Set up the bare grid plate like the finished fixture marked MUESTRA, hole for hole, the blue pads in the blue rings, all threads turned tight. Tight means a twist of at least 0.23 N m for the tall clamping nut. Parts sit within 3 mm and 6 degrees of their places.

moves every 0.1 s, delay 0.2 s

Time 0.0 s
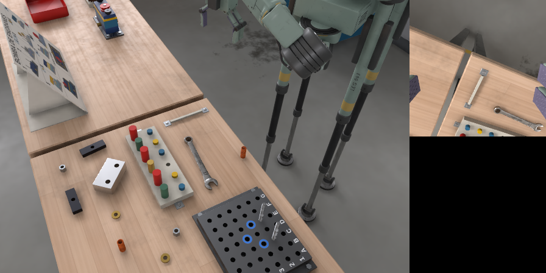C548 R512660503500600500577500436120e562632435

hold
R502497491500498500500
R504492478500495500500
R507491463500491500500
R509496452500488500500
R510500445500486500500
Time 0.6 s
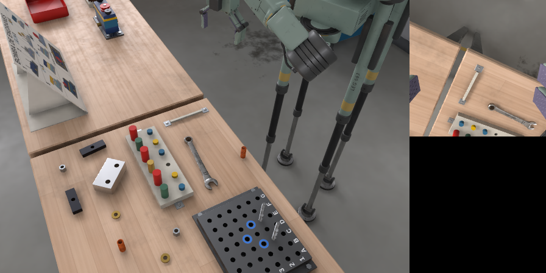C548 R513658497500600500580500440120e565633434

R511502442499485499500e541512485
R511503443499486499500e548501493
R510503443499486500500e546502495
R510504442499486500500e545499499
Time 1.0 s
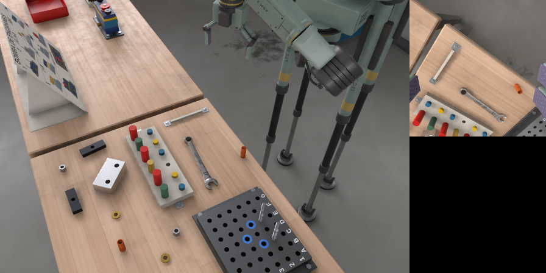C548 R518658472500600501591500459120e585638426

R510505443499486500500e540498502
R511506443499485500500e533502501
R511506444499485500500e526506500
R510507442500486500500e526497506
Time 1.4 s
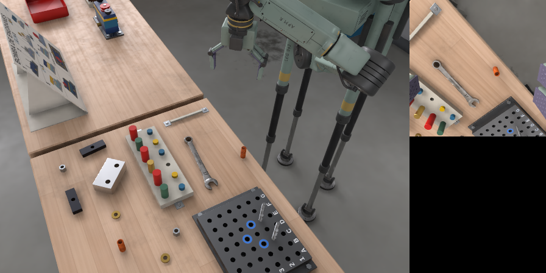C548 R523660448500600500598500479120e601639426

R510507443499486500500e522496506
R510507444499486500500e515502502
R510508443499486500500e509506499
R510509442499486500500
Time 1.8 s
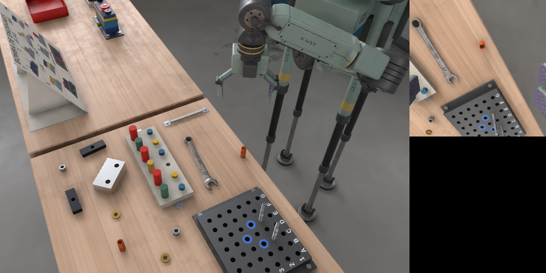C548 R528662427500600500600500497120e609639428

R509509443499486500500
R509509443499485500500
R509510443499485500500
R509510444499486500500
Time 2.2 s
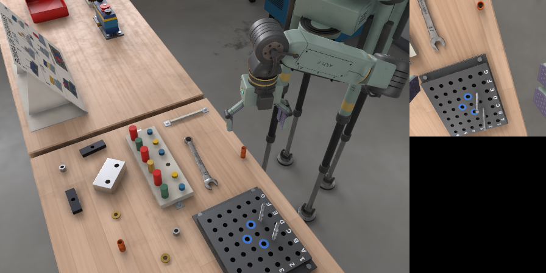C548 R532666404500600501599500517120e611642427

R509511445498486500500
R509512443498486500500
R508512445499487500500
R507513447499487500500
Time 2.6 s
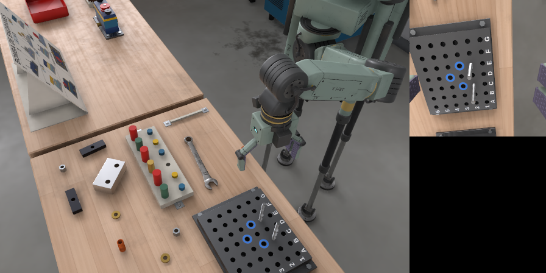C548 R538671377500600501592500540120e606645424

R507515450498487500500
R506516459498490500500
R503515471499493500500
R500511484499496500500
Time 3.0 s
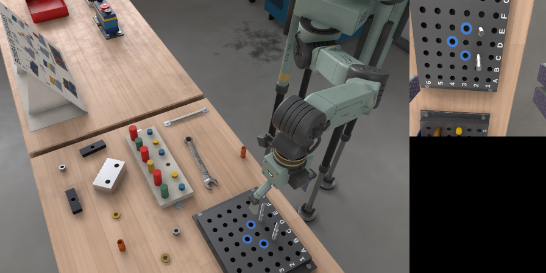C548 R542676358500600501584499554120e598647423

hold
hold
hold
hold
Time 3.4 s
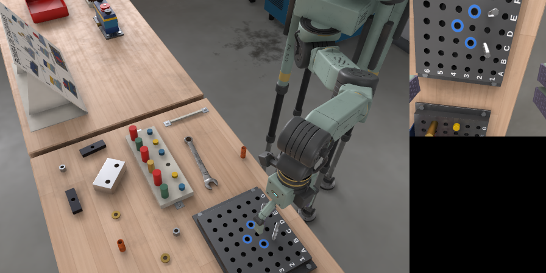C548 R542680353500600501581500558120e592649421

hold
hold
R499500500
hold
R499500500
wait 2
R517489493496500505500
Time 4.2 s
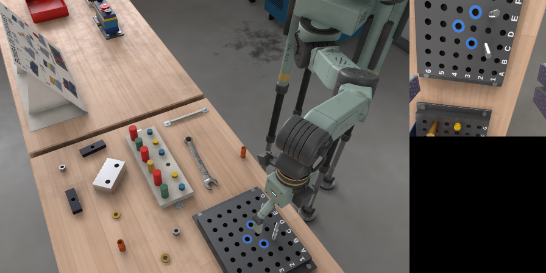C548 R542680353500600500581500558120e592649421

R534478486492500511500
R545472482491499514500
R543473483491500513500
R542473482491500513500
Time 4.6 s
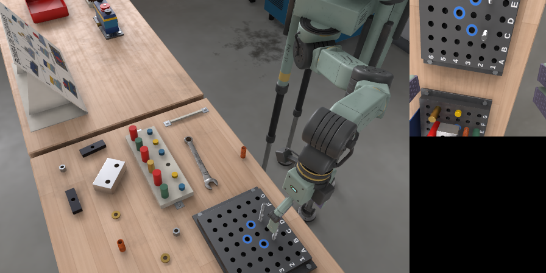C548 R553673348488599491580515558120e606647423

R541473483491500513500
R543473482491500514500
R542473482491500514500
R542473482491500513500
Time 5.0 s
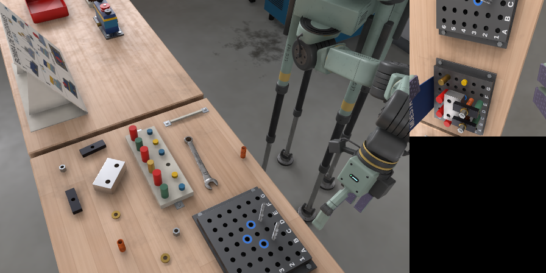C548 R571661341470593479576537554120e621647428

R543473483490500513500
R542473483490500513500
R539475484491499512500
R524484490495499508500
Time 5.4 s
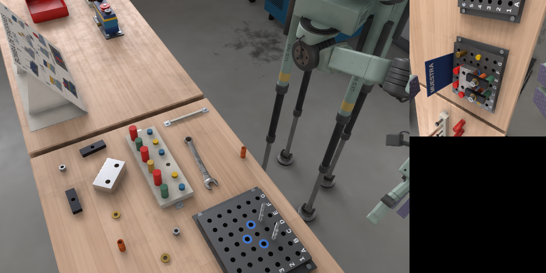C548 R589650334453582466567558547120e629647431

hold
R500500499
hold
B501500500
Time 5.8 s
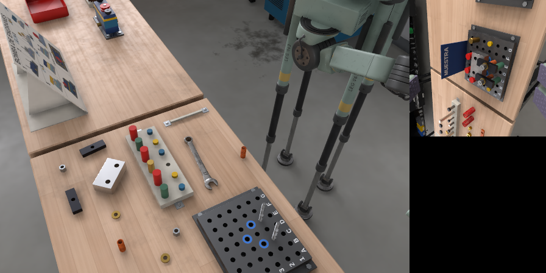C548 R595646332447576463562565545120e630646432

B507497496
B519491490
B533484483
B545478478
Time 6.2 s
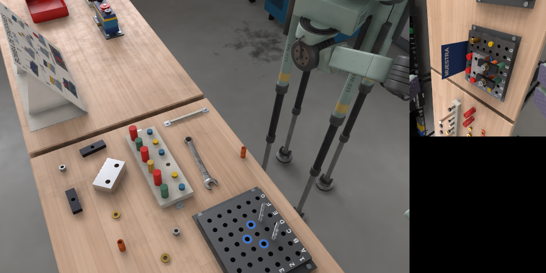C548 R590646331447576463562565544120e625646430

B552475474
B554474472
B554474472
B550476474
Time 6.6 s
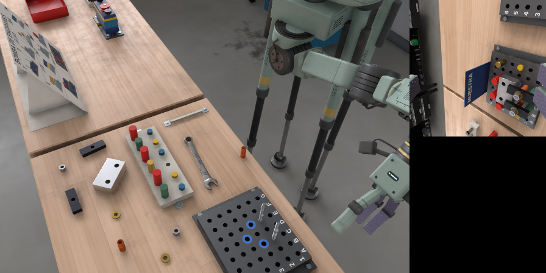C548 R553646325445577467565564540120e596646421

B541480479
B529486485
B515493493
hold
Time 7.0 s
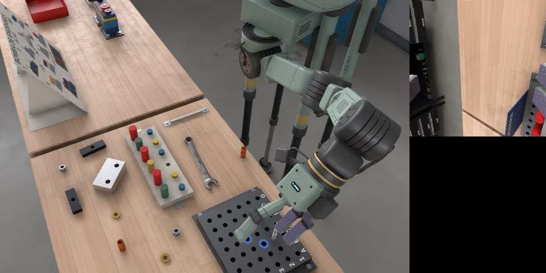C548 R522646322443577470568564536120e574646416

hold
hold
hold
hold
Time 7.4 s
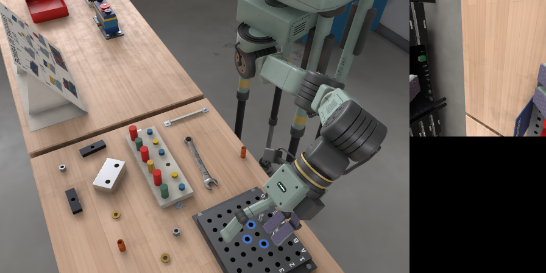C548 R520646321443577471568564535120e568646415

hold
R499501502501499500460
R493509514506494497460
R487517528512489494460
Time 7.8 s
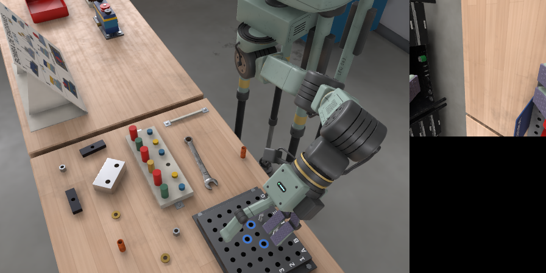C548 R519646322443577471568564536120e569647415

R483523539516485492460
R481526543517483491460
R481528545517481490460
R481529545516480489460
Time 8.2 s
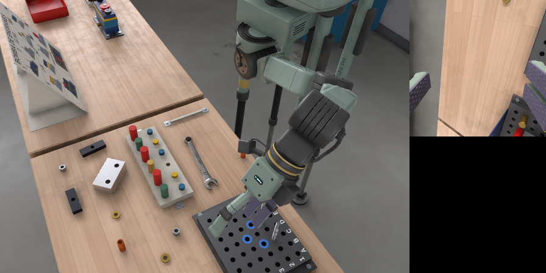C548 R512655336456587477564548561094e577648418

R480529546516479488460
R480529545515479488460
R480529545513479488465
R481529544512479487500
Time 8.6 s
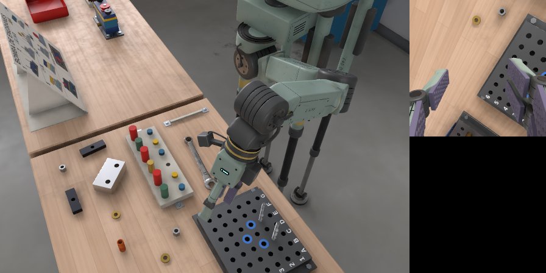C548 R505665352474595485550526583061e578647419

R481529544511478486500
R481530543510478487500
R481531542506478492500
R481532541503478497500
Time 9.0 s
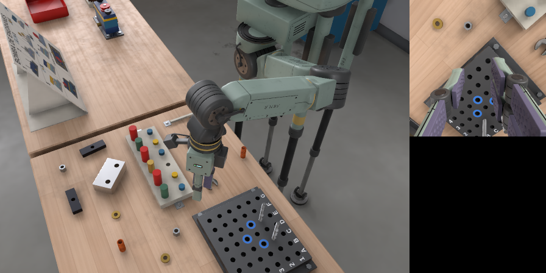C548 R497678370495600496524505597031e574644418

R483531537501479500500
R484533535500480501500
R486532530500482501500
R489529524501484500500e500516493
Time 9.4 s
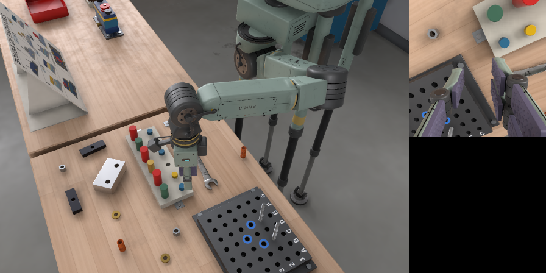C548 R489691386501600500494500600031e572643418

R492524517501487500500e499518492
R494521511501490501500e500513495
R497512505e500505498
R499504502500498500500e500502499
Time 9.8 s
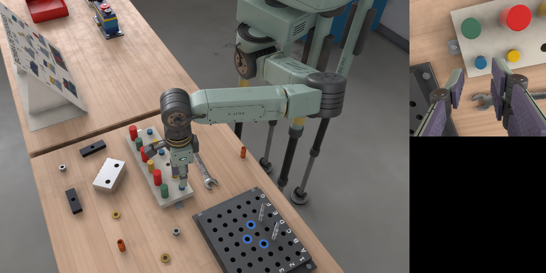C548 R485703396501600500473500596031e572648416

hold
hold
hold
hold
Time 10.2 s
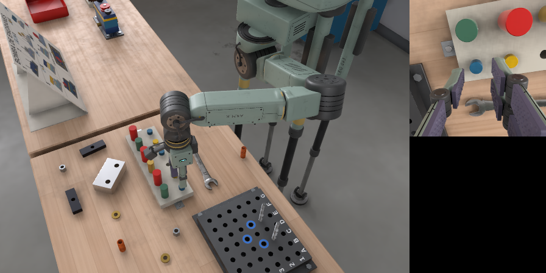C548 R484705396500600500469500595031e572649415

R501499499
hold
R501500500
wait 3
R500506499
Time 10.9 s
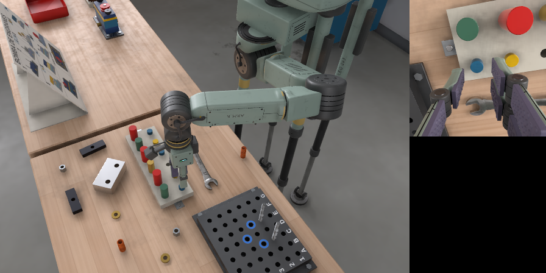C548 R484705396500600500470500595031e572649415

R499512499
R499517499
R500519499500500501494
R500515500
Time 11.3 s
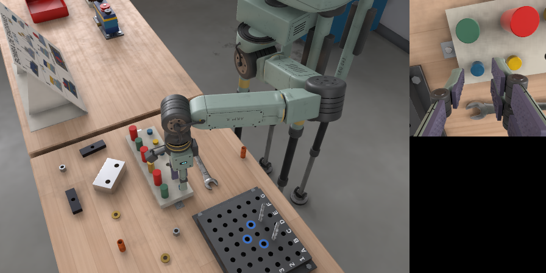C548 R484709396500600500469500595031e572651415

R500508500
R500503500
hold
hold
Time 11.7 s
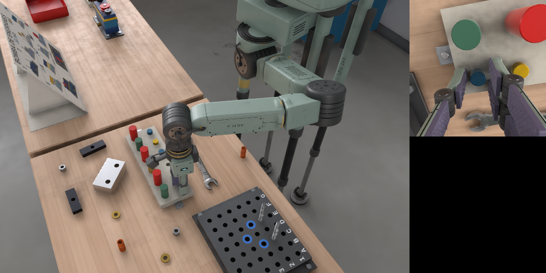C548 R484713396500600500469500595025e573653414

R500500500500500500475
hold
hold
hold
hold
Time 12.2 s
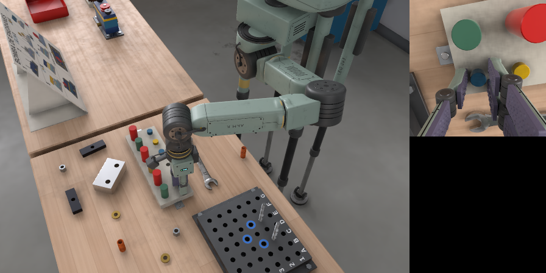C548 R484713396500600500469500595020e573653414

hold
hold
hold
R500498500
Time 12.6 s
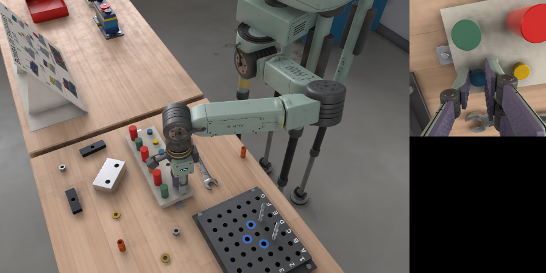C548 R484713396500600500469500595016e573653414

R500487500
R502475499
R511471491
R522475482
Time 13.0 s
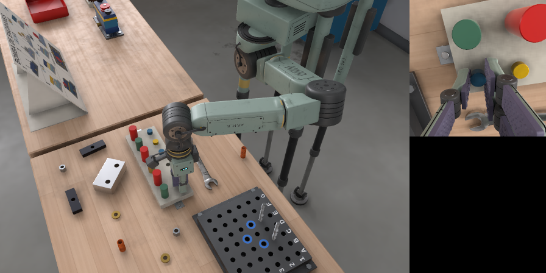C548 R484712396500600500469500595015e573652415

R534482472
R540488467
R543493465
R544495464
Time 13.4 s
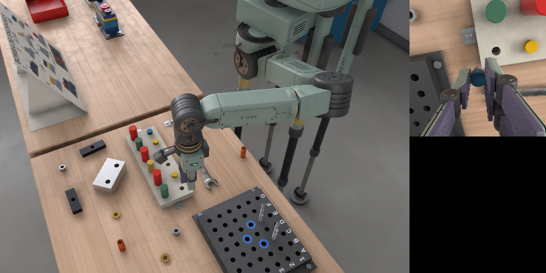C548 R493701389499600500470500595015e578649418

R545498464
R543500464
R544503464
R545505464
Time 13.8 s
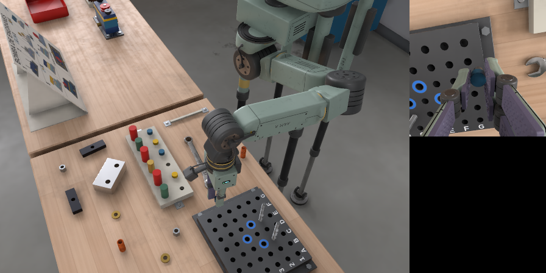C548 R511699374499600500469499595015e587651422

R541508467
R537511469
R526514478
R515515487
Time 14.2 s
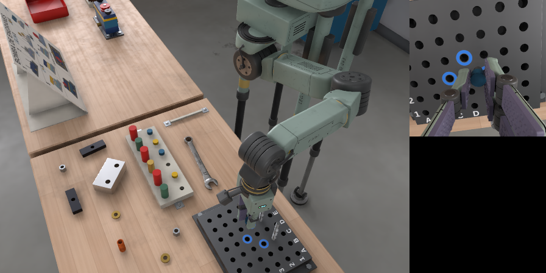C548 R532701358499600501469499595015e592655424

R506510494
R502503498
R500500500
hold
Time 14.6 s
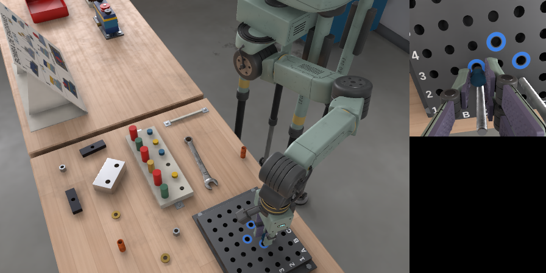C548 R538706353499600500469500595015e593658424

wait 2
R499501499
R499503499
R499506499
R499508500
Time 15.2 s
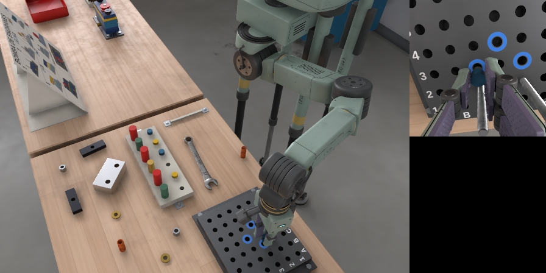C548 R538706353500600500469500595015e593658424

R500511500
R500513500
R500510500
hold
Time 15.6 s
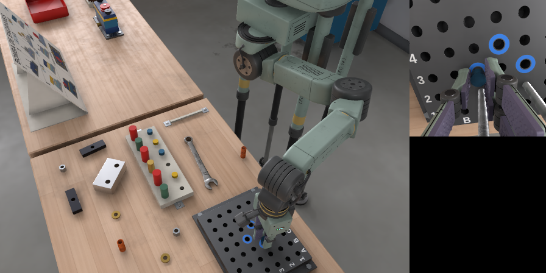C548 R537709353500600500469500595015e593659424

hold
R500500500500501500510
hold
R500500500500500500500
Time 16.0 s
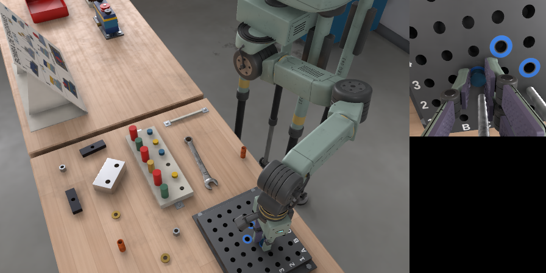C548 R537712353500600500469500595015e594660424

hold
R500492500
R500478500
R498464501
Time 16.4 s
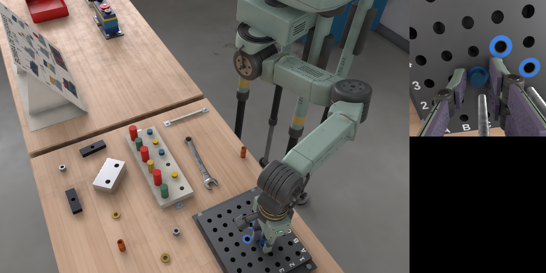C548 R537712353500600500470500595026e594660424

R496456503
R489455511500500500505
R479464523
R471476533
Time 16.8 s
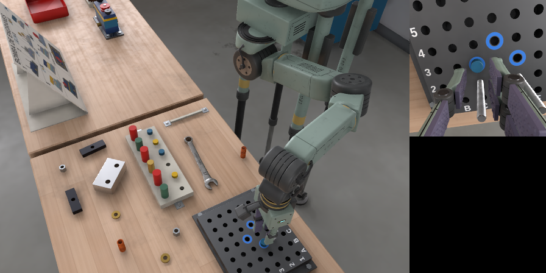C548 R536696354500600500470500595026e591652424

R466485537
R464492540
R463497541
R462500542
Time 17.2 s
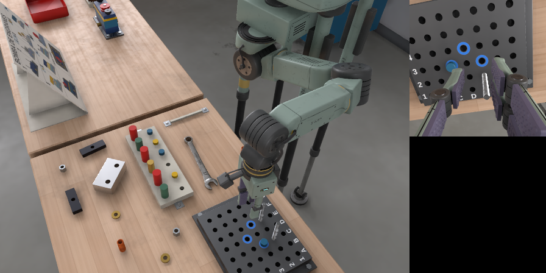C548 R524687368500600499470501595031e590646426

R463502541
R463505540
R463507540
R463508541
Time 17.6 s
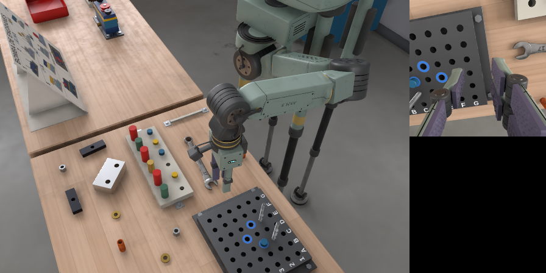C548 R510687383500600499470501595031e588644426

R464509540
R464511539e477510484
R464512539e473514481
R464514539
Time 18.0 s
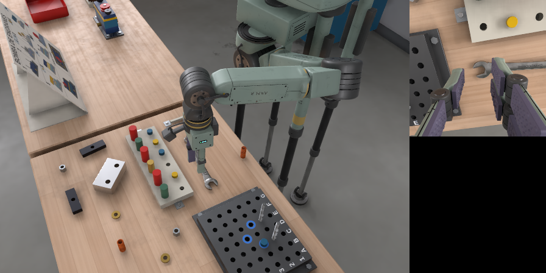C548 R494690400500600499470501595031e581641423

R464515540
R466517538e466510485
R469518534e466516484
R475519527e472512489
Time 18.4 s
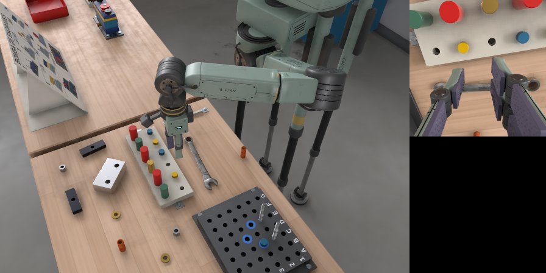C548 R479696416500600500470500595031e569643417

R483517519e481506494
R492512509
R497506503
R499501501500500500500
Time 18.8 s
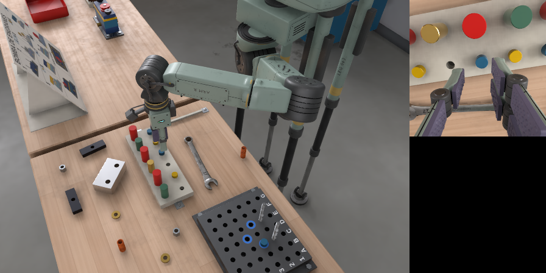C548 R468703427500600500470500595031e557648412

R500500500
hold
R501503499
R500508499
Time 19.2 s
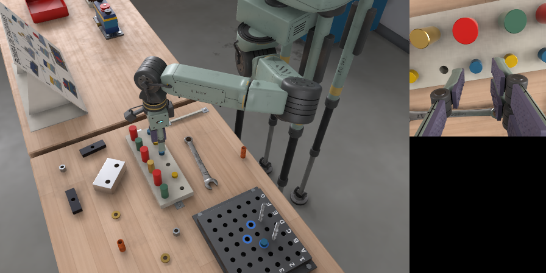C548 R467705428500600500470500595031e556648411

R500515499
R500520499
R500518500500500500494
R500512500
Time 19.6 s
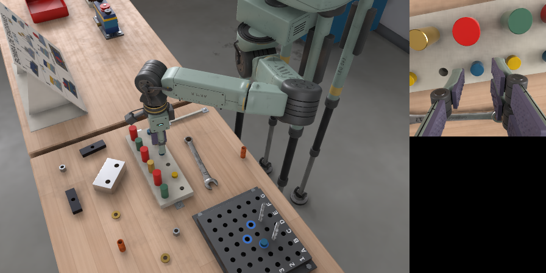C548 R467708428500600500470500595031e556650411

R500505500
hold
hold
R500500500500500500475
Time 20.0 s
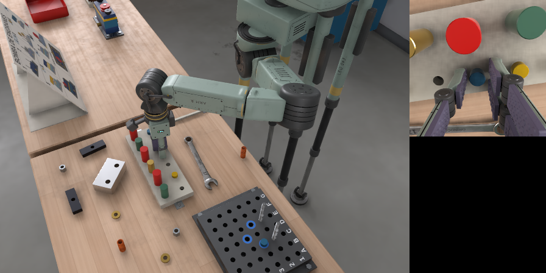C548 R467713428500600500470500595025e556652410

hold
hold
hold
hold
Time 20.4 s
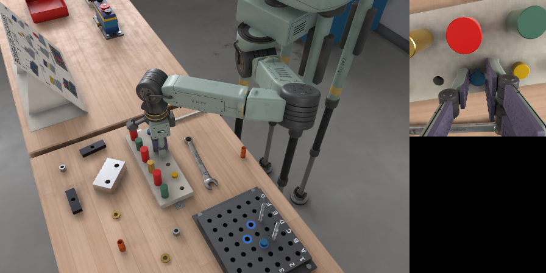C548 R467713428500600500470500595016e556652410

hold
hold
hold
R500498500
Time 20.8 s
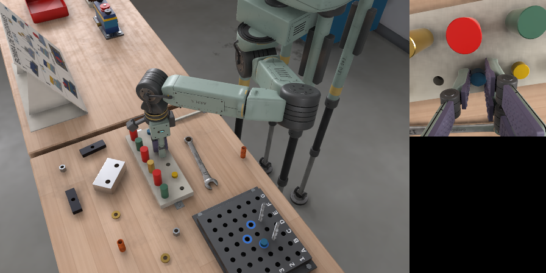C548 R467713428500600500470500595016e556652410

R500487500
R502475498
R510472489
R519477477
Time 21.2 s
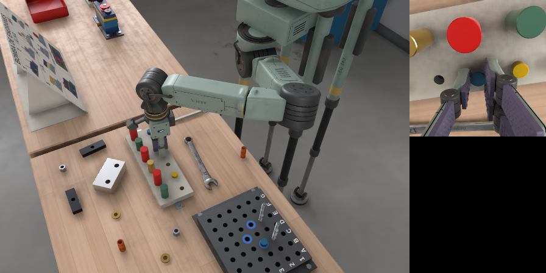C548 R467710428500600500470500595015e557650411

R528483465
R533489459
R536493456
R536495455
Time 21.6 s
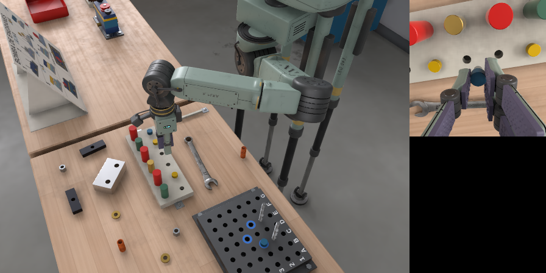C548 R475701419500600500470500595015e565649413

R536496456
R537498455
R536499457
R535500456
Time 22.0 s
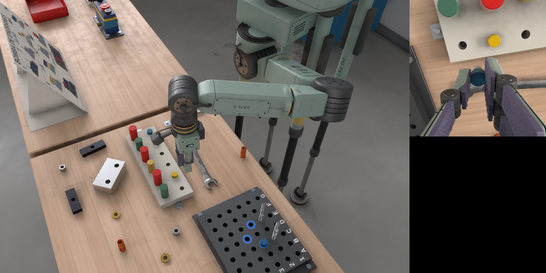C548 R492699399500600500470500595015e581653418

R536501455
R535503457
R536504456
R535505457e507501504
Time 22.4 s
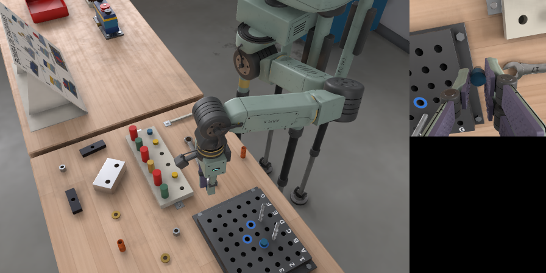C548 R505699383500600500470500595015e586655420

R534508458e504495504
R531510462e502498502
R522512472e502505500
R513513483e501506499
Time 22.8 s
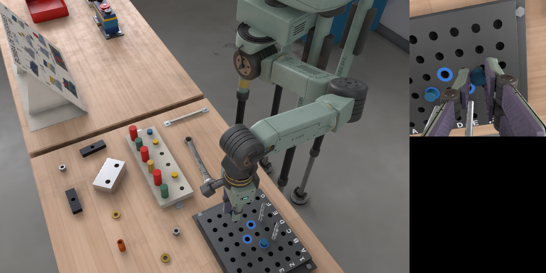C548 R520701365500600501470499595015e589656421

R505509492
hold
hold
R500500500
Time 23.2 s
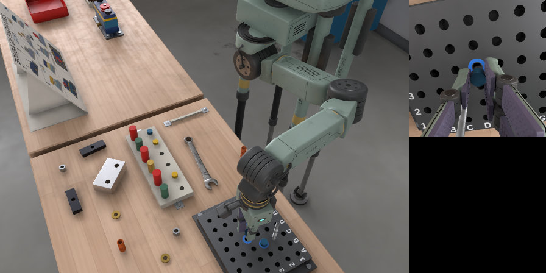C548 R527706356500600500470500595015e589658421

hold
R500502500
R500503500
R500506499
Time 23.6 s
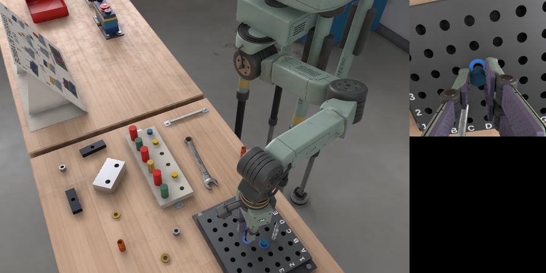C548 R527706356500600500470500595015e589658421

R500508499
R499511500
R500513500
R500512500
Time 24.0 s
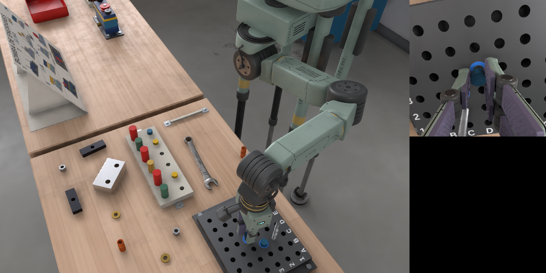C548 R527708356500600500470500595015e589659421

hold
R500500500
hold
hold
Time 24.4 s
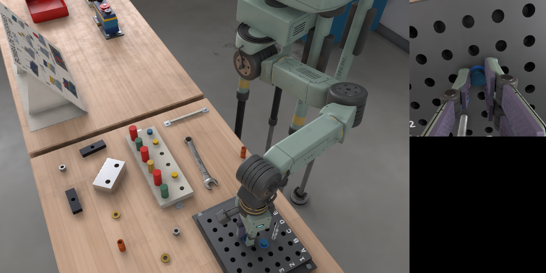C548 R527712356500600500470500595015e590661421

hold
R500500500500500500511
hold
hold
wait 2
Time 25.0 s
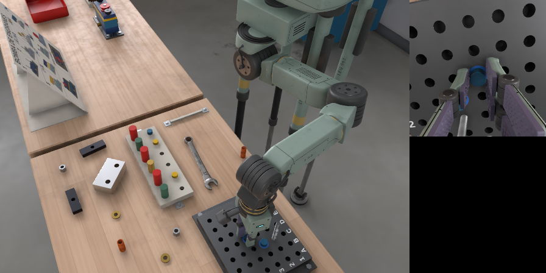C548 R527712356500600500470500595021e590661421

hold
R500492500
R499479501
R493472509500500500504
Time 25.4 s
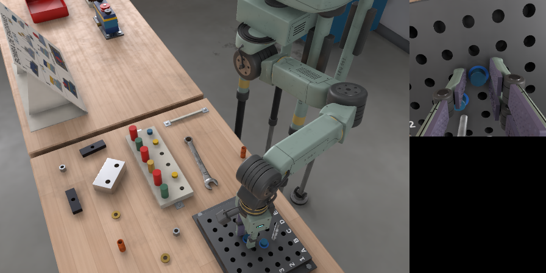C548 R527711356500600500470500595026e590660421

R483476523
R474484534
R470489541
R468492544
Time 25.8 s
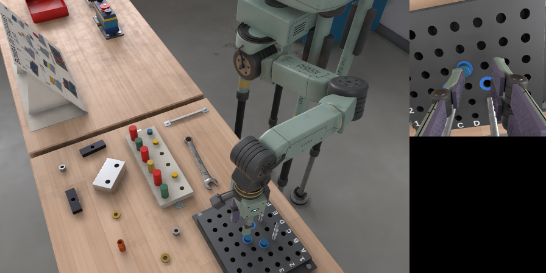C548 R523702363500600500470500595031e589656422

R467494545
R466496546
R466497546
R466497546
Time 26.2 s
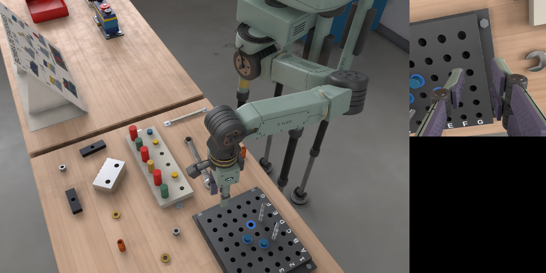C548 R507699383500600499470501595031e587651423

R466498545
R465499545
R466500545
R466500546
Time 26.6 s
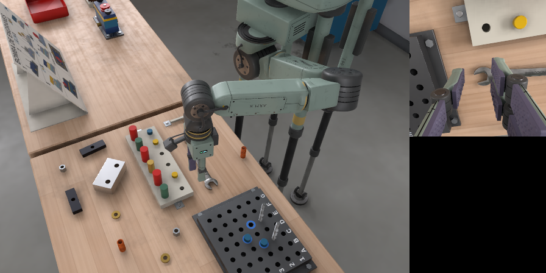C548 R493698401500600499470501595031e581647420

R467501545e472500488
R467501545e466509484
R467503544
R467504544e460497491
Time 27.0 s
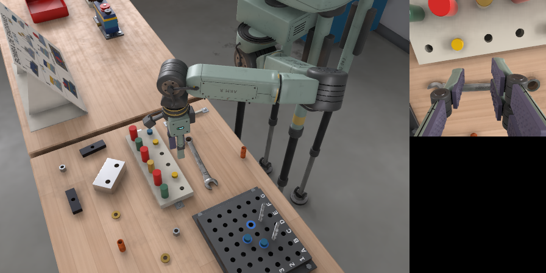C548 R480698418500600499470501595031e572644417

R466504545e454505489
R467506544e454508490
R469509541e456503495
R476510533
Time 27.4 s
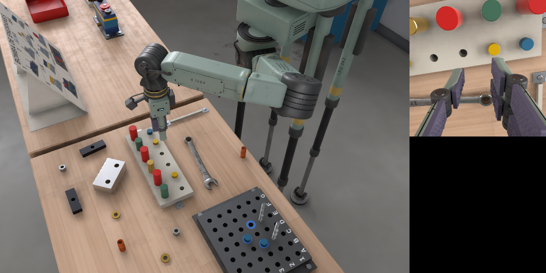C548 R466699437501600500470500595031e555646412

R483512524
R490510513
hold
hold
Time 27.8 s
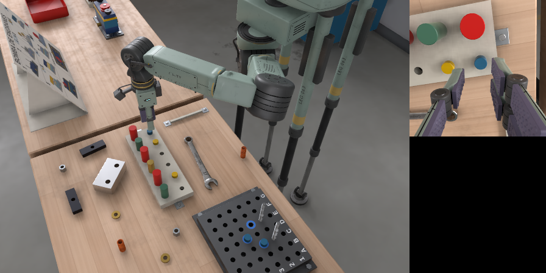C548 R457704449501600500470501595031e539646411

hold
R500506499
R500513498
R500518498
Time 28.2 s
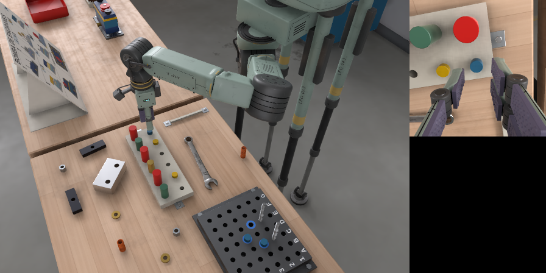C548 R456705450500600500470500595031e538646411

R500519500500500500494
R500515500
R500508500
R500503500
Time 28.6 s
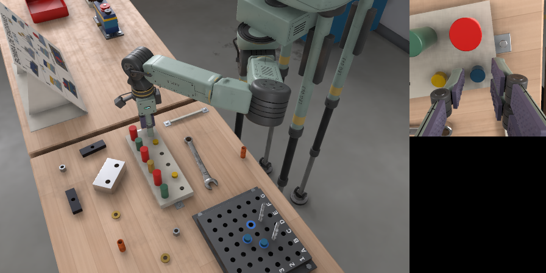C548 R456712449500600500470500595029e538649410

hold
hold
R500500500500500500475
hold
hold
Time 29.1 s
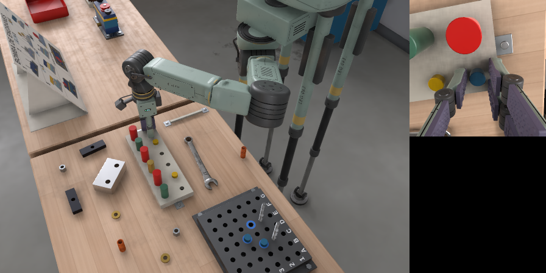C548 R456713449500600500470500595025e537650410

hold
hold
hold
hold
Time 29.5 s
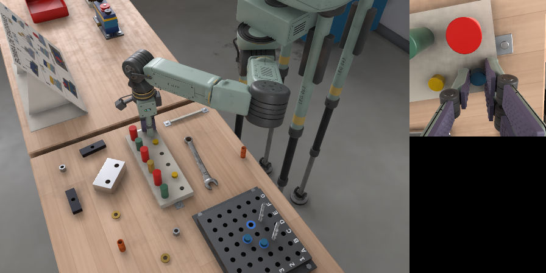C548 R456713449500600500470500595016e537650410

hold
R500497500
R500486500
R502476498
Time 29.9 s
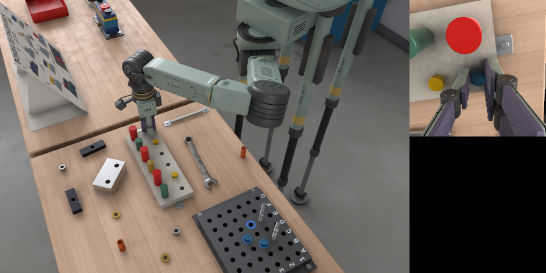C548 R456713449500600500470500595016e537650410

R510474489
R520478478
R528484468
R532490463
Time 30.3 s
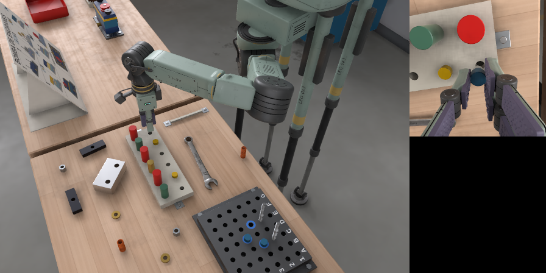C548 R458705448500600500470500595015e540647411

R535494460500500500500
R536495459
R536496459e541513506
R535497459e537514507
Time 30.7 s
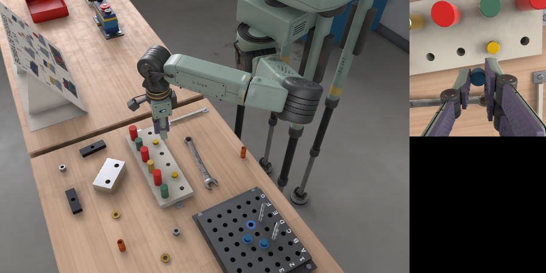C548 R473700431499600500470499595015e564650412

R536498458
R536498460
R536499460e531499515
R535500459e529493517
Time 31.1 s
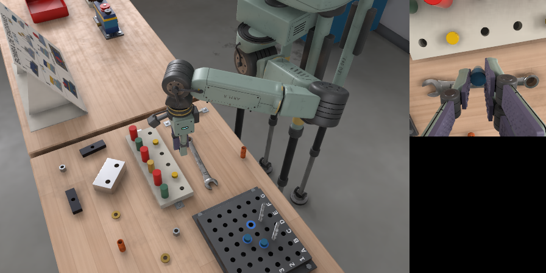C548 R486699416499600500470499595015e576655415

R535501458e525496515
R535502460
R535503460
R535503459
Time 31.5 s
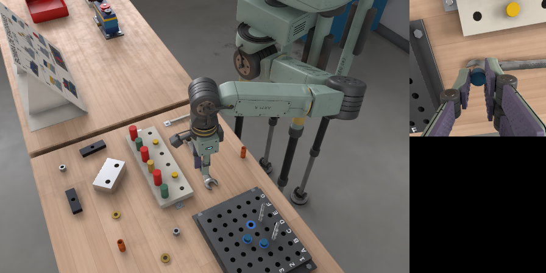C548 R501699399499600500470500595015e588654421

R535504460e512493511
R536506460e510490511
R533507462
R529509466
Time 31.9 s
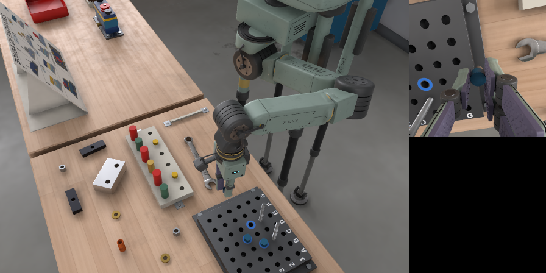C548 R519701380500600501470499595015e595655427

R520511475
R513511485
R505508493
hold
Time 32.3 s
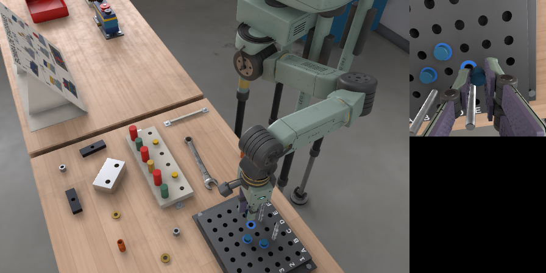C548 R529704368499600501470499595015e597657427

hold
hold
hold
R500501500
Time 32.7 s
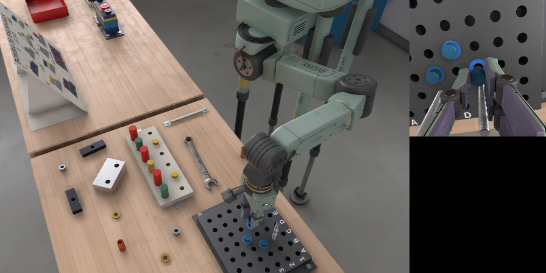C548 R531706367500600500470500595015e597658427

R500503500
R500506500
R500508500
R501511500
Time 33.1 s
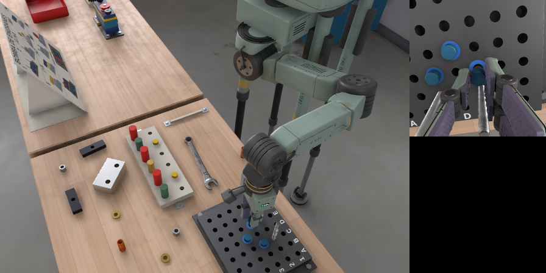C548 R530707366500600500470500595015e597658427

R501513500
R500510499
hold
hold
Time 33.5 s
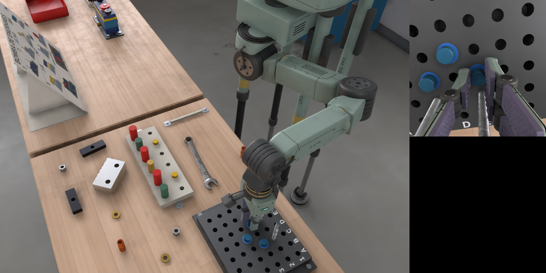C548 R531712366500600500470500595015e598661427

R500500500500500500510
hold
hold
hold
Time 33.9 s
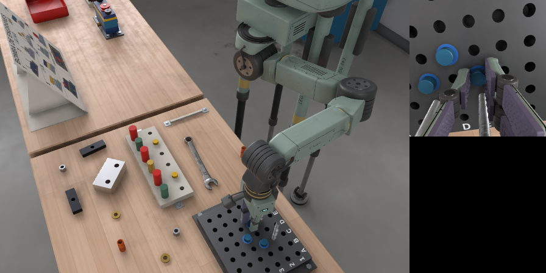C548 R531712366500600500470500595019e598661427

R500498500
R499489501500501500500
R496479503500501500505
R484475512500503500500
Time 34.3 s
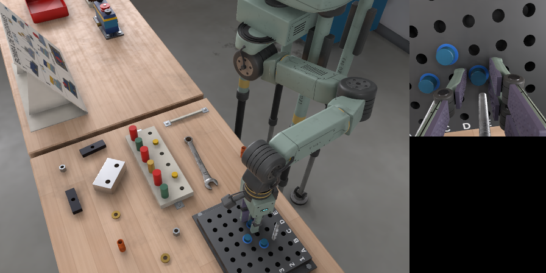C548 R531710367500600500470500595026e598660427

R472479522500505500500
R463484530500507500500
R461489532500508500500
R459492532500508500500
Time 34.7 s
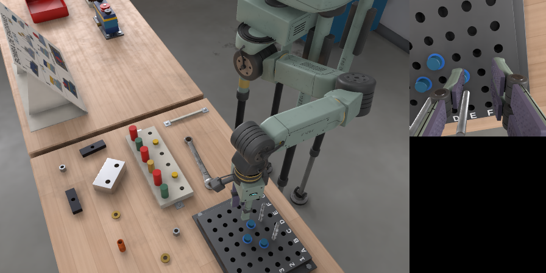C548 R522702373500600500475500597031e595656426

R458495533501508500500
R458497533501508500500
R459499533500508500500
R458501533500508501500
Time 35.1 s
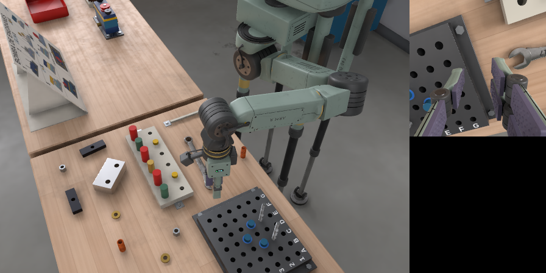C548 R503699388500600500488500599031e586652421

R459503532500508501500
R463507530501507500500
R467510527501507500500
R476512519
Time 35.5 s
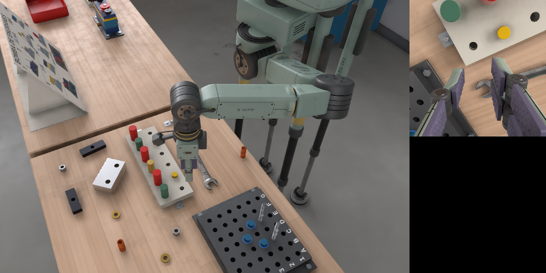C548 R486700401500600500499500600031e574650416

R486513512500503501500
R494509505
hold
hold
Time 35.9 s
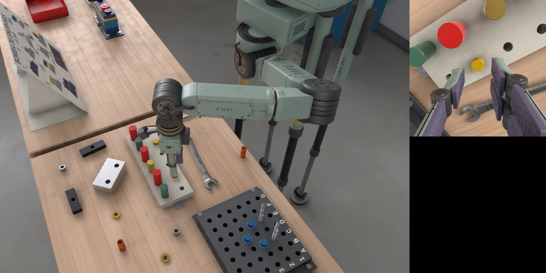C548 R479705407500600500504500600031e569651413

hold
R501506499
R501512499
R500517499
R500518500500500500494
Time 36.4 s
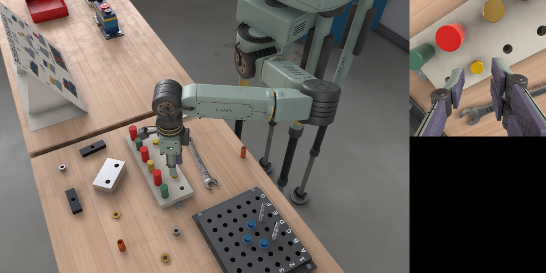C548 R479706407500600500504500600031e569652413

R500514500
R500507500
R500503500
hold
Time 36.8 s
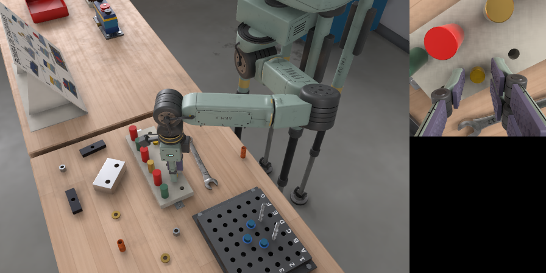C548 R479713407500600500504500600025e569655412

hold
R500499500500500500475
hold
hold
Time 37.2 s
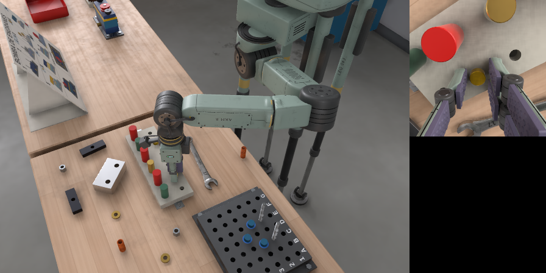C548 R479714407500600500504500600025e569655412

hold
hold
hold
hold
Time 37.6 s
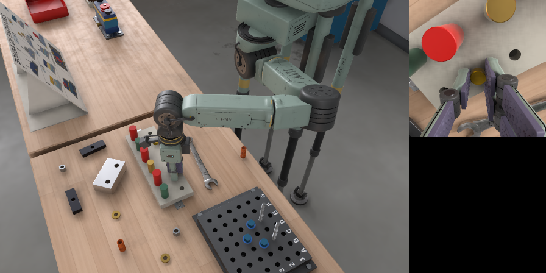C548 R479713407500600500504500600016e569655412

hold
R500498500
R500487500
R501476499
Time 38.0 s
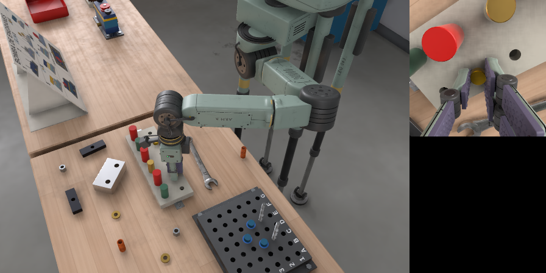C548 R479713407500600500504500600015e569655412

R510471494
R522474487
R534481479
R541488474
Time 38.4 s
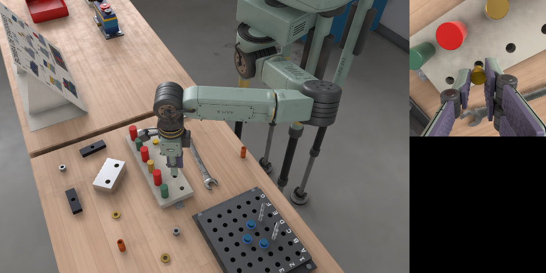C548 R480705406500600500504500600015e570652414

R546493472
R546497472
R546501471
R546504471
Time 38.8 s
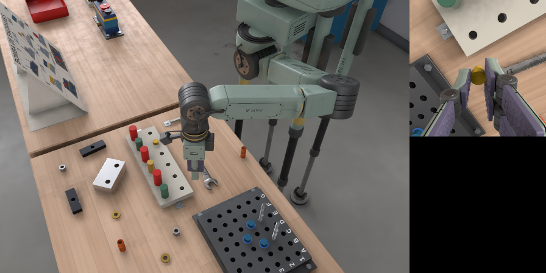C548 R499699395499600500504500600015e587653421

R543508474
R537512477
R527515484
R516515490
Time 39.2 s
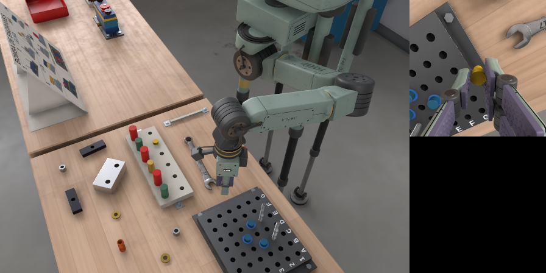C548 R518701383499600500504500600015e597657427

R507510496
hold
hold
hold
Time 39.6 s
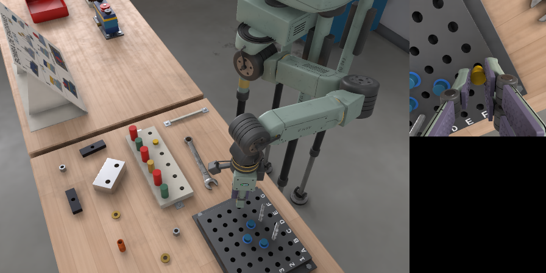C548 R524706380500600500504500600015e599660428

R499502500
R499504499
R500506499
R500506500
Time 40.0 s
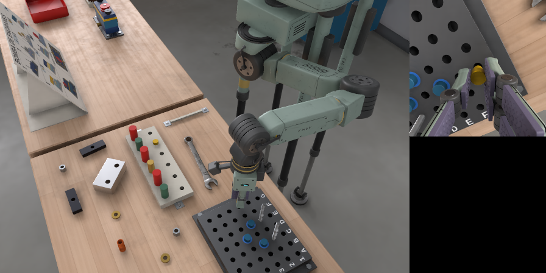C548 R524706380500600500504500600015e599660428

R500506501
R500505500
R500505500
hold
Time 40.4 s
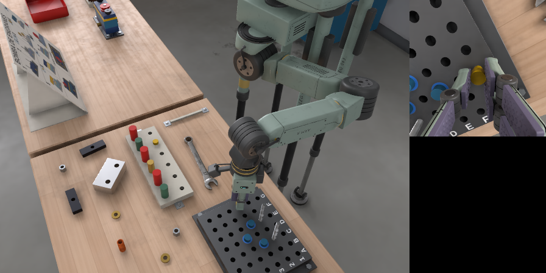C548 R524709380500600500504500600015e599661428

hold
hold
R500508500
R500514500
R500518500
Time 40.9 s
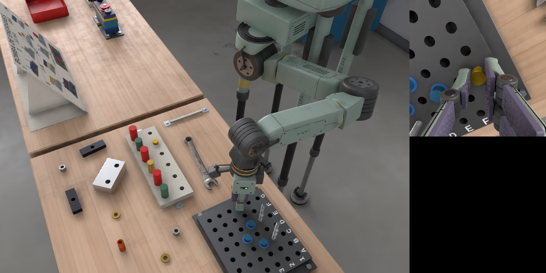C548 R524709380500600500504500600015e599661428

R500518500
R500516500
hold
R500510500
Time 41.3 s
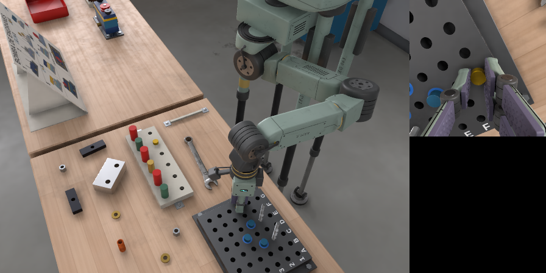C548 R524712380499600499504501600015e600663428

R500504500
R500500500
R500498500
hold
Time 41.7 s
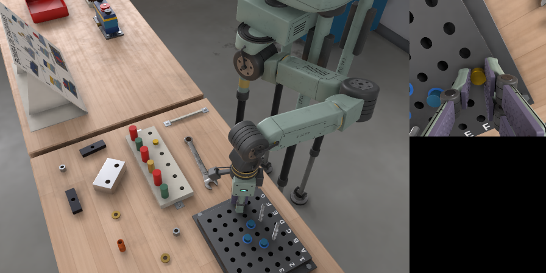C548 R524712380500600499504501600015e600663428

R500497500
hold
hold
R500497500500500500510
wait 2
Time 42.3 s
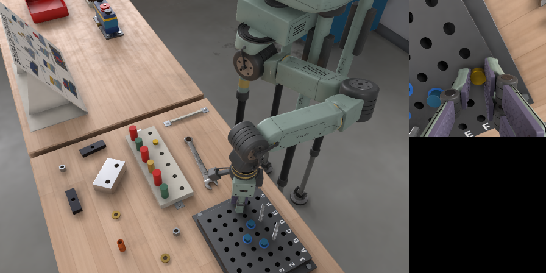C548 R524712380500600500504500600015e600662428

R500500500
hold
hold
R499494501
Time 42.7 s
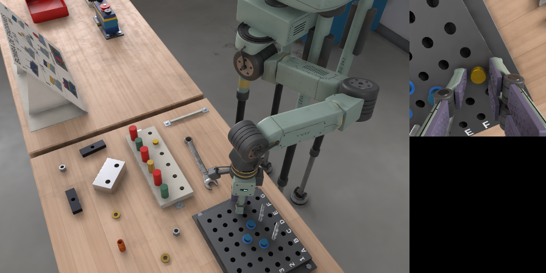C548 R524711380500600500504500600026e599662428

R498483503500501500500
R489476511500502500505
R476478523500505500500
R465484534500507500500
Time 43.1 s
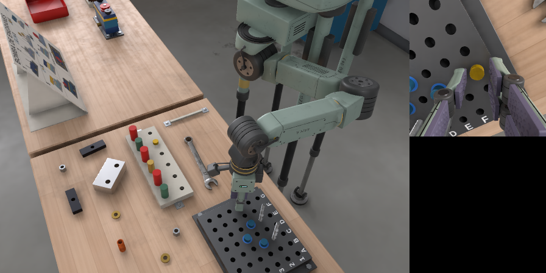C548 R523707380500600500505500600026e599660428

R461489539500508500500
R459492540501508500500
R459494540501509500500
R460496539500509500500
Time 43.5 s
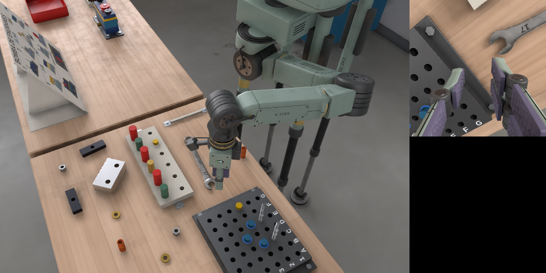C548 R508700394500600499515501599031e594655425

R459497541500508500500
R458499541501508500500
R459501540501508500500
R459502539500509501500
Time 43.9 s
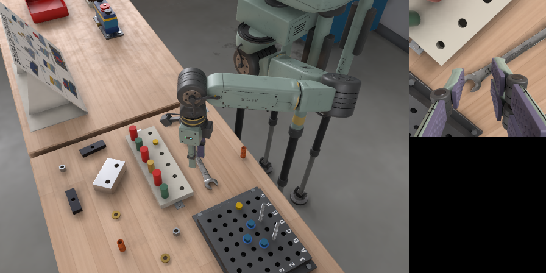C548 R491698411501600499527501596031e582651419

R459503540500509501500
R461506539501508501500
R464508536501507500500
R470511530501506500500
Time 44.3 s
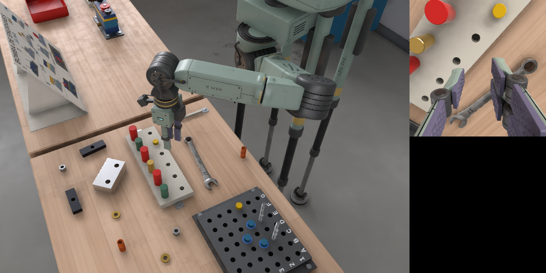C548 R472700429500600500540500592031e560647413

R479513520500504501500
R489511511500502501500
R496506504
hold
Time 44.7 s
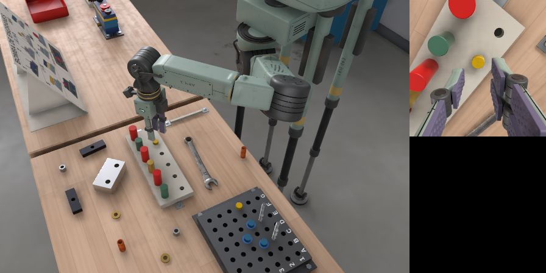C548 R462705439501600500546500589031e548647411

hold
hold
R501505499
R501512498
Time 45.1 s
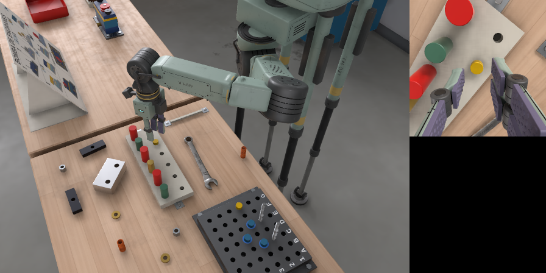C548 R462705439500600500546500589031e547647411

R500517498
R500518499500500500494
R500513501
R500508501
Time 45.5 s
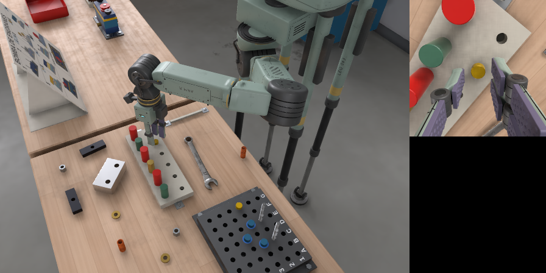C548 R462710438500600500546500589031e548649410

R500503500
hold
hold
R500500500500500500475
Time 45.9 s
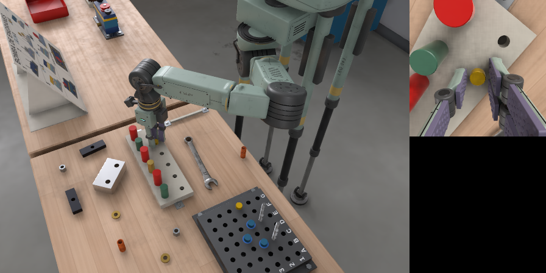C548 R462713438500600500546500589025e547651409

hold
hold
hold
hold
hold
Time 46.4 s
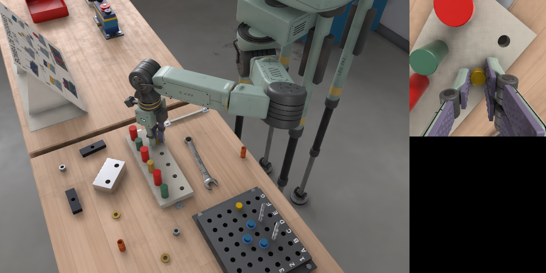C548 R462713438500600500546500589016e548651409

hold
hold
R500493500
R500480500
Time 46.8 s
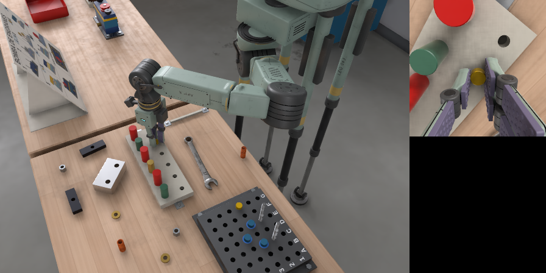C548 R462713438500600500546500589016e547651409

R505471494
R515471484
R524475473
R531479466
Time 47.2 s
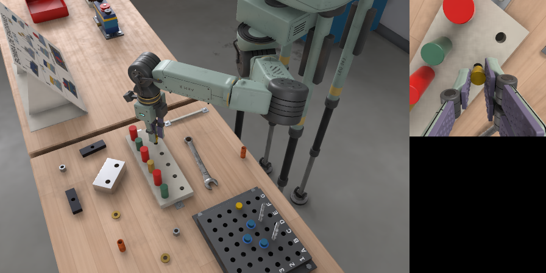C548 R463705437500600500546500589015e552647411

R534482463
R536483461
R536484460
R536486460
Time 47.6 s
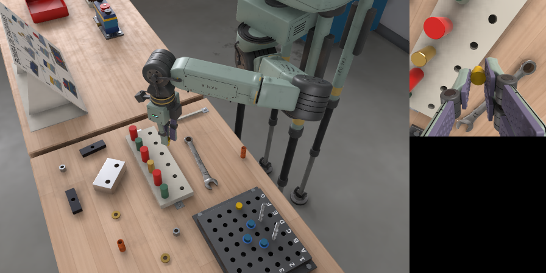C548 R475697425499600500546500589015e564648413

R537487459
R536488460
R536489460e525493515
R536490460e522490516
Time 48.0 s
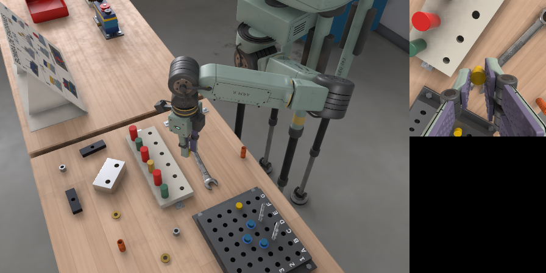C548 R492690406500600500546500589015e581651419

R536490460e518496512
R537491459e514502508
R537492458
R537493460500501500500
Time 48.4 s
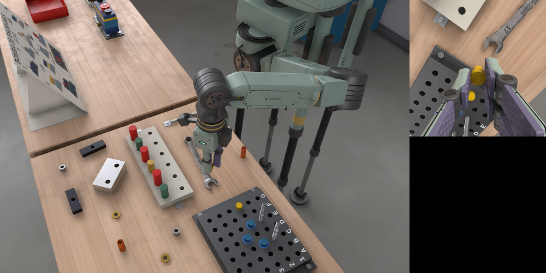C548 R506686392500600500546500589015e587649423

R537494459e506491508
R537496459e504488508
R537497459
R537500458
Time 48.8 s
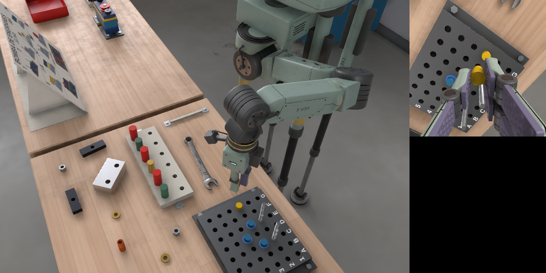C548 R522683375499600501547499588015e591649426

R537503458
R536507459
R533514463
R528524467
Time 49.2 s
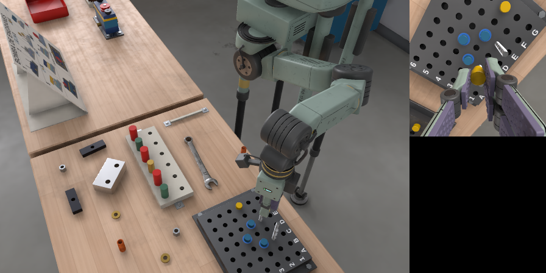C548 R538683357499600501547499588015e591649425

R521534476
R509541488
R501540496
R499533500
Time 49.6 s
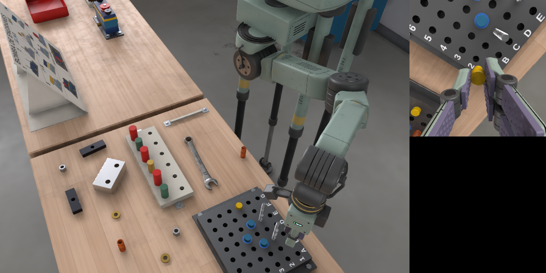C548 R551692344499600501546499589015e589654422

R499521501
R500509500
hold
R499500500
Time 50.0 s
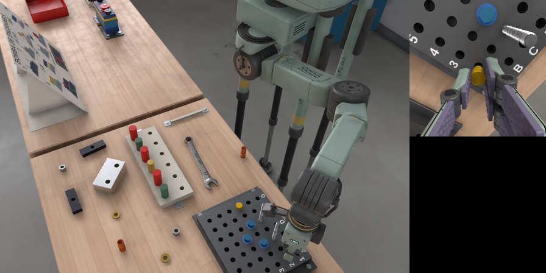C548 R551706343500600500547500588015e592661422

hold
R500501500
R501503500
R501505500
R500507500
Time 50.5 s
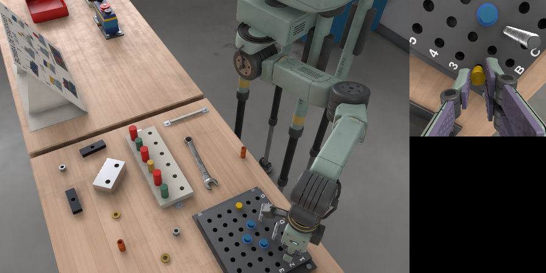C548 R551706343500600500547500588015e592661422

R500507500
R500506500
R500506500
hold
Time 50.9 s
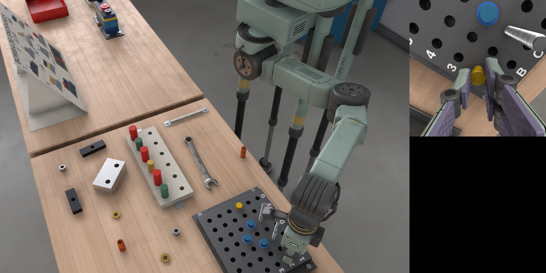C548 R551709343500600500547500589015e593662422

hold
R500510500
R500516500
R500520500
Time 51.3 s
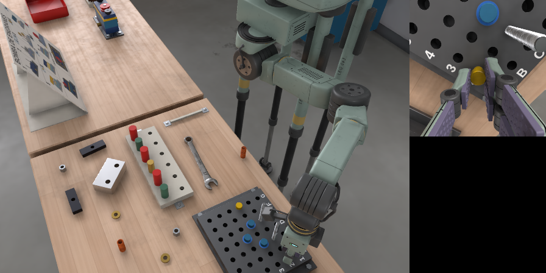C548 R551710343500600500547500589015e593663422

R500521499
R500520499
R500516499
R500510499
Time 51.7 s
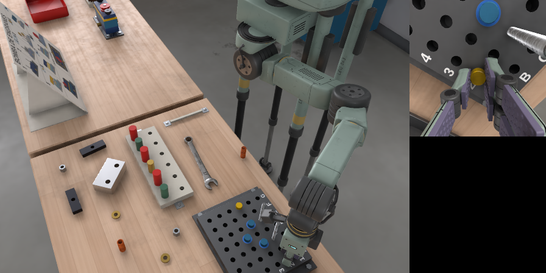C548 R551712343500600499547501588015e593664422

R500504499
R500500499
R500498499
hold
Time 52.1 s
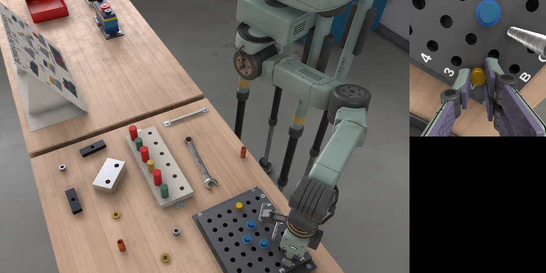C548 R551712343500600500547500589015e593664423

hold
R500498500500500500510
hold
hold
hold
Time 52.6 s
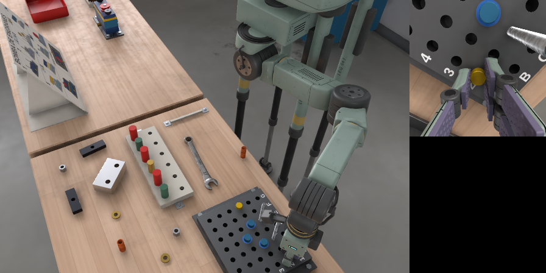C548 R551712343500600500547500589017e593664422

hold
hold
R500492500
R500478500
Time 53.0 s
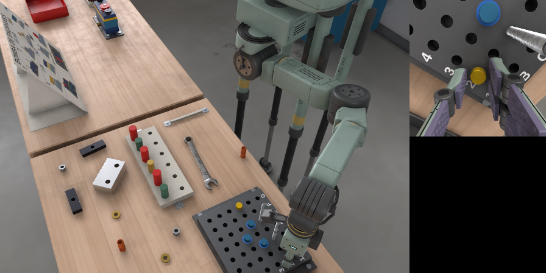C548 R551711343500600500547500589026e593664422

R499463500
R499453500
R492455505500500500511
R479466515500501500500
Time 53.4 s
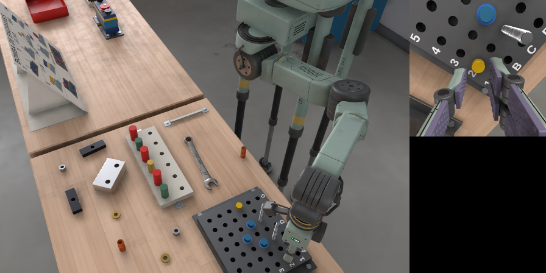C548 R551701343500600500547500588026e592660422

R467480523500502499500
R459487529500502499500
R456491531500503500500
R455494532
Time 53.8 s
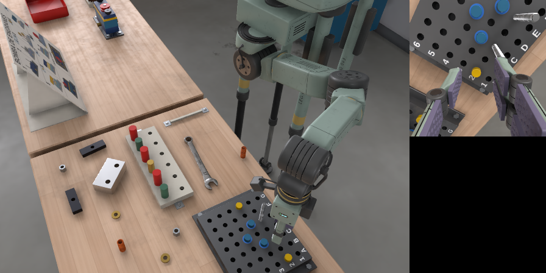C548 R541688350500600500548500588037e589652423

R455496532501503501500
R455498531501503500500
R455499531501503500500
R454500532
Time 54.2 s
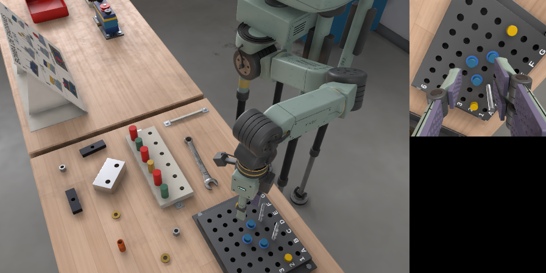C548 R520685365500600500552500585037e585648422

R455500532500503501500
R455501532500503501500
R454503532500503501500
R454504532501503500500
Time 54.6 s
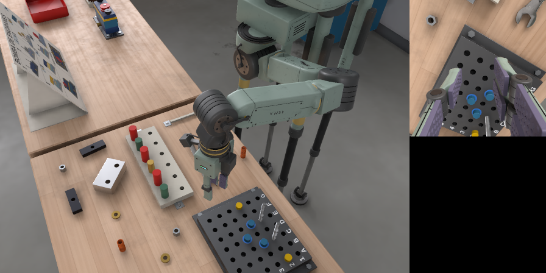C548 R501685378500600499555500583037e578646419

R455506531501503500500
R455507532
R457510531500502501500
R461512527500503501500
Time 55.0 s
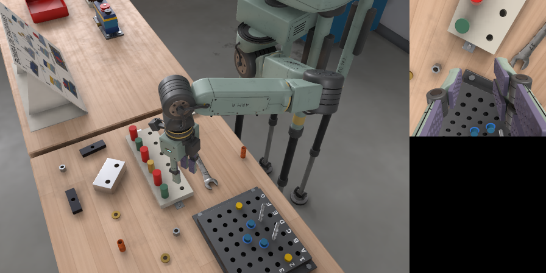C548 R484687389500600500558500581037e570645416

R468515522
R479516515500501500500
R489513508500501500500
hold
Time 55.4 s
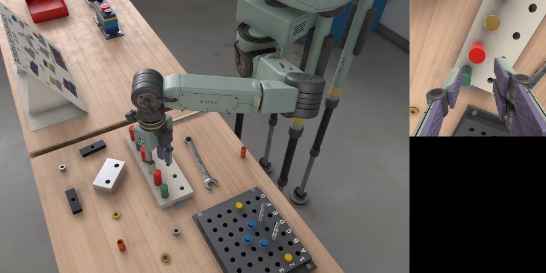C548 R469693400500600500560500580037e558645413

hold
hold
R501506499
R501512499
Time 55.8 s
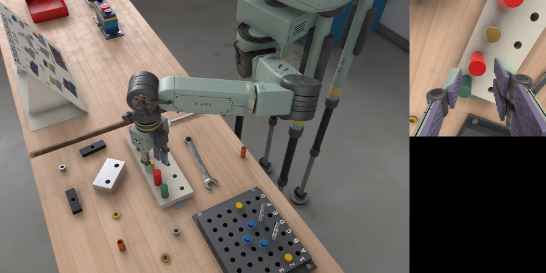C548 R467695401500600500561500579037e556647412

R501517499
R500518499
R500520500
R500519500500500500494
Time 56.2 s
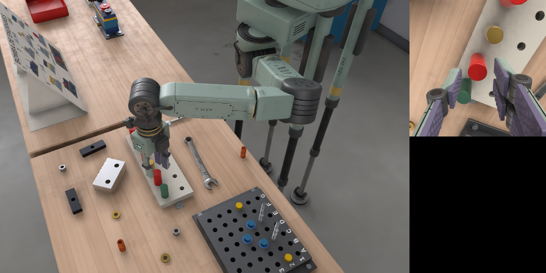C548 R467701401500600500561500579037e556649411

R500513500
R500507500
R500503500
hold
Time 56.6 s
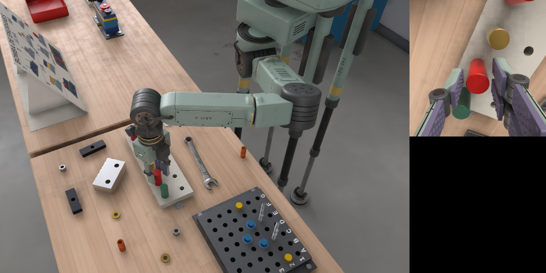C548 R467707401500600500561500579030e557652410

hold
R500500500500500500469
hold
hold
hold
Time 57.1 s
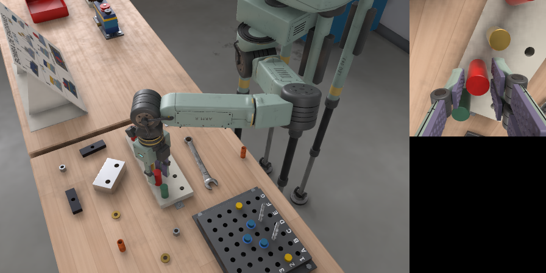C548 R467707401500600500561500579031e557652410

hold
hold
hold
hold
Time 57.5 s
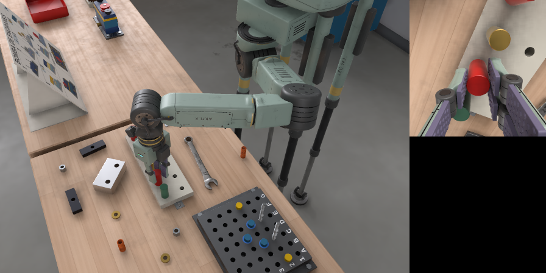C548 R467707401500600500561500579023e557652410

R500498500
R500487500
R501473499
R505462496
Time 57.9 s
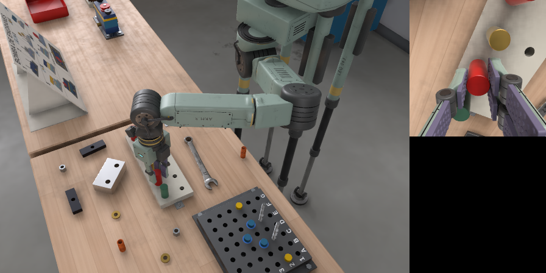C548 R467707401500600500561500579022e557652410

R510460492
R520464483
R530472475
R536483470
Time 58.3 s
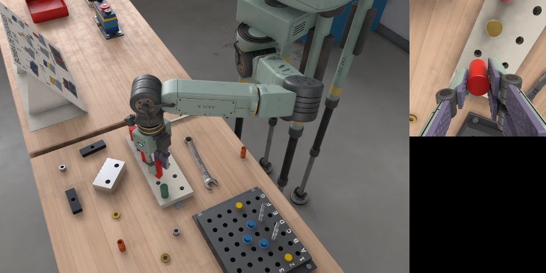C548 R470692398500600500561500579022e559645413

R539491467
R540498466
R539502467500500500500
R540506467
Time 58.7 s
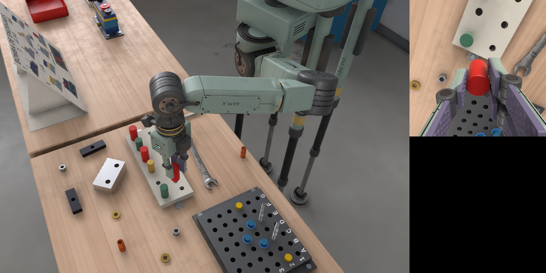C548 R483686387500600500561500579022e567645415

R539510468
R537513468
R536515469
R534518472
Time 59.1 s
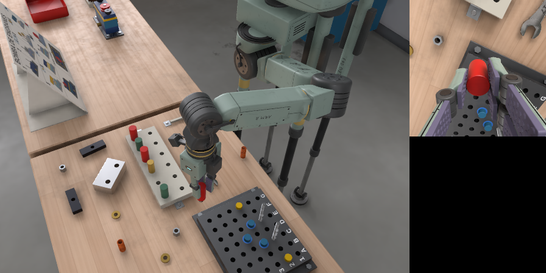C548 R500688374500600500561500579022e576649417

R529519476
R520519484
R511516491
R504509496
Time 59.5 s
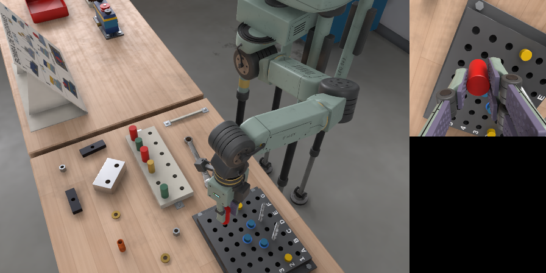C548 R515697361500600500561500579022e583656418

hold
hold
hold
hold
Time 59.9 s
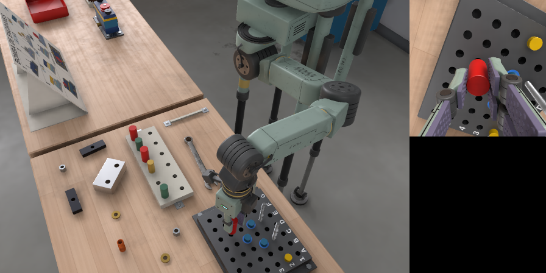C548 R517700360500600500561500579022e584657418

R500501500
R500503500
R500506500
R500507500
R500510500
R500513500
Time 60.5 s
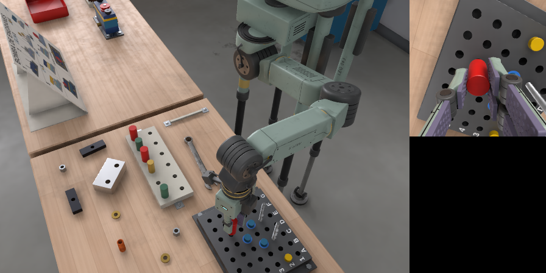C548 R517702359500600500561500579022e584658418

R500509500
hold
R500500500
hold
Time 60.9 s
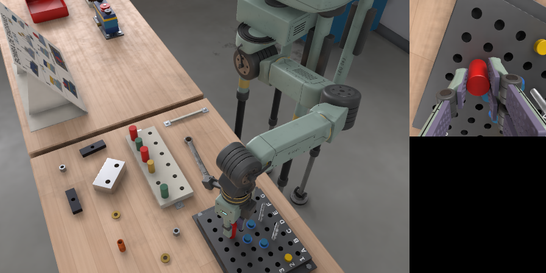C548 R517706359500600500561500579022e585660418

R500501500500500500510
hold
hold
hold
R500497500
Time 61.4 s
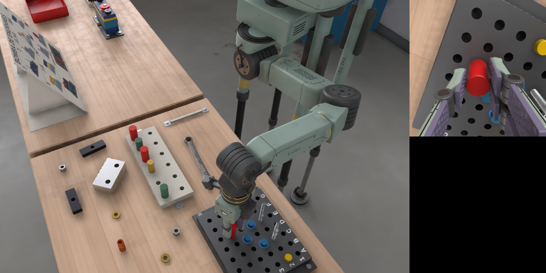C548 R517706359500600500561500579029e585660418

R500486500
R498475502500500500505
R489472512
R479477523
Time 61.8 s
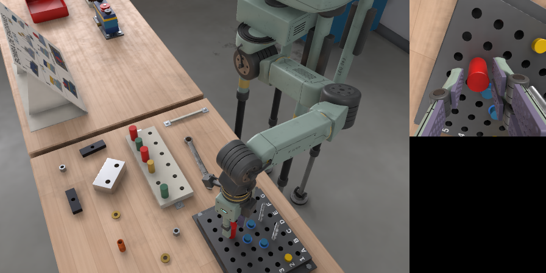C548 R517703359500600500561500579033e584659418

R469483532
R465487536e490486500
R463490538
R464492538
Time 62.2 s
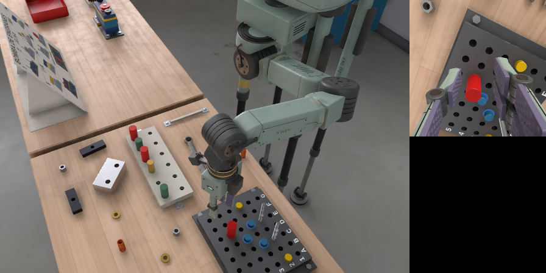C548 R507694370500600500561500579037e582653418

R463494539
R464496538
R463497538
R463497538
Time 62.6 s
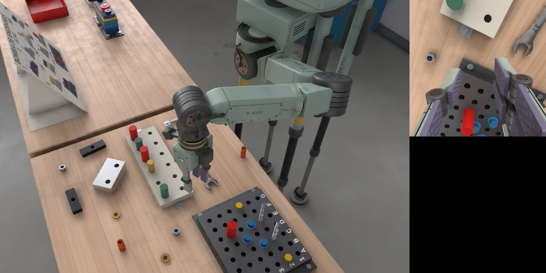C548 R492690386500600500561500579037e576648417

R462498540
R463500539
R464502538
R463503538
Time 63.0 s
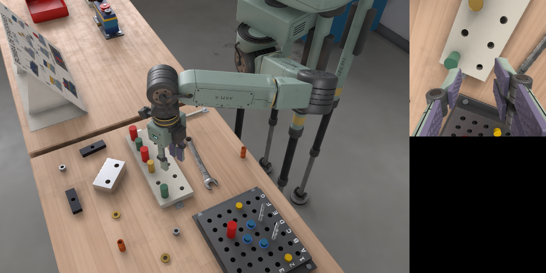C548 R476689402500600500561500579037e565645415

R466505536
R470508532e469509493
R478511523e476515492
R486512514e485512494
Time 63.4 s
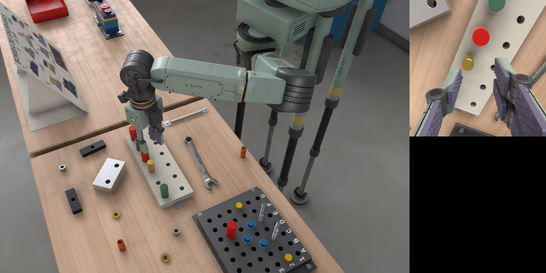C548 R460692418501600500561500579037e549643412

R494508506
hold
hold
hold
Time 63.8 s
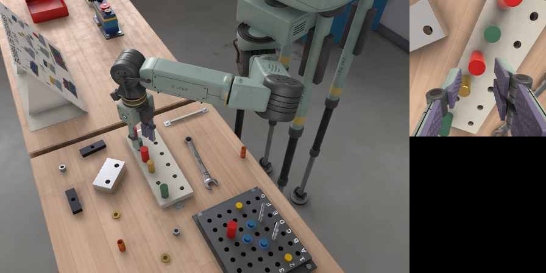C548 R456695422500600500561500579037e545646411

R501506499
R501512499
R500517499
R500518500
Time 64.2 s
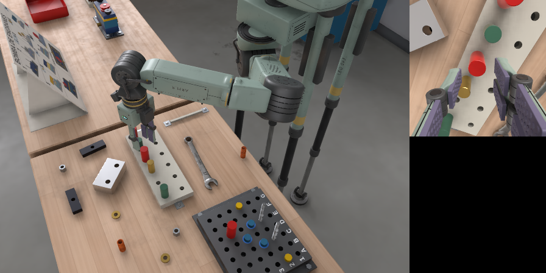C548 R456697422500600500561500579037e545647411

R500519500
R500518500500500500494
R500514500
R500507500
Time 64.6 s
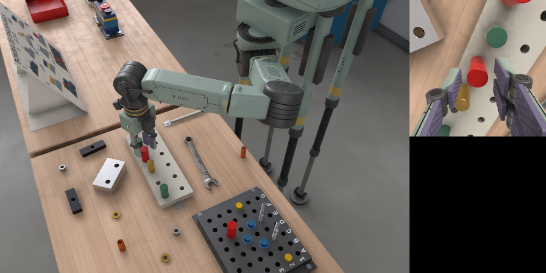C548 R456705422500600500561500579036e545651409

R500503500
hold
hold
R500500500500500500469
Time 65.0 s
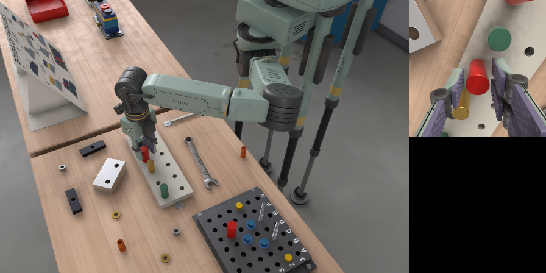C548 R456707422500600500561500579031e545652409

hold
hold
hold
hold
hold
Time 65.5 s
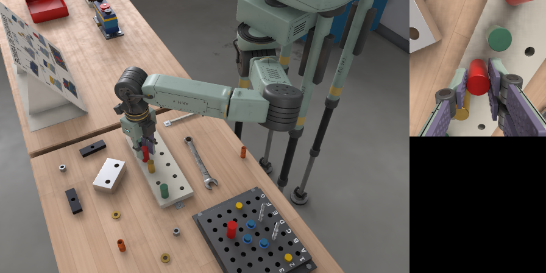C548 R456707422500600500561500579023e545652409

hold
hold
R500498500
R500487500
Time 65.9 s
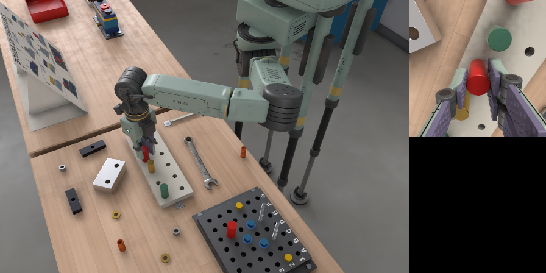C548 R456707422500600500561500579022e545652409

R501473499
R506462494
R512458486
R521461476
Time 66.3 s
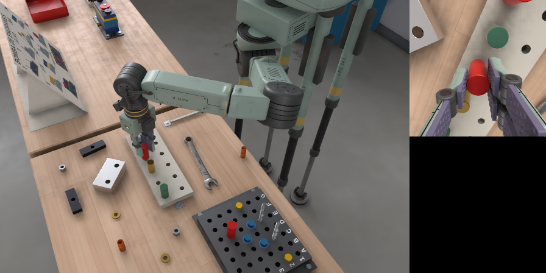C548 R456702422500600500561500579022e545649410

R528467468
R533476463
R535481460
R536486458
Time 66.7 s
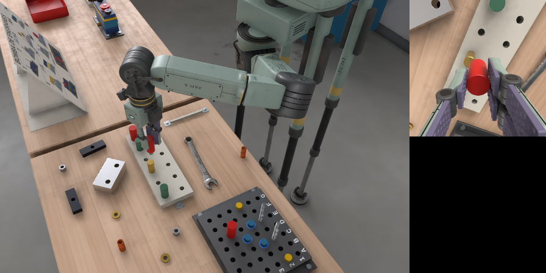C548 R466685411500600501561500579022e556644413

R537488458
R537492459
R537495458
R537498457
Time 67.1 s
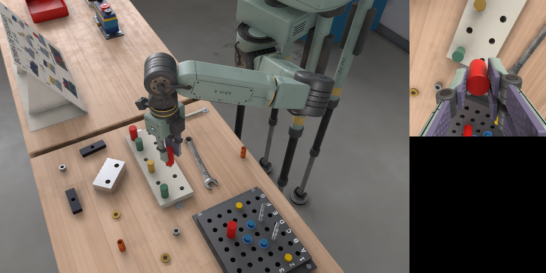C548 R479680396500600501561500579022e564645414

R537500457
R537502458
R536504459e513498506
R536508458e511494507
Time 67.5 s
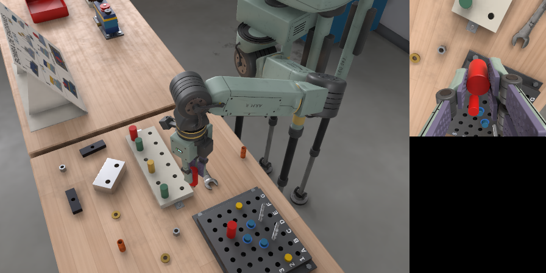C548 R497679376500600501561499579022e573649416

R537511458e508499504
R536516459
R533522462
R527529469
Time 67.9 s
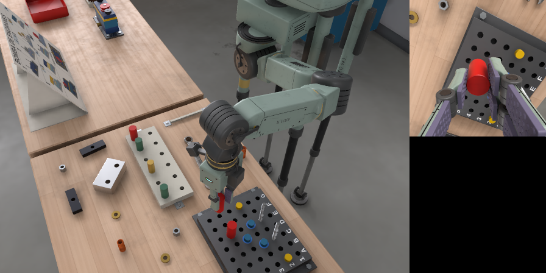C548 R511682361500600501561499579022e576648417

R521534475
R511531486
R504524495
R500512499
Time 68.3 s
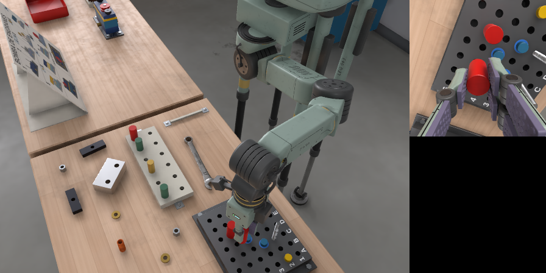C548 R523693348500600501561499579022e578654416

R499504500
hold
hold
R500501500
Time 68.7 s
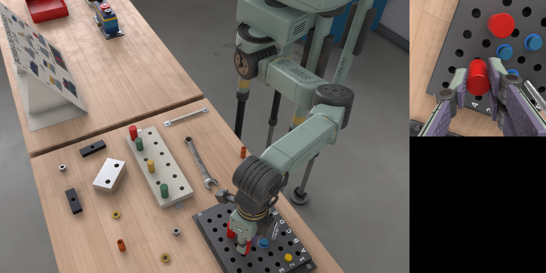C548 R524700346500600500561500579022e579658416

R500503500
R501506500
R500507500
R500510500
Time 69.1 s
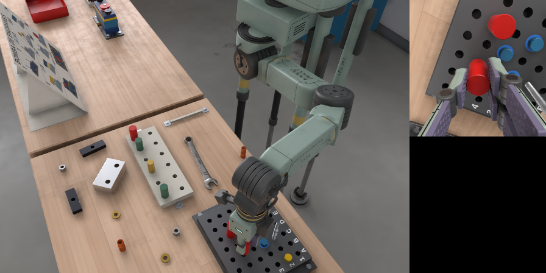C548 R524701346500600500561500579022e579658416

R500512500
R500509500
hold
hold
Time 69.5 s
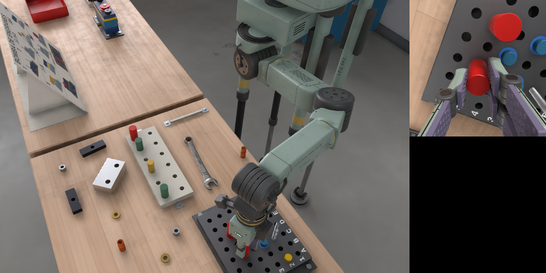C548 R524706346500600500561500579022e580661415

R500501500500500500510
hold
hold
hold
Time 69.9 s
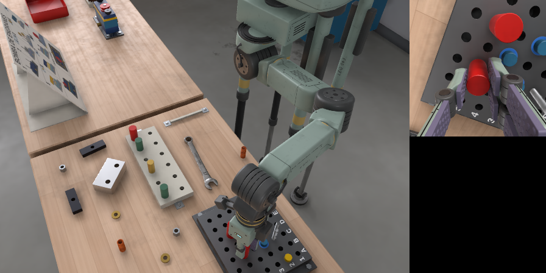C548 R524706346500600500561500579026e580661415

R500492500
R500478500
R495469507500500500505
R486469518
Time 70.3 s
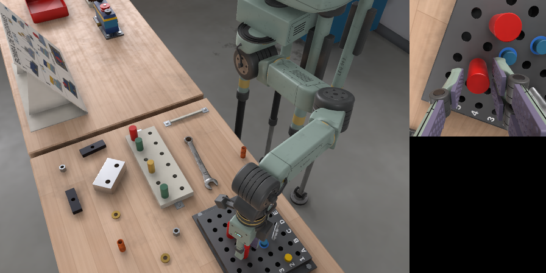C548 R524704346500600500561500579032e580660415

R477474528
R471480537
R467486541
R466490543
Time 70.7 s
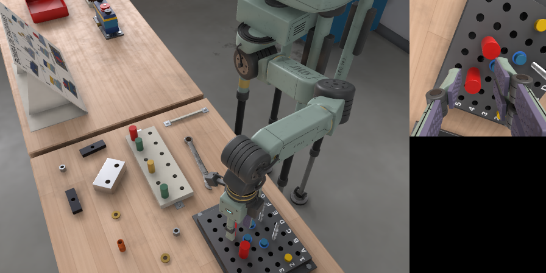C548 R517692354500600500561500579037e579654417

R465493543
R464494545
R465495544
R465497543
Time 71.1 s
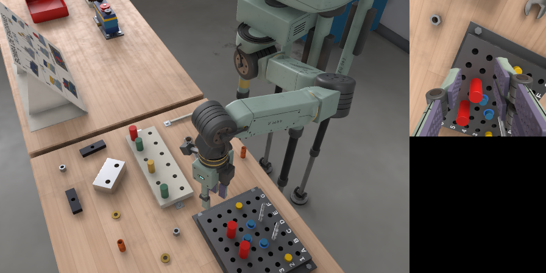C548 R503688372500600500561500579037e578650418

R465498543
R464499545
R465500544
R465501544
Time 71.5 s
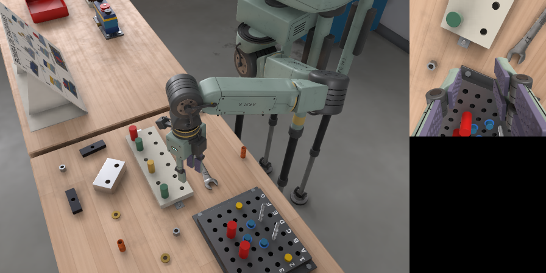C548 R488687390501600500561500579037e573646417

R465501544
R465502543
R465503544
R465504544e464503493
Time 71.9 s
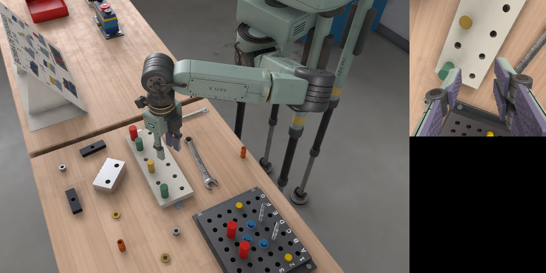C548 R473687409500600500561500579037e563643415

R465505543500500501500e461506493
R465506544e460503496
R467507541e462496501
R469509540e461499502
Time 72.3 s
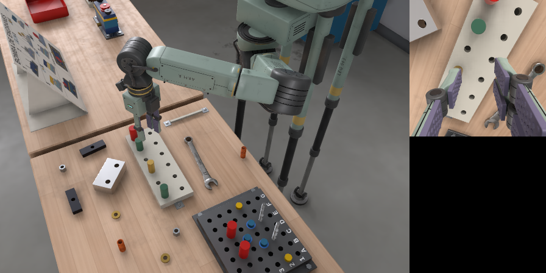C548 R459689427500600500561500579037e548643413

R474512532e465511498
R482513521e474517496
R491510511e487512497
R497505505
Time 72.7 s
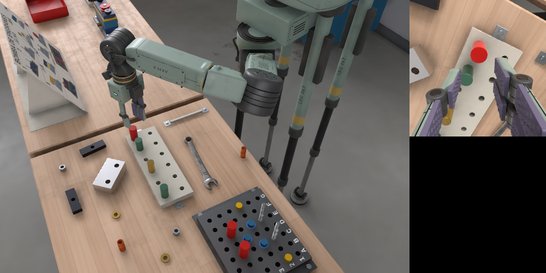C548 R446693442500600500561500579037e532643412

hold
hold
hold
R500506499
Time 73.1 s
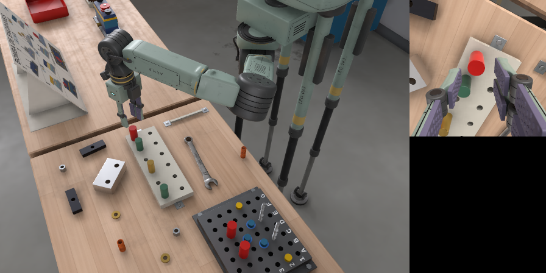C548 R445695444500600500561500579037e529646412

R500512498
R500517498
R500519500
R500519500
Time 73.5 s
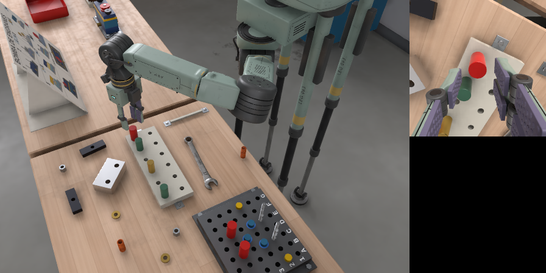C548 R445699443500600500561500579037e529648411

R500518500500500500494
R500513500
R500508500
hold
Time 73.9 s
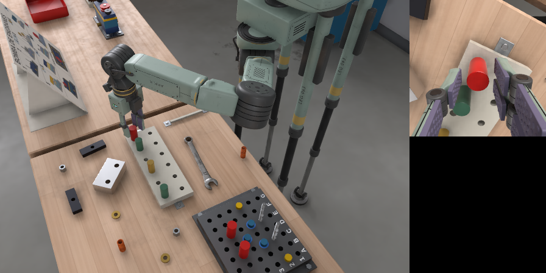C548 R445706443500600500561500579035e529651410

hold
R500500500500500500469
hold
hold
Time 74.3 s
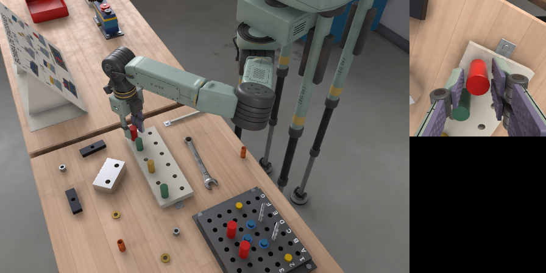C548 R445707443500600500561500579028e529652410

hold
hold
hold
hold
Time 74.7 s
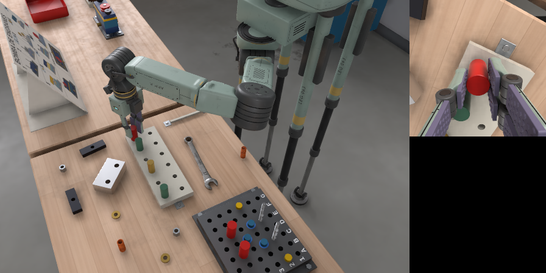C548 R445707443500600500561500579023e529652410

hold
R500497500
R500487500
R500474500
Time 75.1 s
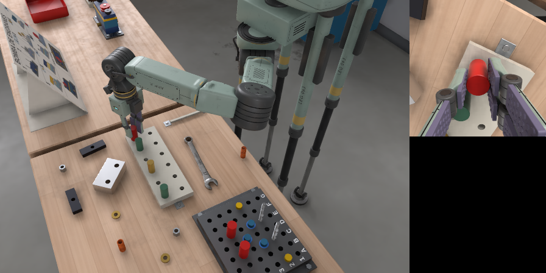C548 R445707443500600500561500579022e529652410

R502464498
R506461494
R516466481
R527474469
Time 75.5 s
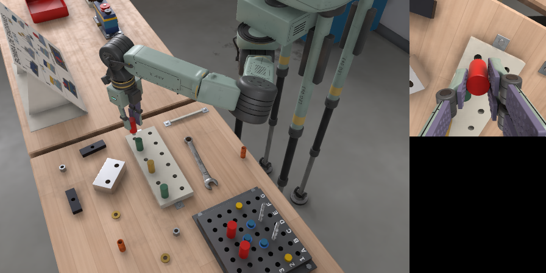C548 R445696442500600500561500579022e529648411

R534481461
R536485459
R536488458
R536489458
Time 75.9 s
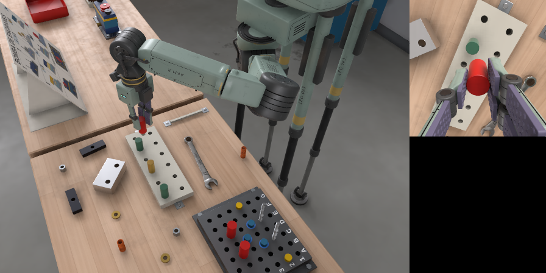C548 R457686429499600500561500579022e541645411

R537491458
R537492457
R537493457e534494510
R537494458e532491512
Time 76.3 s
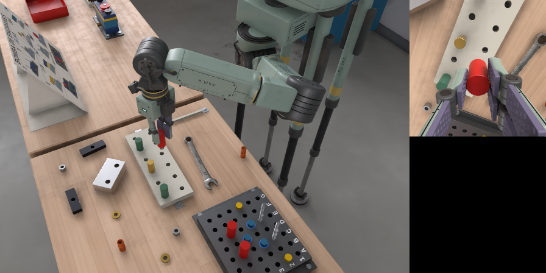C548 R475681410499600500561500579022e561649412

R537494458e527498509
R537496458e522505506
R537497457e521498509
R537498457e518491511
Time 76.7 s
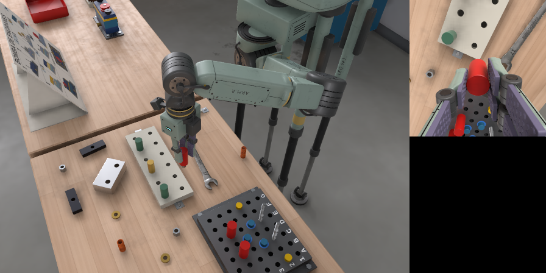C548 R489679394500600500561500579022e570647415

R537498458e515495509
R538500456e512502505
R537502456
R537504457
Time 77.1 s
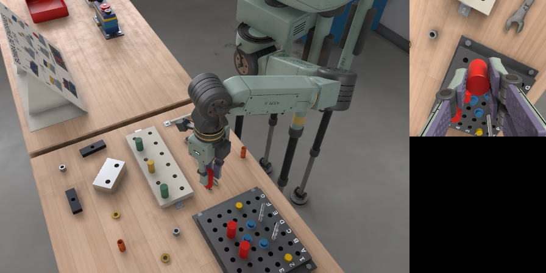C548 R507679374500600500561500579022e579647420

R537507458
R536509458
R535515459
R533521462
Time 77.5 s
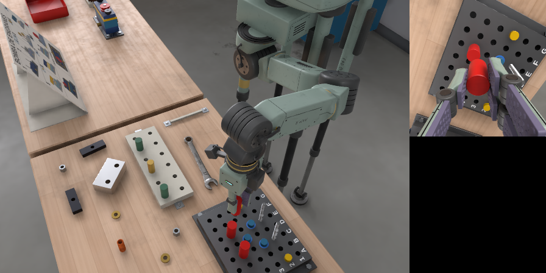C548 R521681359500600500561500579022e581649419

R525530470
R516536480
R507534490
R501526497
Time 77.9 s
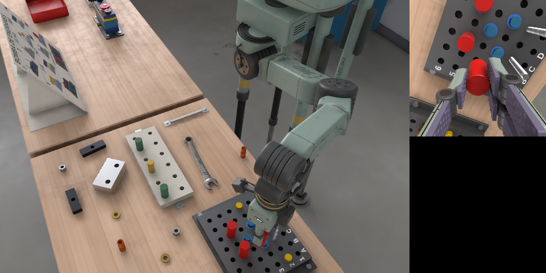C548 R533691345500600500561500579022e581654417

R499514501
R499505501
hold
hold
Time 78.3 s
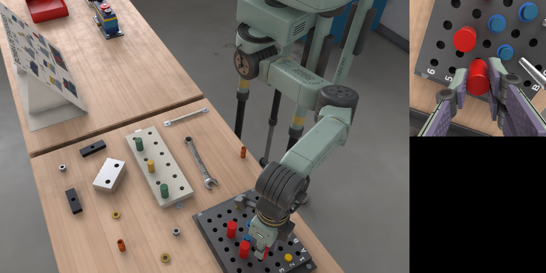C548 R534700343500600500561500579022e583660417

hold
R500501500
R500503500
R500506500
R500507500
R500511500
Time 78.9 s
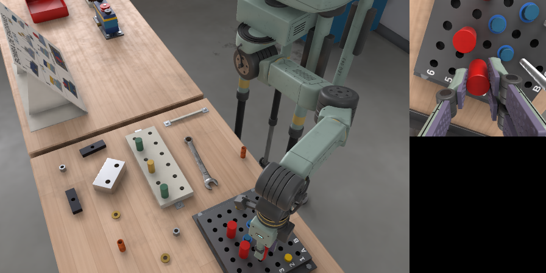C548 R534701343500600500561500579022e583660417

R500513500
R500510500
hold
hold
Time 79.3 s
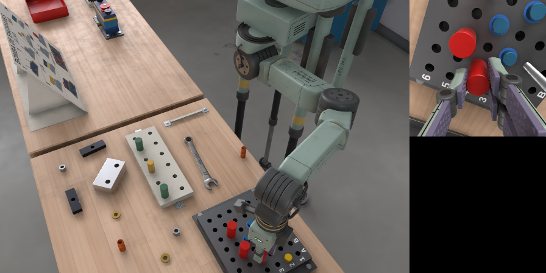C548 R534706343500600500561500579022e584662417

hold
R500500500500500500510
hold
hold
hold
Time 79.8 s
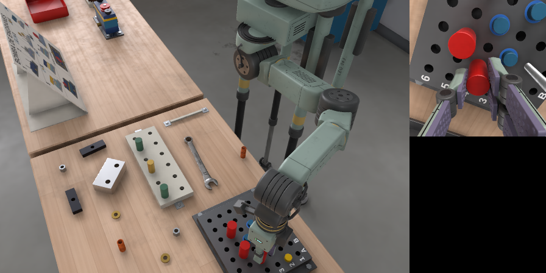C548 R534706343500600500561500579024e584662417

R500498500
R500486500
R498473501
R490468509
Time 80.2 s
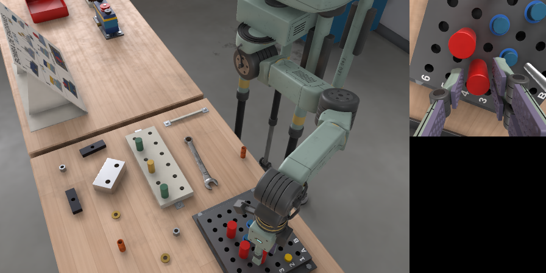C548 R534705343500600500561500579032e584662417

R480470519e497475506
R470476529e498474507
R465483534e498481505
R461489538
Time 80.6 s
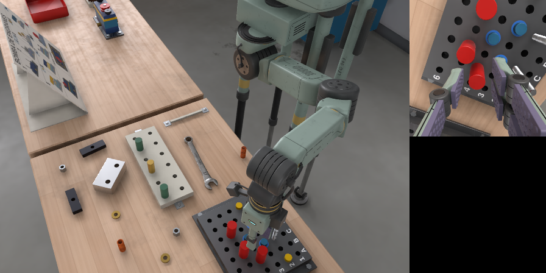C548 R529693348500600499561500579032e582655418

R460492538
R461495538
R460497538
R460499538
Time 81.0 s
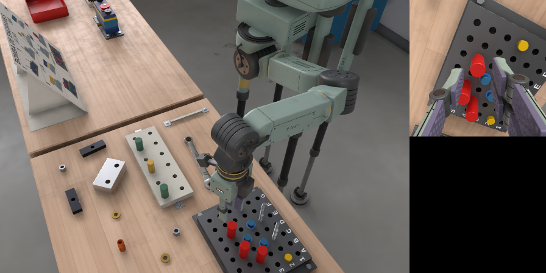C548 R512688364500600499561500580032e581649419

R460500538
R460501538e483500493
R460502539e480502492
R461504538
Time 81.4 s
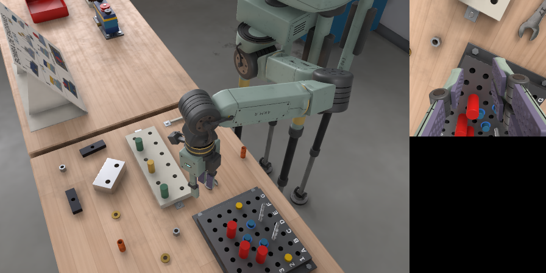C548 R496688379500600499561500580032e576646418

R460505538
R461507537
R461509537
R464511535
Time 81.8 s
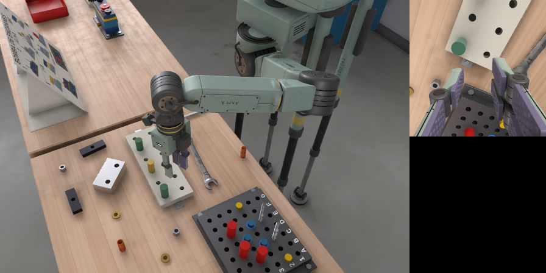C548 R479689395500600499561500580032e567646415

R468512531
R477513523
R484513515
R493509506
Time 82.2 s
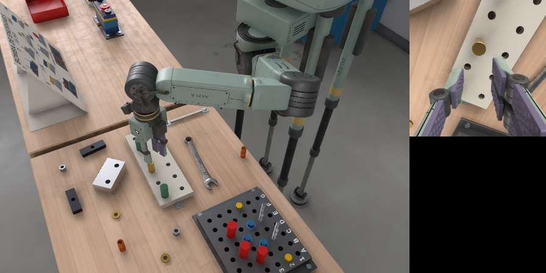C548 R464694409501600500561500579032e555645413

hold
hold
hold
R500505499
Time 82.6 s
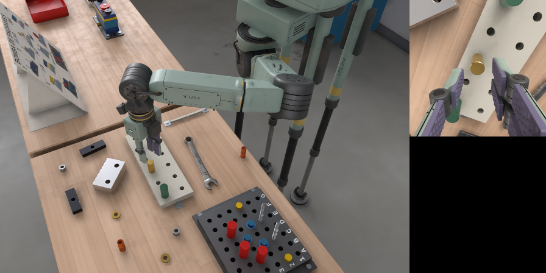C548 R461697411500600500561500580032e551646412

R501512499
R501517499
R500518499
R500518500
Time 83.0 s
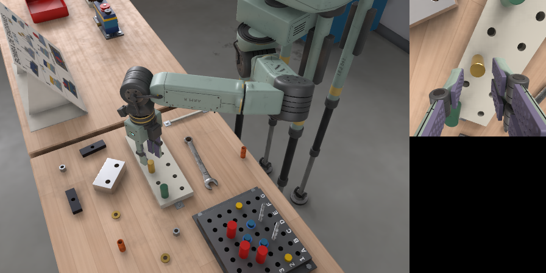C548 R462700411500600500561500579032e552647411

R500518501500500500495
R500512500
R500507499500500500469
R500503500
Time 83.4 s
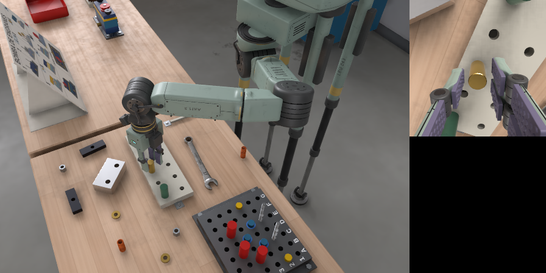C548 R462708411500600500561500579027e552650410

hold
hold
hold
hold
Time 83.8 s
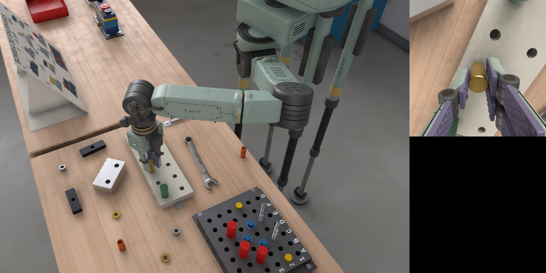C548 R462709411500600500561500579019e552651410

hold
hold
R500498500
R500487500
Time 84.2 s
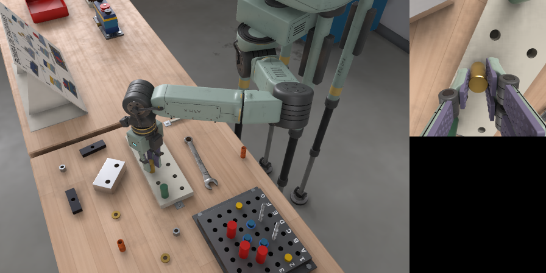C548 R462709411500600500561500579018e552651410

R502475499500498500500
R510471492500491500500
R519474484500482500500
R530481475500472500500
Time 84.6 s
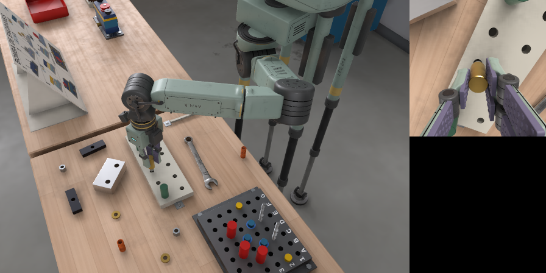C548 R463701410500600500557500582018e553647411

R538487470500465500500e533501506
R542492467500462500500e534505506
R541496467500462500500e532501509
R541498467500462499500
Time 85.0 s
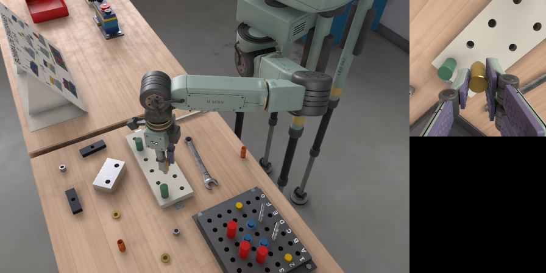C548 R478695399499600500514500599018e566646414

R541500467500462499500
R541502467500462500500
R540505468499463500500
R538508469499464499500
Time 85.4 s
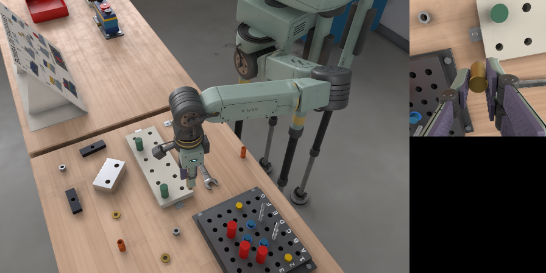C548 R493695387500600501466499594018e575645419

R532510474500470499500
R523513482500479500500e512512501
R514514489499487500500e510519497
R505509495499494500500e504514496
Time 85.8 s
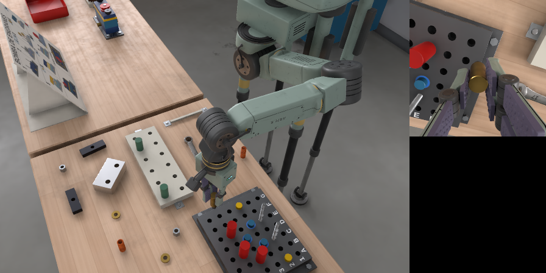C548 R508698375500600501426500567018e583644423

hold
hold
R500499501
R500500501
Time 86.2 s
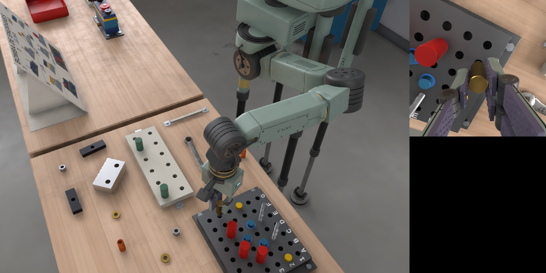C548 R510702373500600500421500561018e586649422

R500502500
R500504500
R500506500
R500508500
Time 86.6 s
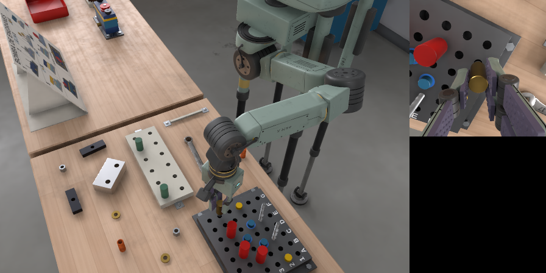C548 R510703373500600500421500561018e586650422

R500511500
R500513500
R500509500
hold
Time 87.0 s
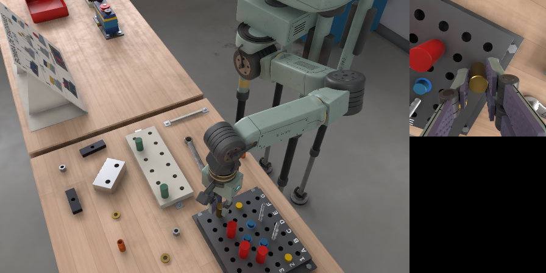C548 R510706373500600500421500561018e587651422

hold
R500501500500500500510
hold
hold
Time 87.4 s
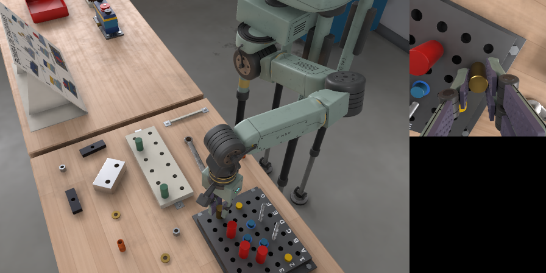C548 R510707373500600500421500561019e587652422

hold
hold
hold
R500492500
R500478500
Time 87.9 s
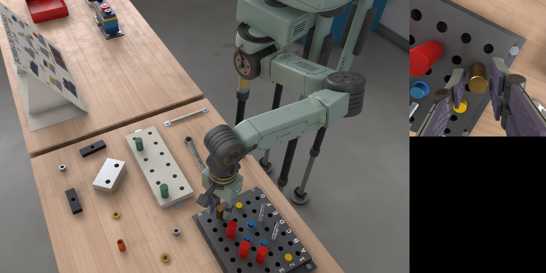C548 R510708373500600500421500561028e587652422

R496466502
R490463505500499500500
R478470510501497500540
R463482517501494499540
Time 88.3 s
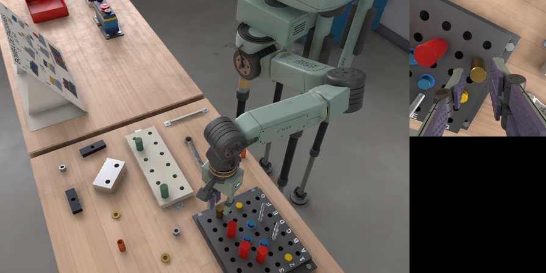C548 R510700373500600500421500561028e586648422

R452492522500493499540
R449499524500493500540
R449501524500493501540e466507484
R449503524500492500540e463510484
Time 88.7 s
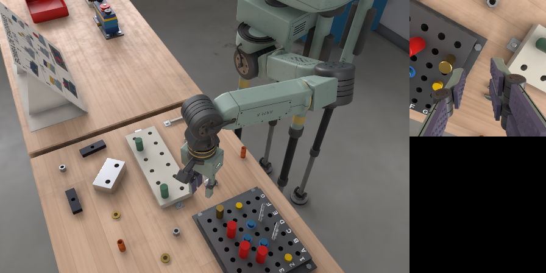C548 R494691380501600500416500554029e572641419

R448505524500492500538e460505487
R449506523500493500500
R449507523500493501500
R450508523500493501500
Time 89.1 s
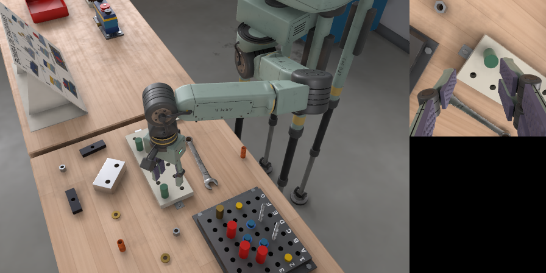C548 R475692389501600500411500546054e560644414

R450509523499493501500
R450511523499493501500
R453513522500493500500
R456515521500494500500
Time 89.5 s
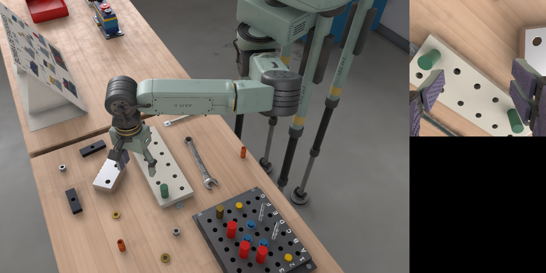C548 R453696399500600500407500536075e542643412

R465516517500495501500
R476517512500497501500
R487513506500498501500
hold
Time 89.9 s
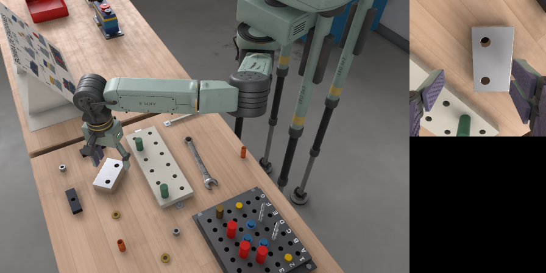C548 R435702407501600500404501528075e525645413

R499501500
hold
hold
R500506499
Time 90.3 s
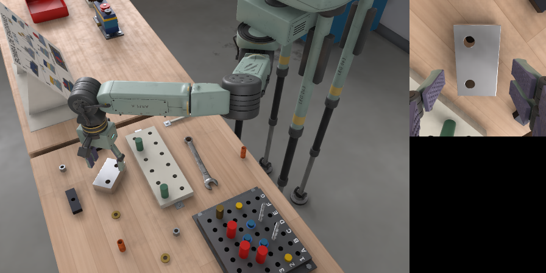C548 R431705408500600500403500526075e522647413

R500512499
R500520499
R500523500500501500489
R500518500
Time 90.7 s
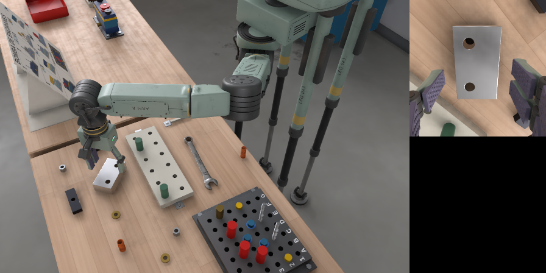C548 R431708408500600500403500526075e522649412

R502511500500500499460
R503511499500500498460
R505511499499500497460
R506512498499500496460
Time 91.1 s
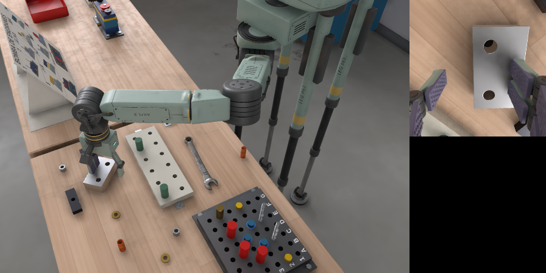C548 R430712408497600501404497527069e522650411

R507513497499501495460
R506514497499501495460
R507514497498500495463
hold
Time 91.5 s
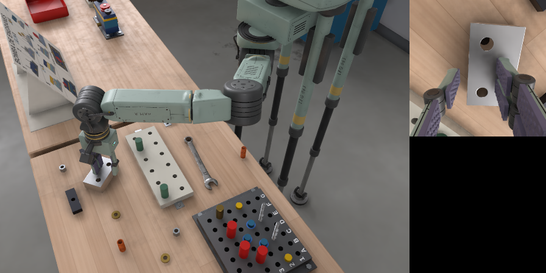C548 R430711409495600501404495527036e523651411

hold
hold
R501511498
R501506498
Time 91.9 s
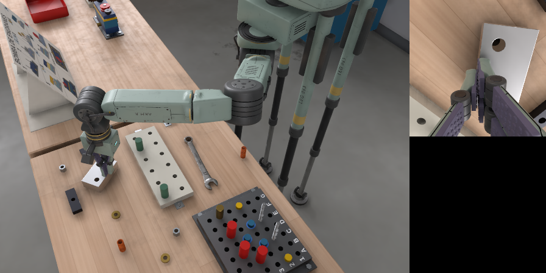C548 R431712408498600501404498526000e523650411

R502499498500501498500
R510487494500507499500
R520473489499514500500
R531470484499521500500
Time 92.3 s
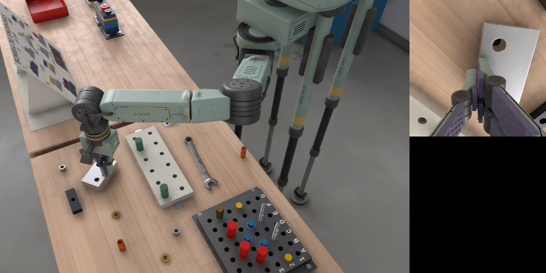C548 R432711408500600501404500528000e524649411

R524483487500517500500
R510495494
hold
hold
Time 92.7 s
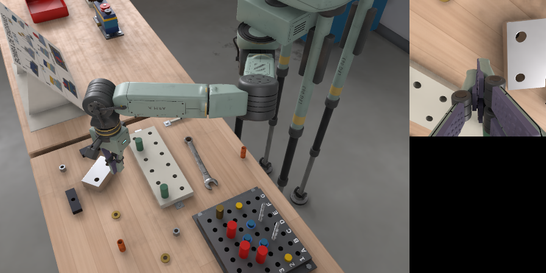C548 R442702403499600500413499549000e532647411

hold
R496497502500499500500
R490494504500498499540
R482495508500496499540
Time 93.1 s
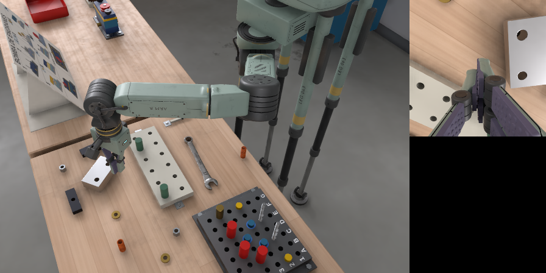C548 R442702403499600500413500549000e531646411

R477500510500494500540
R475504511500494500540
R476505510500494500540
R479507509500495501540
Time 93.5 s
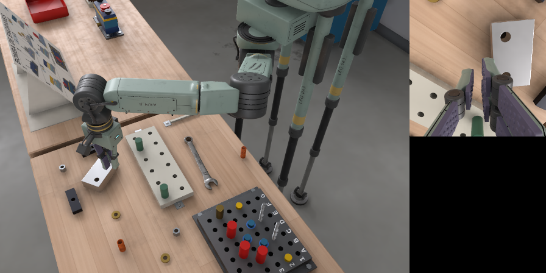C548 R435700406500600500411500545013e525646413

R483508507500496501540
R489508505500497500535
R493507503
hold
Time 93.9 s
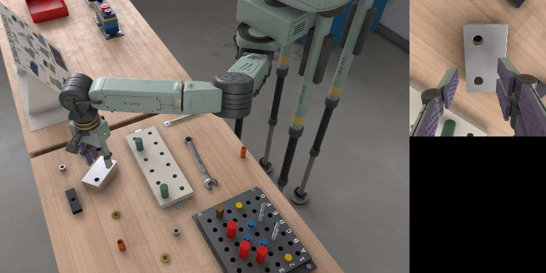C548 R425703410500600501407500538053e515647414

hold
hold
R500500500
hold
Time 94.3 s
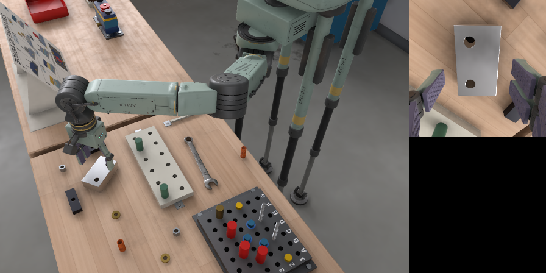C548 R424705410500600501407500537075e514648414

hold
R500501500
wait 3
R499506500
R499513499
R500521499
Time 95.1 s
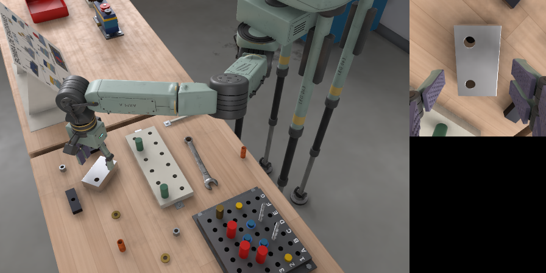C548 R424705410500600500407500537075e514648414

R500524500499500501489
R500518500
R500509500500500500460
R500503499500500500460
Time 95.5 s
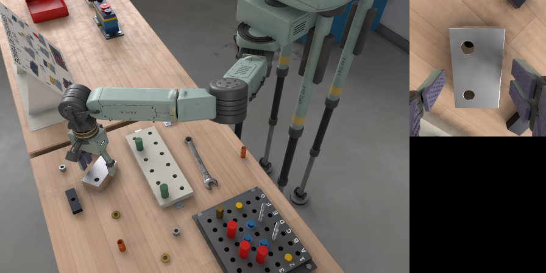C548 R424713410500600500407500537074e515651413

R500501500500500500460
R500500500500500500460
R500500500500500500490
R500500500500500500490
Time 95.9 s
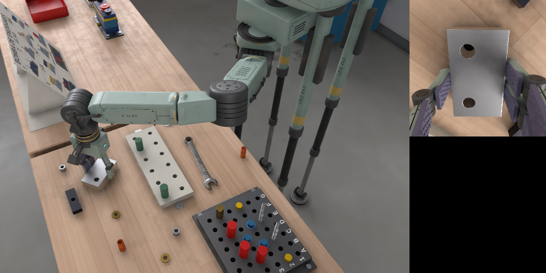C548 R424715410500600500407500537057e515652413

R500500500500500500490
hold
R500499500
R500494500
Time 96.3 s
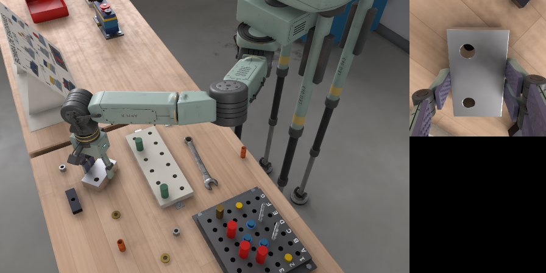C548 R424715410500600500407500537056e515652413

R502487500500501500500
R509476496500506500500
R519469490500512500500
R531469484500519500500
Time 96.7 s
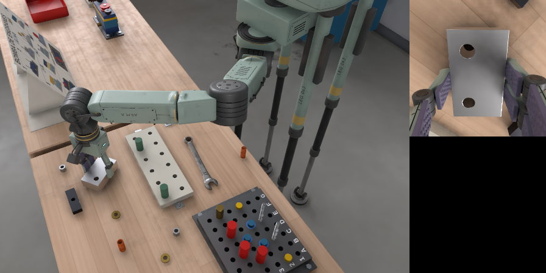C548 R424713410500600500407500537056e515651413

R540475480500524500500
R545480477500527500500
R546482477501529500500
R547485477500530499500
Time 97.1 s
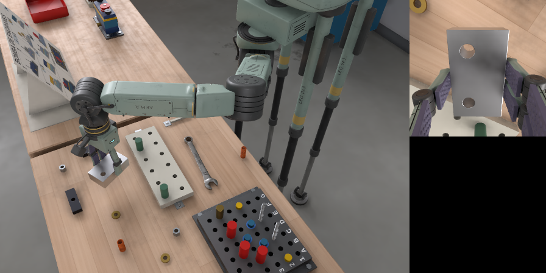C548 R439701403500600499423500563056e531646411

R546487477500529499500
R546489476500529499500
R547489476500530500500
R548490476500530500500
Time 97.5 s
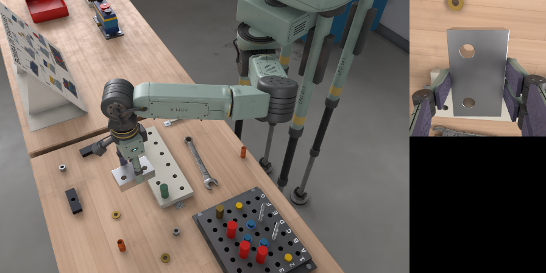C548 R456695395500600500451500587056e544647410

R548491476500530499500
R547493476500529499500
R548493476500530500500
R548493475500530500500e532503509
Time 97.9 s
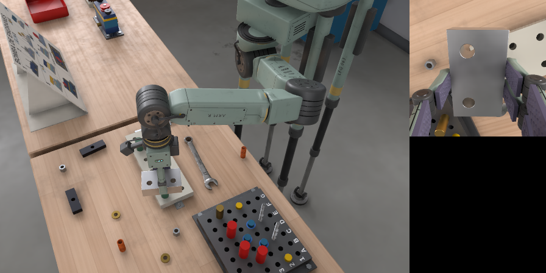C548 R478691383500600500498500600056e564650412

R548494476500530499500e529497511
R547496477500530499500e527499511
R548497476500530500500e525502510
R547498476500530500500e523497512
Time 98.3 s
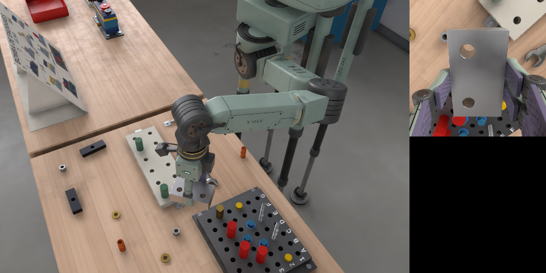C548 R496689375500600500535500594056e574651415

R547499476500530500500e521496512
R544501478500528499500
R540504480500525499500
R529507485500519500500
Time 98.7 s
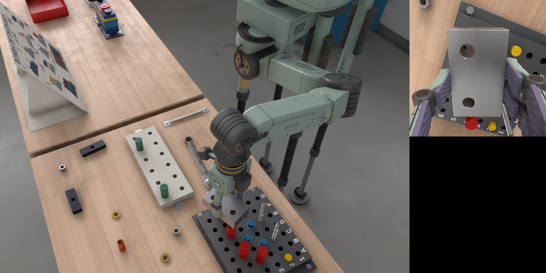C548 R516689365499600500571500570056e584651420

R519508491500512500500e508503504
R509505495499506500500e504496504
Re501496502
hold
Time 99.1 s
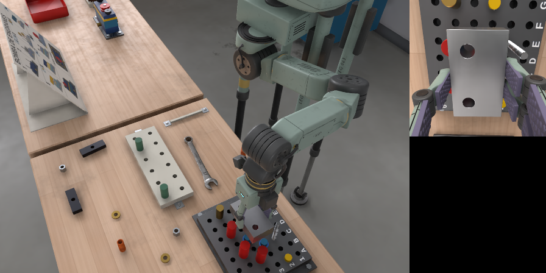C548 R529692358500600500588500548056e589654422

R500498501
R500499501
R500503501
R500507501
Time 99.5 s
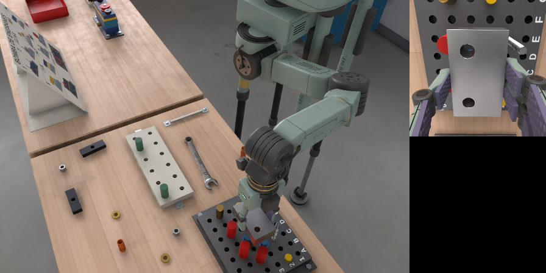C548 R530693358500600500589501546056e590653423

R501509500
R500508500
R500507500
R500507500
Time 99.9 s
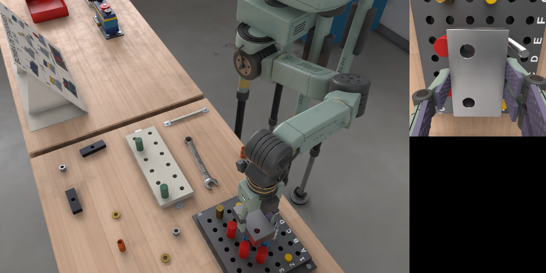C548 R530696358500600500589500546056e591655423

R500504500
hold
R500498501500500499500
hold
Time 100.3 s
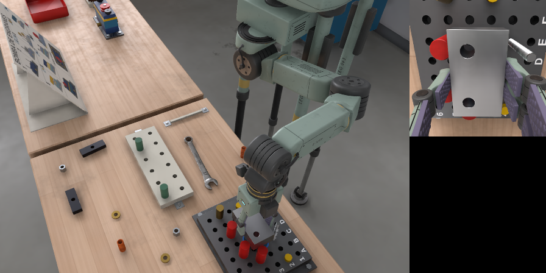C548 R530699358499600500589501546056e591656423

R500501500
R500510500
R500518500
R501516500
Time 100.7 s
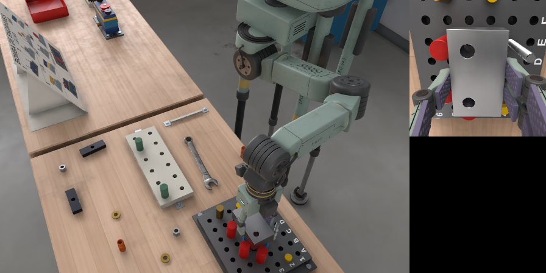C548 R530700358500600500589500546056e591657423

R500508500
R500501500
R500501499500500500510
R500500499500500500506
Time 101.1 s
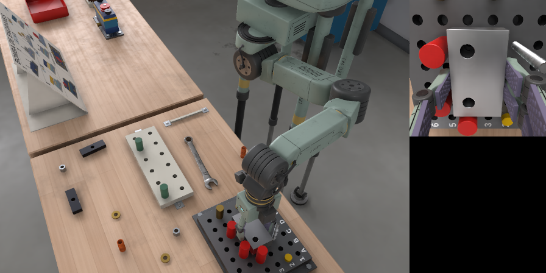C548 R530705358500600500589500546056e592659422

hold
hold
R500498500
R500485500
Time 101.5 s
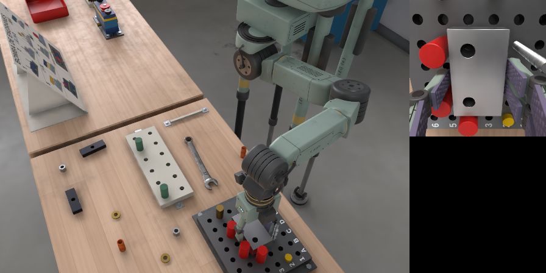C548 R530706358500600500589500546063e592659422

R500469500
R500455502
R500453506500500500466
R500466522
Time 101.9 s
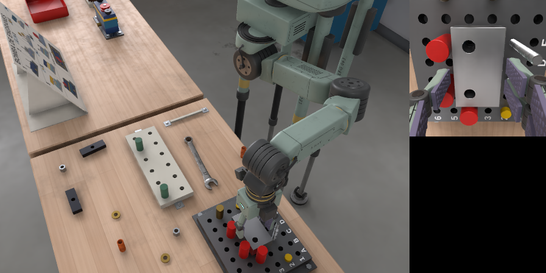C548 R530699358500600500589500546063e591656422

R500484539501499500500
R501496552
R501502557500499500500
R501507558
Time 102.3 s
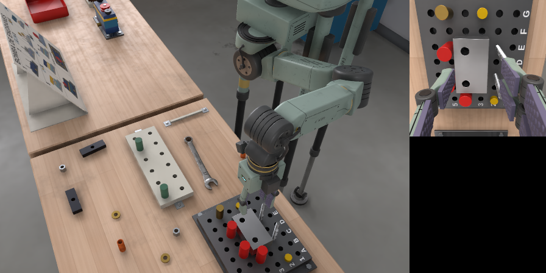C548 R530685366500600500588500547048e593649427

R501510558501499500500
R501511557
R501513557502499501500
R501515559e520504523
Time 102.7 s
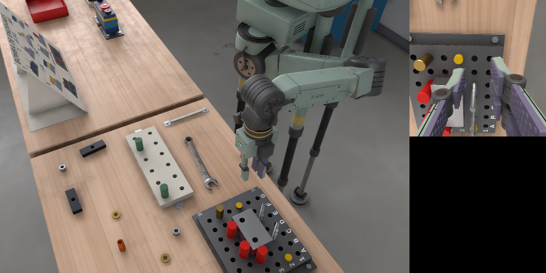C548 R530687393501600499588500548029e606649439

R501517557501499500500e517502522
R500520552501499500500e515504519
R500522547
R501521534502499500500
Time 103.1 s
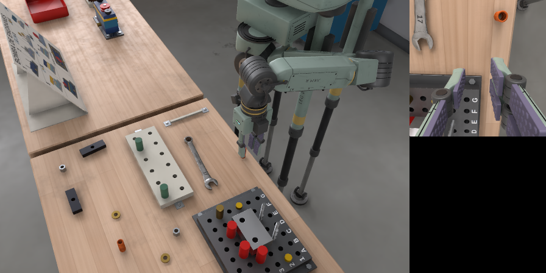C548 R530693413500600499587500549029e612650446

R500518521
R500512511
hold
R500501501500500501500
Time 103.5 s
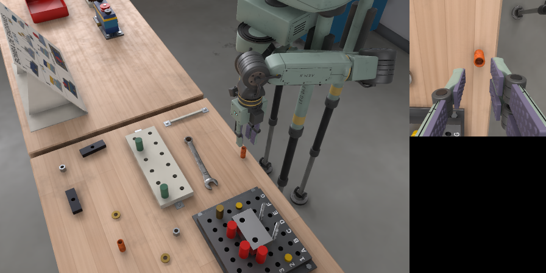C548 R530702429501600500587499550029e616653451

hold
hold
R500505499
R500512499
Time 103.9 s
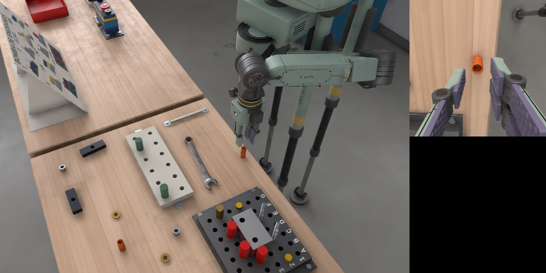C548 R530702429500600500587500550029e617654452

R500521499
R500524500500500500494
R500518500
R500510500
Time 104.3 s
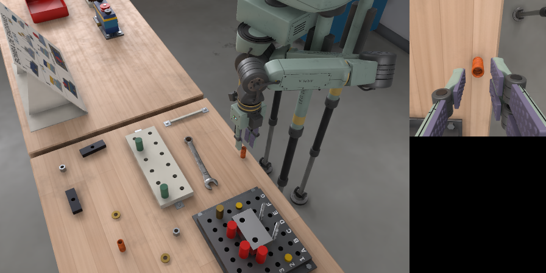C548 R530708429500600500587500550029e617657451

hold
hold
hold
R500500500500500500477
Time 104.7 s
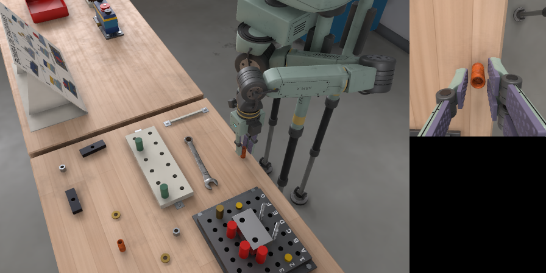C548 R530712429500600500587500550023e617659450

hold
hold
hold
hold
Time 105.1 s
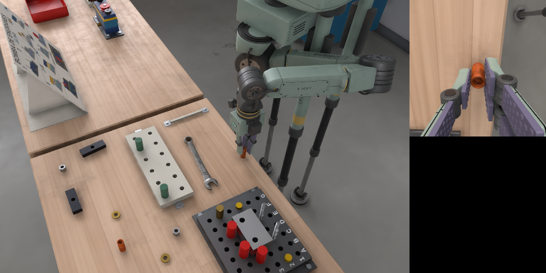C548 R530712429500600500587500550015e617658450

hold
hold
hold
R500496500
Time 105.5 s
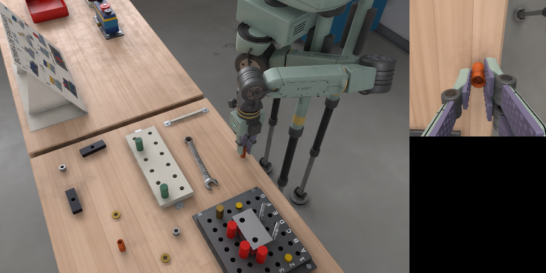C548 R530712429500600500587500550014e617659450

R500491500
R502483494500497500500
R504473482500492500500
R505469470500486500500e493479501
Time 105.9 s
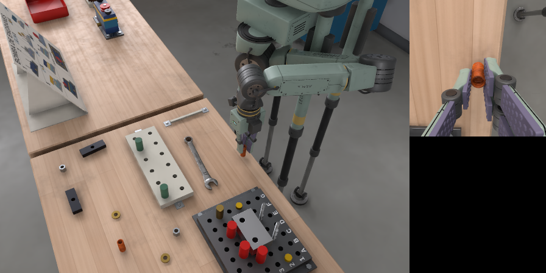C548 R530710429500600500587500550013e617658451

R506471463500482499500
R508476459500481499500
R508479457499480500500
R508482457499480500500
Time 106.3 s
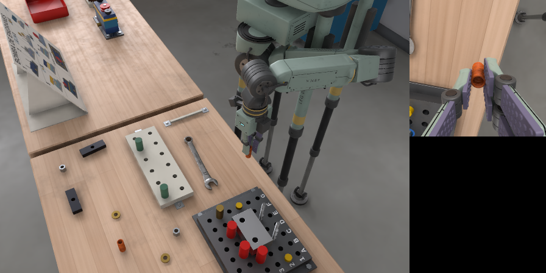C548 R532698416500600501574499567013e615651451

R508484458499480500500
R507485458499481500500
R507486457499480500500e487501482
R507487456499480499500e486504480
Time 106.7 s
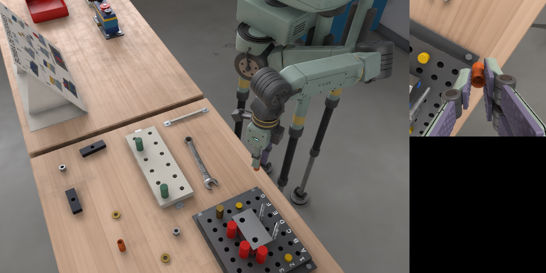C548 R536690398500600501552500586013e611645448

R508489458499480499500
R508490458499480499500
R508490457499480500500
R507493457499480500500
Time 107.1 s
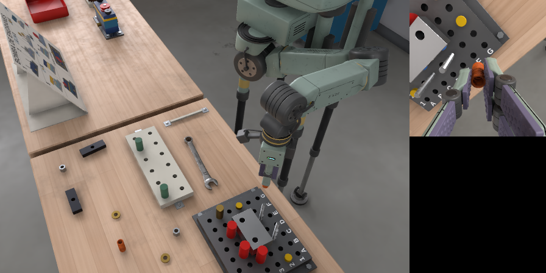C548 R540684380500600501525499597013e605645440

R507496458499481500500
R507501463499483499500e483506482
R505507473499487499500
R503509483499492500500
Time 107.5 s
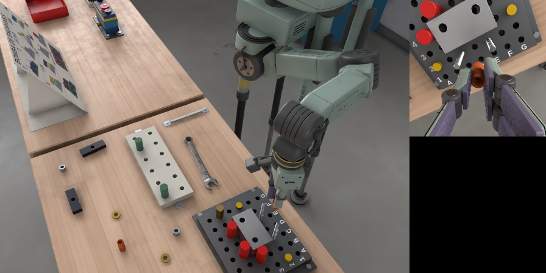C548 R543682361500600501494499600013e595644431

hold
hold
hold
hold
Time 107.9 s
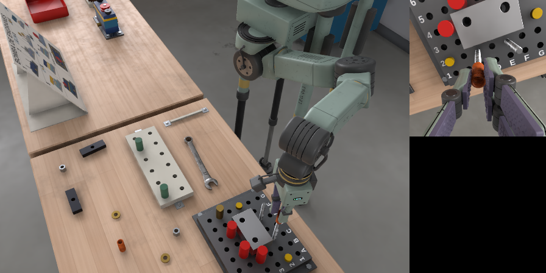C548 R544684357500600500487500599013e593645429

R500502500
R500504500
R500507500
R500507500
R500507500
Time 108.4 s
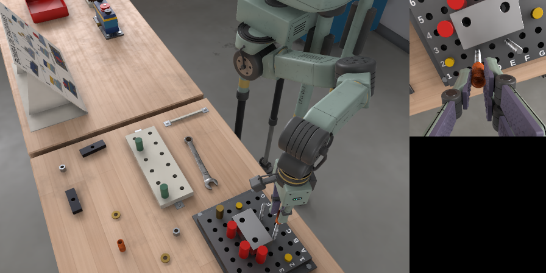C548 R544685357500600500487500599013e594646429

R500506500
R500504500
hold
hold
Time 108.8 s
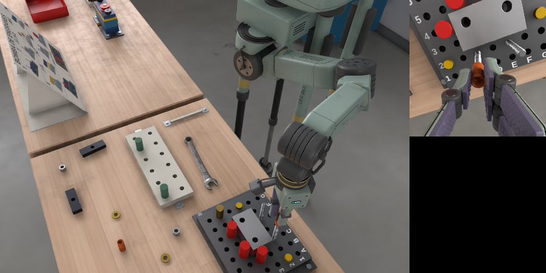C548 R544688357500600500487500599013e595647429

hold
R500511500
R500521500
R500527500
R500526500
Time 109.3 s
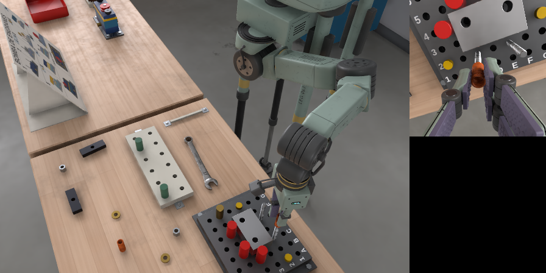C548 R544691357500600500487500599013e596649429

R500526500
R500524500
R500518500
R500509500500500500510
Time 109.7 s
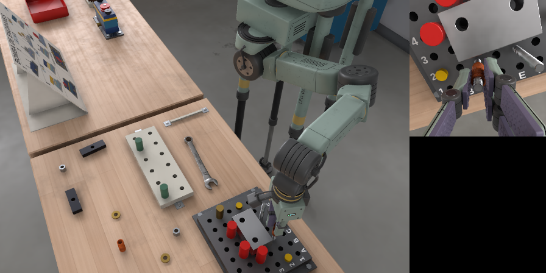C548 R544701357500600500487500599013e597653429

R500503500500500500507
hold
hold
R500497500
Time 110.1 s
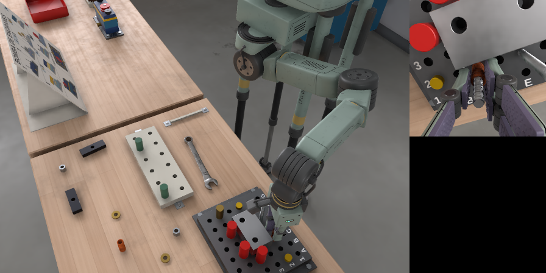C548 R544706357500600500487500599018e598655429

R500485500
R499472500
R495464500
R488464500500500500508
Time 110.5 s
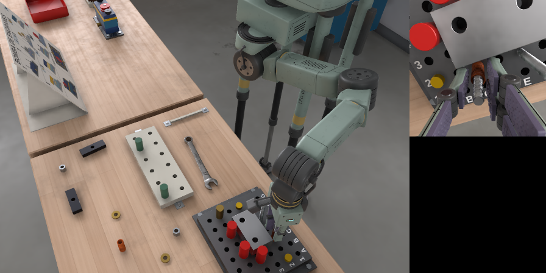C548 R544702357500600500487500599021e597653429

R471473499
R454484498500501500500
R446494498
R444498499
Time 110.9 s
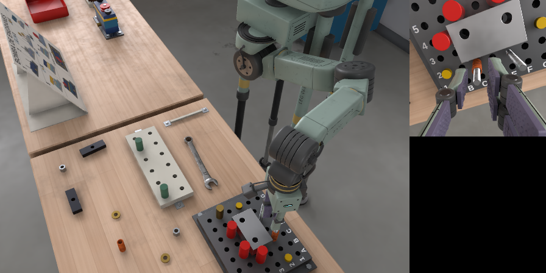C548 R538690356500600500487500599026e592648427

R445500499499501500500
R445502498
R443504498500501500500
R445505498
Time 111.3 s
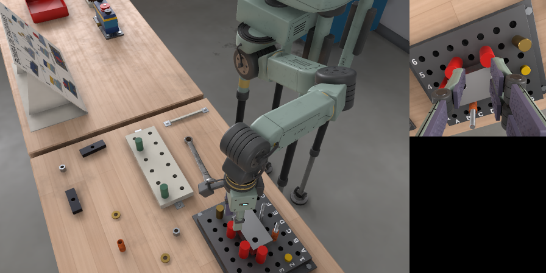C548 R516688355500600500488500599029e577646419

R444506498
R445507498499501500500
R445508498
R445509498
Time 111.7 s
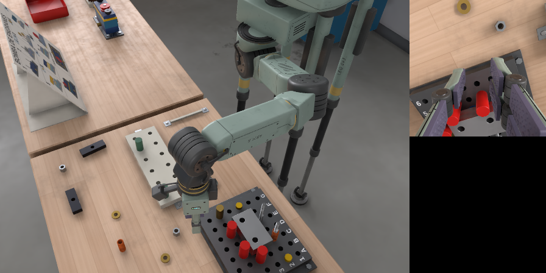C548 R492690354500600501489499599029e559647412

R445511498
R446512498499501501500
R450514498
R455516499
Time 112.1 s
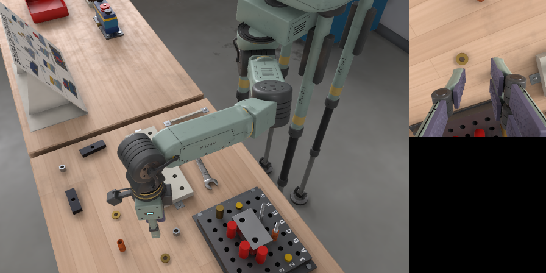C548 R466694353501600501490499599029e531651410

R468516499499501500500
R480515499
R491509498
hold
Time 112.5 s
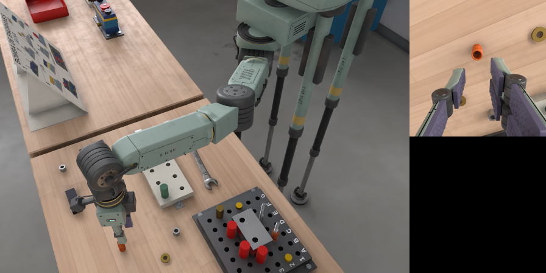C548 R451700353500600500491500600029e517655411

hold
R501500500
hold
R500501500
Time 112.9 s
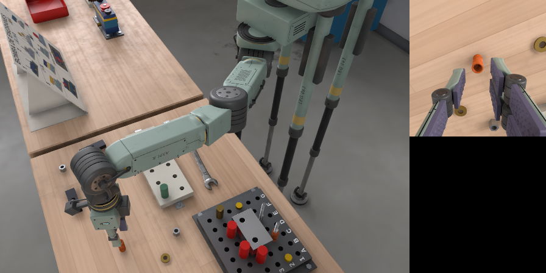C548 R448702352500600500492500600029e515656412

R500506500
R500512500
R500520500
R500524500500500500494
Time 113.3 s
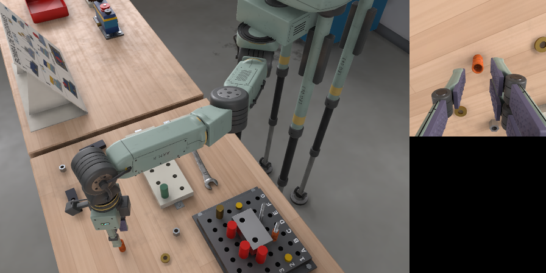C548 R448704352500600500492500600029e516657411

R500519500
R501510500
R500503500
hold
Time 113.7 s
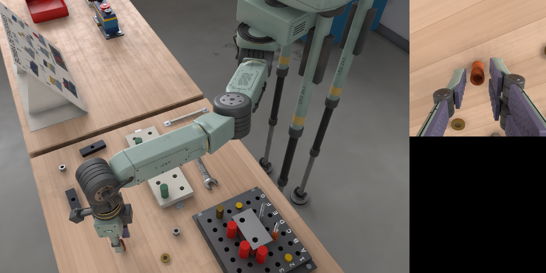C548 R448711352500600500492500600024e517660410

R500500500501500500477
hold
hold
hold
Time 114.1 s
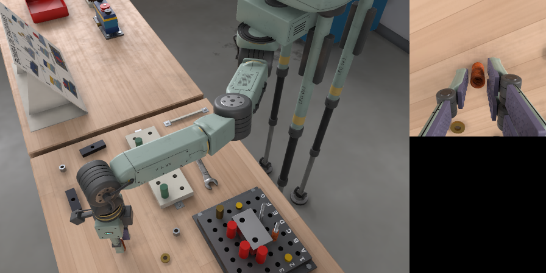C548 R448712352500600500492500600019e517661410

hold
hold
hold
hold
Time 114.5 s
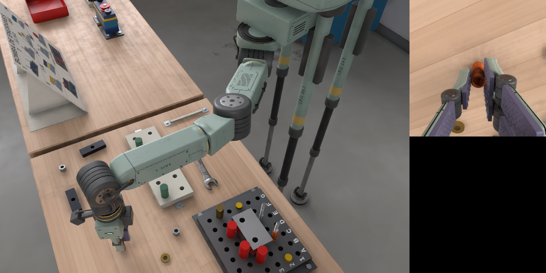C548 R448712352500600500492500600014e517661410

R500499500
R500494500
R502488500
R513479503
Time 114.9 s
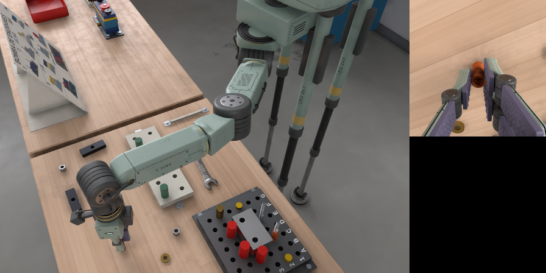C548 R448712352500600500492500600014e517661410

R528474505
R542472507500499500500
R549475509
R553478510501499500500
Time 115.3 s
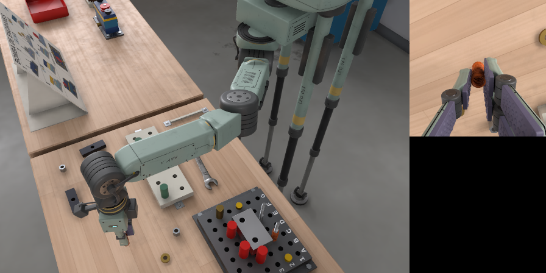C548 R454705353500600500492500600014e524656409

R554479510
R554481510501499500500
R555483510
R555484510
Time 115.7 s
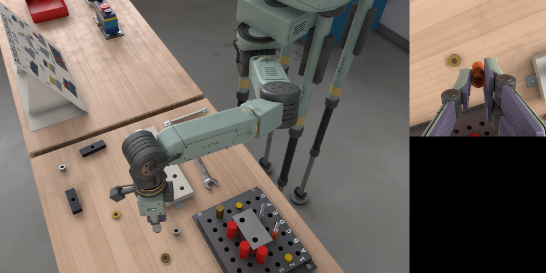C548 R475695358500600499490501600014e547650410

R554485510501499499500
R556486510
R556487510
R557488511501499500500
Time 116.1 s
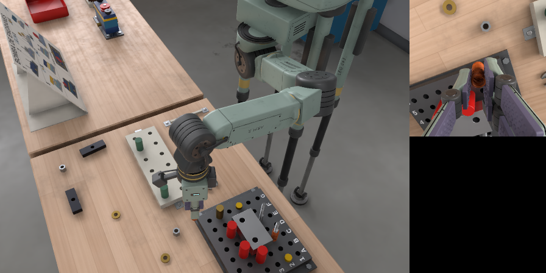C548 R497688362500600499489501599014e568645415

R556490511
R554493510
R549497508
R537503506
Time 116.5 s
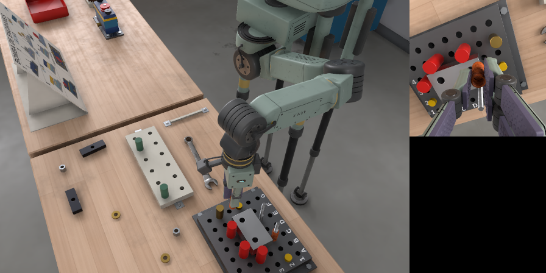C548 R523683367500600499488501599014e590643428

R524507504501499500500
R511506502
R504502501
hold
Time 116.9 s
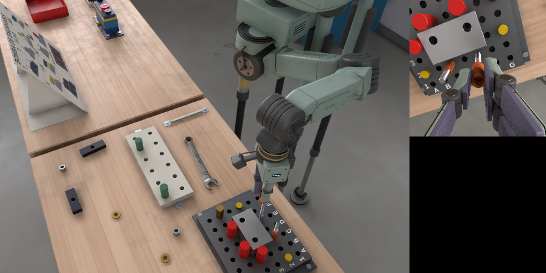C548 R536684370500600500487500599014e597645433

R500500500
hold
R500502499
R500504499
R500506500
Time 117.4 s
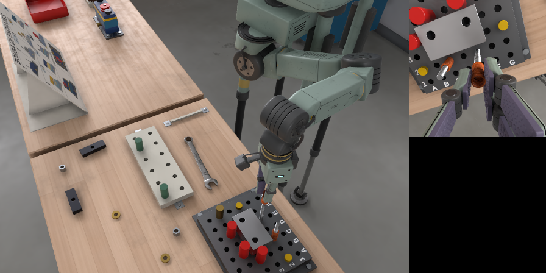C548 R537684370500600500487500599014e598645433

R500507500
R500507500
R500507500
hold
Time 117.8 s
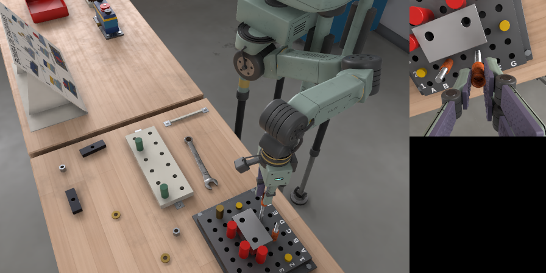C548 R537687370500600500487500599014e599646433

hold
hold
R500500500
R500502500
R500511500
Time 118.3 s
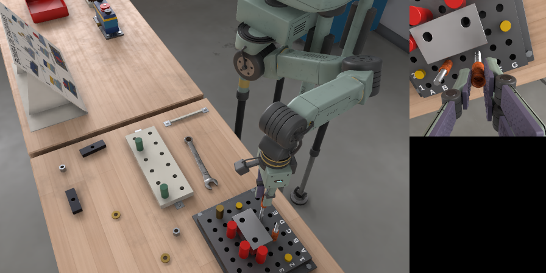C548 R537688370500600500487500599014e599647433

R500520500
R500526500
R501526500
R500526500
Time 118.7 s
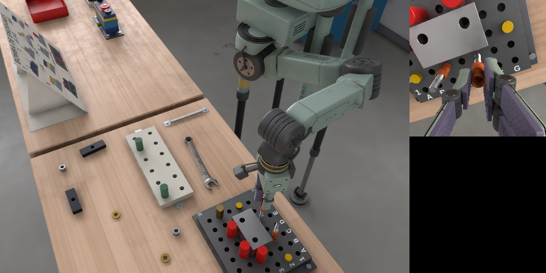C548 R537695370500600500487500599014e600650433

R500525500
R500519500
R500509500499500500510
R500503500499500500507
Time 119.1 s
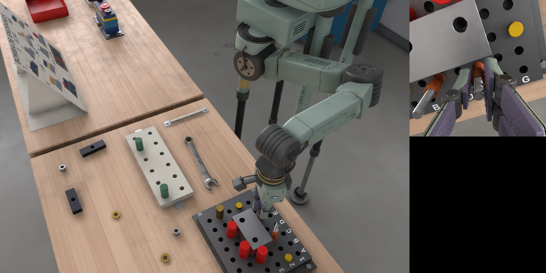C548 R537705370500600501487499599014e602654432

hold
hold
R500497500
R500485500
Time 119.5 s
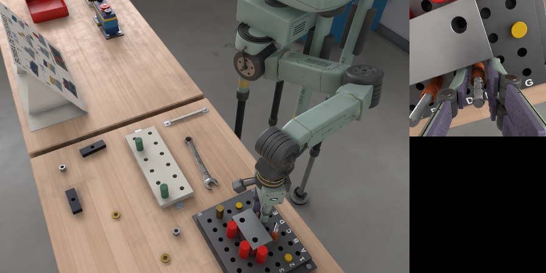C548 R537706370500600500487500599021e602655432

R500470500
R499457500
R496454502501501500514
R482464506
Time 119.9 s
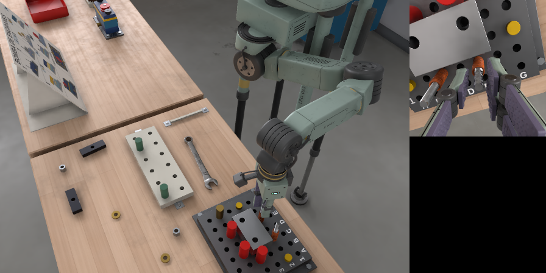C548 R537697370500600500487500599021e601652433

R467479510500502500500
R455491514500504499500
R449498517500504499500
R447502517500504500500
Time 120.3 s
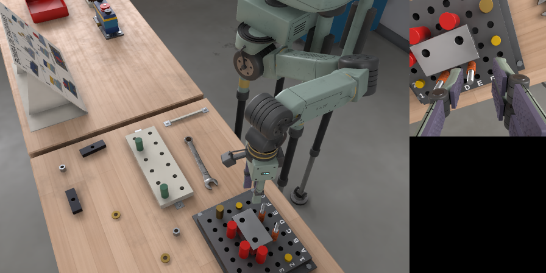C548 R528684373500600500489500599035e596645431

R448504517500504501500
R447506517500504501500
R448508517500504500500
R449511517500504500500
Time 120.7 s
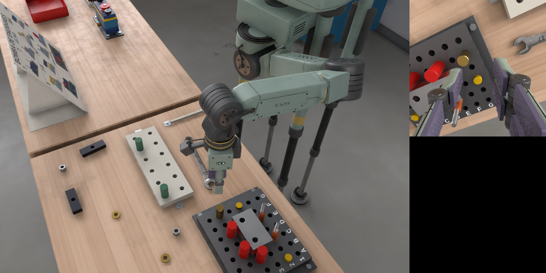C548 R506685380500600500495500600035e584642424

R450513517500504501500e466498487
R453515515500503501500e467501488
R458517513500503501500e469504489
R470518509
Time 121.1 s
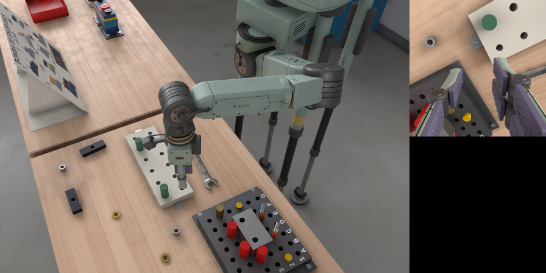C548 R484690387500600500501500600035e570642418

R483516506500502500500
R493510503
hold
R500500500
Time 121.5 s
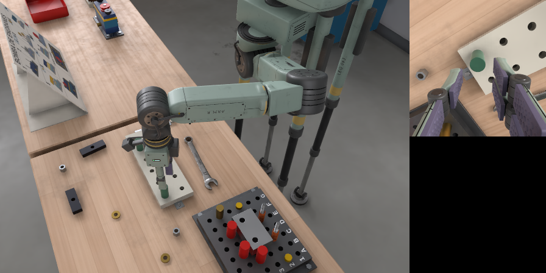C548 R473697390501600500504500600035e560644414

hold
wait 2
R500506499
R500512499
R500516500
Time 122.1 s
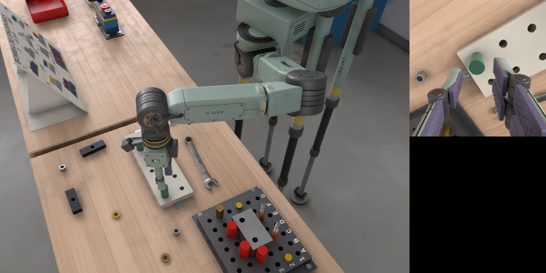C548 R473697390501600500504500600035e559644414

R500517500
R500518500
R500518500500500501494
R500513500
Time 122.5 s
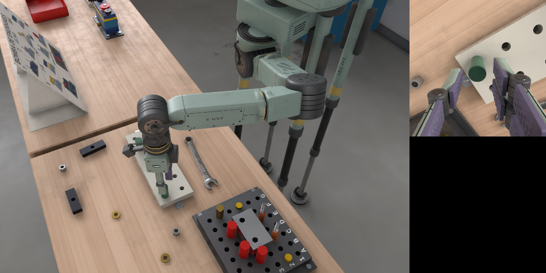C548 R473703390501600500504500600035e560647413

R501507500
hold
R500501500
R500500500500500500471
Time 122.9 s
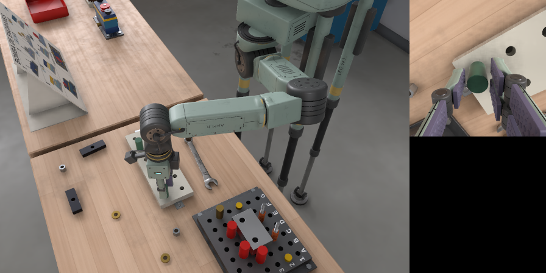C548 R473709390500600500504500600029e561649412

hold
R500500500
hold
hold
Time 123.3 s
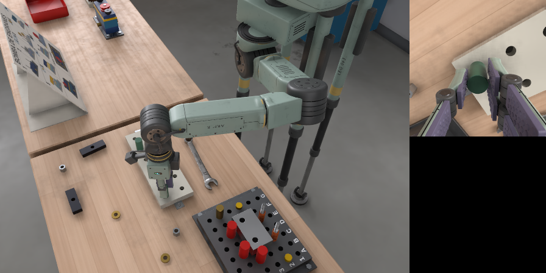C548 R473709390500600500504500600021e561649412

hold
hold
hold
R500498500
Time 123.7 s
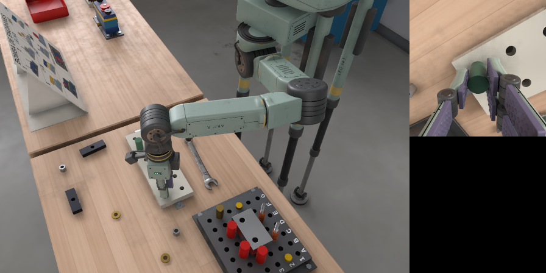C548 R473709390500600500504500600020e561649412

R500487500
R501474499
R511469497
R523469495
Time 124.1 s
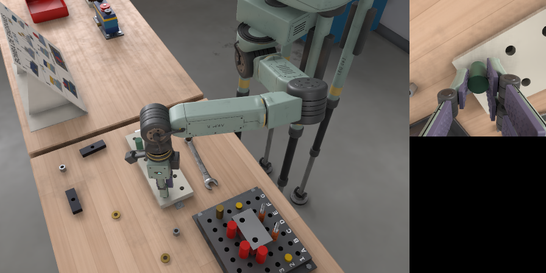C548 R473707390500600500504500600020e561649412

R536473491
R543475489
R547479488
R548481489500500499500
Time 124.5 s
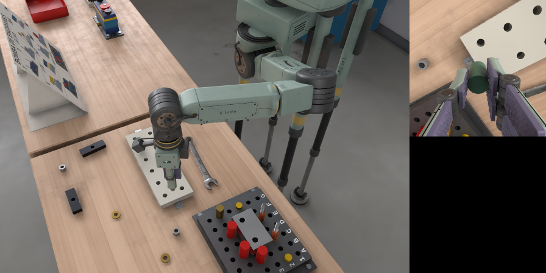C548 R481695388499600500504500600020e567644416

R548484489
R550485488
R549487488
R549488488
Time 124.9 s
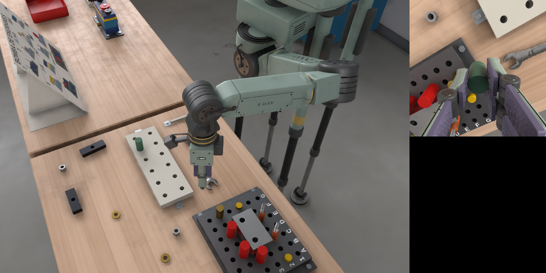C548 R502687383500600500504500600020e582642423

R549489487
R550492487
R551496487
R549502488
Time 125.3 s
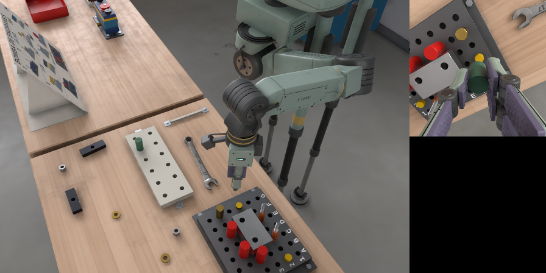C548 R522681378500600500504500600020e593643430

R536514491
R521527495
R509538498
R502540500
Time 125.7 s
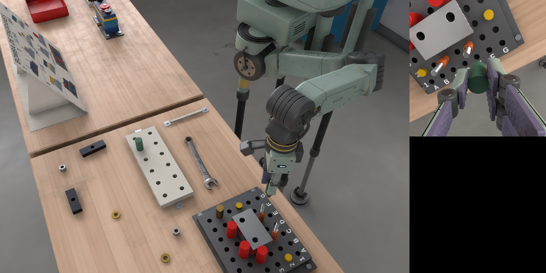C548 R542683374499600500504500600020e602646436

R500535500
R500524500
R500511500
R500504501
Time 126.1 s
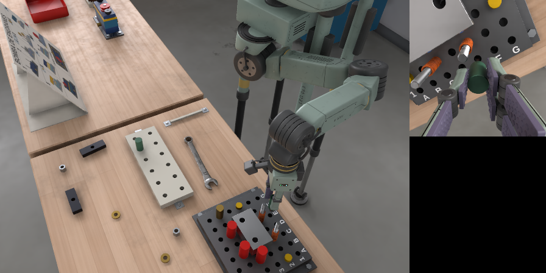C548 R544699373500600500504500600020e606654437

hold
hold
R500501499
R500504499
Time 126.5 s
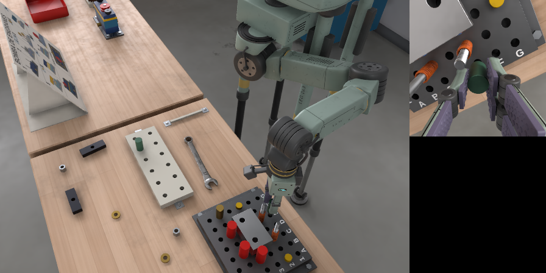C548 R544702374500600500504500600020e607656437

R500506500
R500507500
R500510500
R500513500
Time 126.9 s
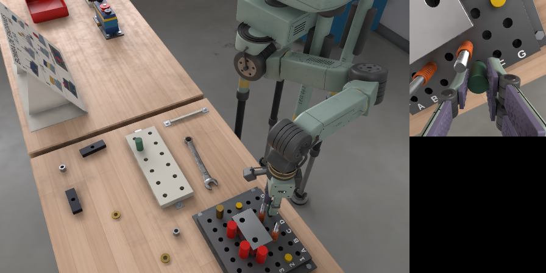C548 R544704373500600500504500600020e607656437

R500509500
R500503500
hold
hold
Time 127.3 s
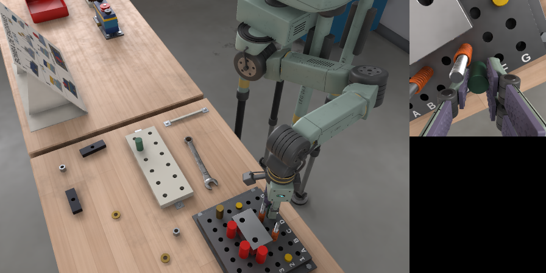C548 R544707373500600500504500600020e607658437

R500501500500500500510
hold
hold
hold
hold
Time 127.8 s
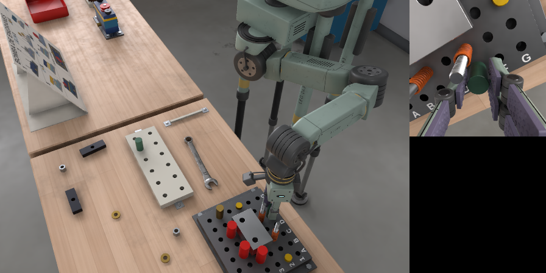C548 R544708373500600500504500600028e607659437

hold
R500491500
R500476500
R499462501
R497453501
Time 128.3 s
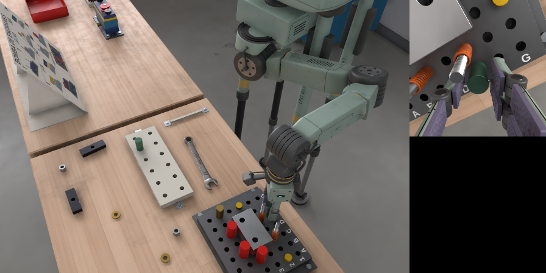C548 R544705373500600500504500600030e607656437

R488458508500501500505
R472472518
R459486527
R453493530501501500500
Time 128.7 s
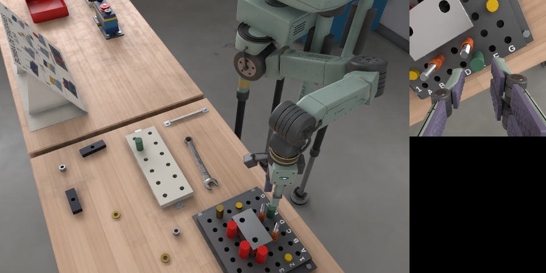C548 R542689375500600500505500600032e604650437

R452497531501502500500
R452499531
R450501533500501500500e478496484
R452502532500501500500e475504479
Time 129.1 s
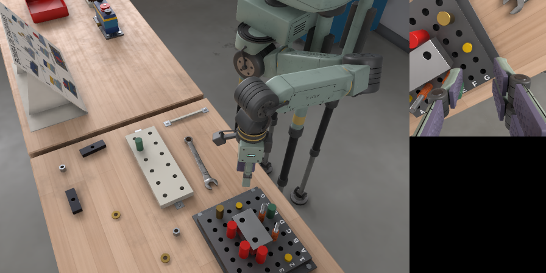C548 R524685386500600500506500600035e598645433

R451503532
R451503531500501501500
R451503531500502501500
R452504531
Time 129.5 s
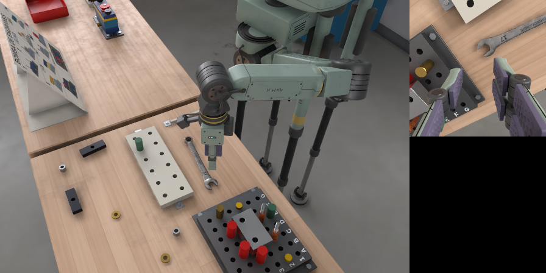C548 R500686401501600500508500600035e583642424

R452506531e459500483
R452507532500501501500e455508480
R453507531500502501500e454506484
R452508531e452499490
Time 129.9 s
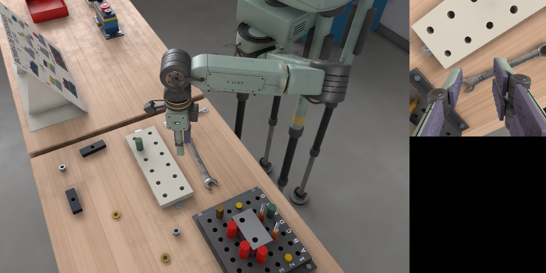C548 R482688413501600500509500600035e571641419

R453510530500501500500e450504491
R456512528e451514490
R464515523501501501500
R476515515
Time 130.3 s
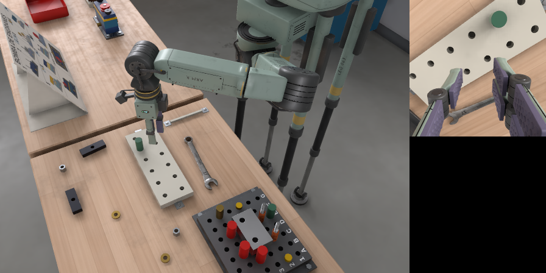C548 R462691425501600499511500599035e550642413

R487511509
hold
R499501500
hold
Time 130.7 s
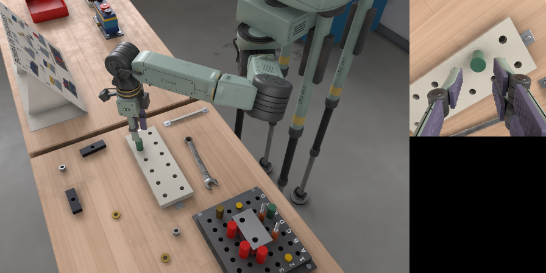C548 R451697433500600500512500599035e538646411

hold
R500506500
R501512499
R501516499
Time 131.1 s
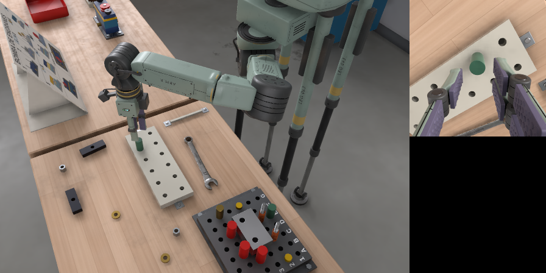C548 R450697433500600500512500599035e538647411

R500517500
R500518500
R500518500500501500494
R500513500
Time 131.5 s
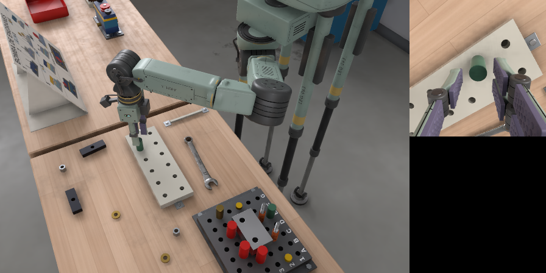C548 R450703432500600500512500599035e538649410

R500507500
R500503500
hold
hold
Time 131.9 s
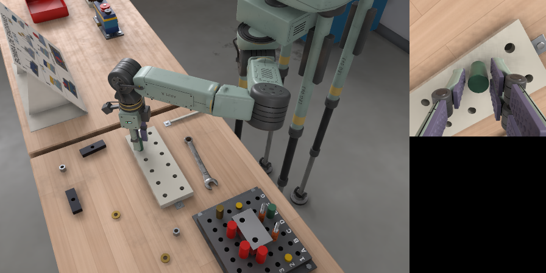C548 R450709432500600500513500599029e538651409

R500499500500500500471
hold
R500500500
hold
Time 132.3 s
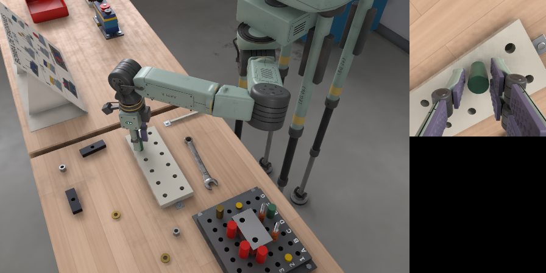C548 R450709432500600500513500599027e538652409

hold
hold
hold
hold
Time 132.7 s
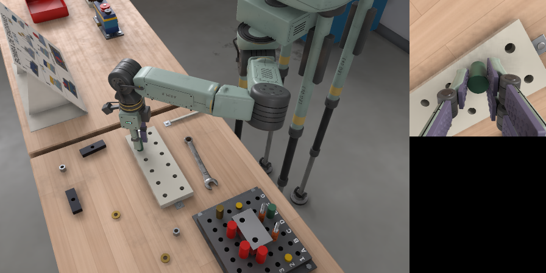C548 R450709432500600500513500599020e538651409

R500498500
R500487500
R502475499
R512469491
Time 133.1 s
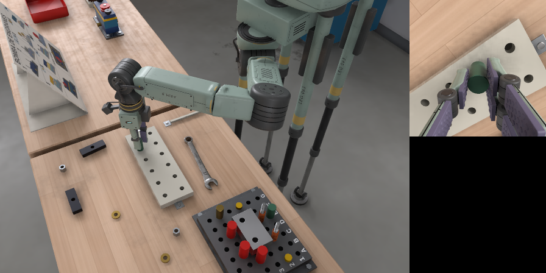C548 R450707432500600500513500599020e538651409

R524471482
R535474473
R540478471
R543481468
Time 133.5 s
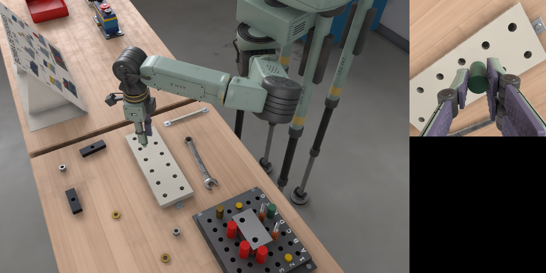C548 R457696427499600500513500599020e544647410

R545483467
R546484466
R545485467
R544487467
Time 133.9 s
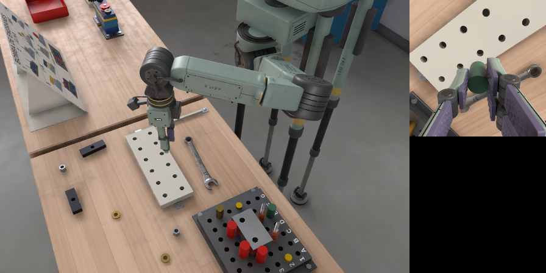C548 R476688414499600500513500599020e562647413

R545488466e534497515
R546488465e534491519
R545489467e529494517
R545491467
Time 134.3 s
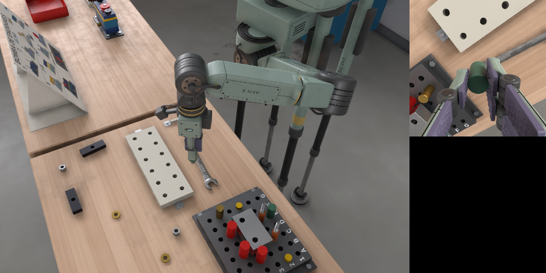C548 R497682399499600501513500599020e581647420

R545492466
R545493466e520491518
R547494466e518489518
R546496467e515497513
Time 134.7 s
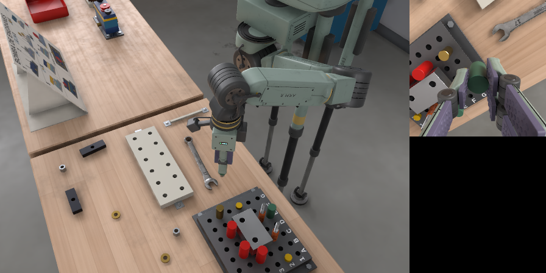C548 R514679386499600501513499599020e589648424

R546499466
R545503465
R545508466
R541518470e508501506
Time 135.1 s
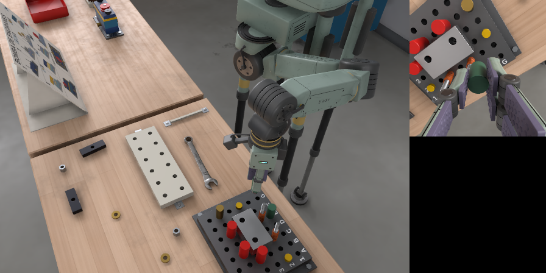C548 R534678372499600501513499599020e596647430

R533528475e509502507
R521537484
R508543493
R501538499
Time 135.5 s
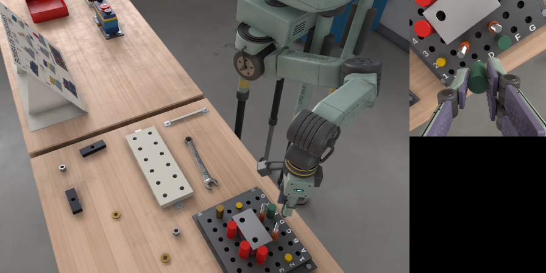C548 R550687361500600500513500599020e599649432

R499528501
R499515500
R499505500
hold
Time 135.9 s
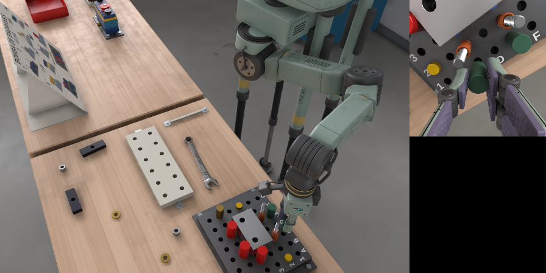C548 R551701360500600500513500599020e603656432

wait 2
R500501500
R500504500
R500506500
R500507500
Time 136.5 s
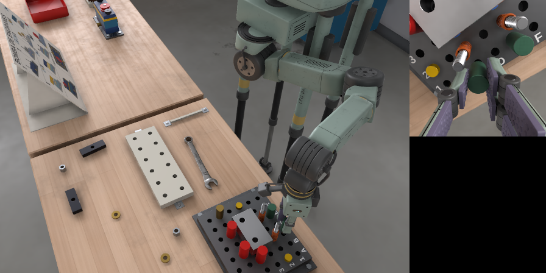C548 R551702360500600500513500599020e603657432

R500510500
R500513500
R500510500
hold
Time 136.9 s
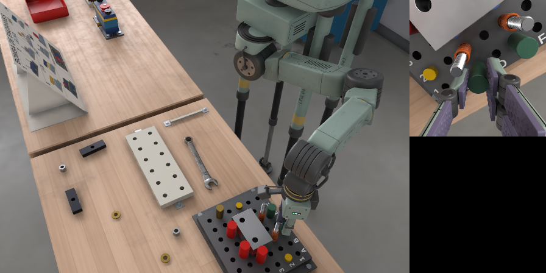C548 R551705360500600500513500599020e603658432

hold
R500501500500500500510
hold
hold
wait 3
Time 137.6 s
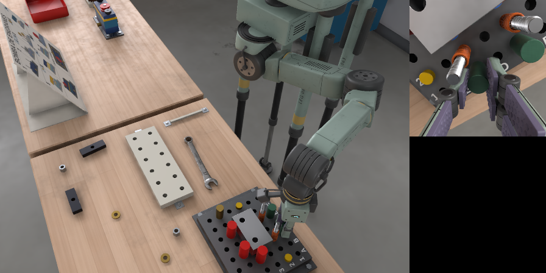C548 R551707360500600500513500599020e604659432

hold
hold
R500491500
R500476500
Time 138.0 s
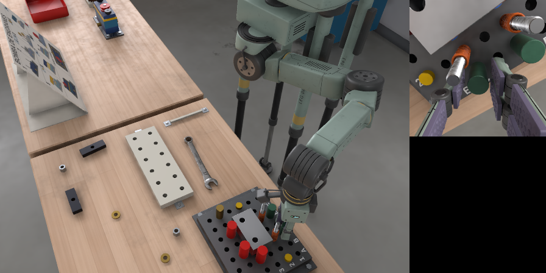C548 R551708360500600500513500599030e604659432

R499461500
R498452500
R488454502500503500509
R472468506500506500500
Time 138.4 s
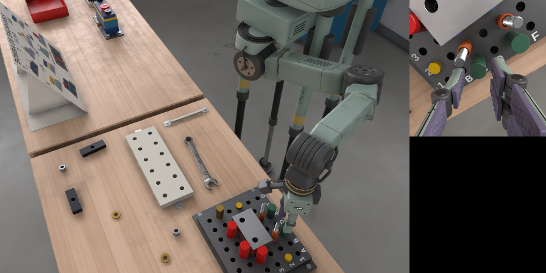C548 R551694360500600500513500599030e601653432

R458483509500508500500
R448492510500510500500
R444497511500510500500
R443501512500510500500
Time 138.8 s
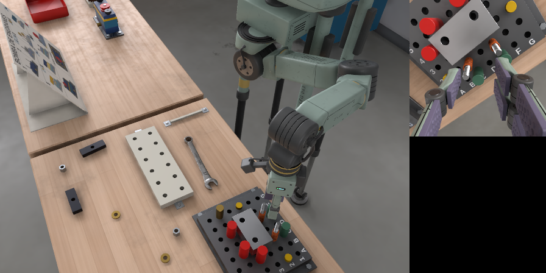C548 R538684363500600500522500598039e596648430

R444503512500511500500
R443505511500511500500
R442506512500511500500
R444506511500511500500
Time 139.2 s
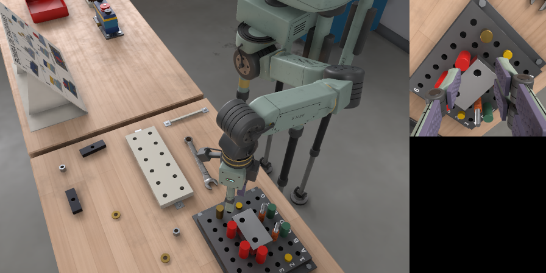C548 R514684367500600500537500593039e584647422

R443507512500511501500
R444508511500510501500
R443509512500511501500
R444509511500511500500
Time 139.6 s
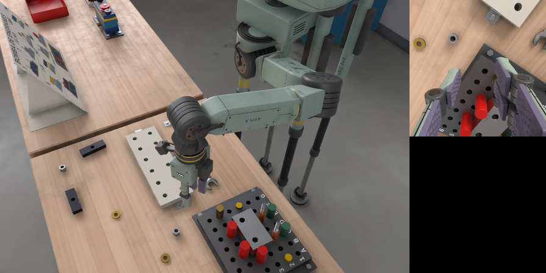C548 R487688372500600500552500585039e564647413

R444510512500511500500
R444510511500510501500
R443511512500510501500
R444512512499511501500
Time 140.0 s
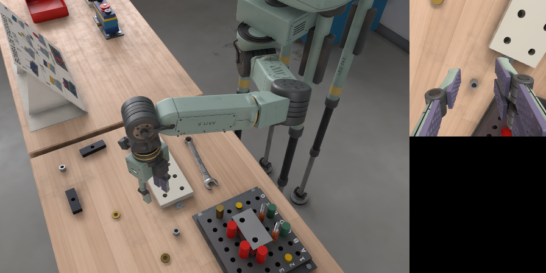C548 R466691376501600500564499577039e550649410

R445513511499511500500
R446513511500510500500
R445514511500510501500
R445515511499511501500
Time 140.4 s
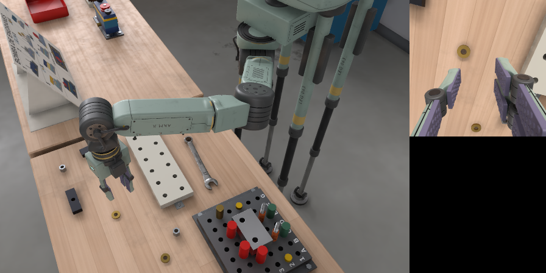C548 R443696381501600500575499566039e529652410

R447517511499510501500
R450518510499509501500
R459518507500508501500
R471517505499506501500
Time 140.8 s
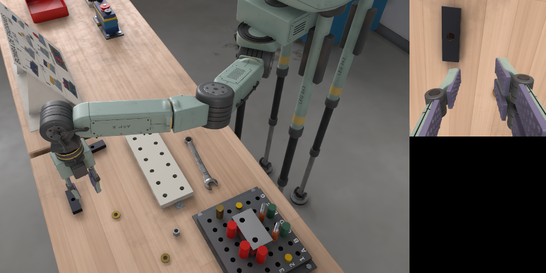C548 R420703385501600501584499555039e506656415

R485512502499503500500
R495506500
hold
hold
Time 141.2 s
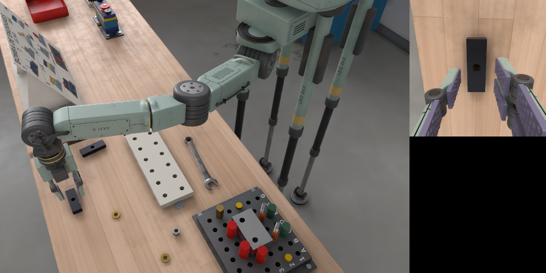C548 R409709387501600500587499548039e491661422

R500499500500500501500
hold
hold
R500506499
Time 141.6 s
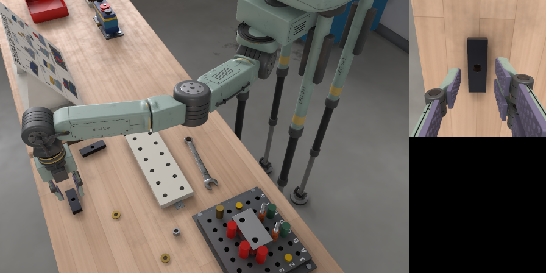C548 R409709387500600500588500548039e492661421

R500512499500501500500
R500519499
R500520500500500500494
R500516500
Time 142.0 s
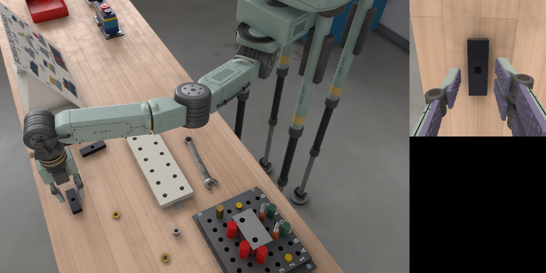C548 R409712387500600500588500548039e492662421

R500509500
hold
hold
R500500500500500500467
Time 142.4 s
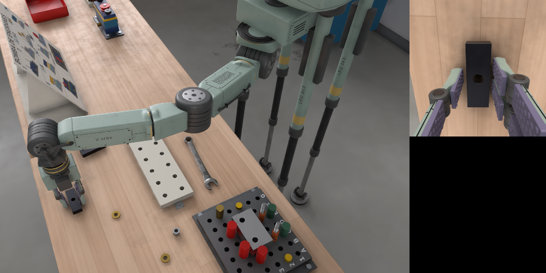C548 R409718387500600500588500548033e493665420

hold
hold
hold
hold
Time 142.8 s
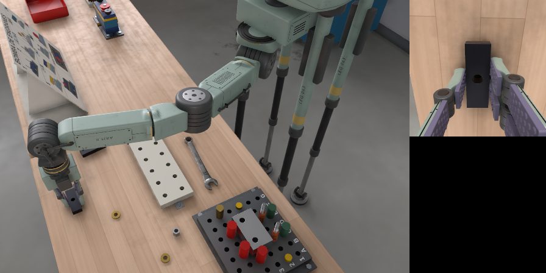C548 R409718387500600500588500548026e493665420

hold
hold
hold
R500499500
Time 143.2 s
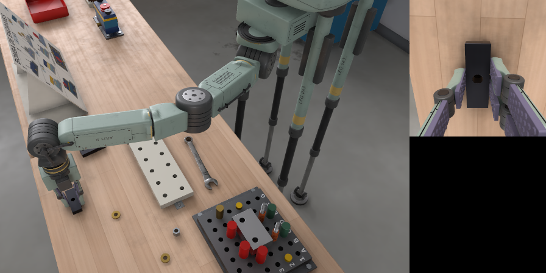C548 R409718387500600500588500548025e493665420

R500494500
R502488500
R515481497500495500500
R530476493500490500500
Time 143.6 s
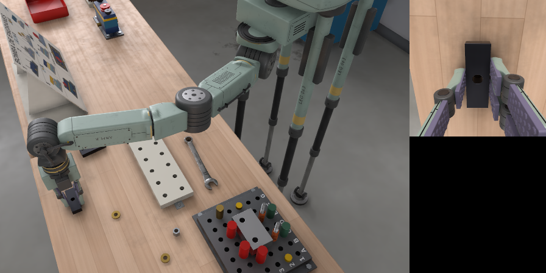C548 R409717387500600500588500548025e493665420

R543476489500486500500
R550479487500484500500
R553483487501482500500
R555484487501482500500
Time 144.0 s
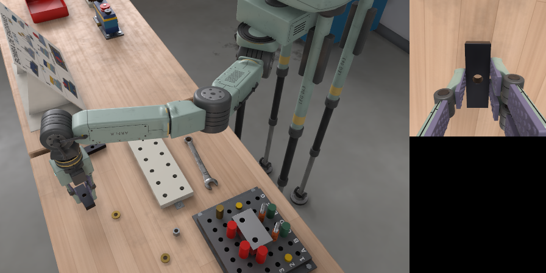C548 R425707383500600499578501563025e510658413

R556485487501482499500
R554486487501482499500
R554487487501481499500
R555487487500481500500
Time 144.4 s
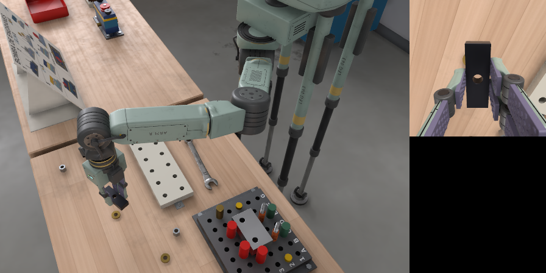C548 R445702379500600500562500578025e527655409

R555487487500482500500
R556488487500482500500
R554489487501482499500
R555490486501482499500
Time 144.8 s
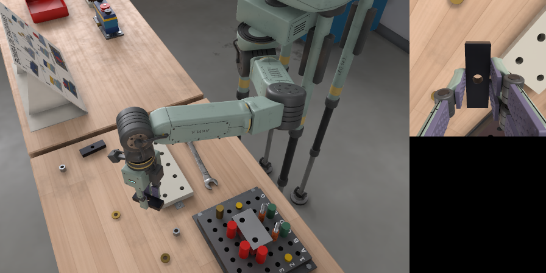C548 R467697374499600500539501592025e548651409

R555490487500482500500
R554490487500482500500
R555490487500482499500
R555491487501482499500
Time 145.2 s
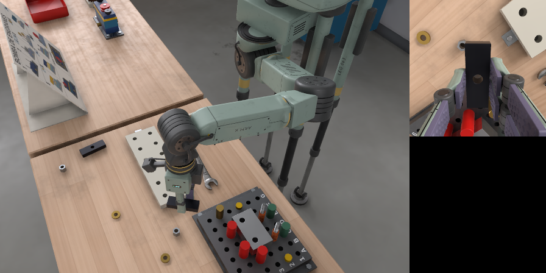C548 R490693369499600499514501599025e565649413

R555492487500482500500
R555493487500482500500
R555494487500482500500
R554495487500482499500
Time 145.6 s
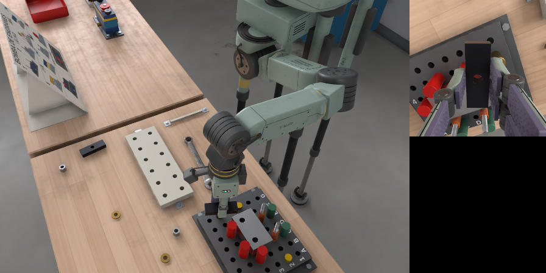C548 R513689364499600500488500599025e580647420

R552497487500482499500
R547500489500484499500
R536504492500488500500
R523507494500492500500
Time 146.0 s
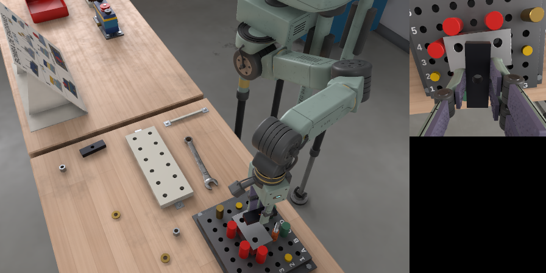C548 R536688359500600500463500593025e591646426

R511505497
hold
R500499500
R500499500
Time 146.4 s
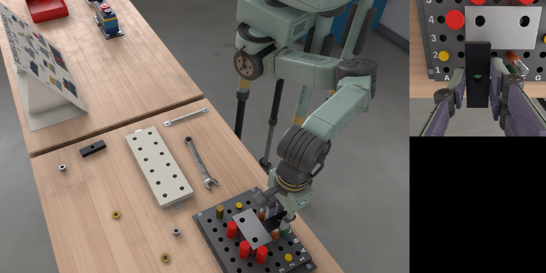C548 R544690357500600500454500589025e595647429

hold
R500501501
R501503501
R501505500500499500500
R500506500
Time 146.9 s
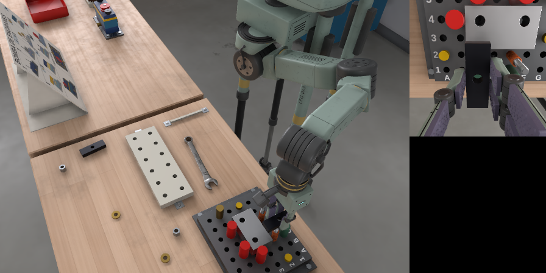C548 R544690357500600500454500589025e595647429

R499507500
R500506500
hold
hold
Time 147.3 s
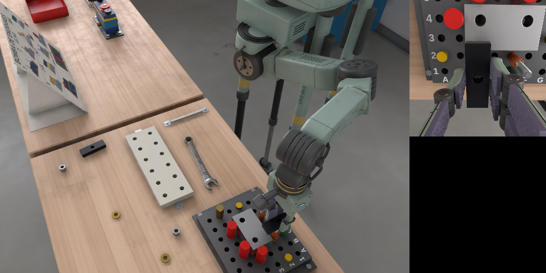C548 R544693357500600500453500588025e596648429

hold
hold
R500511500
R500521500
R500520500
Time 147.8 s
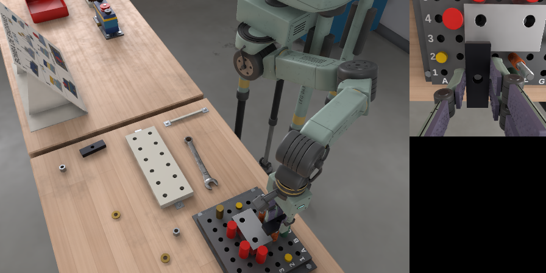C548 R544694357500600500453500588025e596650429

R500511500500500500510
R500503501500500500508
hold
R500500500
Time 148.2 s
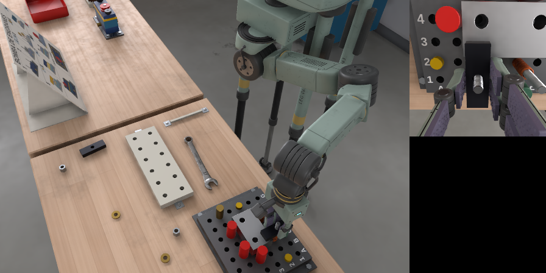C548 R544701357500600500453500588025e597652429

R500497499
R500485500
R499472501
R493466504
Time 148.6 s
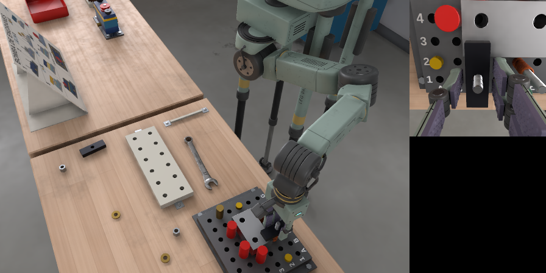C548 R544701357500600500453500588033e597652429

R486468509500500500506
R472478517
R460490524500499500500
R454499528e490499493
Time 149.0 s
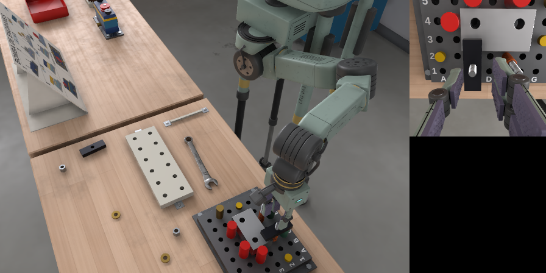C548 R542688359500600500453500588033e595646429

R454502528500499500500e489506489
R454503529500498500500e486504488
R454503528
R453504528
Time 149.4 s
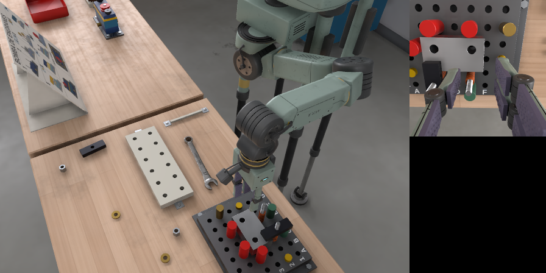C548 R521686371500600500452500588039e589645426

R453505529501499500500
R454506528
R453506529500498501500
R453506529
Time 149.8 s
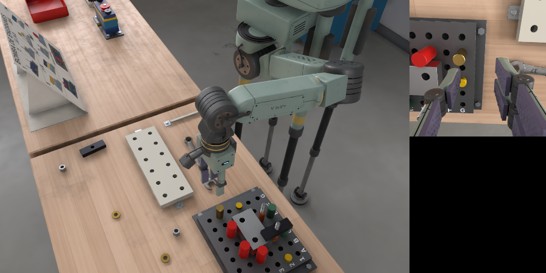C548 R501688382501600500450500587039e579643421

R453506529
R454507528500499500500e465509484
R454507528e463512484
R454508528501499501500
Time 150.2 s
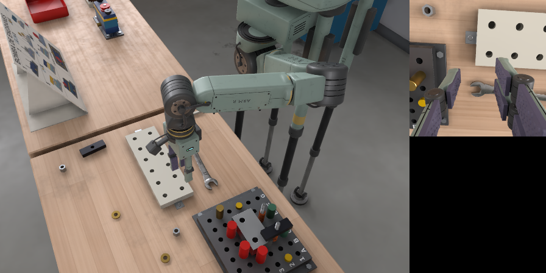C548 R484690393500600500449500586039e570641418

R453508528500498501500
R453508528
R454508528500499500500
R454509529
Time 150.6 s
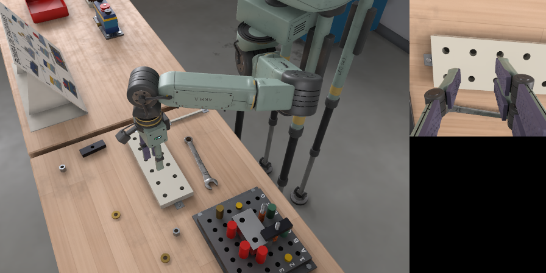C548 R464694404500600500447500585039e554644413

R455509528500499501500
R455509528500499501500e455512500
R454510528500499501500e452519501
R453513529500499501500e451517505
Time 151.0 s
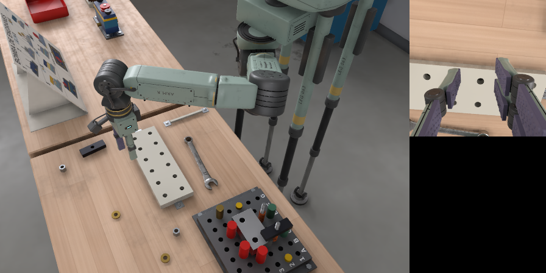C548 R445697416501600500446500584039e535643412

R454513528500498501500
R459513525
R462514523
R472515517
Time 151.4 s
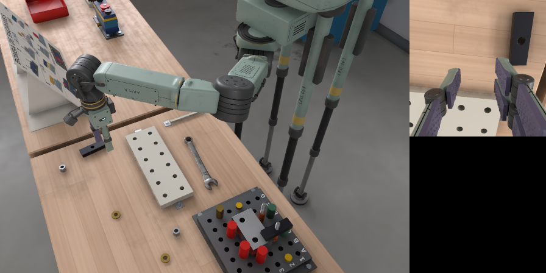C548 R426702427500600500444500583039e515649414

R482514511500499500500
R492508505
hold
hold
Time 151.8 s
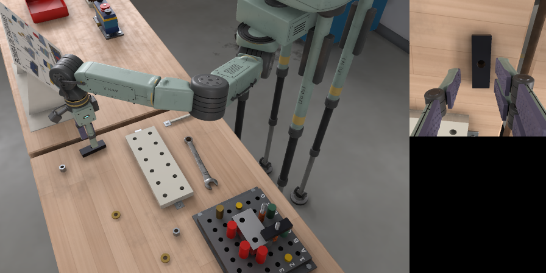C548 R413708435501600500443500582039e502653418

hold
hold
R500506499
R500512499500501500500
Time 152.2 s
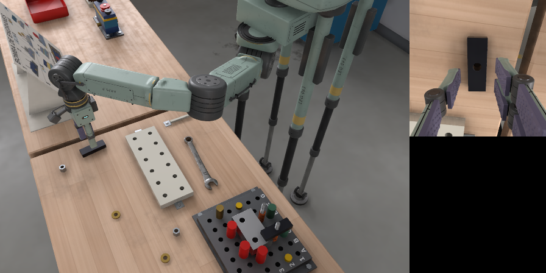C548 R413709435500600500443500582039e501653418

R500519499
R500521500500500500494
R500517500
R500508500
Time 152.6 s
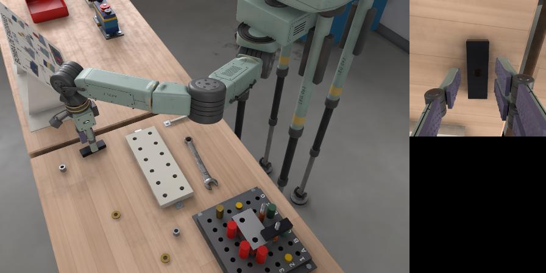C548 R413714435500600500444500583039e501655418

R500503500
hold
hold
R500500500500500500467
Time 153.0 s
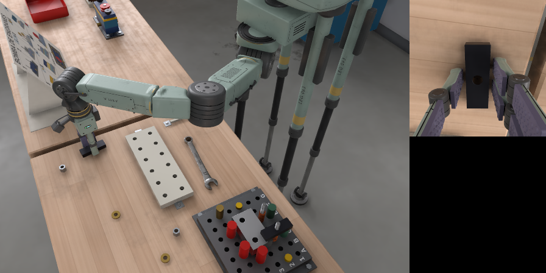C548 R412718435500600500443500582033e501657417

hold
hold
hold
hold
hold
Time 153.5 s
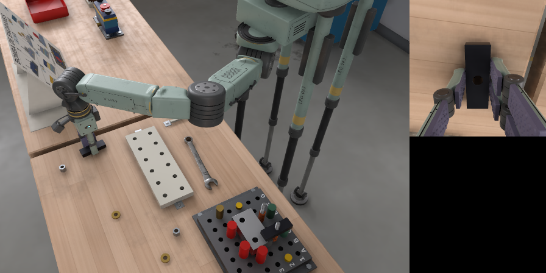C548 R412718435500600500443500582026e501657417

hold
hold
R500499500
R500494500
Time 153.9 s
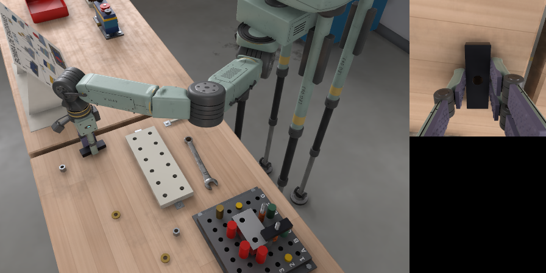C548 R412718435500600500443500582025e501657417

R503487499
R514480492
R528476485500501500500
R539477478
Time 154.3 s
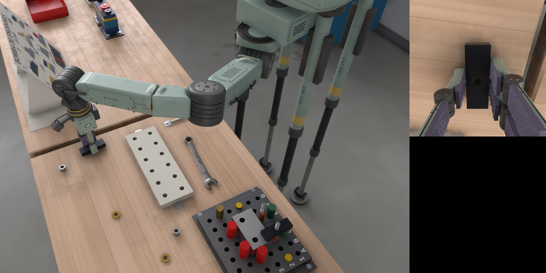C548 R413715435500600500443500582025e503655417

R545480476500502500500
R548483474
R549485474
R550486473500501499500
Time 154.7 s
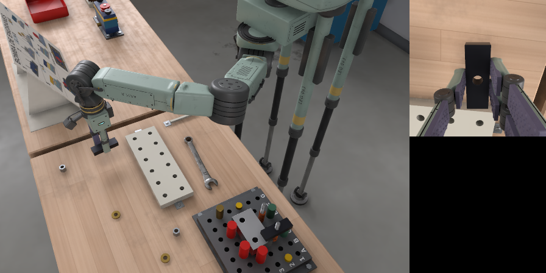C548 R428707427499600500445500583025e517651413

R550486473500502499500
R550487473
R549488474500502499500e547502500
R550488473
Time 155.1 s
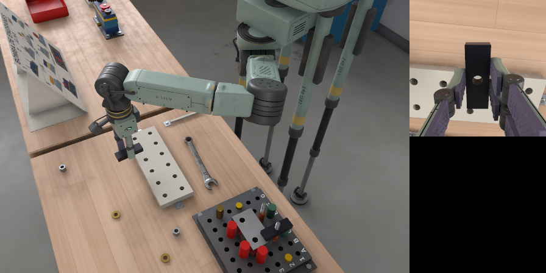C548 R448701416499600500446500584025e539648410

R549489474501501500500
R550489473501501500500
R549490473500502499500
R550490473
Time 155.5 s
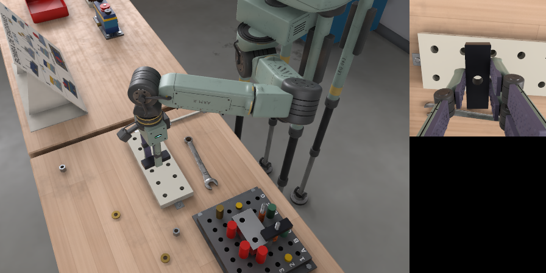C548 R469696406499600500448500585025e559649411

R549491474500501499500
R550491473500501500500
R549492473500502500500
R549492473e531497518
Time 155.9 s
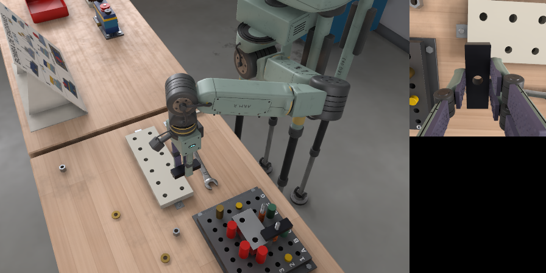C548 R490692395500600500450500586025e576650416

R550493473500501499500e528490521
R551493473500501499500e526495519
R550495473500502499500e522501515
R547498474
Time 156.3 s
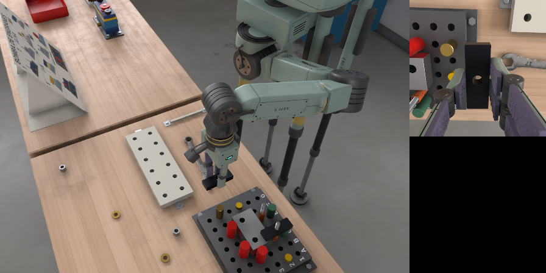C548 R511689384500600500452500587025e589650424

R543500477500501500500
R534504482
R521506489e508499507
R510505494e504495506
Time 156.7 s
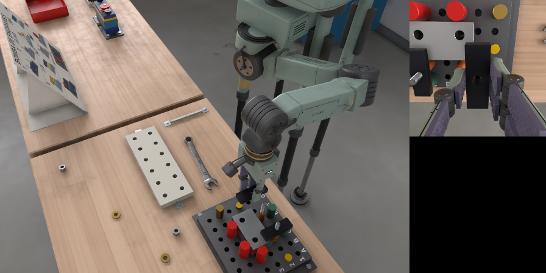C548 R532688373500600501453499588025e598651430

R503501498
hold
hold
hold
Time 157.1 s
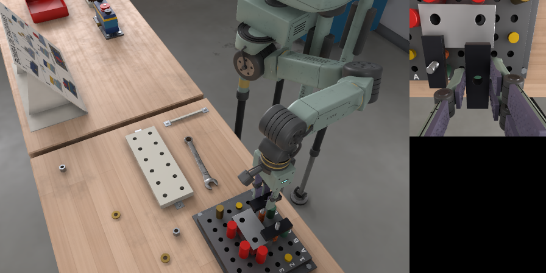C548 R537690370500600500454500589025e600651432

hold
R499501500
R499504500
R499506500
R500506500
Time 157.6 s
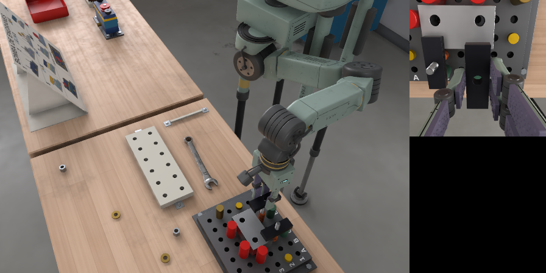C548 R537690370500600500454500589025e600651432

R500506500
R500506500
R500504500
hold
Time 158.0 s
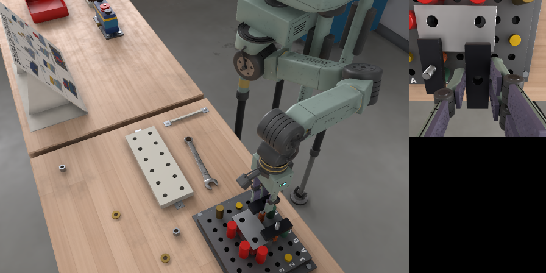C548 R537693370500600500454500589025e600652431

hold
hold
R500510500
R500520500
R500520500
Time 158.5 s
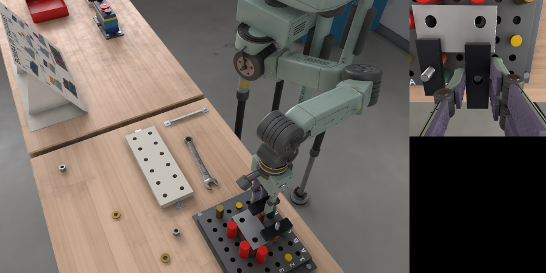C548 R537694370500600500454500589025e600654431

R501511500499500500510
R500503501499500500508
hold
R500500500
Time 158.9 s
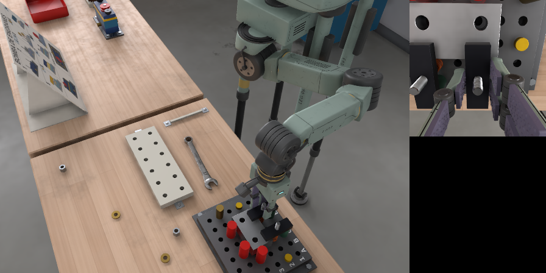C548 R537701370500600500454500589025e602656431

R500499499
R498491499
R492483497500500500503
R477482491
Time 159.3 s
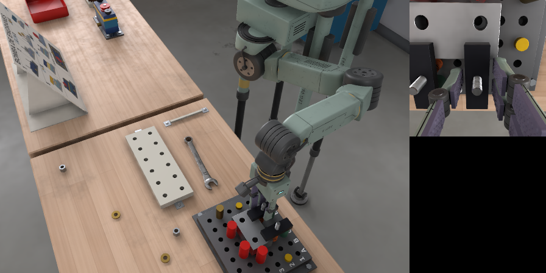C548 R537701370500600500453500589033e602656431

R462488486
R453496483500499500500
R450502482
R451506482500499500500
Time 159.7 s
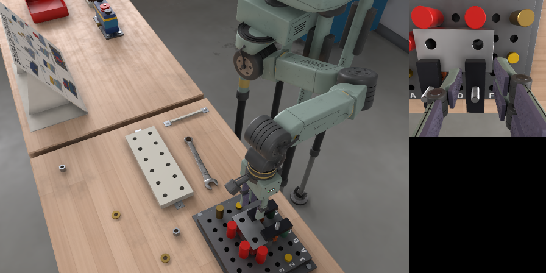C548 R528695367500600500454500589036e594653426

R452508482
R451511482499499500500
R452513482
R451515482499499500500
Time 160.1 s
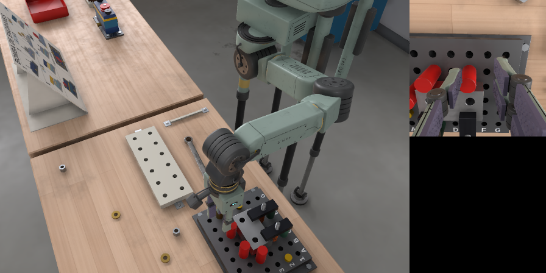C548 R505697358500600501452499588036e571653414

R453517482
R457520484499499501500
R464521486499499501500
R475520490
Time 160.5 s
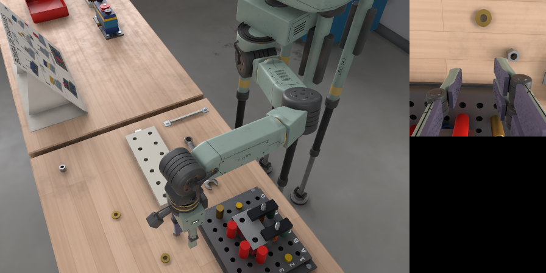C548 R488702351501600501451500587036e555656409

R485517494499499500500
R494511497
R498504499
hold
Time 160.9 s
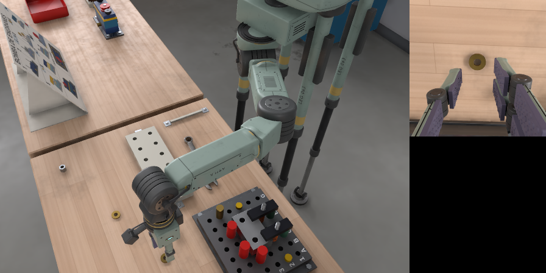C548 R476710347500600500450500587036e543660407

hold
R500506499
R499511499
R500514500
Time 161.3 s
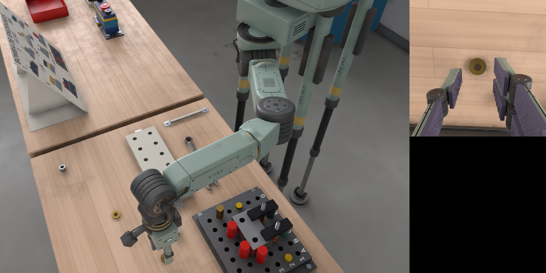C548 R476711347500600500450500586036e543661406

R500513500500500500494
R501510500
R500507500
R500504500
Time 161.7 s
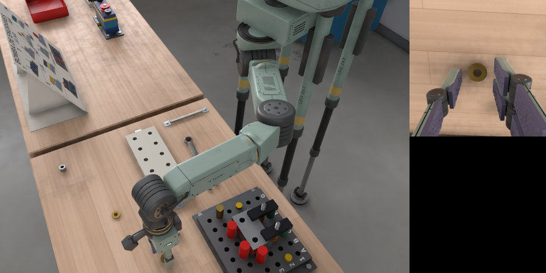C548 R476716346500600500450500586036e543663406

hold
hold
R500500500500500500470
hold
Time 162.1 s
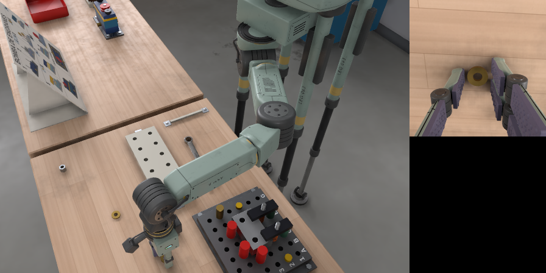C548 R476718346500600500450500586030e544664406

hold
hold
hold
hold
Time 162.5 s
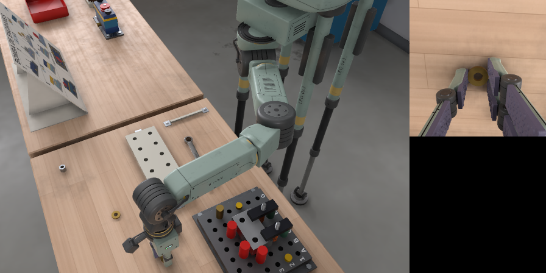C548 R476718346500600500450500586022e544664406

hold
hold
R500497500
R500491500
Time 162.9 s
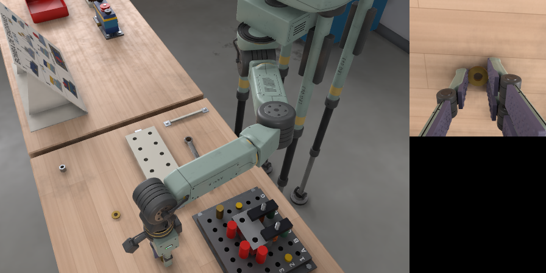C548 R476718346500600500450500586021e544664406

R506483501
R516476502
R529472504500499500500
R539472505501498500500
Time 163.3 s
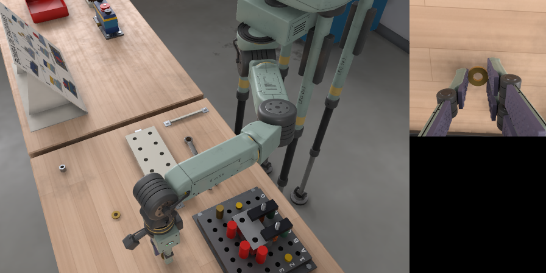C548 R479712347500600499450501586021e546661407

R545474506501497500500
R547477507501497500500
R547479507500497500500
R548481506
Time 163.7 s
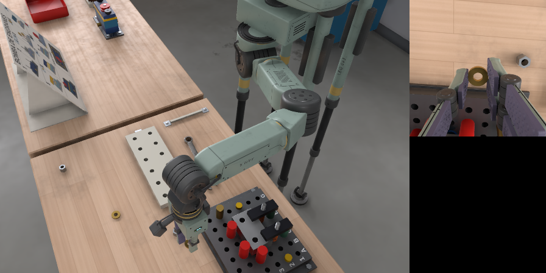C548 R494702349500600500447500585021e558656409

R549482507501498500500
R549483507501497500500
R549484507501497499500
R551486507501497499500
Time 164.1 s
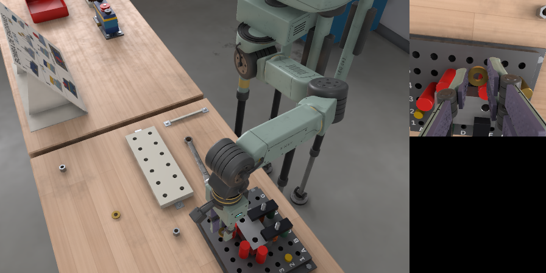C548 R514694352499600499444500583021e574652415

R548490507501497500500
R546494506500497500500
R538499505
R525505503
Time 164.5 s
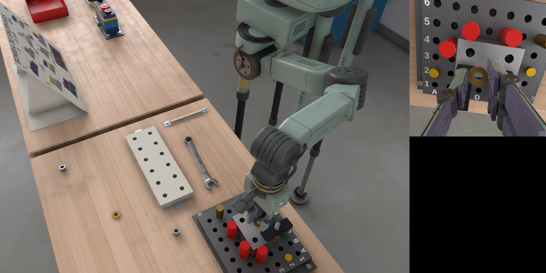C548 R537689356499600500440500580021e591649425

R513507502501499499500
R506505501
hold
hold
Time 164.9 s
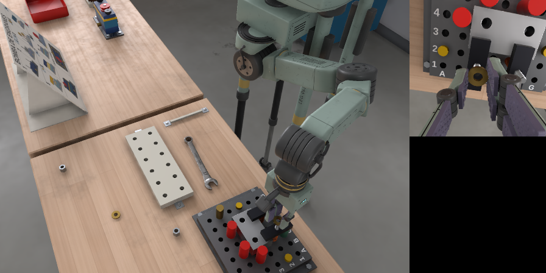C548 R544691357500600500439500579021e595650428

hold
R499502499
R500504499
R500506500
R500507500
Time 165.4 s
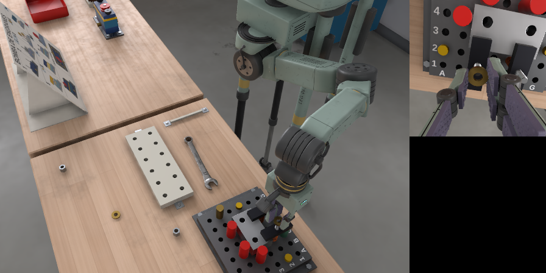C548 R544691357500600500439500579021e595650428

R500506500
R500504500
hold
hold
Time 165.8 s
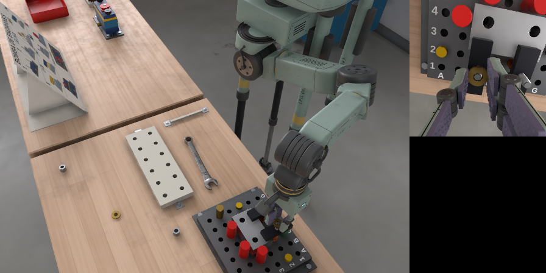C548 R544694357500600500439500579021e596651428

hold
R500506500
R500512500
R500512500
R500507500500500500511
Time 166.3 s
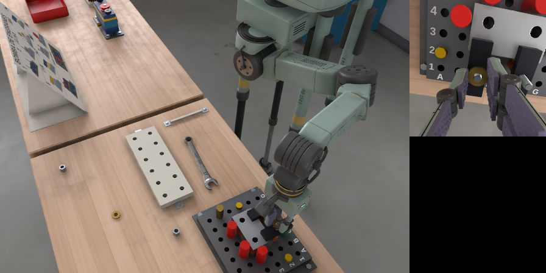C548 R544696357500600500439500579021e596652428

R500503500
hold
hold
R500498500
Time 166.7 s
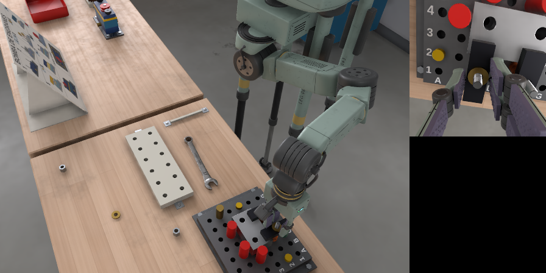C548 R544698357500600500439500579032e597654428

R500487500
R498474500500500500505
R487471503
R474476505
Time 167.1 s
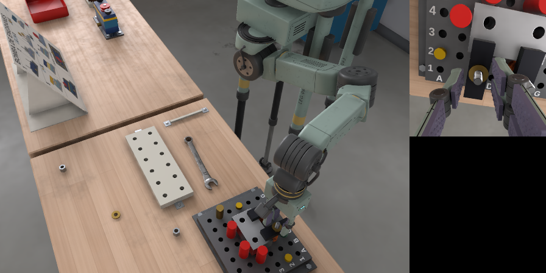C548 R544695357500600500439500579032e596653428

R460485508500500500500
R453493510
R448499511
R447503511500499500500
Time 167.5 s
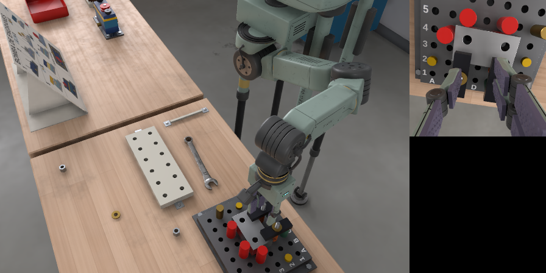C548 R532686359500600500439500579037e590647426

R447506511
R448508511
R447509511
R448510510500499501500
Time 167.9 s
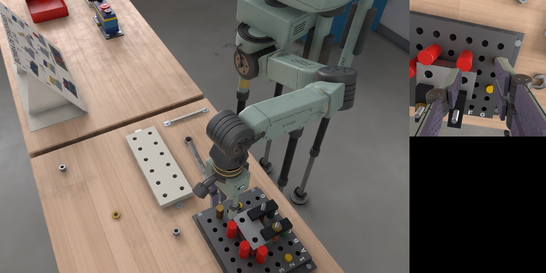C548 R510688363501600500438500579037e579646420

R448511510
R449512511
R449513511499499500500
R450514510
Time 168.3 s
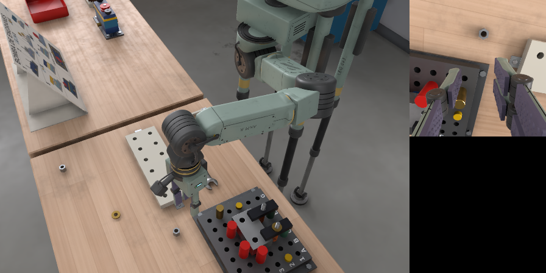C548 R488692367500600500437500578037e566647414

R450515510
R449517511
R450518511500499501500
R451518510
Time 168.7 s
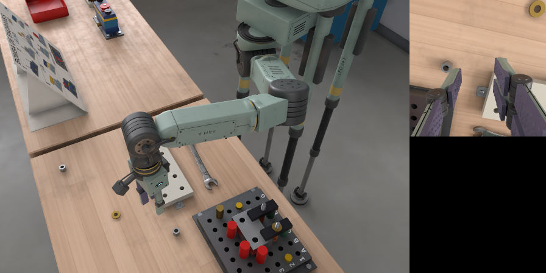C548 R466698372501600500437500577037e549649410

R455519509
R460520509
R471519506
R482516504
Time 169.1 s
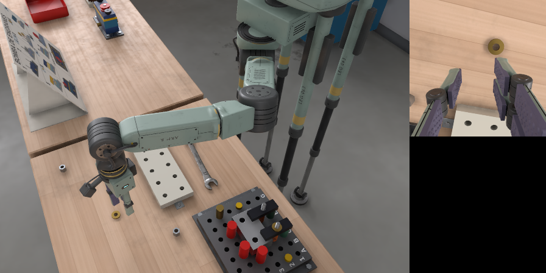C548 R447706376500600500436500577037e532653409

R492509501
R498503500
hold
hold
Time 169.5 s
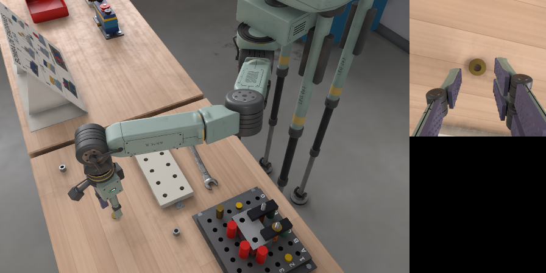C548 R440711377500600500436500577037e524657409

R500506500
R500511500
R501514500
R501512500500500500494
R500510500
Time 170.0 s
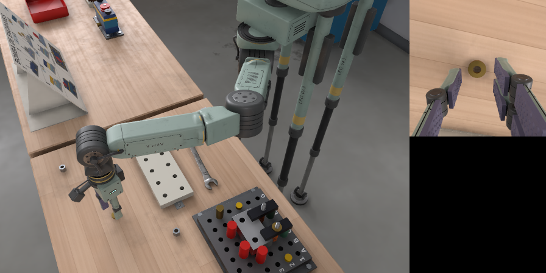C548 R440714377500600500436500577037e524658409

R500507500
R500504500
R500502500
hold
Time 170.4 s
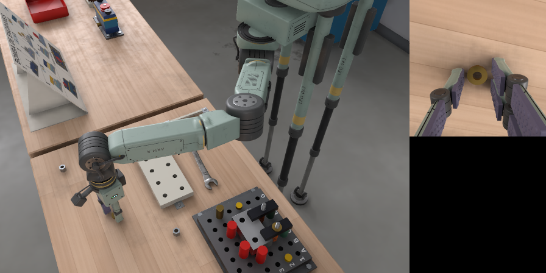C548 R440718377500600500436500577031e525660408

R500501500500500500469
hold
hold
hold
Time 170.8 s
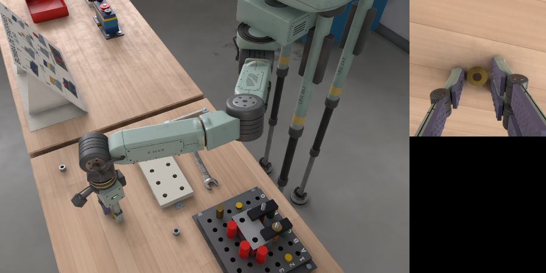C548 R440718377500600500436500577031e525660408

hold
hold
hold
hold
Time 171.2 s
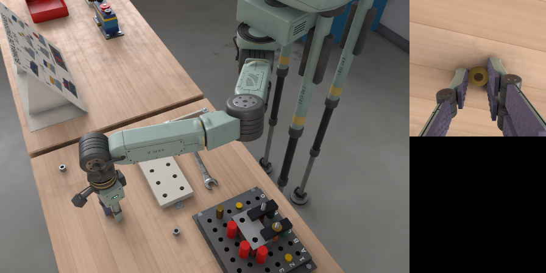C548 R440719377500600500436500577021e525660408

R500499500
R500494500
R502487500500499500500
R512480499500494500500
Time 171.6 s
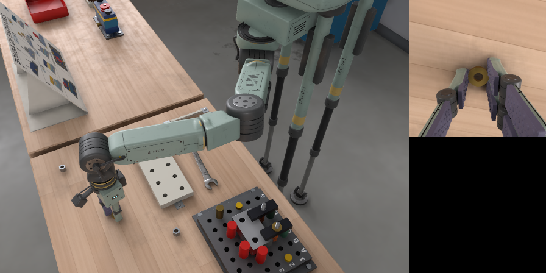C548 R440718377500600500436500577021e525660408

R524476498500489500500
R535476496500484500500
R540480496500482500500e537489499
R542483497501481500500
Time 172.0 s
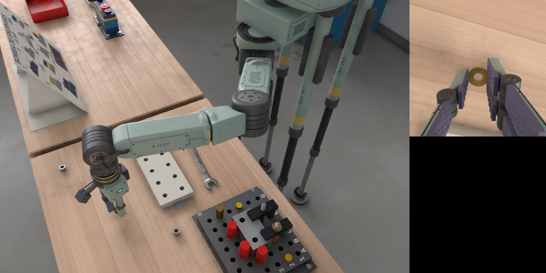C548 R445711377500600500430500572021e530656408

R542485497501481499500
R542485496501481499500
R542486497500481499500
R542487496500481500500
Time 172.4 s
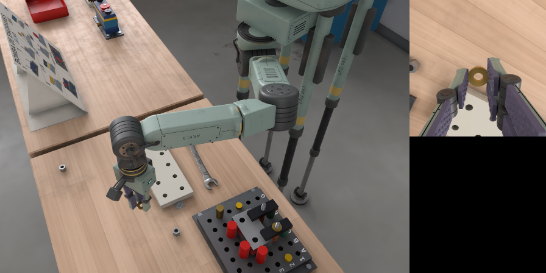C548 R464703375500600500412500547021e549650410

R541488497501482500500
R542489496501482500500
R541489496500481499500
R541489497500481499500
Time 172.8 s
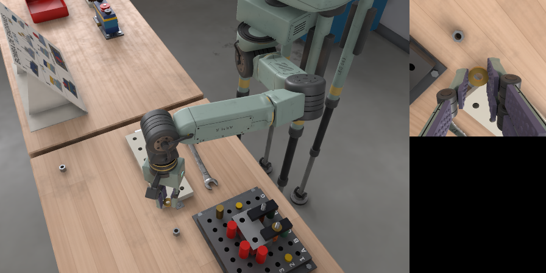C548 R479698374500600500403500525021e561646413

R542490497500481500500e531499512
R542491496501481500500e531508510
R541492496501482500500e528505511
R541492496500481499500e527498515
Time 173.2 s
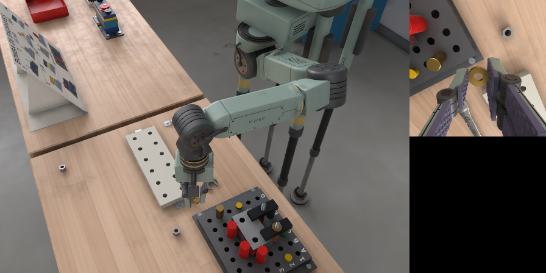C548 R497693373500600499400500498021e575643419

R541492497500481499500
R541493497500482500500
R541495497500482500500
R542497496500482500500e523507513
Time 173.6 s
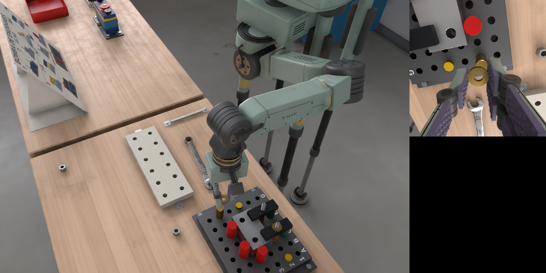C548 R516690372500600500405500467021e589643427

R539499496501482499500e521513510
R532504497501486500500
R521507498500491499500
R511506499500495499500
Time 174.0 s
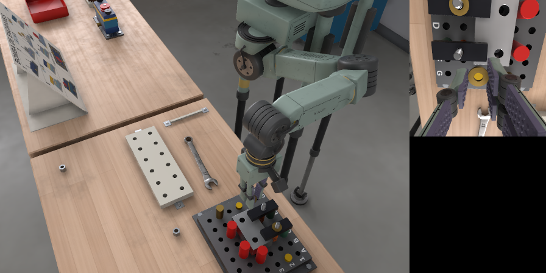C548 R532689371500600500415500447021e596646431

hold
R500501500
hold
hold
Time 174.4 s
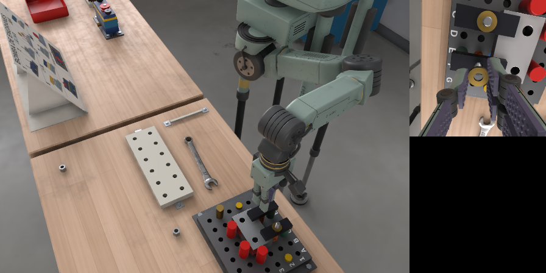C548 R537691370500600500421500439021e599647433

R500502500
R500504500
R500506500
R500506500
R500506500
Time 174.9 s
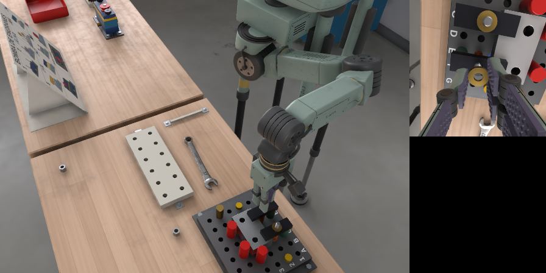C548 R537692370500600500420500439021e600647433

R500504500
hold
hold
hold
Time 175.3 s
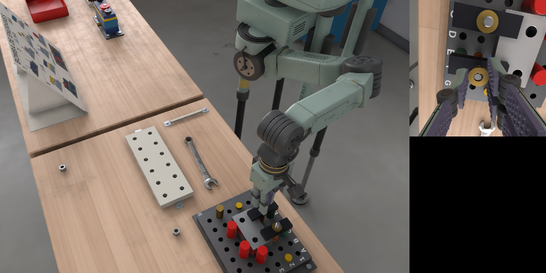C548 R537694370500600500420500439021e600648433

R500506500
R500512500
R500512500
R500507500500500500511
R500503500
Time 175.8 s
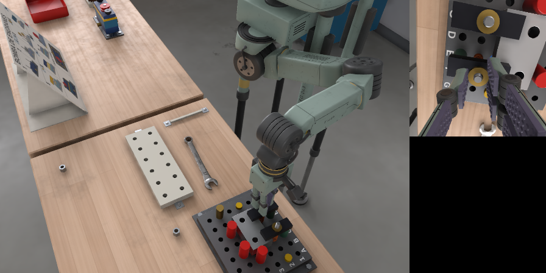C548 R537696370500600500420500439021e600649433

hold
hold
R500498500
R499488500
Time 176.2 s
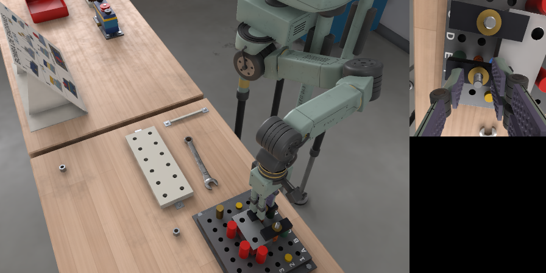C548 R537698370500600500420500439032e601650433

R497477500500499500500
R487474499500497500500
R475478497500494500497
R462488495500491500500
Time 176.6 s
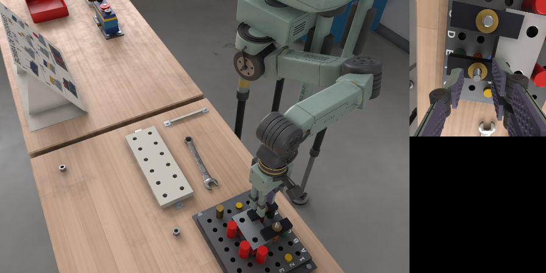C548 R537693370500600500421500439032e600648433

R453497495499489500500
R450507495499489500500
R451512495500489500500
R451515495500489501500
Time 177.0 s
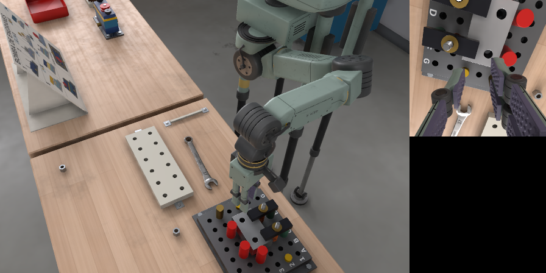C548 R522688368500600500428500430029e589643427

R452518495500489501500
R454521495499489500500
R456523496499489500500
R460525496499491500500
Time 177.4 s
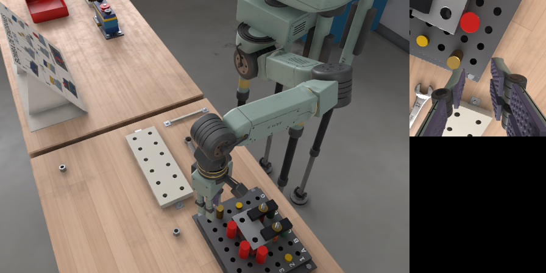C548 R500695366500600501442501418029e571644417

R466525496500492501500
R478522497500495501500
R487518499499497501500
R495511500
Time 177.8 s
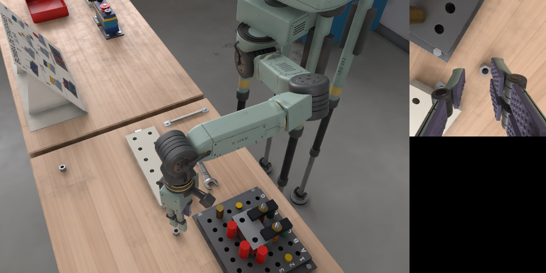C548 R485704364501600500452501412029e561648412

Re500505498
R500500500500500500500
hold
hold
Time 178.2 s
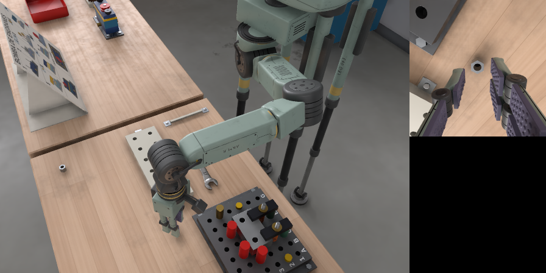C548 R482709364500600500455500411029e559650411

R500505500
R500512499500501500500
R501519499
R501522500500500500495
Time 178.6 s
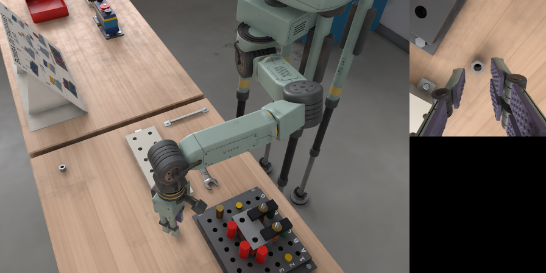C548 R482710364500600500455500411029e559651411

R500517500
R500509500
R500503500
hold
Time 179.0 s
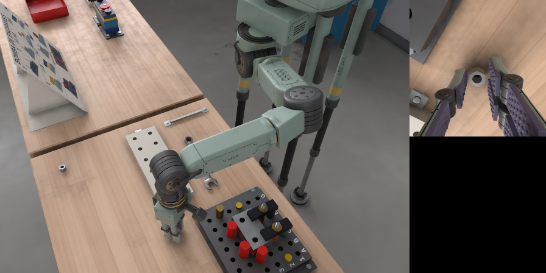C548 R482718363500600500454500411024e560655410

hold
R500500500500500500476
hold
hold
hold
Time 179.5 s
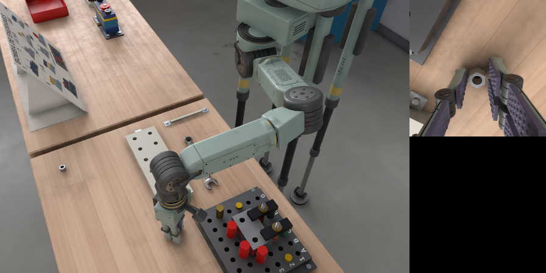C548 R482718363500600500454500411020e560655410

hold
hold
hold
hold
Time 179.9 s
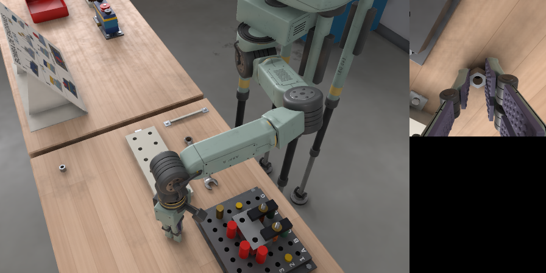C548 R482718363500600500454500411016e560655410

R500497500
R500491500
R506481499500498500500
R516471498500495500500
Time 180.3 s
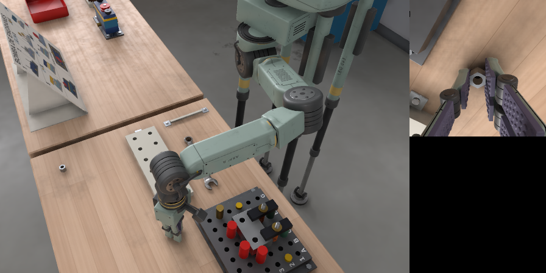C548 R482717363500600500454500411016e560654410

R529466497500491500500
R540467495500487500500
R547471494501485500500
R550474494501484500500
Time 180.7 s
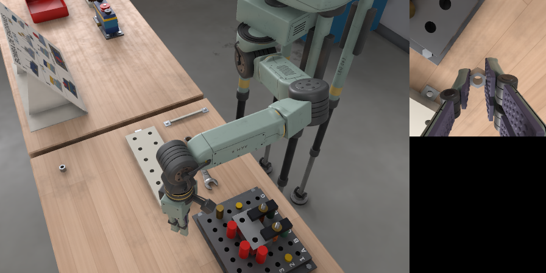C548 R488707363500600499461499408016e564649413

R551477494501483500500
R551479494500483499500e528493516
R552481493500483499500e529503513
R553484493500482500500e528505513
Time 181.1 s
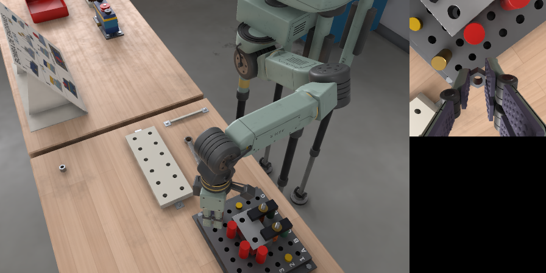C548 R511695360499600500486500401016e580642422

R552488493501483500500
R550492494500484499500
R541498495500487499500e518504511
R528505497500491500500e514508506
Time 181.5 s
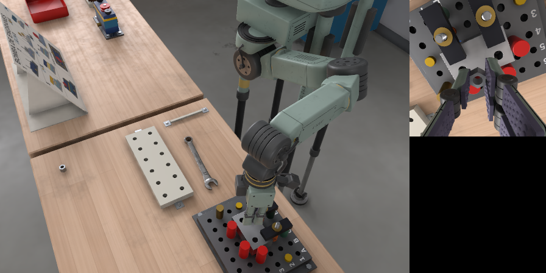C548 R533688358499600500511500401016e591643428

R516508498500494500500e509507503
hold
hold
hold
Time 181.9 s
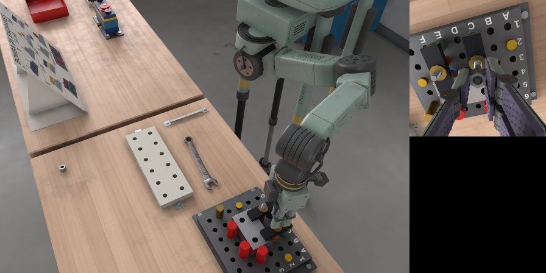C548 R544690357499600500523500403016e595645430

R500502500
R500505500
R500507500
R500508500
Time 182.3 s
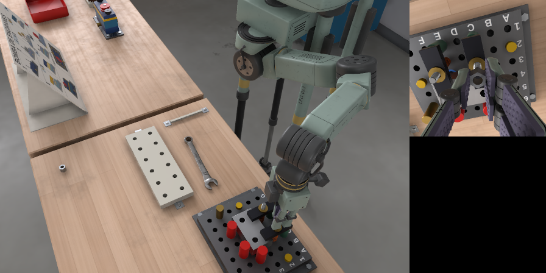C548 R544690357500600500523500403016e595646430

R500509500
R500511499
R500509499
hold
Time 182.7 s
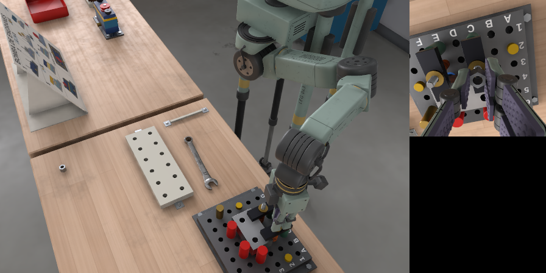C548 R544693357500600500523500403016e595647430

R499501499
hold
R499501499500504500500
R499501499500523500500
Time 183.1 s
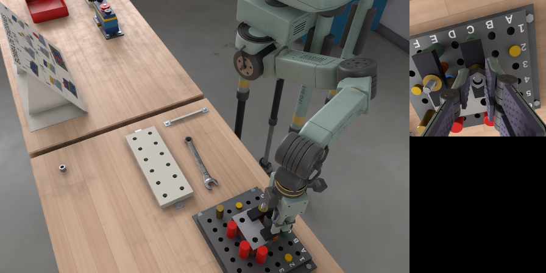C548 R544695357500600500523500403016e596648430

R499501499500544500500
R499501499500556500500
R499501499500558500500
R499501499500558500500
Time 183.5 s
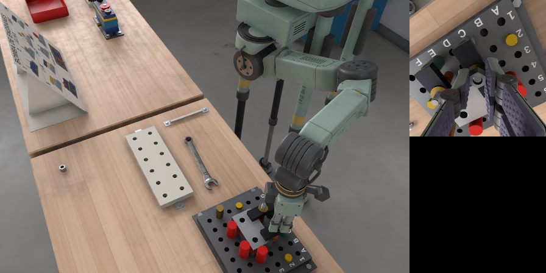C548 R544695357500600500482500402016e596649429

R499501499500560500500
R499501499500559500500
R499501499500558500500e500505498
R499501499500559500500e499498500
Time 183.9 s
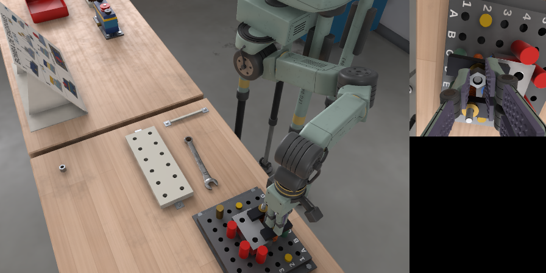C548 R544695357500600500415500447016e597653428

R499501499500559500500
R499501499500558500500
R500501499500558500500
R500501499500559500500e499496500
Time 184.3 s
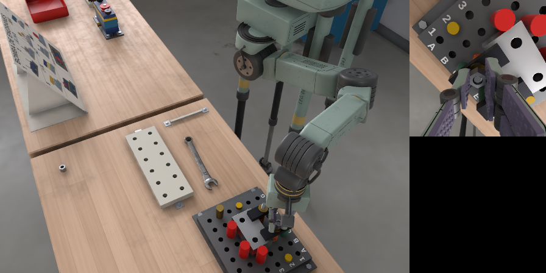C548 R544695357500600500403500526016e597654428

R499501499500559500500
R499501499500558500500
R499501499500558500500e499503498
R500500499500558500500e499494501
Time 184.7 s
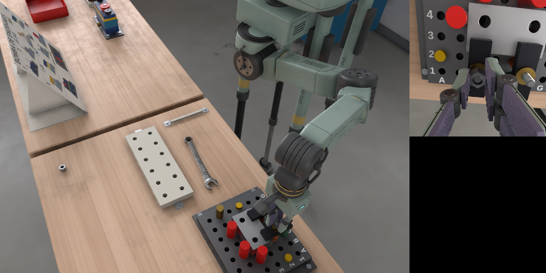C548 R544695357500600500464500593016e597655427

R500500499500558500500
R500500499500557500500
R499500499500559500500e499503498
R499500499500558500500e499493502
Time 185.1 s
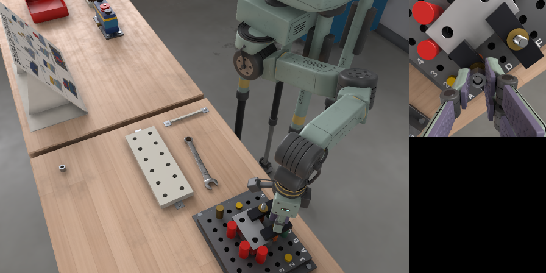C548 R544695357500600500535500593016e597654428

R499500499500557500500
R499500499500559500500
R499500499500559500500
R499500499500558500500
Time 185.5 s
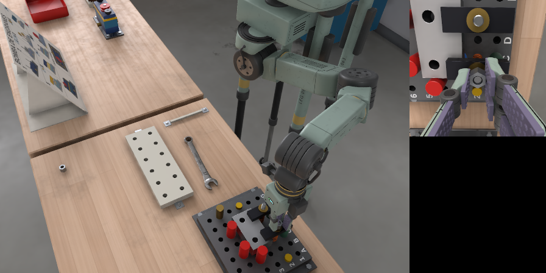C548 R544695357500600500593500537016e597654428

R499500499500555500500
R499500499500535500500
hold
hold
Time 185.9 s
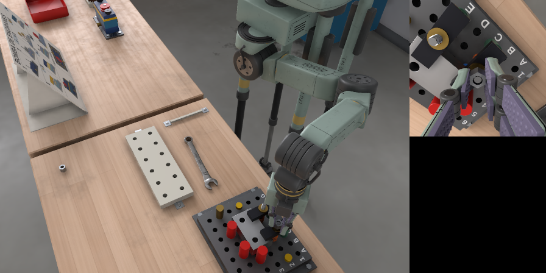C548 R544696357500600500591500458016e597658427

hold
R499500499500500500510
hold
hold
hold
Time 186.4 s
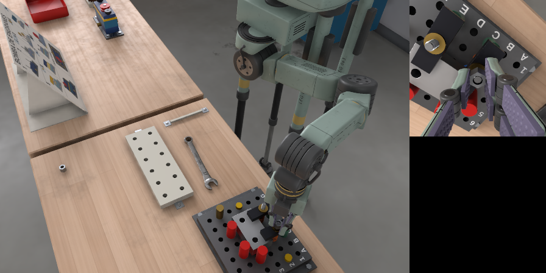C548 R544696357500600500590500457016e597658427

hold
hold
R500500500500487500500
R500500500500464500500
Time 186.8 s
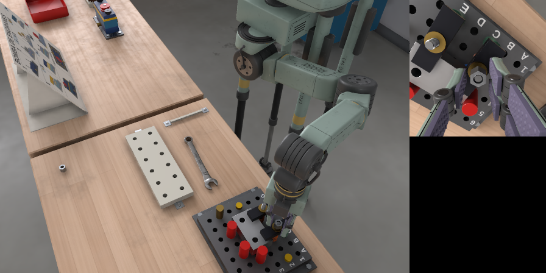C548 R544696357500600500590500457026e596658426

R500500500500447500500
R500500500500440500500
R500500500500439500500
R501499500500439500500
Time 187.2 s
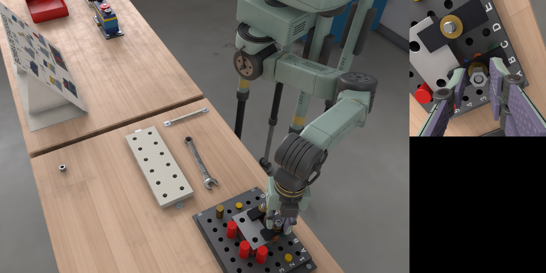C548 R544696357500600500600500509026e597657427

R500499500500439500500
R500500500500440500500
R500500500500440500500e499486505
R501500500500439500500
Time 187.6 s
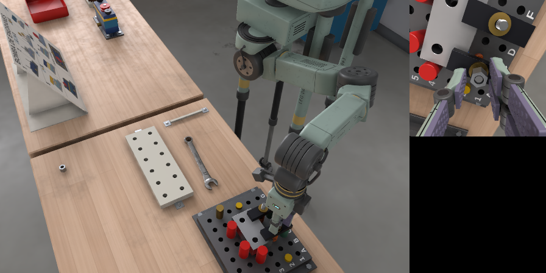C548 R544695356500600500557500582026e596653428

R500499500500439500500
R500500500500439500500
R500500500500440500500
R500500500500439500500e500497502
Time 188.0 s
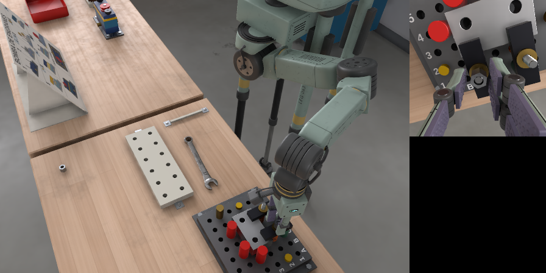C548 R544695357500600500474500596026e596647430

R500500500500439500500e500500500
R500500500500440500500e500500500
R500499500500440499500e501502500
R500500500500440499500
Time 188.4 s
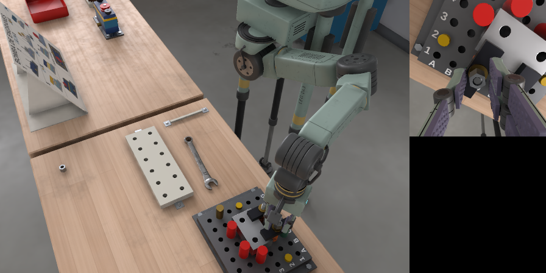C548 R544695356500600500409500541026e595645431

R500500500500439500500e500499501
R500500500500439500500e501501501
R500500500500439500500
R500500500500439500500e501502500
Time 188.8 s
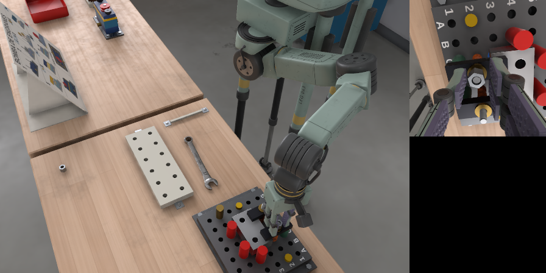C548 R544695357500600500409500457026e595644431

R500500500500439500500
R500500500500438500500e501501500
R500499500500453499487e501505498
R500500500500477500500
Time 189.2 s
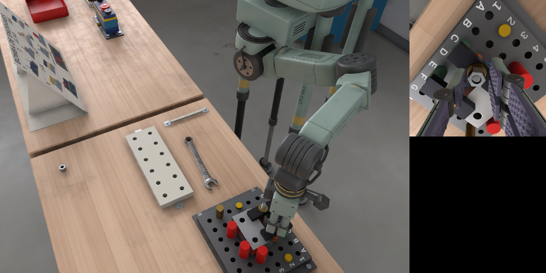C548 R544695357500600500487500401026e595644431

R500501500500493500500
hold
hold
hold
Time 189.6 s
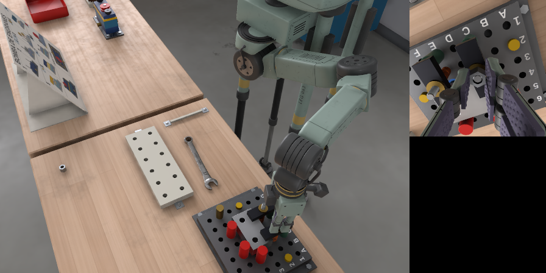C548 R544695357500600500508500400017e595646430

R500499499500514500492
R500500499500537500492
R500500499499554500492
R500500499499561500500
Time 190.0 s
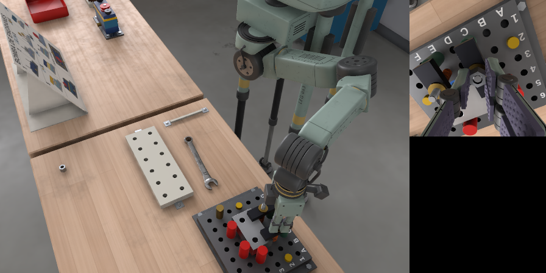C548 R544695357500600501494501400016e595646430

R500500499500562500500
R500500499500562500500
R500500499500561501500
R500500499500562501500
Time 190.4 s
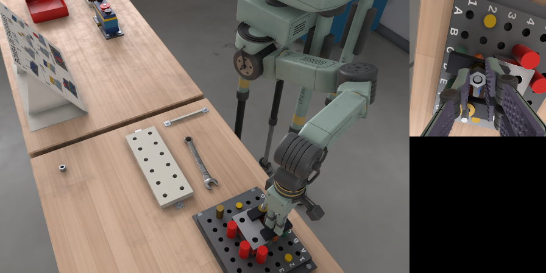C548 R544695357500600500421500439016e596651429

R500500499500562500500
R499500499500561500500e499501499
R499500499500562500500
R499500499500562500500
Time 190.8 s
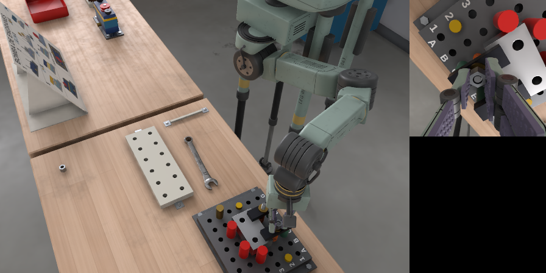C548 R544696357500600500402500521016e597654428

R499500499500562500500e499503498
R499500499500562500500e499494501
R499500499500562500500
R499500499500561500500
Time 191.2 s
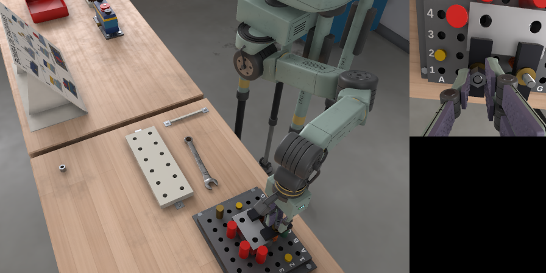C548 R544696357500600500455500589016e597655427

R499500499501562500500e498499499
R499500499500563500500e498493501
R499500499500563500500
R499500499500562500500
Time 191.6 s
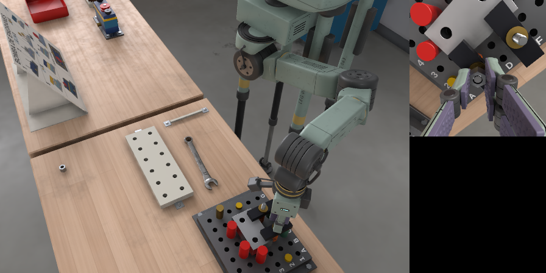C548 R544696357500600500539500592016e597655428

R499500499500562500500e499502498
R499500499500563500500e499495501
R499500500500562500500
R499500500500562500500
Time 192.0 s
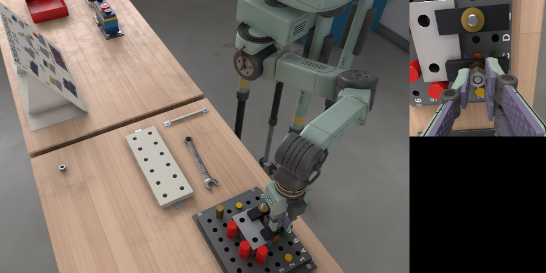C548 R544696357500600500596500528016e597655427

R499500500500548500500
R499499500500525500500
hold
hold
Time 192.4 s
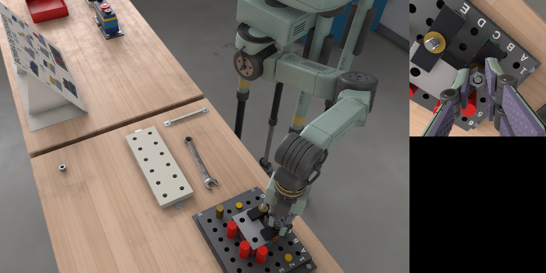C548 R544696357500600500589500455016e597656427

R500499499500500500510
hold
hold
hold
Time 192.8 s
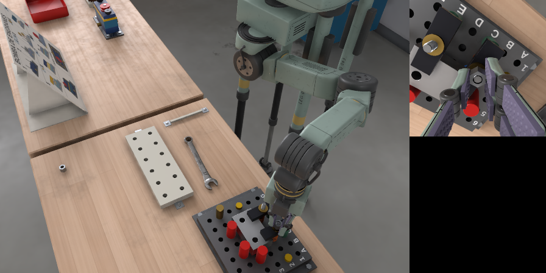C548 R544696357500600500588500453018e597657427

R500501501500496500500
R500501501500475500500
R500500500500453500500
R500499500500442500500
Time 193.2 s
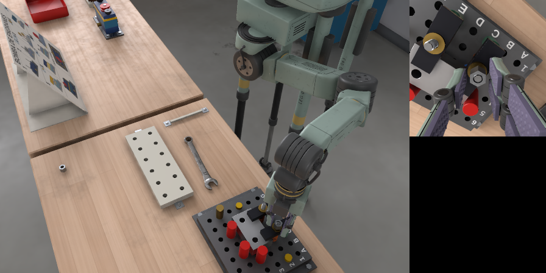C548 R544696357500600500591500458026e597656427

R500500500500441500500
R500500500500440500500
R500500500500440500500e499487504
R500500500500440500500
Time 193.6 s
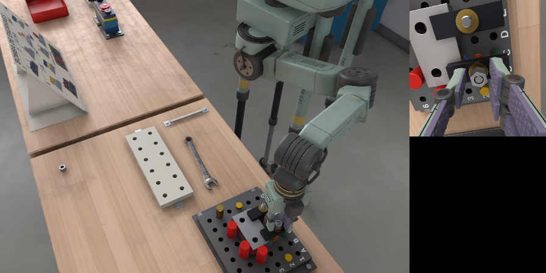C548 R544696357500600500593500538026e596653428

R501500500500439500500
R501500500500439500500
R500499500499439500500
R500500500500439500500
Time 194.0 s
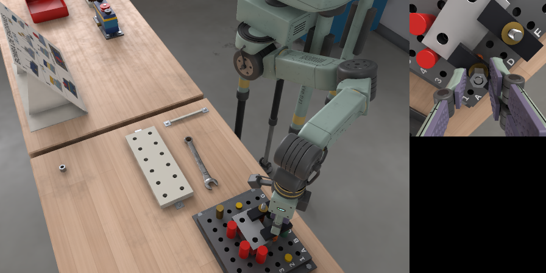C548 R544696357500600500531500595026e596648429

R500500500500439500500e500499501
R500500500500440500500
R500500500499440500500e501501500
R500500500499439500500e501501500
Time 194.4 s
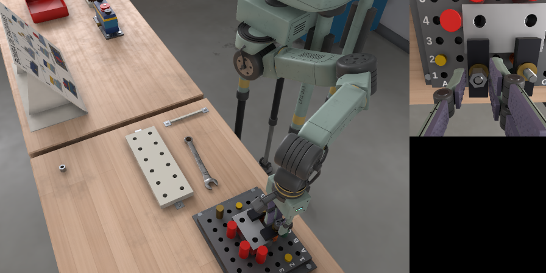C548 R544696357500600500447500585026e595645430

R500500500500439500500
R500500500500440500500e500502499
R500500500500439500500
R500500500500440500500e501501501
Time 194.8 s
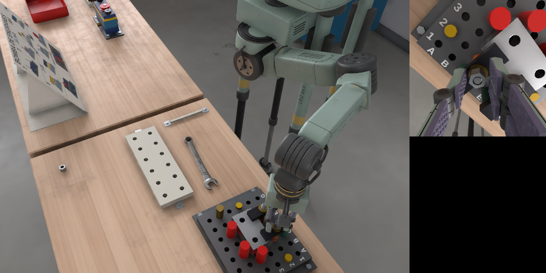C548 R544695357500600500400500502026e595645431

R500500500500440500500e501502500
R500500500500439500500
R500500500500440500500e500500500
R500500500500440500500e500502499
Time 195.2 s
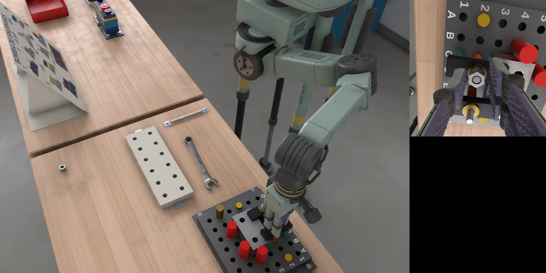C548 R544696357500600500426500433026e595645431

R500500500500444500487
R500500500500463500500
R500499500500485500500
hold
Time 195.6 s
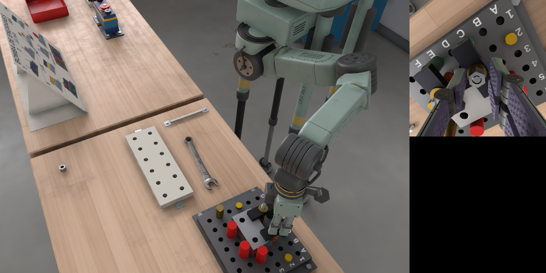C548 R544696357500600500498500400023e595644431

R500500499500504500492
R500500499500524500492
R500500499500547500492
R500500499500559500500
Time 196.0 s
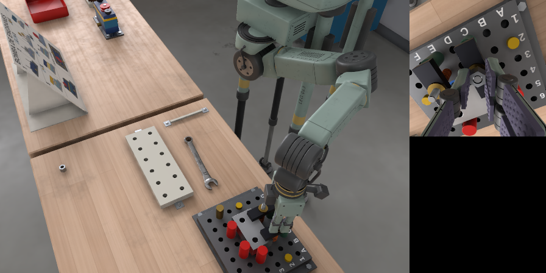C548 R544696357500600500499500400016e595644431

R500500499500561500500
R500500499500561500500
R500500499500561500500
R500500499500561500500
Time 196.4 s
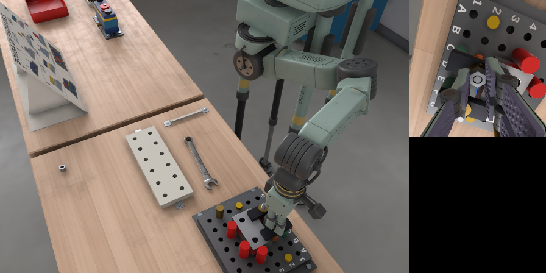C548 R544696357500600500426500432016e596648430

R500500499500562500500
R500500499500561500500
R499500499500561500500
R499500499500562500500e499503498
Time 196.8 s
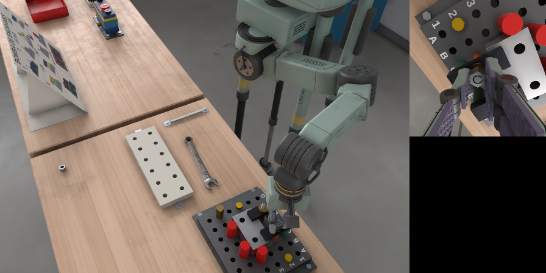C548 R544696357500600500401500512016e597652428

R499500499500562500500e500500500
R499500499500562500500
R499500499500563500500
R499500499500561500500e499498500
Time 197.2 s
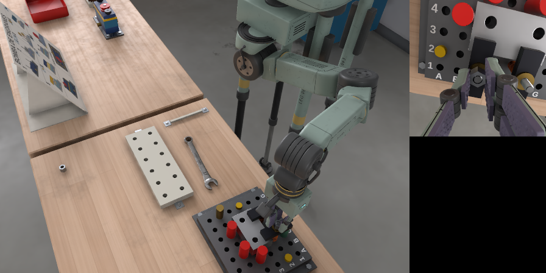C548 R544696357500600500456500590016e597655428

R499500499500562500500e499495501
R499500499500562500500
R499500499501561500500
R499500499500562500500e498498499
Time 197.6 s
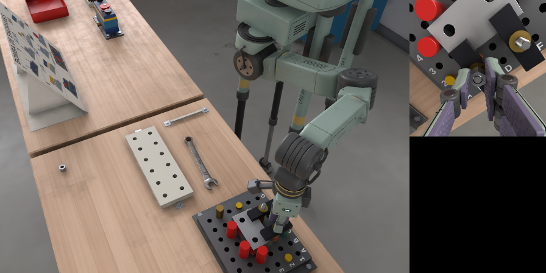C548 R544696357500600500539500592016e597655428

R499500499500562500500e499492502
R499500499500562500500
R499500499500561500500
R499500500500561500500
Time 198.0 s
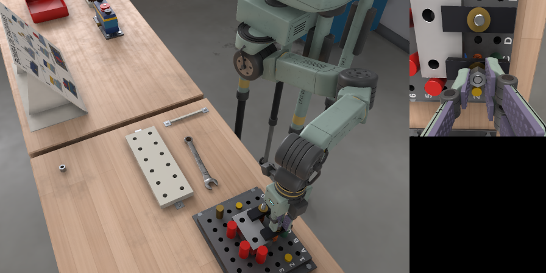C548 R544696357500600500596500528016e597654428

R499500500500557500500
R499500500500536500500
R499500499500514500500
hold
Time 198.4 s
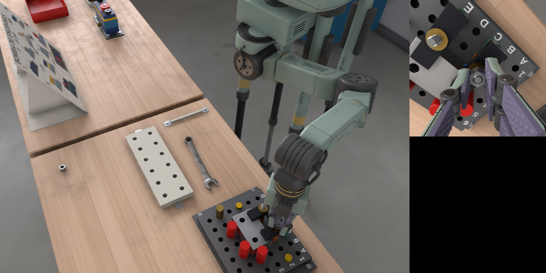C548 R544696357500600500591500459016e597657427

hold
R500500499500500500510
hold
hold
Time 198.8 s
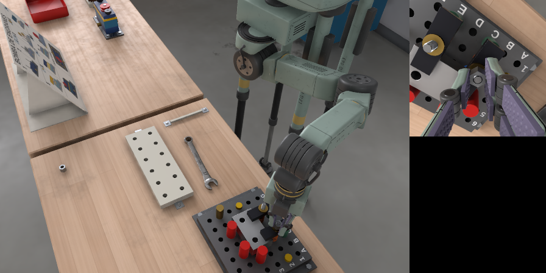C548 R544696357500600500589500454017e597658427

hold
R500500501500496500500
R500500501500476500500
R500500500500453500500
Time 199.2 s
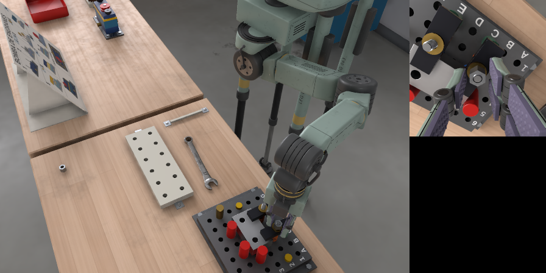C548 R544696356500600500589500454026e597658426

R500500500500442500500
R500500500500439500500
R500500500500440500500
R500500500500439500500
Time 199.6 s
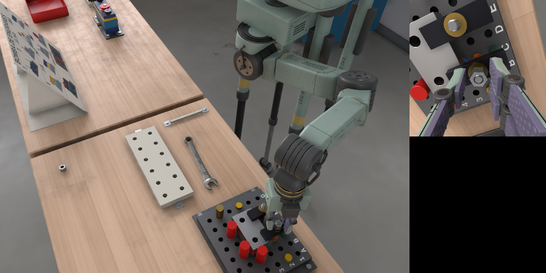C548 R544696357500600500596500528026e597655427

R500500500500439500500
R500500500500438500500
R501500500500440500500
R501500500500439500500
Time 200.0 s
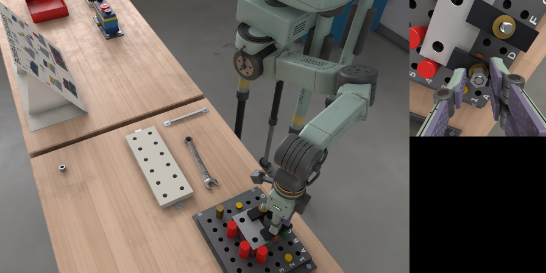C548 R544696357500600500541500591026e596651429

R500500500500439500500
R500500500499440500500
R500500500500439500500
R500499500500438500500e499497501
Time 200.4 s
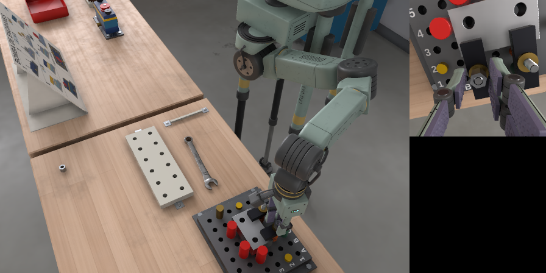C548 R544696357500600500466500594026e596648430

R499500500500439500500
R500500500500439500500e501503499
R501500500500439500500
R500500500500440500500e499496501
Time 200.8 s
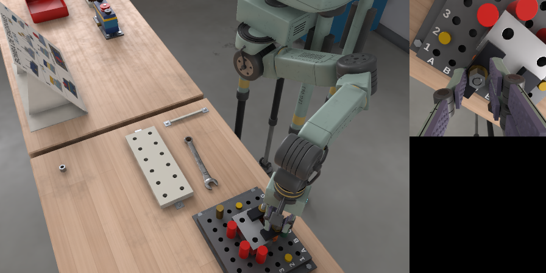C548 R544696357500600500406500533026e595645431

R500500500500438499500e500502499
R499500500500440500500
R500500500500439500500e500501500
R501500500500439500500e500502499
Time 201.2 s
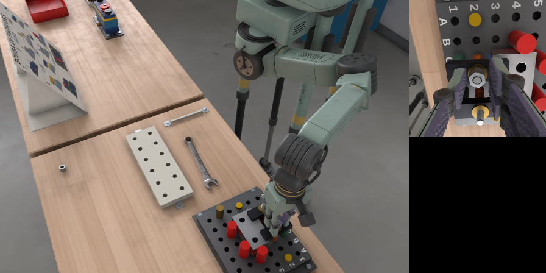C548 R544696357500600500419500441026e595645431

R500500500500440500500
R500500500500444500487e500502499
R500500500500464500500e501507497
R500500500500485500500
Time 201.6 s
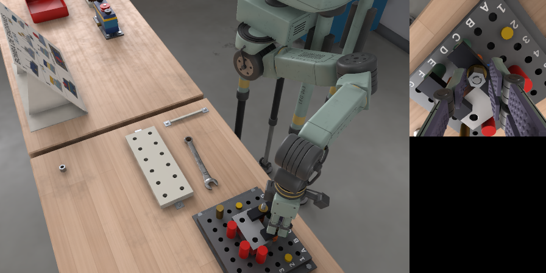C548 R544696357500600500482500402026e595645431

R500500500
hold
hold
R500500499500504500492
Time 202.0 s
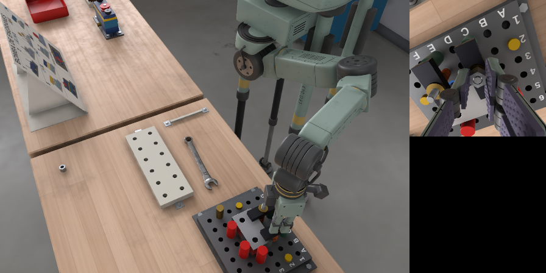C548 R544696357500600500504500400017e596646430

R500500499500524500492
R500500499500546500492
R500500499500558500500
R500500499500562500500
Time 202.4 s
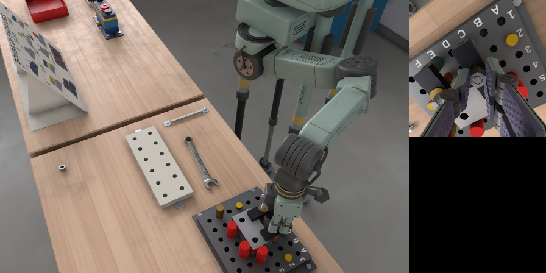C548 R544696357500600500473500404016e596648430

R500500499500561500500
R500500499500562500500
R500500499500561500500
R500500499500562500500
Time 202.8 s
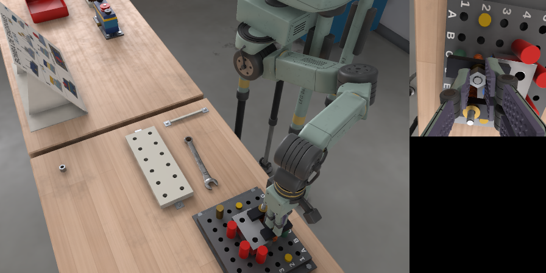C548 R544696357500600500414500449016e596651429

R499500499500562500500
R499500499500561500500e499500499
R499500499500562500500
R500500499500561500500
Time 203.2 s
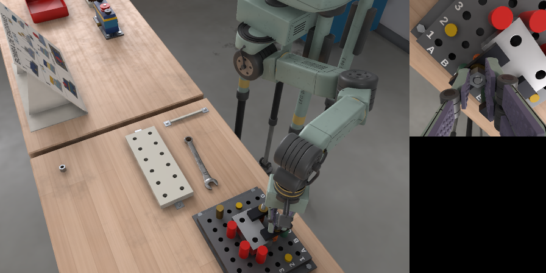C548 R544696357500600500406500534016e597655428

R499500499501561500500e499499500
R499500499501562500500e498493501
R499500499500561500500
R499500499500561500500
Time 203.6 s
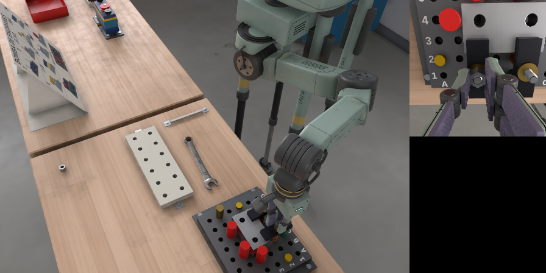C548 R544696357500600500476500597016e597654428

R499500499500561500500e500503499
R499500499500562500500e499495501
R499500499501562500500
R499500499501562500500
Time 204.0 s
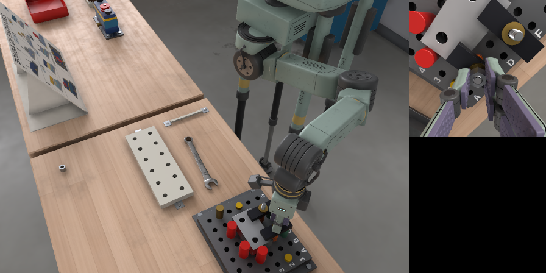C548 R544696357500600500549500587016e597656428

R499500499500562500500e499502498
R499500499500561500500e500495502
R499500499500562500500
R499500499500558500500
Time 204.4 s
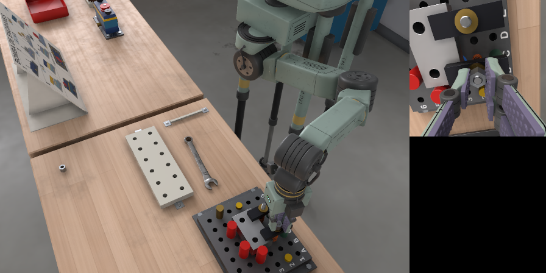C548 R544696357500600500600500508016e597655428

R499500499500537500500
R499500499500516500500
hold
hold
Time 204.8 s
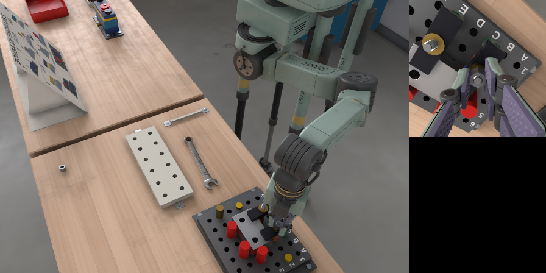C548 R544696357500600500589500454016e597657427

R499500499500500500510
hold
R500500500
hold
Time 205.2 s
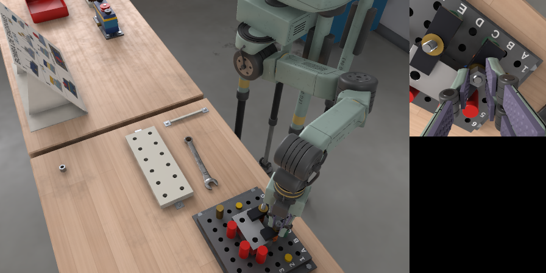C548 R544696356500600500589500454023e597657427

R500500500500497500500
R500500500500476500500
R500500500500454500500
R500499500500442500500
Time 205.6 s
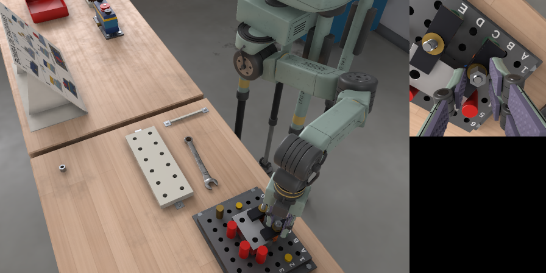C548 R544696357500600500591500458026e597656427

R500500500500440500500e499487504
R500500500500439500500
R501500500500439500500
R500500500499439500500
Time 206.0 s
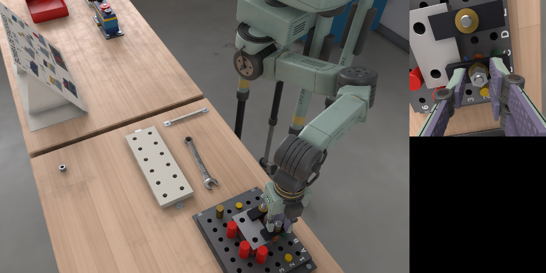C548 R544696357500600500593500538026e596653428

R500500500500439500500
R500499500500440500500
R500500500500440500500
R500500500499439500500e499492503
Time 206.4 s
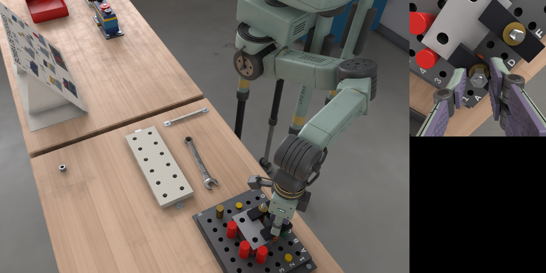C548 R544696357500600500530500595026e596648430

R500500500499440500500e501499501
R500500500500439500500
R500500500500440500500e500501500
R500500500500440500500e500501500
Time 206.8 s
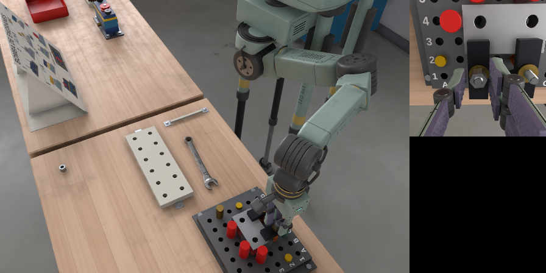C548 R544696357500600500446500584026e595645431

R500500500500440500500e501500501
R500500500500440500500e501502500
R500500500499441500500
R500500500500439500500e501502500
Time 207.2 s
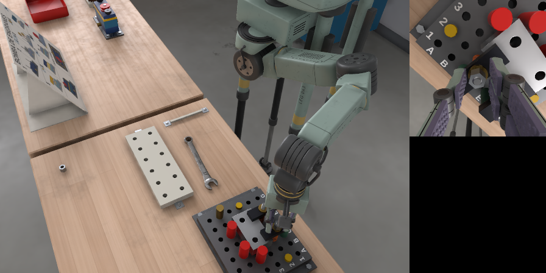C548 R544696357500600500400500503026e595645430

R500499500500439500500e500502499
R500500500500440500500
R500501500500439500500e500500500
R500500500500438500500e500501499
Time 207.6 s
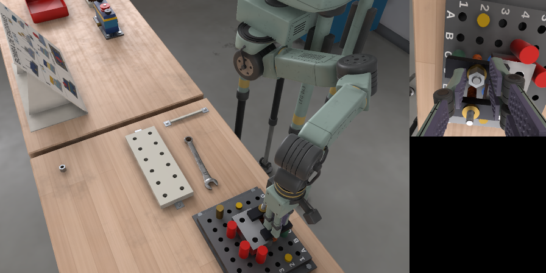C548 R544696357500600500433500426026e595645431

R500500500500444500487
R500500500500463500500
R500499500500485500500
hold
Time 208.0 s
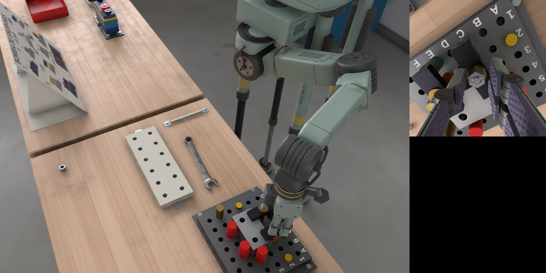C548 R544696356500600500499500400023e595644431

R500500499500504500492
R500500499500523500492
R500500499500544500492
R500500499500555500500
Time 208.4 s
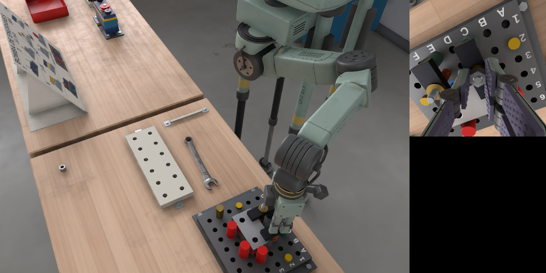C548 R544696357500600500492500400016e595644431

R500500499500557500500
R500500499500557500500
R500500499500558500500
R500500498500558500500
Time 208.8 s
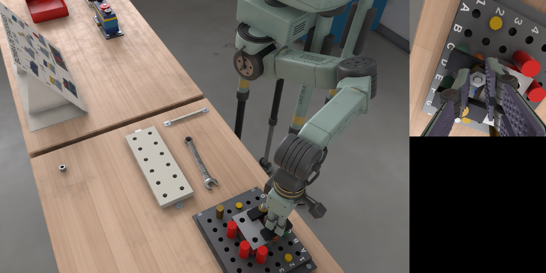C548 R544696357500600500431500428016e596647430

R500500498500558500500
R500500498500558500500
R499500498500558500500
R499500498500558501500
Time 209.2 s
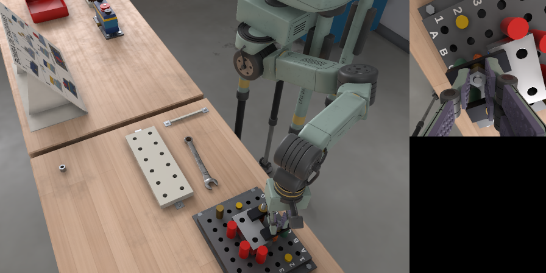C548 R544696357500600500400500501016e597652429

R499501498500559501500
R499501498500558501500e500499500
R499501498500559501500
R499501499500558501500
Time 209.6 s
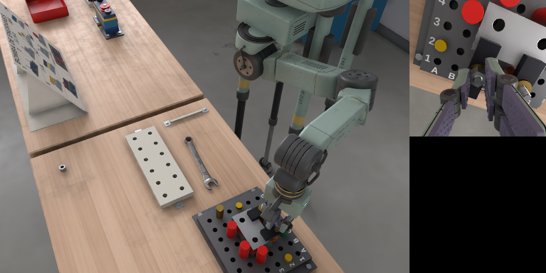C548 R544696357500600500440500580016e597655428

R499500499500559500500
R499500499500557500500e499496501
R499500499500555500500
R499500499500546500500
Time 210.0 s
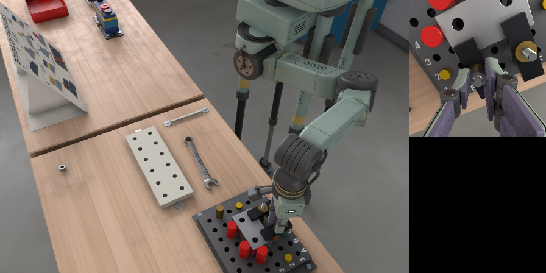C548 R544697357500600500508500600016e597656427

R499500500500536501500
R499500500500529501500
R500500500500523500500
R500500500500517499500
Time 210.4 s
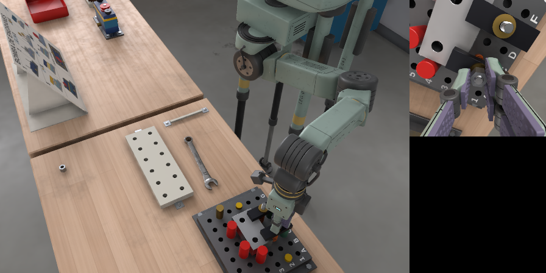C548 R544697357500600500563501578016e597656427

R500500500500513500500
R500500500500508500500
hold
hold
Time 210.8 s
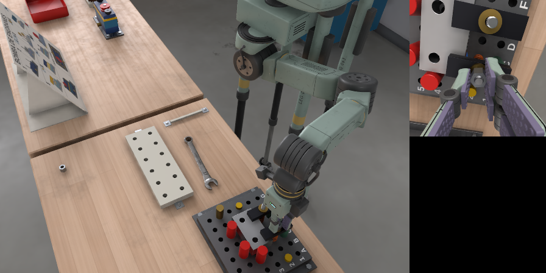C548 R544697357500600500579500562016e597657427

R500500500500501500510
R500500500500501500509
hold
hold
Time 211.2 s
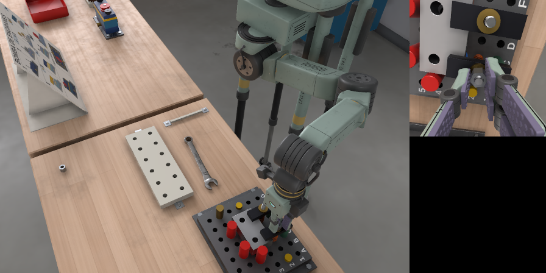C548 R544697357500600500580500561021e597657427

R500498500
R500487500
R496475501500499500505
R483475507500494500500
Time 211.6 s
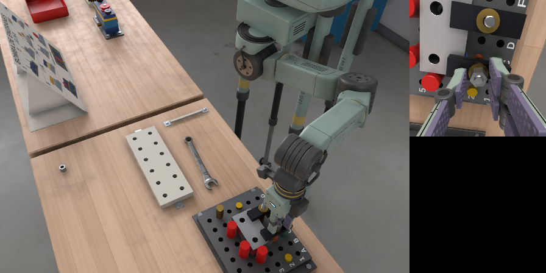C548 R544696357500600500580500560025e597657427

R467482514500488500500
R456491518500484500500
R450496520500482500500e482487493
R449500521500482500500
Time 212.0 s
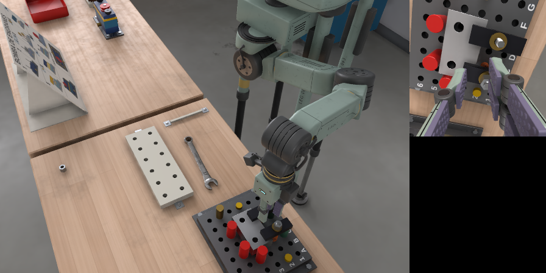C548 R535687360500600500572500569026e593652426

R449501522500482500500
R449502521500481500500
R449503521500481500500
R449504521500481501500
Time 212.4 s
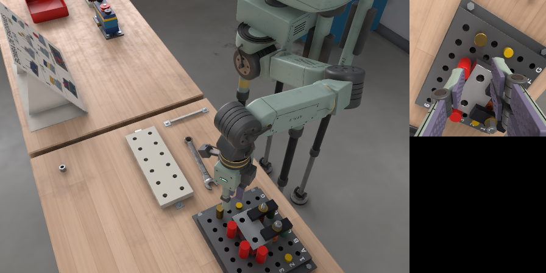C548 R511687370501600499549500587030e582646421

R449504521500481501500
R450505520500482501500
R449505521500482501500
R449505521500482501500
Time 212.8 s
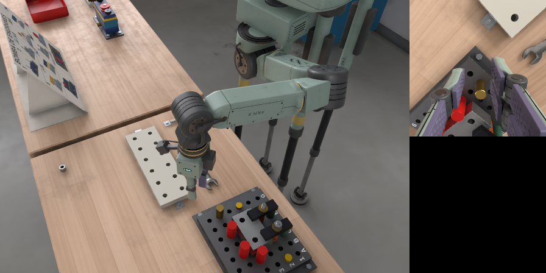C548 R492688377501600500527500596030e573643418

R450506521500481500500e461505489
R449506521500481500500e459509489
R449507520500482501500e459504493
R449507521500482501500
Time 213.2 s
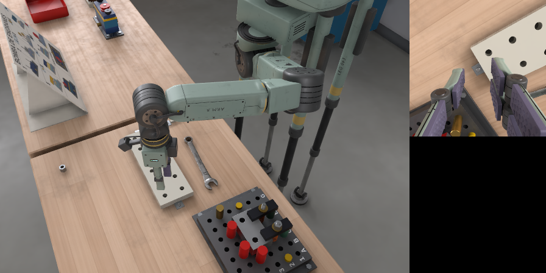C548 R470691386501600500500500600030e557642414

R449507521500481501500
R449508521500481501500
R450508521499482500500
R449509521499482500500
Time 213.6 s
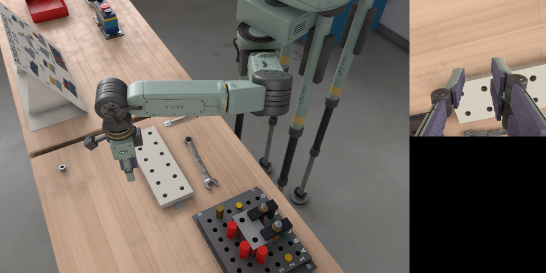C548 R449694394500600500474500596030e539643412

R449509521500482501500
R450510520500482501500
R449511521500482501500
R450512521499482501500
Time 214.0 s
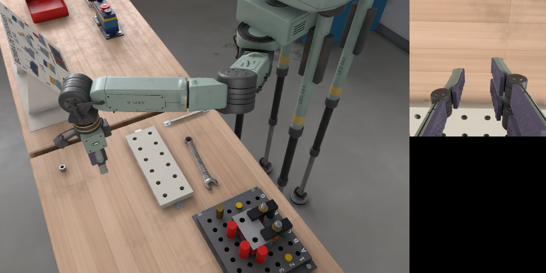C548 R427698403500600501449500586030e519644415

R451513520499482501500
R454513518499483500500
R457514517500484500500
R468515513500488501500
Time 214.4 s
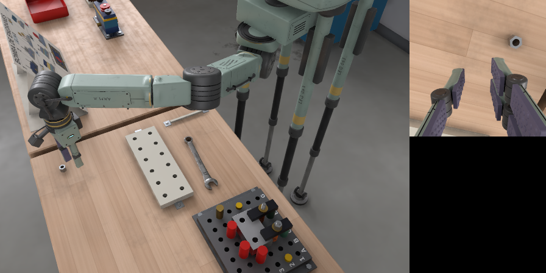C548 R404703412501600500427500568030e493649424

R480514507499493501500
R491508502499497501500
hold
hold
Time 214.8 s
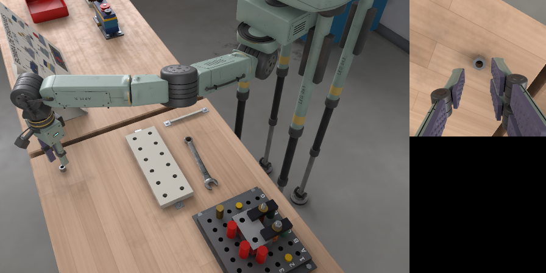C548 R394709416500600500419500559030e483654430

hold
hold
hold
R500506499
R500512498500501500500
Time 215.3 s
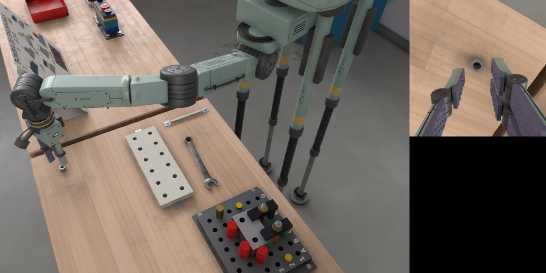C548 R394709416500600500419500559030e484654430

R500519498
R500522499500501500494
R500517500
R500509501500500500470
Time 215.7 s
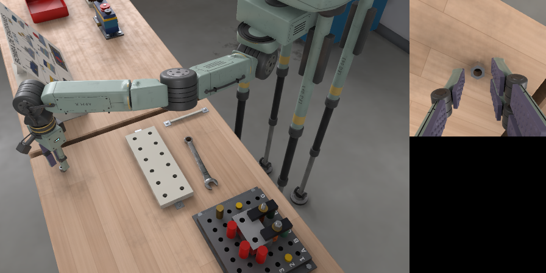C548 R394714415500600500420500559030e484656429

hold
R500501500
hold
hold
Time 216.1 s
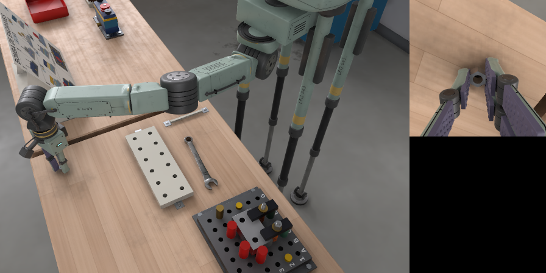C548 R394718416500600500420500560017e484658428

hold
hold
hold
R500500500
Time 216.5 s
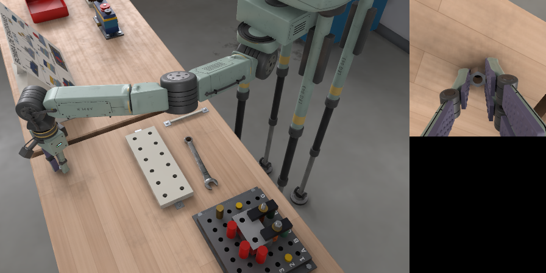C548 R394718415500600500420500560016e484658428

R500495500
R502488499500499500500
R514481495500493500500
R529478490500486500500
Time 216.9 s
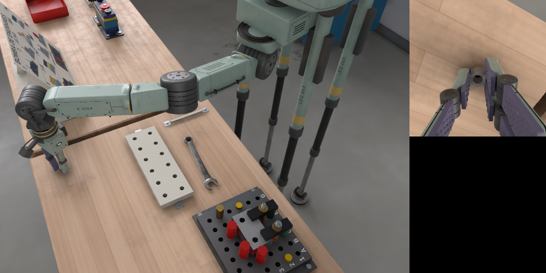C548 R394717415500600500420500560016e484657428

R543479486501480500500
R549482484501476500500
R552485483501474499500e551488477
R553486483501474499500e551492480
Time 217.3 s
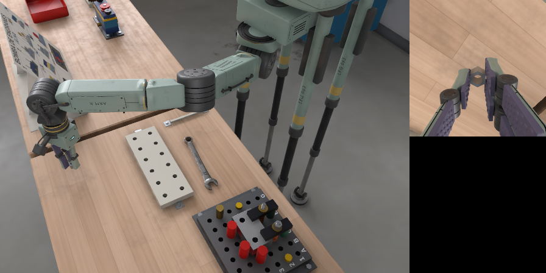C548 R410707410499600499407499537016e501648420

R552488483501474499500e550500481
R552487482500474499500e549498486
R554488482500474499500e550500488
R553489483501474499500e549502491
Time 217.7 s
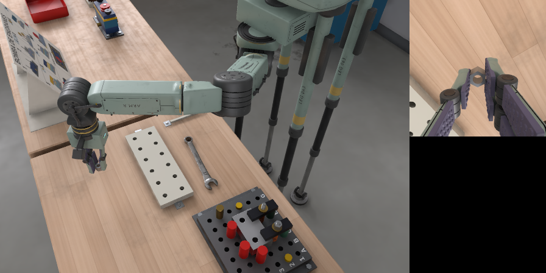C548 R429702405499600500400499504016e517646414

R553490482501474500500e549498495
R552490482501474500500e548492501
R554490482500473499500e548492504
R553490482500474499500e546503502
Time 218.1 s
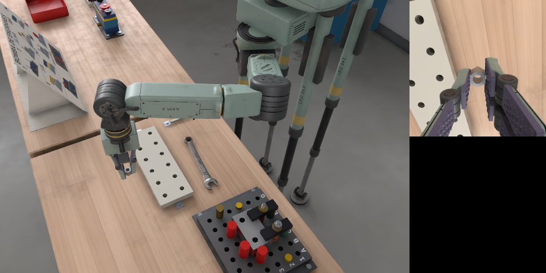C548 R454697396499600500407499463016e544645411

R553491482500474499500e545505504
R552492482501474499500
R554492482501473499500
R553491483500474500500
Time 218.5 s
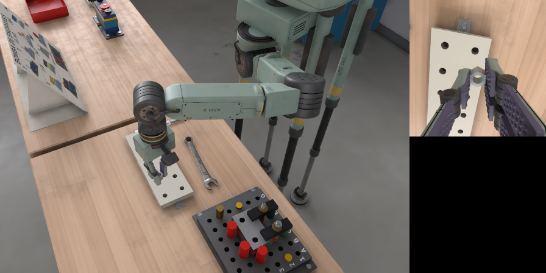C548 R476693389500600500428500431016e563645414

R553493482500474500500
R552493482500474500500
R553494482500474499500e534499518
R553494483500474499500e532511513
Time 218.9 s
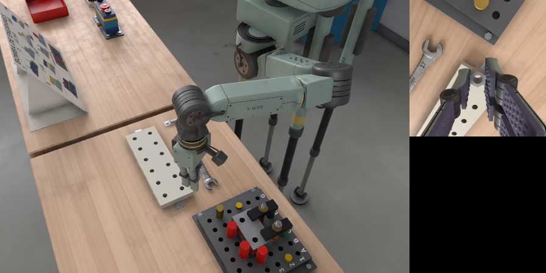C548 R496690383499600500454500411016e576642420

R553495482500474499500e530512513
R553497482500474500500
R551499483500475500500
R546501485500477499500
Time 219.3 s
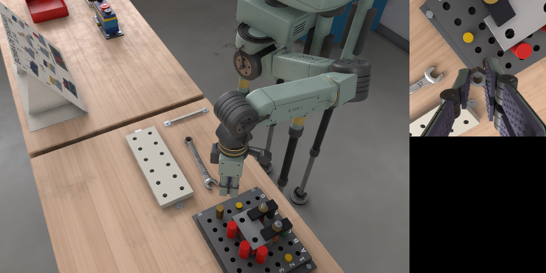C548 R518688376500600500491500400016e589645426

R535504488500482499500
R522507492500489500500
R511506496500495500500
hold
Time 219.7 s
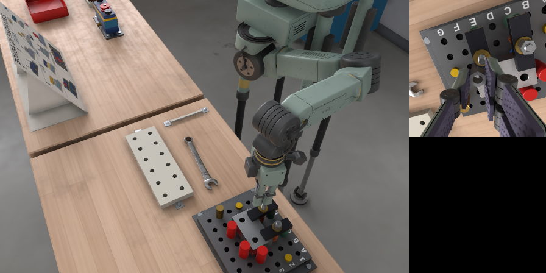C548 R536689370500600500521500402016e599645434

hold
hold
R500500500
hold
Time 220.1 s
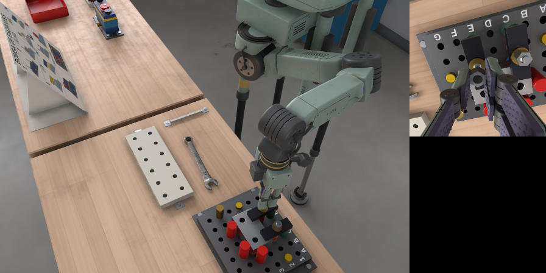C548 R537690370500600500523500403016e599645434

R500501500
R499503499
R499506499
R500508500
R500510500
R500512500
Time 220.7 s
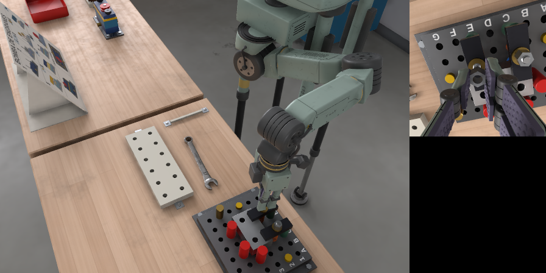C548 R537692370500600500522500403016e599646434

R500513500
hold
hold
R501505500
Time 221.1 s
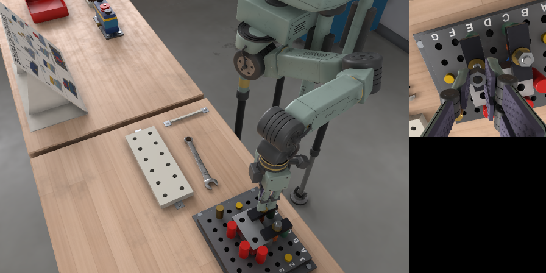C548 R537692370500600499523499403016e599646434

R501498500
R501494500
R500492501
hold
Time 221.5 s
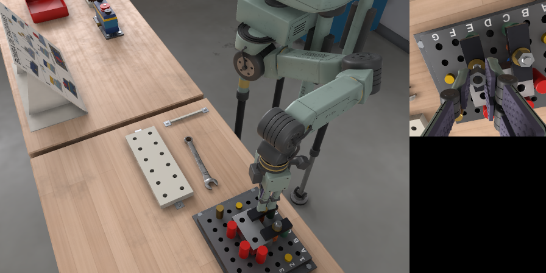C548 R537692370500600500522500403016e599646434

hold
hold
R501500500499499502500
R501501500498499503500
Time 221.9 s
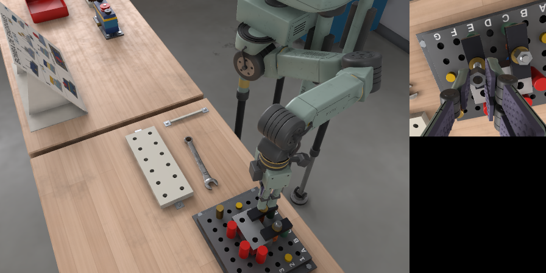C548 R537690370500600500522500403016e599645434

R500502500499500503500
R499503500
R500506500
R500507500
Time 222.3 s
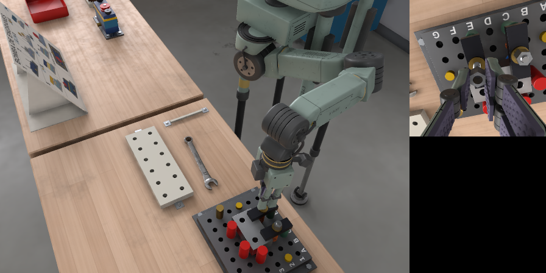C548 R537690370496600498523499403016e601646435

R500505500
hold
R500501499
hold
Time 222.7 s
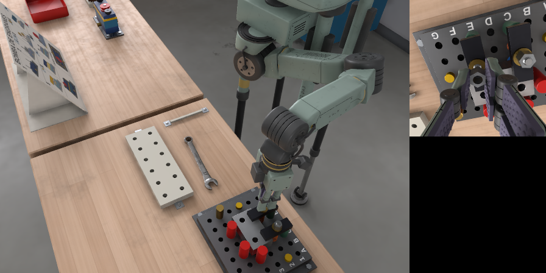C548 R537692370497600499523499403016e601647435

R501500499
hold
R500500500
R500500501
hold
R499500501
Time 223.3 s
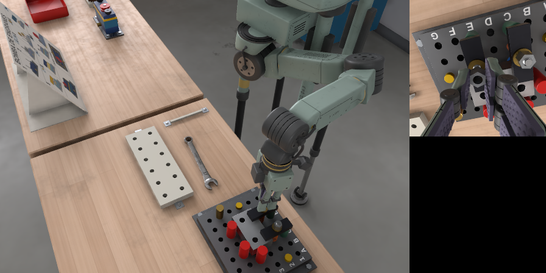C548 R537693370496600498523499403016e601647435

R499500500
R499500499
hold
hold
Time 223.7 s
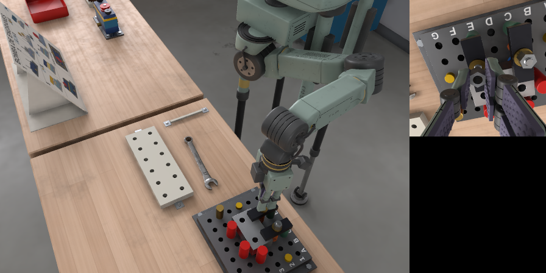C548 R537693370497600498523499403016e601647435

R500501499
R500503499
R500506500
R500508500
R500507500
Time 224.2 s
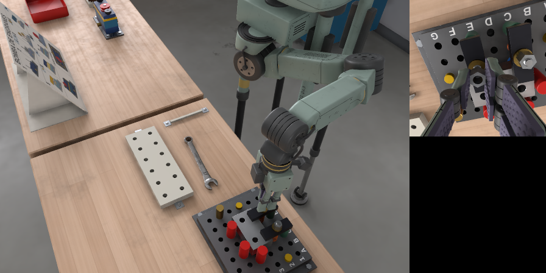C548 R537693370497600499523499403016e601647435

hold
hold
R499501499500523498500e498508494
R499501499501547496500
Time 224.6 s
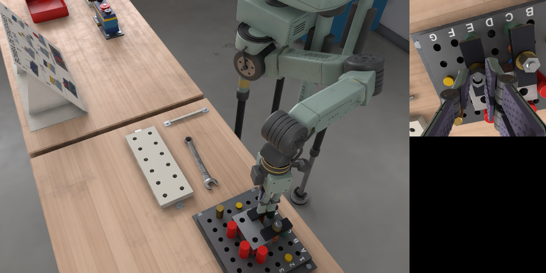C548 R537695370496600499523499403016e602648435

R499501499500560497500
R499501500500561499500
R499501500500560500500e500508497
R500501500500560500500e500500500
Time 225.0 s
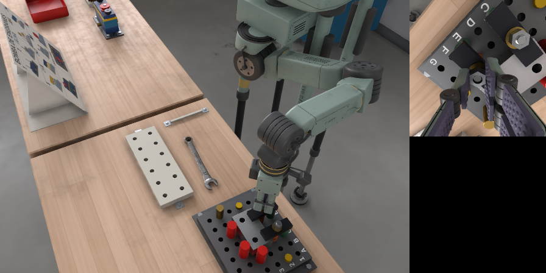C548 R537695370500600500461500408016e601652432

R500501500500561500500
R500501500500560500500e500500500
R500501500500559500500e500498501
R500501500500559500500
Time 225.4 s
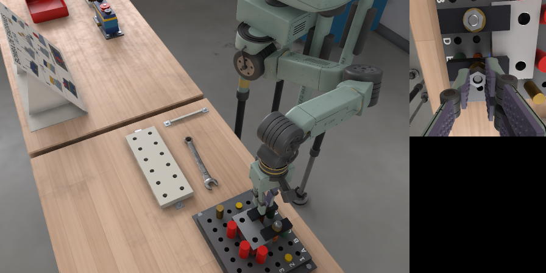C548 R537695370500600500405500470016e601654431

R500501499500559500500e500500500
R500501499500559500500e500497501
R500501499500559500500
R500501499500560500500e500498501
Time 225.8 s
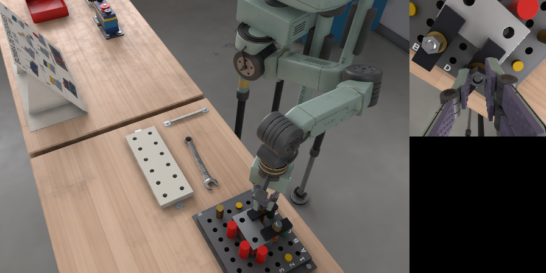C548 R537695370500600500420500560016e601653432

R500501499500560500500
R500500499500558500500e500505498
R500500499500558500500e500497501
R500500499500560500500
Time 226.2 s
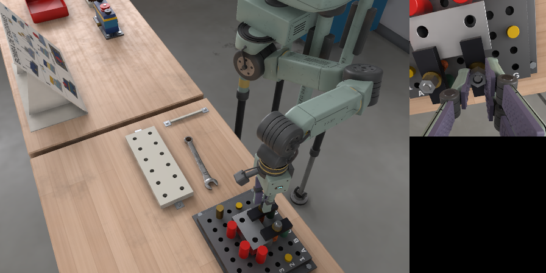C548 R537695370500600500483500598016e601653432

R500500498500559500500e500506498
R500500498501560500500e499498500
R500500498500560500500e499495501
R499500499500558500500
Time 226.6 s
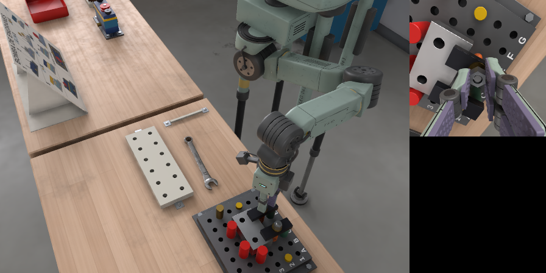C548 R537695370500600500564500577016e601655431

R499500499500559500500e499498500
R499500499500560500500
R499500499500559500500e499503498
R499500499500554500500
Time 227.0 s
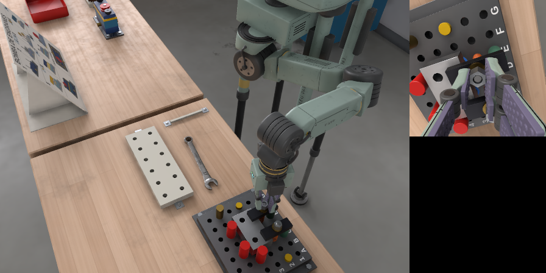C548 R537695370500600500600500503016e601654431

R499500499500536500500
R499500499500514500500
hold
hold
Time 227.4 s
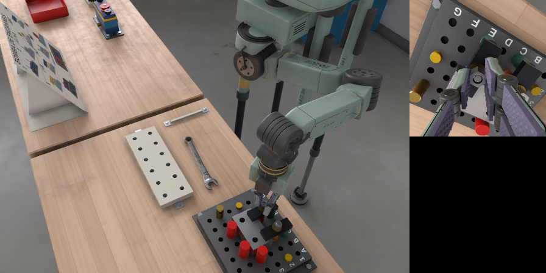C548 R537695370500600500583500444016e601656430

R499500499500500500510
R499500499500496500500
R500500499500475500500
R501500501500453500500
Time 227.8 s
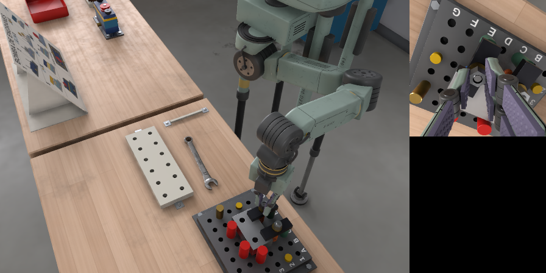C548 R537695370500600500583500444021e600656430

R501499501500441500500
R500500500500439500500
R500500500500439500500
R500500500500440500500
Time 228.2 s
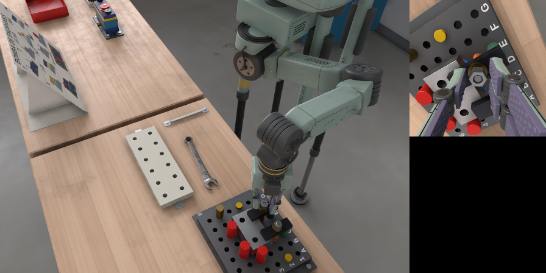C548 R537695370500600500599500517026e600652432

R500499500500440500500e498482507
R500500500500440500500
R500500500500439500500e500494503
R500500500500439500500e500498501
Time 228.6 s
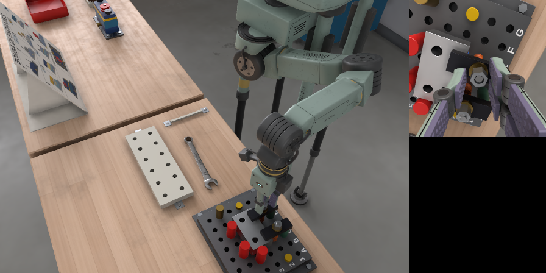C548 R537695370500600500551500586026e599645434

R500500500500440500500e501504499
R500499500500439500500
R500500500500441500500e501503499
R500500500500439499500e501501500
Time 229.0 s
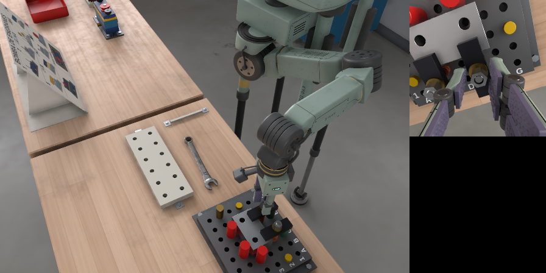C548 R537695370500600500467500594026e599645435

R500500500500440500500e501502500
R500500500500439500500e500500500
R500500500500439500500e500498501
R500500500500440499500e500502499
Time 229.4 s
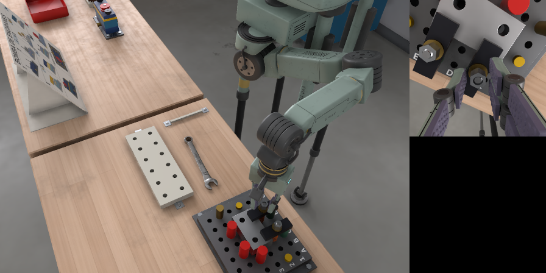C548 R537695370500600500411500545026e599645434

R500499500500440499500
R500500500500440500500e501502500
R500500500499440500500e501500501
R500500501500440500500e501503500
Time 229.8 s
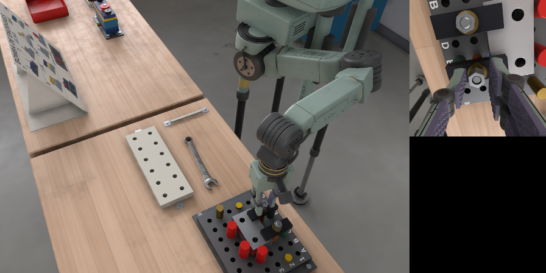C548 R537695370500600500408500461026e599645434

R500499500500440500500e500500500
R500500500500443500487
R500500500500464500500
R500500500500486500500
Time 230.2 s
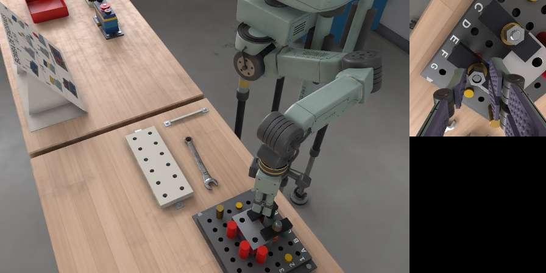C548 R537695370500600500470500404026e600645435

hold
R500500499500504500492
R500500499500524500492
R500500499500547500492
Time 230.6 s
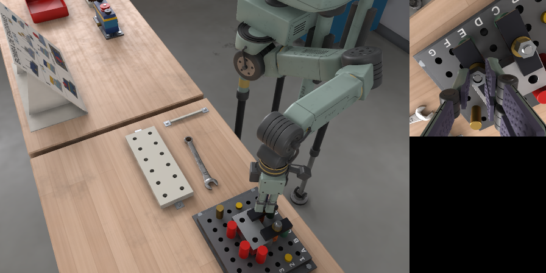C548 R537695370500600500492500400017e599643435

R500501499500560500500
R500501499500562500500
R500501499500562500500
R500501499500562500500
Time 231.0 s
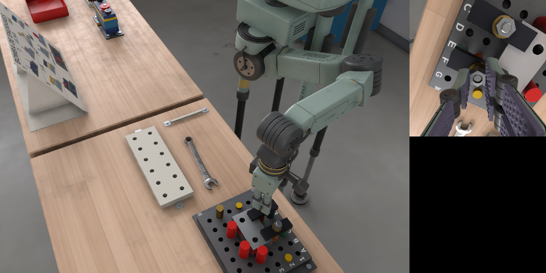C548 R537695370500600500426500433016e600649433

R500501499500563500500
R500501499500562500500e500504498
R500501499500561500500
R500500499500561500500e499503498
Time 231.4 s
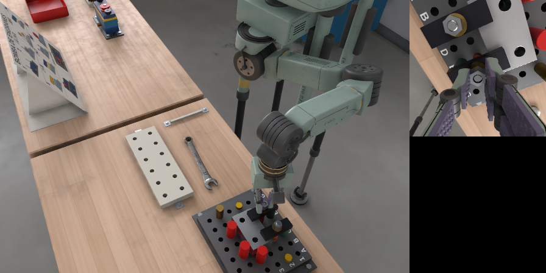C548 R537695370500600500400500505016e601653432

R499500499500563500500e499498500
R499501499500562500500
R499500499500562500500e499500499
R499500499501563500500e498496500
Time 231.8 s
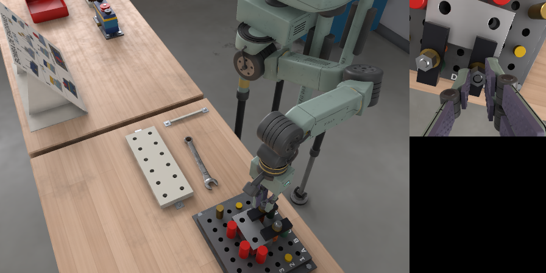C548 R537695370500600500439500579016e601654432

R499500499500562500500
R499500499500561500500e499501499
R499500499501561500500e499498500
R499500499500562500500
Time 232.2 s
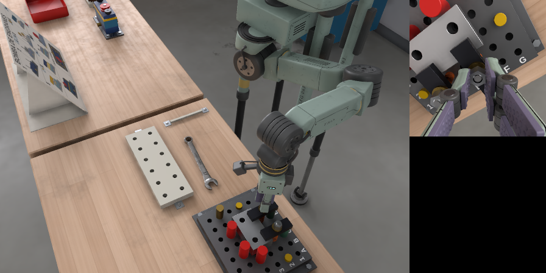C548 R537695370500600500533500594016e601654431

R499500499500563500500e500499500
R499500500500562500500e499498500
R499500500500563500500
R499500500501561500500e499499500
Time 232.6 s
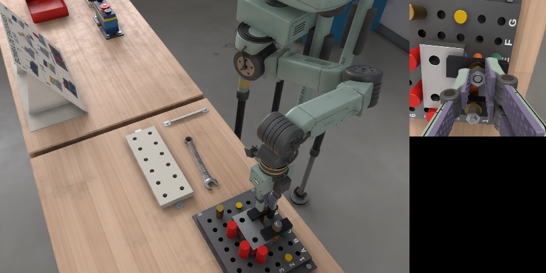C548 R537695370500600500590500544016e601654431

R500500500500562500500e500497501
R500500500500557500500
R500500500500538500500
R500500500500515500500
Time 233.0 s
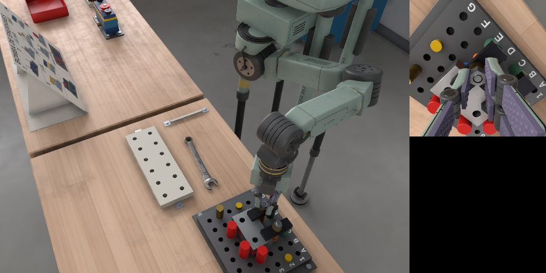C548 R537695370500600500592500460016e601653432

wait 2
R500500500500500500510
R500500500500496500500
R500500500500476500500
R500500500500453500500
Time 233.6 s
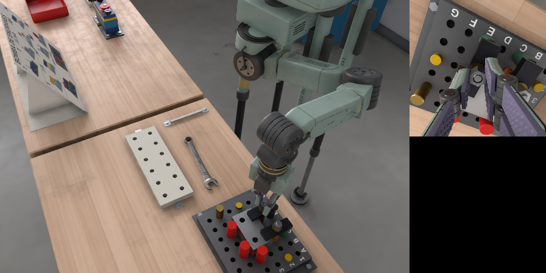C548 R537695370500600500580500440016e601655431

R500500500500442500500e499485505
R500500500500440500500
R500500500500439500500
R500500500500440500500
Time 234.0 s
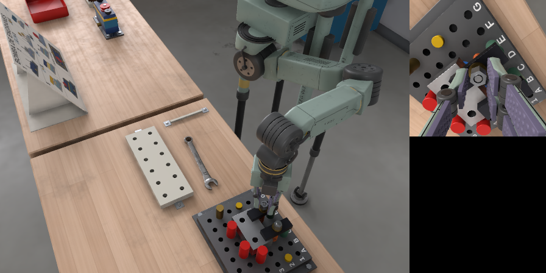C548 R537695370500600500600500502026e600650433

R501500499500440500500e497482507
R500500500500439500500e499491504
R500500500499438500500e500497502
R499500500499439500500e502505499
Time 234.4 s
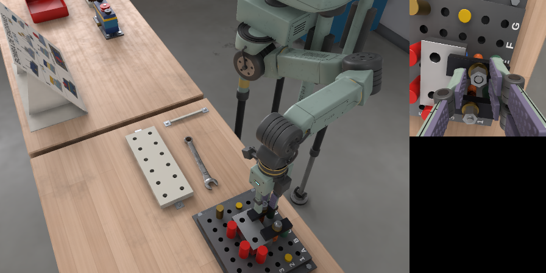C548 R537695370500600500563500577026e599644435

R500500500500440500500
R500500500500440500500e501503499
R501500500500440500500e501502500
R500500500500440500500e500500500
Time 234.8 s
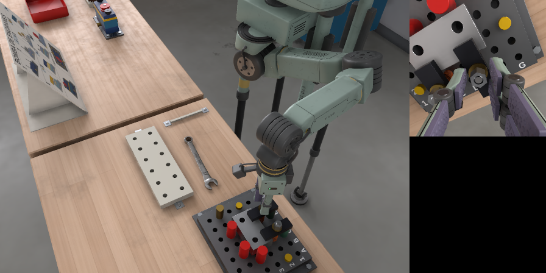C548 R537695370500600500492500600026e599645435

R500500500500439500500e500500500
R499500500500440500500
R500500500500439500500e501502500
R500499500499439500500e501500501
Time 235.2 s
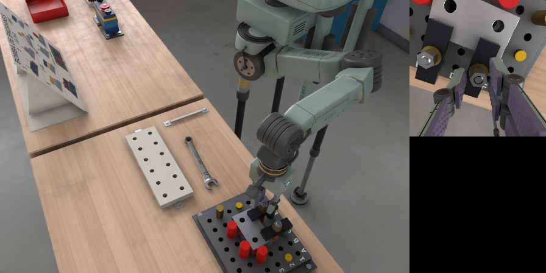C548 R537695370500600500418500558026e599645434

R500500500500439500500e501504499
R500500500500440500500e500500500
R500500500500439500500e500501499
R500500500500439500500e500500500
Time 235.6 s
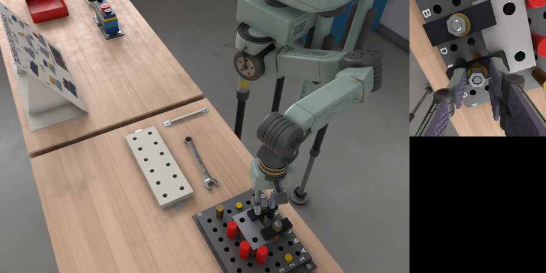C548 R537695370500600500406500465026e600645434

R500500500500439500500e499498500
R500500500500442500487e500502499
R500500500500463500500
R500501500500485500500
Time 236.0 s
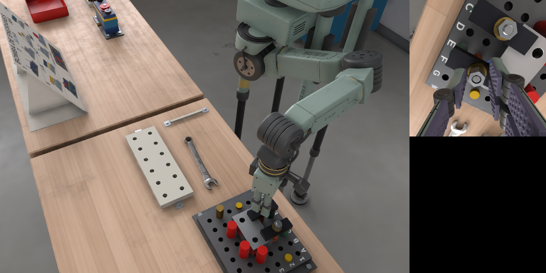C548 R537695370500600500466500406026e600645435

hold
hold
hold
R500500498500505500492
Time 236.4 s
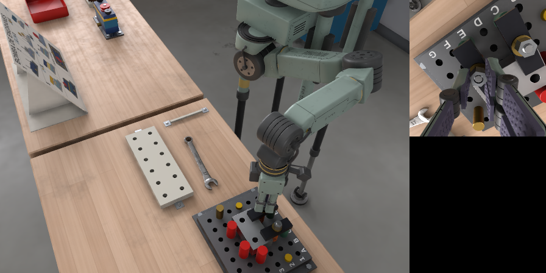C548 R537695370500600500489500401017e600645435

R500500498500525500492e501510496
R500500498499547500492
R500500498499559500500
R499500498500562501500
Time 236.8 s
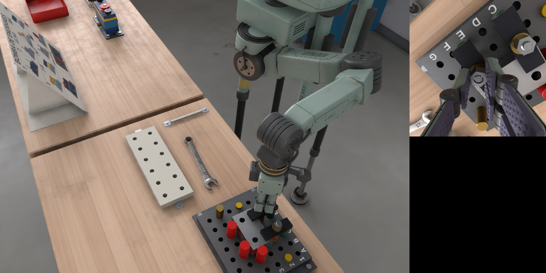C548 R537695370500600501476501403016e600647434

R499500498500561501500
R499500498500562501500e501507498
R499500498499562501500e500501499
R499500499499562501500
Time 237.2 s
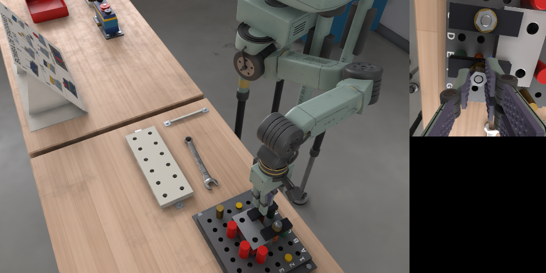C548 R537695370500600501411501454016e600653432

R499500499500562501500e500500500
R499500499500563501500e500498501
R499500499500562501500
R499500499500562501500e500499500
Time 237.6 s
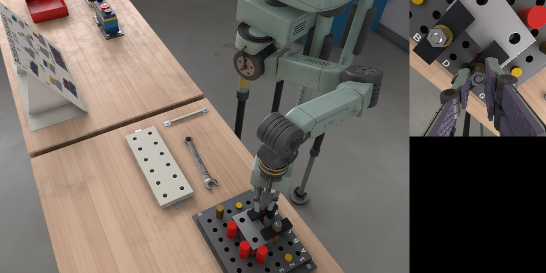C548 R537695370501600500408500538016e601654431

R499500500500561501500
R499500500500562501500e500503499
R499500500501560500500e499497501
R499500500501561500500
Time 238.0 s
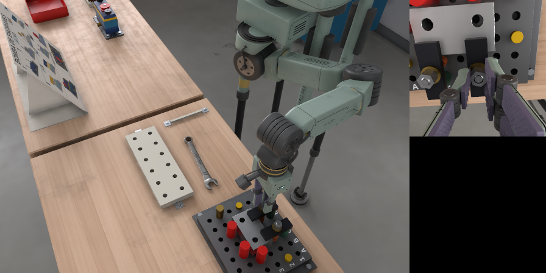C548 R537695370500600500481500598016e601654431

R499500500501561500500e500503499
R500500500501561500500e500497501
R500500500501560500500
R500500500500561500500e500502499
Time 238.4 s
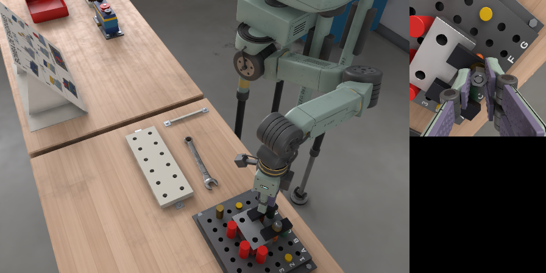C548 R537696370500600500563500577016e601654432

R500500500500562500500e500498501
R500500500500560500500
R500500500500560500500e500507497
R500500499500556500500
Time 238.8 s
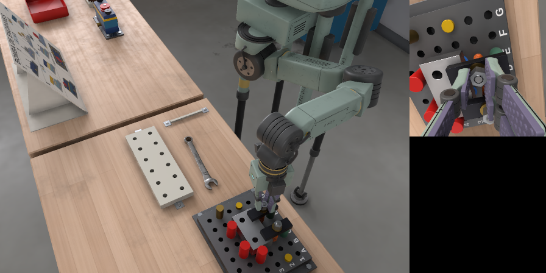C548 R537696370500600500600500501016e601654431

R500500499500536500500
hold
hold
hold
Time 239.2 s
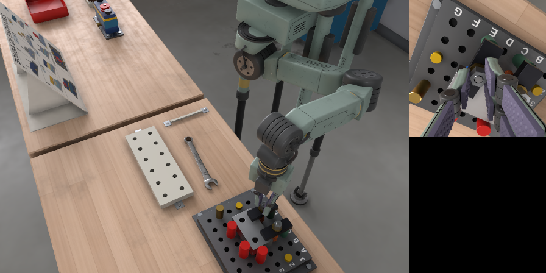C548 R537696370500600500581500442016e601657430

R500500499500500500510
R500500499500496500500
R500500499500475500500
R500500500500453500500
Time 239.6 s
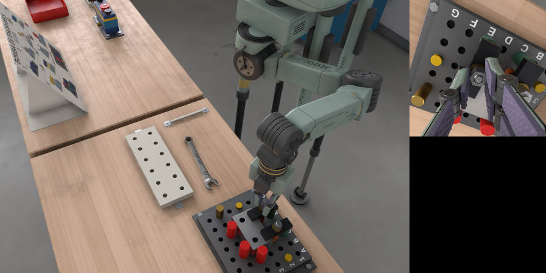C548 R537696370500600500580500440018e601657430

R501500500500442500500
R500500500500439500500
R500500500500440500500e498483506
R500500500500439500500
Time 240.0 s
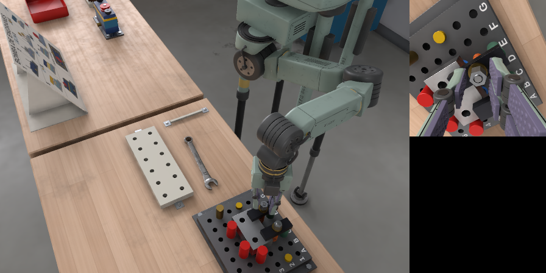C548 R537696370500600500600500501026e601654431

R501500500500440500500
R500500500500439500500
R500499500500440500500e499493502
R500500500500440500500e500497501
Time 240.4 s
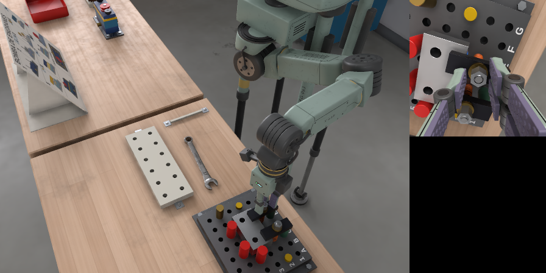C548 R537696370500600500553500585026e600646434

R500500500500439500500e500500500
R500500500500440500500e500501500
R500500500500440500500e500498501
R500500500500439500500e501501500
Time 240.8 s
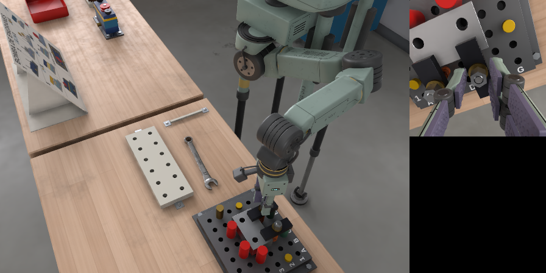C548 R537696370500600500471500596026e600645434

R500500500500439500500
R499500500500440500500e501503500
R500500500500440499500e500501500
R500500500500440500500e501503499
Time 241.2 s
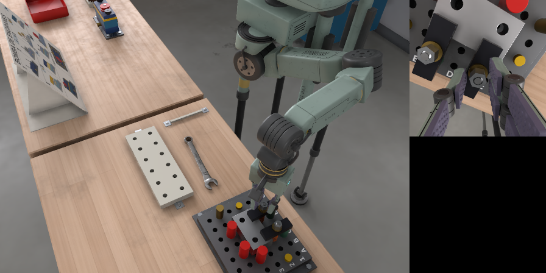C548 R537696370500600500408500539026e599644435

R500500500500439500500e500500500
R500500500500439500500e500498501
R500500500500439499500e500500500
R500500500500439500500
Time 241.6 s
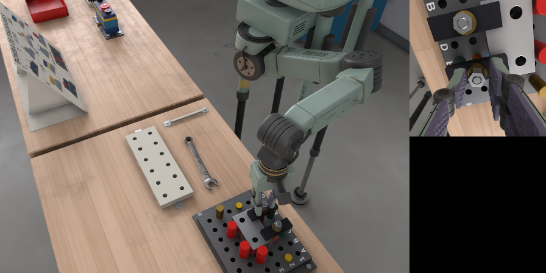C548 R537696370500600500407500464026e600645435

R500500500500439500500e501504499
R500499500500444500487
R500500500500464500500
R500500500500485499500
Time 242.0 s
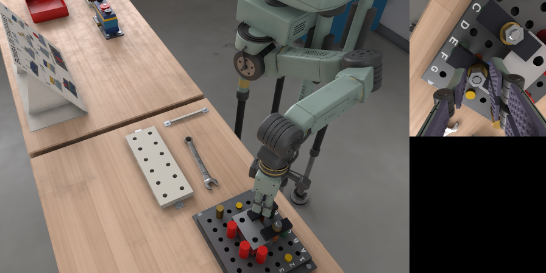C548 R537696370500600500467500406026e600645435

hold
R499500498499504500491
R500500498499525501491
R500500498500547501492e503517494
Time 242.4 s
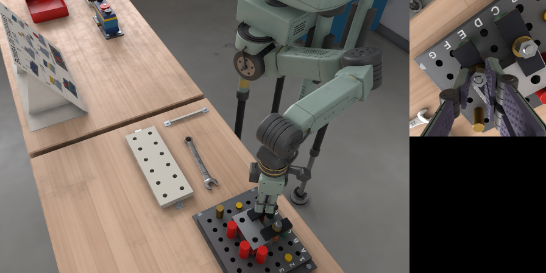C548 R537696370501600501489501401017e599643435

R499500498500560500500
R499500498500562500500
R499500499500563501500
R499500499500561501500
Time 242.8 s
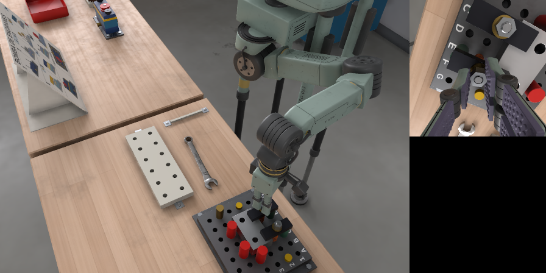C548 R537696370501600500423501436016e600650433

R499500499500562501500e501509497
R499500499500562501500e501502500
R499500499500562501500
R499500499500563501500e500500500
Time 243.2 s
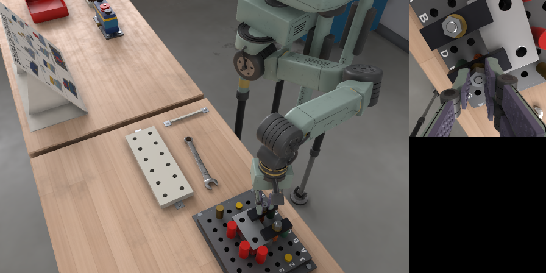C548 R537696370501600500400501506016e601653431

R499500500500562501500e500497501
R499500500501562501500
R499500500501562500500e499500499
R499500500501562500500e500500500
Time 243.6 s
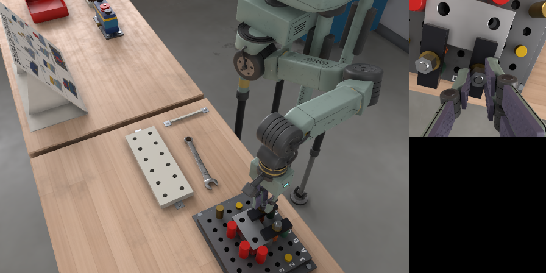C548 R537696370500600500441501581016e601653432

R499500500501560500500
R500500500501560500500e500499501
R500500500501561500500e500497501
R500500500501561500500
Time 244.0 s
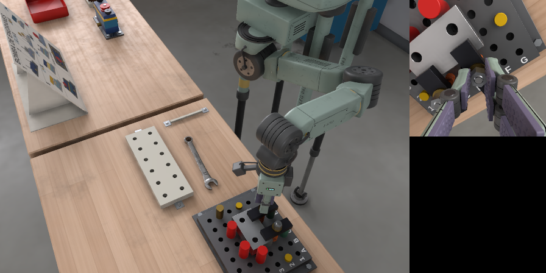C548 R537696370500600500525500597016e601654431

R500500500501561500500e500498501
R500500500500560500500
R500500500500561500500e500504499
R500500499500561500500e499497500
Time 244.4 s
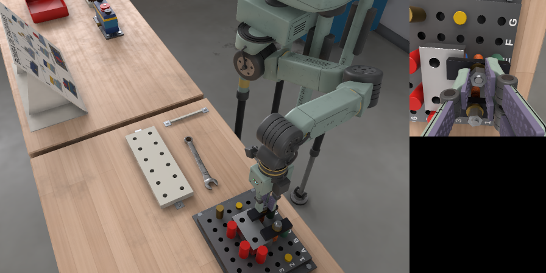C548 R537696370500600500590500543016e601654431

R500500499500561500500
R501500499500556500500e500504498
R500500499500537500500
R500500499500514500500
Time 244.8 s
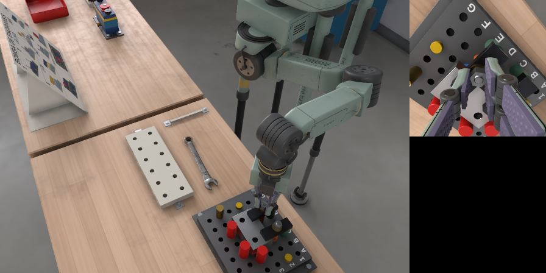C548 R537696370500600500587500450016e601655431

hold
hold
R500500499500499500510
R500500499500495500500
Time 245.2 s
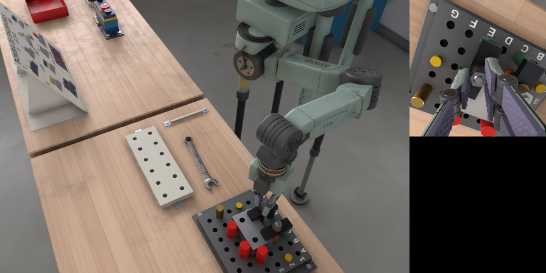C548 R537696370500600500579500439016e601655431

R500500499500476500500
R500500500500456500500
R501500500499444500500
R500500500499441500500
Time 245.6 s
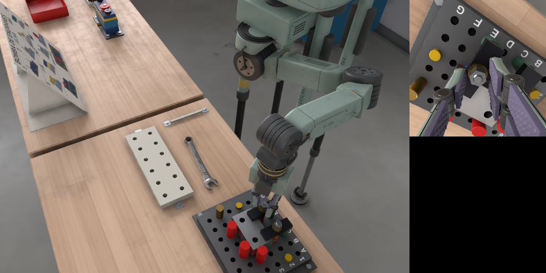C548 R537696370500600500591500458026e601655431

R500500500500442500500
R500500500500442500500e497482506
R500500500500442500500
R501499500500442500500e499491504
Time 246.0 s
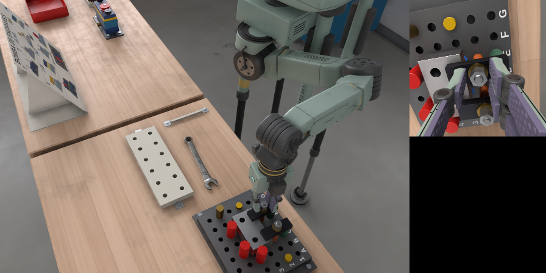C548 R537696370500600500592500539026e600650433

R500500500500441500500e501499502
R500500500500442500500e501500501
R500500500500443500500e501502500
R500500500499442500500
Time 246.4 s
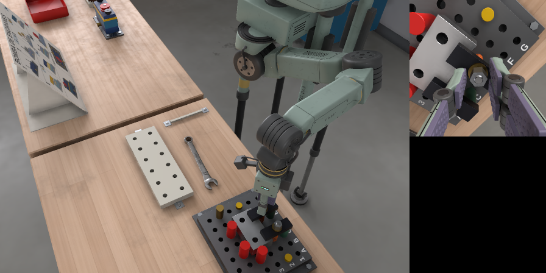C548 R537696370500600500532500595026e599645434

R500500500499442500500e500499501
R500499500500442500500e500500500
R500500500500442500500e500500500
R500500500500441500500e500502499
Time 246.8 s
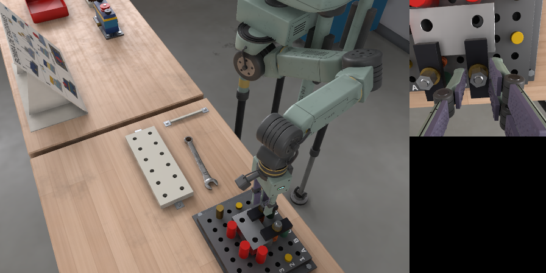C548 R537696370500600500452500587026e599644435

R499500500500443500500
R500500500500442500500e501503499
R500500500500442500500
R500501500500445500487e501501500
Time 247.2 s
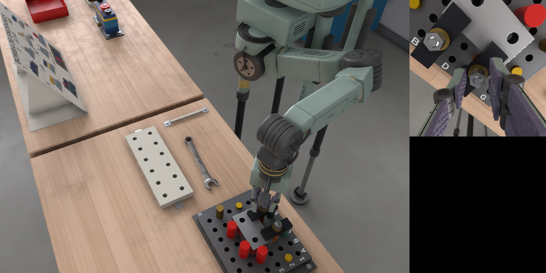C548 R537696370500600500403500523026e599644435

R500500500500464500500
R500500500500487500500
hold
hold
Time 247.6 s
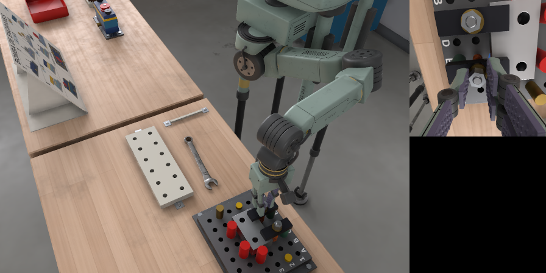C548 R537696370500600500408500461018e600645435

hold
R499500499500504500491
R499500499500524500492
R499500499500547500492
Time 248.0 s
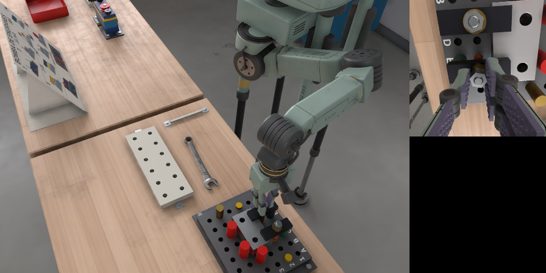C548 R537696370500600500408500461017e600644435

R499500499500558501500
R499500500500561501500
R499500500500563501500
R499500500500563501500
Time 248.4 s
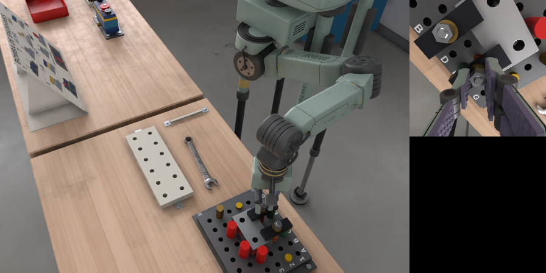C548 R537696370501600500403500524016e600648433

R499500500500561501500e501510497
R499500500500561501500e500502499
R499500500500561500500
R500500500500561500500e500500500
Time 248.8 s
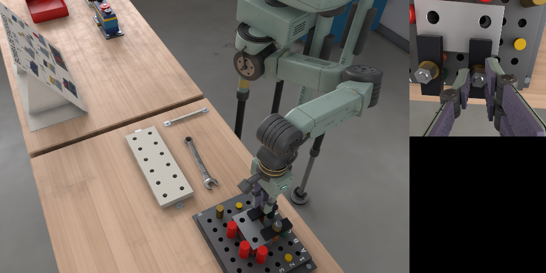C548 R537696370500600500467500594016e601654432

R500500500501562500500e499496501
R500500500501561500500
R500500500500560500500e500500500
R500500500500561500500e499497500
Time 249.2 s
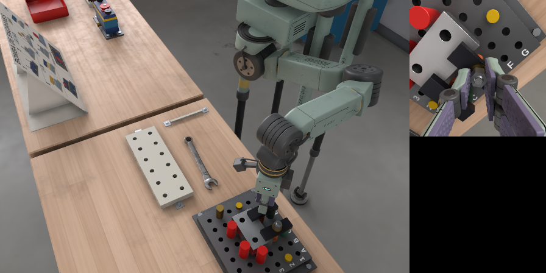C548 R537696370500600500542500591016e601654432

R500500500500560500500
R500500499500559500500e500498501
R500500499500549500500
R501500499500537500500e499497500
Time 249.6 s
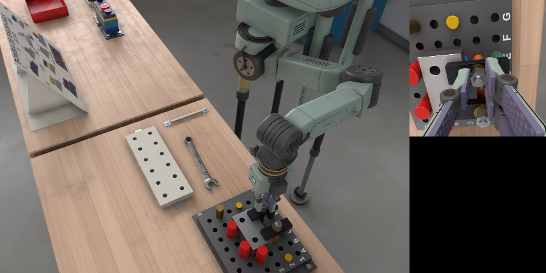C548 R537696370500600500596500527016e601654431

R501500499500526500500
R501500499500522500500
R501500499499517500500
R501500499499513500500
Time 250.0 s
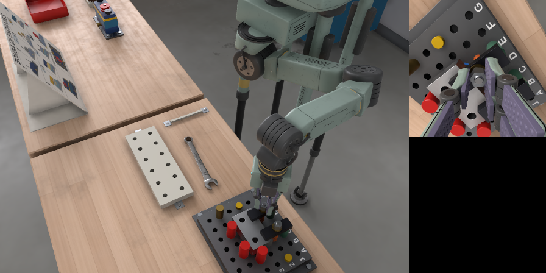C548 R537696370500600501597501474016e601654431

R501500499500508500500
hold
hold
R500500499499500499510
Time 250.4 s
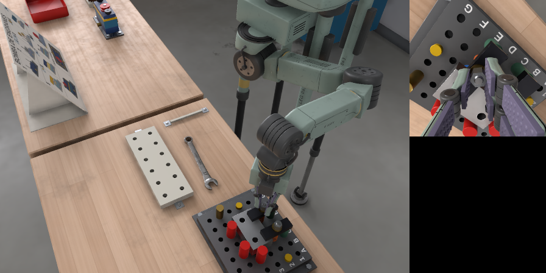C548 R537696370500600501593501463016e601655431

R500500499499500499509
hold
R500500500
R500498500
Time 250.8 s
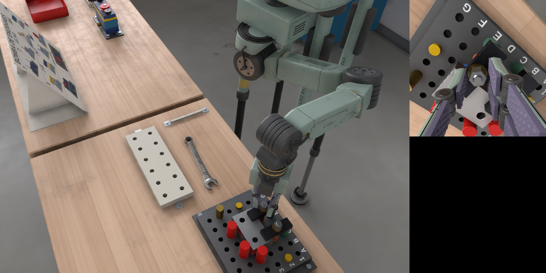C548 R537696370500600500593500462025e601655431

R500489501
R500479503500498501535
R501469507500495500500
R501463511500491500500
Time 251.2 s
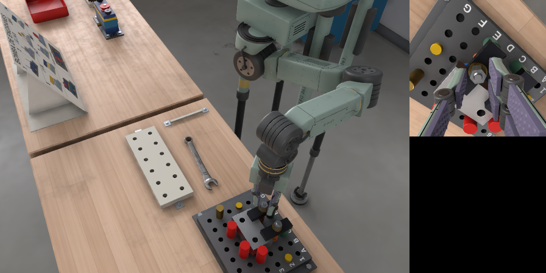C548 R537693370500600500593500462025e600654431

R501461516500487500500
R501461521500483500500
R501468521501483500500e501485510
R500476518501486500500e501491507
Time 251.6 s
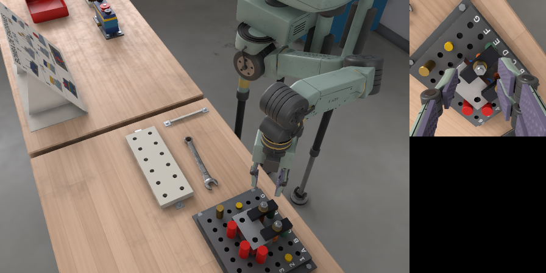C548 R537678375500600499597500477050e600647434

R501486511501491500500e501498502
R501492507500494500500e501501500
Re500503498
hold
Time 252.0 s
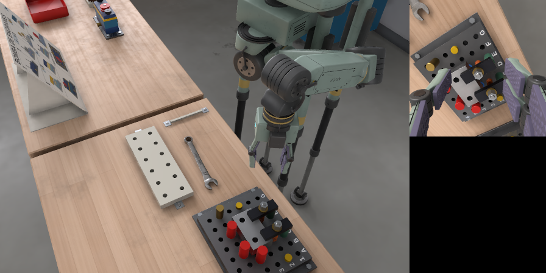C548 R538669382500600500600500495060e601642437

hold
hold
R500500500
hold
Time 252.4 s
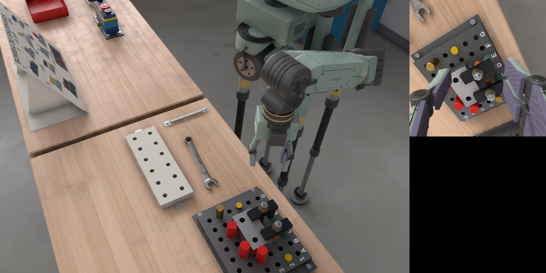C548 R538669382500600500600500496060e601643437

hold
hold
hold
hold
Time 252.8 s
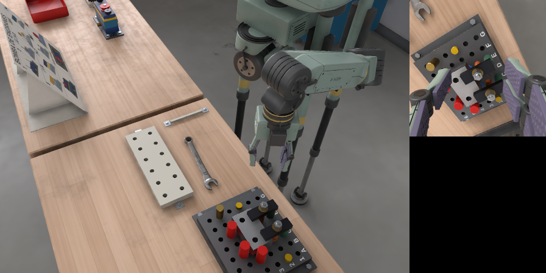C548 R538669382500600500600500496060e601643437

hold
hold
hold
hold
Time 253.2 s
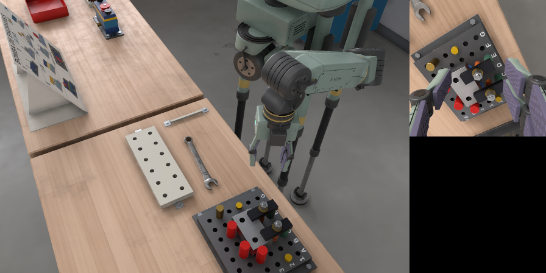C548 R538669382500600500600500496060e601643437

done
